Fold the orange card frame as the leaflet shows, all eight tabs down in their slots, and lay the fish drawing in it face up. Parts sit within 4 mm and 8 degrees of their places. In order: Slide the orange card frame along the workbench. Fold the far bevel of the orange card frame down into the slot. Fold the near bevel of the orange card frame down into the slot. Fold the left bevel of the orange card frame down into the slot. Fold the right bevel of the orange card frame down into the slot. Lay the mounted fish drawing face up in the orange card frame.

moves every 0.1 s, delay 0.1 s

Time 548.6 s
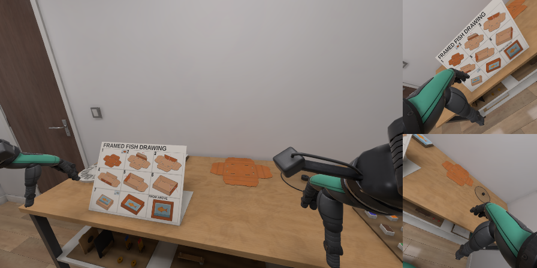C518 R552559302499600500530500595096t515488623i521606624m504606625r487607622l472604602e619530238 L389565343500600499469499405096t515512623i521394624m504394625r487393622l472396602e381565254 E518511

hold
R502505500500499500500 L513503498
R506512500500497500500 L533508495500501500500
R509518500500496500500 L548511493
R510520500500496500500 L553512492500502500500
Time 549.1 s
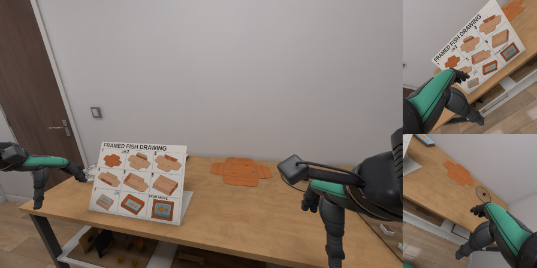C518 R554563302500600500527500596096t515488623i521606624m504606625r487607622l472604602e620533235 L400568341500600499469499405096t515512623i521394624m504394625r487393622l472396602e382568253 E518511

R510519500500496500500 L553512492
R509519500500496500500 L552512492500501499500
R509519500500496500500 L551513492500501499500e499498499
R509519500500496500500 L551513492500502499500
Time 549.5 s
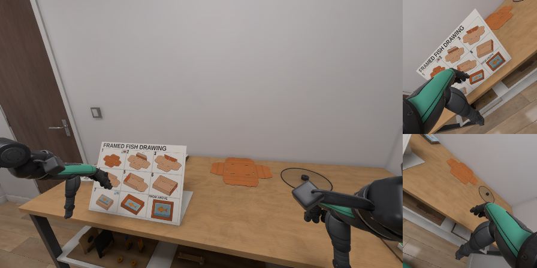C518 R558573302500600500520500598096t515488623i521606624m504606625r487607622l472604602e623537229 L425574338500600499467499406096t515512623i521394624m504394625r487393622l472396602e383570253 E518511

R510519500500496500500 L551512492
R510520500500497500500 L551512492500502499500
R509519500500497500500 L552512492
R509519500500496500500 L552512492
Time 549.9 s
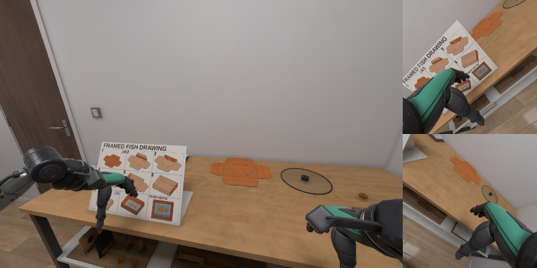C518 R562581302500600500515500599096t515488623i521606624m504606625r487607622l472604602e624541224 L446579335500600499465499406096t515512623i521394624m504394625r487393622l472396602e382564257 E518511

R509519500500496500500 L552512492501502500500
R510519500500496500500 L552511492
R509519500500496500500 L549511493500501499500e503415530
R509518500501496500500e502502489 L546511493500501499500e516409533
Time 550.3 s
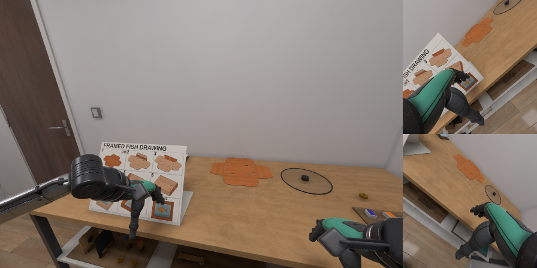C518 R565587302500600500510500600096t515488623i521606624m504606625r487607622l472604602e626543219 L464583332499600500463500407096t515512623i521394624m504394625r487393622l472396602e381538268 E518511

R509518500500497500500 L547512493e532422536
R509516501500497500500 L551511492500502498500e545437539
R507517500500497500500 L545510493e542458533
R505509500 L527505496500501499500
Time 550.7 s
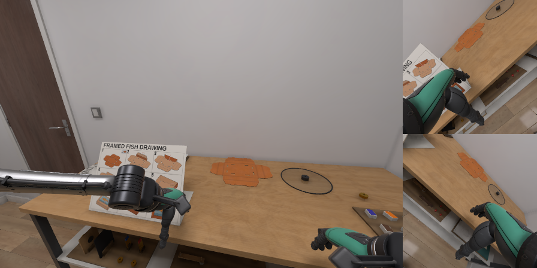C518 R568595303500600500505500600096t515488623i521606624m504606625r487607622l472604602e626544215 L483588329499600500462500407096t515512623i521394624m504394625r487393622l472396602e396511283 E518511

hold
hold
hold
hold
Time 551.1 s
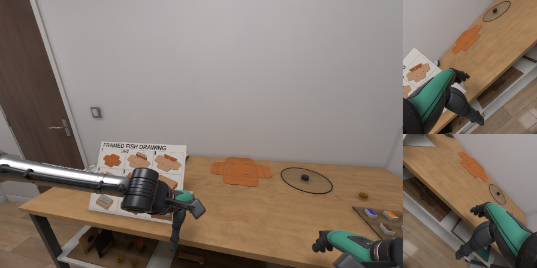C518 R569595303500600500505500600096t515488623i521606624m504606625r487607622l472604602e626544214 L486588329500600500462500408096t515512623i521394624m504394625r487393622l472396602e399510285 E518511

hold
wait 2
L500499500
hold
hold
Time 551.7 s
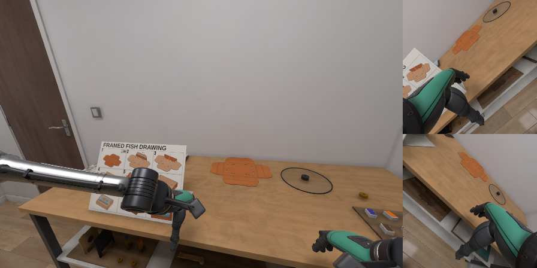C518 R569595303500600500505500600096t515488623i521606624m504606625r487607622l472604602e626544214 L486587329500600500462500408096t515512623i521394624m504394625r487393622l472396602e399510284 E518511

E499501
L500500500 E486512
E460533
E432556
E419566
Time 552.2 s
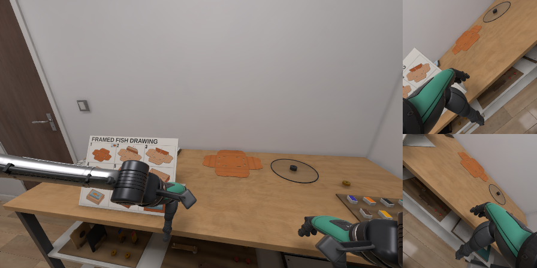C525 R559593311500600500493500600096t515488623i521606624m504606625r487607622l472604602e626541230 L473585327500600500473500404096t515512623i521394624m504394625r487393622l472396602e392507272 E511517

E430557
hold
hold
hold
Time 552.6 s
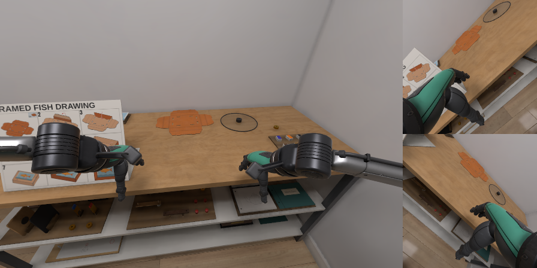C536 R537588324500600500470500595096t515488623i521606624m504606625r487607622l472604602e622537261 L450581320500600500497500400096t515512623i521394624m504394625r487393622l472396602e384503248 E497528

hold
hold
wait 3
L497499500
L491498501501498501500
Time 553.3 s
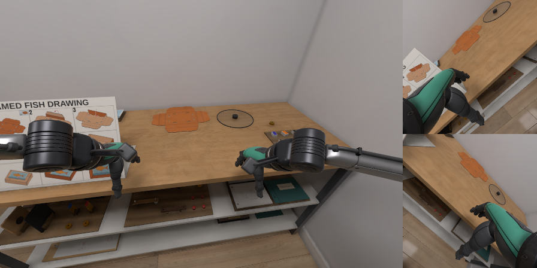C536 R537588324500600500469500595096t515488623i521606624m504606625r487607622l472604602e622537262 L449580320500600500497500400096t515512623i521394624m504394625r487393622l472396602e384503247 E497528

L483496502501496501500e495501489
L477495502501495502500e494502486
L472493502502493502500e492504482
L468494501502492502500e491507479
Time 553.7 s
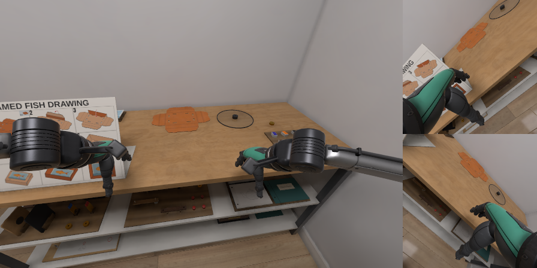C536 R537589325500600500469500595096t515488623i521606624m504606625r487607622l472604602e622537262 L439579321498600502506503400096t515512623i521394624m504394625r487393622l472396602e381505241 E497528

L466493499502491502500e490510476
L466495498502491502500e490516477
L468496496501492501500e490519476
L472499495500493500500e491522479
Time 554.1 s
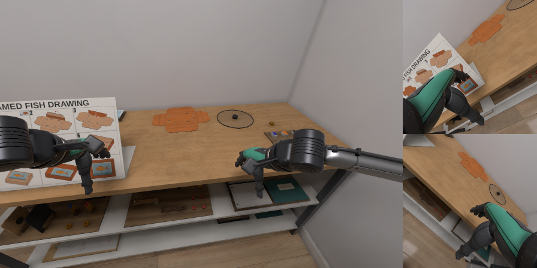C536 R537589325500600500469500595096t515488623i521606624m504606625r487607622l472604602e622537262 L425577320496600504518505402096t515512623i521394624m504394625r487393622l472396602e377511231 E497528

L478501494500494499500e492525481
L485504495500495498500e493530486
L494506496499497497500e494532491
L502507497499499497500e497533497
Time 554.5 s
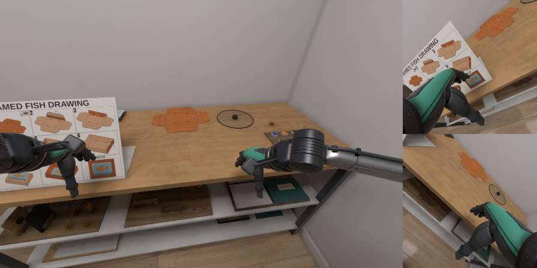C536 R537589325500600500469500595096t515488623i521606624m504606625r487607622l472604602e622537262 L420579318500600504523504403096t515512623i521394624m504394625r487393622l472396602e374523225 E497528

L509507498498502497500
Re501500500 L516506500498504498500e500533508
L521506501498506498500e502531514
L526502503500508499500e504527518
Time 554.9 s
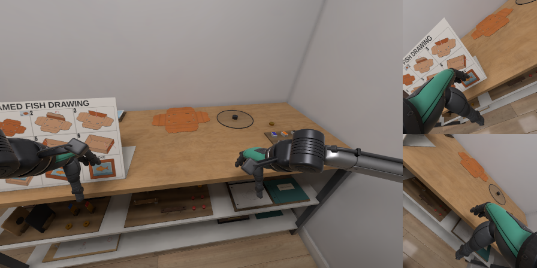C536 R537589325500600500469500595096t515488623i521606624m504606625r487607622l472604602e622537262 L427581318503600501518500402096t515512623i521394624m504394625r487393622l472396602e374536228 E497528

L527502503499508500500e504521520
L526500503500509501500e505517520
L525499503500509501500e505513519
L522499501500508501500e505510516
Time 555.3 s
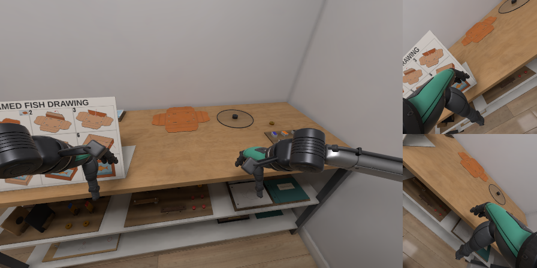C536 R537588324500600500469500595096t515488623i521606624m504606625r487607622l472604602e622537262 L438581319502600500505500400096t515512623i521394624m504394625r487393622l472396602e375544235 E497528

L519498501500506501500e505506516
L515498501500505502500e504503514
L510499501500504501500
L506499500
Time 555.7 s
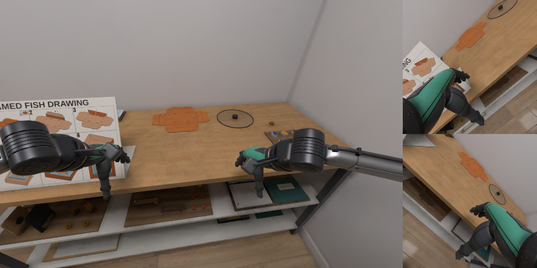C536 R537588325500600500469500595096t515488623i521606624m504606625r487607622l472604602e622537262 L444581320500600500498500400096t515512623i521394624m504394625r487393622l472396602e377546241 E497528

L502500499500501500500
hold
hold
hold
B502497501
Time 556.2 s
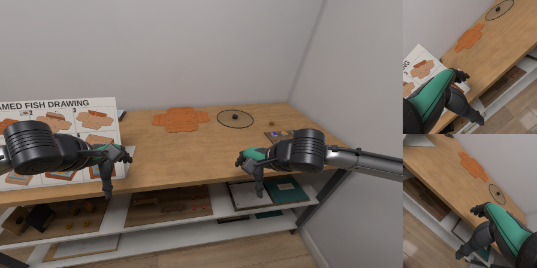C536 R537588325500600500469500595096t515488623i521606624m504606625r487607622l472604602e622537262 L444581319500600500497500400096t515512623i521394624m504394625r487393622l472396602e377546241 E497528

B507491504
B513482508
B520472511
B526463515
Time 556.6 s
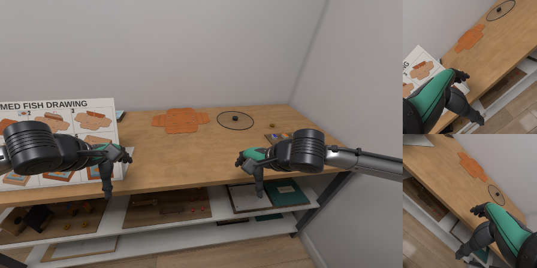C536 R537588325500600500469500595096t515488623i521606624m504606625r487607622l472604602e623537263 L445581320501600500497500400096t515512623i521394624m504394625r487393622l472396602e378546242 E497528

B532457518
B536452521
B539447522
B540445523
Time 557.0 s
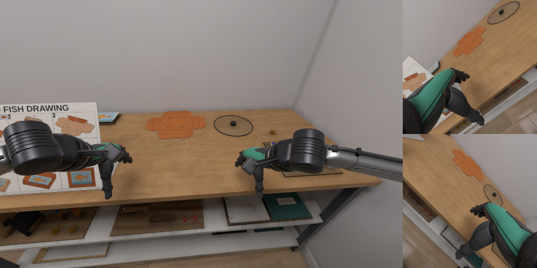C536 R537588325500600500469500595096t515488623i521606624m504606625r487607622l472604602e622537263 L445581320500600500497500400096t515512623i521394624m504394625r487393622l472396602e378546241 E497528

B541445523
B540446523
B538448522
B535453519
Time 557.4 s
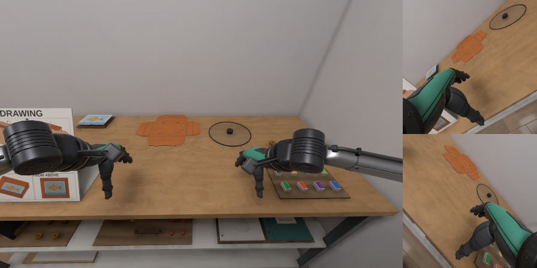C536 R537589324500600500469500595096t515488623i521606624m504606625r487607622l472604602e621537262 L444581319500600500497500400096t515512623i521394624m504394625r487393622l472396602e377546241 E497528

B530460517
B524467514
B517475510
L498499498 B511485506
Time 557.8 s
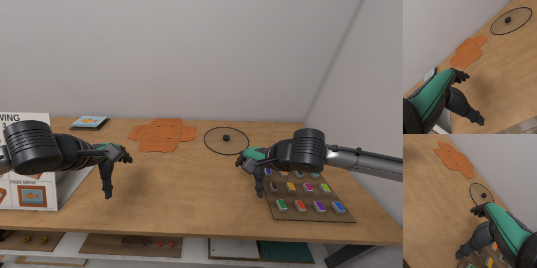C536 R537589324500600500469500595096t515488623i521606624m504606625r487607622l472604602e621537262 L444581319500600500497500400096t515512623i521394624m504394625r487393622l472396602e377546241 E497528

hold
hold
hold
hold
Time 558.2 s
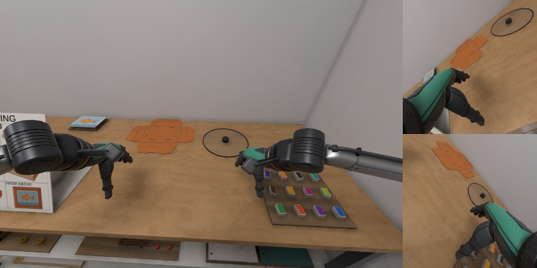C536 R537588325500600500469500595096t515488623i521606624m504606625r487607622l472604602e622537263 L445581320500600500497500400096t515512623i521394624m504394625r487393622l472396602e378546242 E497528

hold
hold
hold
hold
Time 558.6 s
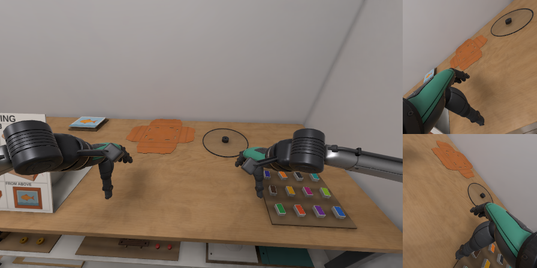C536 R537589325500600500469500595096t515488623i521606624m504606625r487607622l472604602e621537262 L444581320500600500497500400096t515512623i521394624m504394625r487393622l472396602e377546241 E497528

hold
Li499500500m500510500r500504501
Li497500500m500534493r500524499l501512505
Li495500500m501555471r501558481l504543504
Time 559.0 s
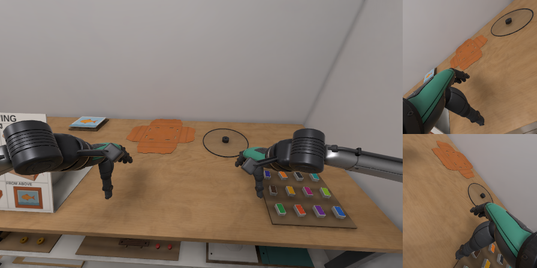C536 R537589325500600500469500595096t515488623i521606624m504606625r487607622l472604602e622537262 L445581320500600500497500400096t515512623i520394624m504406625r488400622l472398603e377546241 E497528

Li495500500m502550457r502560455l507563481
Lm502528461r503540449l506551455
Ll503523457
Lm501502492l500502476
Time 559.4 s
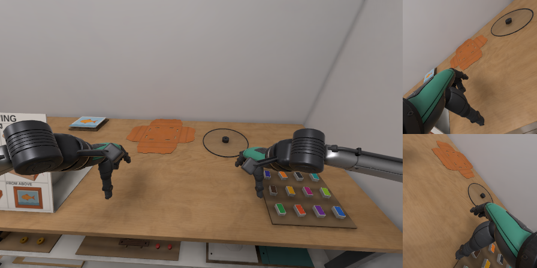C536 R537588325500600500469500595096t515488623i521606624m504606625r487607622l472604602e622537262 L445581320500600500497500400072t515512623i515395624m506456579r490460570l479462565e377546241 E497528

Lm500501494l500500494
Lr500499496l500500496
hold
Ri498500500m500487500r500495501 Lr500500498l501500498
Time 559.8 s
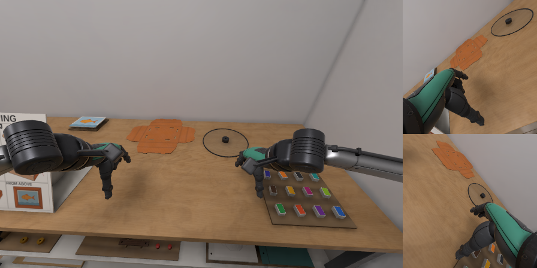C536 R537588325500600500469500595096t515488623i521606624m504606625r487607622l472604602e622537262 L445581320500600500497500400072t515512623i515395624m506457574r490460567l478461560e377546241 E497528

Ri496500500m500461491r500472499l501485506 Ll501500499
Ri495500500m501443468r501440477l505454502
Rm502452453r502441452l507436478
Ri498500500m502476459r504464447l506451454 Lr500499500
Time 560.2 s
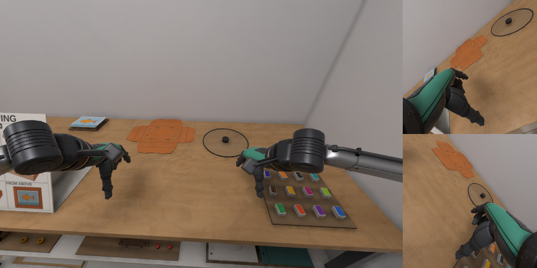C536 R537588325500600500469500595074t515488623i516605624m505550597r488549601l475559604e622537262 L445581320500600500497500400072t515512623i515395624m506457574r490460566l479461560e377546241 E497528

Rm501494478r502491466l504479458
Rl501499479
Rl500501493
Rr500500499l500501497
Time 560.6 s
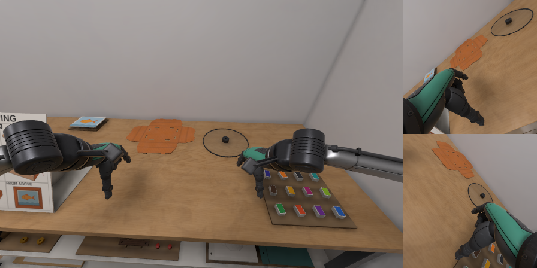C536 R537588325500600500469500595072t515488623i516605624m506544575r490540567l478539561e622537262 L445581320500600500497500400072t515512623i515395624m506457574r490460566l479461560e377546241 E497528

hold
Rl501500498
Rl501500499
R502498502500499500500t500506501i499495501 L501502512
R505496505500498500500t500511501i499489501 L502504532500499500500
R507494507500497500500t500512501i500489501 L503506546499498500500
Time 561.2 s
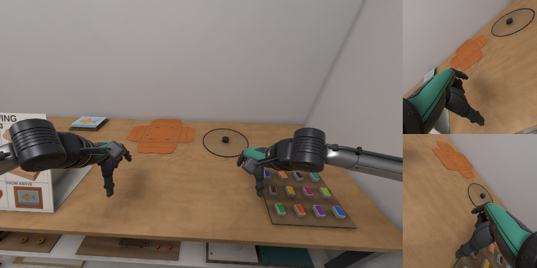C536 R538588326500600500468500595064t515493624i515600625m506544575r490540566l479539560e622537262 L445582326500600500497500400072t515512623i515395624m506457574r490460566l479461560e380550246 E497528

R507494508500496500500t500511499i500488496 L503508551499498500500
R507493508500496500500t500510494i500487488 L503508551500498500500
R507493507500497500500t500512487i501486483 L503507550501498500500
R507493507500497500500t500511484i501489487 L503506549501498500500
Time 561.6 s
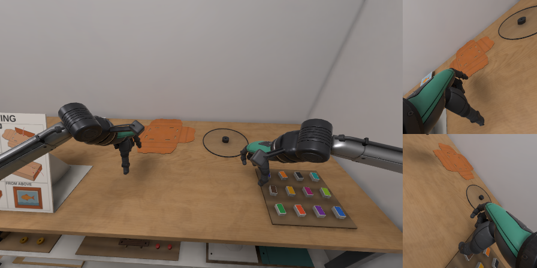C536 R541585329500600500463500593039t515508619i515581614m506544575r490540566l479539560e623536260 L446585346501600498500498400072t515512623i515395624m506457574r490460566l479461560e389557261 E497528

R508494508500497500500t501510487i501497493 L503506550501498500500e526503531
R508494508500497500500t500505493i500497498 L503507551501498501500e528499531
R508493507500496500500t500502499m500500499 L503507551501497501500
R507493507500496500500t500507499i501491498m500500497r500500498l500501498 L503507550
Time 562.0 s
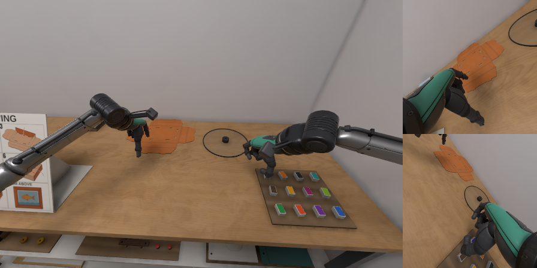C536 R544583332500600500458500591028t516517607i516576607m506544575r490540566l479539560e623535259 L448588367500600497503497400072t515512623i515395624m506457574r490460566l479461560e401557274 E497528

R507494507500497500500t500503499i500498499m500500499r500500499l500500499 L503507550501498500500
R507494507500497500500t501500499i500501500m500500501l501500500 L503507550501498500500
R508494507500496500500t500497500r500500501l500500501 L503507551501498500500
R506503506m500500501 L502512538501498500500
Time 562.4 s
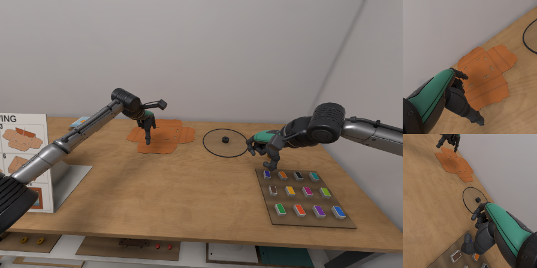C536 R547580335500600500454500589025t516519606i516574607m506544574r490540566l479539559e624534259 L449591388501600496505496400072t515512623i515395624m506457574r490460566l479461560e419554286 E497528

R503517503 L501521518
R500520500 L499521504
R499511498 L499511499
hold
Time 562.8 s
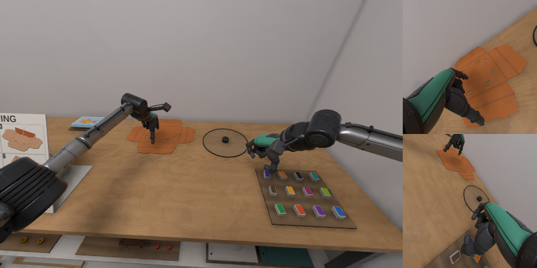C536 R547586336500600500453500588026t516519606i516575607m506544574r490540566l478539560e624536258 L449598392501600497506497400072t515512623i515395624m506457574r490460566l479461560e424554288 E497528

hold
L500500500
hold
hold
hold
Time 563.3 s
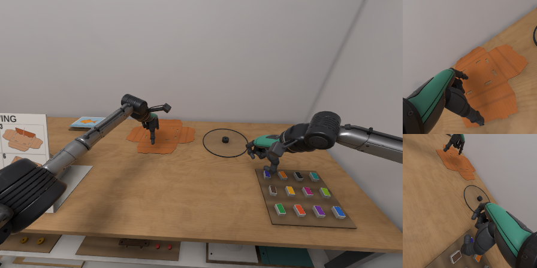C536 R547586336500600500453500588026t516519606i516575607m506544574r490540566l478539560e624536258 L449598392500600497506497400072t515512623i515395624m506457574r490460566l479461560e424554288 E497528

hold
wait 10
L504516501
L508531501
L507531501
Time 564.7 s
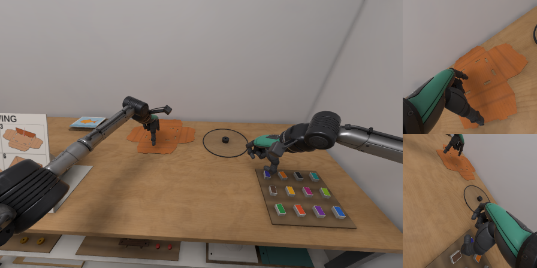C536 R547586336500600500453500588026t516519606i516575607m506544574r490540566l478539560e624536258 L451606392501600497506497400072t515512623i515395624m506457574r490460566l479461560e426556288 E497528

L503519501
L500512500
L499510499
hold
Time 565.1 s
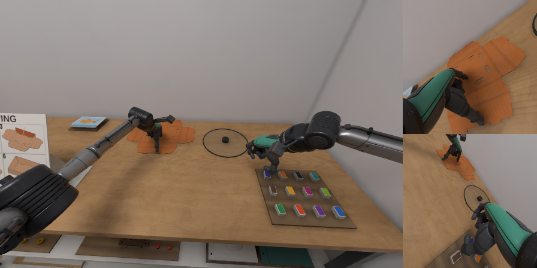C536 R547586336500600500453500588026t516519606i516575607m506544574r490540566l478539560e624536259 L452610393501600498506498400072t515512623i515394623m506457574r490460566l479461560e428558288 E497528

hold
hold
L499504500
hold
hold
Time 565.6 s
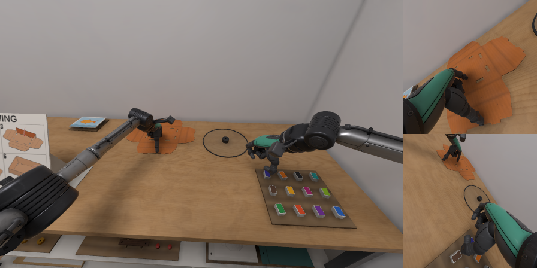C536 R547586336500600500453500588026t516519606i516575607m506544574r490540566l478539560e624536259 L452611393501600498506498400072t515513623i515394623m506457574r490460566l479461560e428558288 E497528

L499504495
L498504490500500500500i501501500e484505493
L497504483500499500500
L497504476
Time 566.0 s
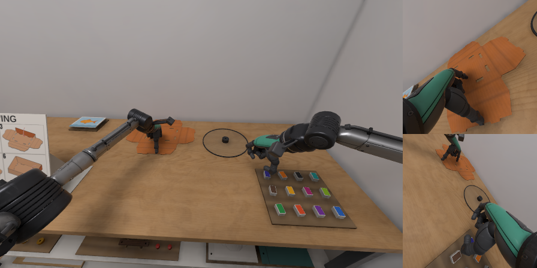C536 R547586336500600500453500588026t516519606i516575607m506544574r490540566l478539560e624536258 L451610390500600499507499400073t515512623i516393623m506457574r490460566l479461560e422560285 E497528

L496504471499499500500i500502501
L496504467499499500500i500503501
L496504466499499500500i500505501
L496504465499498500500i500506501
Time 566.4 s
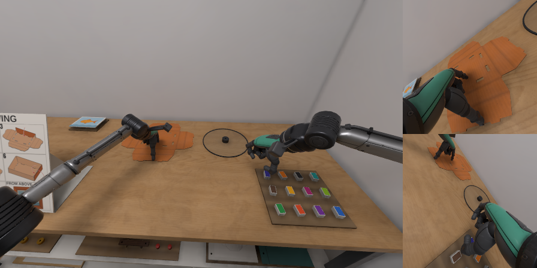C536 R547586336500600500453500588026t516519606i516575607m506544574r490540566l478539560e624536258 L450611377500600499508499400072t515513623i516394623m506457574r490460566l479461560e411564278 E497528

L498504465i500507502
L500504465499498500500i500508502e478503480
L504504465499498500500i500510503e482502483
L507505465498497500500e486503485
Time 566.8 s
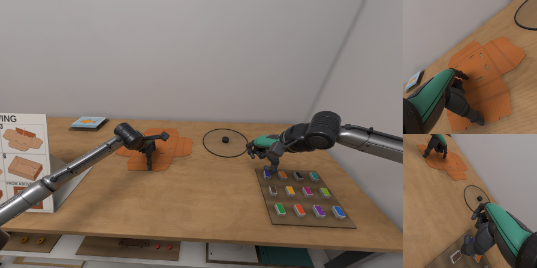C536 R547586336500600500453500588026t516519606i516575607m506544574r490540566l478539560e624536259 L450610364500600500511500401069t515512623i516399624m506457574r490460566l479461560e402566270 E497528

L510505465498497500500t501500500i500510503
L510505466498496500500
L510505466
L511505466497497500500
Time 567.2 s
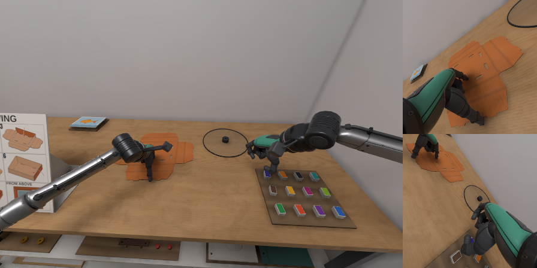C536 R547586336500600500453500588026t516519606i516575607m506544574r490540566l478539560e624536258 L454610349501600501516501401070t515512623i515399625m506457574r490460566l479461560e398568264 E497528

L515505468497496500500
L519505470497496500500
R500500501 L523505473497497500500
L524505474497498499500
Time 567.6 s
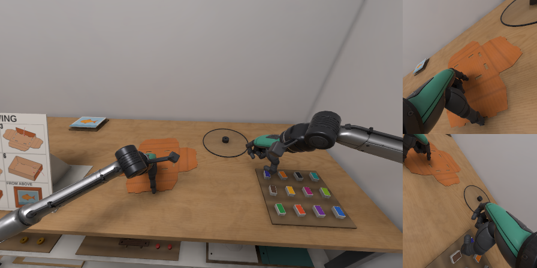C536 R547586336500600500453500588026t516519606i516575607m506544574r490540566l478539560e624536259 L461610339500600501521501402070t515512623i514399625m506457574r490460566l479461560e398570262 E497528

L523505477497498499500t500499500i502510502e508506504
L520505480497498500500
L515505484
L510505489497499500500
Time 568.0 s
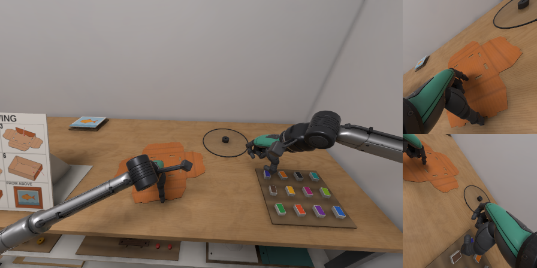C536 R547586336500600500453500588026t516519606i516575607m506544574r490540566l478539560e624536259 L468610332500600501525501403070t515512623i514398624m506457574r490460566l479461560e401572263 E497528

L506505493i503511503
hold
hold
hold
hold
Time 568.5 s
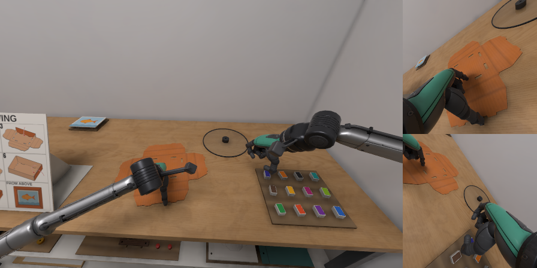C536 R547586336500600500453500588026t516519606i516575607m506544574r490540566l478539560e624536259 L470610331500600501526501403069t515511623i515398625m506457574r490460566l479461560e402573263 E497528

Lt500499500
Lt500498500
Lt500497500
Lt500496501i503511503
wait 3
Lt500498500
hold
hold
Lt500497501
Li503510502
hold
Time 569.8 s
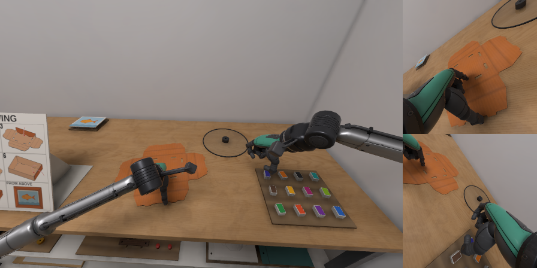C536 R547586336500600500453500588026t516519606i516575607m506544574r490540566l478539560e624536259 L470610331500600501526501403068t515510623i515398625m506457574r490460566l479461560e402573263 E497528

hold
L501505498t500498500
Li503511503
hold
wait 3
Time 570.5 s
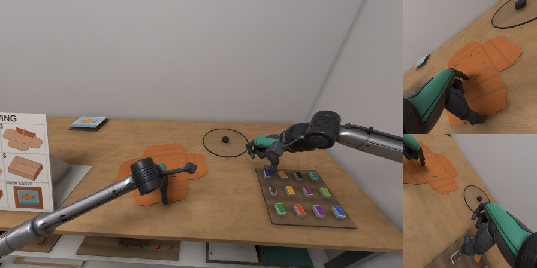C536 R547586336500600500453500588026t516519606i516575607m506544574r490540566l478539560e624536259 L470610331500600501526501403067t515509623i516397625m506457574r490460566l479461560e402573263 E497528

Li502512503
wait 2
L503506497499501500500
L506506495500500500500
L512506492
L518506488
L524506485i501510502
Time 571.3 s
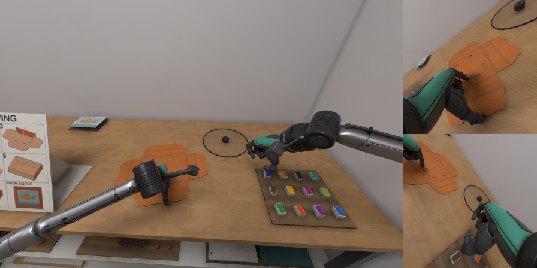C536 R547586336500600500453500588026t516519606i516575607m506544574r490540566l478539560e624536259 L474610329500600503526503404066t514509623i516399625m506457574r490460566l479461560e404575264 E497528

L527506482t502499500
L529506481
L529506481498501500500
L529506481t502500500e519508507
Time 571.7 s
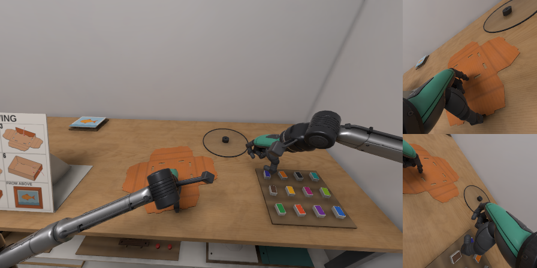C536 R547586336500600500453500588026t516519606i516575607m506544574r490540566l478539560e624536259 L483610323500600503526503404066t514508623i515399625m506457574r490460566l479461560e411579266 E497528

L528506481t503500500e520507507
L526506483e519507505
L522506486
L516507489
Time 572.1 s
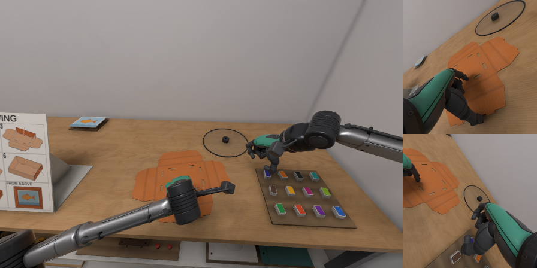C536 R547586336500600500453500588026t516519606i516575607m506544574r490540566l478539560e624536259 L493610317500600503526503403066t516509622i515399625m506457574r490460566l479461560e419581269 E497528

L511506492
L506506494
hold
L502506497
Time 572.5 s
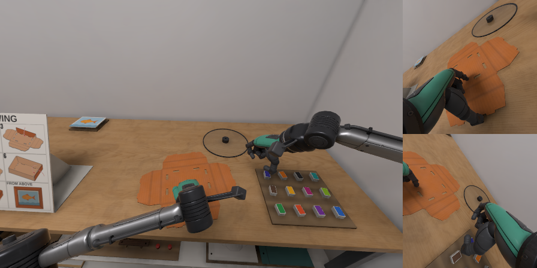C536 R547586336500600500453500588026t516519606i516575607m506544574r490540566l478539560e624536259 L497610315500600503526503403066t516509622i515399625m506457574r490460566l479461560e421582270 E497528

hold
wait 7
R493502505 L500487498499500500500
R485503509 L498470500500501500500
R480504512 L495471505502507502500t499502501i500499500
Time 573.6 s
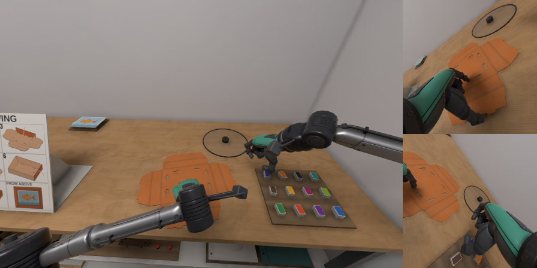C536 R544587337500600500453500588026t516518606i516575607m506544574r490540566l478539560e622536262 L497605314500600503526503403061t517509623i517408627m506457574r490460566l479461560e422581271 E497528

R481504512500499499500 L492486506503514504500t498503501i498489498
R480504511 L491496506504517505500t498503500i498487497e478486501
R481503511499500500500 L491498507504517505500
R481503511e486501519 L492498507504517506500
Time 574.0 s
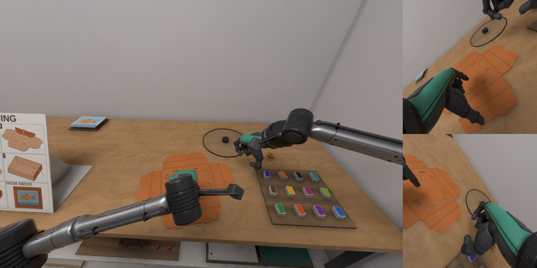C536 R536588342501600499452502588026t516518606i516575607m506544574r490540566l478539560e617538270 L493601317495599509504509400071t515512623i515396624m506457574r490460566l479461560e414575272 E497528

R482503511500500500500e486499518 L492497507504518505500
R481503511 L492497507504518505500
R481504511500499499500 L491498506504517505500
R481503511 L492498507504517505500
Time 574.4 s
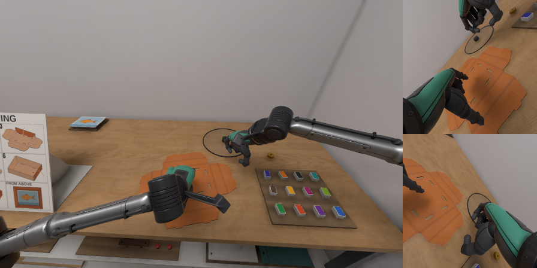C536 R528590347501600498452502588026t516518606i516575607m506544574r490540566l478539560e610539278 L490600320490598516478514403071t515512623i515395624m506457574r490460566l479461560e406570270 E497528

R482504511 L492498507504517505500
R481504511500500500500 L491498507505518505500
R481504511 L491498506505518505500
R481503511499500500500 L491498506504517505500
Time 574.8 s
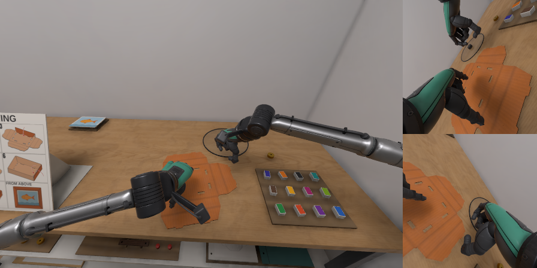C536 R521591351502600497452503587026t516518606i516575607m506544574r490540566l478539560e603540284 L486599324487596526453517413071t515512623i515395624m506457574r490460566l479461560e398565266 E497528

R481503511 L491497507504517505500
R481504511 L491497508504517505500
R482504511 L491498507504517505500e485483492
R482504511500499500500 L491498507504517505500
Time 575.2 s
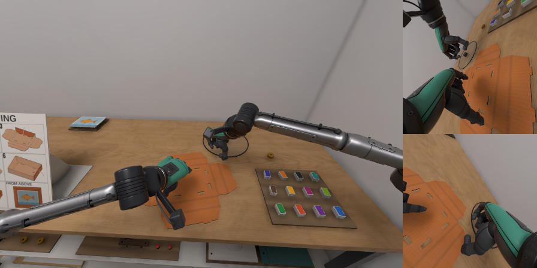C536 R513593356502600496452504587026t516518606i516575607m506544574r490540566l478539560e596541290 L482598327487593534432516429071t515512623i515395624m506457574r490460566l479461560e392559262 E497528

R481503511 L491498507504518505500
R481504511e480499511 L491498507504518505500
R481503511500500499500 L491498507504517505500
R481503511 L491498507504517505500
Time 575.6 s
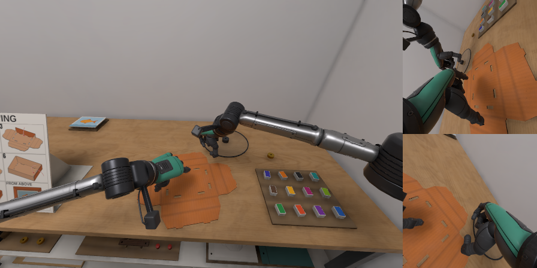C536 R505595361503600496451505587026t516518606i516575607m506544574r490540566l478539560e587541294 L479597330490590542415514449071t515512623i515395624m506457574r490460566l479461560e387554259 E497528

R481503510500500500500 L491498507504517505500
R482504511 L490498507504517505500
R482504511500500500500 L490498507504517505500
R481503511 L490498507504517505500
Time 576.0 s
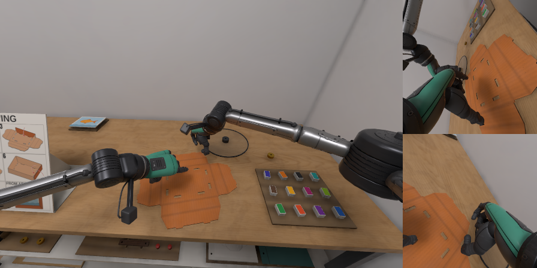C536 R496597366503600495451506587026t516518606i516575607m506544574r490540566l478539560e578542297 L475597334495586550403509476071t515512623i515395624m506457574r490460566l479461560e385548257 E497528

R481503511500499500500 L490498508504517505500
R481504511 L491497508504518505500
R482504511500500499500 L491498508504518506500
R482503511 L490498507504517506500
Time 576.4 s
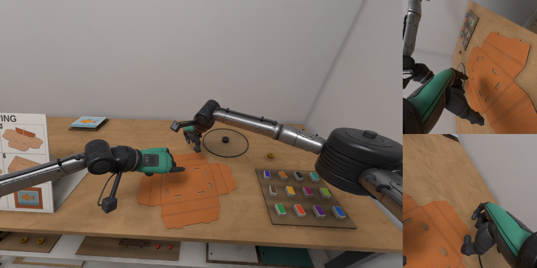C536 R489598370504600494450507586026t516518606i516575607m506544574r490540566l478539560e568543300 L471596337501584555400503498071t515512623i515395624m506457574r490460566l479461560e384545257 E497528

R482505510500500500500 L491500506504516505500
R489515506 L494510505503511503500
R496523502 L498521502
R501517500 L501518500
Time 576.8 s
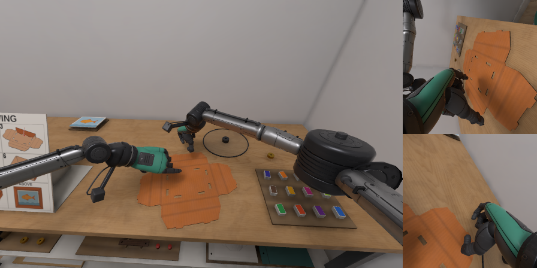C536 R484604373504600494450507586026t516518606i516575607m506544574r490540566l478539560e560546300 L469600339506582557401498514071t515512623i515395624m506457574r490460566l479461560e385546258 E497528

R501506500 L501507500
hold
hold
hold
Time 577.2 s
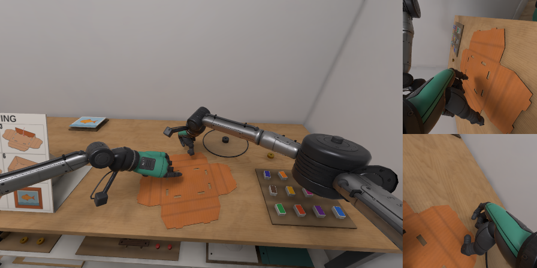C536 R484605373503600494450507586026t516518606i516575607m506544574r490540566l478539560e560547300 L469602339506582557401498514071t515512623i515395624m506457574r490460566l479461560e385547258 E497528

R500500500
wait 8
R494511501e491501500 L496509500e500499500
R489522502 L492519501
R491522501 L493522501
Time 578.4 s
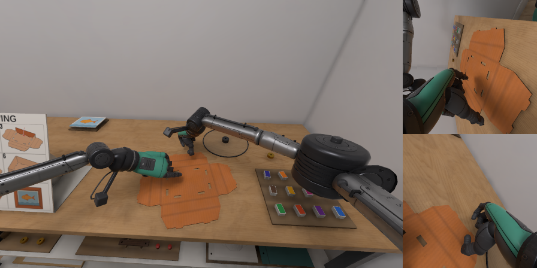C536 R483608373504600494450507586026t516518606i516575607m506544574r490540566l478539560e556548300 L468604339506582557401498514071t515512623i515395624m506457574r490460566l479461560e384547258 E497528

R497516500 L497518500
R500512500 L500514500
R500510500 L501512500
R501510499i500501501
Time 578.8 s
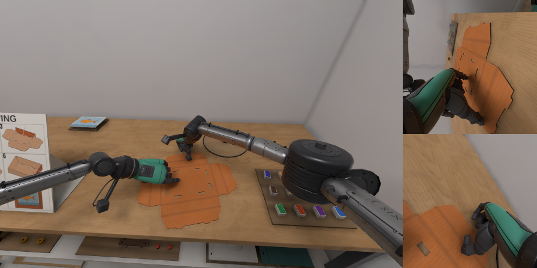C536 R481614374503600495450506586026t516519606i516575606m506544574r490540566l478539560e554550300 L467611340507581558401498514072t514513623i513395624m506457574r490460566l479461560e385550259 E497528

Ri500501502 L500507501
R501510500t501499501 Li504499500
Lt502499500
Lt503499501i505499500
Ri499501503 Li505498500
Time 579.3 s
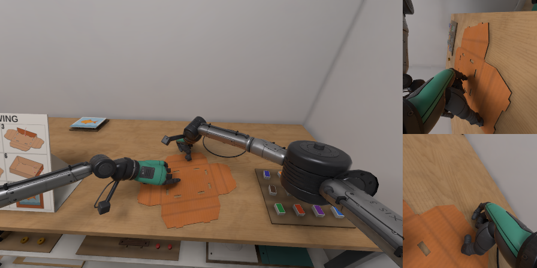C536 R481614374503600495450506586025t515519606i517575606m506544574r490540566l478539560e554550300 L467611340507581558401499514072t513513622i513396624m506457574r490460566l479461560e385550259 E497528

Rt501499501i499502503 Lt504498501i506497500
Rt502499501
L500506501i506498500
R501509498 L500508501i506498500
R502505494i499503503 L500515500t504498500i506498500
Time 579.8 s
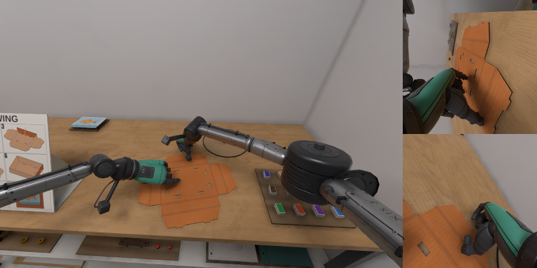C536 R481614374503600495450506586026t516519606i516574607m506544574r490540566l478539560e555550300 L467611340507581558401499514072t514513623i514395624m506457574r490460566l479461560e385550259 E497528

R502501490t502499501 L500519500
R502502488 L500520500i507498500
R503504490t499500499 Lt507497501
R503504493i500499500 L501518502t508496502i509499501
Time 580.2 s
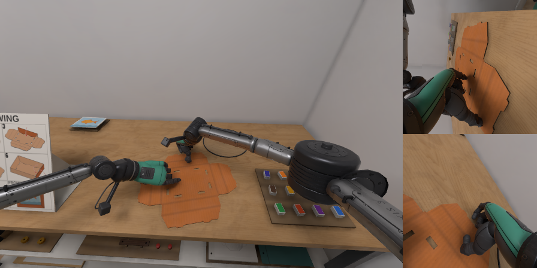C536 R482613370503600495450506586028t518518607i516578609m506544574r490540566l478539560e560550300 L467612341507580559401499513073t511513622i512394623m506457574r490460566l479461560e385551259 E497528

R502504494 L501518503497500502500t509495502i510499501
R502505494i501496500 Lt511495502i511500501
R502505494i501493499 Lt511495501
Ri502490498 L500518503497500502500t511495501i511500501
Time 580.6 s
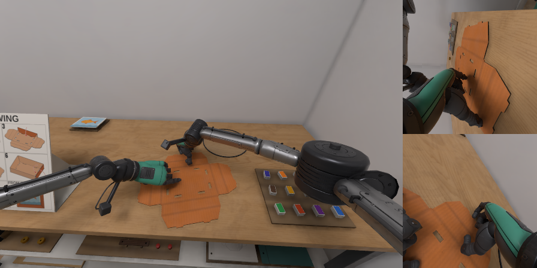C536 R483613368503600496450505587031t516518606i515584610m506544574r490540566l478539560e562550300 L467612341507580559401499512073t512513622i513393623m506457574r490460566l479461560e385550259 E497528

Ri502487498 L500519502t512495501i511501501
R500506498i502485497 Lt511496501
Ri503484496 Lt512496501
Ri503482496 Lt510496501
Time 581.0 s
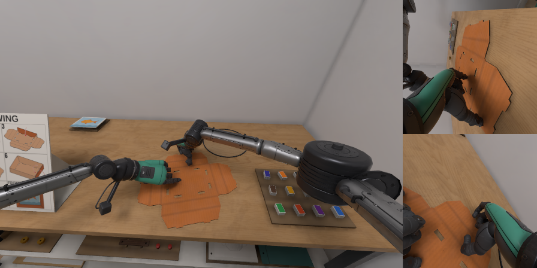C536 R483613367503600496451505587031t516518606i515584609m506544574r490540566l478539560e562550300 L467611341507580559401499512073t513513622i515393623m506457574r490460566l479461560e385550259 E497528

Ri503481495 Lt509495501i510502501
Ri503480495 Lt508495501i509502501
Ri504479494
R500505496i504479493 Lt508494502
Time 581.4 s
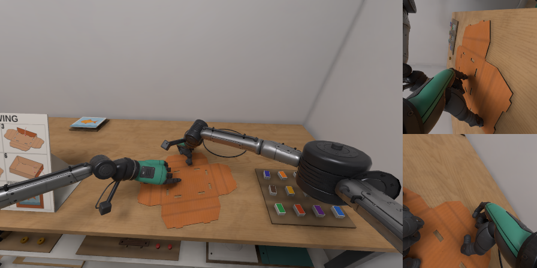C536 R483613367503600495451505587030t516518606i515582609m506544574r490540566l478539560e562550300 L467611341507581559401500512074t513514622i516393623m506457574r490460566l479461560e385550258 E497528

Ri504478493 Lt507494502i509503502
Ri504478492 L499520502498500503500t507494502
Ri504478492
Ri504478491
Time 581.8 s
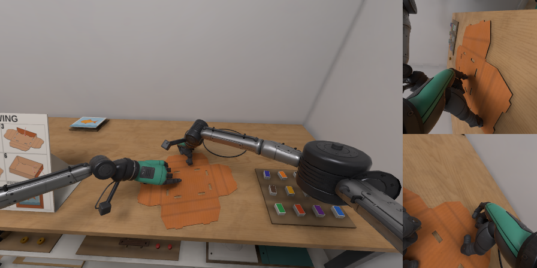C536 R483613368503600495451506587029t516518606i515580609m506544574r490540566l478539560e562550300 L467611340508581559401500513074t512513622i516392623m506457574r490460566l479461560e385550258 E497528

Ri504478491 Li508505502
Ri504477490 Lt507495501i508506502
R497502495497498499500 Li507507503
R497500495496498498500 L499520503498499503500i507509503
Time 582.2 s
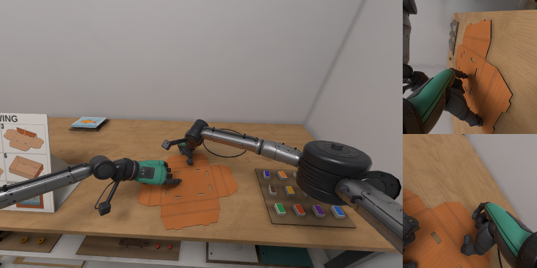C536 R484613368504600494452507587027t516518606i516576608m506544574r490540566l478539560e562550300 L467611340507581559401500513074t512512622i516389622m506457574r490460566l479461560e385550258 E497528

R496499495495498498500 Li507511504
R498498500495499498500i500498500 L498519503498498503500i506514505
R500498505494500497500i497514507 Li506516506
R499498505494500496500i497517508 Li505518507
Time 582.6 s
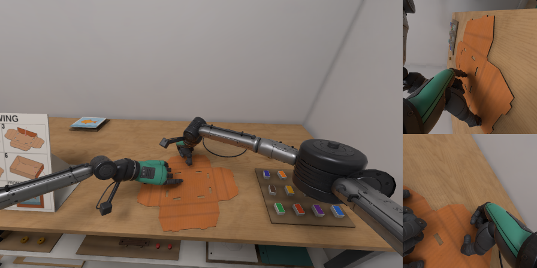C536 R483612366507599488451514586018t516518606i519559601m506544574r490540566l478539560e558549301 L467612341507580559401500512074t509511622i517387621m506457574r490460566l479461560e385551259 E497528

R500498504494500496500 L498518503i505519507
R500498503494500497500 Lt511496502i505520507
R500499503494500498500 Lt511496502i505521507
R499498502496500498500i500501500 Li504521507
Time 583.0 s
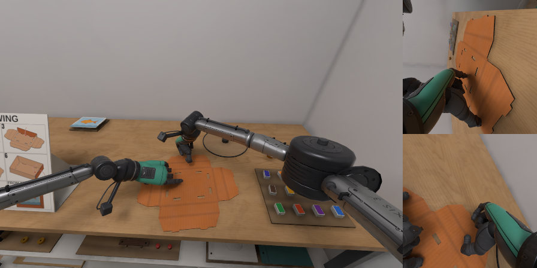C536 R483610366512597480452523584026t516518606i517574608m506544574r490540566l478539560e552548301 L468612341508580559401501512075t509512621i516389622m506457574r490460566l479461560e385551259 E497528

R500498502 Lt511495502i504522507
R500498502 L496518504
R500497502 Lt512494502i504522506
R500496502 Li505522506
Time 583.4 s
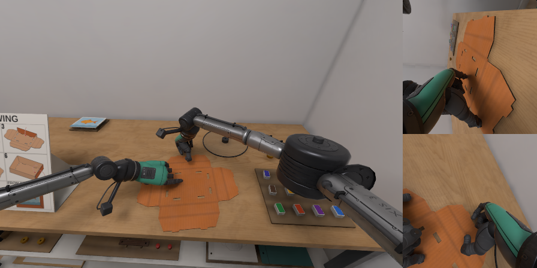C536 R483609366513597478452526584026t516518606i517575608m506544574r490540566l478539560e552547301 L468612341508580559401501513074t510513621i516392623m506457574r490460566l479461560e385551259 E497528

R500495501 Li505522506
R500494500e504493502 Li505522506
R500493499 Li504522505
R500491497 L493519504498498504500
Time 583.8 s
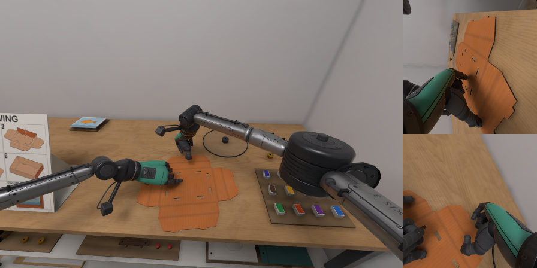C536 R483606365513597478452525584026t516518606i517575608m506544574r490540566l478539560e554544301 L469612340509580559401501513073t510513622i516394623m506457574r490460566l479461560e385551259 E497528

R500491495500500500500 Lt512495502
R501490494501500501500 L494519504t512495502
R501491493502500502500 Li505524506
R501492492503500502500 Li505524506
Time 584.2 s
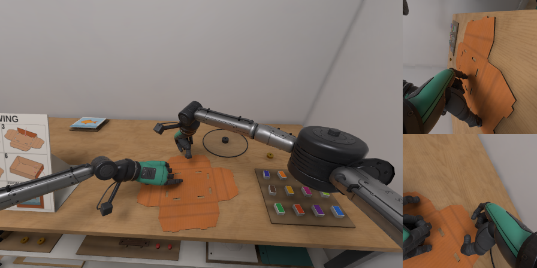C536 R484601362512597480452523585026t516518606i517575608m506544574r490540566l478539560e560543302 L468612340509580559401501513073t510513622i515393623m506457574r490460566l479461560e385551259 E497528

R501494491 L494519504497498504500i505525506
R502495491
R501496490
R501497491499500500500
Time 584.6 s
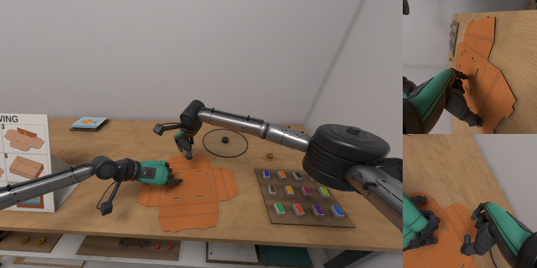C536 R484597357511598483452520585026t516518606i517575608m506544574r490540566l478539560e565542301 L468612340509581559401501514073t510513622i515393623m506457574r490460566l479461560e385551259 E497528

R501499495 Lt512496501i505525505
Li505526506
hold
R499502503 L494519503498498504500t512495502
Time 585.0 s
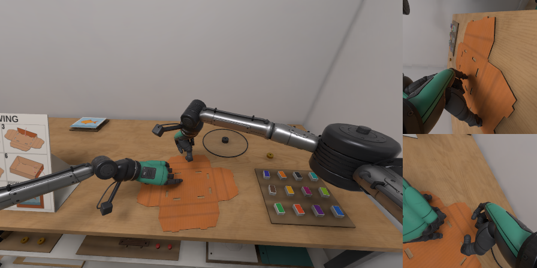C536 R485596354510598483452520585026t516518606i517575608m506544574r490540566l478539560e567542301 L468612340509581559401501514073t510512622i515393623m506457574r490460566l479461560e385551259 E497528

Li506527506
Lt511495502i506527506
hold
hold
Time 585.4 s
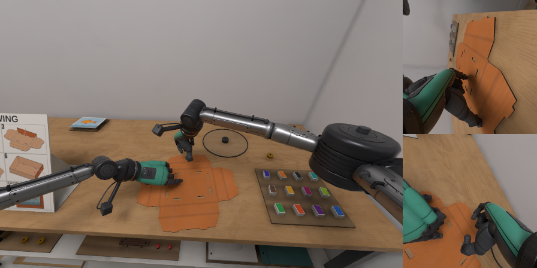C536 R485596354510598482452520585026t516518606i517575608m506544574r490540566l478539560e567542301 L469612340509580559401501514073t510513622i514394623m506457574r490460566l479461560e385551259 E497528

R499503504 Lt511495501i506527505
R499504505
R499504505
Lt509496501
R499502504 Li507529506
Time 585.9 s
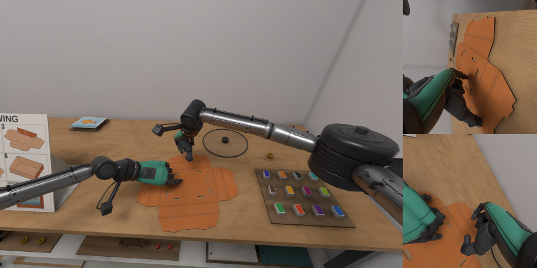C536 R485596355511598482452521585026t516518606i517575608m506544574r490540566l478539560e566542301 L468612340509580559401501514073t510513622i514393623m506457574r490460566l479461560e385551259 E497528

hold
hold
Li507530506
Lt510496501
hold
hold
Li507531506
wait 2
R501504511501503501500 Li506532506
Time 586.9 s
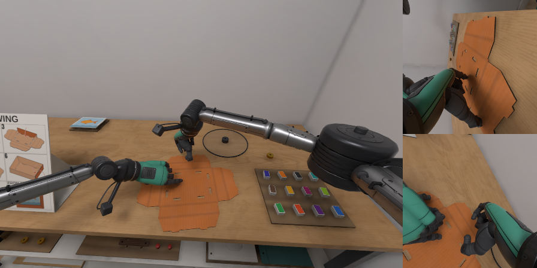C536 R485596355510598482452520585026t516518606i517575608m506544574r490540566l478539560e566542301 L468611340509580559401501513073t510513621i515393623m506457574r490460566l479461560e385551259 E497528

R504507523504507502500e499501500
R503513533506507503500e494503501 Lt510496502
R500517538506503503500e487506501
R498520531506501503500
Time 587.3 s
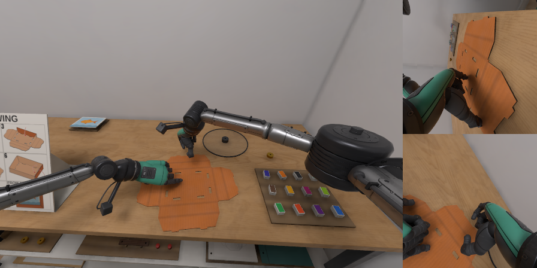C536 R485600366506599488457513590026t516518606i517575608m506544574r490540566l478539560e563543301 L469611340509580559401501514073t510514621i515395624m506457574r490460566l479461560e385551259 E497528

R498519519505500502500 Lt511495502
R499514508504500501500
R498507504
hold
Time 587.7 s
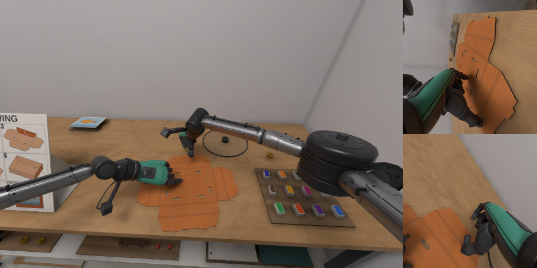C536 R485605371503600494457507590026t516518606i517575608m506544574r490540566l478539560e562546301 L469611340509580559401501514073t511513622i515395624m506457574r490460566l479461560e385551259 E497528

hold
hold
Li507530505
Li507529505
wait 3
Lt511496501
hold
R500507501
R500517499 Li506529505
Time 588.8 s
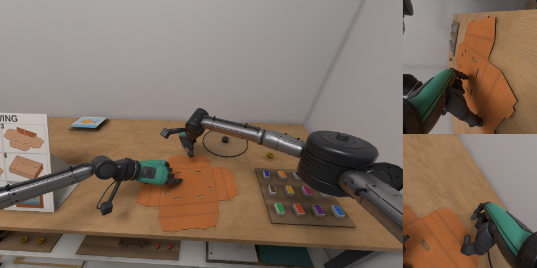C536 R485605370503600494457507590026t516518606i517575608m506544574r490540566l478539560e562546301 L469611340509580559401501513073t511513622i515394624m506457574r490460566l479461560e385551259 E497528

R500524498
R500522499
R500516500
R500510499 Li506530505
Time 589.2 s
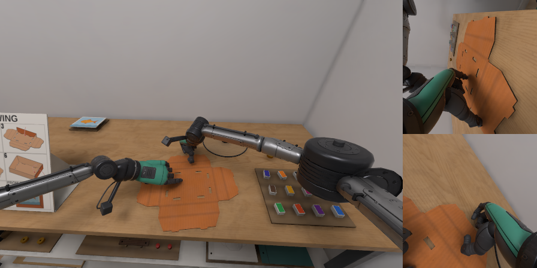C536 R485613369503600494457507590026t516518606i517575607m506544574r490540566l478539560e562549300 L469611340509580559401501513073t511513622i515394624m506457574r490460566l479461560e385551259 E497528

R500506496
R500504493
R500504492 L493520504
R500504491499500500500 L493520505498497504500t510496501
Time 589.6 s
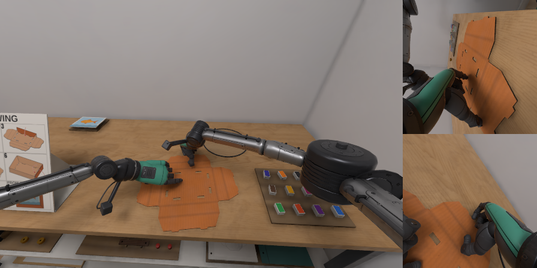C536 R486613366503600495458506590028t516518606i516579608m506544574r490540566l478539560e565550300 L469611340509580559401501514073t511513622i515394624m506457574r490460566l479461560e385551259 E497528

R499505492i500496500 L493520505498496504500
hold
R498506497i501489499
Ri502487498 Li505531505
Ri502486498
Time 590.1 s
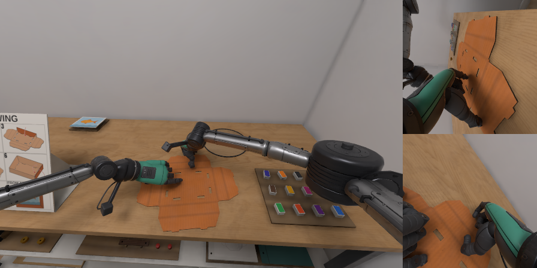C536 R486613365503600495458505591030t516518606i515583609m506544574r490540566l478539560e566550300 L469611340509580559401502512072t511513621i516394624m506457574r490460566l479461560e385551259 E497528

Ri502484497
Ri503483497 Li505530505
Ri503481496 Lt511496501
Ri503480496
Ri503479495 Li505529506
Ri504479494
Ri504478494
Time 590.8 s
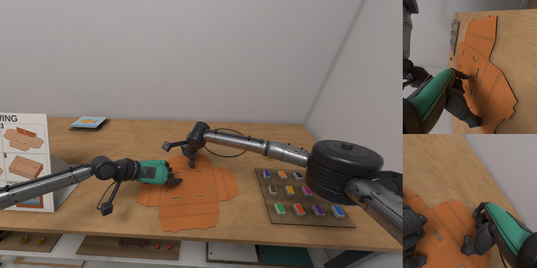C536 R486613365502600495458505591029t516518606i515581609m506544574r490540566l478539560e566550299 L469611340508580559401501512071t511513621i516396624m506457574r490460566l479461560e385551259 E497528

Ri504478493
Ri504477493
R499505497497499499500i504477492 Li504526505
R499503498496499498500i504476491 L494520504
R499502499495499498500i504476491 L494520505498497504500
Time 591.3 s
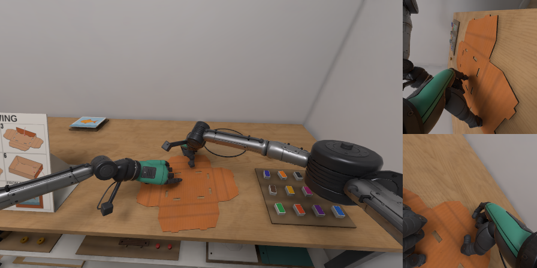C536 R486613365503600494458507591028t516518606i516578609m506544574r490540566l478539560e565550300 L469611340508580559401501512071t511513621i515398625m506457574r490460566l479461560e385551258 E497528

R498501498494499498500i504478491 Li506521504
R498501497493499497500i504480491 L493520504497497505500i506519503
R498500497493499497500e488495503 L493520504497497505500i506517503
R498500497492499496500 Li506515503
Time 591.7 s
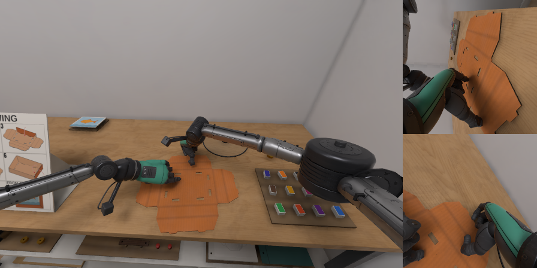C536 R486612366506599486459515590025t516518606i517573607m506544574r490540566l478539560e561548300 L469611341508581559401501511068t512512621i515401626m506457574r490460566l479461560e385551259 E497528

R497499496492499497500 Li506513503
R497500495494499497500i503485494 Lt510496501i506511502
R498500495496499498500i502487495 Li506509502
R498501495497499499500i502488496 Li506508502
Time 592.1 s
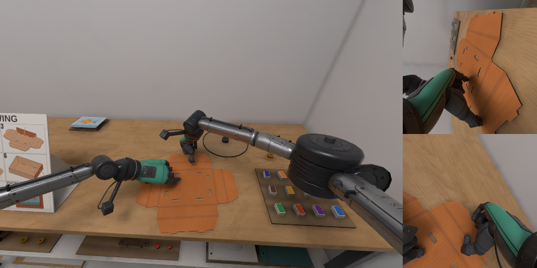C536 R487610366510597479460524589024t516518606i518570605m506544574r490540566l478539560e556547301 L469611341508581559401501511068t512512622i515401626m506457574r490460566l479461560e385551259 E497528

R497500495i501489497 Li506506501
R498500495i501490498 Li506505501
R498499495i501491499 Li507504501
R498497495i501491499 Li507503501
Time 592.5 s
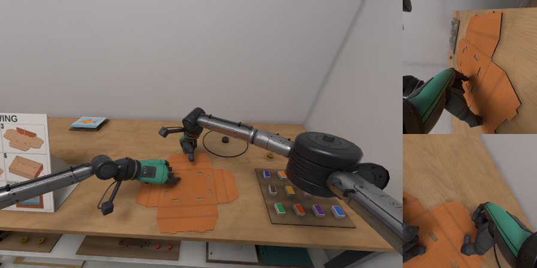C536 R486608365510597477460525588024t516518606i517571606m506544574r490540566l478539560e557546301 L468611341507581559401501510068t512511622i515399625m506457574r490460566l479461560e385550259 E497528

R498495494i501492499 Li507502501
R498494493 Lt510499501i507501500
R498493492i501492498 L496521502498499503500i507500500
R498492490500499500500i501492498 Li507499500
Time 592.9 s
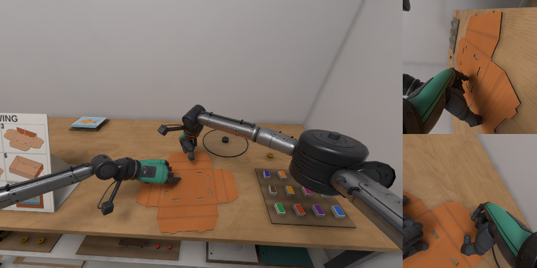C536 R487604364510597477460525588025t516518606i517572607m506544574r490540566l478539560e559544301 L468611341506580559401500510067t512510622i515398625m506457574r490460566l479461560e385550259 E497528

R498491488i501493498 Li507497499
R499492487501499501500 Li507496499
R499494486502499502500i501493498e518495499 L496521502497500503500i508495498
R499496486i501494498e515494499
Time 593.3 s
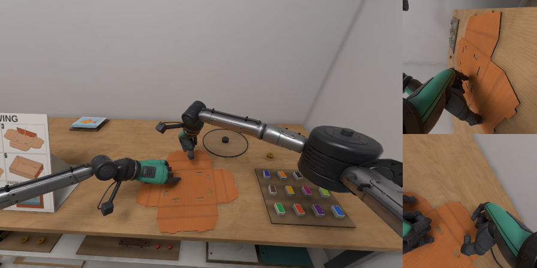C536 R487600360509598480460522589025t516518606i517572607m506544574r490540566l478539560e565542301 L468611341506580559400500510067t512508623i515397624m506457574r490460566l479461560e385550259 E497528

R499497486500499500500i501496499 Li508495498
R499498487i500498500 Li508495498
R499498488i500499501 Li508494498
R499500492i500500501 L498520501i508494498
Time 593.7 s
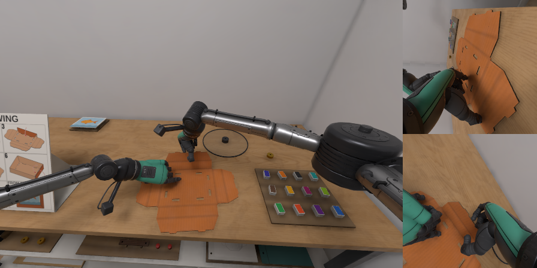C536 R487597354508598482459520589024t516518606i517570606m506544574r490540566l478539560e569541301 L467611341505580559400499510067t512508623i515395624m506457574r490460566l479461560e385550259 E497528

Ri500501501
Li509494497
Ri500501501 Li509493497
Ri500501501 Li509493497
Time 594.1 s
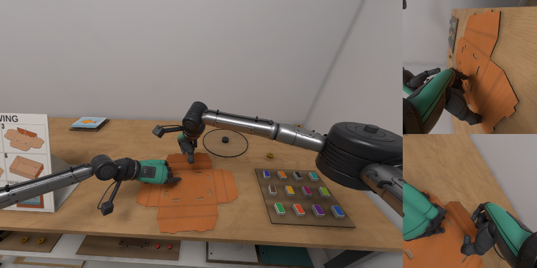C536 R487596352509598482459520589025t516518606i517572607m506544574r490540566l478539560e570541301 L467611341505580559400499509067t512507623i515394623m506457574r490460566l479461560e385550259 E497528

Ri500501501 Li509493497
Ri500501500 Li509493497
Li509493497
Li509493497
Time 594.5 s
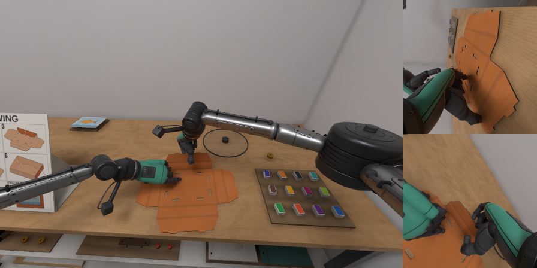C536 R487597352509598482459520589026t516518606i516575608m506544574r490540566l478539560e569541301 L467611341505580560400499509067t511507623i515393623m506457574r490460566l479461560e385550259 E497528

Ri500499500 Li509493497
Lt510501500
hold
R501502506
R506503517 Li510493497
R509505527i500498500 L499518501t510502500
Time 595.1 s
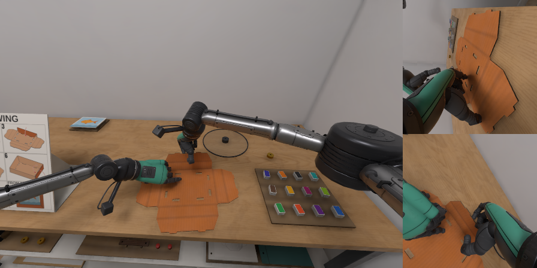C536 R487597353509598482459520589027t516518606i516576608m506544574r490540566l478539560e569541301 L467611341504580559400499509067t511507623i515392623m506457574r490460566l479461560e385550259 E497528

R506507534498500500500 L500514501498501501500i510493497
R501508534497500499500 L501509500499501500500
R499508529497500498500 L502504499
R499507521497500498500i500501500 L502499499499500500500
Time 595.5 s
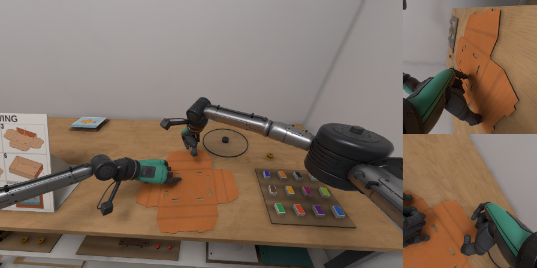C536 R489599365510597478459524588026t516518606i516574608m506544574r490540566l478539560e560542301 L467611341505580560400499509068t513508622i518392623m506457574r490460566l479461560e385550258 E497528

R499505511 L502493498i506494497
R500503504 L501489499500498500500i505495497
L501489503500493498500t500501501i498498499e498494500
R500502501 L501492506500488496500t496503501i494503501e499496500
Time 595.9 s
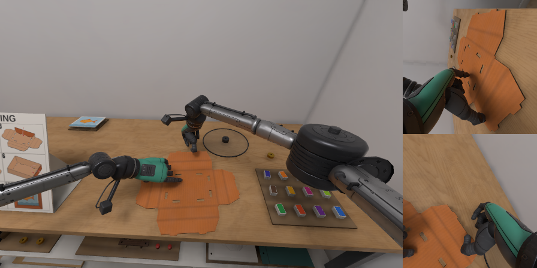C536 R489601369511596476459526588026t516518606i516575608m506544574r490540566l478539560e556542301 L468607341504580560400500507071t521509623i524390622m506457574r490460566l479461560e384548257 E497528

R500503501 L501494507500486495500t495503500i493504501
R500504501 L501494508500485494500t496502500i494503501
R501504500 L502496507500485494500
R500503500 L502498507501485495500
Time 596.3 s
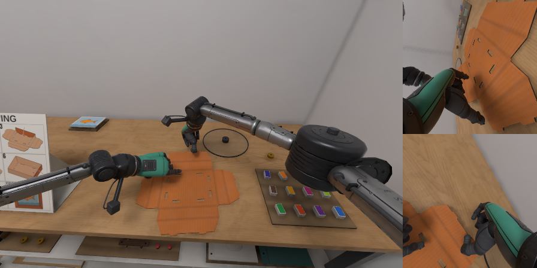C536 R489602369511597476459526588026t516518606i516575608m506544574r490540566l478539560e556543301 L468605344497580559401507486071t516512623i517395624m506457574r490460566l479461560e385550257 E497528

R500503500 L501500507501485495500
R500503500 L501501508500485495500
R500503500 L501502508500485495500
R500503500 L501503508501486495500
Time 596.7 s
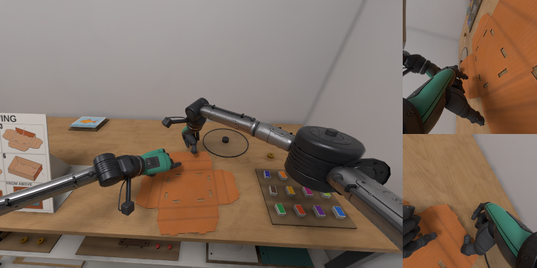C536 R489603369511597477460526588026t516518606i516575608m506544574r490540566l478539560e555543300 L468605348490581558408515463072t515512623i515394624m506457574r490460566l479461560e387556257 E497528

R500504500 L501508506502491495500
R500503500 L500512504502497496500
R500503500 L500514501500500500500
R500505499 L499513500498500503500
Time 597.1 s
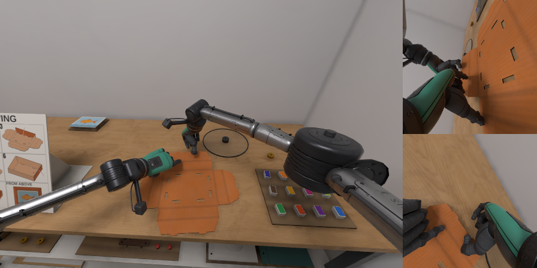C536 R489604370511597477460526588026t516518606i516575608m506544574r490540566l478539560e555544300 L468607350489580559413521456073t513513623i515394624m506457574r490460566l479461560e389561257 E497528

R500513497499500500500 L498514501498500503500
R500518494498500499500 L498513501499500502500t506499501
R499516490 Lt509499501
R499511487t501500500e513501500 L497510501499501500500t511498502
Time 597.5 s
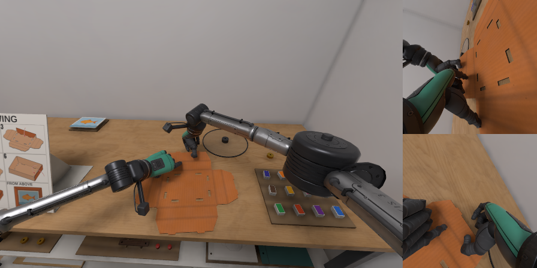C536 R489609368512596475460527587026t516518606i516575608m506544574r490540566l478539560e555547300 L468610350485580558412515455073t507514622i516394624m506457574r490460566l479461560e390562259 E497528

R501506486501500500500 Lt513498502
R500502487502500501500 L497509501499500499500t514497502
R499498490t500500501 L497509501498500500500t517496502
R500495493502500501500 L498509500498500501500t518496503i499502501
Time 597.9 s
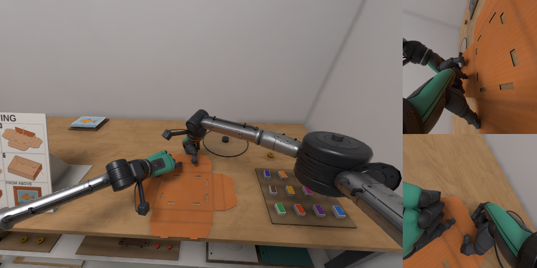C536 R489610362511597477459525588027t517518606i516575608m506544574r490540566l478539560e562546300 L468610350483580557411513456075t507514621i516393623m506457574r490460566l479461560e390561259 E497528

R500491495503500502500t499500500 L498510500t519495503
R500489494503500502500 L498511500499500499500t520495502
R500487492 L498511500498499499500t521494502e500499500
R500487489 Lt522494502i502503501
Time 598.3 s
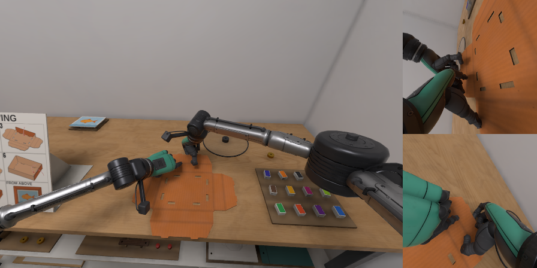C536 R490607359509598481459521589028t516518606i516578609m506544574r490540566l478539560e567544300 L468610350482580557410510457074t510514622i514393623m506457574r490460566l479461560e390560260 E497528

R500489487i501495498 Lt521494502
R500492485500499500500i501492497 L498513500498498500500t521494502
R499496484i502489497 Lt521493502
R499500484i502487497 Li503503501
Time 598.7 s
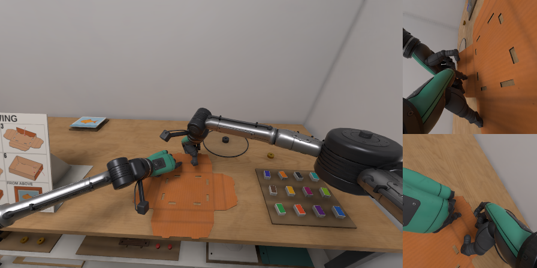C536 R490603354509598482459521589031t516518606i515584609m506544574r490540566l478539560e571543300 L469609350483580557410511458074t512514622i514394623m506457574r490460566l479461560e390559260 E497528

R499503485i502485496 L497513501497497499500t520492502
Ri502485497
R500503504i502485497 L497511501498497498500
R500501517i502486497 L498510501499497498500t520491503i499499500
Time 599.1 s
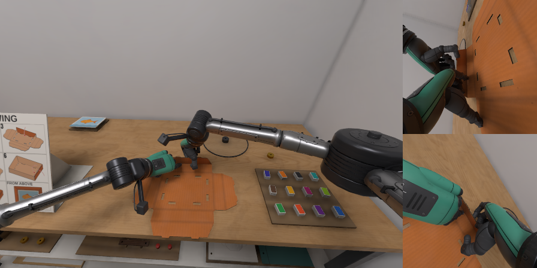C536 R490602351509598482459520589028t516518606i516579607m506544574r490540566l478539560e572543300 L468609350483580557410511458072t512513622i517397625m506457574r490460566l479461560e390559260 E497528

R500501524i502488497 L498509501
R499500523 L498508501499497497500i498499499
R499500515i500497499
Ri500501500 Lt519491502i498499499
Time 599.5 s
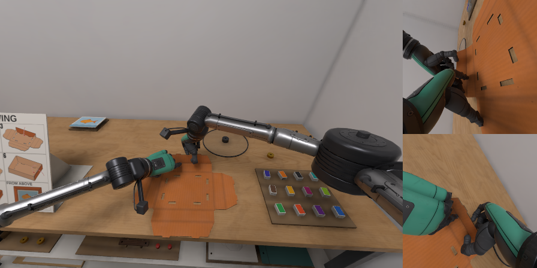C536 R490602359509598481459521589022t516518606i518566605m506544574r490540566l478539560e567544300 L468609350483580557410511457071t513513623i516396624m506457574r490460566l479461560e390559260 E497528

Ri499504502 Lt519491502
Ri499507502
Ri499507502 Lt519491502i499496498
Lt519491502
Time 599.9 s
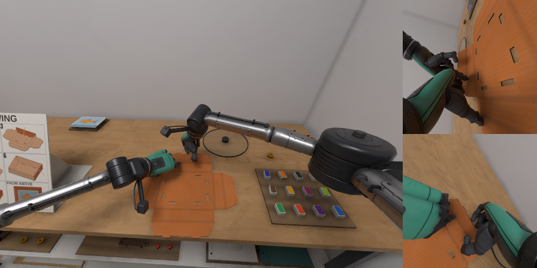C536 R490602359509598481459521589025t516518606i517572607m506544574r490540566l478539560e567544300 L468609350482581557411511456070t514512623i515397625m506457574r490460566l479461560e390559260 E497528

Li499495498
R500500500 Li500495498
Li500494497
hold
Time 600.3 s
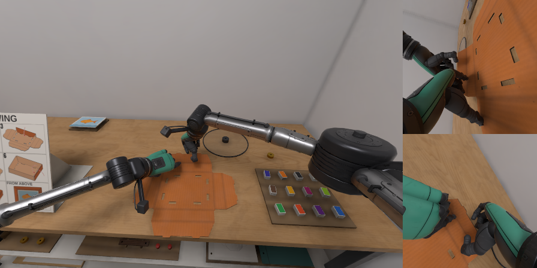C536 R490602359509598481459521589026t516518606i517574607m506544574r490540566l478539560e567544300 L468609350482581556411511456071t514512623i515396624m506457574r490460566l479461560e390559260 E497528

hold
R499499500500503500500t500503500i500497501e500495501 L500506500500500498500t518492502
R498497498500505500500t500505500i500496501 L499503499i501494497
R498496497500505500500t501504500i501495500 L499501499500500498500t517492502
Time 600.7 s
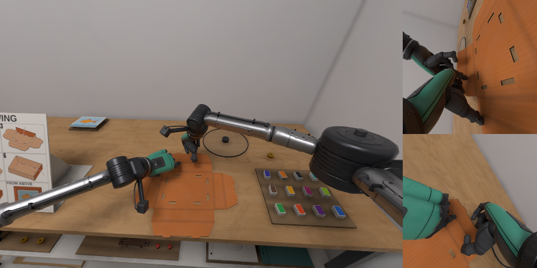C536 R489601358508598481462521590023t516520606i517572608m506544574r490540566l478539560e567542300 L467608350481580556411510456070t516511624i515395624m506457574r490460566l479461560e390559260 E497528

R498496496499505500500t501503500i501496500 L500498498500500499500
R498496495499506500500 L501492495t513495501i500499499
R497496495500506500500i499500500 L501488491
R498496496500506500500i500498500 L500490489500507500500t502499500
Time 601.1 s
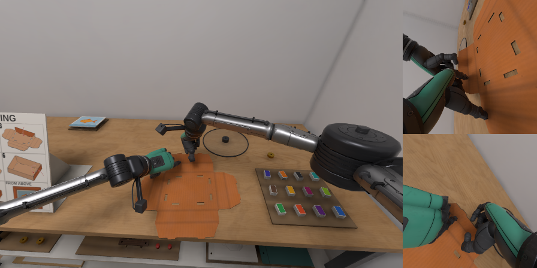C536 R488600356507598480469521593018t517523606i517569608m506544574r490540566l478539560e567541300 L468605347482581556410510457064t530505625i516396624m506457574r490460566l479461560e388557259 E497528

R498496495499506500500t500505498i501493497m500500498r500501498l501500498 L498496489500514502500t490505499i500498499
R497496495499505500500t500501500i500499500m500499500r500501500l501500500 L498500491500517502500t486507498
R497496496500505499500t500505499i500496499m500500499r500500499l500500499 L499502491499518502500t488506498
R498496498500505499500t500500501i499503501m500500501r500500501l500500501 L498501491499518503500
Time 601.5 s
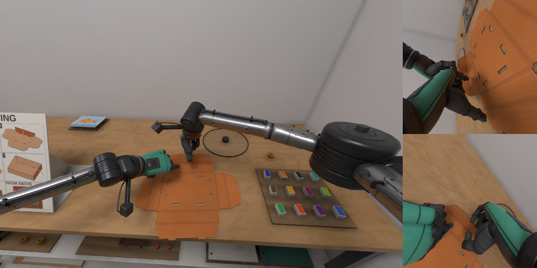C536 R487598354505598479478522595013t517527606i518565607m506543573r490540565l479539559e567540300 L468605343494580559402506481069t517511623i516399625m506457574r490460566l479461560e385551257 E497528

R499496499499504500500 L498500491499518503500
R499495503r500500501 L498501491499517503500t499501500
R500495507499501500500 L499501492500518503500
R500495510 L499501491499518503500
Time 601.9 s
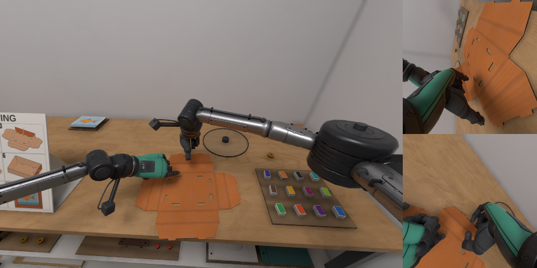C536 R487596356505597477480523595014t517526606i517568607m506543574r490540566l479539560e565540301 L467605340503581559400502503070t515513623i516399625m506457574r490460566l479461560e384547256 E497528

R500496510499500500500 L498501492499518503500
R500499510 L499501491499518503500
R501502510499500499500 L499503491500517503500e502500503
R501504510498500499500 L500508494500511502500
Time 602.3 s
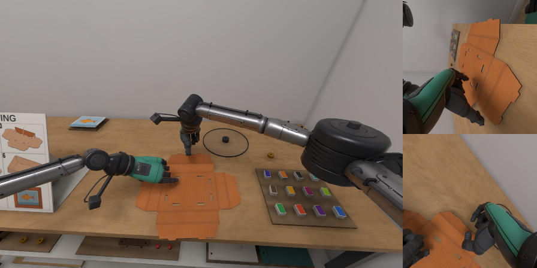C536 R487596360505597476481525595014t517526606i517568607m506543574r490540566l479539560e562540301 L467606336515582556404498528070t515512623i516399625m506457574r490460566l479461560e384547256 E497528

R500504510 L500516498
R501504510498500500500 L501524500
R501503509 L500526500
R501502506 L499521499
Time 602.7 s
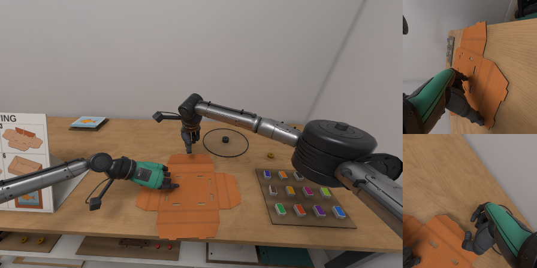C536 R487597364506596473481528594014t517526606i517568607m506543574r490540566l479539560e557540301 L468611336518581556405499532071t512513623i511397624m506457574r490460566l479461560e385550258 E497528

Li504496499
Lt505499501
Lt507499501i506495499
Lt508499501i507495499
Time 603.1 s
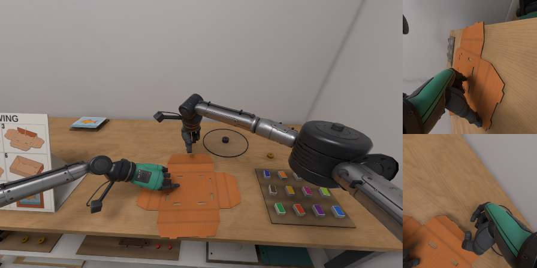C536 R487597365506596473480527594014t517526606i517568607m506543574r490540566l479539560e557541302 L467612336518580557405500531071t510513622i510397624m506457574r490460566l479461560e385550258 E497528

Lt509499501
R500501504 L500517501t510499501i508495499
Lt511499501i509495499
Lt512499501i510494499
R500501503 Lt513498501i511494499
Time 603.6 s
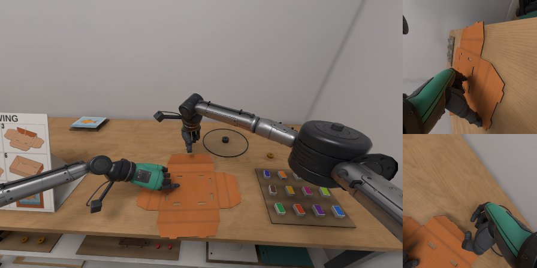C536 R487597365506596474480527594014t517526606i517568607m506543574r490540566l479539560e557541302 L467612336518580557405499531071t511513622i510397624m506457574r490460566l479461560e385550258 E497528

Li512494499
Lt514498501i513494499
R501505506499499500500 Lt514498501i513494499
R502511512498496500500 Lt514498501i514494499
R502515512498495499500 Lt515498501i515494499
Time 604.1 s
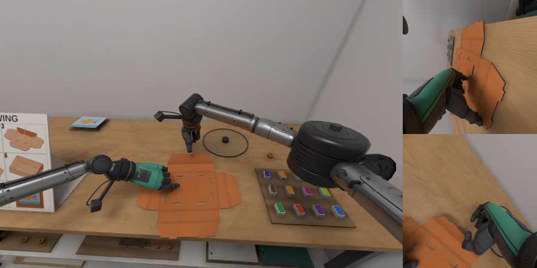C536 R488599367506596473478528593014t517526606i517568607m506543574r490540566l479539560e555541302 L467611337518580557405499531071t513512623i512395623m506457574r490460566l479461560e385550258 E497528

R501514506
R501510498 Lt515499501i515496499
R501504491 Li515496499
R501500488 Lt515499500
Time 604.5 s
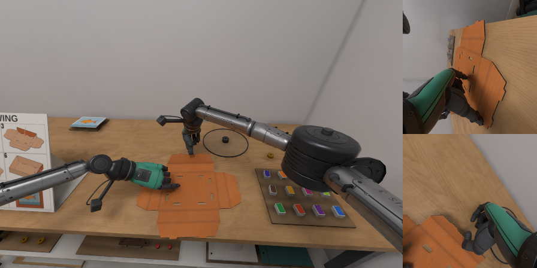C536 R488602366508596472476529593014t517526606i517568607m506543574r490540566l479539560e555543301 L467611337518580557405499531072t514512623i514393623m506457574r490460566l479461560e385550258 E497528

R500499488e513496501
R500500489501500501500t500498501 Li514497500
R500500489504500502500 Li514498500
R501501489507500502500t501497502 Lt516499500i515498500
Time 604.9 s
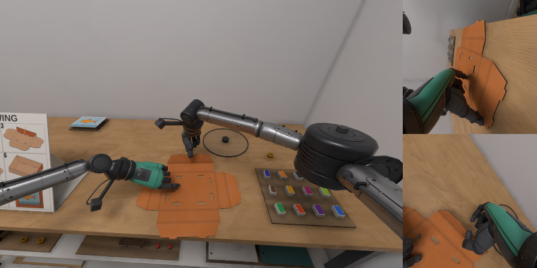C536 R488601361507597475476526594014t517527606i517568607m506543574r490540566l479539560e562542301 L467611337518580557405499531072t515512623i515393623m506457574r490460566l479461560e385550258 E497528

R501501490508500502500 Lt514499500
R500501490508500502500
R500503490506500502500t500500499 Lt512499500i514499500
R500505491504500501500
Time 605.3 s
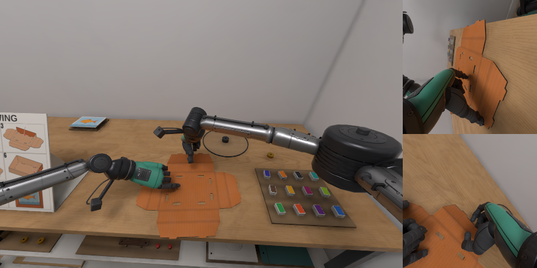C536 R488601356504599487475514596016t518525607i517568607m506543574r490540566l479539560e570542300 L467611337518580557405499531073t515512623i515393623m506457574r490460566l479461560e385550258 E497528

R500508493 Lt510499501
R500509494 Lt509498501i514500501
R500510495
R500513496496500499500i500499500 Lt509498501
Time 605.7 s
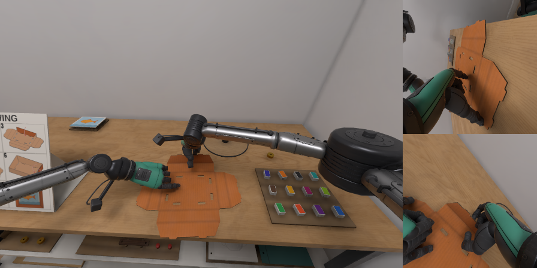C536 R489603353503599489475511596016t517525606i517569607m506544573r490540566l479539560e572543300 L467611337518580557405500531073t514513623i515394623m506457574r490460566l479461560e385550258 E497528

R500515496491500498500
R500516496485500497500m500500502 Li514500500
R500516495482500496500i501496500e482502502
R500515494485500496500i501493500m500500503e484501502
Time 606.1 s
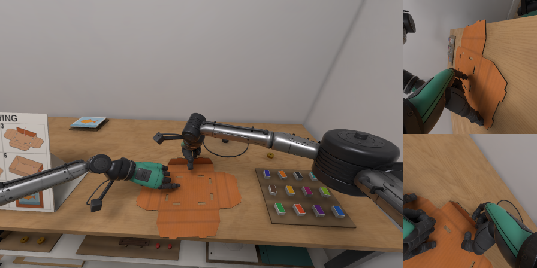C536 R489606352507596472477529593018t517525606i516574608m506543573r490540566l479539560e567544301 L468611337518580557405500531073t514512623i515393623m506457574r490460566l479461560e385550258 E497528

Ri501491500
R500509496496499499500i501491500 Lt510498501i514503502
Ri501493501m500500499 Li514505502
Li514507503
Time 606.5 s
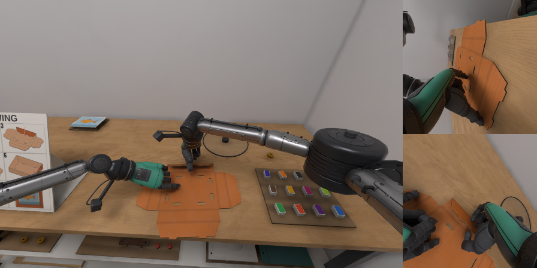C536 R489607351508595468477533592014t517525606i518566606m506543575r490540566l479539560e565544301 L468611337518580557405500531073t514512623i515393623m506457574r490460566l479461560e385550258 E497528

Lt511498501i514508503
Ri500500503 Lt511497501i513510504
Ri499501503 Li513511504
Ri499502503 Li512512504
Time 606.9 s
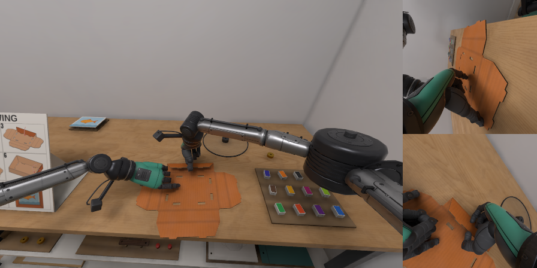C536 R489607351508594468477533592013t517525606i518564606m506543574r490540566l479539560e565544301 L468611337519580557405501531073t514514622i515395624m506457574r490460566l479461560e385550258 E497528

Ri499503503 Li512513504
Ri499504504 Lt511495502i512513504
R501504499i499505504 Li512514504
R500496499501500500500i499505504 Lt510494502
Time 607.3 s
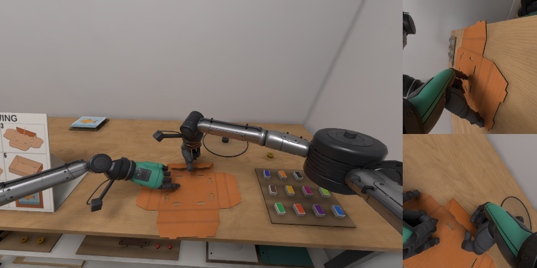C536 R489607350508594468477533591014t517525606i518566607m506543574r490540566l479539560e565544301 L468611337520580557405501532073t514514622i515396624m506457574r490460566l479461560e385551258 E497528

R500487499503500500500i499505503 Lt510493502
R500479503505500501500i499503502
R500475509506500502500
R499478520505500501500i500499499 Lt510492503
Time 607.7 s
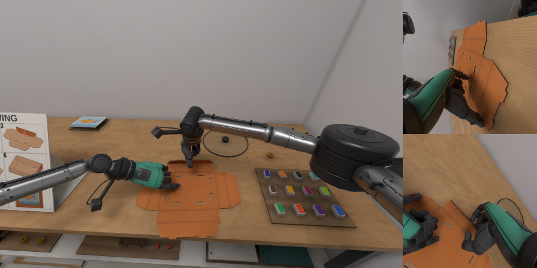C536 R489599351506597475476526594017t517525606i516571610m506543574r490540566l479539560e568541301 L468611337520580557405501532074t514515622i515395624m506457574r490460566l479461560e385550258 E497528

R499485530i501498498 Lt509491503
R498499535498499499500i501498498
R499508534496499499500 Lt508490503
R499509522497500500500i500499499 Lt509490503
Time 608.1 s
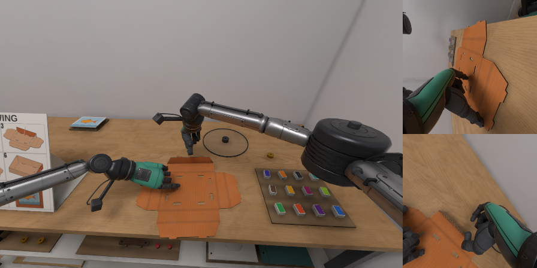C536 R488596363507596474476527593016t517525606i517569608m506543574r490540566l479539560e559540302 L468611337519580557405501531073t514514622i515395624m506457574r490460566l479461560e385550258 E497528

hold
Lt509489503
R500502502
Lt508489503
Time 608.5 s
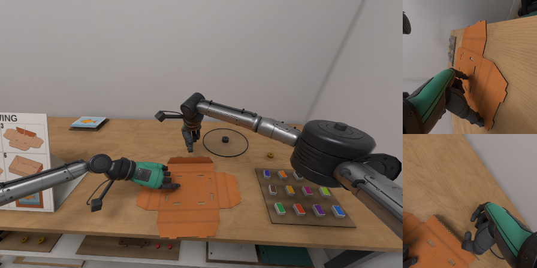C536 R488597365507596474476527593015t517525606i517568608m506543574r490540566l479539560e558540302 L468611337519580557405501531073t514514622i515395624m506457574r490460566l479461560e385550258 E497528

Lt508488503
R499503502 Lt508489503
hold
R500503502 Lt507491503
Lt507492502
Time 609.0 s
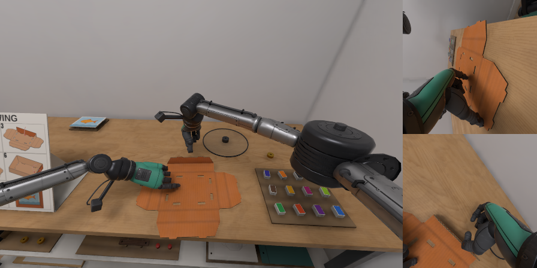C536 R488597365507596474476527593015t517525606i517568608m506543574r490540566l479539560e558541302 L468611337519580557405501531073t514514622i515395624m506457574r490460566l479461560e385550258 E497528

hold
Lt507493502
Lt506493502
hold
Lt506493501
hold
Lt506494501
Lt506495501
Lt507495501i513515504
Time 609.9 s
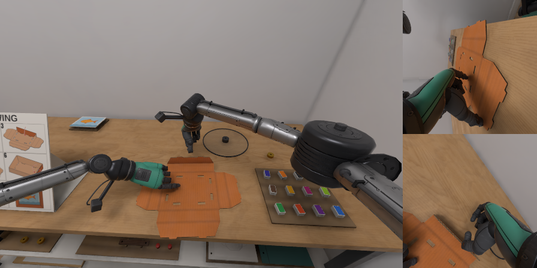C536 R488597365507596474476527593015t517525606i517568608m506543574r490540566l479539560e558541302 L468611337519580557405501531072t512513622i515394624m506457574r490460566l479461560e385550258 E497528

Lt507495501
hold
Lt506495501
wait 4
R499504498498500499500e500497499
R499507494
R500509494
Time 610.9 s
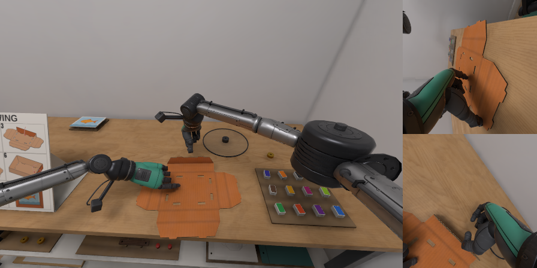C536 R488598363507596473476528593015t517525606i517568608m506543574r490540566l479539560e558540302 L468611337519580557405501531072t512512622i515394624m506457574r490460566l479461560e385550258 E497528

R501511495
R501508493503500501500
R500505489506500502500
R500502488508500502500
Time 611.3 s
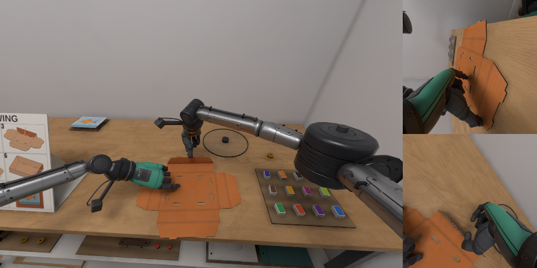C536 R488601360507597476476525594015t517525606i517568608m506543574r490540566l479539560e563542301 L468611337519580557405501531072t512512622i515394624m506457574r490460566l479461560e385550258 E497528

R500502489508499502500t500500501
R500503490507499502500
R500505491505500502500 Lt507495502
R500507492
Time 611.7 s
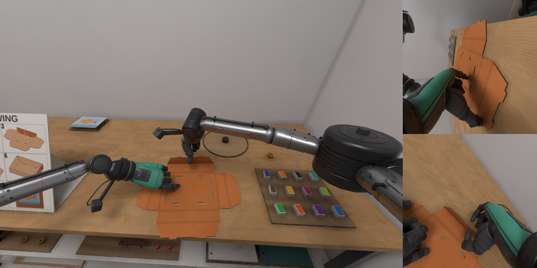C536 R488601355504599487475514596015t517526607i517568608m506543574r490540566l479539560e570542300 L468611337519580557405501531072t512512622i515394624m506457574r490460566l479461560e385551258 E497528

R500509494
R500510495e502500500
R500510497
R500512498494500498500
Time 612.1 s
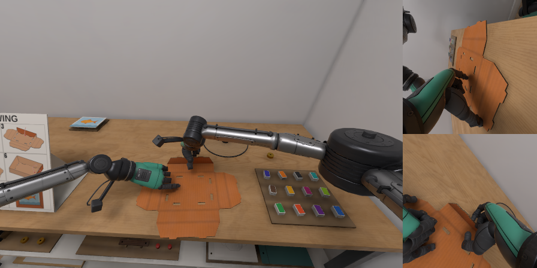C536 R488604352503599489475512596016t517525607i517569608m506543574r490540566l479539560e572543300 L468611337519580557405501531072t512513622i515395624m506457574r490460566l479461560e385551258 E497528

R501514499488500497500m500501501
R500515499484500496500i500497500 Li512514504
R500513498484500496500
R500511497489499497500
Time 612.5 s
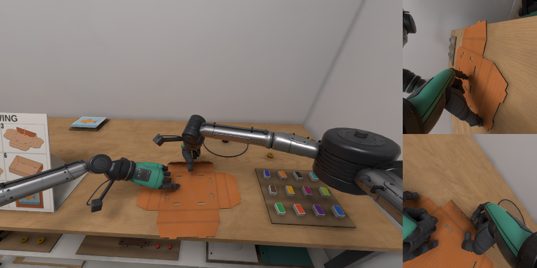C536 R488607351506596474476527593016t517526607i517569606m506544574r490540566l479539560e566544301 L468611337519580557405501531072t512513622i515395624m506457574r490460566l479461560e385551258 E497528

Ri500497502
hold
R500506498498500499500i500498503
hold
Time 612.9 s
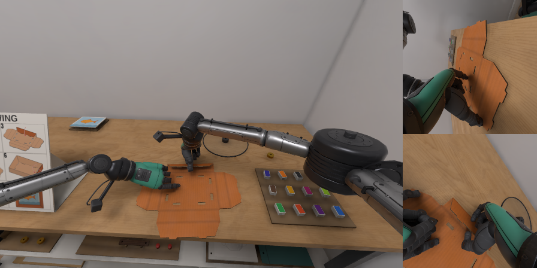C536 R489608351508595469476532592015t517526607i517568606m506544574r490540566l479539560e564544301 L468611337519580557405501531072t512512622i515395624m506457574r490460566l479461560e385550258 E497528

hold
hold
hold
hold
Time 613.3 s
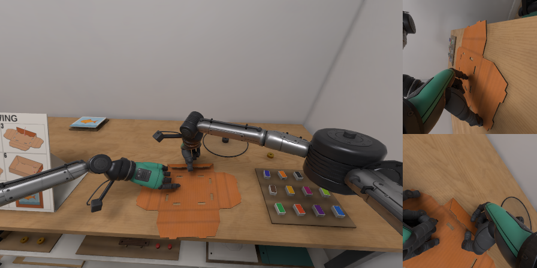C536 R489607351508595468477533592015t517526607i517568607m506544574r490540566l479539560e564544301 L468611337519580557405501531072t512512622i515395624m506457574r490460566l479461560e385550258 E497528

R500507498i500499503
hold
hold
hold
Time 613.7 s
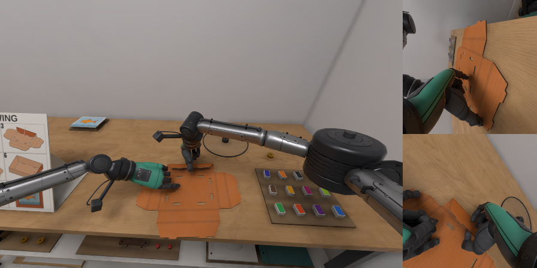C536 R488607351508595468477533592015t517526607i517568608m506544574r490540566l479539560e564544301 L468611337519580557405501531072t512512622i515395624m506457574r490460566l479461560e385550258 E497528

Lt507496501
R500502498499499500500
R500493497501499500500
R500483500504500501500i500499501
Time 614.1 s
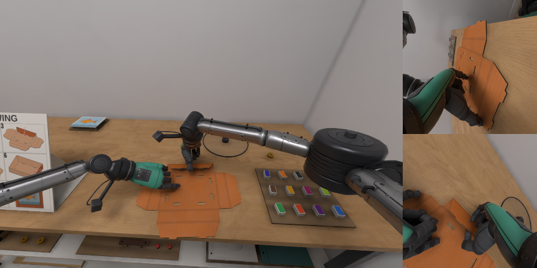C536 R488605350508595470476531592016t517526607i517569610m506544574r490540566l479539560e565543301 L468611337519580557405501531072t512512622i515395624m506457574r490460566l479461560e385550257 E497528

R500476504506500501500i500499500
R499476513506500501500i500499499e503486501
R499481524i500500498e493488502
R499491533499500500500e482494502
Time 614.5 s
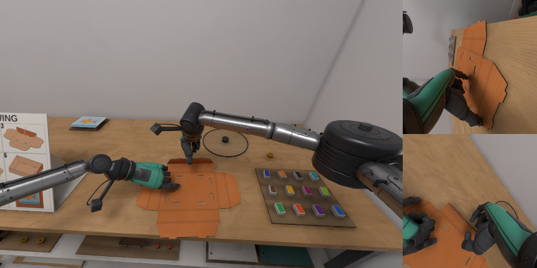C536 R488596355506597477476524594015t517526607i517567609m506544574r490540566l479539560e566539301 L468611337519580557405501531072t512512622i515395624m506457574r490460566l479461560e385551258 E497528

R499504536497500500500
R499509530497500499500 Lt507496501
R499507516
R499503506
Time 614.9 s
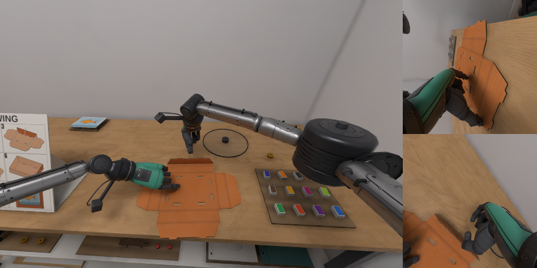C536 R488597365507596473476528593015t517526607i517568608m506544574r490540566l479539560e557540302 L468611337519580557405501531072t512512622i515395624m506457574r490460566l479461560e385551258 E497528

hold
hold
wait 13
R500503501 Li513515504
R500509498
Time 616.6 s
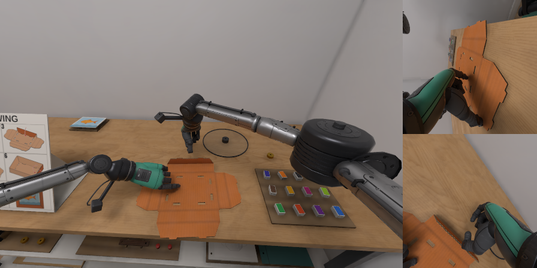C536 R488598365507596474476527593015t517526607i517568608m506544574r490540566l479539560e557540302 L468611337519580557405501531072t512512622i515395624m506457574r490460566l479461560e385551258 E497528

R501515494500500501500
R501516494
R501513496501500500500
R499509497502500500500
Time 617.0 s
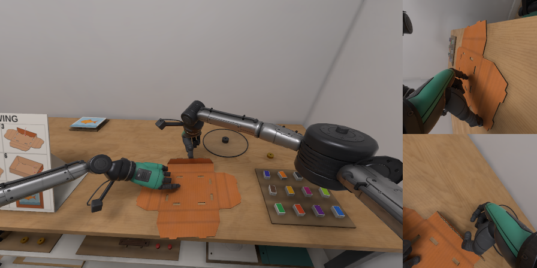C536 R488603362507597475476526594015t517526606i517568608m506544574r490540566l479539560e560542302 L468611337519580557405501531072t512513622i515395624m506457574r490460566l479461560e385551258 E497528

R500505495504500501500
R501503493506500502500
R501502490507500502500
R500502490507500501500e517496498
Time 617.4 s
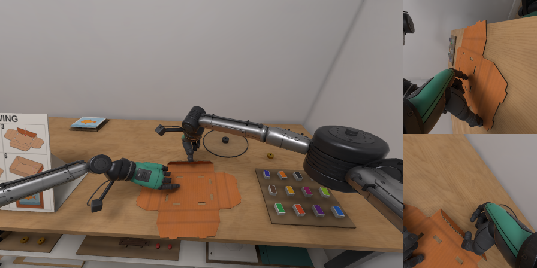C536 R488603358504599484475516596015t517526606i517568608m506544574r490540566l479539560e566543301 L468611337519580557405501531072t512513622i515395624m506457574r490460566l479461560e385551258 E497528

R500502490506500501500
R500504490
R500507491
R500509492
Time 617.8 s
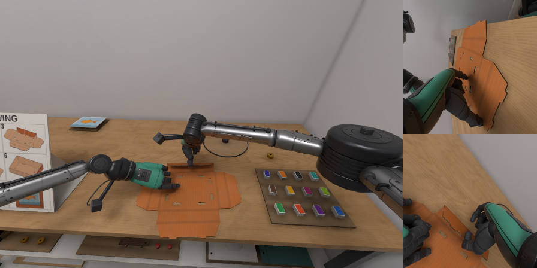C536 R488604354503599488475512596014t517527606i517568608m506544574r490540566l479539560e570542300 L468611337519580557405501531072t512513622i515395624m506457574r490460566l479461560e385551258 E497528

R500509494499500500500 Li512514504
R500510496494500499500t500498501
R500511497489500497500t500497501
R500511498485500496500
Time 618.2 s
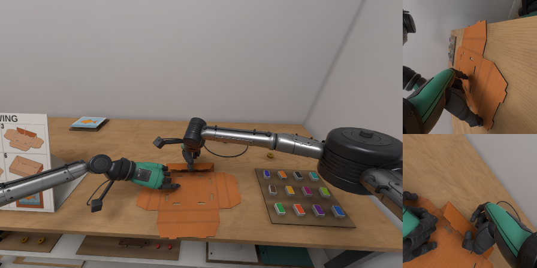C536 R488607351505598481476520595013t517528605i517568608m506544574r490540566l479539560e569543300 L468611337519580557405501531072t512513622i515395624m506457574r490460566l479461560e385551258 E497528

R500511498485500496500t500496502
R500509499490500498500
hold
R500503501499500500500t501497503
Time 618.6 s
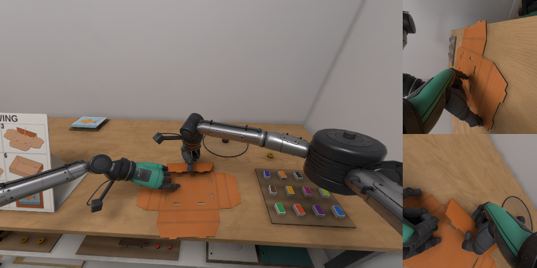C536 R489608350508594468476533591015t517526605i517568608m506544574r490540566l479539560e565544301 L468611337519580557405501531072t512513622i515395624m506457574r490460566l479461560e385551258 E497528

R500503501
Rt501497502
hold
hold
Rt501499501
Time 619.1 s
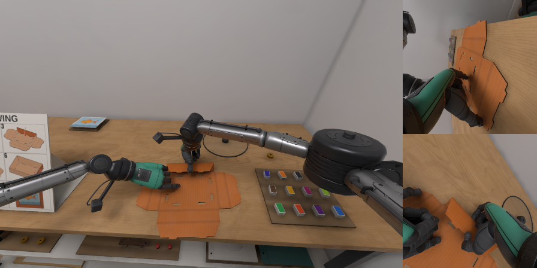C536 R489608350508594467476534591017t517524607i517568608m506544574r490540566l479539560e564544301 L468611337519580557405501531072t512513622i515395624m506457574r490460566l479461560e385551258 E497528

hold
Rt501500501i500500499
R500501502
R500493501502500500500
R500484502504500501500t500501501
R500476505506500502500t500501500e510486501
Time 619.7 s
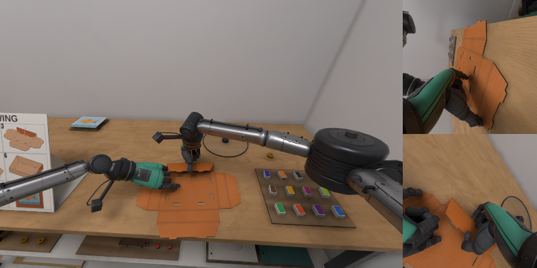C536 R489605349508595470476531592018t518524607i517570608m506544574r490540566l479539560e566543301 L468611337519580557405501531072t512513622i515395624m506457574r490460566l479461560e385550257 E497528

R499473510507500502500t500504498i501495498m500500498r500500499l500500499
R499478520505500501500t500505498i501495499m500500497r500500497l500500497
R499486530t500505498m500500497l501500497
R499499536498500500500t500498500i500502501m500500502r500500501l501500501
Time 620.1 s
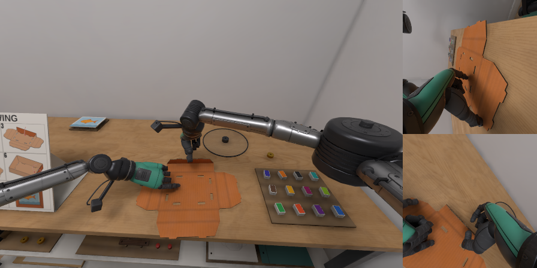C536 R488596357506597477476524594010t518529605i518565606m506544572r490540564l479539557e565538302 L468611337519580557405501531072t512513622i515395624m506457574r490460566l479461560e385550258 E497528

R499508534496500499500i499503501m500500502l500500502
R499509522i499503501l500500502
Rm500500501l500500501
Rt500500501
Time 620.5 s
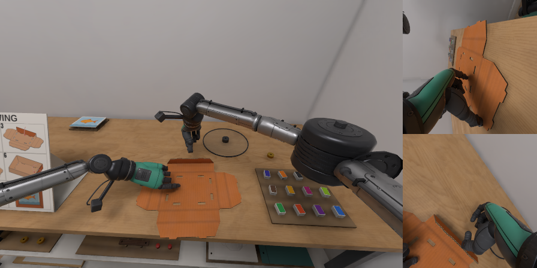C536 R488597365507596473476528593015t517526606i517568607m506544574r490540566l479539559e557539302 L468611337519580557405501531072t512512622i515395624m506457574r490460566l479461560e385550257 E497528

hold
hold
hold
hold
R501513487498500500500t500502499i500498500
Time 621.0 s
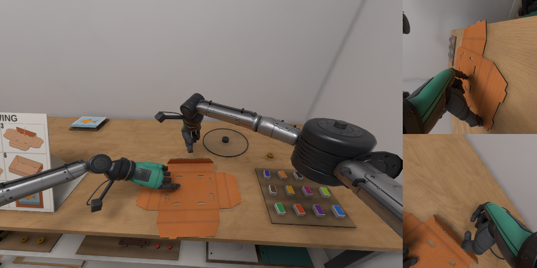C536 R488597365507596474476527593015t517526607i517568607m506544574r490540566l479539560e557540302 L468611337519580557405501531072t512512622i515395624m506457574r490460566l479461560e385550258 E497528

R501523472496500499500t500505499i501495500e517507498
R502529464495500499500t500505500e518509498
R502526467495500499500i500495500e515508497
R502521478499500500500
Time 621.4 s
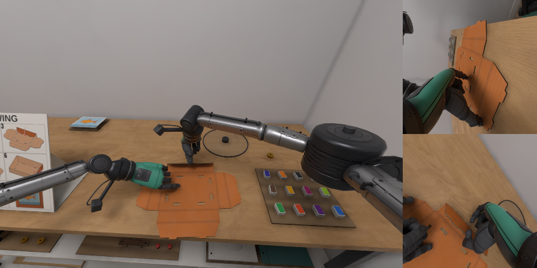C536 R489606352508595469476532592007t517532606i518563607m506544574r490540566l479539560e564543301 L468611337519580557405501531072t512512622i515395624m506457574r490460566l479461560e385551258 E497528

R501512491504500501500t500500501
R500511495507500501500t500499499i500498500
R500510496509499501500t501506496i502491497m500500497r500500498l500500498
R500509497512499503500t502514493i503484493r500500497
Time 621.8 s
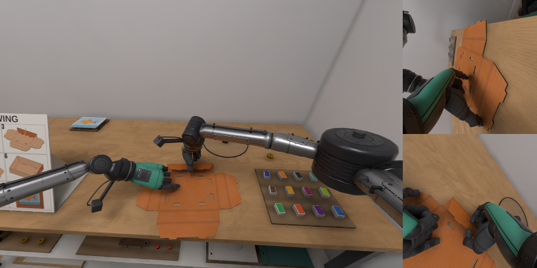C536 R489608350505598482476519595002t518535604i519559605m506544573r490540565l479539559e569544300 L468611337519580557405501531072t512513622i515395624m506457574r490460566l479461560e385551258 E497528

R500508497516500504500t502514493i503485493m500500497l501500497
R500506498518500504500t501509497i501492498m500500497r500500497l501501497
R500504500518500504500t499492505i498509506m500500502r500500502l500500502
R500504499517499504500m500500503r500500502l500500502
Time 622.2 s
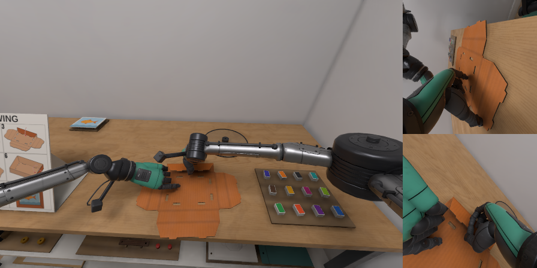C536 R489609349499600504475496597000t518540602i520553603m506544570r490540563l479540556e576546299 L468611337519580557405501531072t512512622i515395624m506457574r490460566l479461560e385551258 E497528

R500504499513499503500m500499503e509504497
R500504500507500502500t500493503i499505502m500500502r500500502l500500501
Rt500495503i499504502r500500501
Rt500499501
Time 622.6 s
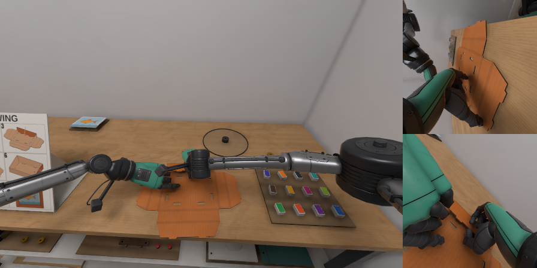C536 R489609349496599517475483595007t518531607i518561607m506544574r490540566l478539559e579547298 L468611337519580557405501531072t512512622i515395624m506457574r490460566l479461560e385551258 E497528

R500502502t500501500i499503502 L500501502500500500500
hold
L499504502i510513503
Lt502498500i504510502
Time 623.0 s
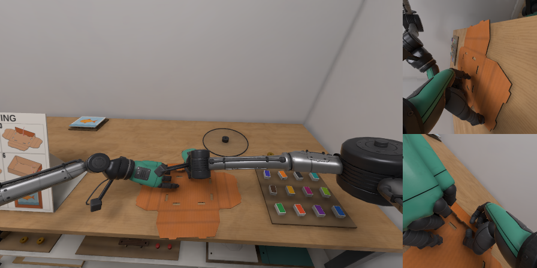C536 R489609348496599516475483595006t517532607i518562607m506544575r490540566l478539559e579546297 L468609337521579557405503531068t518510623i524399626m506457574r490460566l479461560e384550256 E497528

R500502502 Li502510502
Ri499501502 Lt501499500i501510502
Li501510502
R500503501500500500500 Lt501499500i500510502
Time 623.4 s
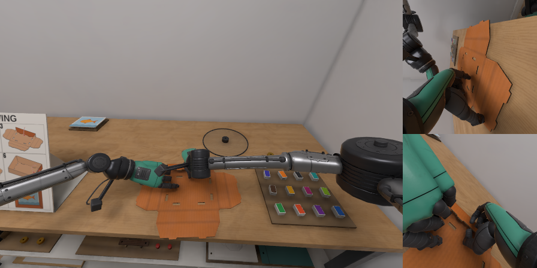C536 R489608348496599516475483595006t518532607i518562608m506544574r490540566l478539559e579546297 L468609337521579557405503531066t517509622i522399626m506457574r490460566l479461560e384551257 E497528

R501504500504500501500 Li500509502
R502505498509500502500 Li499509502
R502506496510500502500
R501506495508500501500i500499501 L498506502i499510502
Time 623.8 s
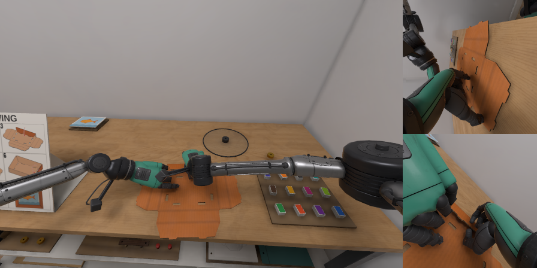C536 R489609348493596526476473593007t518532607i517564609m506544575r490540566l478539559e581549296 L468610336521580557405502531066t516509622i520400626m506457574r490460566l479461560e384550257 E497528

R501507496505500501500
R501508496i500497500 Li499509502
R501509497501500500500i500496500
R500508499i501495499 Li500507501
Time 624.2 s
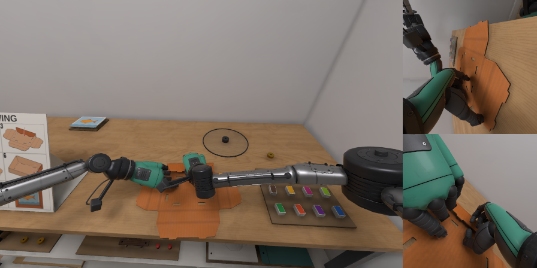C536 R489610346491595532476467592007t518532607i517564609m506544574r490540566l478539559e582551295 L468610336520580557405502531064t516509622i518403626m506457574r490460566l479461560e384550257 E497528

R500507502 Li500505501
R500506506i501496499 Li500504500
R500505508i500497499 Li500504500
R500504509 Li499503500
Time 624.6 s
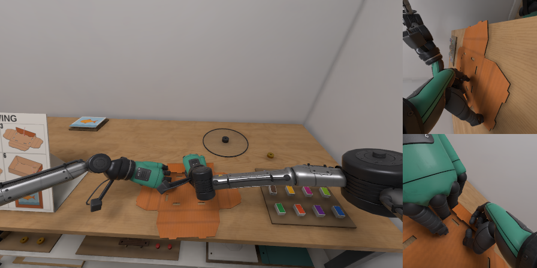C536 R489611347491595532476467591004t518532607i519558607m506544574r490540566l478539559e581551295 L468610337519580557405501531063t516508622i516403626m506457574r490460566l479461560e384550257 E497528

R500504508i499501501
Li500504501
Ri499504502
Ri499505503
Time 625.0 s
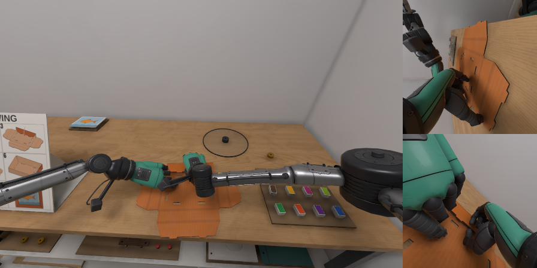C536 R489611348491595531476467592004t517532607i519557606m506544574r490540566l478539559e581551295 L468610337519580557405501531063t515508622i515404626m506457574r490460566l479461560e384550257 E497528

hold
Ri498506503
hold
R500501503t500500499i498506503e498496502
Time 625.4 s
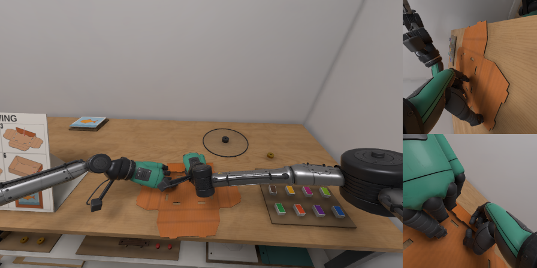C536 R489611348491594532476467591005t518532607i518560606m506544575r490540566l478539559e581551295 L468610337519580557405501531063t515508622i515404626m506457574r490460566l479461560e384550257 E497528

R500496503498500499500i498505503
R500493501i499504504
R501495498t500500501i499503503 Li502504501
R501500496t500500501
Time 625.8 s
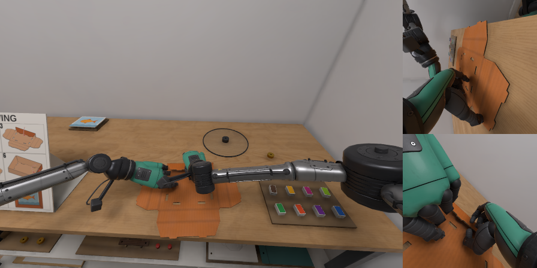C536 R489608348492595530476469592008t518532606i517566610m506544575r490540566l478539559e581549296 L468610337519580557405501531063t515508622i515404626m506457574r490460566l479461560e384550257 E497528

R500503495i500499500
R500505494i500497499
R500507494i501495498
R500508496i501494498
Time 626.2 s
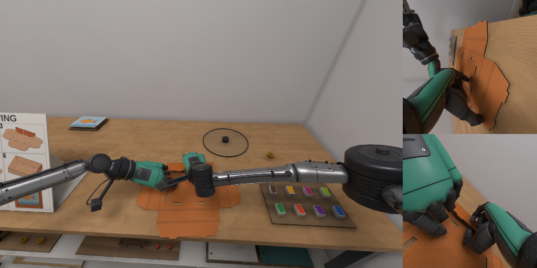C536 R489609345492595530476469592008t518532607i517566610m506544575r490540566l478539559e582550295 L468610337519580557405501531063t516508622i515404626m506457574r490460566l479461560e384550257 E497528

R500509497i501494498
R500508500
R500506505i500497499
R500504510
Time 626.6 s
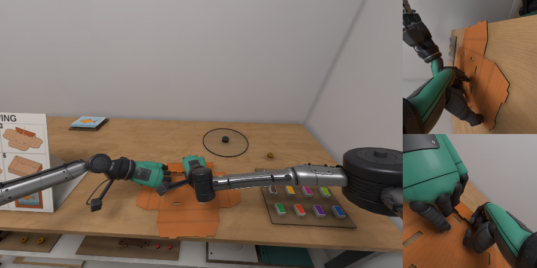C536 R489611345492595530476469592005t518532607i518560607m506544574r490540566l478539559e581551295 L468610337519580557405501531063t515508622i515404626m506457574r490460566l479461560e384550257 E497528

R500504511
R500503511i499502502
R500503511i499503503 Li501503501
R500503509i499504503
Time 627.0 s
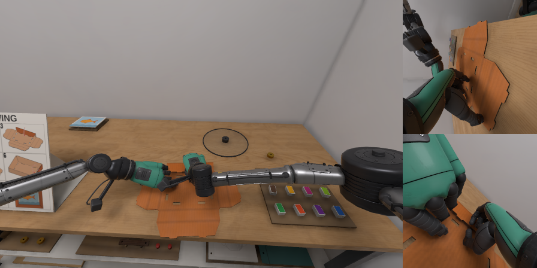C536 R489611348492595530476469592004t517532607i519558606m506544574r490540566l478539559e581551295 L468610337519580557405501531063t515508622i515404626m506457574r490460566l479461560e384550257 E497528

R500503506t500500499i499505503
Ri498505503
Ri498506504 Li502502500
hold
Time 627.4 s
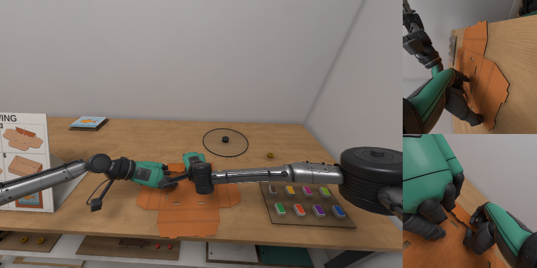C536 R489611349492595530476469592005t517532606i518560606m506544575r490540566l478539559e580551295 L468610337519580557405501531063t515508622i515404626m506457574r490460566l479461560e384550257 E497528

Ri498506504 Li502501500
hold
R501500502t500500501
R501493502e500493502
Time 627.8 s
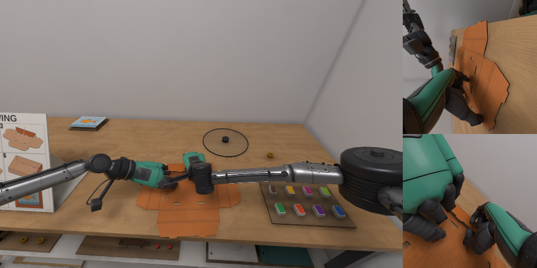C536 R489610349492595530476469592007t517532606i517564609m506544575r490540566l478539559e581551295 L468610337519580557405501531063t515508622i516404626m506457574r490460566l479461560e384550257 E497528

R501490500
R500493496 Li501502501
R500499492i500499500
R500502492i500497499 Li501503501
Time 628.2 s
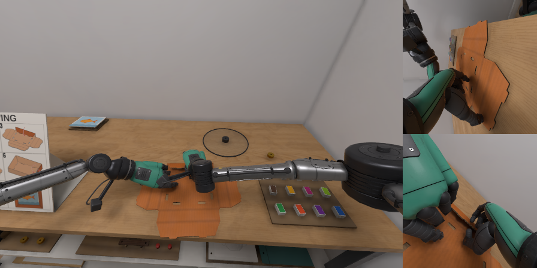C536 R489607347492595530476469592009t517532607i517568611m506544575r490540566l478539559e582548295 L468610337519580557405501531063t515508622i515404626m506457574r490460566l479461560e384550257 E497528

R500505492i501495498
R500507492i501494498 Li502502500
R500508493i501493498
R500508495i501494498 Li501501500
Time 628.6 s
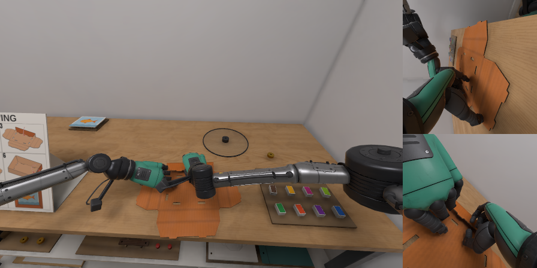C536 R489609344492595530476469592006t518532607i518562608m506544574r490540566l478539559e582550295 L468610337519580557405501531063t515508622i516404626m506457574r490460566l479461560e384550257 E497528

R500508497
R500508500i500498499 Li501502501
R499507504
R499504508i500501501 Li502502501
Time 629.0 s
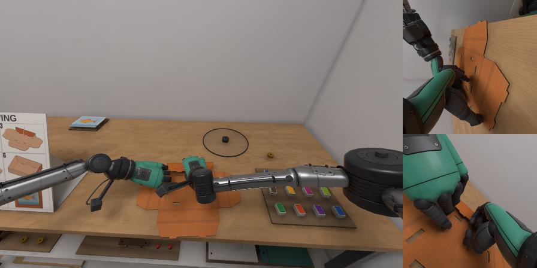C536 R489611344492595530476469592004t517532607i518559606m506544574r490540566l478539559e582551295 L468610337519580557405501531063t515508622i515404626m506457574r490460566l479461560e384550257 E497528

R499503511
R500503514i499503502e496497502
R500503514i499505502 Li502501500
R500503513i498506503 Li502500500
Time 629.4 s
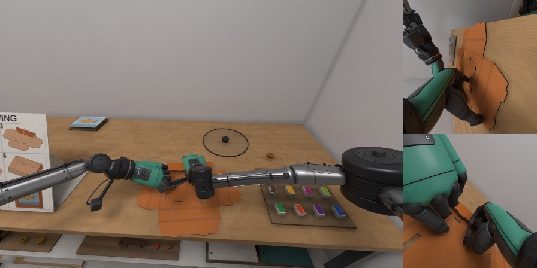C536 R489611348492595530476469592003t517532607i519557605m506544574r490540566l478539559e581550295 L468610337519579558405501531063t515508622i515404626m506457574r490460566l479461560e385550257 E497528

R501503510i498507504
Ri498508504
Ri498508505 Li502500500
Rt501500500i498509505 Li502500500
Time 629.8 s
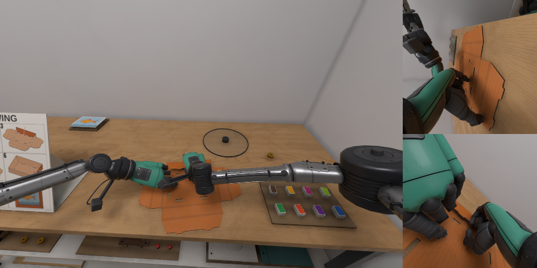C536 R489611349492595530475469592004t517532606i519558605m506544575r490540566l478539559e580550296 L468610337519579558405501531063t515508622i515404626m506457574r490460566l479461560e385550257 E497528

Ri498509505
Ri498509505
Ri498509504
hold
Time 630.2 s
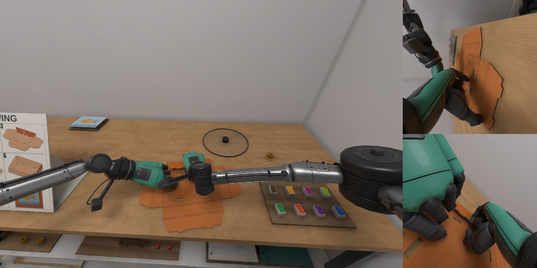C536 R489611349492595530475469592005t518533606i518561608m506544575r490540566l478539559e580550296 L468610337519579558405501531063t515508622i515403626m506457574r490460566l479461560e385550257 E497528

Rt500499500
R502503503 Li502502501
R502502498501501500500
R502501494 L499504500
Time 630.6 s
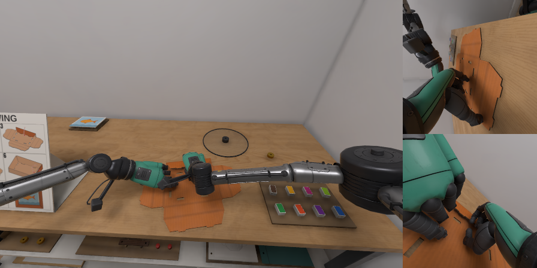C536 R489611348492595531476468592007t518533606i517565609m506544575r490540566l478539559e581550295 L468610337520579558405501531063t515508622i515403626m506457574r490460566l479461560e385550257 E497528

R501502500501499500500 L499504503499498500500
R500502509500496500500i499501501 L500504506499496500500i503502500
R499502514500495500500i499500501 L500504509499494500500i502501500
R499503515500495500500i500499500 L499504510499494500500
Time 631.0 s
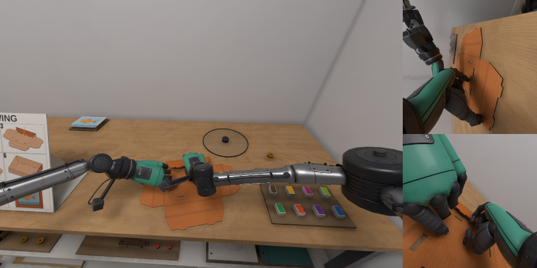C536 R488611351490594531471467590008t518532606i517566610m506544575r490540566l478539559e582550295 L468610339516580558403501525064t515508622i517403626m506457574r490460566l479461560e385550258 E497528

R498503515500495500500i500498500 L499504510499495500500i501502501
R499503515499495499500i500498500e498494502 L499504510499495500500
R499503515499495499500i500497500e498494502 L500504510499494500500
R499503514500495500500i500498500e498497502 L500504509499495500500
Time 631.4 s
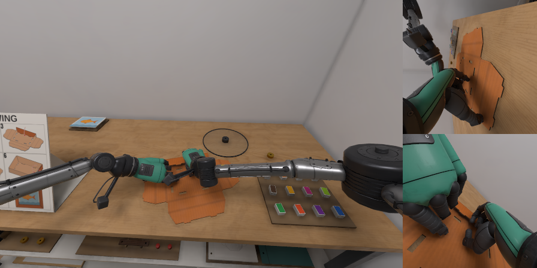C536 R488611355488595530465468588007t518532606i517563609m506544574r490540566l478539559e581548296 L468610342513580559402501519063t515508622i517403626m506457574r490460566l479461560e386550260 E497528

R499503509i500498500 L499504506499497500500i500502500
Ri500499500
hold
Rt500501500i500500499 Li500502500
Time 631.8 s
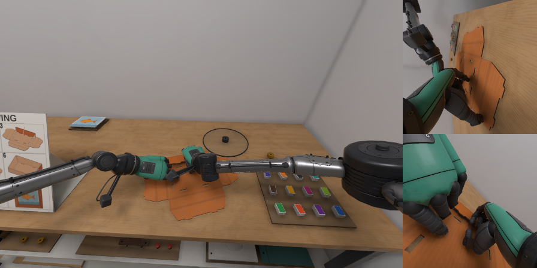C536 R487611357487595530463467587006t518532606i518561608m506544574r490540566l478539559e581548296 L468610343511580559401501517063t515508622i516403626m506457574r490460566l479461560e386550260 E497528

Rt499501500
Li499502501
Li499503501
hold
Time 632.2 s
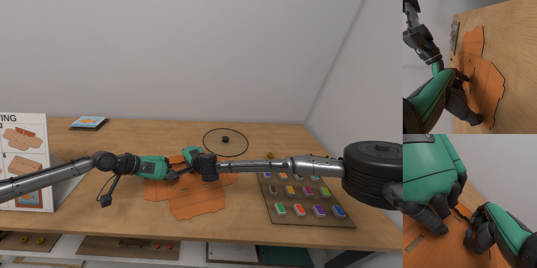C536 R487611357487595530463467587005t517533606i518561607m506544574r490540566l478539559e581548296 L468610343510580559401501516063t515508622i515404626m506457574r490460566l479461560e386550260 E497528

Ri499501501 Li500502500
Li501500500
hold
Rt501500500 Li501499500
R500501502t501495501i499506501 L499502501500500499500
R500498502t500489501i498513501 L499497501500500498500
R500493503498499499500t499484501i497519500 L498491501500499497500i500499499
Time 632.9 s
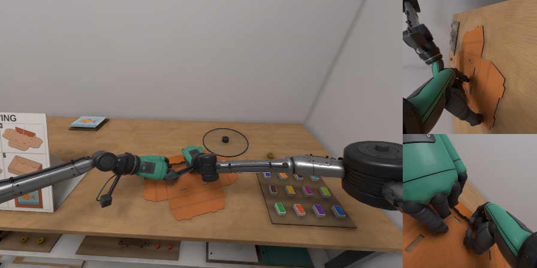C536 R487611357487595530463467587007t517531607i518563607m506544574r490540566l478539559e581548296 L468610343510580559401501516062t516508622i516405626m506457574r490460566l479461560e386550260 E497528

R499487504492497496500t498484501i497518500 L498486501501499496500t501501501i499493499
R498480506487495494500t499492499i498512499 L499483501t498503501i499491498
R496475511485494493500t500500499i500501500 L499479500501500498500t497504500i499492498
R497476511486495494500i500494500e485470507 L499478499500499499500i500496499e497489499
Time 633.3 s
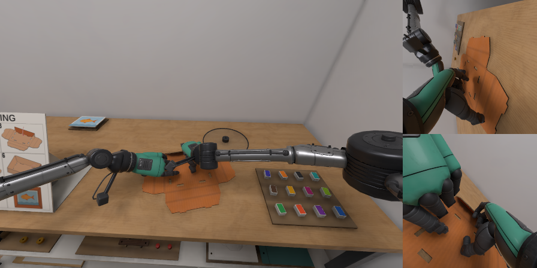C536 R487604359493599515456484588033t516516607i515583607m506544575r490540566l478539559e578538298 L467602344513579560401505515070t516511623i515395624m506457574r490460566l479461560e385548258 E497528

R506483500491501497500i501493500e497479502 L499485498496497500500t499501500
R516491487496506499500 L499492498492496501500
R522496482499508499500i500498500 L500496498491495501500
R521496482499508499500 L500496498491495500500
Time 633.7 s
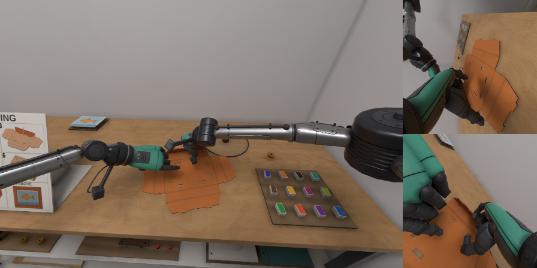C536 R491599356497600507459492591027t516518607i516576607m506544575r490540566l478539559e581532297 L467598343511583555401505511072t515512623i515395624m506457574r490460566l479461560e385545259 E497528

R520496482498508499500 L499496497490494500500
R519497481498508499500 L497496497490494500500
R516498479499506499500 L498496498491495501500
R512499477499504500500 L499497498491495501500
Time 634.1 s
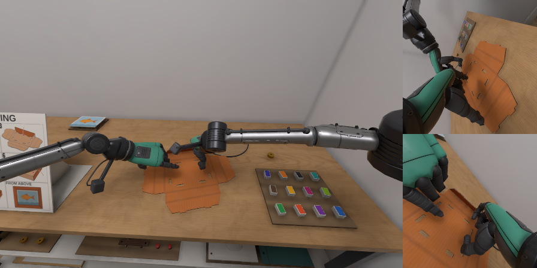C536 R499598349498600506469494595027t516518607i516575607m506544575r490540566l478539559e588532294 L466597341506590544400506502072t515512623i515394624m506457574r490460566l479461560e385543260 E497528

R507501475e510497495 L499497497491494501500
R503503474 L498496497491494500500
R501503472 L498496498491495500500
R501503472 L498496498491495500500
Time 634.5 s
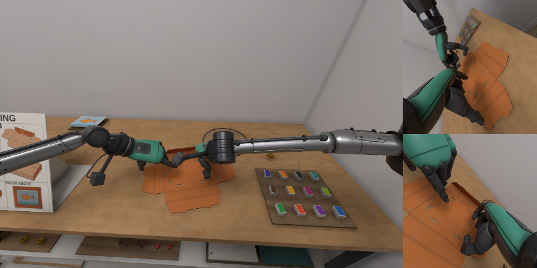C536 R502598337498600505471495596027t516518607i516575607m506544575r490540566l478539559e592531292 L465596340502595530400505492072t515512623i515394624m506457574r490460566l479461560e386542262 E497528

R502504472 L499496498491494501500
R501504473e503500498 L499497498491494501500
R501504473 L499497498491495500500
R499504473 L498497498490495500500
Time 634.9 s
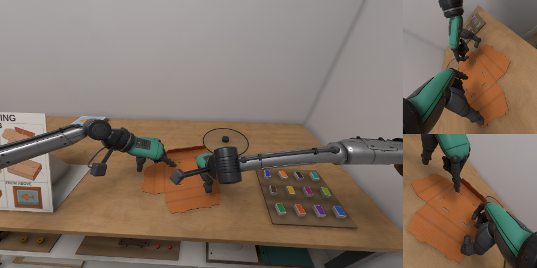C536 R503600327498600505471495596027t516518607i516575607m506544575r490540566l478539559e594532291 L464595339499598519401503484072t515512623i515394624m506457574r490460566l479461560e387541264 E497528

R495505473500500500500 L498496498490495501500
R492506473501500500500 L498496498491494501500
R492506473 L498497498491494500500
R493507476501500500500e490505505 L499498497490495499500
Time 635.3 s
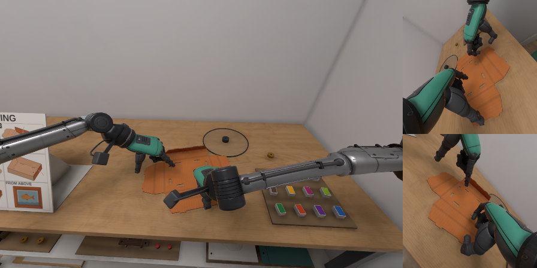C536 R501602315498600506471494596027t516518607i516575607m506544575r490540566l478539559e592535292 L463593337498600506403499476072t515512623i515394624m506457574r490460566l479461560e388540266 E497528

R497511483e492505503 L502500497488496497500
R500513490 L505502498486496495500
R501509496 L506504498485496494500
L506505498485496493500
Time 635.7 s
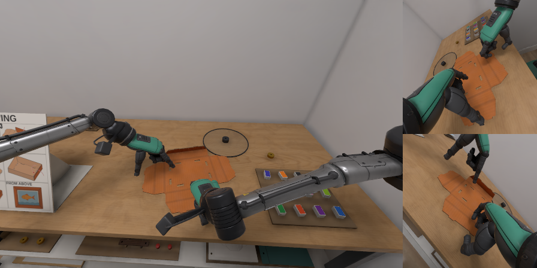C536 R500606309498600507471493596027t516518607i516575607m506544575r490540566l478539559e591538293 L465594336503599488405499470072t515512623i515394624m506457574r490460566l479461560e391542269 E497528

L506505497485497493500e508504508
L506504497485497493500
L506504497485496494500
L507505497485496494500
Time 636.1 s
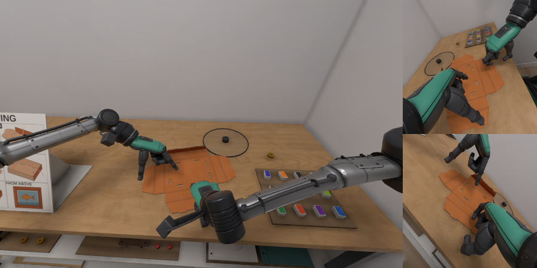C536 R500607309498600507471493596027t516518607i516575607m506544575r490540566l478539559e591538293 L468595334514593467406502466072t515512623i515394624m506457574r490460566l479461560e395544273 E497528

L506505497485496493500
L505504497487497494500
L503503498492498496500
hold
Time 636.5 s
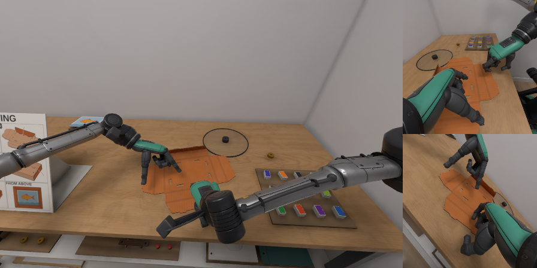C536 R500607309498600507471493596027t516518607i516575607m506544575r490540566l478539559e591538293 L470597332523583450408502461072t515512623i515394624m506457574r490460566l479461560e398547275 E497528

hold
hold
hold
R500499499
R501498498
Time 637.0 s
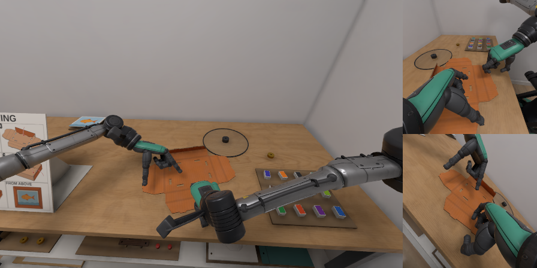C536 R500607309498600506471493596027t516518607i516575607m506544575r490540566l478539559e591538293 L470597332524583449408503460072t515512623i515394624m506457574r490460566l479461560e398548275 E497528

R501498497 L499500499
hold
L500500499
hold
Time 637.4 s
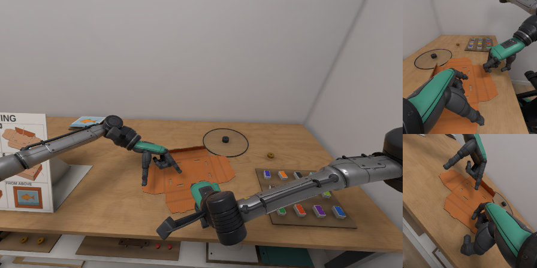C536 R500606308498600507472493596027t516518607i516575607m506544575r490540566l478539559e591537293 L470597331524583450408503460072t515512623i515394624m506457574r490460566l479461560e398548275 E497528

hold
R499487500t500505500i500495500 L500497500
R499477501 L500494500501500501500
R500480506499500500500 L499494502507502501500
R501490512498500499500i500496500 L499497505513505502500
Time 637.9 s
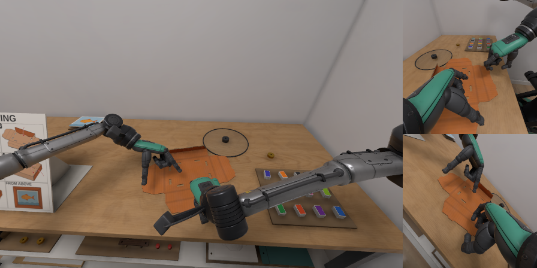C536 R500600310498600506471494596020t516523607i517571607m506544575r490540566l478539559e592535293 L470596332522586454408504462072t515512623i515394624m506457574r490460566l479461560e397547274 E497528

R501495516498500499500e501492500 L500498507516506503500
R501497516498500499500i500498500 L500498507517506503500
R502497516498500499500t501502499i501495499m500500499 L500498507517506503500e495494496
R501496515498499500500t500501500i500499500m499500500 L499499507517506503500e495494496
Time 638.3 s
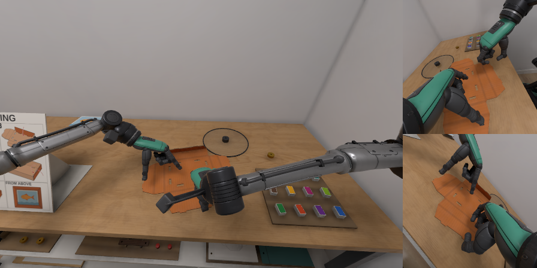C536 R500598316500600502471498596016t517524606i517566607m506544574r490540566l478539559e592532292 L470596336515596475404508472072t515512623i515394624m506457574r490460566l479461560e396545273 E497528

R501496515498499500500t500503499i500497499m500500499 L500499506517506502500e494496495
R501497515498500499500t500501501i499502501m500500501 L500500505517506502500
R500497515498500499500 L499499507517506503500
R500496515498500499500i500502501 L499499507517506503500
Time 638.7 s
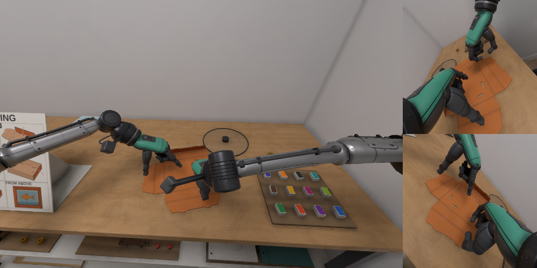C536 R500597322501600500470500596015t517526607i517567608m506544575r490540566l478539559e592531292 L469595339511599495402510482072t515512623i515394624m506457574r490460566l479461560e393544271 E497528

R501497515498500500500i500501500 L499500506517506503500
R501497515498499500500 L499500506517505502500
R501497515498499499500m500500499 L499500506517505502500
R501496515498500499500 L499500506517506503500
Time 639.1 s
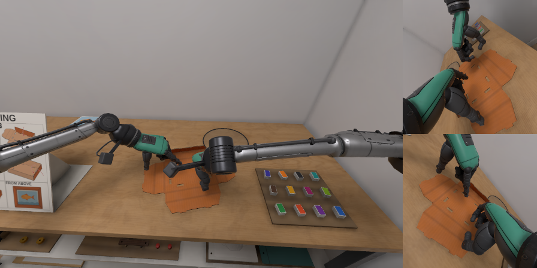C536 R501596328502600496470504595015t517526607i517568608m506544575r490540566l478539559e591530293 L469596343508598518401510492072t515512623i515394624m506457574r490460566l479461560e391544268 E497528

R501496515498500500500t500500499 L499500506517506503500
R501497516498500500500e497495501 L499500506517506502500e495499493
R501497516498499499500 L499501506517506502500
R501496515498499499500 L499501506517506503500
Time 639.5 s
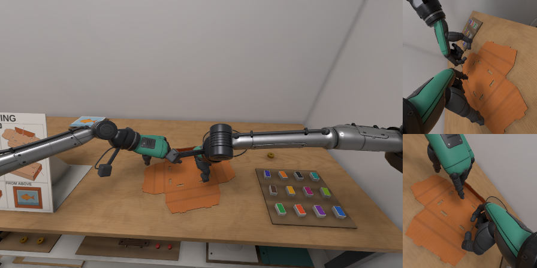C536 R501595335502600493469507595015t517526606i517568608m506544574r490540566l478539559e590529293 L468596347507591541400507503072t515512623i515394624m506457574r490460566l479461560e389545265 E497528

R501497515498500499500 L499502506517506503500
R501497515498500500500 L499503507516505502500
R501497515498500500500 L500513505510503501500
R501497515498500499500 L501523502
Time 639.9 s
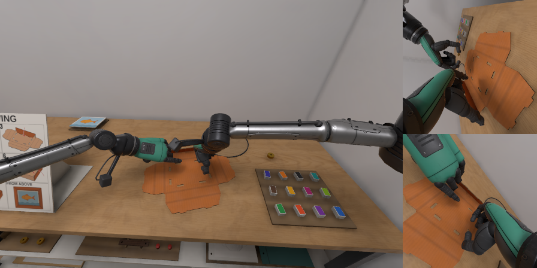C536 R501594341503599490469511594015t517526606i517568608m506544574r490540566l478539559e588529294 L468598350508581558401502511072t515512623i515394624m506457574r490460566l479461560e388547263 E497528

R501496515 L501524500
R501497515498499499500 L500521500
R501497515 L501520500
R500497514498500500500 L501520500e503505503
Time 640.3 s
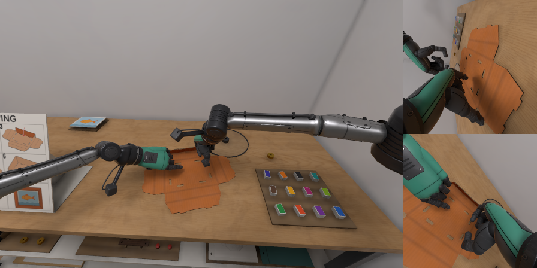C536 R502593347505599487468514594015t517526606i517568608m506544574r490540566l478539559e586529296 L469608350508581559401502511072t515512623i515394624m506457574r490460566l479461560e389551263 E497528

R500497509499500500500 L500514500
hold
hold
R500500500
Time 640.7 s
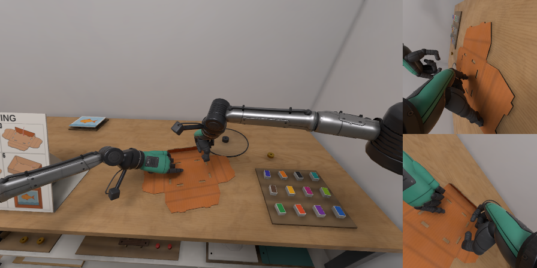C536 R502592350505599486468515594015t517526606i517568608m506544574r490540566l478539559e584529296 L468610350508580559401502511072t513513623i515394624m506457574r490460566l479461560e389551264 E497528

R499501502 L500502499t503499500
R492501511498500499500e486498505 L501502494500501500500
R484502521496499499500e473499509 L502502489500502500500t504499501
R480502526496499499500 L502501486t505499501
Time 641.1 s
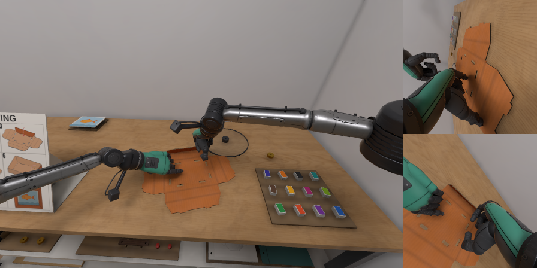C536 R499592354506598483468518593015t517526606i517568608m506544574r490540566l478539559e579529298 L469611348508580559401501512073t513513622i515394624m506457574r490460566l479461560e389551263 E497528

R480503526496499499500 L502501486499502499500
R481502526496500498500 L503501485499502499500t505498501
R481502527496500498500 L503502485499503500500t505498501
R480502527497499499500 L502502485t506497501
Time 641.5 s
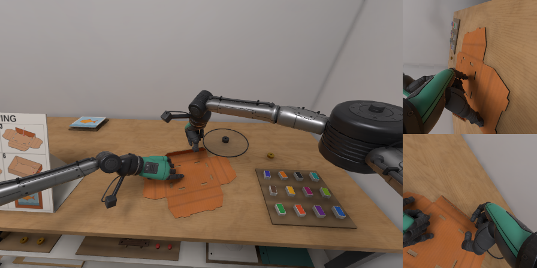C536 R490593365508597477468525591015t517526606i517568608m506544574r490540566l478539559e562532301 L470611343510580559401501515073t513513622i515394624m506457574r490460566l479461560e387550260 E497528

R482504524497499499500 L502502486499502500500
R488507515 L501501490
R496511506 Lt506496501
R500508502 L501502498499500499500t507497501i501500500
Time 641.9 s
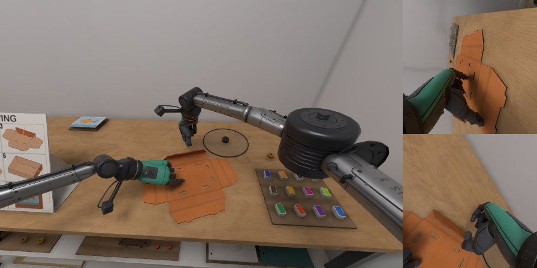C536 R485596371510596474467528590015t517526606i517568608m506544574r490540566l478539559e549535301 L471611339510580559401500517073t514513622i515394624m506457574r490460566l479461560e386550259 E497528

R501503501500500500500 L501502499t507497501
hold
Lt507495502
hold
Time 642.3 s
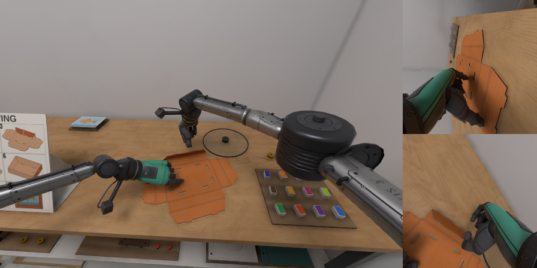C536 R485597371510596474467528590015t517526606i517568608m506544574r490540566l478539559e548536301 L471611339511580559401501517073t514514622i515396624m506457574r490460566l479461560e386550259 E497528

Lt508494502
hold
Lt508494501i500498499
hold
Lt508495501i500497499
Lt508496501
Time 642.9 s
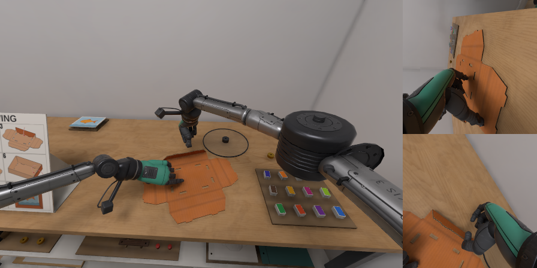C536 R485597371510596474467528590015t517526606i517568608m506544574r490540566l478539559e548536301 L470610340510580559401500517071t515512623i515397624m506457574r490460566l479461560e386550259 E497528

Lt508497500
Li500499500
Li500501500
Lt503496501
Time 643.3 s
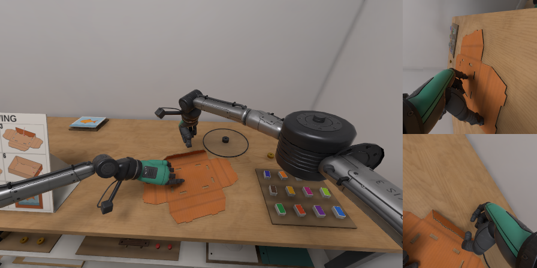C536 R485597371510596474467528590015t517526606i517568608m506544574r490540566l478539559e548536301 L470611340510580559401500517072t515512622i515393623m506457574r490460566l479461560e386550259 E497528

Lt500496501
Lt504496501
hold
Lt505496501
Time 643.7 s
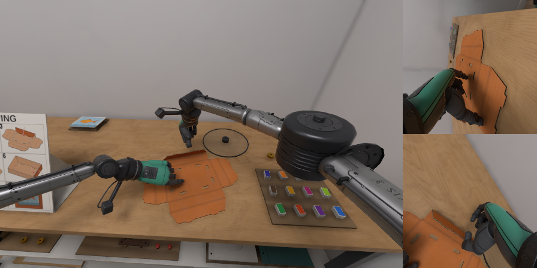C536 R485597371510596474467528590015t517526606i517568608m506544574r490540566l478539559e548536301 L471611339511580559401501517072t513512622i515394623m506457574r490460566l479461560e386550259 E497528

R500500499501499500500
R496504499503496501500 Lt503496501
R492508499505492502500 Lt505497501i501501500
R491511499506490503500 Lt503497501
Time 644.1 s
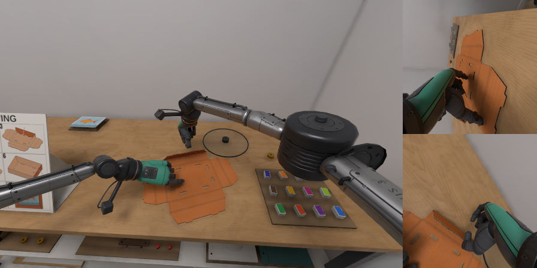C536 R484599371510597478461524589015t517526606i517568608m506544574r490540566l478539559e549537301 L471611339511580559401501517071t514511622i515394623m506457574r490460566l479461560e386550259 E497528

R492511499506490503500 Lt505497501
R495512498504493502500 Li501503501
R499513497 Li501505502
R502509495501500501500e508500501 Lt503497501i500507502
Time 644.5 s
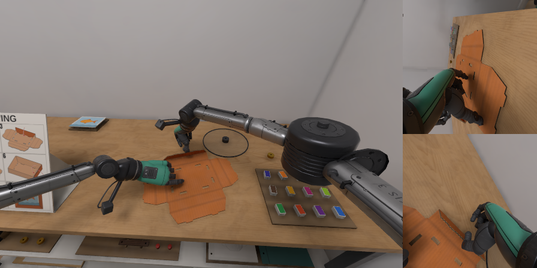C536 R482604370509598485452518586015t517526606i517568608m506544574r490540566l478539559e552540301 L471611339511580559401501517070t514511622i515396624m506457574r490460566l479461560e386550259 E497528

R502505492502500501500 Lt504497501i501508502
R503503490502500501500 Lt503497501i501508502
R503504490t500500501 Li501508502
R503506491498501499500 Li501509503
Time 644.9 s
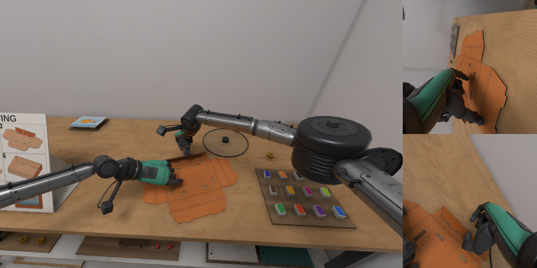C536 R482605367508599487452515586015t517526606i517568608m506544574r490540566l478539559e557539301 L471611339511580558401502517068t514511622i515400625m506457574r490460566l479461560e386550259 E497528

R502509492494501497500 Lt503497501i501509503
R502509493489500494500 Lt504497501
R502508494486500493500 Li502507501
R501506495487500493500t501498501 Lt502497501i502505501
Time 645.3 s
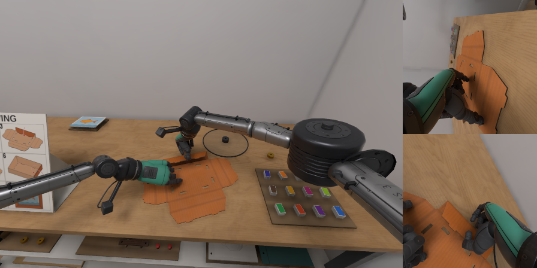C536 R484608364514595474454530584013t517528606i517568608m506544574r490540566l478539559e551540301 L471610339512580559401502517066t515511622i515404626m506457574r490460566l479461560e386550259 E497528

R501505495489500494500 Lt504497501i502503501
Rt501497502 Lt503497501i502502501
R500502499498500499500t501497502 Lt500497501
Rt501497502 Lt504498501i502501500
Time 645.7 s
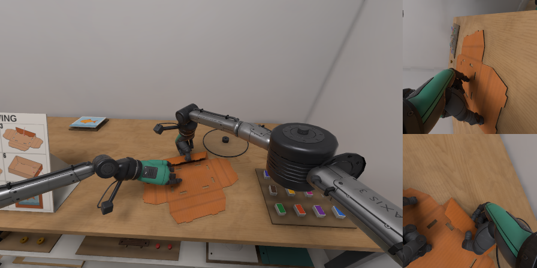C536 R484609362519591464456541580015t517527606i517569608m506544574r490540566l478539559e544541300 L471610339511580559401501516066t515511622i515403626m506457574r490460566l479461560e386550259 E497528

R500501500t501497502 Lt503497501i502500500
Lt505498500i502499499
Ri500499500 Lt504498500
Li502499500
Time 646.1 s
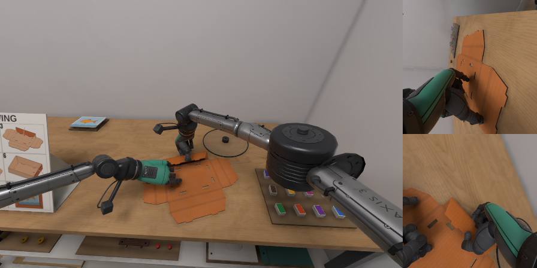C536 R484609362520591464456541580016t517525607i517568608m506544574r490540566l478539559e544541300 L470610339511580559401501516066t515510623i516402625m506457574r490460566l479461560e386550259 E497528

Lt505499500
Lt504499500i501501501
Rt500499501
hold
Ri500499499
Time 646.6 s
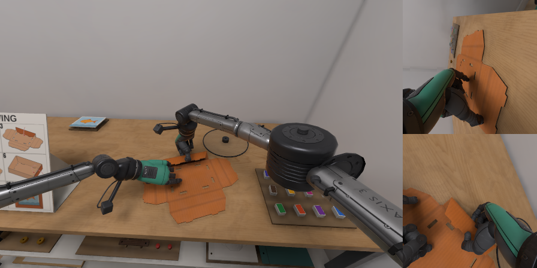C536 R484609362520591464456541580016t517525607i517568608m506544574r490540566l478539559e544541300 L470610339511580559401501516066t515510622i515402626m506457574r490460566l479461560e386550259 E497528

Li501500500
Li501499500
Rt500501500 Li501499499
R501501501t500505500 Li501498499
R503500500i500500501
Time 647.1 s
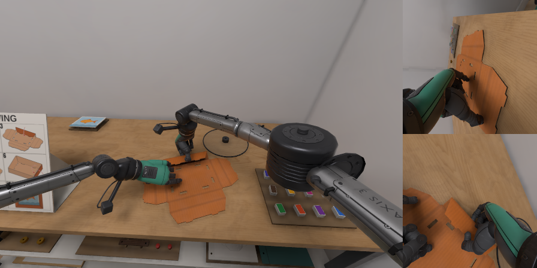C536 R484609362520591464456541580016t517525607i517568607m506544574r490540566l478539559e544541300 L470610339511580559401501516066t515510622i515402625m506457574r490460566l479461560e386550259 E497528

hold
R502500500 Li501500501
R501500499501500501500i500499499 Li501501501
R501500498t500499499i501497498
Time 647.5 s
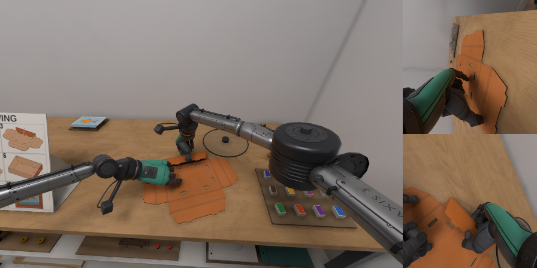C536 R485609361519591464456541580013t518529607i517570609m506544574r490540566l478539559e547541300 L470610339510580559401501516066t515510622i515401626m506457574r490460566l479461560e386550259 E497528

R501500498502500501500t501506497i502489496m500500498r500500498l501500499
R501500497502500501500t501513493i503483492m500500497r500500497l501500497
R501499497503499501500t501517492i503481490m500500497 Li501500500
R501500497504500502500t501513495i503486493m500500497r500500497
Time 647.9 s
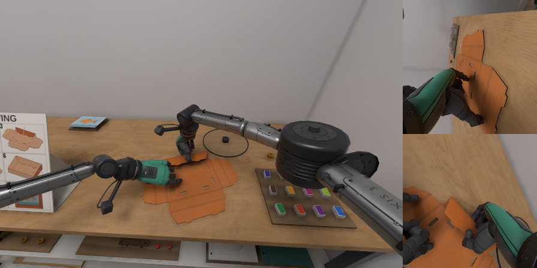C536 R485608360518593467456538581004t518535603i518563606m506544572r490540564l479539557e551540301 L471610339511580559401501517066t514510622i516401626m506457574r490460566l479461560e386550259 E497528

R501500497505500503500t501510498i502486493m500500497r500500497l501500498
R500501497506500504500t501507500i503486493m500500497l501501498e518495501 Li501500500
R500502497507499504500i503485492m500500497r500500497l500500498
R500503497509499505500t501503503i503486493m500500497l500500498
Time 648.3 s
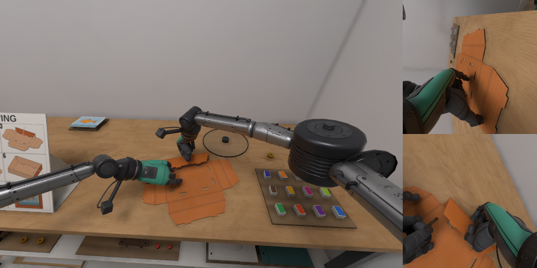C536 R486608360514596475454529584000t518542599i519561607m506544568r490540561l479540555e558539301 L471610339511580559401501517067t514510622i516400625m506457574r490460566l479461560e386550259 E497528

R500504497512499507500t499499504i500489494m500500497r500501497l500500498
R499504496515499509500t499495506i499492496m500500497l500501498
R499504496511499507500t498492506i499494496r500501498l500501498
Rt500491507i501496497m500501498r499501498 Li500501500
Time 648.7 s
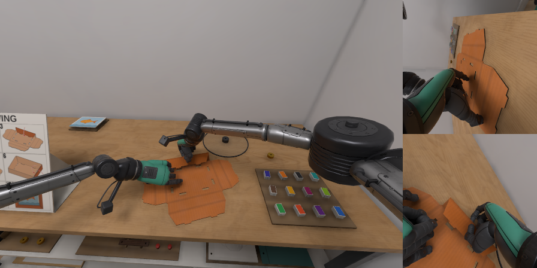C536 R485608360504600493452508587000t518542600i518561608m506544564r491541558l479540552e567538301 L471610339511580559401501517067t514510622i516400625m506457574r490460566l479461560e386550259 E497528

Ri501497497l500501499
Rt500493505i501498498m500501501r499502500l500501501
Ri500498498m500500503r500501502l500500502 Li500502501
Ri500498499m500499504r500500503l501499503 Li500503501
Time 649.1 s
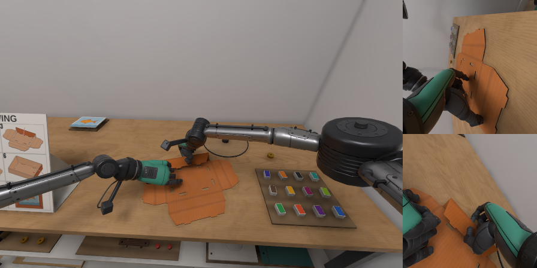C536 R485609360503600494452507587004t518535604i518563608m506545564r490542557l478541552e568539301 L471610339511580559401501517067t514510622i516400625m506457574r490460566l479461560e386550259 E497528

Rm500499504r500499504l501499503
Rt500500501i501495497m500500502r500499502l501499501
Rt500501501i501494497m500501499r500500499l500500499
Rm500500497r500501497
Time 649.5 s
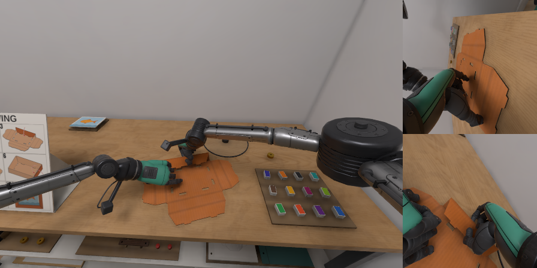C536 R485609360503600494452507587005t518534604i518563608m506544568r490541560l479540555e568539300 L471610339511580559401501517066t514510622i515401625m506457574r490460566l479461560e386550259 E497528

Rt500502501i501493497m500500497l500501498
Rm500500497r500501498l500501498
Rm500501498r500501498
Ri501494497
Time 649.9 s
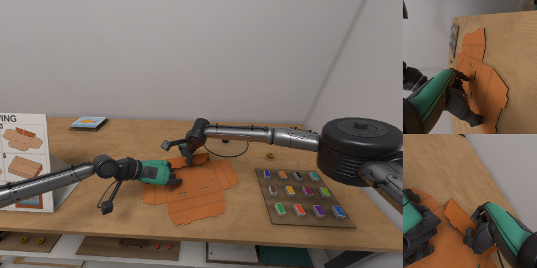C536 R485609360503600494452507587004t518535605i518563608m506544564r490542557l478541552e568539300 L471610339511580559401501517066t514510622i515401626m506457574r490460566l479461560e386550259 E497528

R500502499500500500500t500501501l500501499 L500505500500500503500
L501506500501500507500
R502502498499502499500t500500501 L501506500500500506500
R504502496497504498500i501495497 Lt499501501i503502501
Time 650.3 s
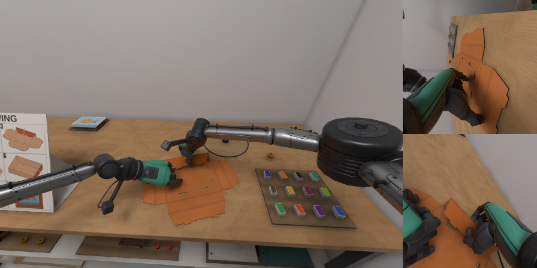C536 R486609360503600493452507588004t518535605i518563608m506545563r490543556l478542551e568539301 L471610339507580560402496517066t518509622i513401625m506457574r490460566l479461560e386549260 E497528

R504503496499504500500 Lt497503501i505502501
R503503496504501502500l501499500 L499506502500499503500
R503504496509500504500t499500501i501494498 L499506502500498503500i506503501
R503504496513500506500t499501500i501493497e517501497 Li506503501
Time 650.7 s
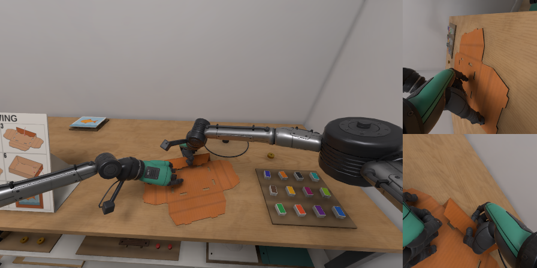C536 R487609359502600496456505590004t518535605i518563607m506545563r490543556l478542551e571539300 L471610339507580560402496517069t516512623i513400625m506457574r490460566l479461560e386549260 E497528

R503505496514500507500
R503504496515500507500 L499507502499499503500i506504502
R503504495514500507500t500501501 Li506505502
R502503494512499506500l500501500 Li506506502
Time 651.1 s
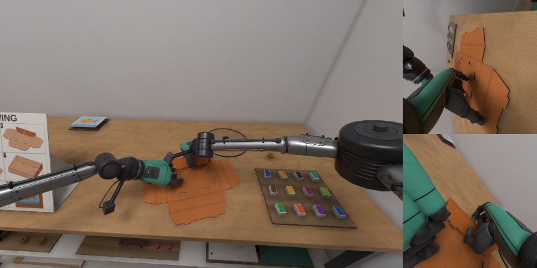C536 R487609358493598516457483589004t518536604i518563607m506545563r490543556l478541551e579541298 L471610339507580560401496516069t515512623i514400625m506457574r490460566l479461560e386549260 E497528

R502504494509499505500 Li506507502
R502505494506500503500
R502506495504500502500
R501506495503499502500m500500499 Li506507502
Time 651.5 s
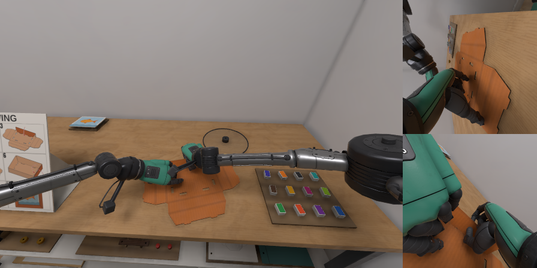C536 R487609357487595527458470586003t518536604i518564607m506545563r490543556l478542551e582545296 L471610339507580560401497516069t515512623i515400625m506457574r490460566l479461560e386549260 E497528

R501507495i502491496
R501508495t500501500i502489495
R500509498t500502500i502488495 Li505508502
R500509502t500502499
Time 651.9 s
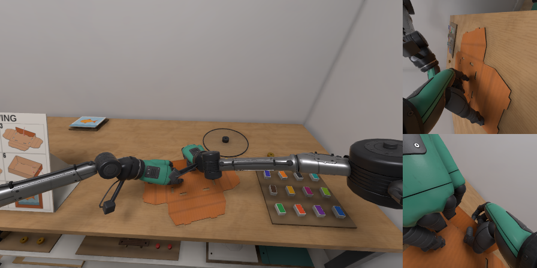C536 R487609356485594530458467585003t518537604i518565607m506545562r490543556l478542551e583547296 L471610339507580560401497516069t515512623i516401625m506457574r490460566l479461560e386549260 E497528

R499508505t500504499i502487495
R499508507t500505499i502487494
R499508506i502488495
Ri502490496
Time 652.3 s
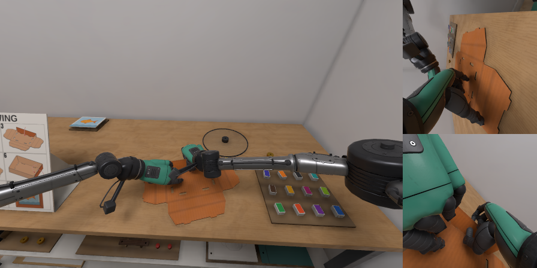C536 R486609358485594529458467585005t518534604i518562606m506545562r490543556l478542551e582547297 L471610340506579560401496515068t515512623i515401625m506457574r490460566l479461560e386549261 E497528

hold
Rt500506500
hold
hold
Ri501491497
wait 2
Rt500505500
Ri502492497
Ri501492497
hold
Rt500504500i501493497
R500504503t500502500i501497499 L497504502499500502500
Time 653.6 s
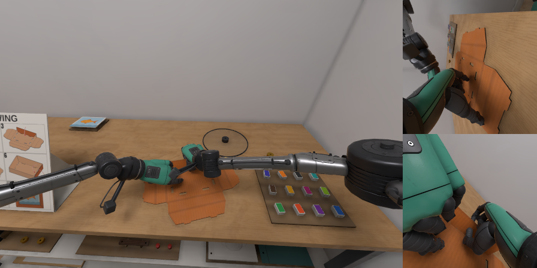C536 R486609358485594529458467585005t518534604i518562606m506545562r490543556l478542551e582547297 L471610340506579560401496515068t515512623i515401625m506457574r490460566l479461560e386549261 E497528

R500496501t500499500i501500500e501494501 L496497502500499500500
R499488502496500498500i500501500e498483504 L496490502501499498500
R498480503490500495500t500498500i500502500 L497484501502499497500
R499478501486500493500t499495502i499505501m500499502r500499502l500499501 L499478499502500498500i498494499
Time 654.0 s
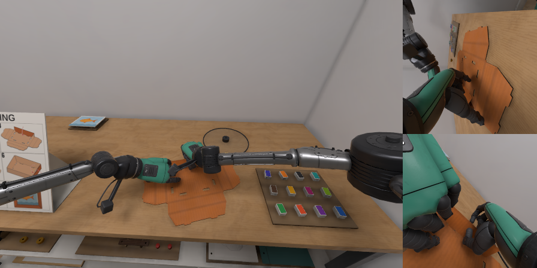C536 R487605357488597523457474587006t518533604i518563606m506545562r490543556l478542551e581540296 L471606339509579561401500514065t515512623i520408627m506457574r490460566l479461560e385548257 E497528

R501480499485501492500t498489502i498510501m500499507l500498503 L499476499501500499500i496488497
R506486493488503494500t498488502i498511501m500499509r500498506l501498506 L499482499497499500500i496488497
R513491487494505498500m500499507r500499504l501499503 L498490499493496500500i497493498
R519496482497507499500t499495501m500500505 L498495499491495500500i498497499
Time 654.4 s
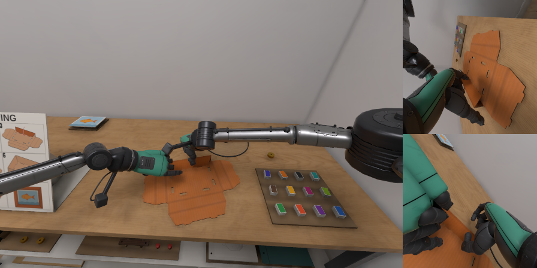C536 R490599354497600508459492591023t517521606i516574608m506543571r490541561l479540556e580533298 L470598339508581559401501512071t515512623i516395624m506457574r490460566l479461560e384546257 E497528

R521496481498508499500m500500503r500500502l500500502 L498496498491495500500e501493504
R520495481499508499500t500499500 L497497498491495500500
R519496481499508500500r500500502e516494493 L496497499491495500500
R517498480498507500500m500500501r500500502l500500502 L497497498490495500500
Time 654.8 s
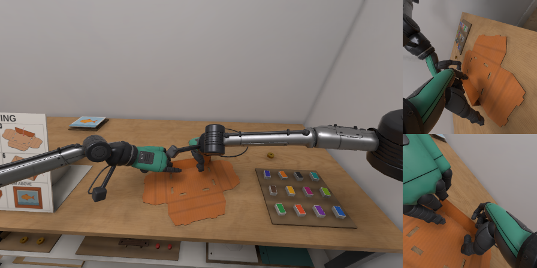C536 R498597346498600506470493595026t516519606i516575608m506543574r490541563l478540557e587531295 L468597338504588548400502504072t515512623i515395624m506457574r490460566l479461560e384544259 E497528

R514499479498506499500r500500502 L497496499490495500500
R508500476499504499500r500500502 L497497499491495500500
R503502474l501499501 L497497499491495500500
R500503472r500499501 L497497498491495500500
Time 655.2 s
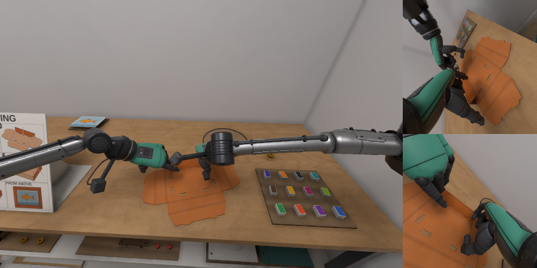C536 R502597336499600505476494597026t516519606i516575608m506543574r490541565l478540559e591531293 L467596337501593536400502497072t515512623i515395624m506457574r490460566l479461560e385543261 E497528

R501504472e503499498 L496496498491495500500
R501504472 L496497498491495500500
R500503472 L497497499490495500500
R500504472 L497497499490495500500
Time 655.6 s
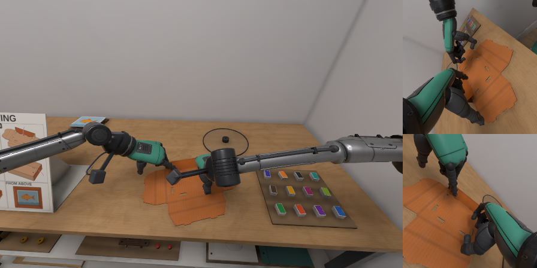C536 R503599325499600505476495597026t516519606i516575608m506543574r490540566l479539560e593532292 L465595336499597523401501489072t515512623i515395624m506457574r490460566l479461560e386542262 E497528

R499504473 L497496499491495500500
R496505474500500500500 L497497499491495500500
R492506473e491503505 L497497498491495500500
R491506474501500500500e488504506 L496497498491495500500
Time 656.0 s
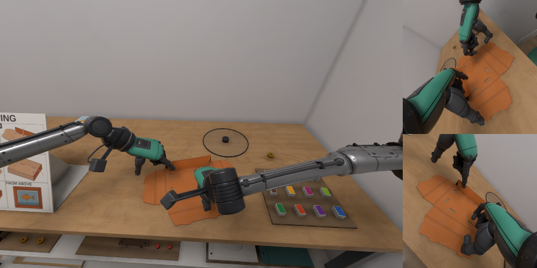C536 R501601314499600505476495597026t516519606i516575608m506543574r490540566l479539560e592534293 L464594335498599510402499482072t515512623i515395624m506457574r490460566l479461560e387541264 E497528

R491506475e487504507 L496497499490495500500
R494510479 L499499498488495498500
R498513486 L503502498486495496500
R501511493 L506504498485496495500
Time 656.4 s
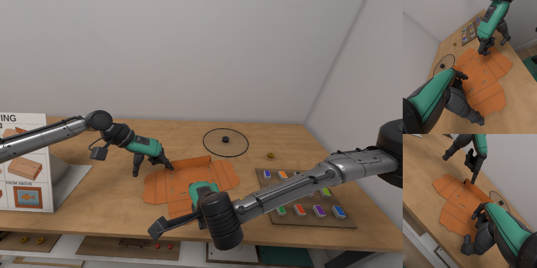C536 R499605305499600506476494597026t516519606i516575608m506543574r490540566l479539560e587536295 L464594333501599490403499474072t515512623i515395624m506457574r490460566l479461560e389541267 E497528

L507504497485496495500
L506504497485496495500e509503510
L506504497484496494500
L506504497484496494500
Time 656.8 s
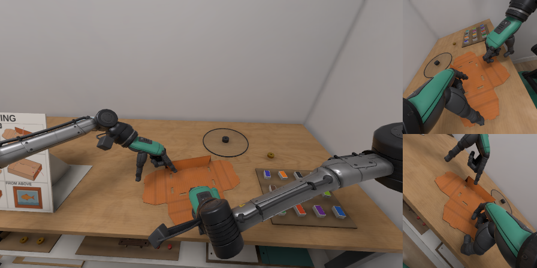C536 R499606305499600506476494597026t516519606i516575608m506543574r490540566l479539560e587537295 L467595332509595471405500470072t515512623i515395624m506457574r490460566l479461560e393543271 E497528

R500500500 L506505496484496495500
L506505497485496495500
L506505497485496494500
L504503498489497496500
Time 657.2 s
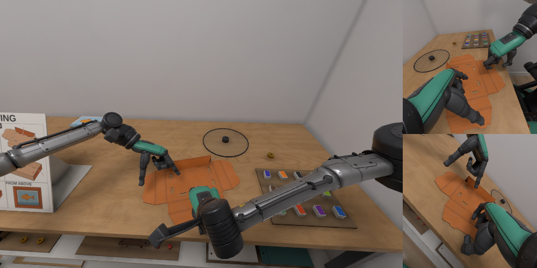C536 R499606305499600506476494597026t516519606i516575608m506543574r490540566l479539560e587537295 L470597329519585451407500464072t515512623i515395624m506457574r490460566l479461560e397547274 E497528

L502501499
hold
hold
R501509499501501500500 L502510497
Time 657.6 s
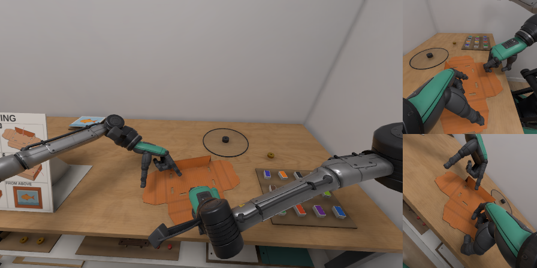C536 R499606305499600506476494597026t516519606i516575608m506543574r490540566l479539560e587537295 L470597329520583448407499463072t515512623i515395624m506457574r490460566l479461560e398548274 E497528

R501517499501502500500 L504520496500501500500
R500519499 L504523497e504507501
R500514501 L502520499e503505501
R499509503 L501520500e504506501
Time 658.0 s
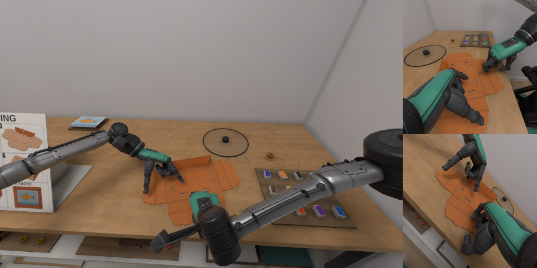C536 R499612304499600507477493597026t516519606i516575608m506543574r490540566l479539560e586541295 L472605328520583448407499464072t515512623i515395624m506457574r490460566l479461560e399551274 E497528

R499505505 L501521500
R498502508 L500513500
R498502510 L500505499
R498502511 L500502498500501500500
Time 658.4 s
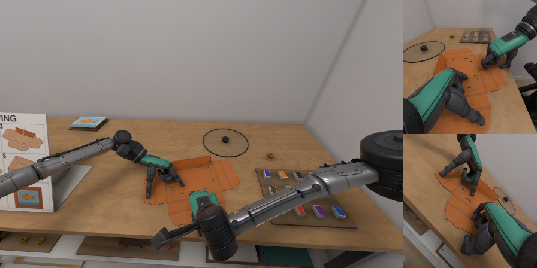C536 R498614308499600507477493597026t516519606i516575607m506543574r490540566l479539560e586542295 L472610328520583448407500464072t516513623i515394624m506457574r490460566l479461560e400553275 E497528

R499502511 L500502498500502500500
R499502507 Lt498499500
hold
R500502503i500501501
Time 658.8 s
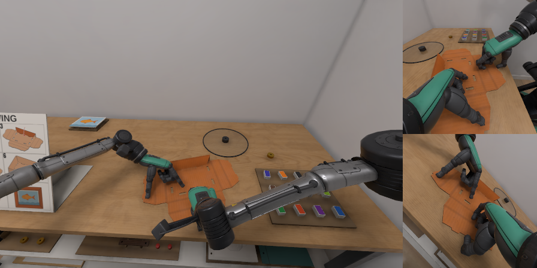C536 R498614310499600507477493597026t516518607i516575607m506543574r490540566l479539560e585541295 L472610328519583448406499465073t516513623i515394623m506457574r490460566l479461560e401553276 E497528

hold
Lt498498500
R499502504t500501500i499502501
R499503506 Lt497498501
R499503506 Lt497497501i501501501
R499503505t501501500e498498501
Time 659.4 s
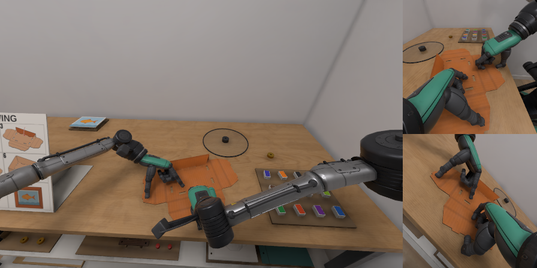C536 R497614311499600507477493597026t515518606i516575607m506543574r490540566l479539560e585541295 L472610328519583448406499465074t515514622i515394623m506457574r490460566l479461560e401553276 E497528

hold
R500503503 Lt498496501
Lt498495501
hold
Rt502501500 Lt498494501
hold
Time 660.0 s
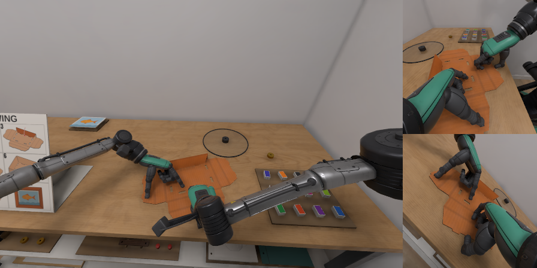C536 R497614312499600507477493597026t516518606i516575607m506543574r490540566l479539560e585541296 L472610328518583448406499466072t515513622i516394624m506457574r490460566l479461560e401553276 E497528

R500503503 Lt498494501i499502501
R499504504 L501503500
R499504506
R499504507t502502500i499502501
R499504507
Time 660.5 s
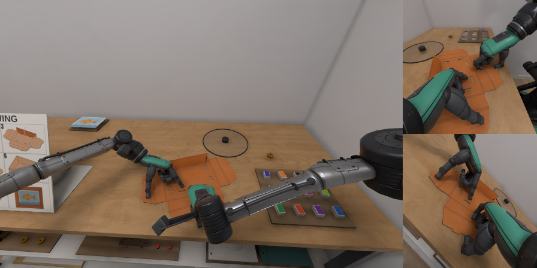C536 R497614313499600507477493597026t516518606i516575607m506543574r490540566l479539560e585541296 L472610328518583448406499466070t516511623i515396624m506457574r490460566l479461560e401553276 E497528

hold
hold
Li501499500
Rt503502500 Lt497497500
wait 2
Ri500503501 Lt497496501
hold
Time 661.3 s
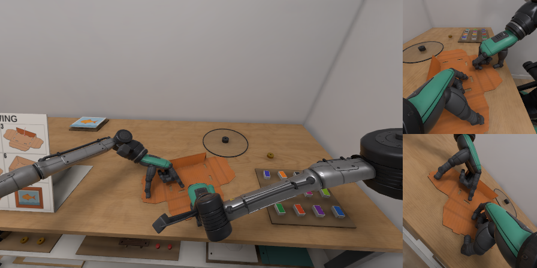C536 R497614313499600507477493597027t516518606i516576607m506543574r490540566l479539560e585541296 L472610328518583448406499466070t516511623i516395624m506457574r490460566l479461560e401553276 E497528

Rt503503500 Li500499500
Ri499502501
L500503500
R499504503500500500500 Lt496496500
R500502503501497500500
R502499504502494501500 L500503500500501499500
R502498503504494501500 L501503499
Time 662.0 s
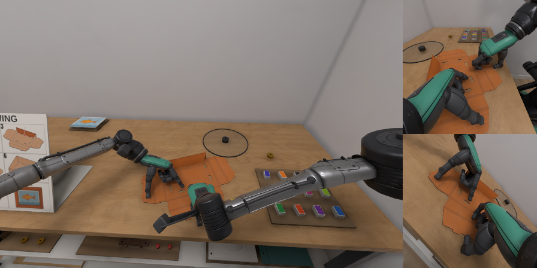C536 R497614313498600507474492596027t517518606i516576608m506543574r490540566l479539560e587540295 L472610328518583447406499466070t516511623i516395624m506457574r490460566l479461560e401553276 E497528

R501497501506497502500i500499500 L501503499500501499500i499498499
R500497499507499502500 L501503498
R500496499507500502500t499503499i500498499
R500496500507500502500 Lt495497500
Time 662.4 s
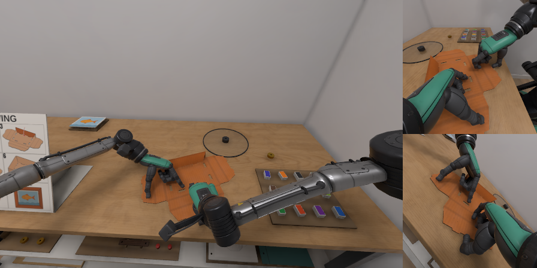C536 R498612314495598517470482594026t518519607i516576608m506543574r490540566l479539560e588541294 L472610328518583447406499467070t516511622i514395624m506457574r490460566l479461560e401553276 E497528

R500496500507500502500e499500501
R500496500506500502500t499501500 Li501498499
R500496500506500502500t499498500
R500495500505500502500
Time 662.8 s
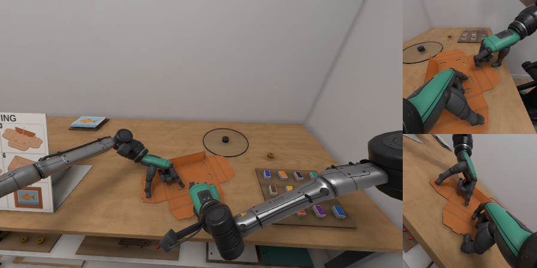C536 R498610314492597525471474592024t517521606i516576608m506543574r490540566l479539560e589541294 L472610327518583447406499467070t516511622i515395624m506457574r490460566l479461560e401553276 E497528

R500495500504500501500 Lt495497500
R500494501503500501500
R500494501502500500500
R500492502 Lt494496501i500497499
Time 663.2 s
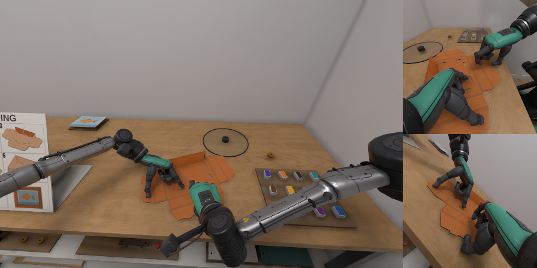C536 R498608314490595530472468591026t517519606i516576608m506543574r490540566l479539560e589541294 L472610327518583447406499467070t516511622i515396624m506457574r490460566l479461560e401553276 E497528

R499491503
R498490506499500500500 L500503499i500497499
R497490508497500499500 Lt494496500
R497490510494500498500
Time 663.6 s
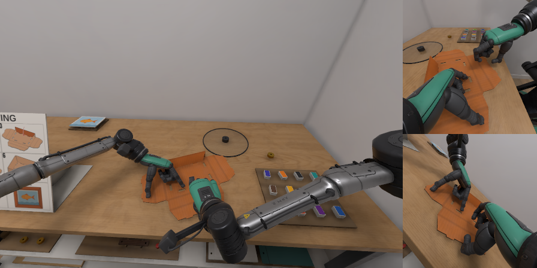C536 R497604316491595530472469591026t517519606i516576608m506543574r490540566l479539560e589539294 L472610327517583447406499467071t515511623i515393623m506457574r490460566l479461560e401553276 E497528

R497489511493500498500e499486501
R497489512494500499500e499486501 L500503500500499499500
R496489512495500499500 L500503500
R496491512 Li500501500
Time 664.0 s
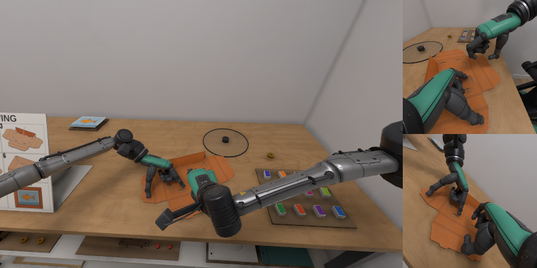C536 R496600320493597522471477593026t516519606i516575608m506543574r490540566l479539560e589534294 L472610328518583447406498466071t515510622i516392623m506457574r490460566l479461560e401553276 E497528

R496491513
R496493513
R496494512 Li499501501
R498496508 Li499502501
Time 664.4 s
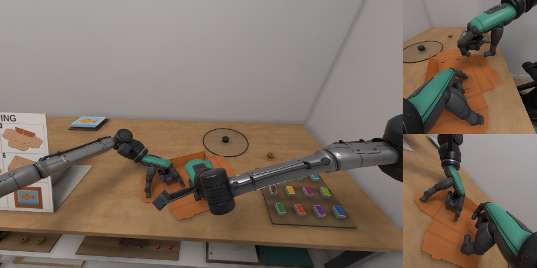C536 R494597325494598520471479593026t517519606i516575608m506543574r490540566l479539560e588532295 L472610328518583447406498466071t515511622i516393623m506457574r490460566l479461560e401553276 E497528

hold
Lt495497500
hold
Li499502500
hold
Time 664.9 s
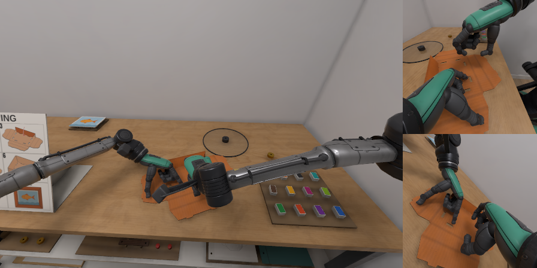C536 R494596326494598520471479593026t517519606i516575608m506543574r490540566l479539560e588532295 L472610328518583447406498466071t516511622i515394623m506457574r490460566l479461560e401553276 E497528

Li499502501
R500500501
Lt496497500i500503501
hold
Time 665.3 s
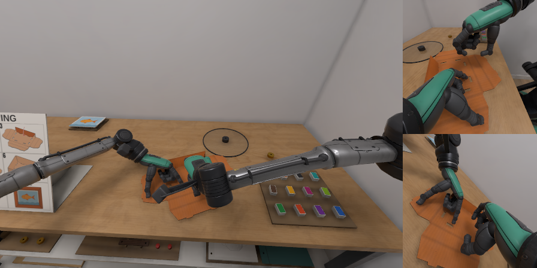C536 R494596326494598520471479593026t517519606i516575608m506543574r490540566l479539560e588532295 L472610328518583447406499466071t516511622i515394623m506457574r490460566l479461560e401553276 E497528

hold
R505504486497499499500
R511508472494498498500e510499495 Li499503501
R514513464493498498500e510502494
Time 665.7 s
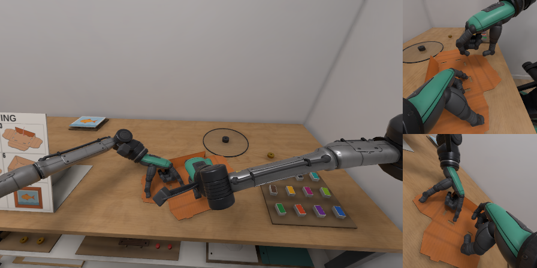C536 R496598320495599516469483594026t516519606i516575608m506543574r490540566l479539560e590532294 L472610328518583447406499466071t516511622i516394623m506457574r490460566l479461560e401553276 E497528

R512516466493500498500e507503497 Li499505501
R507518476493500498500 Li499506501
R503515489495500498500 Li499507502
R501509497497500499500 Li499508502
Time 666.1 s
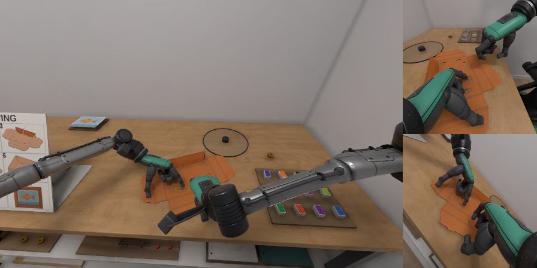C536 R500604310497600508468492595026t516519606i516575608m506543574r490540566l479539560e591534293 L472610328518583447406499466070t516511622i515395623m506457574r490460566l479461560e401553276 E497528

R501504499 Li499509502
Li499510502
Li499510502
Li499510502
L499504499500500500500i499510503
hold
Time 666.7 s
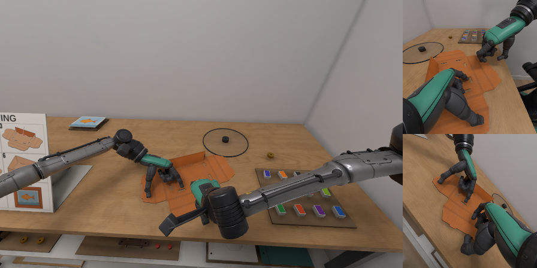C536 R500605310498600507468493595026t516519606i516575608m506543574r490540566l479539560e591535293 L472610328519583447406500466068t515510622i516399625m506457574r490460566l479461560e401553275 E497528

Li499509502
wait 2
Li499507501
Lt497497500
R500506501
R500516503500499500500
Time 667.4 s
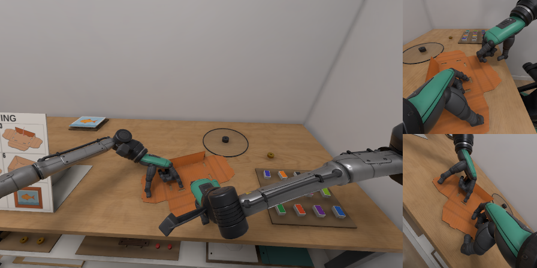C536 R500605310498600507468493595026t516519606i516575608m506543574r490540566l479539560e591535293 L472610328519583448406500466067t515510622i516401625m506457574r490460566l479461560e401553275 E497528

R499521505
R499518504
R499512504
R499508504 Li498507501
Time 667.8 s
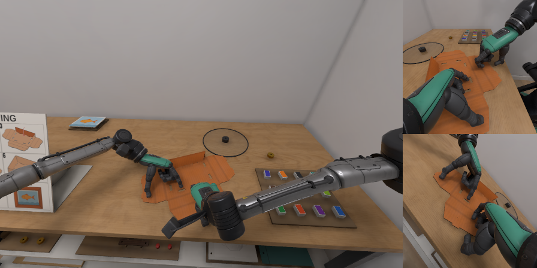C536 R500613312497600506468493594026t516519606i516575608m506543574r490540566l479539560e590539293 L472610328519583448406500466066t516510622i516401625m506457574r490460566l479461560e401553275 E497528

R498504506 Li498508501
R497502509e494496503
R497502511e495498502 L500504499500501501500
R497502512t500499501e496499502 L500505498500502501500
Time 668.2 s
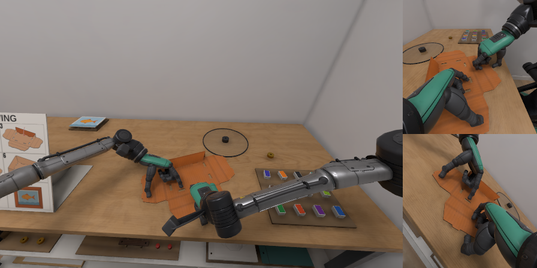C536 R499614314497600507468493594025t516519606i516575607m506543574r490540566l479539560e589538294 L472610328519583448406500466066t515510622i515401625m506457574r490460566l479461560e401553276 E497528

R498502510i500501501
R498502508t500501500
Li501506502
Rt501503499
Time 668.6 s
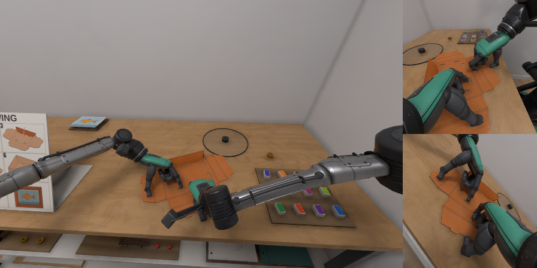C536 R498613316498600506467494594029t516516607i516575608m506543574r490540566l479539560e588538295 L472609328519583448406501467065t514509622i514403625m506457574r490460566l479461560e401553276 E497528

Rt501504499 Lt499499501
Li501505501
Rt501505499 Li501504501
Ri500499500 Li501503500
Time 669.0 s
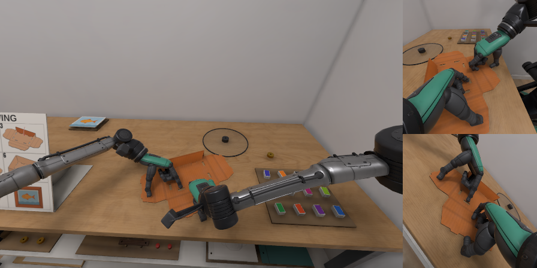C536 R498613316497600506467494594029t516516607i516576608m506543574r490540566l479539560e588538295 L472609328519583448406500467064t514509623i515404626m506457574r490460566l479461560e401553276 E497528

Rt501506498 Lt500499500i501502500
Ri500499499 Li501501500
Rt502507498 Li500501500
hold
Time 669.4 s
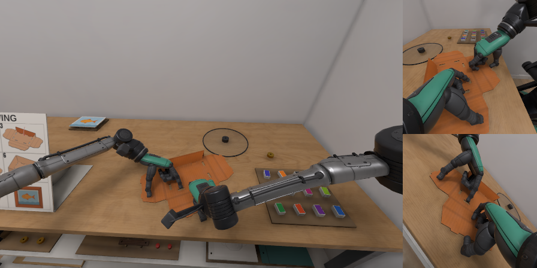C536 R498613316498600506467494594027t516517607i516575607m506543574r490540566l479539560e588538295 L472609328518583448406500467064t515509623i516403626m506457574r490460566l479461560e401553276 E497528

Ri500501500 Li499501500
Lt500499500
Rt502507498
R498501506502500500500
R498499506503499501500t501507498 L500505499499501500500
R498498505504498501500 L500505498i499502500
R499498504506499502500 L500505498499502501500
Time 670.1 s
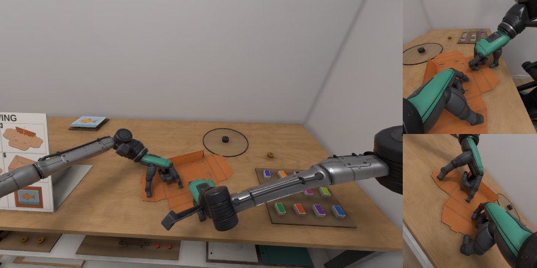C536 R498613316497600508466492594027t518518607i516575607m506543574r490540566l479539560e589538294 L472609328518583448405500468064t516509623i516403626m506457574r490460566l479461560e401553276 E497528

R499497504507500502500 L500505498
R499496504507501502500 Li499503501
R500496503507501503500t499506498 Li500498500
R500495503507500503500 Li500496499
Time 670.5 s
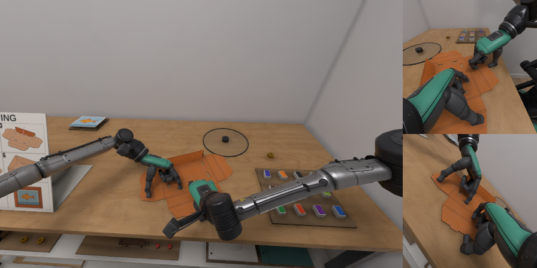C536 R497612316494598517466482592026t518519607i516575607m506543574r490540566l479539560e590540293 L472610327516583447405499469064t516510622i515404626m506457574r490460566l479461560e401553276 E497528

R500495503507500502500 Li500495499
R500494504507500502500t498505498 Li500496499
R500494504506500502500 Lt498498500
R500494505506501502500 L500503499
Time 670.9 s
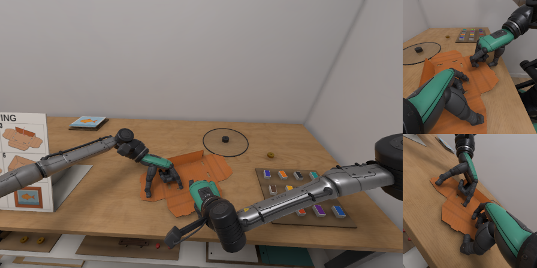C536 R497610316491596525466473590025t518519606i516575607m506543574r490540566l479539560e591541293 L472610327516583447405499469066t516509622i515401625m506457574r490460566l479461560e402553276 E497528

R500493505 Li500499500
R499492506503500501500t497505498 Li501500500
R499491507t497504498e500493500 Li500501500
R499490507e500492501 Lt498499501
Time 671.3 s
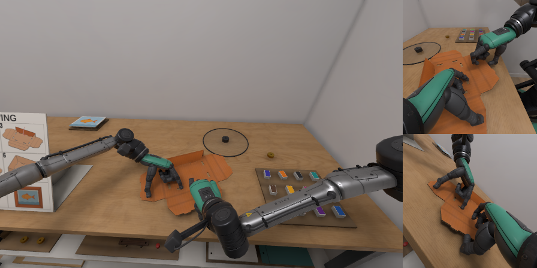C536 R497608316489595530467468589025t517519606i516575607m506543574r490540566l479539560e591541293 L472610327516583447405499469066t516509622i515400625m506457574r490460566l479461560e402553276 E497528

R499489509499501500500e500491501
R498491508497500499500t500499500 L500503500500499499500i500501500
R497488509495500498500t501496502 Lt497498500
R496488509494500498500 Li500501500
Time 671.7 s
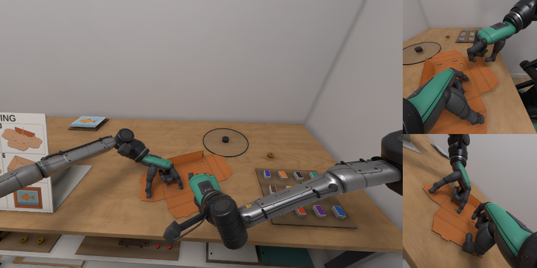C536 R497604319490596528467470590023t515522605i516575607m506543574r490540566l479539560e591537293 L472610327516583447405499469066t517510623i516402625m506457574r490460566l479461560e402553276 E497528

R496488510494500498500 Li500502501
R495489511495500498500 L499503500500499499500i500503501
R495490512496500499500 Lt496498500
R495490513
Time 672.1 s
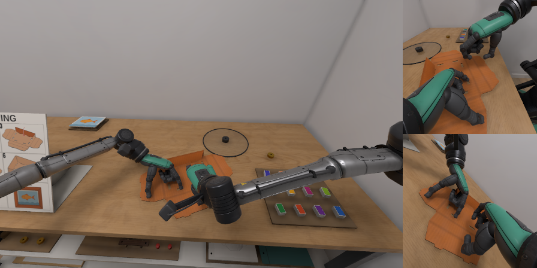C536 R495599323493598520467479592026t516519607i516575607m506543574r490540566l479539560e590533294 L472610327517583447405499468065t517510623i516403626m506457574r490460566l479461560e402553276 E497528

R496493513e496492502
R496494512 Li499503500
R497496509
Lt495497500
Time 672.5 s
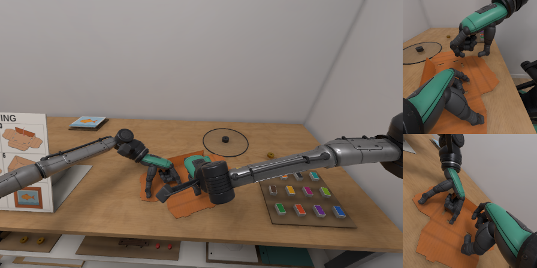C536 R493596328493598519466480592026t516519607i516575607m506543574r490540566l479539560e588531294 L472610327517583447405499468065t516510623i516404626m506457574r490460566l479461560e402553276 E497528

Li499503501
hold
Li499504501
Lt495497500i499503500
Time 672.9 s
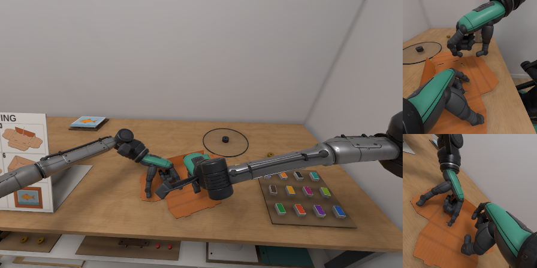C536 R493596328493598519466480592026t516519607i516575607m506543574r490540566l479539560e588531294 L472610327517583447405499468065t516510622i516404626m506457574r490460566l479461560e401553276 E497528

hold
Lt494497500i498502500
hold
Li499503501
Li499502501
R501501495499501499500
R503504480497502499500 Li499502500
R505509467494502498500 Li499501500
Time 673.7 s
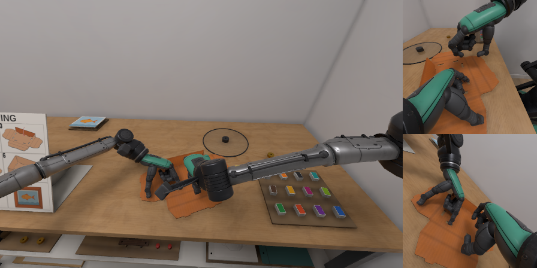C536 R494597325494598518468481593026t516519607i516575607m506543574r490540566l479539560e588531294 L472610327517583447405499468065t516510622i515405627m506457574r490460566l479461560e401553276 E497528

R509514463493502498500e502504499 Li499499499
R509517468493501498500
R507517480494500498500 Li499499499
R503514491495500498500 Li499499500
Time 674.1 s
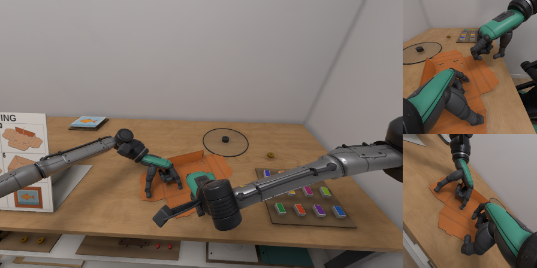C536 R497603312497600509469491594026t516519607i516575607m506543574r490540566l479539560e589534294 L472610327517583447405499468065t516510622i515404626m506457574r490460566l479461560e401553276 E497528

R501508498 Lt494497501
hold
Lt494497500
hold
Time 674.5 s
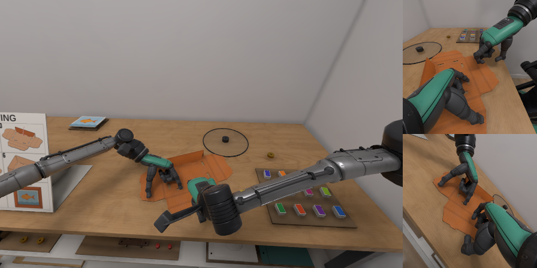C536 R498605311498600506469493595026t516519607i516575607m506543574r490540566l479539560e589535294 L472610327517583447405499468065t516510623i515404626m506457574r490460566l479461560e401553276 E497528

Li500498499
hold
Li500497499
R499500501 Lt493498500
hold
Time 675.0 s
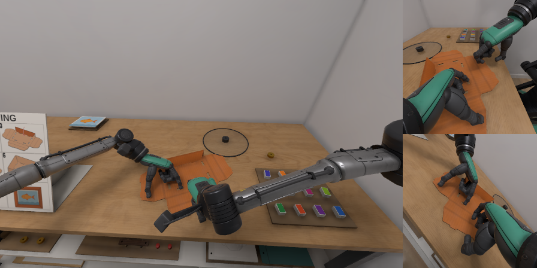C536 R498605311498600506469493595026t516519607i516575607m506543574r490540566l479539560e589535294 L472610327517583447405498468065t516509623i516402626m506457574r490460566l479461560e401553276 E497528

R500500501 Li499499500
hold
Li499500500
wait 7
R500511503500499500500
R500520506
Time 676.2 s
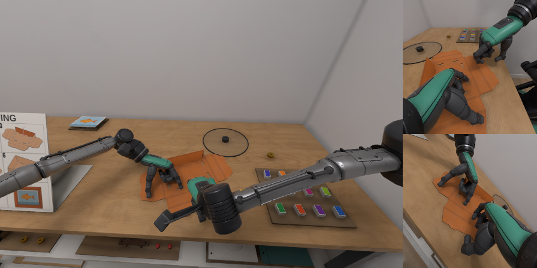C536 R498605311497600507469493595026t516519607i516575607m506543574r490540566l479539560e589535294 L472610327517583447405499468065t515510623i515402626m506457574r490460566l479461560e401553276 E497528

R500522505
R499516504
R498510504
R498505506e495498502
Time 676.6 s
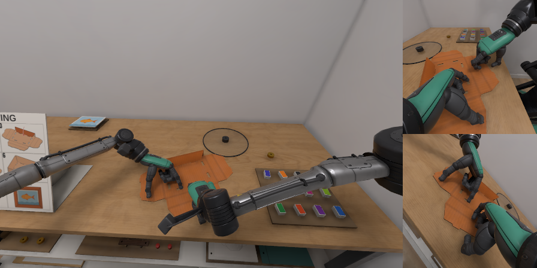C536 R497613313497600506468493594026t516519607i516575607m506543574r490540566l479539560e588539294 L472610327517583447405498468065t516510623i515402626m506457574r490460566l479461560e401553276 E497528

R498502508e496497502
R498502510 Li500499500
R497502511t501499500 L500504499501501499500
R497502512t501500500 L500504498501502499500
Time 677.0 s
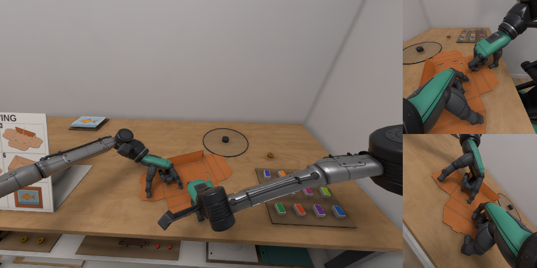C536 R496613316497600506468494594027t516517607i516575607m506543574r490540566l479539560e587538295 L472610327517583447405499468065t515509623i515402626m506457574r490460566l479461560e401553276 E497528

R497503511 L500504499
R498503509501500500500t501504499
Rt501505499 Lt496497500
Rt501506498 Lt497497500i501499499
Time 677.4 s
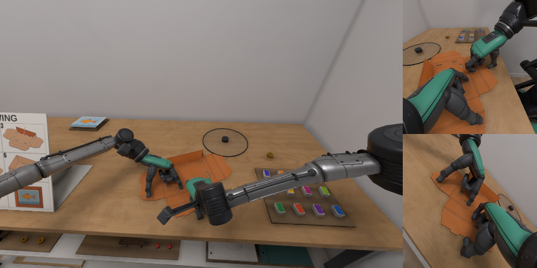C536 R496613317498600506467494594030t516514607i516575607m506543574r490540566l479539560e586538296 L472610327516584447405499469066t513510623i515401626m506457574r490460566l479461560e401553277 E497528

Rt501507498 Lt498497500
Rt501508498
Rt501508498 Lt499497500i501500500
Rt501508497
Rt501509497 Lt500498500i501502501
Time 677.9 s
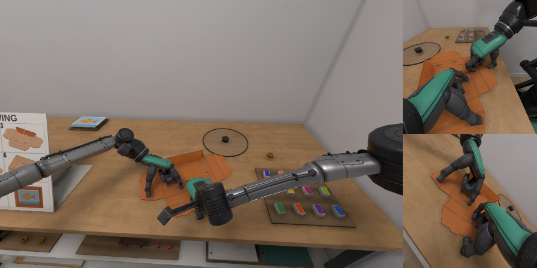C536 R496613317498600506467494594029t517515607i516575607m506543574r490540566l479539560e586538296 L472610327515584447405498470067t513510622i516400625m506457574r490460566l479461560e401553277 E497528

Rt501509497 Li500504502
Rt499508497 Lt501498501i501504502
Rt499508497 Li501504501
Li501502500
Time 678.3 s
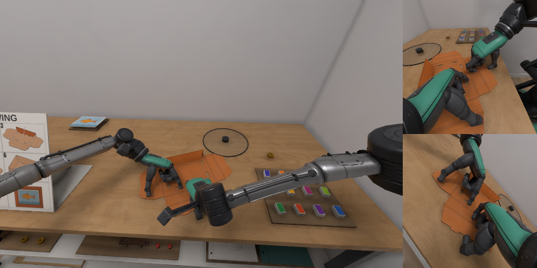C536 R496613317498600506467494594027t518518606i516575607m506543574r490540566l479539560e586538296 L472609328517584448405500469066t514510622i515402626m506457574r490460566l479461560e401553277 E497528

R500500506502500500500t498508497 Li501501500
R500498504504500501500 L500505498499502500500t501498500i501501500
R500497504505500502500 Li501501500
R501497504506500502500 L501505497
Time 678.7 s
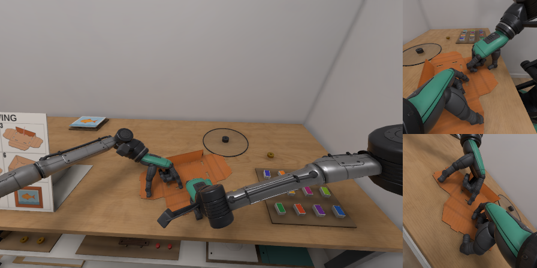C536 R496613316497600508467491594025t518519607i516575607m506543574r490540566l479539560e587539295 L472609327517584448405500470065t515509623i515402625m506457574r490460566l479461560e401553276 E497528

R501496505507500502500t498506497 L501505497499501500500
R501496505508501502500t497506497 Li501502501
R500495505508501502500 Li501503501
R500495505507500502500t496505497
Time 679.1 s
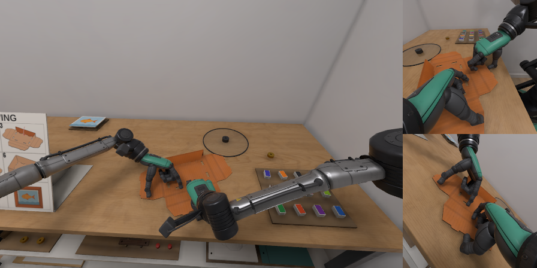C536 R496612316494598518467481593025t518520606i516575607m506543574r490540566l479539560e588541294 L472609327517584448405500470065t516509622i515402625m506457574r490460566l479461560e402553276 E497528

R500494505507500503500e501499499 Li502504501
R501494506507501503500t496505497
R501494506506501502500t496504497
R501494507505500501500
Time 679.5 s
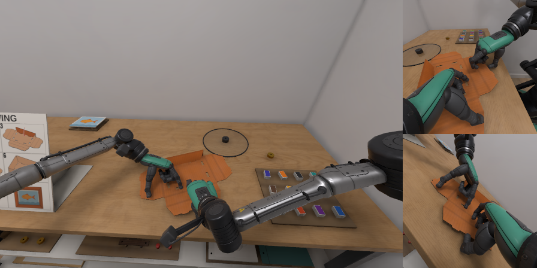C536 R496610316490596526468472591025t517520606i516575607m506543574r490540566l479539560e588541294 L472610327517584448405501470065t516509622i515402625m506457574r490460566l479461560e402553276 E497528

R500493507504500501500
R500492508t497503498 Li502504501
R500491509
R500490510t498502498
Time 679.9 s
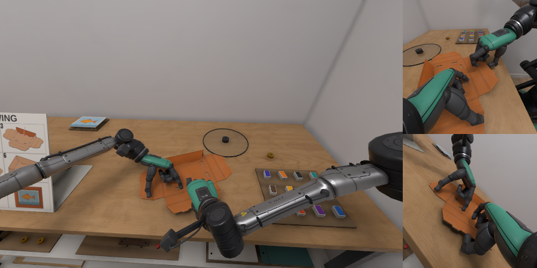C536 R495608317489595529468469589025t517520606i516575607m506543574r490540566l479539560e589541294 L472610328517584448405501470065t516509622i515402626m506457574r490460566l479461560e402553276 E497528

R499489510499500499500 Li502505501
R499488511497501499500t499501499
R498488513495501498500t500501499 L501504498499501501500t498498500
R497487515494500498500e498485502
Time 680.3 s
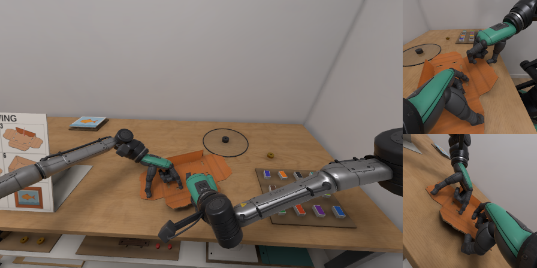C536 R495603319490596527468472590025t516520605i516575607m506543574r490540566l479539560e589538294 L472610327517584448405501470065t516509622i516402625m506457574r490460566l479461560e402553276 E497528

R496487516495500498500t500501499e498486502 Li502505502
R496489517496500499500e496488502 L500505498t498499501i502505502
R496491517t500501500 L500505498499500501500i502506501
R496493517499501500500t501500500 Li501504501
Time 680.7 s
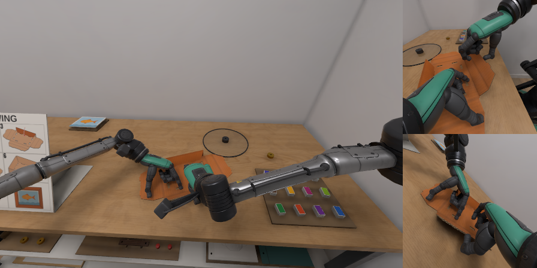C536 R493598324493598520467479592025t517520605i516575607m506543574r490540566l479539560e588532295 L472610328517584448405500469064t516509623i516404627m506457574r490460566l479461560e401553276 E497528

R495494516 Lt497499500i501503500
R496496515t499500500 Li500502500
R497498510t500499500 Li500501500
Rt499500500
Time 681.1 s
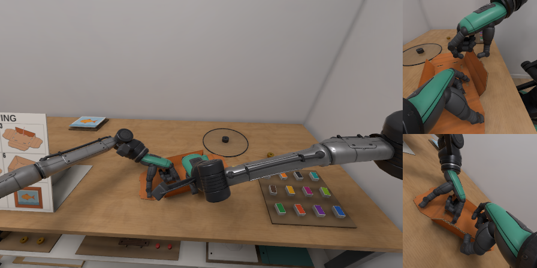C536 R492596329493598519468480592026t518519606i516575607m506543574r490540566l479539560e587531295 L472610327517583448405500469064t516508623i516403626m506457574r490460566l479461560e401553276 E497528

hold
Rt500501500
Rt501500500
hold
Li499501500
Rt501500500 Lt497499500
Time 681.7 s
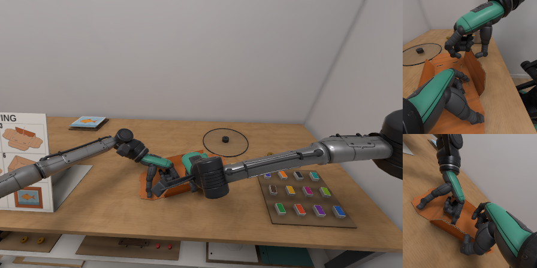C536 R492595329493598519468479592026t518518606i516575607m506543574r490540566l479539560e587531295 L472610327517583448405500469064t516508623i516403626m506457574r490460566l479461560e401553276 E497528

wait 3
Rt501500500
hold
R501502498
R505504486500502500500 Li499501500
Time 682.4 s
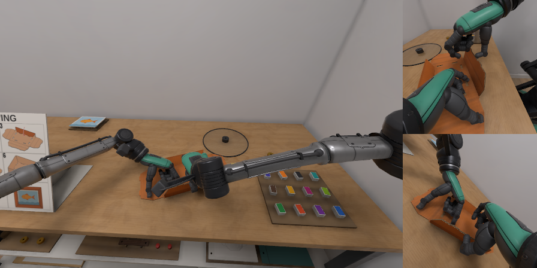C536 R492595329493598519468479592026t518518606i516575607m506543574r490540566l479539560e587531295 L472610327517583448405500469064t516508623i516403626m506457574r490460566l479461560e401553276 E497528

R509506475 L499503498
R511506469501502500500e506503497 L499498499500500499500
R510506470502501500500t499501500 L499492499501499498500
R507506474504500501500t498500500 L498487500502499497500i500498500
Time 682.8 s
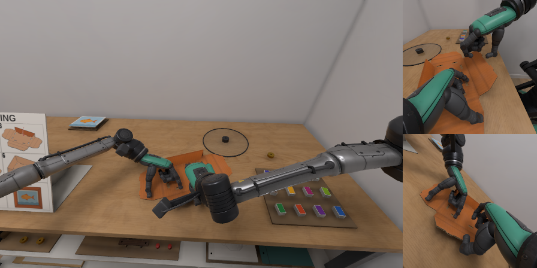C536 R496598317493597521470478593026t519518606i516575607m506543574r490540566l479539560e589533294 L472608327519583448405501469062t514507623i515404626m506457574r490460566l479461560e400553275 E497528

R505506481504500501500t498500500 L498484500502499497500t500503500i500493498
R503505489t498500500 L499484500t502504500i501492498
R502504496 L500484500500501498500t502504500
R501503498 L500488498500507497500i500497499e504495505
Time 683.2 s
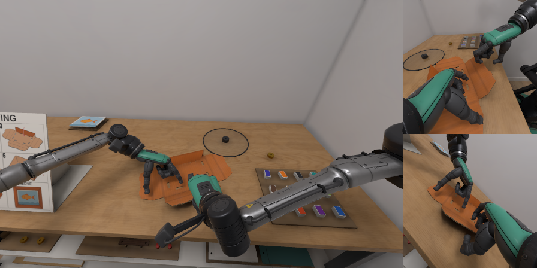C536 R497600312492597525470474592026t516518606i516575607m506543574r490540566l479539560e590536293 L472601327521584449405506469071t515512623i516395624m506457574r490460566l479461560e398551274 E497528

R501503499 L499492497500513495500
R500503499 L500494496501515494500
R500504499 L500496495501515494500
R500503499 L500499495501516495500
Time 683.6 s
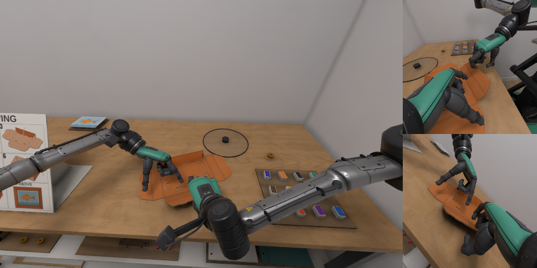C536 R497602312492597525470474592026t516518606i516575607m506543574r490540566l479539560e590537293 L472599325518583447402513487071t515512623i515395623m506457574r490460566l479461560e402552277 E497528

R500503499 L500502496501516494500
R500503500 L501503496501516494500
R500503500 L501505495500513495500
R500503499 L501509496500508495500
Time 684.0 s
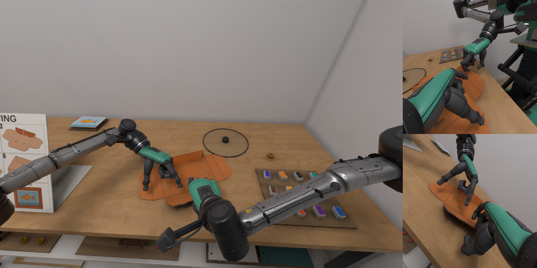C536 R497603312492597525470474592026t516518606i516575607m506543574r490540566l479539560e590538293 L471600324513582444403521509071t515512623i515395623m506457574r490460566l479461560e409554281 E497528

R500503499 L501512497
R500503499 L501513498500500500500
R500505500 L501512498500500503500
R500511503501500500500e496505501 L501509499500500503500
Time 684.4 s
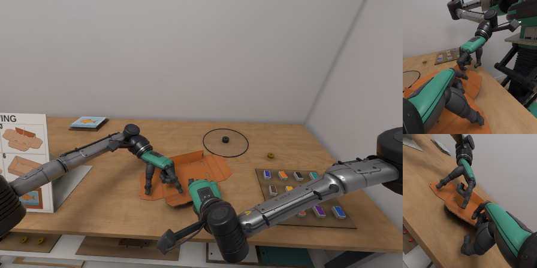C536 R498605312492597524470474592026t516518606i516575607m506543574r490540566l479539560e590539293 L472606323513582444403523511071t515512623i515395623m506457574r490460566l479461560e411556281 E497528

R498516507502500500500e495505503 L500506501501500503500
R497515511 L500503501e500496502
R496510513 L500502500500500502500
R496505514499500500500
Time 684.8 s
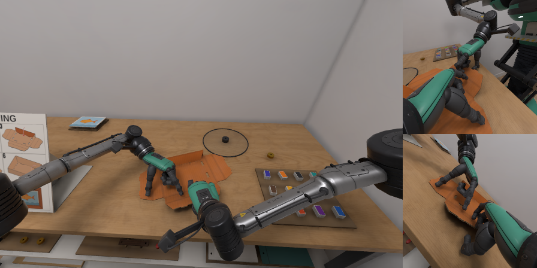C536 R496610316492596526470473592026t516518606i516575607m506543574r490540566l479539560e587540294 L472607323510583445403519512071t516511623i515395623m506457574r490460566l479461560e411555282 E497528

R496501513498500500500 L500501500500500501500
R497496510498500500500 L499502500500500502500t498501499
R497493506497500499500 L499502500500499503500
R498490506496500499500 L500502500t497502499
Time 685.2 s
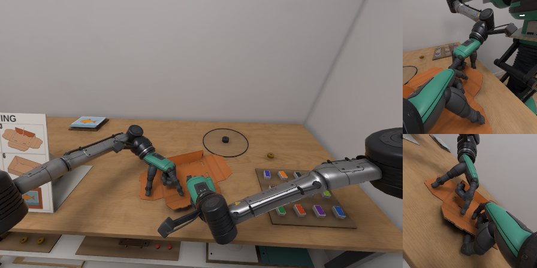C536 R495609320493597523470476592026t516518606i516575607m506543574r490540566l479539560e587539295 L472607323507583444402516511070t516511623i515395623m506457574r490460566l479461560e411555282 E497528

R497488507496500499500 L500502499501500501500
R497486510 L500502499t497502499
R496487511e498489502 L499502500500500501500
R496489514
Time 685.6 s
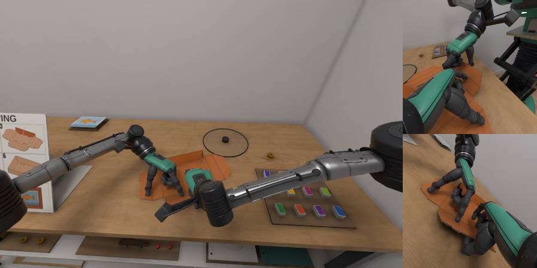C536 R494605323494598519470480593027t516517607i516575607m506543574r490540566l479539560e586536295 L472607323506583445402514511072t515512622i515394623m506457574r490460566l479461560e411555282 E497528

R495491516
R495494517 Lt501500501
R495497518t500503499
R496500518t501505499 L502506497500502501500i502501501
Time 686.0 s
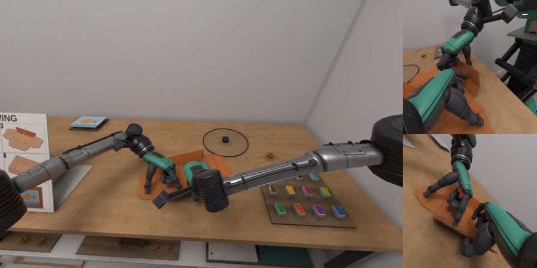C536 R492602328494598519469480593029t516515607i516575607m506543574r490540566l479539560e585534296 L471607324508583445402515510073t514513622i512394623m506457574r490460566l479461560e411555283 E497528

R498502513 L502505497
R502502500t501506498 L502504496499502501500i504500500
R505501489t501507498e505500498 L502502496499502500500i505500500
R507500481t500507498e507499497 L501500497
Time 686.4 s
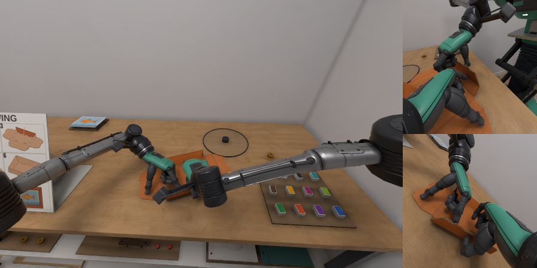C536 R493602327494598519470480593027t517518607i516575607m506543574r490540566l479539560e586534295 L472607323509583445402517509072t515513623i514395623m506457574r490460566l479461560e411555282 E497528

R507498480t500505498e507499497 L501497498
R504499486e503499499 Lt500499500i502503501
Rt499500500 Li499501500
R500500499t500497501 Li498499500
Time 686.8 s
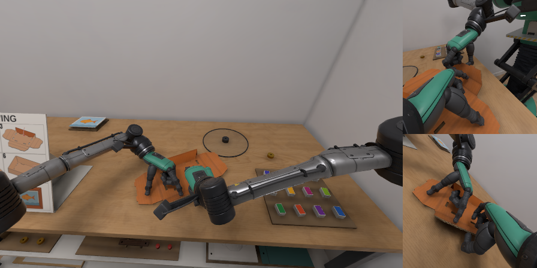C536 R494602322493598520470479593022t517522605i516575607m506543574r490540566l479539560e587534295 L472606323507583445402516511070t515512623i518396624m506457574r490460566l479461560e411555282 E497528

hold
Rt500497501
hold
R501500499 L500499499
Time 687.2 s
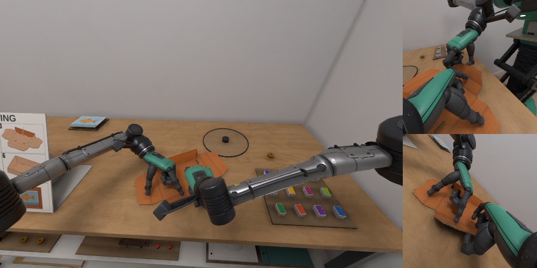C536 R494602321494598519470479593026t516519606i516575607m506543574r490540566l479539560e587534295 L472606323507583445402516511072t515512623i516394624m506457574r490460566l479461560e411555282 E497528

hold
hold
hold
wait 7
R501499497501498500500 L500494500501500498500
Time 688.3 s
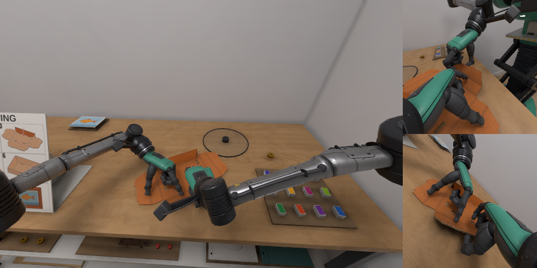C536 R495602321494598519470480593026t516519606i516575607m506543574r490540566l479539560e587534295 L472606323507583445402516511071t515512623i516394624m506457574r490460566l479461560e411555282 E497528

R503499494501497500500 L500488500501499497500
R504498492501496501500 L500486501501499497500
R503498492502496501500 L500487500501499498500
R503498493502496501500 L499485500
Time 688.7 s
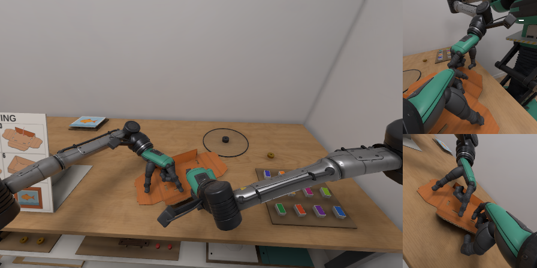C536 R496601318492597521465477591026t516519606i516575607m506543574r490540566l479539560e590534293 L472601323511584446403520510071t515512623i516394624m506457574r490460566l479461560e408554281 E497528

R503499493501496501500 L498485500500499499500
R503498493501496501500 L497495497498494499500
R503499493502496500500 L496507493497489498500
R503501493501497500500 L497514493498491497500
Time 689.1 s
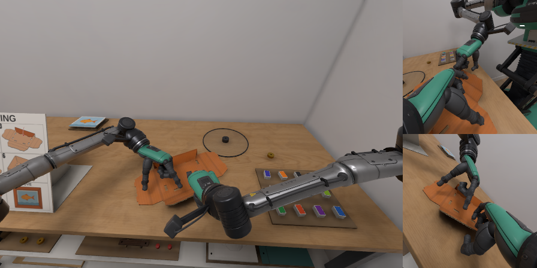C536 R497601316490597523461475588026t516519606i516575607m506543574r490540566l479539560e593534291 L471599322517582446402521502072t515512623i516394624m506457574r490460566l479461560e404554277 E497528

R503504493501498500500 L500514495499496496500e495506494
R503508494 L502514498500499499500
R503510495 L502513499500500502500
R501514498e498506501 L501510500500500503500
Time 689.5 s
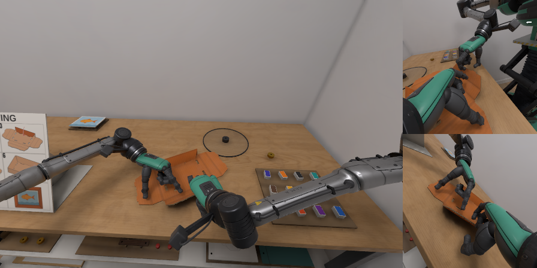C536 R498604313489597524459474587026t516519606i516575607m506543574r490540566l479539560e595536291 L472605320520582446403523499072t515512623i516394624m506457574r490460566l479461560e403556276 E497528

R498518503501499501500e496508502 L500506500500500503500
R495516509
R494511513 L500502500500500502500
R494505514 Lt499500500
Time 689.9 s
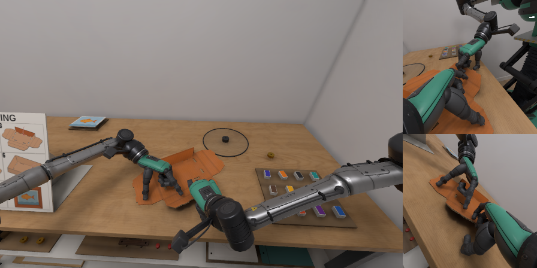C536 R497609316488596524459473587026t516519606i516575607m506543574r490540566l479539560e593538292 L472607321517582446402519498072t516512623i516394624m506457574r490460566l479461560e404556277 E497528

R494502513499500499500 L500501500500500501500t498500500
R496498510498501499500 L500501500500500502500
R497494507497500499500 L500502500500500503500t497499500
R497491506497500499500 L501502500
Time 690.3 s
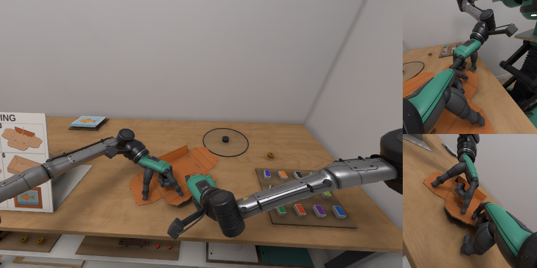C536 R495609320490597522459476588026t516519606i516575607m506543574r490540566l479539560e591538293 L471607321515583446401516498073t516513623i516394624m506457574r490460566l479461560e404555277 E497528

R497488507497500498500e495486503 L501502500500500501500t498498500
R496487508 L500501500500500501500
R495487510 L500501500t497497500
R494489512499500500500
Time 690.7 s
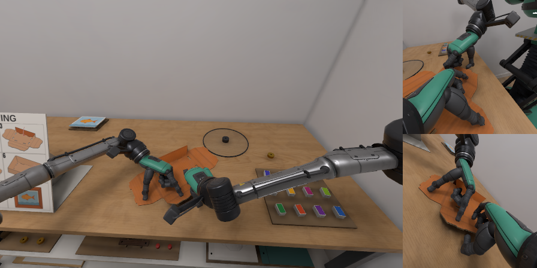C536 R493604324492598519458479588026t516519606i516575607m506543574r490540566l479539560e589533294 L471608321513583446401514498072t516512622i516394623m506457574r490460566l479461560e404555277 E497528

R494491514 Lt497496500i499501500
R494495514 Lt497495501
R494498513
R495500511
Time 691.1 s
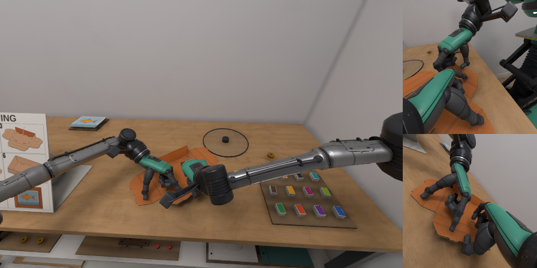C536 R491602329492598518458480589026t516519606i516575607m506543574r490540566l479539560e587532295 L471608321513583446401514498071t516511622i515394623m506457574r490460566l479461560e404555277 E497528

R497501507
R502500496 L500500499500500498500i500501500
R507498484e507497497 L500498499
R511498478e511497495 L500497499500500498500
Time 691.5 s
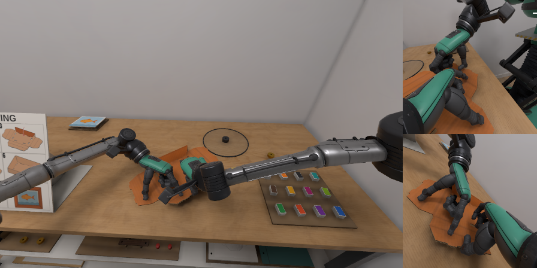C536 R491602328491598518458480589026t516519606i516575607m506543574r490540566l479539560e588532295 L471607321514583446401515498069t515510623i515395623m506457574r490460566l479461560e404555277 E497528

R510499478e511499495 L501496500
R507500485 Lt500500501i500499500
R502500494500500500500 L500499500500500499500t501503500
Lt502504500
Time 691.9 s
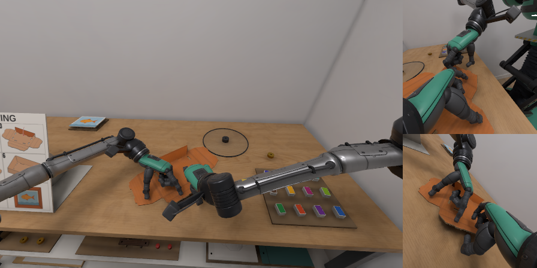C536 R494602322491598519458479588026t516519606i516575607m506543574r490540566l479539560e590532293 L472606321515583446401517498069t514509624i515394623m506457574r490460566l479461560e404555277 E497528

hold
hold
hold
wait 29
R502499500501498500500 L500497500
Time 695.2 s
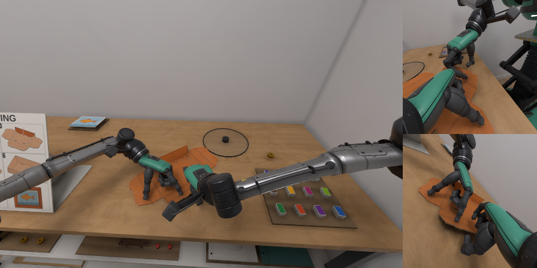C536 R494602322491598519458479588026t516519606i516575607m506543574r490540566l479539560e590532293 L472606321515583446401517498072t515512623i515394623m506457574r490460566l479461560e404555277 E497528

R503498500501495501500 L500494500
R504498500501493501500 L498495502500495500500
R503498500502493501500 L496499505499491500500
R503498500502494501500 L495502506499488499500
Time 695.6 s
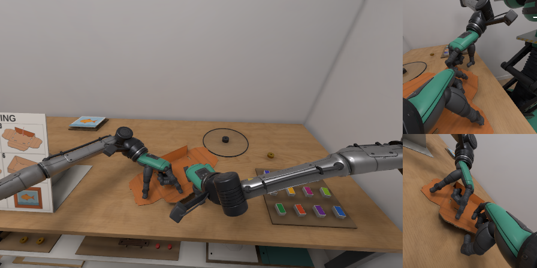C536 R495601322489597520451477584026t516519606i516575607m506543574r490540566l479539560e594531291 L471605322518582446402517492071t515512623i515394623m506457574r490460566l479461560e402555275 E497528

R503498500502494501500 L496503506499488499500
R503498500501494501500 L498506502500492498500
R504500500501494501500 L500508499500497497500
R505506497 L501510498500500499500
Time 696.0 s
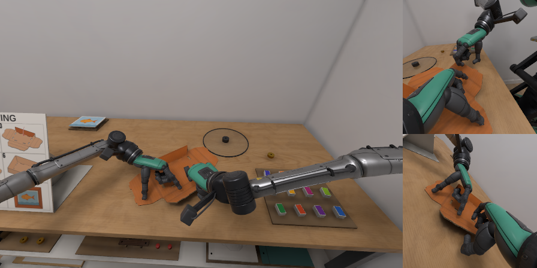C536 R496601322486597521444475579026t516519606i516575607m506543574r490540566l479539560e598531289 L470607323527581448404520481072t516512623i515394623m506457574r490460566l479461560e399556273 E497528

R505511494 L501513497500501502500t499500500e502500502
R503509495
L499511496t496498500
Lt494498500
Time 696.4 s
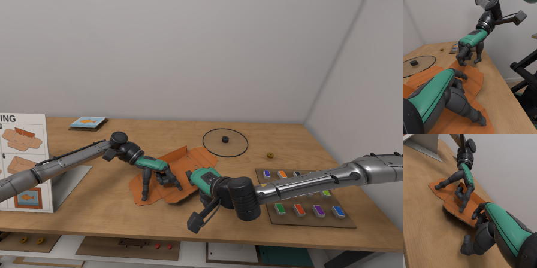C536 R498604321485597521444474579026t516519606i516575607m506543574r490540566l479539560e599533288 L470608324523582448403516482074t519514623i515394623m506457574r490460566l479461560e400555274 E497528

Lt493497500
Lt493497501
hold
R499500501 Lt491496501
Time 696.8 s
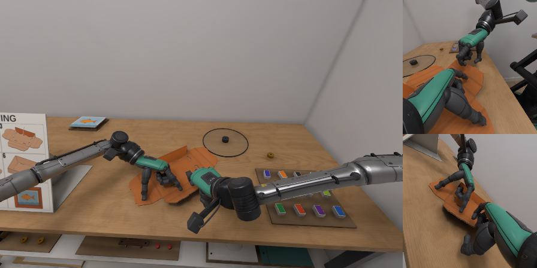C536 R498604321485597521444474579026t516519606i516575607m506543574r490540566l479539560e599533288 L470608324522583448403515482073t519514623i515394623m506457574r490460566l479461560e400555274 E497528

R498500502
Lt490496500
Lt489496500
hold
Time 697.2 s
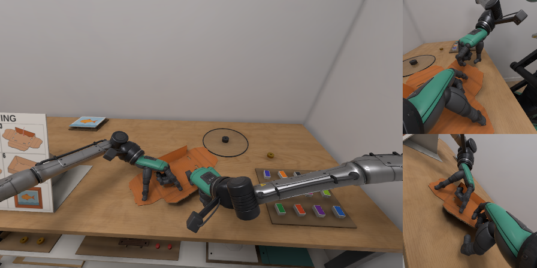C536 R497604321485597521444474579026t516519606i516575607m506543574r490540566l479539560e599533288 L470608324522582448403515482073t519513623i515394623m506457574r490460566l479461560e400555274 E497528

hold
Lt489495500
Lt488495500
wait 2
Lt487494500
Lt488494500
Lt489494501
Lt490494501
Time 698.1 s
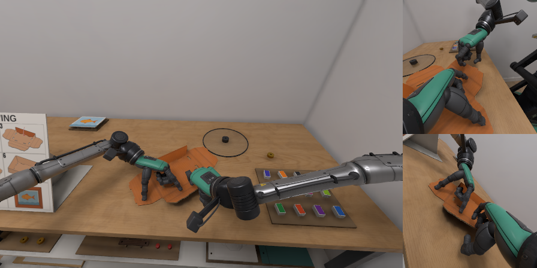C536 R497604321485597521444474579026t516519606i516575607m506543574r490540566l479539560e599533288 L470608324522582448403515481073t518513623i515394623m506457574r490460566l479461560e400555274 E497528

Lt491494501
R498505500e497500502 L499511496500500497500t491494500
R497514500501501501500e495508503 L500513494499501499500t491494500
R494517504502501501500 L500514493499501500500t492494500
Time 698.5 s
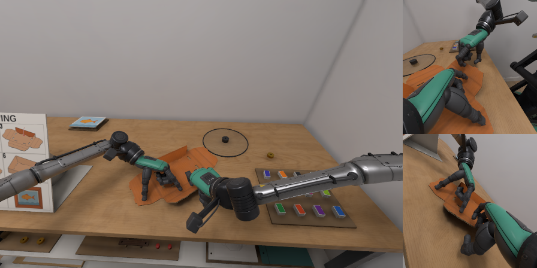C536 R497608321484596522445473579026t516519606i516575607m506543574r490540566l479539560e598534289 L470608323520583447402512482073t517513622i515394623m506457574r490460566l479461560e400555275 E497528

R492514509 L500514494499501500500
R491507512500500500500 L500513494500500499500t494493501
R491503513498500499500 L500513495500499498500t495494501
R492499511 L500513495499499498500
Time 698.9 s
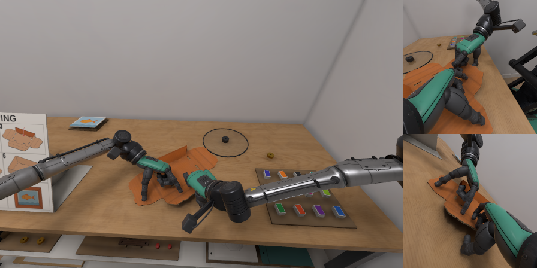C536 R494610325485597521445474579026t516519606i516575607m506543574r490540566l479539560e594537291 L470609323516583447402508482072t517512623i515394623m506457574r490460566l479461560e401554275 E497528

R495495508498500499500 L500513494499499498500t495495500
R496492506498500498500 L500513494499500499500
R496489506497500498500 L500514494
R494487507497500498500 L500513494500499498500t497495501
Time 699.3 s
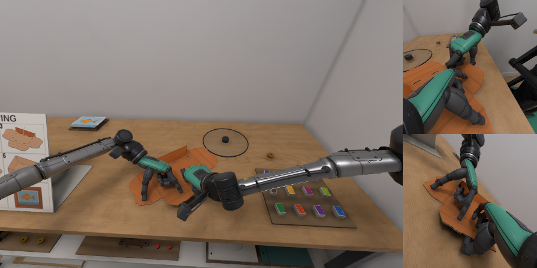C536 R492608328487597518444478580027t516518607i516575607m506543574r490540566l479539560e591534293 L470609323514583446402505483072t518512622i516393623m506457574r490460566l479461560e402554276 E497528

R493486509e492485504 L500514494t495495501i499502501
R492487512
R491488514t500502499 Li498503501
R490491515t500503498 Lt495495501i498503500
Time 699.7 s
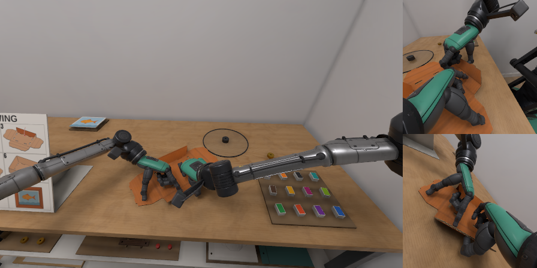C536 R489604332488598517444480580029t516516608i516575607m506543574r490540566l479539560e588530295 L470609324517583447402508481072t517511622i516393623m506457574r490460566l479461560e401554276 E497528

R490495515t500504498 L502516494498501501500
R491499515t500505497 L502516493498501501500
R492500513 L502515493499502500500i498504501
R497499505t501506496 L502514493499502499500i499506502
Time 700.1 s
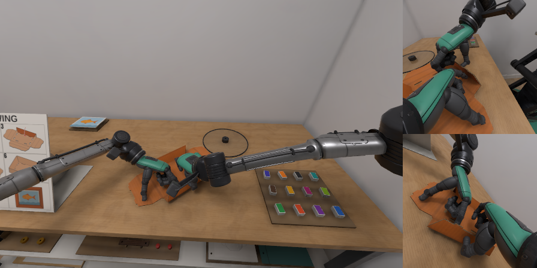C536 R486603336488598516444480580029t516516608i516575607m506543574r490540566l479539560e585530296 L470609324518583448402509480072t519511623i514393622m506457574r490460566l479461560e400554275 E497528

R505498494t501506496 L501513494499502499500i501508503
R511498485e513497494 L501511494500502498500i501509503
R514499480e515496493 L501509493500501497500i501511503
R511500484e512499494 Li502512503
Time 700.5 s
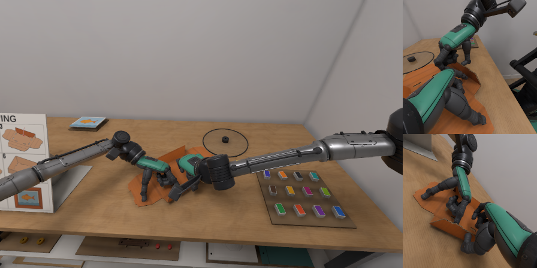C536 R490602330488598517444479580022t517522604i516575607m506543574r490540566l479539560e589528294 L470609323519583447402510482071t519513622i514397624m506457574r490460566l479461560e400554274 E497528

R505501492t500499501 L500509495t493494501i502510503
R501500498t499497502
Rt499496502 Li501506502
hold
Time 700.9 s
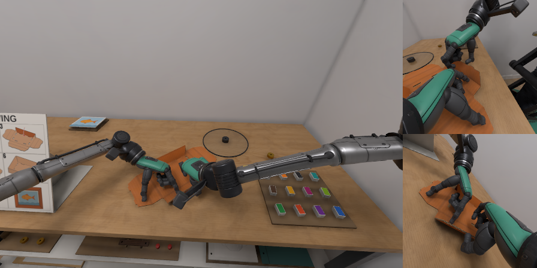C536 R491602328488598517444479580025t517520606i516575607m506543574r490540566l479539560e591529293 L470609323518583447402510482067t518512623i516404626m506457574r490460566l479461560e400554275 E497528

L500509495500500497500i500504500
Lt493495500i500502500
R500501501 Lt493496500i500500499
Li500498500
Lt493495501
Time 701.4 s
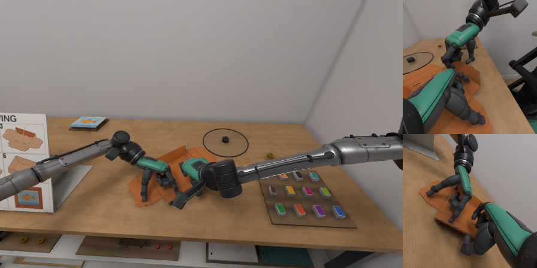C536 R491602328488598517444479580026t516518606i516575607m506543574r490540566l479539560e591529293 L470609323518583447402510482066t518511622i516405626m506457574r490460566l479461560e400554275 E497528

R500500500
hold
Lt493495500i499498499
Li500497499
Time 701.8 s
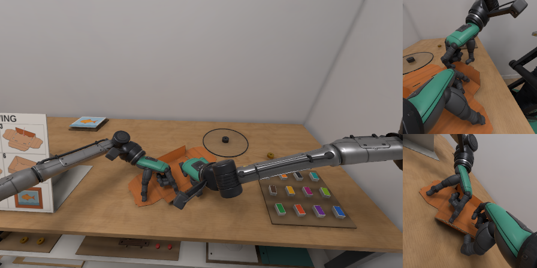C536 R492602328488598517444479580026t516518606i516575607m506543574r490540566l479539560e591529293 L470609323518583447402510482066t518512623i516405627m506457574r490460566l479461560e400554275 E497528

Li499496499
hold
Li500498499
Li500499499
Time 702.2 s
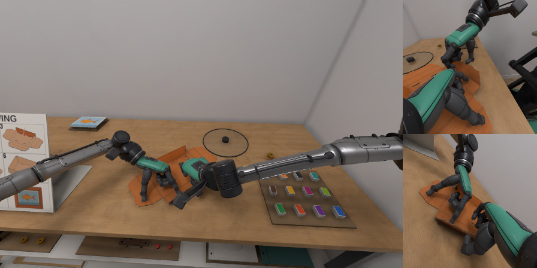C536 R492602328488598517444479580026t516518606i516575607m506543574r490540566l479539560e591529293 L470609323518583447402510482068t518511622i515401626m506457574r490460566l479461560e400554275 E497528

Li500498499
Li500499500
Lt492495501i500500501
Rt500503500i500497500 Li500502501
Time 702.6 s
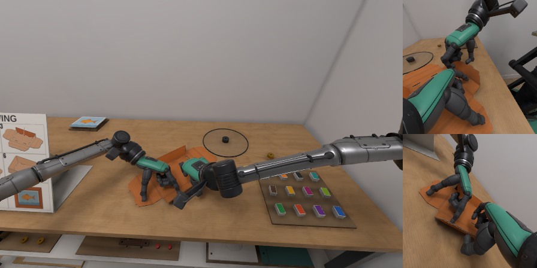C536 R492602328488598517444479580026t516518606i516575607m506543574r490540566l479539560e591529293 L470609323518583447402510482068t518511622i515400625m506457574r490460566l479461560e400554275 E497528

R500497502500499500500t500505500i500496501 L499506496500500498500i500502500
R499493504501498500500i500496501 L498503497
R499491505501498501500i501495500 L497500497500500499500i500501500
R499492504t500499499i500498499 L497497499
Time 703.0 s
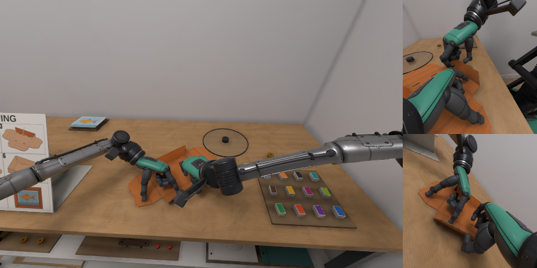C536 R491600329487598517442478579020t516522607i517571608m506543574r490540566l479539560e592528293 L470608322517583447402509482066t515509623i515399625m506457574r490460566l479461560e400554274 E497528

R500492503500499500500t500506498i501492497m500500498r500501498l500500498 L496490503t495498500
R500493501501499500500t501514496i502486494m500500497r500500497l500500497 L494486507500499499500t497500499i500497499
R502494497501501501500t501500501i500500501m500500501r500500501l500500501 L494489507500493501500t502504500i500494499
R504496494501503501500t501498501i500502502m500500501r500500502l500500501 L494497505499487502500t504505500i500494499
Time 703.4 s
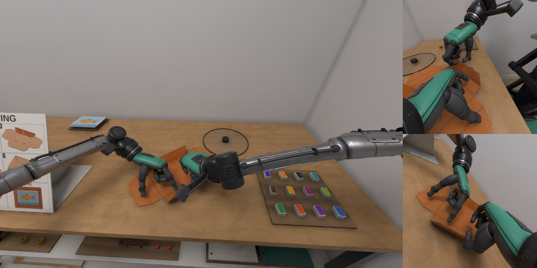C536 R492597330487597518442477578006t517531604i519560604m506543572r490540564l479539558e593526292 L468604324519583448403509478066t510508623i515398625m506457574r490460566l479461560e398552273 E497528

R504496493501504500500i498508504m500500502 L494501505498484502500i500496499
R503496492501504500500t500499501i499503501 L493502505498483503500t503501500
R504497493500504501500 L493501506498483503500e487493489
R504499493501504501500 L494501506498484503500
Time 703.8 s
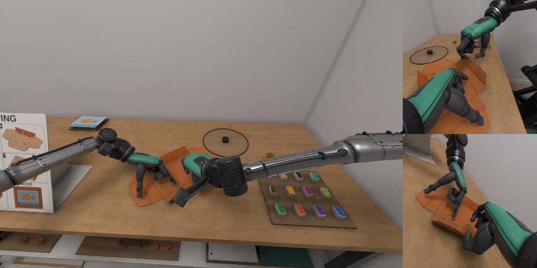C536 R493595327487597520447476581015t517526606i517568608m506543574r490540566l479539559e595527291 L465605327528583451410504456070t515512623i515396624m506457574r490460566l479461560e393551268 E497528

R504501494501504501500 L495501506498484503500
R504503493502504501500 L495501505499483503500
R504504494502504500500e499502501 L494501505499483503500
R503504493502504500500 L494503504499485502500
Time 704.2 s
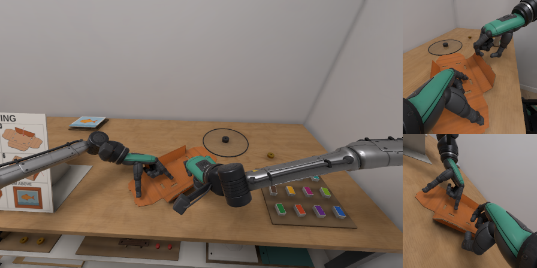C536 R495596324487596523452473584015t517526607i517568608m506543574r490540566l479539559e595529291 L463605329535583457423499436070t515512623i515396624m506457574r490460566l479461560e388549263 E497528

R503502494502504501500 L496510503499491501500
R503503494502504501500 L499517501
R504503494502504501500 L500525500
R503503494501504501500 L500526500
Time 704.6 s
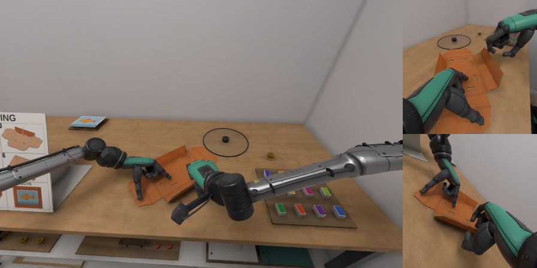C536 R496597322487595527458470586015t517526607i517568608m506543574r490540566l479539559e595531291 L463610330539583459429499430071t516512623i517396624m506457574r490460566l479461560e388550262 E497528

R502502497 L500521498t499500500
Li497496498
R500502503500500500500 L501519495498500502500t493498500
L501519495t492497500i495495498
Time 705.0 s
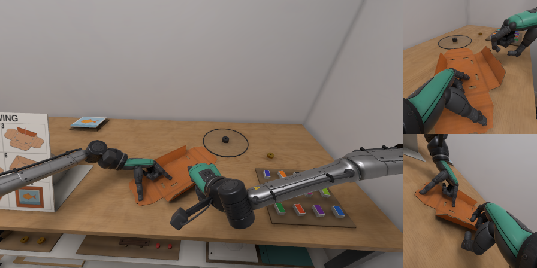C536 R497597322487595528460469586015t517526607i517568608m506543574r490540566l479539559e595532292 L462611332540583460429500429072t521514622i521398625m506457574r490460566l479461560e389551263 E497528

Lt490497501
Lt489496501i493494497
Lt488495501i492495497
R500500504 Lt487495501i491495497
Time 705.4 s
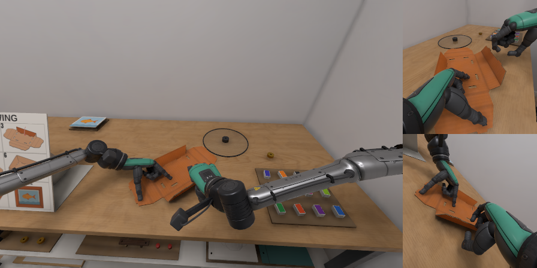C536 R497597321487595528460469586015t517526607i517568608m506543574r490540566l479539559e595532292 L462611332539583460429500429073t520514622i520396625m506457574r490460566l479461560e389551263 E497528

Lt487494501i491495497
Lt486494501i491495497
Lt485494500i490495496
R500501503 Li490495496
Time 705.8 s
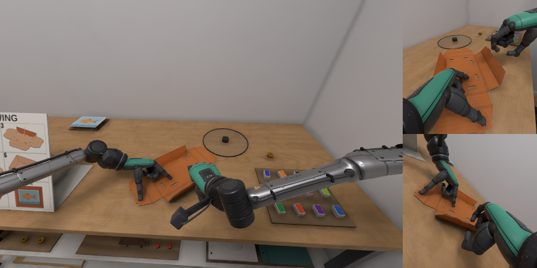C536 R497597322487595528460469586015t517526607i517568608m506543574r490540566l479539559e595532292 L462611332539583460429500429073t519514623i518395624m506457574r490460566l479461560e388551264 E497528

Lt485493500i489495496
R503506499 Lt485492500i488495496
R506513494498500499500
R505517495 Lt485491501
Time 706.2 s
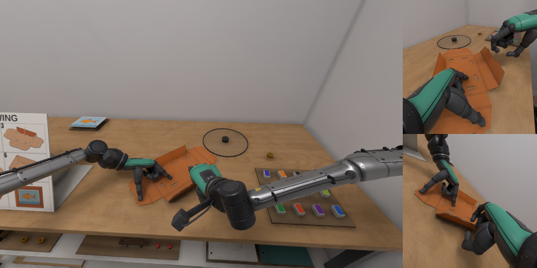C536 R498599320487595527459470586015t517526607i517568608m506543574r490540566l479539559e596533291 L463611332539583460429500430074t517514622i516395624m506457574r490460566l479461560e388551264 E497528

R501515502 Lt484491501i489495496
R496512508
R493508511e493499505
R493505512498498499500 Lt485491501
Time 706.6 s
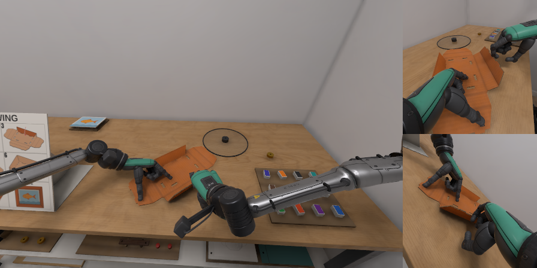C536 R497604322487595527459470586014t517526607i517567607m506543574r490540566l479539559e594535292 L463611332539583460429500430073t516513623i515394624m506457574r490460566l479461560e388551264 E497528

R493504513497495498500
R493504513495494497500 Lt485490500
R492504514493494496500i500502502 Lt486490501
R492505514492494496500
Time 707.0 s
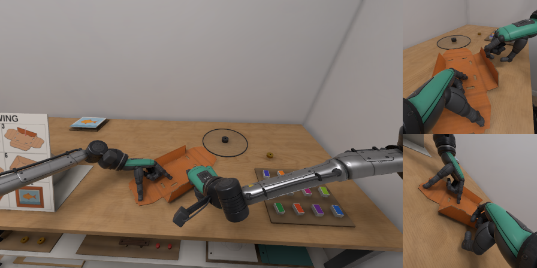C536 R495604325489597521453476585014t517526607i518566606m506543574r490540566l479539559e592532294 L463611332539583460429499430073t515514623i515394623m506457574r490460566l479461560e388551264 E497528

R492505513493493497500i499503503
R493506513494493497500
R493506513495493497500 Lt485489501
R493508512498494499500i500502501
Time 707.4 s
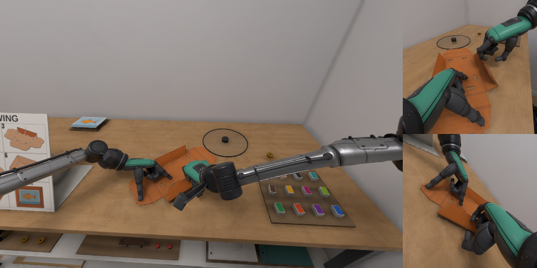C536 R492604329491599514444484581015t517526607i517569608m506543574r490540566l479539559e590529295 L463611332539583460429499430073t516513623i515394623m506457574r490460566l479461560e388551264 E497528

R494511511502495502500 Li491497497
R496513509507497505500 Lt485489501
R496513509510498508500i500501501
R496512508510499508500e508526494 Lt485488501
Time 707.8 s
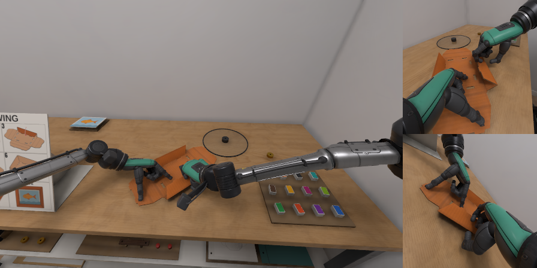C536 R490607332483596522442472576015t517526607i517568607m506543574r490540566l479539559e592535294 L463611332539583460429499430073t515513623i515394623m506457574r490460566l479461560e388551264 E497528

R496510507509500507500e505522495 Li492497497
R497509506506500505500i499503503 Lt485488501
hold
Ri499504504 Lt485487501i492496496
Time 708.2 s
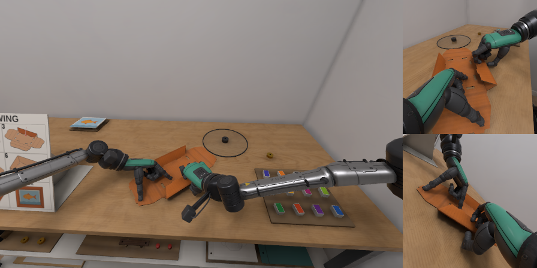C536 R489608334476592531444460573014t517526607i517567606m506543574r490540566l479539559e593542292 L463611332539583460429499430073t515513623i515394623m506457574r490460566l479461560e388551264 E497528

hold
Ri499504504 Li492495496
Li492495496
Ri499504503 Lt485486501i492495496
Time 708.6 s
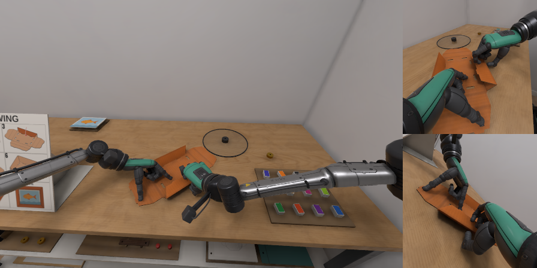C536 R489608334476592532444460573015t517526607i517568608m506543574r490540566l479539559e593542292 L463611332539583460429499430073t515513623i515394623m506457574r490460566l479461560e388551264 E497528

Ri499504503
Rt500501500i499501502 Li492494496
R499506505500500500500t500505500i500495501
R498506505502500501500i501495500
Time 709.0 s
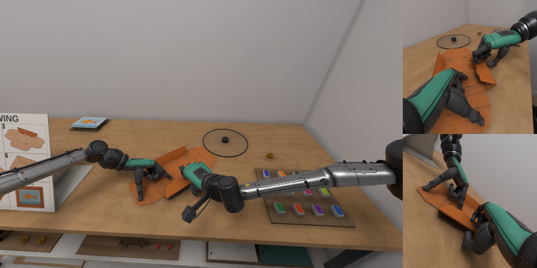C536 R489608334475591533444459572011t517528607i517566608m506543574r490540566l479539559e594542292 L463611332538583459429499430073t515513623i515393623m506457574r490460566l479461560e388551264 E497528

R498507505502500502500i501495500 Li493495496
R498507505t500499499i500499499
R497506506t501507497i502492497m500500498r500500498l500500499
R496505507499500499500t502514493i503486493m500500497r500500497l501500497 Lt486486502
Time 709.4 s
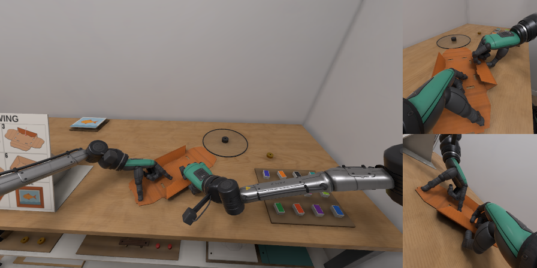C536 R488609335473590535445456571009t517529606i518562606m506543573r490540565l479539559e594544292 L463611332538583459429498430073t515513623i515393623m506457574r490460566l479461560e388551264 E497528

R496504506497500498500t502518491i503484492m500500497
R497503506496500497500t502516493i502487494m500500497r500500497 Lt487486502
R497503506494500495500t502514495i501491499m500500497r500500497l501500498
R497503506492500493500t501512496i500495502m500500497l500500498
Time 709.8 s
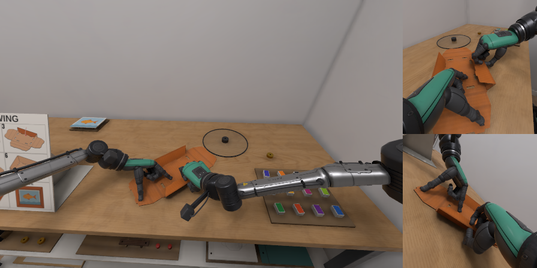C536 R488608335477592531444461573000t518534605i521555601m507543570r490540562l479539556e592541293 L462611332538583460429499430073t516513623i515393623m506457574r490460566l479461560e388551264 E497528

R496504507489500492500t501509496i499497503m500500497r500500497l500500498 Li493494496
R496505507488500491500t501506497i499500503m500500497r500500497l500500498e481474511
R497506506486500490500t501503498i499503504m500500497l500501498e477470511 Li492494495
R498507506484500488500t501501499i499504505m500500497r500501497l500501498 Li492494495
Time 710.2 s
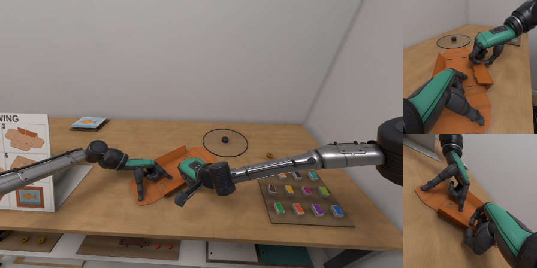C536 R487608336487598516440479578000t517535606i520555603m507543566r491540559l479539553e585531297 L462611332538583460429499430073t516512623i515393623m506457574r490460566l479461560e388551264 E497528

R498507506483500487500t501499499i499505505m500501498
R498507506483500487500i498505506r499502499l500501499
R497506507484501487500t500499499i498506506m500501501r499501501l500501501 Lt486486501
R496506507485501488500t500499500i499505505m500500503r499500503l500500502 Lt486487501
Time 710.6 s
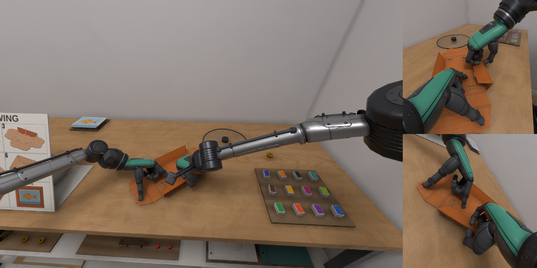C536 R488608336506599492440510579004t518531607i519556603m507544565r490542558l478541552e574520300 L463611332538583459429498430073t516512623i515393623m506457574r490460566l479461560e388551264 E497528

R496505508486500490500i499505505m500499504r500500503l500499503
R496505508488500491500m500499504r500499503l501499503 Lt485487501
R496505508491500493500t500502498i499503504 L499521500
R496506507493500495500t500504498i499502503l501500500
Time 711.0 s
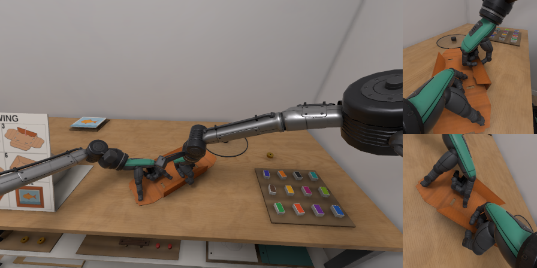C536 R487608337516596479442526577006t518530608i519557604m507543569r490541561l479540555e567521301 L463611332538583459429498430073t516513623i515393623m506457574r490460566l479461560e388551264 E497528

R496507507495500496500m500501499r500501499l500501499
R497509506496500497500t500503498m500501498r500501498
R498510505i499502503
R499511504t500500499i499502503e494502501 Li492493495
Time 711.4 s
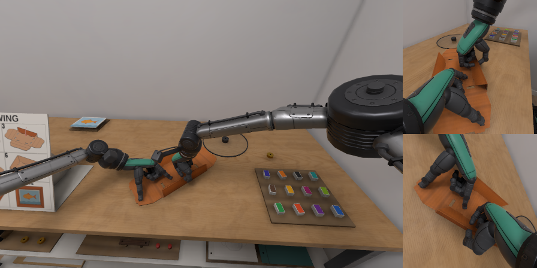C536 R486609338519595475443532576005t518531606i519557604m507544567r490542560l479541554e563523302 L463611332538583459429498430073t516513623i515393623m506457574r490460566l479461560e388551264 E497528

R501511502i499503503m500499501r500500501
R503511499l500499501 Lt486487501
R505510496t500502499i499502503
R506510494t500503499i499501503r500500499l501500500
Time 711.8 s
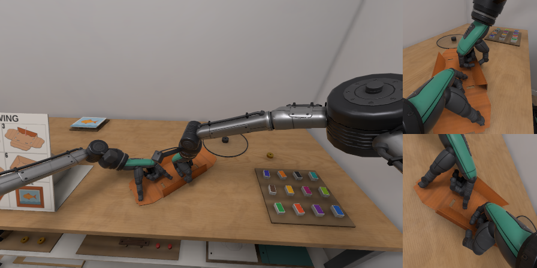C536 R487609337519595475443531576004t518531606i519557603m507543568r490541561l478540555e564522302 L463611332538583459429498430073t516513623i515393623m506457574r490460566l479461560e389551264 E497528

R505509496m500501499r500500499 Lt487487502
hold
Lt488487502
hold
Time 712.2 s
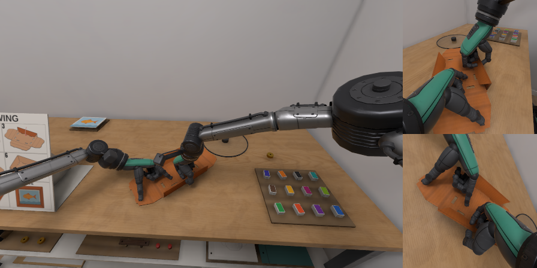C536 R488610336519595475443531576004t518532607i519557603m507544567r490541560l479540555e565521302 L463611332538583459429499430073t516512623i515392623m506457574r490460566l479461560e388551264 E497528

Rl500500499
R500506502m500500499r500500499 Lt487488501
R499503503m500500498r500501498l500501498
R498502505i499502504 Lt486488501
R496503507t500501498 Lt486488501
R496504508i499502503m500500501
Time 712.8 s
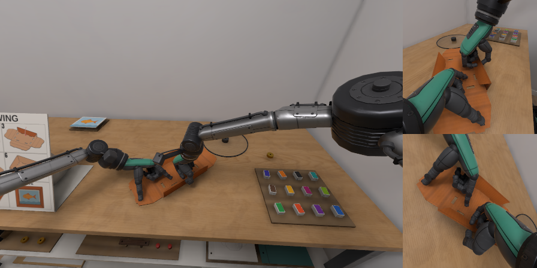C536 R487609336519595475443532575005t518531607i519558604m507544565r490542558l479541553e564522302 L463611332538583459429499430073t516513623i515392623m506457574r490460566l479461560e389551264 E497528

R496506508t500500499i499503503m500500502r500499501l500499501
R497507508m500499503r500499502l500499502 Lt487488501
R497507507m500499503r500499503l500499503
R498507506t500503498i500499500 Lt488487502
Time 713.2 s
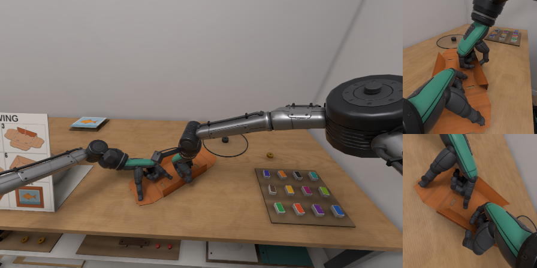C536 R486610338519595475443532575007t518530607i518560607m507544568r490541559l478540554e563523302 L462611332538583459429498430073t516513623i515392623m506457574r490460566l479461560e388551264 E497528

Rt500504498i501497499m500500499r499500500l501500500 Lt489487502
Rt500505498m500501498r500501498l501501498 Lt490486502
R498506505m500500497
Ri500497499m500500497r500501497l500501498
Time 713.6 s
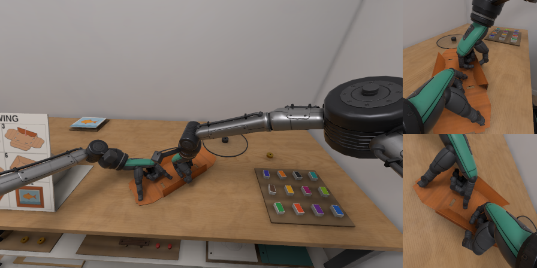C536 R486610338519595475443532575008t518529607i519560607m507544567r490542560l479541554e563523302 L462611332538583459429498430073t516512623i515392623m506457574r490460566l479461560e388551265 E497528

R499506503m500500497l500500498 Lt491487502
R500507501t499504498m500501498 Li493494495
R502507500 Lt491487502
R503508499 Lt491487502
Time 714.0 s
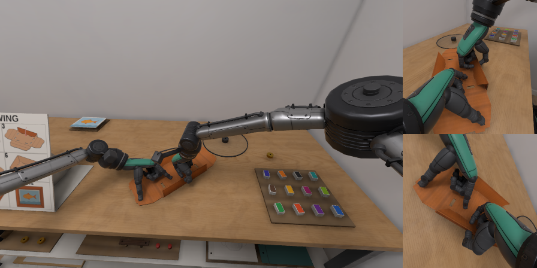C536 R486610338519595475443531576007t518530607i518560606m507544564r490542557l478541552e563523302 L462611332538583459428498430073t517512623i515392623m506457574r490460566l479461560e389551264 E497528

R502507499i501496499 Lt491487502
Rt500503499i501496499r500501499l500501500
Rt500504499i501494498m500500499l500501499 Lt491487502
Li491494495
Lt491488502
R502507499
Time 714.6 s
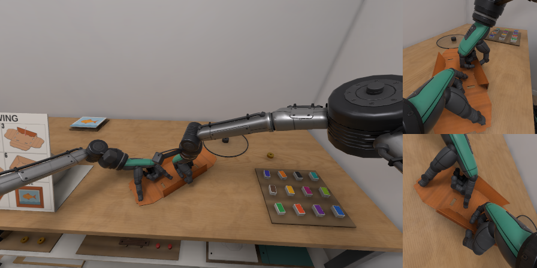C536 R487610337519595475443531576007t517531606i518561606m507544563r490543556l478542551e564522302 L463611332538583459428499431073t519513623i516392623m506457574r490460566l479461560e389551264 E497528

R503507498m500501500r500500499 Lt491488502
Li490494495
R503507498t500501500i501495499 Lt492488502
Ri501496499m500499502r500499502l501499502
Rm500499503r500499503
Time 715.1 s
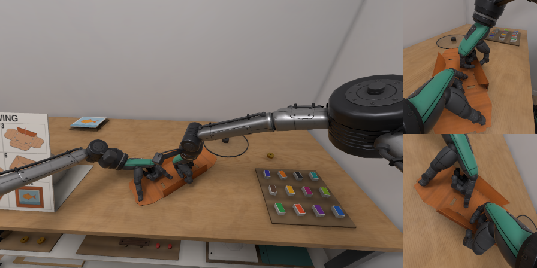C536 R487610337519595475443531576007t517531606i518562606m507545563r490543556l478542551e564522301 L463611331538583459428499431073t519513623i516392623m506457574r490460566l479461560e389551264 E497528

Rm500499504r500499503l501499503 Lt492489502
R502502499i501495499r500499502 Li489495495
R501495500500500500500m500500502r500499502l500499502
R501488500504500503500e508487497 L500518498
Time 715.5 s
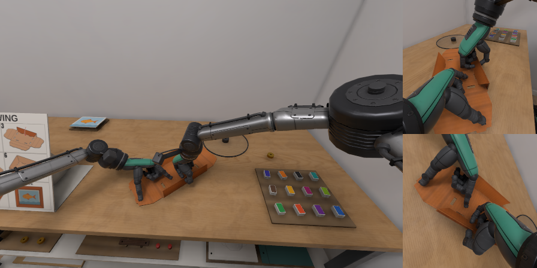C536 R487609336519595475443532576006t517531607i519560606m507544567r490541560l479540554e565522301 L463611331538583459428499431074t519513623i516392623m506457574r490460566l479461560e389551264 E497528

R502482500509500507500t500502499m500500501e516479494 L500515498
R501480501511499509500t500501500i499504503m499500506r500499506l500499505 L501512498t492489502i489495495
R500481502512499509500 L500510499
R505486501508497506500m500500505 L500510499499499501500t494490502
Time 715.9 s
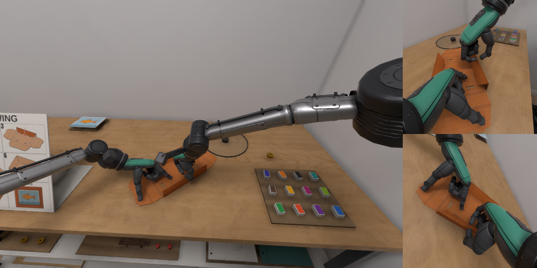C536 R487601336508599490440513579004t517533607i519560607m506544572r490540565l478539558e572514298 L463611331538583459428499431073t516512623i513392622m506457574r490460566l479461560e388551263 E497528

R514491499503493503500t500499500m500500502 L499510498499501501500i492496496
R520494498499490500500 L499510497499504501500i493496496
R521495498498489499500 L499510495500506501500t496492501i495497497
R521494498498489499500 L499510492500509501500i496499498e503501504
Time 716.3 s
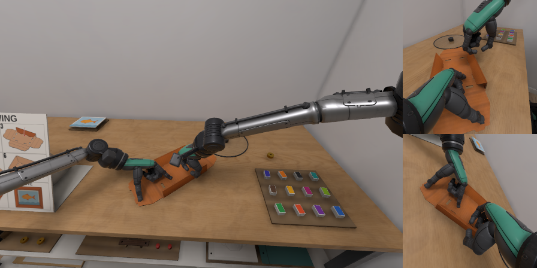C536 R494597335507599493430510571006t517532606i518562608m506544574r490540566l478539560e581513295 L462610330536583457424499435072t517509624i510389621m506457574r490460566l479461560e389551264 E497528

R521494497499490499500 L499510490499511501500i497499499e505501506
R521494497499490498500 L500510488499512500500t493496500i498501500e505502506
R521494496498489498500 L500510488499513500500t493498500i499504501
R521494496498489498500 L500510488499513500500i500506502
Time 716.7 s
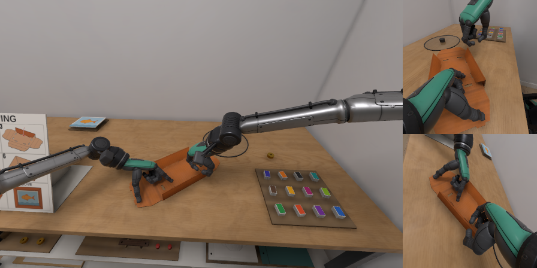C536 R503594333511599493421512559006t517532606i518562608m506544574r490540566l478539560e590513291 L462610327528583452416498447069t520505624i510386619m506457574r490460566l479461560e391551266 E497528

R520494497499490499500e518502490 L501510488499513500500t492501499i501507502
R520494496499490499500e516501490 L501510488499513501500i502507503
R521494496498490498500 L501510488499514501500i503507503
R521494497498490498500 L501510489499513501500t493500499i503508503
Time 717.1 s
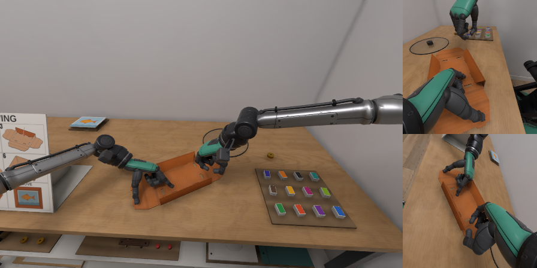C536 R512591332513599494413515547006t517532606i518562608m506544574r490540566l478539560e598513286 L462611323521583448408499461070t520508623i511389621m506457574r490460566l479461560e393551269 E497528

R521494497498489499500 L501510490499512501500t493500499i504508503
R521493497499489499500 L500510491499510501500i503508503
R520494496499490498500 L500509492499508501500i503508503
R514496497499493499500
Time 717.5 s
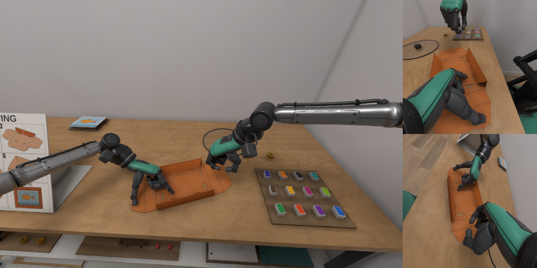C536 R521588330516599495407517533006t517532606i518562608m506544574r490540566l478539560e604516282 L463611321515583446404499472071t520510622i516391622m506457574r490460566l479461560e395552271 E497528

R506499499 L499509495499504501500t492497500
hold
Li499506501
Lt491497500
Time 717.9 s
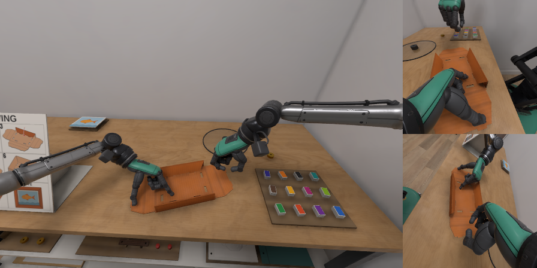C536 R522588330516599495406517530006t517532606i518562608m506544574r490540566l478539560e605517281 L463611321514583446404499474071t521511622i517392623m506457574r490460566l479461560e396552271 E497528

hold
Li498505501
R499500500 Li498505501
Lt490497500
Li498505501
Li498505501
Li498505501
Lt490496501i498505501
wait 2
Lt489496500i498504501
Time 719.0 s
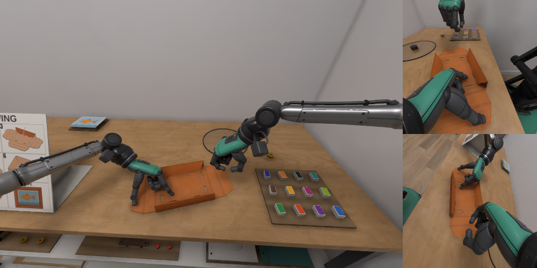C536 R522588330516599495406517531006t517532606i518562608m506544574r490540566l478539560e605517281 L463611321514583446404499474071t520511623i516393623m506457574r490460566l479461560e395552271 E497528

hold
hold
Lt489496500
hold
Li498504500
hold
hold
Li498503500
hold
hold
Lt489496500
Lt488496500
hold
Li498503500
hold
hold
Li498502500
hold
Lt488496500
Li498502500
Li498502500
Li498502500
Li498502500
Li498502500
Li498502500
hold
hold
hold
hold
hold
Li498501500
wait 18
R495501502500497499500t500499500i499501500 L499507498500501501500t490494502i499503501
R491502503500495499500t500493501i499507500 L500505498500501500500t495486502i500509502
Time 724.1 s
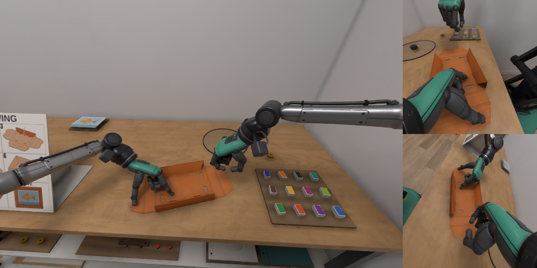C536 R522588330516599495406517530006t517532606i518562608m506544574r490540566l478539560e605517282 L463611321513583446404498474071t519510623i515392623m506457574r490460566l479461560e395552271 E497528

R489502504499494499500t499489500i498512500 L501502499t496484498i500514503
R489501503499494499500t498485502i498516501e489499509 L502498499500501499500t497486498i500513502
R489501503500493500500t497485508i498517510e489497508 L502491498t497487495i500512501
R489502503501493500500t498485514i498518517e491500507 L500483498501501500500t499490489
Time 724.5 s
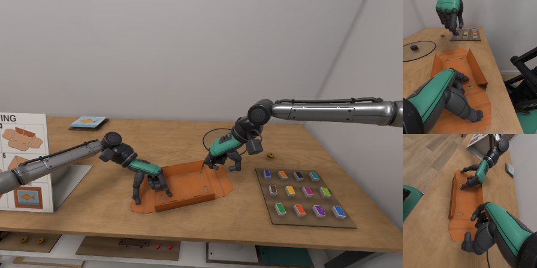C536 R518588330518598495404519522026t516519608i516576609m506544574r490540566l478539560e600516285 L464609320514583446404499474052t516496622i515403626m506457574r490460566l479461560e395551270 E497528

R489501502500494500500t500481515i499514515e490503508 L499482502507501502500t501489485i500509492
R490502501500494499500t501480510i500516507e490504508 L498489504513502505500t501490488i500510486
R489501503500494499500t502483503i501512501e489502508 L499493505516502506500i500511483
R490502502500494499500t500490499i501511498e488501508 L498494505517502506500t499500500i500507492
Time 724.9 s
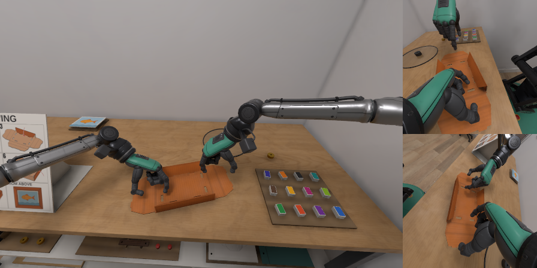C536 R513589332519598498403519512064t516494625i515600625m506544574r490540566l478539560e596517289 L463604322508591459403498476030t516483607i516420613m506457574r490460566l479461560e392547268 E497528

R489501503500494500500t499494498 L498494505517502506500t500491498i501508498m500500499r500500498l500500499
R489500503500494500500 L498493505517502506500t500499499i500500498m500499500r500500499l500499500
R490502502500494500500 L499496504516502506500t500497498i500500499
R490502502500494500500t500499500 L498496504516502505500t501493498i501506498m500500498r500500498l500500499
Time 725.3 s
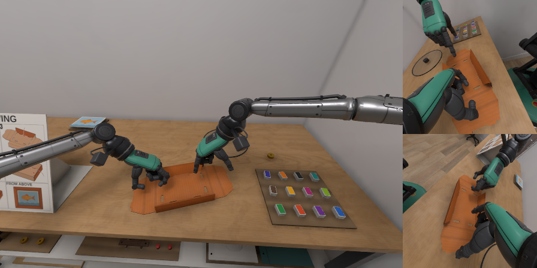C536 R509590333520598499402520504072t515488623i515606624m506544574r490540566l478539560e591519291 L462602325500598479403495477024t516479606i516425609m506456574r490460565l479461559e388544265 E497528

R490502503500494500500 L491497503515502503500t500502500i500501499m500500501r500500501l500501500
R489501503500494499500 L482499500513501499500
R489501502500494499500 L468504495508500494500l500500501
R490503502500494499500 L458508491505500490500
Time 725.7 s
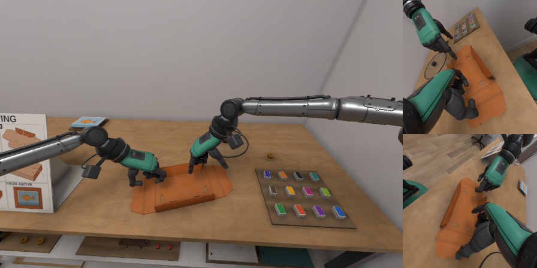C536 R505590334521598501402521495073t515487623i515606624m506544574r490540566l478539560e586520294 L457601326498600499402498478024t516480606i516425608m506456574r490460566l479461559e382543256 E497528

R494515501500496500500 L466513492502500492500
R498524500e495510504 L482516496
R501520501e497505502 L496512499e499500499
R501508501e500501500
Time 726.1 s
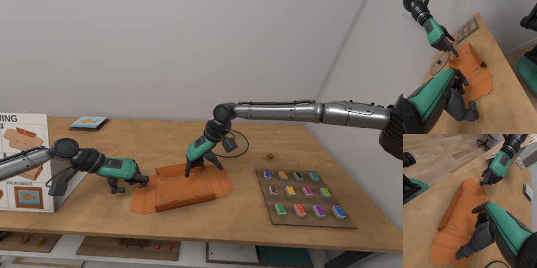C536 R503597335521598501403521491073t515488623i515606624m506544574r490540566l478539560e584523296 L446607324507600502403507478026t516481606i516425608m506456575r490460566l479461560e379544249 E497528

hold
L499500499
hold
L500500500
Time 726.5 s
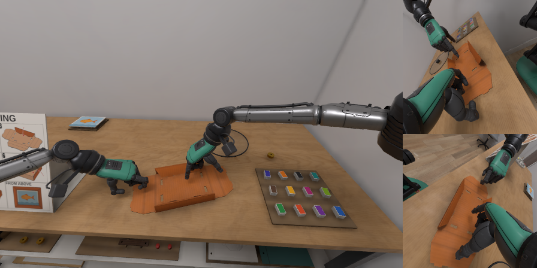C536 R503597335521598501403521491073t515487623i515606624m506544574r490540566l478539560e584523296 L446607324507600502403507478026t516481606i516425608m506456575r490460566l479461560e379543249 E497528

hold
L500501500
L500500500
L500500500
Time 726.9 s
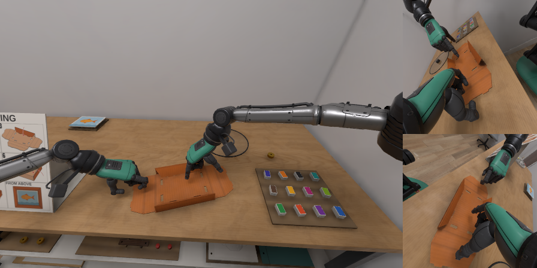C536 R503597335521598501403521491073t515488623i515606624m506544574r490540566l478539560e584523296 L446607324507600501403507478026t516481606i516425608m506456575r490460566l479461560e379543249 E497528

hold
hold
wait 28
R501511499 L500508500
R502522498 L501516500
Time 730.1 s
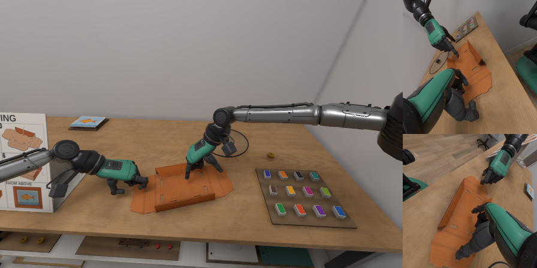C536 R503599335521598502403521491073t515487623i515606624m506544574r490540566l478539560e584524296 L445608324507600502403507478026t516481606i516425608m506456575r490460566l479461560e379544249 E497528

R501525499 L502519500
R500520500 L503514500
R500520500 L503509500
R501520499e496507502 L505505501
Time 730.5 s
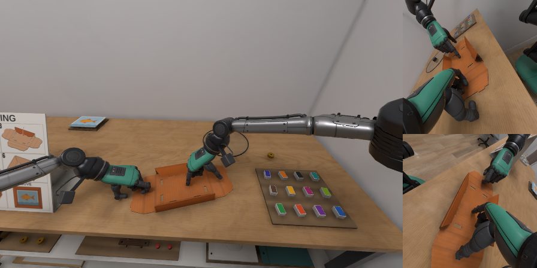C536 R502607335518598502402518491072t515487623i516604624m506544574r490540566l478539560e583528297 L447614324507600502403507478026t516482606i516425607m506456575r490460566l479461560e380546251 E497528

R502521499500500498500 L508504502
R501520499 L510504504
R499519500 L510504505
R498519499 L509504505
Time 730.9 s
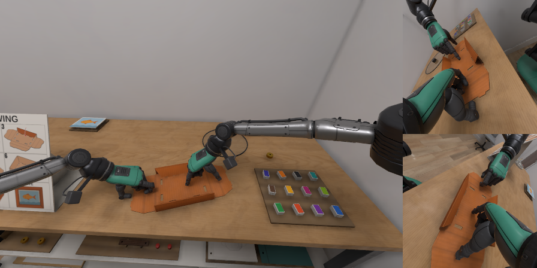C536 R502608336514599502402515491071t515487623i515604624m506544574r490540566l478539560e584529297 L450615326506600502403507478026t516482606i516426607m506456575r490460566l479461560e381547254 E497528

R499519499i500503499 L506504503i500498501
Ri500505498 Lt500499500
Ri500507498 Lt500498500
Ri500508497
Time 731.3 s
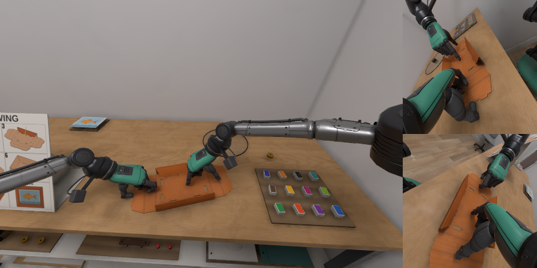C536 R502608336514599502401514491070t515487623i515601625m506544574r490540566l478539560e585530297 L451614326506600502403506478028t516483607i517425608m506456575r490460566l479461560e382547254 E497528

Ri500509497
Ri500510496 Lt500497500
Ri501510496 L504505503
Ri501511496 L505505503t500496499i499499500
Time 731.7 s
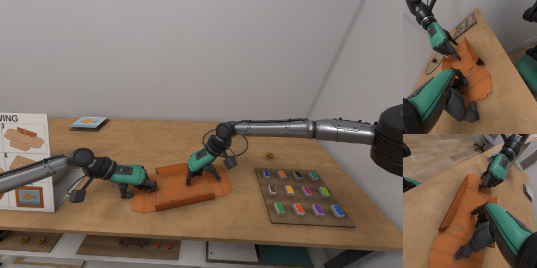C536 R502608336514599502401514491071t515487623i515602625m506544574r490540566l478539560e585530297 L451614326506600502403506478028t516484607i517425608m506456575r490460566l479461560e381547254 E497528

Ri501511496 L506506503
L507506503
Ri501512495 Lt500494499
Ri501513495 L507506503t499494499
Lt499493498i500501500
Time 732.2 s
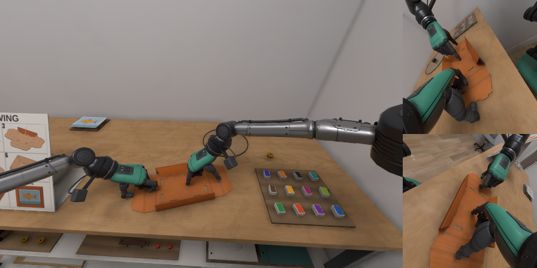C536 R502608336514599502401514491071t515487623i515602625m506544574r490540566l478539560e585530297 L451614326506600502403506478029t517484607i516424608m506456575r490460566l479461560e382547255 E497528

Ri501513494
Lt499492498
Ri501513494 Lt499491498
hold
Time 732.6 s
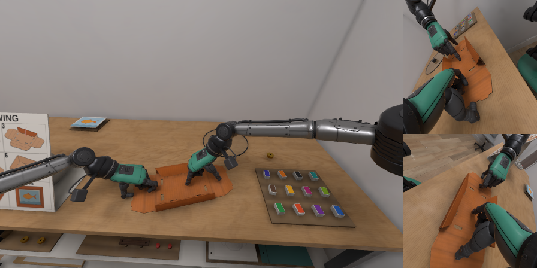C536 R502608336514599503401515491072t515487623i515604624m506544574r490540566l478539560e585530297 L451614326505600502403506478029t517484607i516425608m506456575r490460566l479461560e382547255 E497528

Ri501513494 Lt499490497
Ri502514494
Lt499489497
hold
Lt499490497
hold
L508505502
L507502502500501497500
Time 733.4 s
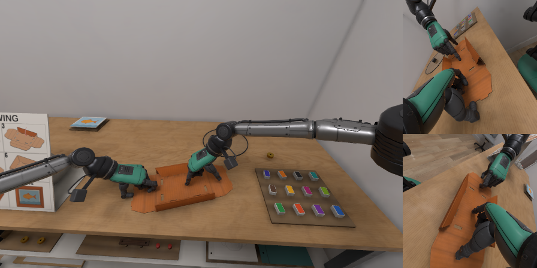C536 R502608336514599503401515491073t515487623i515606624m506544574r490540566l478539560e585530297 L451614326506600502403506478028t517483607i516425608m506456575r490460566l479461560e382547255 E497528

R498518499 L506500502500502495500
L506499502501501494500t500490497
R498518498 L505498502501501493500
R498518498 L505498502501501492500t500490496
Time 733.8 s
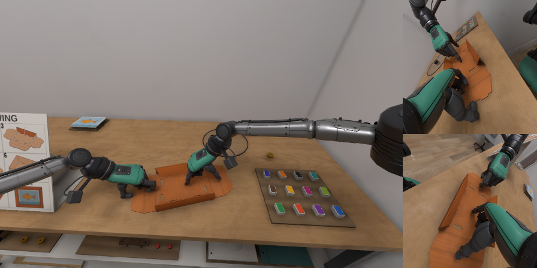C536 R502608336514599502401514491073t515487623i516606624m506544574r490540566l478539560e585530297 L451613326512599503403513479028t517483608i516425608m506456575r490460566l479461560e381547252 E497528

L505497502501501492500
L505497502501500492500
Ri500511495 L506496503501500492500t500491495
L506496503501500492500
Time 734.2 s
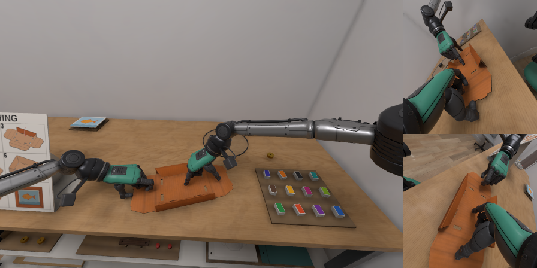C536 R502608336514599502401515491074t515487623i516608623m506544574r490540566l478539560e585530297 L451612326522597505405523479027t517482607i516425608m506456575r490460566l479461560e380548250 E497528

L506495502501501493500t500491495
Ri500508496 L508495502501501494500t500492495
L509495502501501495500t500493496
Ri501506497 L510494502500501496500
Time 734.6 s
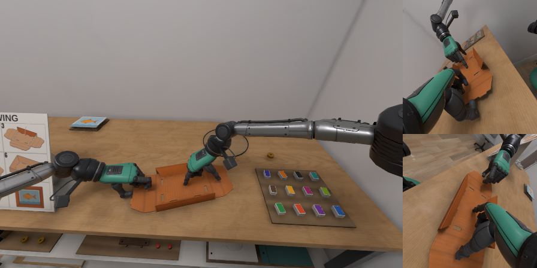C536 R502608335514599502401515491076t515487623i514613620m506544574r490540566l478539560e585530297 L451610326530595507407530480022t518478604i516425608m506456575r490460566l479461560e380549248 E497528

Ri502502500 L508494503t499496499
Ri502500500 L509494503t499498499
Ri502498501 L510493503t498499500
R501516498i503496502 L511491503499500501500t498499500e501494506
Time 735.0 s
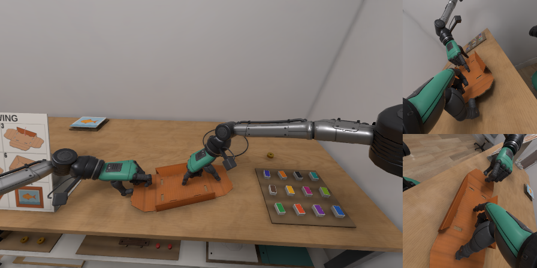C536 R501608336514599502401514491076t515487623i514613620m506544574r490540566l478539560e584530297 L453606326531595507407532480022t518478604i516425608m506456575r490460566l479461560e380548248 E497528

Ri503495502 L513491504499500503500
Ri503493503 L515491505498500505500t498500501
R502516499i503490504 L516491505498500506500
R503516499i504488505 L517492505498501506500t498500501
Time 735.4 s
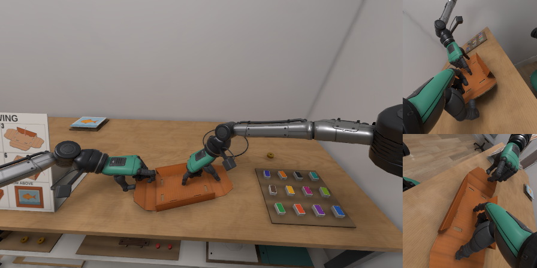C536 R501608336514599502401514491076t515487623i514612620m506544574r490540566l478539560e584530297 L456601327524597506405525479024t517479605i516425608m506456575r490460566l479461560e380545251 E497528

Ri504485506 L517494505499501504500t498500501
Ri504482506 L517495505t498500501
R504516499i504479506 L516496504t498501501
Ri504480506 L515496505
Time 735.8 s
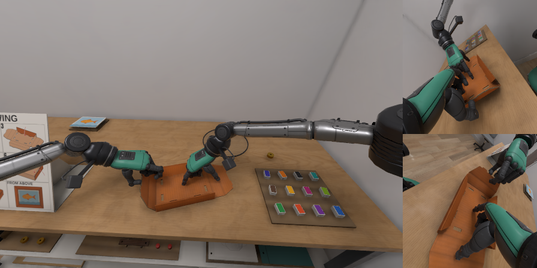C536 R501608335514599502401514491075t515487623i515611621m506544574r490540566l478539560e584530297 L462598327520598505404521480025t515480606i516425608m506456575r490460566l479461560e382545255 E497528

L514496505
L514497505
L512498504
L507500503t500501500
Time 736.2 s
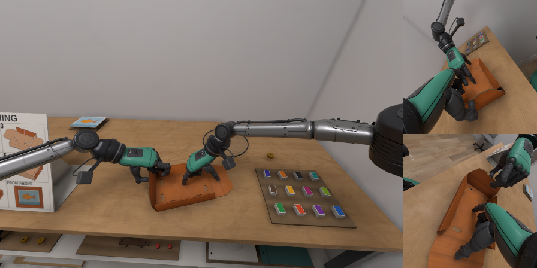C536 R501608335514599502401514491075t515487623i515611621m506544574r490540566l478539560e584530297 L467596329520598505404521480026t515481607i516425608m506456575r490460566l479461560e384545258 E497528

hold
Lt501500500
hold
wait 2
Lt501500500
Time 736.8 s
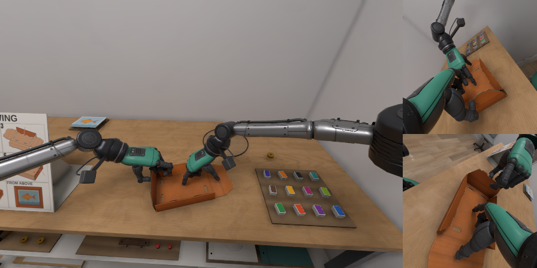C536 R501608335514599502401514492075t515487623i515611621m506544574r490540566l478539560e584530297 L468596329520598505404521480027t516482607i516425608m506456575r490460566l479461560e384545258 E497528

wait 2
Lt501500500
hold
Ri503481506 Lt501499499
hold
L494501500i500504500
L474501496499499500500t499500500i501505500
L455502492i501505500
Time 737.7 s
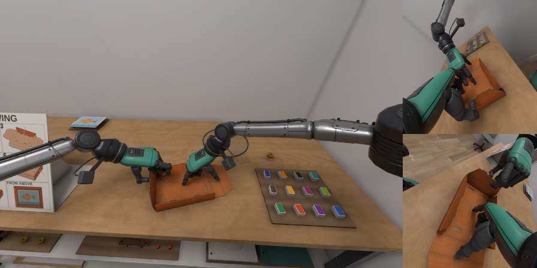C536 R501608335514599502401514491075t515487623i515611622m506544574r490540566l478539560e584530297 L461596327520598505404521479024t516481606i517429608m506456575r490460566l479461560e382545255 E497528

L446505491500499500500t499499500i500501499m500500499
L448511491500499501500t501494499i501504498m500500498r500500498l500500499
L454517492499500504500t501500500i500501500m500501500r499500500l501500500e492492480
L463522493498500507500t501496500i500502501
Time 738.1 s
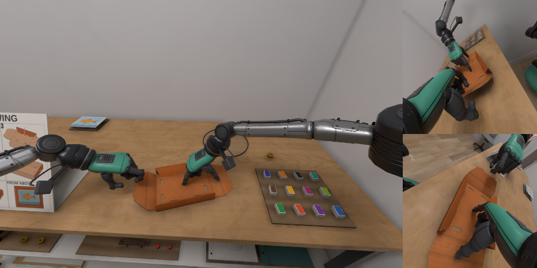C536 R501608336514599502401514492075t515487623i515610622m506544574r490540566l478539560e584530297 L442600323519598505404519479019t516478606i518432606m506456574r490460565l479461559e377542244 E497528

Ri502481505 L476526497497500508500t501496500m500500501r500500501l500500501
L490527499497500507500t500496500
L504518503499500502500i501504499l500500499
L513506505501500496500t501492498i502510496m500500497r500500497l500500498
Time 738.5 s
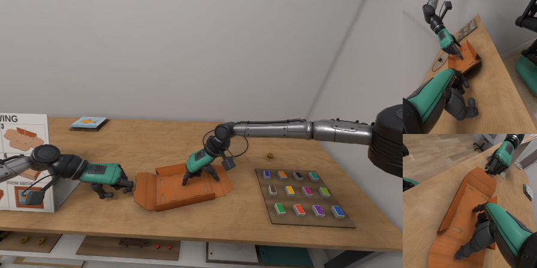C536 R501608335514599502401514491075t515487623i515610622m506544574r490540566l478539560e584530297 L437610322511599503403511478016t517475606i517432608m506456574r490460566l478461560e377543244 E497528

L519496506502500490500t500499500i500499500m500500499r500501500l501500500
L522490506502500489500m500500501r500500501l500500501
L527487507502500492500i498492503m500500502r500500501
L530485508501500496500i499495502
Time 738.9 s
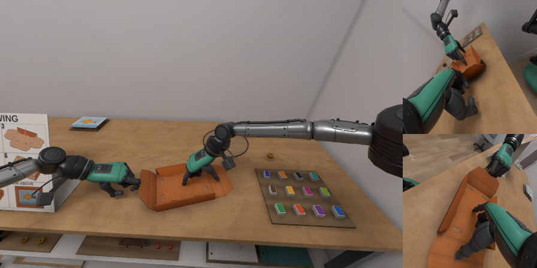C536 R501608335514599502401514491075t515487623i515610622m506544574r490540566l478539560e584530297 L446606324524597506405524479014t517473606i517433607m506457574r490460566l479461560e378545246 E497528

Ri503481505 L530487509500500499500
Ri503481506 L527491508499500501500
L525496507e506499515
L523499507
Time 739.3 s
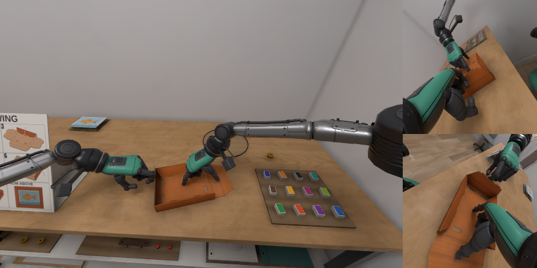C536 R501608335514599502401514491075t515487623i515610622m506544574r490540566l478539560e584530297 L457602327524597505405524479015t517474606i517432608m506457574r490460566l478461560e381546251 E497528

L522503507500500499500i499497500
Ri504482505 L520507506501500496500
L514511504502500490500
L508513503503500486500
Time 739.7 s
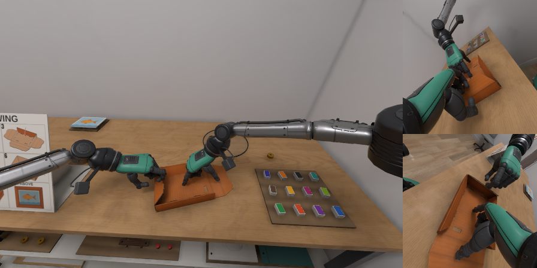C536 R501608336514599502401514491075t515487623i515610622m506544574r490540566l478539560e584530297 L465603328531595507407531479014t517474606i517433606m506457574r490460566l478461560e383548255 E497528

L505514503503500486500i499496502
L504513503503500489500
L503512503
L501510502
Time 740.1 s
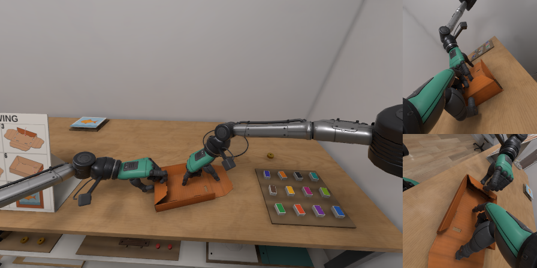C536 R501608336514599502401514492075t515487623i515610622m506544574r490540566l478539560e584530297 L467607329545589510413546481015t517474606i517432606m506457574r490460566l478461560e384554253 E497528

L500507502499500501500i499497502
Lt500499500i499499501
Lt500496499i500503500m500500498r500500499l501500499
Lm500500497r500500497l501500497
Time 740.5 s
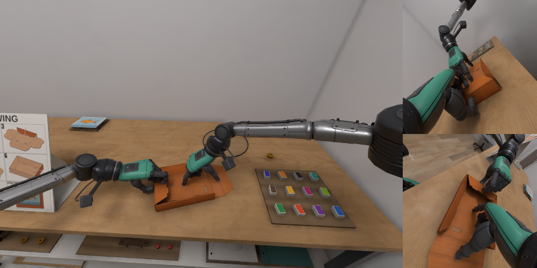C536 R501608336514599502401514492075t515487623i515610622m506544574r490540566l478539560e584530297 L467607329545589510413546481016t517474606i517430607m506456573r490460565l479461559e384555253 E497528

Lm500500497
Lm500500497r500500497
Lm500500497r500499498l500499498
Lr500499498
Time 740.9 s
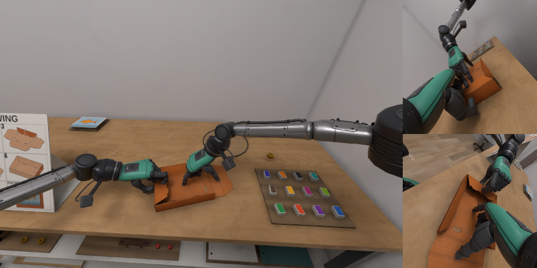C536 R501608336514599502401514492075t515487623i515610622m506544574r490540566l478539560e584530297 L467607329545589510413546481016t517474606i517431607m506456570r490460562l479461557e384555253 E497528

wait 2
Lm500500499l500500499
hold
L499504501499500502500
L498504501499500505500m500500501r500500501l500500501
L498504501498500508500i500504499m500500502
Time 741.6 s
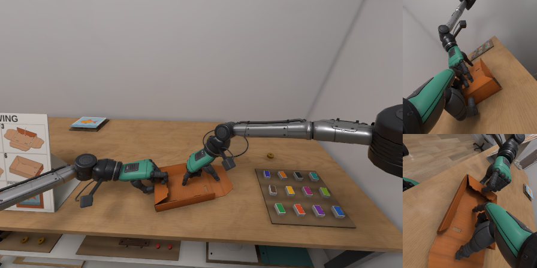C536 R501608336514599502401514492075t515487623i515610622m506544574r490540566l478539560e584530297 L467608329542590510412543480014t517473606i517431607m506456568r490459561l478460555e384554253 E497528

L498504501498500511500
Ri503481506 L497505501497500513500
L497506501496500514500e501487510
L498505500496500515500e503486513
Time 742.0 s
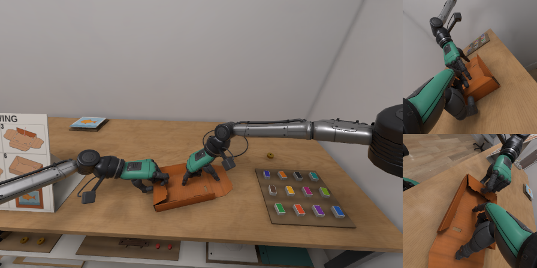C536 R501608336514599502401514492075t515487623i515611622m506544574r490540566l478539560e584530297 L465609329528596507407529479012t517471605i517433606m506456570r490459562l478460556e384550257 E497528

L498504500496500517500t500499500i500502500
L498503501496500518500
L499503501495500519500t500499500
L500502501495500519500t501498500i500502501
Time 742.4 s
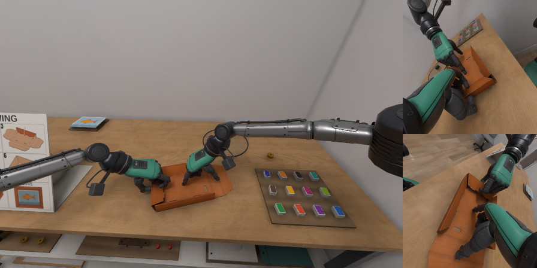C536 R501608335514599502401514492075t515487623i515610622m506544574r490540566l478539560e584530297 L463610328501600500402501478010t517470605i518435606m506456570r490459562l478460556e386545263 E497528

L501501502495500519500
L503500502496500517500t501497499
L504500503497500514500t500496499i500502500
L505501503498500511500t500495498i500503499
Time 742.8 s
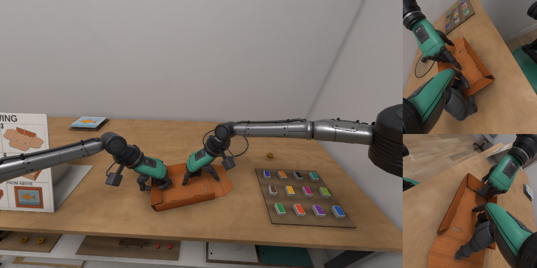C536 R501608335514599502401514492075t515487623i515610622m506544574r490540566l478539560e584530297 L463610328479598495405478478009t517470606i518436607m506456570r490459562l478460556e392542271 E497528

L505502503499501507500i501504499
L505504502499501504500t501494498i501505499m500500499
L505505502499500503500t501493498r500500499
L505506502499500502500t501491497l501500499
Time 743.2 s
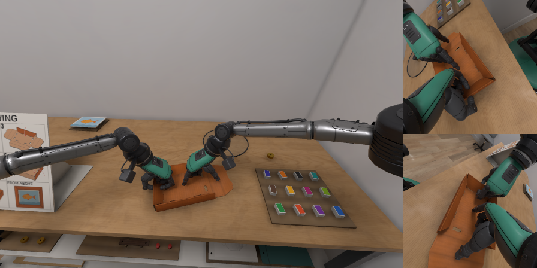C536 R501608336514599502401514492075t515487623i515610622m506544574r490540566l478539560e584530297 L464610328470595494407469479008t517470606i518438606m506456570r490459562l478460556e395541274 E497528

L504506502i501504499m500500499e504498504
L501507501t501490496r499500499
L498507500t501489496i501504499m500500498r499499499l500500499
L496507500i500505498r500499498
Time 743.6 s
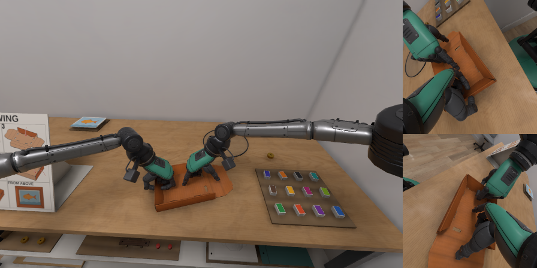C536 R501608336514599502401514492075t515487623i515610622m506544574r490540566l478539560e584530297 L464611329469595494408468479007t518469605i519438606m506456568r490459561l479460555e396540275 E497528

L495507499t501489496m500499498r500499498l500499498
L495507499i501507498m500499498
Lt501489496i501508498r500499498
R505516498 L496506500
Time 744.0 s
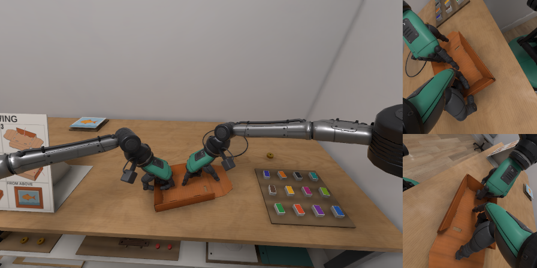C536 R501608336514599502401514492075t515487623i515611622m506544574r490540566l478539560e584530297 L463611328469595494408468479007t517468605i518437605m506455566r490458559l478459553e395540274 E497528

Lt501489496i501510497m500500499l500500499
hold
Rt500505501i502483505 Li502510497
R504513499499499493500t500512502i501486505 L498502500t501495499i501505499
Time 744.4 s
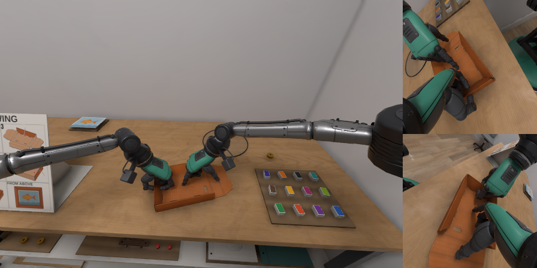C536 R501608335514599502401514492074t515488623i515611622m506544574r490540566l478539560e584530297 L463611328469595494408468479006t517467605i518437606m506455565r490457558l478459552e394540274 E497528

R502510499499499495500t500515501i500483504 L500495500500500500500t500501500i500501500m500500501l500500501
R500505500500500497500t500513497 L499488500501500495500i500499500
R498501500500500498500t500511492 L498481500503501489500t500502500i500497500
R499493500500501498500t501511485i501483503 L498479500503501485500t499505500i499495500m500500501r500500501
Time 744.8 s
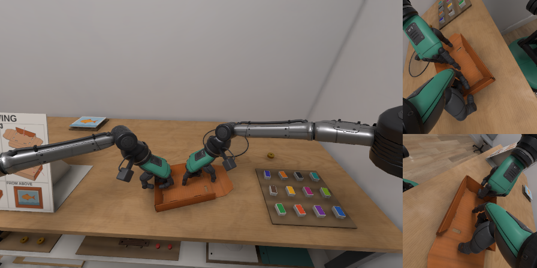C536 R500608335512599502401512491052t515506622i514603624m506544574r490540566l478539560e585530296 L463606327476597495406475478007t517468605i518436606m506455566r490457558l478459553e392540270 E497528

R500484500t501510485i501482493 L499481501503500484500t499510502i498490501m500501504r500500502l501502503
R504482502500498499500t500505491i500487489 L501485501502499489500t498515503i497486504m500500505r500503504
R508489503500495500500t501505495i501489483 L502490500500499496500t498515509i498482513m500500506r500502504l500500502
R512495505499494502500t501504498i501493492 L504494500499499501500t498516514i498483518m500500505r500501502l500500502
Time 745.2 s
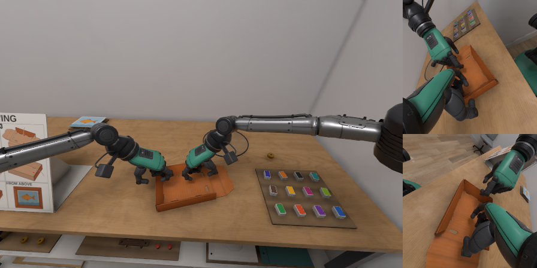C536 R502602335512599502401512489032t516516608i515581614m506544574r490540566l478539560e587529295 L464600328491600498403491478029t515482609i515421612m506456571r490460561l479461556e388540265 E497528

R512496506499494502500t501509497i501495502m500500499r500500499l501500499 L505495500499498503500t500518516i500482514r500500502
R513497505499494502500t500501499i500499498m500499500r499500500l501500500 L505495500499498503500t501521510i500486506r500500502
R512496505499494503500t500503499i500498498 L503494500499498502500t503519503i501489500l500500502
R513498505499495503500t500507498i501491494m500500498r500501498l500501498e506503497 L503494499499498502500t500512499i500491498r500500502
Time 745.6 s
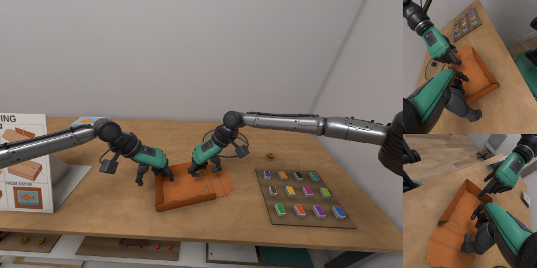C536 R506600338508600502402508480025t517520606i516577610m506543574r490540566l479539559e589531294 L465597328487599496404487475062t516505624i515400625m506456574r490460564l478461557e389539267 E497528

R515499505499496503500t501516496i502485495m500500497r500500497l500500497e507503497 L504494499500498502500t499507499r500500502
R517501504499498504500t500497501i500500499m500500499r500500499l500500499e510505495 L504494499500499503500r500500502l501500501e503494505
R518503504498499505500t499491502i499506500m500500502r500500502l500500502 L504494499499499503500i500499500e503493505
R519503505498500505500r500500502l500500502 L504494500499498502500
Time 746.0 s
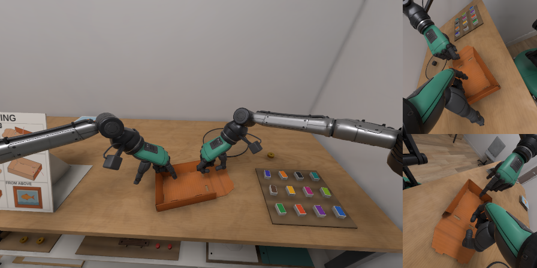C536 R513600339502600501403502476019t517524606i517572607m506543572r490540564l479539558e593532292 L467594327484599496405483473072t515512623i515394624m506456574r490460566l479461559e390536268 E497528

R520505504498500505500r500500502l500500502 L504495500499498502500
R519504504499500505500t500498500 L504494499499498502500
R519504504499500505500 L504494499499499502500
R516508503499500504500 L503505499500499502500
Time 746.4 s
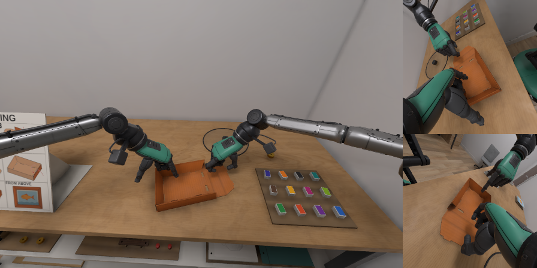C536 R520602341495600499403495476026t516518606i516575608m506543574r490540566l478539560e598536289 L468592327481598494406480471072t515512623i515394624m506456574r490460566l479461559e391535270 E497528

R512515502 L501519500
R506513501 L500521500
R502506501
L500502500
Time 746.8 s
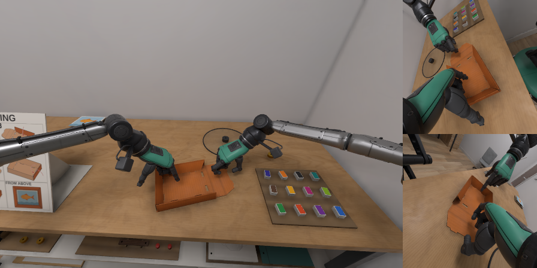C536 R524606342493600498403493476026t516518606i516575608m506543574r490540566l478539560e599539288 L469598327480598494407479470072t515512623i515394624m506456574r490460566l479461559e392537270 E497528

hold
hold
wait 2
R500499499
hold
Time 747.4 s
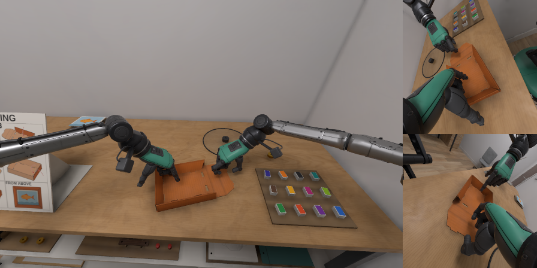C536 R524606342493600498403493476026t516518606i516575608m506543574r490540566l478539560e599539288 L469598327480598494407479470072t515512623i515394624m506456574r490460566l479461559e392537270 E497528

hold
hold
R500509500e497500502 L500511501
R501517501 L500522501
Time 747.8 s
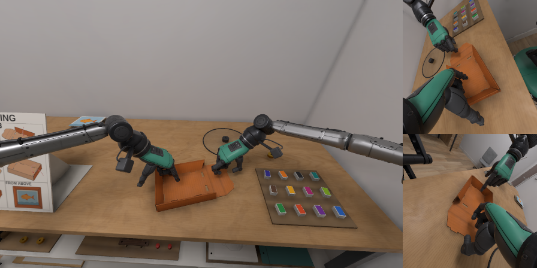C536 R524607342493600498403493476026t516518606i516575608m506543574r490540566l478539560e598539288 L469600327480598494407479470072t515512623i515394624m506456574r490460566l479461559e392537271 E497528

R500518500 L500525501
R498515499 L500521501500499500500
R497509499 L500520500
R495505499 L500520499
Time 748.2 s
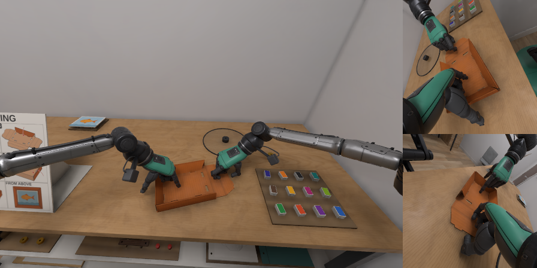C536 R523613342493600498403493476026t516518606i516575607m506543574r490540566l478539560e597542289 L469608328481598494407481469071t515512623i515396624m506456574r490460566l479461559e393541271 E497528

R492503498 L499521499
R490503499 Li500497499
R490503501 L500519501i501497499
R488503500 L501519500i501496499
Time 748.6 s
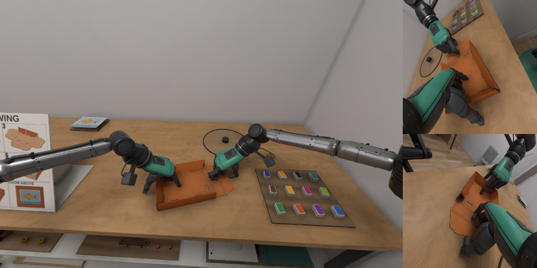C536 R521613342494600499403494477029t517516607i516575607m506543574r490540566l478539560e596542291 L470608329486599497406485469070t515512623i515399625m506456574r490460566l479461559e392542271 E497528

R489503499t499504499 L500519500i501494498
Li501491497
Rt499507498 Li502488496
Rt499508497 Li501487496
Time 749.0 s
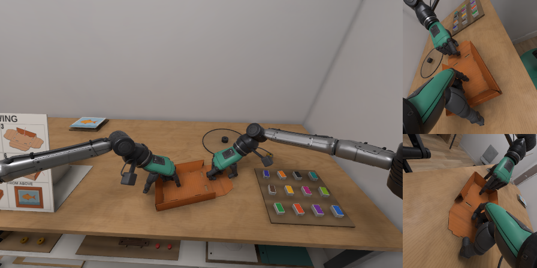C536 R520613342494600499403494477031t517513608i516575607m506543574r490540566l478539560e595542291 L470608330486599497406486469069t515512623i515401626m506456574r490460566l479461559e392542271 E497528

Rt499509497 Li501486495
Rt499510496 Li501485495
Rt498511496 Li501485494
Li501484494
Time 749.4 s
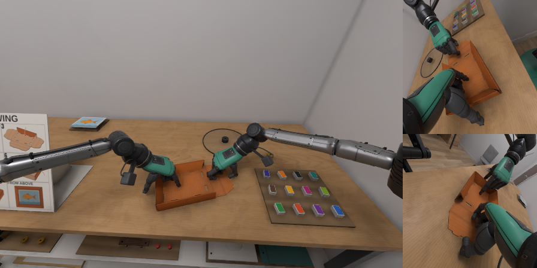C536 R520613342494600499403494477030t518515608i516575607m506543574r490540566l478539560e595542291 L470608329486599497406486469070t515512623i515399625m506456574r490460566l479461559e391542271 E497528

Rt498511495 Li501483493
R490504499t498511495
Li501482493
Li501482492
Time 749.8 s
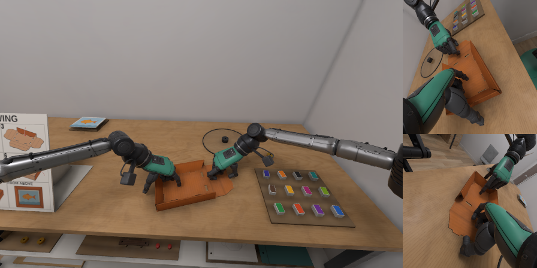C536 R520613342494600499403494477028t518516607i516575607m506543574r490540566l478539560e595542291 L470608329486599497406486469070t515512623i515398624m506456574r490460566l479461559e391542271 E497528

Rt498511494 Li501484493
Li502487494
R493501500499499502500
R494500500498499504500 L500515499i503496498
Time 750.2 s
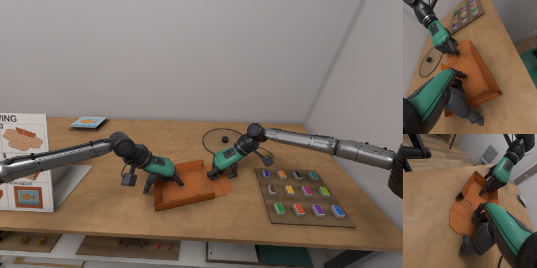C536 R520613342493600499403493477025t518519607i516575607m506543574r490540566l478539560e595542290 L470609329486599497406486469075t515512623i514388621m506456574r490460566l479461559e391543271 E497528

R494499501498499505500 Li503497499
R494498501498499506500t497506495 Li503498499
R493497500498499507500 Li503499500
R493496500498499508500 Li503500500
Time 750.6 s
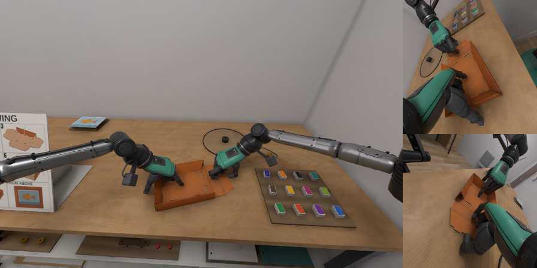C536 R521613342486599496404485477024t518521606i516575607m506543574r490540566l478539560e597544289 L470609329486599497406486469075t515512623i515389622m506456574r490460566l479461559e392543271 E497528

R493495500498499508500t497505496 L499516498i503501500
R493496500498499508500t497504496 L499516498i503501501
R493496500498500507500 Li503501501
R492496500498500506500t497503497e499501500 Li503501501
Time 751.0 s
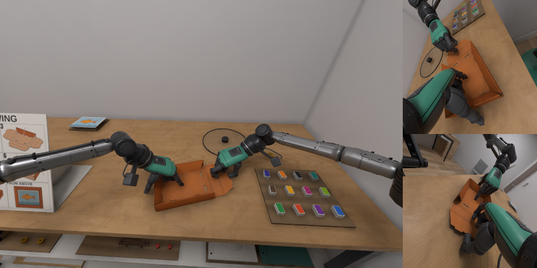C536 R521611342476597495406475477023t517521605i516575607m506543574r490540566l478539560e598547288 L471609329486599497406486469074t515512623i515391622m506456574r490460566l479461559e392543271 E497528

R492495500498499506500 Li503502501
R492494500498499505500t498502498 Li503503501
R493495500499499504500t499500499 Li503504502
R493495501499499502500 Li503505502
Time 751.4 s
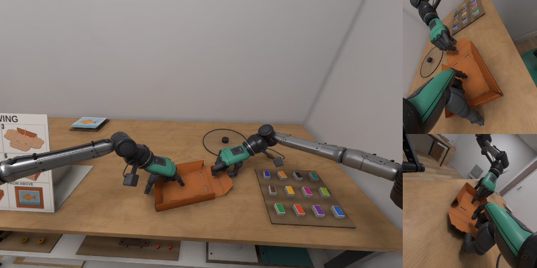C536 R520608342469595493408469477023t517522604i516575607m506543574r490540566l478539560e598547287 L471609330486599497406486469074t515512623i515390622m506456574r490460566l479461559e392543271 E497528

R492494500t500499499 Li503506503
R491492500t500499499 Li503507503
R490491500500500499500t500499499 L497516498i503508503
R489490499501500497500t500500499
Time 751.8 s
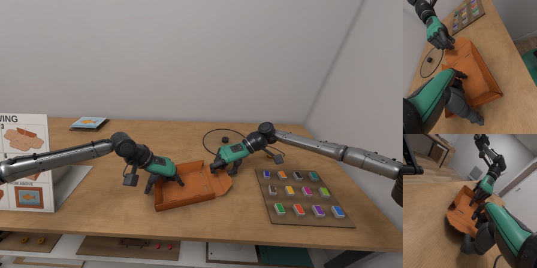C536 R519605342470595493408469477025t517520605i516575607m506543574r490540566l478539560e598546288 L471609330486599497406486469074t515512623i515391622m506456574r490460566l479461559e392543271 E497528

R487490499501500494500t500500499 Li503509503
R486490498501500494500 L496517497i503510503
R484491498501499494500
R484492498500499495500t500500499 Li503511504
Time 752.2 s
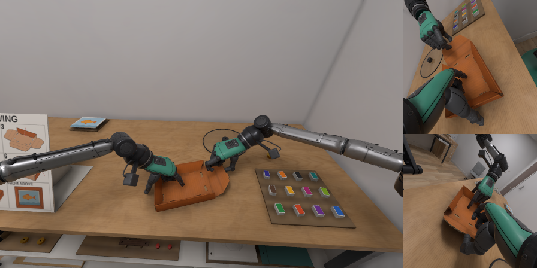C536 R515600341478597495406477477025t518519606i516575607m506543574r490540566l478539560e598542289 L471609330486599497406486469074t515512623i515390622m506456574r490460566l479461559e392543271 E497528

R483493498t500499500e494491505 Li503513504
R484495498e495493505 Li503514505
R485496498 L496516497i504516505e506498508
R485498498 Li503518505
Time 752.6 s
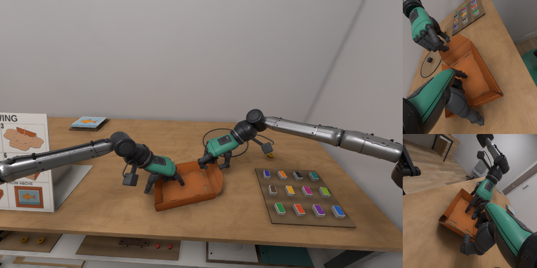C536 R509596339480598495405480476026t518519606i516575607m506543574r490540566l478539560e596538291 L471609329487599497406486468074t515512623i515390622m506456574r490460566l479461559e392542271 E497528

R485499498 Li504519505
R486500498 L496516497
Rt500499500 Li503518505
R496501500
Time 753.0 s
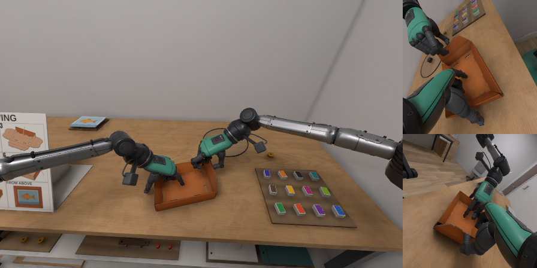C536 R505595338480598495405479476026t518518606i516575607m506543574r490540566l478539560e594538292 L471608329487599497406486468074t515512623i516391622m506456574r490460566l479461559e392541271 E497528

hold
Rt501500500
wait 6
Rt501501499
hold
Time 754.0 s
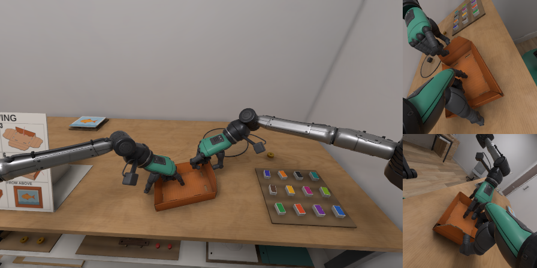C536 R504595338480598495405479476027t519518606i516575607m506543574r490540566l478539560e594538292 L471609329487599497406486468074t515512623i516390622m506456574r490460566l479461559e392541271 E497528

R503501503t498500500i500497500
R520501507i500495500
R538502512
R549505514i501495500e517500488
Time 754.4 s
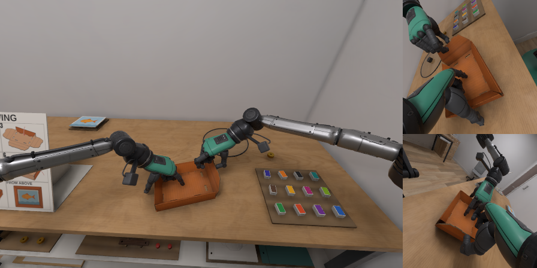C536 R512595340480598495405479476025t517518606i517571607m506544574r490540566l478539560e597539290 L471609329487599497406486469074t515512623i516390622m506456574r490460566l479461559e392541271 E497528

R551509514t500505500i501496499m500500499r500500499l501500499e514500490 Li502519505
R547515513500500497500t500506499i501496498m500500498r500500497l501500498
R540522511501500494500t500501500i500499500m500500501r500500499l501500500
R526526508502500491500t500502500m500500501r500500501
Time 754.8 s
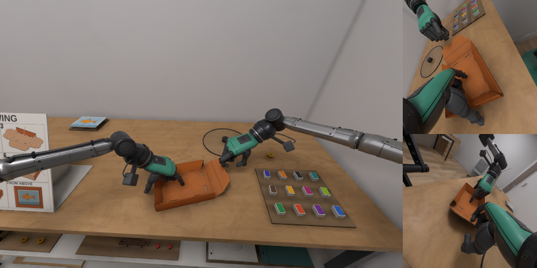C536 R532601345483598496404482476018t517522606i518567606m506543573r490540565l479539559e602540286 L471609329487599497406486469074t515512623i515390622m506456574r490460566l479461559e392541271 E497528

R512527505502500491500t500502500i500498500r500500501l500500501
R497519501500500496500t500510498i501491497m500500498r500501498l500500498
R488509499499500503500t501503500i500501500m500500501r500501500l499500500
R482498498498500509500t500501501m500500501r500500501l500500501
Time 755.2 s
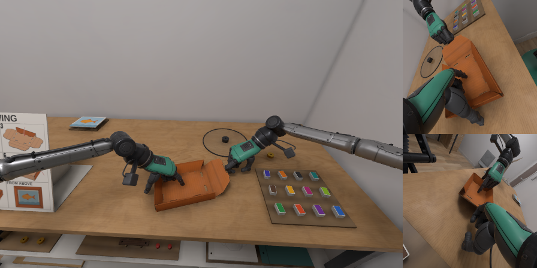C536 R533608345488599497404487476009t517528605i518561605m506543573r490541564l479539558e600542287 L471609329487599497406486469074t515512623i515391622m506456574r490460566l479461559e392541271 E497528

R478492496497500512500i499507503e498504500
R472488495497500509500i499505502
R469485494i499503501
R469487494
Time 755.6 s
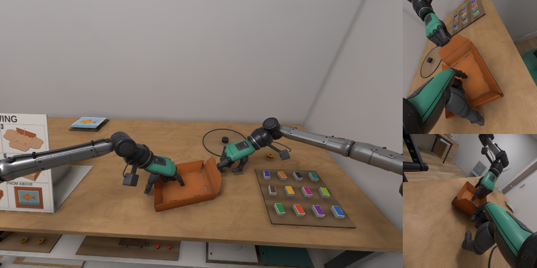C536 R522604343476597494406475477015t517526607i517568608m506543574r490540566l479539560e599543287 L471609329487599497406486469074t515512623i515391622m506456574r490460566l479461559e392542271 E497528

R473491495500500499500
R475495496
R476498497e492496506
R476502497500500501500 Li503518505
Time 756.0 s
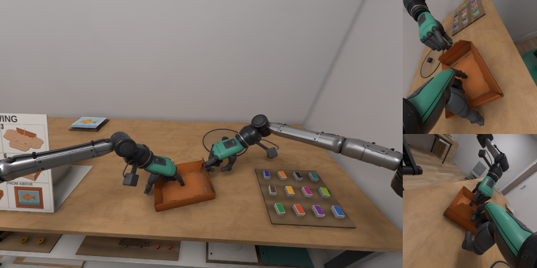C536 R512601341476597494406476477014t517526607i517567607m506543574r490540566l479539560e596542290 L471609329487599497406486469074t515512623i515391622m506456574r490460566l479461559e392542271 E497528

R478507496499500503500
R484511497498500508500
R490513499497500514500
R494513500496500515500i499503502e498531493
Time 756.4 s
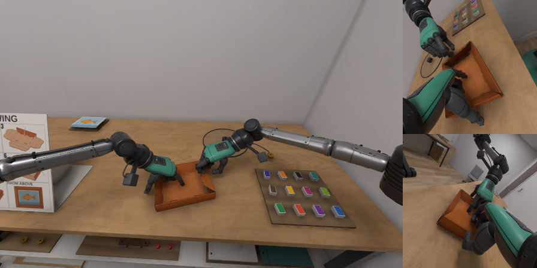C536 R505603339466594492409465477015t517526607i517567607m506543574r490540566l479539560e594547290 L471609329487599497406486469074t515512623i515391622m506456574r490460566l479461559e392542271 E497528

R496514500497500513500e497530493
R497513500e497521495
R497511500499500501500e497512498
Ri499502502 L495517497
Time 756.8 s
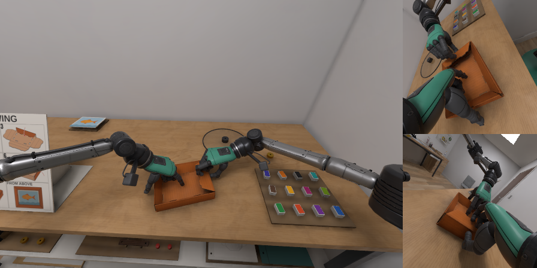C536 R504606339455589489414454479015t517526606i517569607m506543574r490540566l479539560e593555288 L471609330487599497406486468074t515512623i515391622m506456574r490460566l479461559e392542271 E497528

Rt501500500
hold
hold
R498505501i500500501
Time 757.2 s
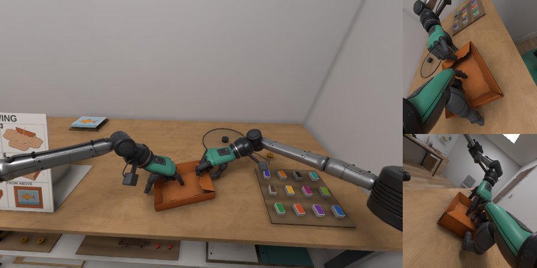C536 R504606339456589489414454479017t517525606i517570608m506543574r490540566l479539560e593556288 L471609329487599497406486469074t515512623i515391622m506456574r490460566l479461559e392542271 E497528

hold
hold
Ri500499501
hold
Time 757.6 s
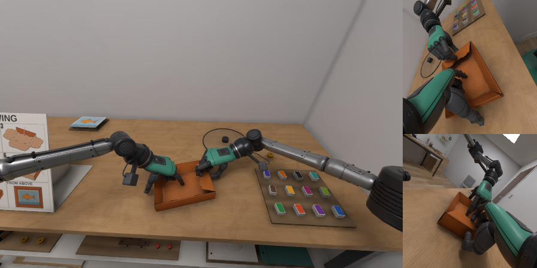C536 R504606339456589489414454479017t517525606i517569609m506543574r490540566l479539560e593556288 L471609329487599497406487469074t515512623i515391622m506456574r490460566l479461559e392542271 E497528

Rt501502501i500499500
Rt500501500i500498499
R498505500500500497500t500505499i501495497m500500498r500500499l500500499
R498504501501500495500t500505499i501495498r500500498l500500498
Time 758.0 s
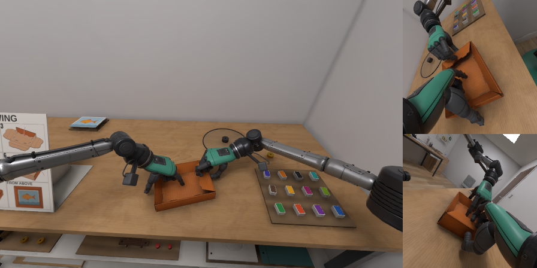C536 R504606338458590490413457479016t517525606i517568607m506543574r490540566l478539560e593555288 L471609329487599497406487469074t515512623i515391622m506456574r490460566l479461559e392542271 E497528

R499505501502500492500m500500497r500500497
R499506501502500490500l501500498
R500506501503500487500
R501506502503500486500
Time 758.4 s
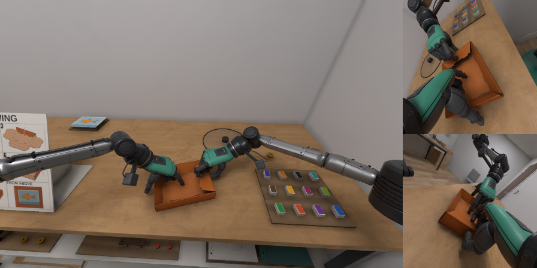C536 R505607339472596494407471477013t517527606i518566607m506543571r490540563l479539557e593551289 L471609329487599497406487469074t515512623i515391622m506456574r490460566l479461559e392542271 E497528

R502506502503499484500
R503506502503499482500
R503504502504500481500m500500499r500501499e492478509
R502503502505500481500t500501500i500497500e489477510
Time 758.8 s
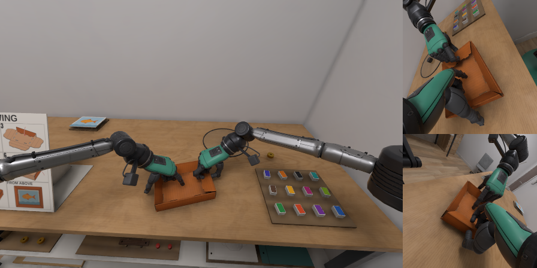C536 R506609339493600498403493476010t517529605i518565606m506543571r490540563l479539557e591544293 L471609329487599497406487469074t515512623i515391622m506456574r490460566l479461559e392542271 E497528

R501502502505500481500t500501500
R499501502504500481500t500502500
R497500502504500483500t500503499i500498500
R496500501504500486500t500504498i500497500
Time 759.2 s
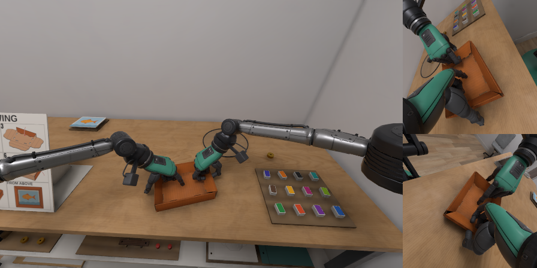C536 R507609339519598504405520476009t517529606i518563606m506543570r490541563l479539557e584537297 L471609329487599497406487469074t515512623i515391622m506456574r490460566l479461559e392542271 E497528

R495501501503500490500t501505498l500501499
R495501501501500493500i501495500
R494503501501500495500t501506497i501495499m500500499r500500499
R494504500t500507497i501495499l500500499
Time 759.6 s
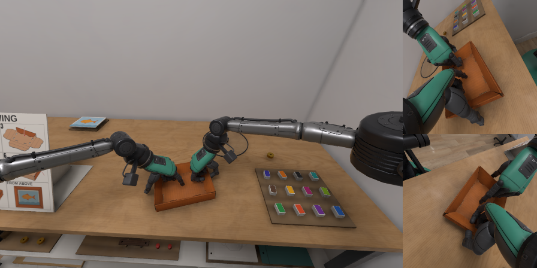C536 R506609339530595508408531477008t518529607i518561606m506543570r490541562l479540556e579534299 L471609329487599497406486469074t515512623i515391622m506456574r490460566l479461559e392542271 E497528

R495505500500500498500t500509496m500501498r500500498e493497502
R495506500i501495499l500500498
R497507500t500510495m500501498r500501498
R500507501m500500498r500501498l500501498
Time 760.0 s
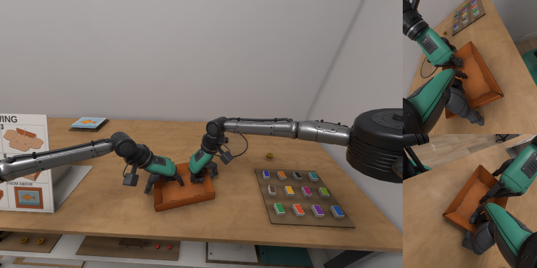C536 R506610339532595508408533478009t518529607i519560606m506544568r490541560l478540555e578533299 L471609330487599497406486468074t515512623i515392622m506456574r490460566l479461559e392542272 E497528

R502507501t500511494i500494498m500500497
R504507502t500512494m500500497r499501498l500501498
R504507502i501493498r499501498l500501498
Rt500512494i501492498m500501498r500501498
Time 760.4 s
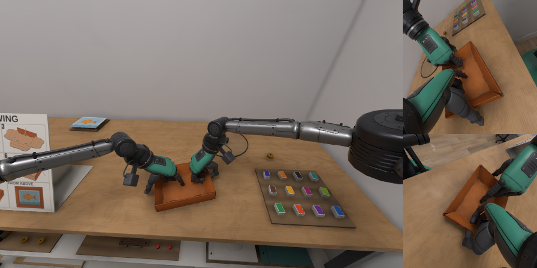C536 R507610339531595508408532478008t518530606i518561605m506544564r490543558l478541552e579534299 L471609330487599497406487468074t515512623i515390622m506456574r490460566l479461559e392542272 E497528

Rt500512494r500501498
Rt500513494i501491499
Rt501513493
Ri501491499
Rm500500499l500500499
Rt501512494i501493500
Rt500511494i500494501
Ri500495501
Rt500510494
Rt500509494i500496502
Ri500497502
R503508502t500508495
R505508502i500497503
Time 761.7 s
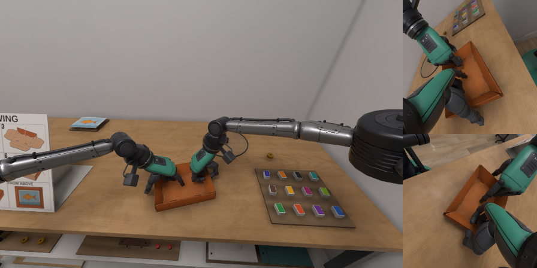C536 R507610340531595508408532478006t518532606i519560604m506545563r490543556l478542551e579534299 L471609330487599497406486468074t515512623i515391622m506456574r490460566l479461559e392542272 E497528

R506509503i500497503
R506509503
R506509503t500503497i500500504m500499501r500499501l501500501
Rm500499503r500499502l501499502
Rm500499504r500499503l501499503
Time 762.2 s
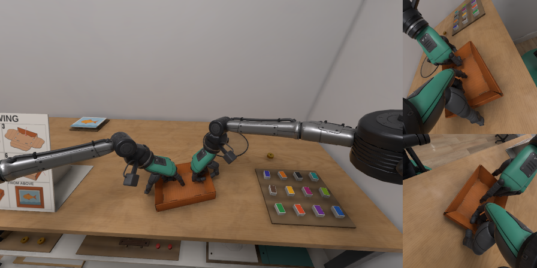C536 R508610340531595508408532478006t518532606i519561604m506545563r490543557l478542551e580534299 L471609330487599497406487468074t515512623i515390622m506456574r490460566l479461559e393542272 E497528

hold
Rm500500503r500499503l501499502
hold
Rm500500502l500500502
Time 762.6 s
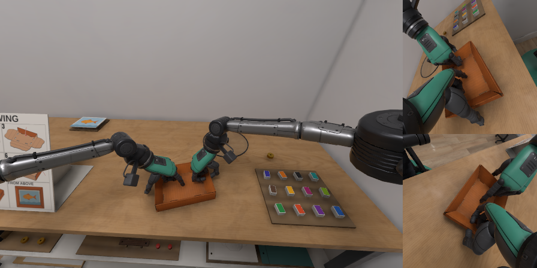C536 R508610340531595508408532478006t518532606i519561604m506544568r490541561l479540554e580534299 L471609330487599497406487468074t515512623i515390622m506456574r490460566l479461559e393542272 E497528

Rl500500501
hold
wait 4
R505504502
R504500502
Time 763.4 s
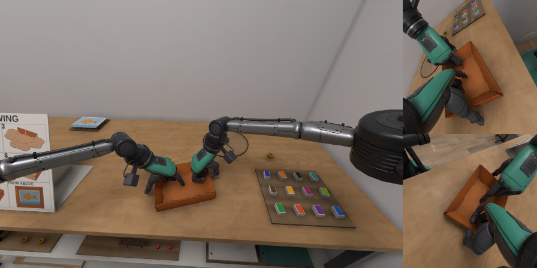C536 R508609339532595508408532478005t518533605i519562606m506544569r490541561l478540555e580534299 L471609330487599497406487468074t515512623i515390622m506456574r490460566l479461559e393542271 E497528

R503498502499499502500i499499502
R503498503499499504500t500501499
R503501503499500505500
R502503503499500506500
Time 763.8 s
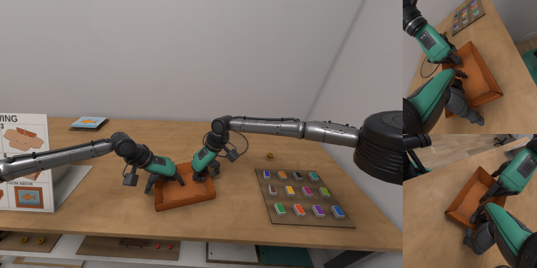C536 R508608339527596507407528477005t518534604i518563608m506544569r490541561l478540555e582534298 L471609330487599497406487469074t515512623i515390622m506456574r490460566l479461559e392542271 E497528

R500505502499500503500t500501500i501494498m500500499r500500499l500500499
Rm500500498
R500504501i501496499r500501498l500501498
Rm500500498r500501498
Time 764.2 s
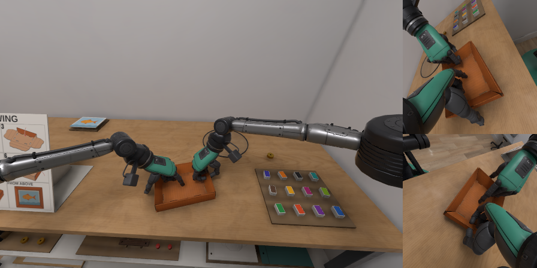C536 R508609339525597507406526477004t518534605i518560607m506544567r490542560l478540554e583535297 L471609330487599497406487469074t515512623i515390622m506456574r490460566l479461559e392542271 E497528

Rt500500501i500499500m500500499
Rm500500501r500499500l501500501
Rt500499501i500500501m500500502r500499502l501499502
Rm500500503r500499503
Rm500500503l500499502
Rm500500503r500500502l500500502
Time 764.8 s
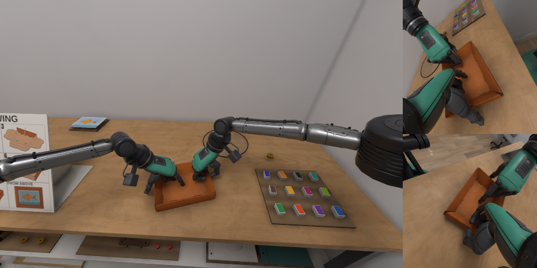C536 R508609339525597507406526477005t518533606i518561607m506544568r490541561l479540555e583535297 L471609330487599497406487469074t515512623i515390622m506456574r490460566l479461559e392542271 E497528

Rr500500502l500500502
Rt500499500m500500502
Rr500499502
Rl500500501
R500503502500500499500m500500501
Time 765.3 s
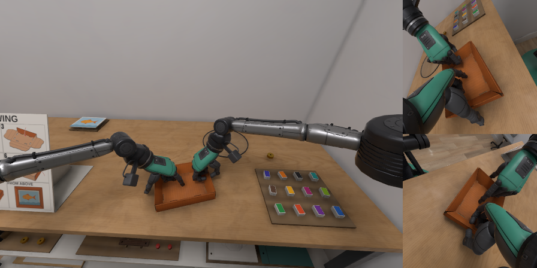C536 R508609339525597506406526477006t518532606i518561607m506544572r490540564l478540557e583535297 L471609330487599497406487469074t515512623i515390622m506456574r490460566l479461559e392542271 E497528

R499504501500500497500t500501500i500499500
R497505501500500496500m500500499r500501499l501500499
R496506501501500495500
R495506501501500496500
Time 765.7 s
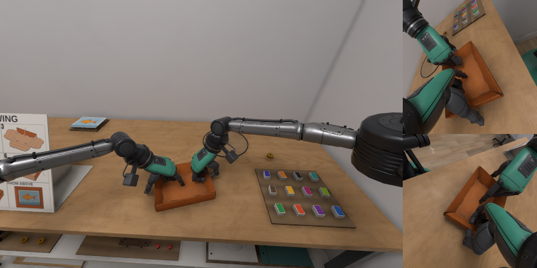C536 R507610339531595508408532478006t518531607i519560607m506544571r490541563l479540557e580534299 L471609330487599497406486468074t515512623i515391622m506456574r490460566l479461559e392542271 E497528

R496507500i499501501
R497507500t499501499e496499502
R499507501m500500501
R501506501t499502499i500500501l500500501
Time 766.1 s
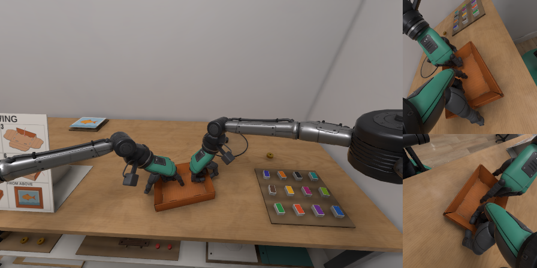C536 R507610339531595508408532478007t518530607i518560607m506544571r490541563l479540557e579533299 L471609330487599497406487468074t515512623i515391622m506456574r490460566l479461559e392542271 E497528

R503506502t499504498i500499500m500499500l500499500
R503506502t500506497i501497500m500500497r500500497l500500498
Rt500506497i501496500
Rt500507497i501495500m500500497
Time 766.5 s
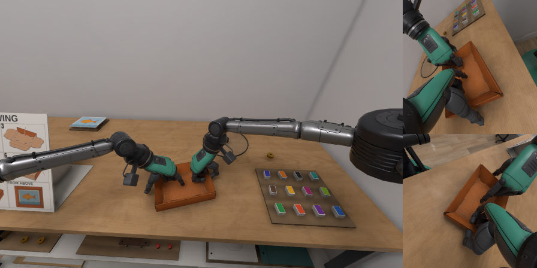C536 R507610339531595508408532478006t518531606i519561606m506544569r490541561l479540556e579533299 L471609330487599497406487468074t515512623i515390622m506456574r490460566l479461559e392542271 E497528

Ri501494499m500500497r500500497l501501498
Rm500500497l500501498
Ri500494499m500500497r500501497l500501498
hold
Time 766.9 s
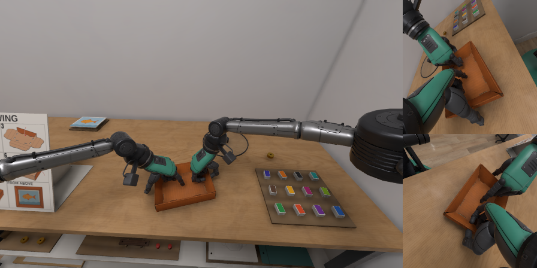C536 R507610339531595508408532478006t518531606i518561606m506543565r490541558l479541553e580533299 L471609330487599497406487469074t515512623i515391622m506456574r490460566l479461559e392542271 E497528

Rm500501498r499501498l500501498
hold
hold
Ri501495500m500501499r500501499
hold
hold
hold
hold
hold
hold
hold
hold
Ri500496500
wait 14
R501500501t500505497i500497500 L497513498497501506500
R501493500499500501500t500501499i500499500 L499508499498501504500
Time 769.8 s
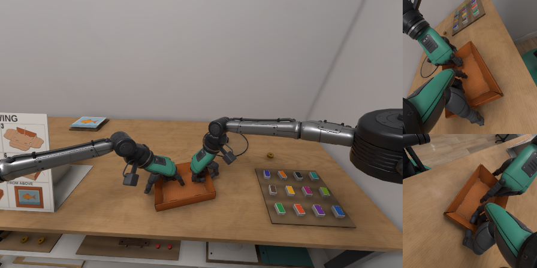C536 R507610339531595508408532478007t518531606i518561606m506545563r490543556l478542551e580533299 L471609330487599497406487469074t515512623i515391622m506456574r490460566l479461559e392542271 E497528

R501486500498500506500t500499500i500500499 L500504500499500502500
R502479501497500512500t500498500i500501499 L501498499499500502500
R501479501496500516500t500496500i500504500m500500501r500500501l500500501 L500490498499500502500
R499481501496500516500t499491502i499509501m500499505r500499502l501498503 L499479499499500503500
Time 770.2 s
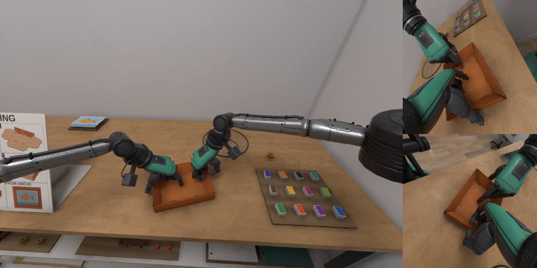C536 R508603338520598505405521477008t518530606i518562606m506545563r490543556l478542551e586534295 L472608329489599498406488469067t515512623i518405626m506456574r490460566l479461559e392541270 E497528

R499485501498503511500t499491500i499510501m500500506r500498506l500499503 L493465498498500505500i498493499
R501489501499506506500m500500506r500499504l501498505 L486457494496500507500i497487497
R503490500499508503500m500500505l500499504e510494495 L476463482498496502500
R504491500499509503500m500499505r500500502l500500503e510493495 L467473470501491496500i499493498
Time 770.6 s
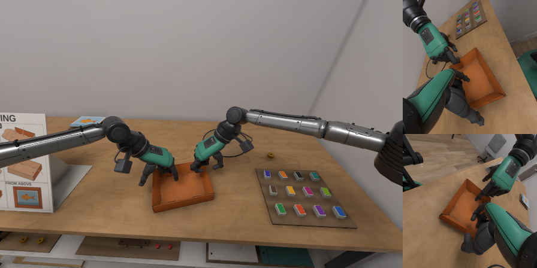C536 R507597339506600501402506483023t517521606i517572607m506545570r490541561l479539556e591534293 L466592325483598495407482467071t515512623i515397625m506456574r490460566l479461559e388535266 E497528

R503491500500509503500r500500502l500500502 L461480463503488492500
R502490500500508503500 L461480462504488492500
R503490501499508503500r500500502 L462482462503488492500
R504492501499508503500r500500502l501500501 L465483465503489492500
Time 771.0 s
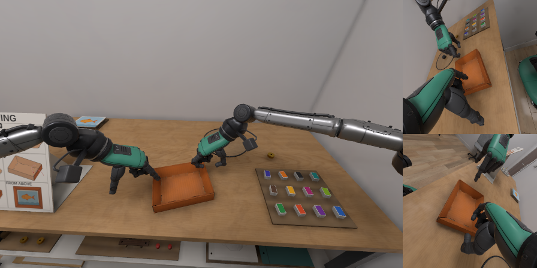C536 R508593339502600500400502494022t517521606i517572607m506544574r490541563l478539558e596532291 L453584313493600498412493453072t515512623i515394624m506456574r490460566l479461559e375533239 E497528

R503495500r500500502 L478490477502493494500
R501498500500502501500 L492496491
Rr500499501
hold
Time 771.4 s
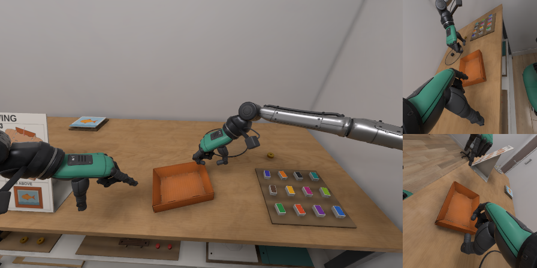C536 R509591339500600500400500500022t517521606i517572607m506544574r490541565l479540559e597532290 L445581305500600501416501446072t515512623i515394624m506456574r490460566l479461559e373532226 E497528

R500501500
hold
L499499499
R500500499 L499500499
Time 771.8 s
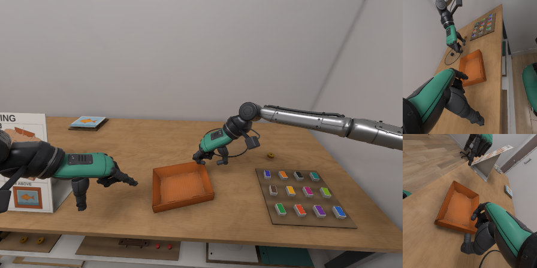C536 R509591339500600500400500500022t517521606i517572607m506544574r490540566l479540559e597532289 L445581305500600500416500446072t515512623i515394624m506456574r490460566l479461559e373532226 E497528

hold
hold
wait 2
Rt500496505i499508504m500501505r500500501
Rt500482513i499526507m498512524r499502515l500499507
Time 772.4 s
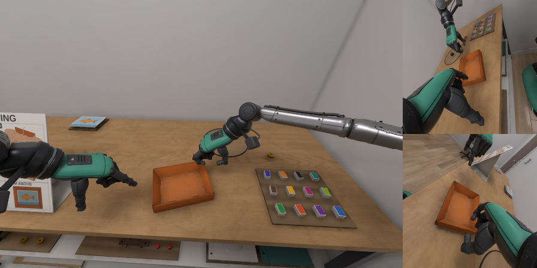C536 R509592339500600500400500500023t517521606i517573607m506544574r490540566l479540559e597532289 L445581305500600500416500446072t515512623i515394624m506456574r490460566l479461559e373532226 E497528

Rt500464512i502542505m497546540r497524541l499505528
Rt498452499i504542499m498577531r496566545l494538545
Rt497460489i505530493m500575510r497586523l491579524
Ri503517493r500568500l488579497
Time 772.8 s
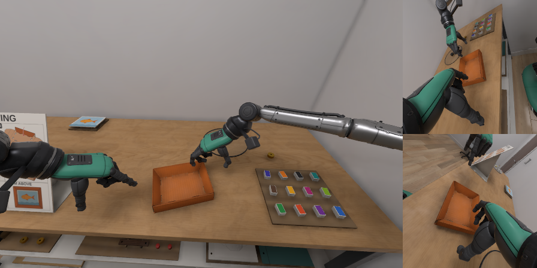C536 R509592339500600500400500500096t516479618i519618613m503600617r487578614l477556599e597532289 L445581305500600500416500446072t515512623i515394624m506456574r490460566l479461559e373532226 E497528

Rt500492493r502527492l495547482
Rt501497497r501511494l501514489
R502500501500501500500t501503503i500499502m500497503r500499502l504499501
R513499508499508501500t500510508i500492507m500491508r500499503l502499501
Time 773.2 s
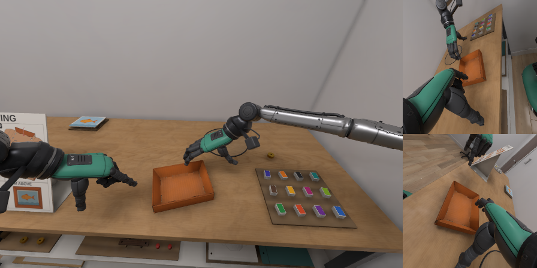C536 R509592339500600500400500500096t515464607i521629607m504630609r488628606l470621588e597532289 L445581305500600500416500446072t515512623i515394624m506456574r490460566l479461559e373532226 E497528

R525497515498515502500i500497503m500498502r500495504l501499502
R531496519498519502500t500510505i500493503m500496501r500494504l501498502
R532496519498520502500t500501500i500496503m500496503r500496503e516494487
R531496519498520502500i500495504m500495504r500496503l501497503
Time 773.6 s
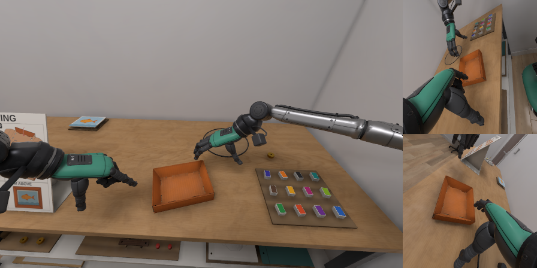C536 R520590346497600497403497525096t515475615i521622613m504623613r488622612l472618591e604531285 L445581305500600500416500446072t515512623i515394624m506456574r490460566l479461559e373532226 E497528

R531496520498520502500i500498503r500498502l500498502
R531497519497520502500t500499500i500498502m500498502
R531496519497519502500t500501501
R531496519498519502500
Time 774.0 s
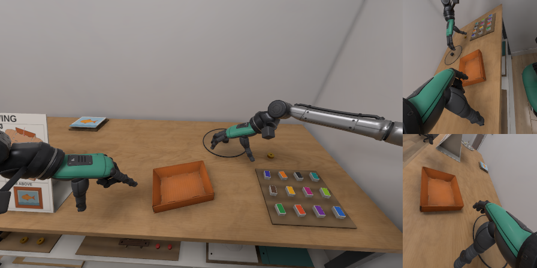C536 R531589353493600495413496548096t515473614i521619616m504620617r488620614l472616593e609530280 L445581305500600500416501446072t515512623i515394624m506456574r490460566l479461559e373532226 E497528

R531496519498520502500t500502501i500498501m500498500
R531496519498520502500i501500500m500499500e506495494
R531496520498519502500e505493494
R531496519498519502500
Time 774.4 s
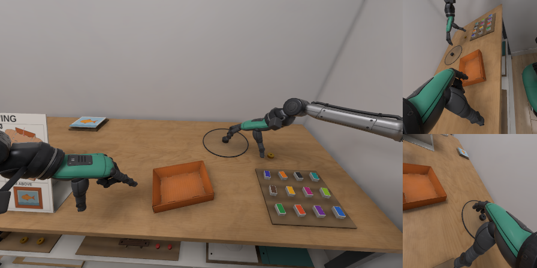C536 R544587362488599494430496571096t515476616i521618617m504618618r488620614l472616593e611529277 L445581305500600500416500446072t515512623i515394624m506456574r490460566l479461559e373532226 E497528

R532496519498520502500
R533497516498520502500
R533498514498519502500
R534499512498519502500
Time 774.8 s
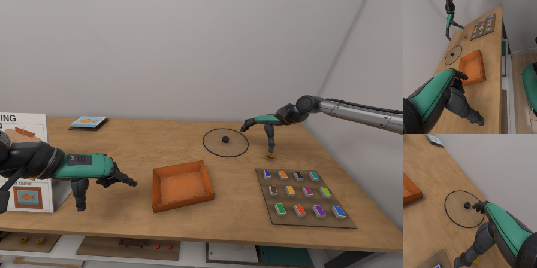C536 R557586369483598495453497588096t515476616i522619617m504618618r488620614l472616593e613528275 L445581305500600500416500446072t515512623i515394624m506456574r490460566l479461559e373532226 E497528

R534500511498520502500
R534500510498520502500
R534500510498519502500e503495495
R534499511498519502500
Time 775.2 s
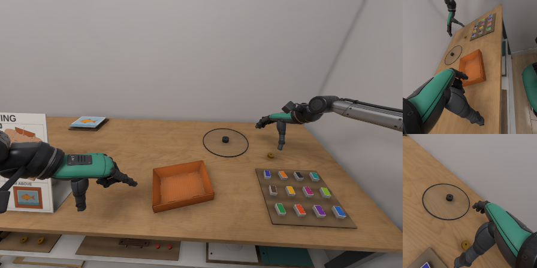C536 R571586374478598497480499598096t515476616i522619617m504618618r488620614l472616593e615527273 L445581305500600500416500446072t515512623i515394624m506456574r490460566l479461559e373532226 E497528

R534499511498520502500
R534500510497520502500
R534500511498519502500
R534499511498519502500
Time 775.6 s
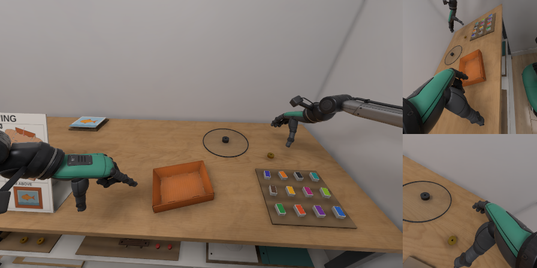C536 R585586379474597500508502600096t515476616i522619617m504618618r488620614l472616593e615527273 L445581305500600500416500446072t515512623i515394624m506456574r490460566l479461559e373532226 E497528

R534500510498520502500
R534499510498520502500e495495506
R534500510498519501500
R534499511498519501500
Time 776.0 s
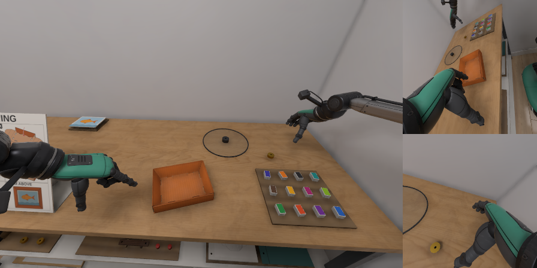C536 R599586384471596505535506593096t515476616i522619617m504618618r488620614l472616593e613526275 L445581305500600500416500446072t515512623i515394624m506456574r490460566l479461559e373532226 E497528

R534500511497520502500
R534499511497520502500
R531499510498518502500
R520499506499511501500
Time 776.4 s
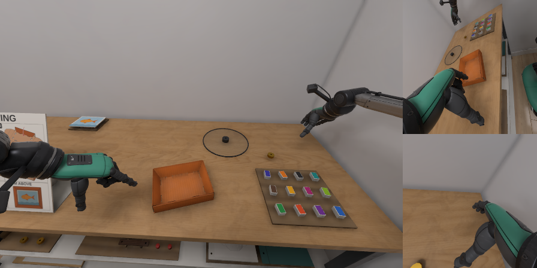C536 R615586389470595509562512578096t515476616i522619617m504618618r488620614l472616593e608527281 L445581305500600500416500446072t515512623i515394624m506456574r490460566l479461559e373532226 E497528

hold
R501500500500501499500
hold
hold
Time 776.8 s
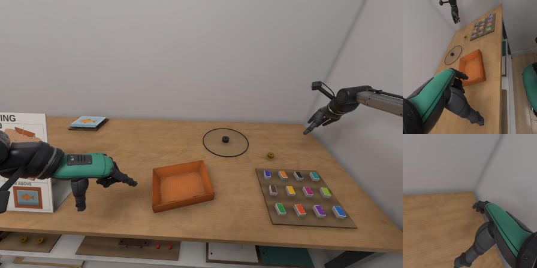C536 R617586390470595510565512575096t515476616i522619617m504618618r488620614l472616593e607527282 L445581305500600500416500446072t515512623i515394624m506456574r490460566l479461559e373532226 E497528

hold
hold
R500499500
R500499501
R500499501
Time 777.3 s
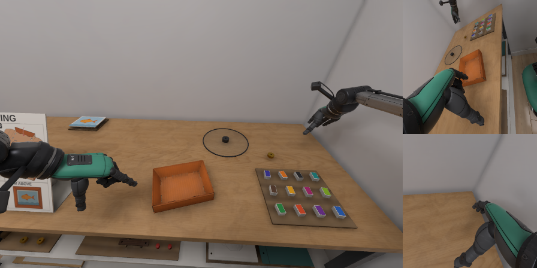C536 R617586390471595510565512575096t515476616i522619617m504618618r488620614l472616593e607527282 L445581305500600500416500446072t515512623i515394624m506456574r490460566l479461559e373532226 E497528

hold
hold
B500503502
B501511507
B502524515
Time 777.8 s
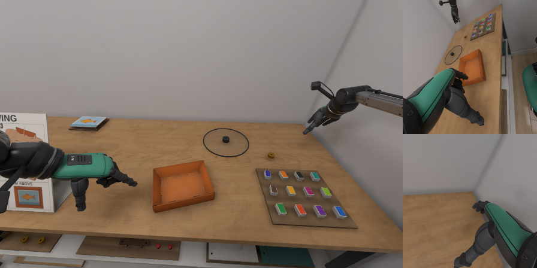C536 R617586390470595510565512575096t515476616i522619617m504618618r488620614l472616593e605527282 L445580305500600500416500446072t515512623i515394624m506456574r490460566l479461559e372532226 E497528

B503536523
B503547530
B503555536
B503560539
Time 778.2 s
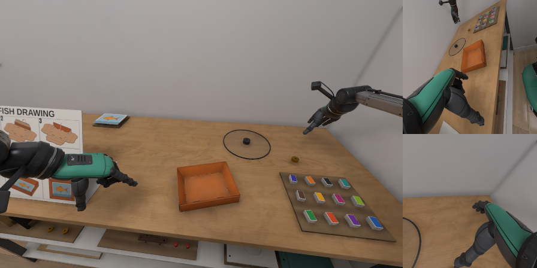C536 R617586390470595510565512575096t515476616i522619617m504618618r488620614l472616593e606527282 L445581305500600500416500446072t515512623i515394624m506456574r490460566l479461559e373532226 E497528

L499499499 B504563541
B504563541
B503560540
B503555536
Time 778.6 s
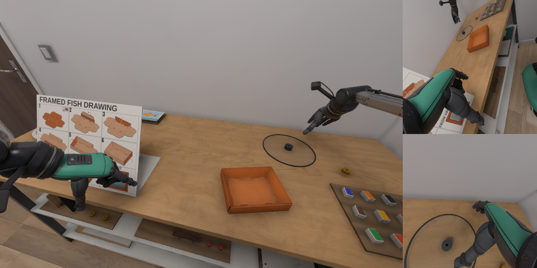C536 R617586390471595510565512575096t515476616i522619617m504618618r488620614l472616593e611527280 L445581305501600500416501446072t515512623i515394624m506456574r490460566l479461559e377532227 E497528

B503547530
B503536523
B502524516
B501512508
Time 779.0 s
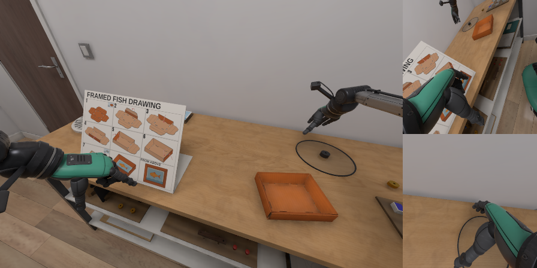C536 R617585390471595510565512575096t515476616i522619617m504618618r488620614l472616593e608527282 L445581305501600500416501446072t515512623i515394624m506456574r490460566l479461559e375532226 E497528

B503508506
B509513510
B517524519
B523535527
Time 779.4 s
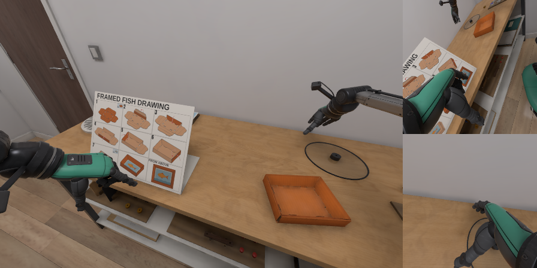C536 R617586390470595511565512575096t515476616i522619617m504618618r488620614l471616593e604527283 L444580305499600501416500446072t515512623i515394624m506456574r490460566l479461559e371532227 E497528

B528544534
B532550538
B535554541
B535556542
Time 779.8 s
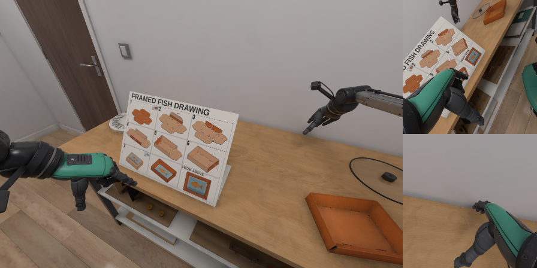C536 R617586390470595510565512575096t515476616i522619617m504618618r488620614l472616593e606527282 L445581305500600500416500446072t515512623i515394624m506456574r490460566l479461559e373532226 E497528

B534555542
B532551540
B529545535
B524537529
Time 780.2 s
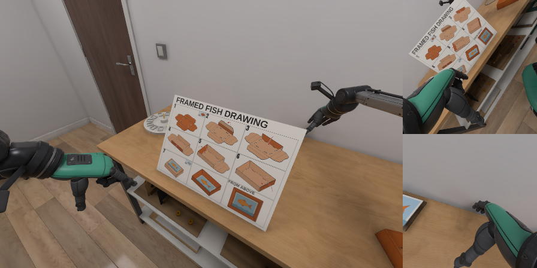C536 R617586390471595510565512575096t515476616i522619617m504618618r488620614l472616593e607527281 L445581305501600500416501446072t515512623i515394624m506456574r490460566l479461559e374532225 E497528

B518527521
B511516513
hold
L503498498500500501500
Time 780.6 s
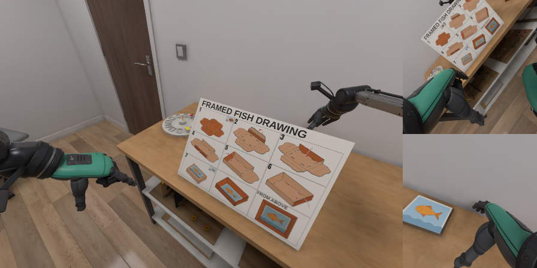C536 R617586390471595510565512575096t515476616i522619617m504618618r488620614l472616593e607527281 L445581305501600500416501446072t515512623i515394624m506456574r490460566l479461559e374532225 E497528

hold
hold
hold
hold
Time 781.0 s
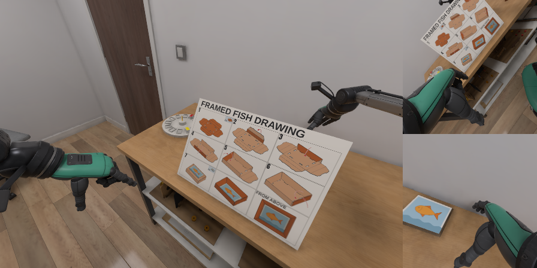C536 R617586390471595510565512575096t515476616i522619617m504618618r488620614l472616593e607527282 L445581305500600500416500446072t515512623i515394624m506456574r490460566l479461559e373532226 E497528

hold
hold
hold
R500499500 L500502500
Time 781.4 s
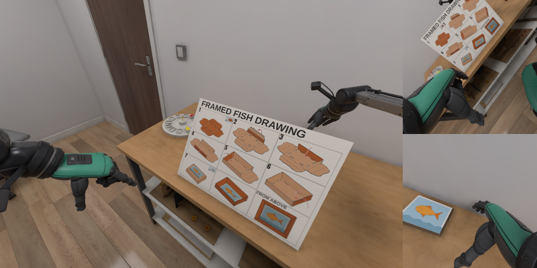C536 R617586390470595510565512575096t515476616i522619617m504618618r488620614l472616593e606527282 L445581305500600500416500446072t515512623i515394624m506456574r490460566l479461559e373532226 E497528

Re502502499 L499505500e500504501
Re503504499 L500507500e500508501
R500499500e504506498 L500508500e500510501
Re505506498 L500510500e500511501
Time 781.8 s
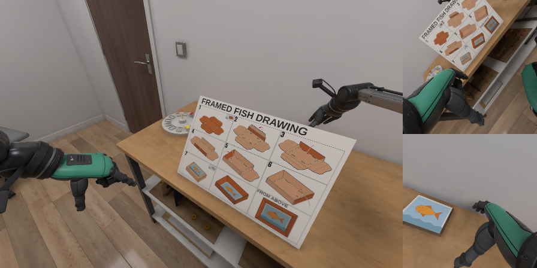C537 R617583389471595510565512575096t515476616i522619617m504618618r488620614l472616593e608526280 L445581304500600500416500446072t515512623i515394624m506456574r490460566l479461559e373532225 E497528

Re505507498 L500513500e500513501
Re506509498 L500515500e500515502
Re506511498 L500515500e500516501
Re506512498 L500518500499500500500e500517501
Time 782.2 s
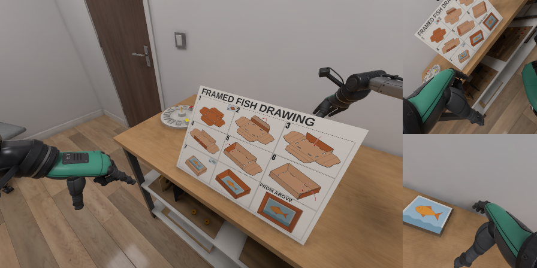C539 R617575386471595510565512575096t515476616i522619617m504618618r488620614l472616593e610522276 L445580300500600500416500446072t515512623i515394624m506456574r490460566l479461559e373529222 E497528

Re506512499 L500519500e500517501
R500498500e506512499 L500520500e500516501
Re505513499 L500521499e500515500
Re505513499 L500519500e500514500
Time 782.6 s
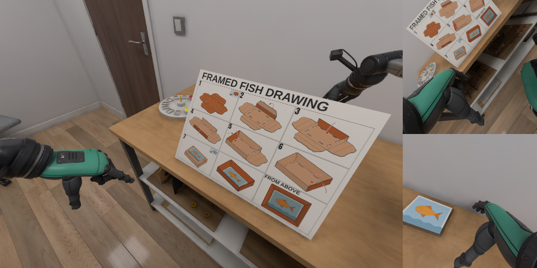C541 R618567382471595510565512575096t515476616i522619617m504618618r488620614l472616593e612519272 L445580297500600499416500446072t515512623i515394624m506456574r490460566l479461559e373529219 E497528

Re504513500 L500516500e500514501
Re504514500 L500516500e500514501
Re504514501 L500516500e500514500
Re503515501 L500516500e501514500
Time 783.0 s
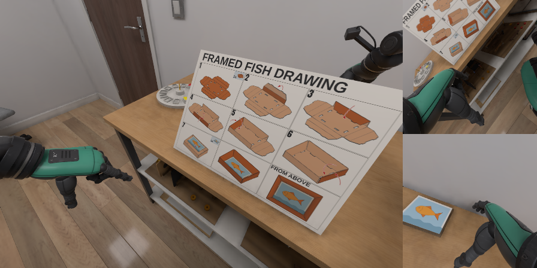C543 R618557378471595510565512575096t515476616i522619617m504618618r488620614l472616593e614516268 L445578293500600499416500446072t515512623i515394624m506456574r490460566l479461559e374525215 E497528

R499499500e503518502 L500518499e501516500
Re503519502 L500519500e501515500
Re503518502 L500518500e502514500
Re502519503 L500520500e502512500
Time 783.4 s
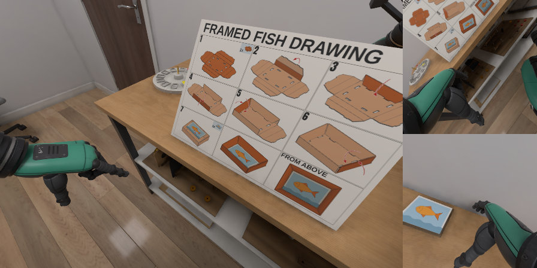C546 R618546372471595510565512575096t515476616i522619617m504618618r488620614l472616593e616511264 L446574288500600499416500446072t515512623i515394624m506456574r490460566l479461559e374520210 E497528

R500500500500500501500e502520504 L500522501499500500500e502512502
Re501520505 L500527502497500500500e502515507
R499500500e501521506 L500531503496500500500e501521509
Re500523507 L500532503496500500500e501525510
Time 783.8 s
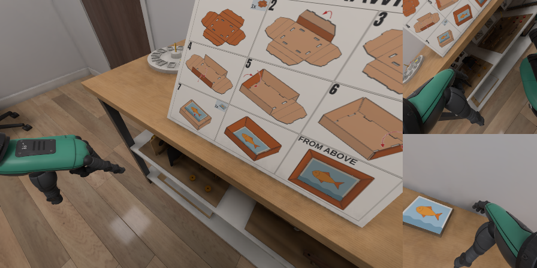C550 R619532366470595511565512575096t515476616i522619617m504618618r488620614l472616593e617506259 L446571282500600496416498446072t515512623i515394624m506456574r490460566l479461559e375512206 E497528

R500500500e500521507 L499529503497500500500e500524508
Re499517506 L500526502497500499500e500520508
Re499512505 L500522502497500499500e500516508
L500520501497500500500e500513509
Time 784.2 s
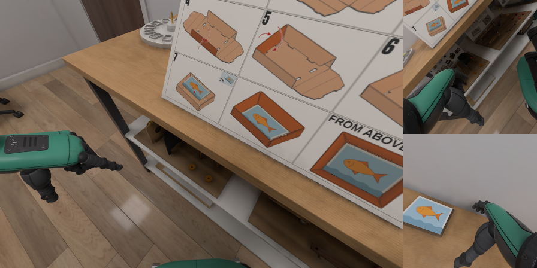C554 R619520360470595511565512575096t515476616i522619617m504618618r488620614l472616593e617502256 L447571278501600491416496446072t515512623i515394624m506456574r490460566l479461559e375509204 E497528

R499502501 L499515501498500500500e500511505
L500511500e500507503
L500507500499500500500
hold
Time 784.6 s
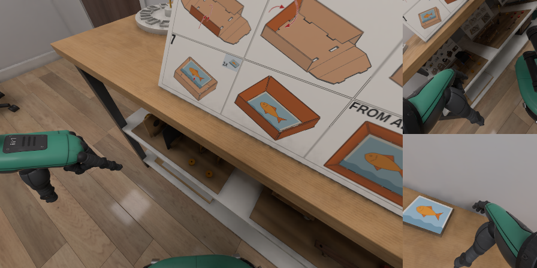C555 R619516359470595511565512575096t515476616i522619617m504618618r488620614l472616593e617500255 L447571277501599489416495446072t515512623i515394624m506456574r490460566l479461559e375509204 E497528

hold
hold
E495498
E476489
E445474
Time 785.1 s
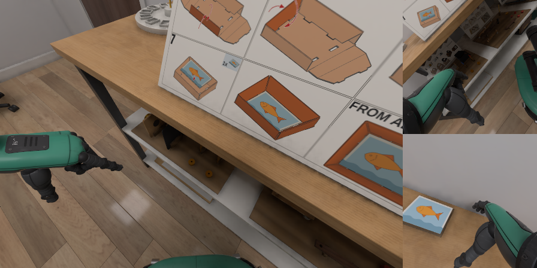C555 R618517360470595510565512575096t515476616i522619617m504618618r488620614l472616593e617500256 L446572276501599489416495446072t515512623i515394624m506456574r490460566l479461559e375509203 E496528

E410458
E381444
E364436
E361434
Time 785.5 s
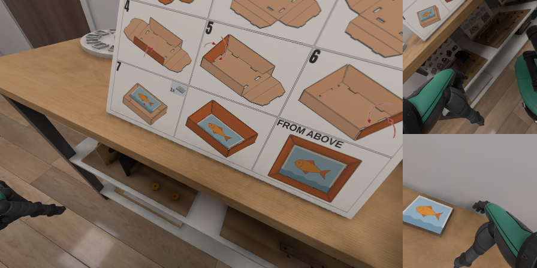C542 R568521387469595500537512592096t515476616i522619617m504618618r488620614l472616593e601504289 L433575252504599490439495421072t515512623i515394624m506456574r490460566l479461559e390513160 E475518

E374440
E400453
E437470
hold
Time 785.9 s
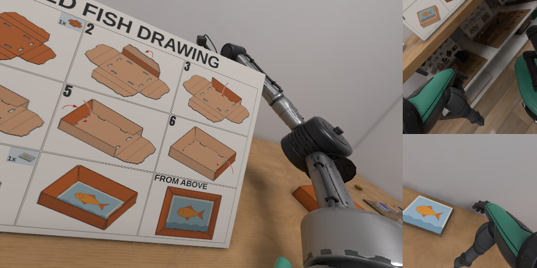C518 R480530396473595484485512598096t515476616i522619617m504618618r488620614l472616593e558513328 L432584211509599493487495401072t515512623i515394624m506456574r490460566l479461559e441522110 E444503

hold
hold
hold
hold
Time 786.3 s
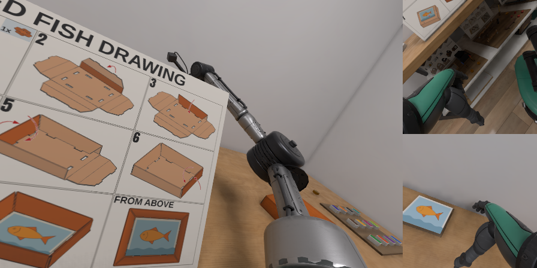C516 R473530395474595483481512597096t515476616i522619617m504618618r488620614l472616593e553514330 L432585208509599494491495401072t515512623i515394624m506456574r490460566l479461559e446522108 E442502

hold
R484505497500498500500
R466511494500496500500
R453515491500494499500
R452516491500494500500
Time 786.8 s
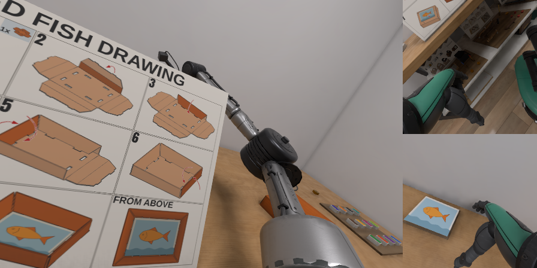C516 R461534393475595481476513596096t515476616i522619617m504618618r488620614l471616593e545513330 L432585208509599494491494401072t515512623i515394624m506456574r490460566l479461559e446523108 E442502

R456515493
R463513496
R472510498501500500500
R481507499
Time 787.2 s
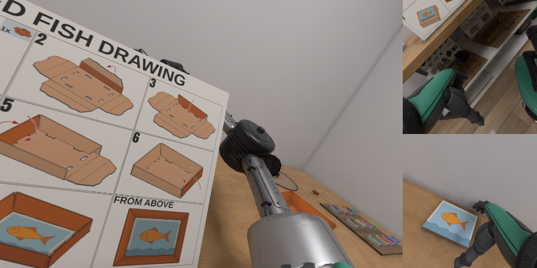C516 R445540391476595481473512595096t515476616i522619617m504618618r488620614l471616593e532514329 L433585208509599494491494401072t515512623i515394624m506456574r490460566l479461559e446522108 E442502

R491503500
hold
hold
hold
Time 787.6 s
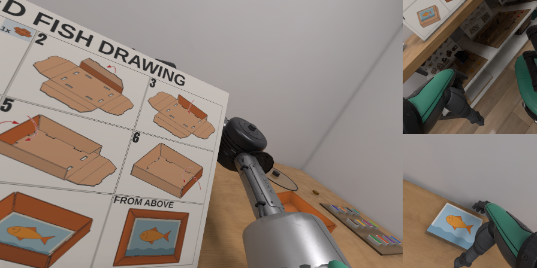C516 R443541391475595481473512595096t515476616i522619617m504618618r488620614l471616593e530514329 L432585208509599494491495401072t515512623i515394624m506456574r490460566l479461559e446523108 E442502

hold
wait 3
R500506504500499500500
R499514508
R499520506
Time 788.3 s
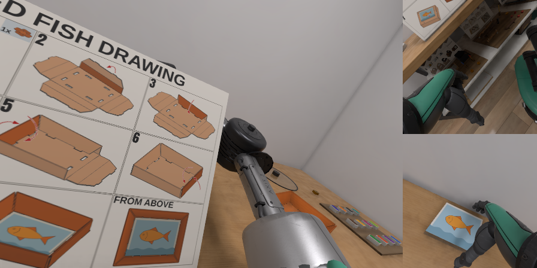C516 R443544392476595481472512595096t515476616i522619617m504618618r488620614l471616593e529516329 L432585208509599494491495401072t515512623i515394624m506456574r490460566l479461559e446523108 E442502

R500520501
R501517499
R502513498
R502508496
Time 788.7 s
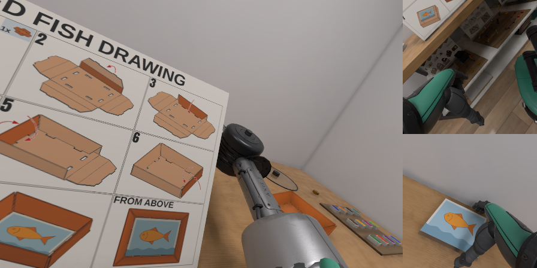C516 R443551392476595481472512595096t515476616i522619617m504618618r488620614l471616593e531519330 L432585208509599494491495401072t515512623i515394624m506456574r490460566l479461559e446523108 E442502

R502504494e509497501
hold
Rm499500500
R500500499
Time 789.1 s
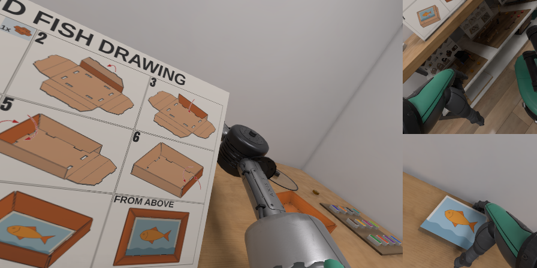C516 R444552391476595481472512595096t515476616i522619617m504620617r488620614l471616593e534518330 L433585208509599494491495401072t515512623i515394624m506456574r490460566l479461559e446522108 E442502

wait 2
Rt492499500
Rt489507504
Rt490516507
Rt492516505
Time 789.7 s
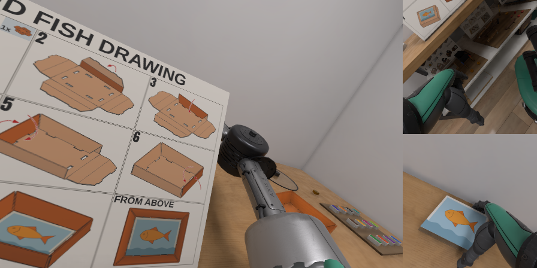C516 R444552391476595481472512595096t505481619i522619617m504620617r488620614l471616593e534518331 L433585208509599494491495401072t515512623i515394624m506456574r490460566l479461559e446522108 E442502

Rt498524505
Rt501526504
Rt502520504
Rt498510501
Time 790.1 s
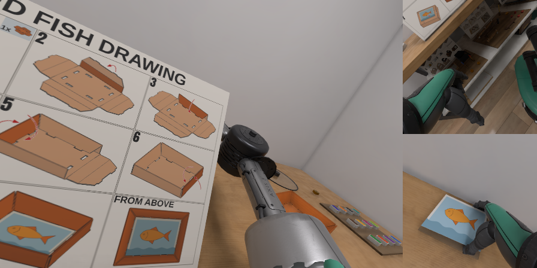C516 R444552391476595481472512595096t503504625i522621615m504620617r488621613l471616593e534518331 L433585208509599494491495401072t515512623i515394624m506456574r490460566l479461559e446522108 E442502

Rt494506500i499496502
Rr500498501
Rt497505500
Rt500506501
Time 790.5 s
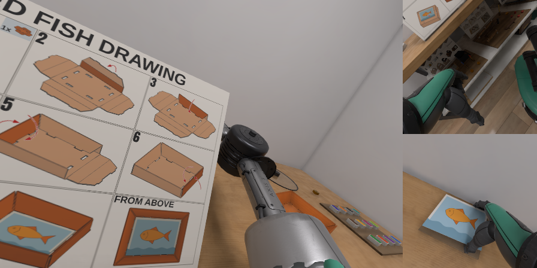C516 R444552391476595481472512595096t499504624i521621615m504620617r487621613l471616593e534518331 L433585208509599494491495401072t515512623i515394624m506456574r490460566l479461559e446522108 E442502

R501499500t502507501i500497501
R500496500
R500491500
R500484500
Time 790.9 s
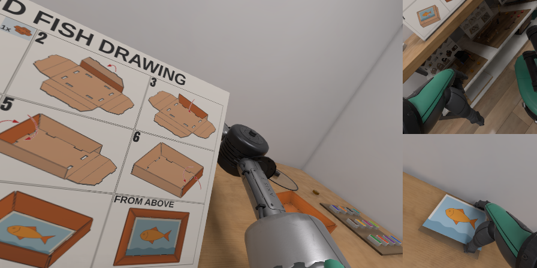C516 R444550391476595481472512595096t501504624i522621615m504619617r487621613l471616593e533517330 L433585208509599494491494401072t515512623i515394624m506456574r490460566l479461559e446522108 E442502

R500481500
R500487500
R500495499
R500499500
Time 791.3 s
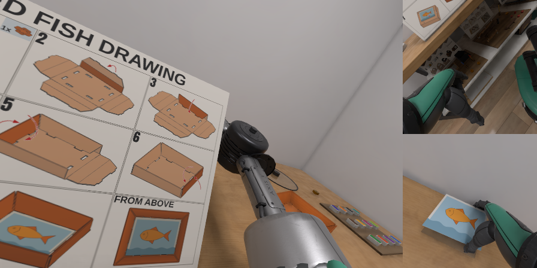C516 R444545391476595481472512595096t501504624i522621615m504619617r487621613l471616593e532516330 L433585208509599494491495401072t515512623i515394624m506456574r490460566l479461559e446522108 E442502

hold
hold
R505495497500498500500
R510490494500495500500
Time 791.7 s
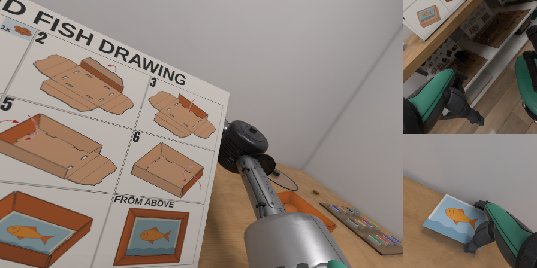C516 R444545390476595481471512595096t501504624i522621615m504619617r487621613l471616593e533516330 L433585208509599494491495401072t515512623i515394624m506456574r490460566l479461559e446522108 E442502

R515485491501491499500
R518485488502487498500
R519487488502485497500
R518491489501484497500
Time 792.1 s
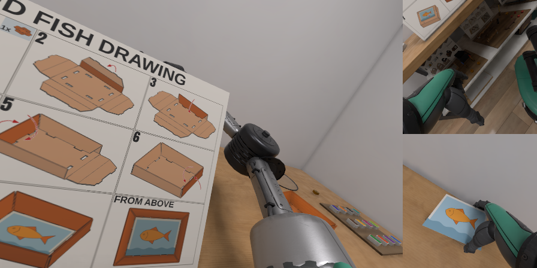C516 R451539386482596480456510589096t501504624i522621615m504619617r487621613l471616593e541515331 L433585208509599494491495401072t515512623i515394624m506456574r490460566l479461559e446522108 E442502

R516493489501484497500
R516493489501485497500
R516493488501485497500
R516493489501484497500
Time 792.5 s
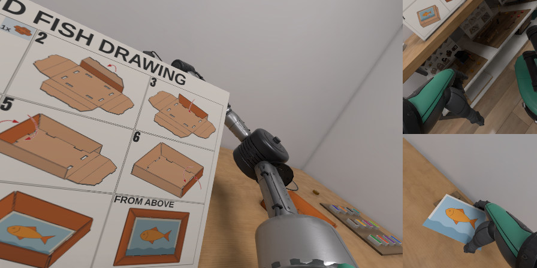C516 R458536382491597479438511578096t501504624i522621615m504619617r487621613l471616593e547516331 L433585208509599494491495401072t515512623i515394624m506456574r490460566l479461559e446522108 E442502

R516493489501484497500e511498499
R515494489502485497500
R510495493501491499500
hold
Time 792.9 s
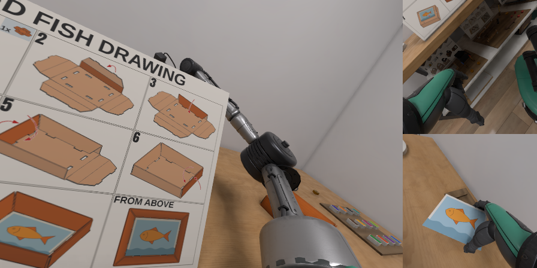C516 R464534378498598480424511564096t501504624i522621615m504619617r487621613l471616593e551516331 L432585208509599494491495401072t515512623i515394624m506456574r490460566l479461559e446522108 E442502

hold
hold
hold
B495498497
B487495493
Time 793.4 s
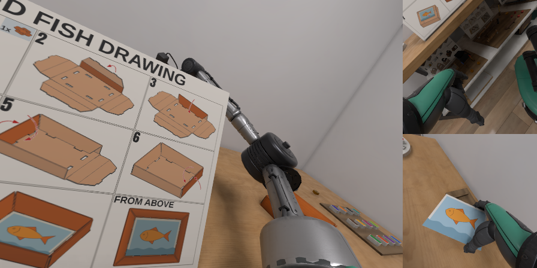C516 R464534378498598479424512564096t501504624i522621615m504619617r487621613l472616593e552516331 L433585208509599494491495401072t515512623i515394624m506456574r490460566l479461559e447522108 E442502

R503499499500500500500 B476491487
R504497499 B466487481
B457483476
B450480473
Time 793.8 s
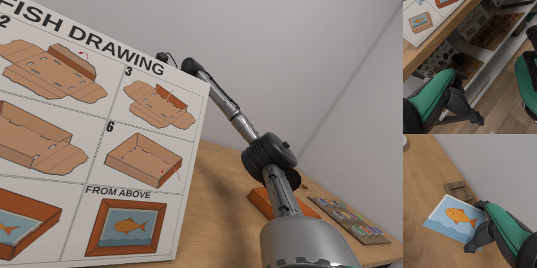C516 R464534378498598479424512564096t501504624i522621615m504619617r487621613l472616593e555516330 L433585208509599494491495401072t515512623i515394624m506456574r490460566l479461559e448522108 E442502

B444479469
B439477466
B436476464
B434475464
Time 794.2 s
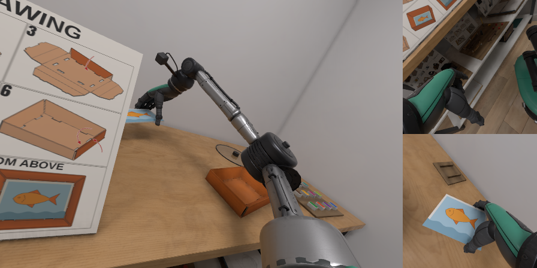C516 R464534378498598479424512564096t501504624i522621615m504619617r487621613l472616593e556516330 L433585208509599494491495401072t515512623i515394624m506456574r490460566l479461559e449522108 E442502

B434476464
B437476465
L500500499 B441477467
B446479470
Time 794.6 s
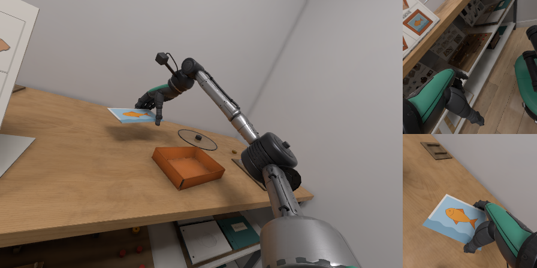C516 R464534378498598479424512564096t501504624i522621615m504619617r487621613l471616593e555516330 L432585208509599494491495401072t515512623i515394624m506456574r490460566l479461559e448523108 E442502

B452482474
B460485478
B469488483
B479491488
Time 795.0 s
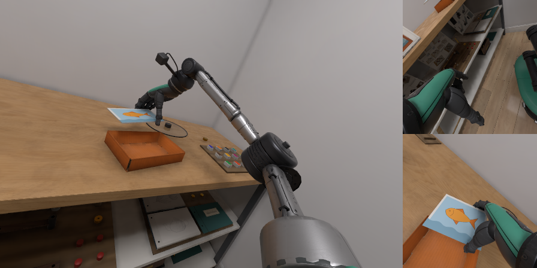C516 R464534378498598479424512564096t501504624i522621615m504619617r487621613l471616593e552516331 L432585208509599494491495401072t515512623i515394624m506456574r490460566l479461559e447522108 E442502

B490495494
hold
hold
hold
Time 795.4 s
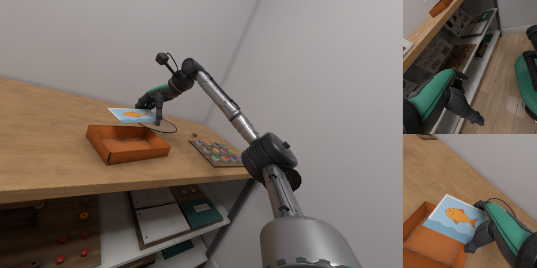C516 R464534378498598479424512564096t501504624i522621615m504619617r487621613l471616593e551516331 L433585208509599494491494401072t515512623i515394624m506456574r490460566l479461559e446522108 E442502

hold
hold
hold
R507503491500500498500
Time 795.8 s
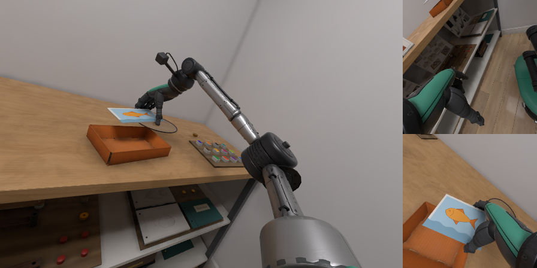C516 R464534378498598479424512564096t501504624i522621615m504619617r487621613l471616593e551516331 L433585208509599494491494401072t515512623i515394624m506456574r490460566l479461559e446522108 E442502

R515505482500501496500
R518506476503501495500
R516507475506500494500
R512512479507499494500
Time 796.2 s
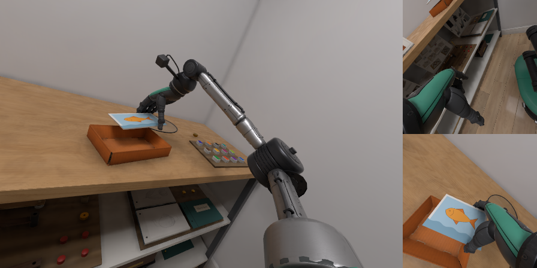C516 R470537370503598483426514565096t501504624i522621615m504619617r487621613l471616593e559519331 L433585208509599494491495401072t515512623i515394624m506456574r490460566l479461559e446522108 E442502

R508515486507500494500
R504517493505500495500
R501516496503500496500
R500514499
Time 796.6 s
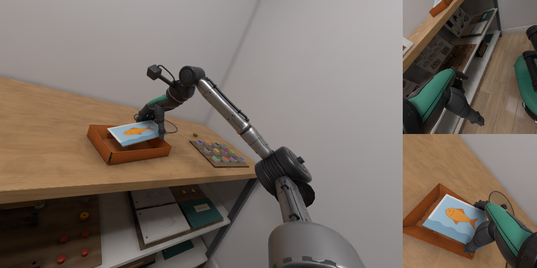C516 R473544366511599492427514567096t501504624i522621615m504619617r487621613l471616593e563521330 L433585208509599494491495401072t515512623i515394624m506456574r490460566l479461559e446522108 E442502

R500511499
R501508500
R501505500
R500502500
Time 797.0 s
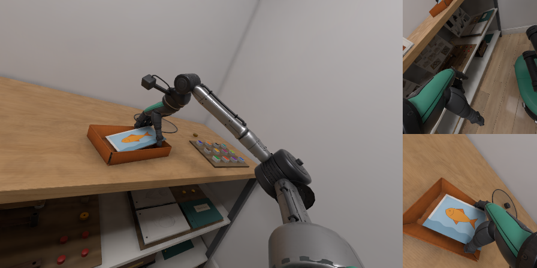C516 R474548365512599492427514566096t501504624i522621615m504619617r487621613l471616593e564522330 L433585208509599494491495401072t515512623i515394624m506456574r490460566l479461559e446522108 E442502

hold
R500500500
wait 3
R501499500
R502499500
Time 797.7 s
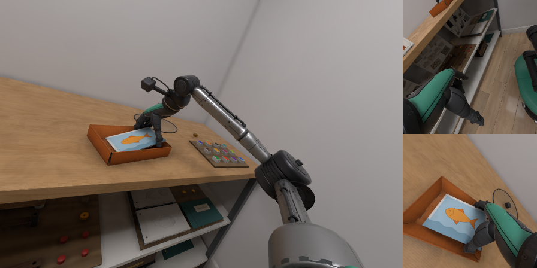C516 R473548365512599492427514566096t501504624i522621615m504619617r487621613l471616593e564523330 L433585208509599494491495401072t515512623i515394624m506456574r490460566l479461559e446522108 E442502

hold
hold
hold
Rt497480495
Rt497481495
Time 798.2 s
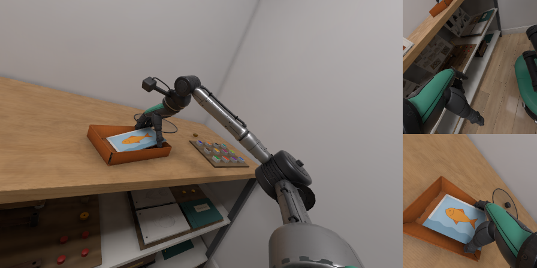C516 R474548366512599492427514566096t501504624i522621615m504619617r487621613l471616593e564523330 L433585208509599494491495401072t515512623i515394624m506456574r490460566l479461559e446522108 E442502

Rt498484496i500499501
Rt499491497i500501500
R500500500i500499500
Ri500499500
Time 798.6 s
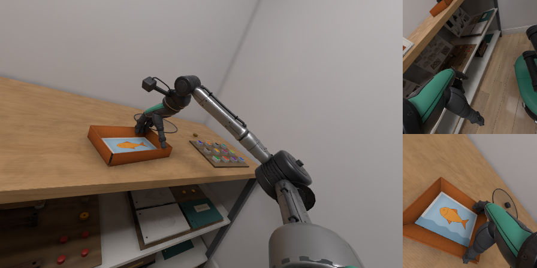C516 R474548366512599492427514566096t498485619i521617617m504619617r488619614l471616593e564523330 L433585208509599494491495401072t515512623i515394624m506456574r490460566l479461559e446522108 E442502

hold
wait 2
R500493500
R500484500
R501472502e494489499
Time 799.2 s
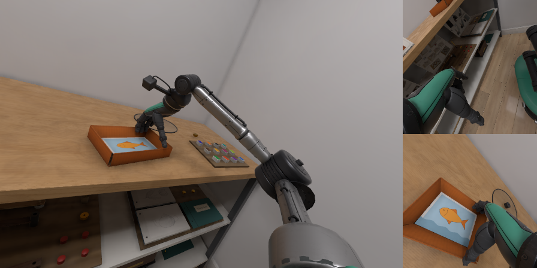C516 R474544366512599492427514567096t498484619i521617617m504619617r488619614l471616593e563522330 L433585208509599494491495401072t515512623i515394624m506456574r490460566l479461559e446522108 E442502

R503464505e492488499
R506460510e488489500
R509463516e487490500
R512470520e491491499
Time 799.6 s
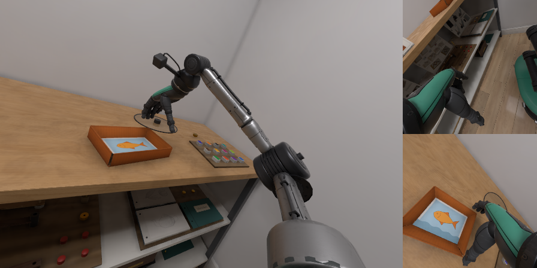C516 R476530370512599492427514566096t498484619i521617617m504619617r488619614l471616593e559517330 L433585208509599494491495401072t515512623i515394624m506456574r490460566l479461559e446522108 E442502

R512477521e492492499
R508487514e495494499
hold
R501500500501500500500
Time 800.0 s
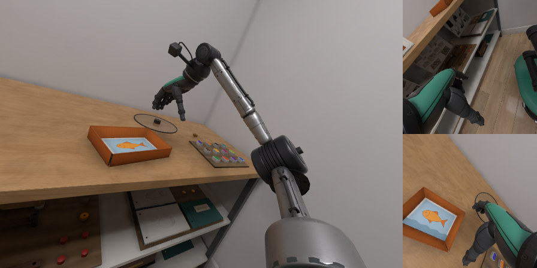C516 R479524376512599492427514566096t498484619i521617617m504619617r488619614l471616593e557515330 L433585208509599494491495401072t515512623i515394624m506456574r490460566l479461559e446522108 E442502

hold
hold
hold
hold
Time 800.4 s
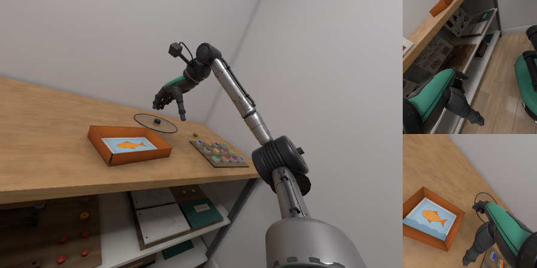C516 R479524376512599493427513567096t498484619i521617617m504619617r488619614l471616593e557515330 L433585208509599494491495401072t515512623i515394624m506456574r490460566l479461559e446522108 E442502

hold
hold
hold
hold
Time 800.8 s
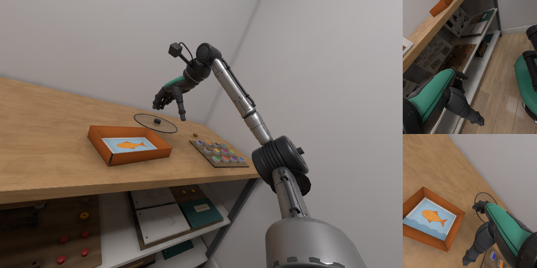C516 R479524376512599493427514567096t498484619i521617617m504619617r488619614l472616593e557515330 L433585208509599494491495401072t515512623i515394624m506456574r490460566l479461559e446522108 E442502

hold
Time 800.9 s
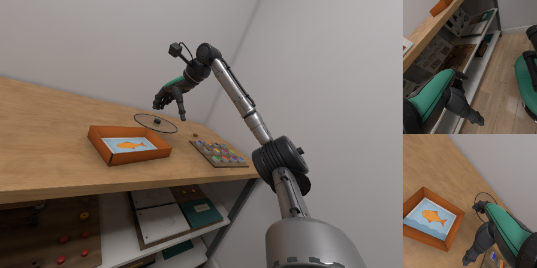C516 R479524376512599493427514567096t498484619i521617617m504619617r488619614l471616593e557515330 L433585208509599494491495401072t515512623i515394624m506456574r490460566l479461559e446522108 E442502

hold
hold
R500499500
done
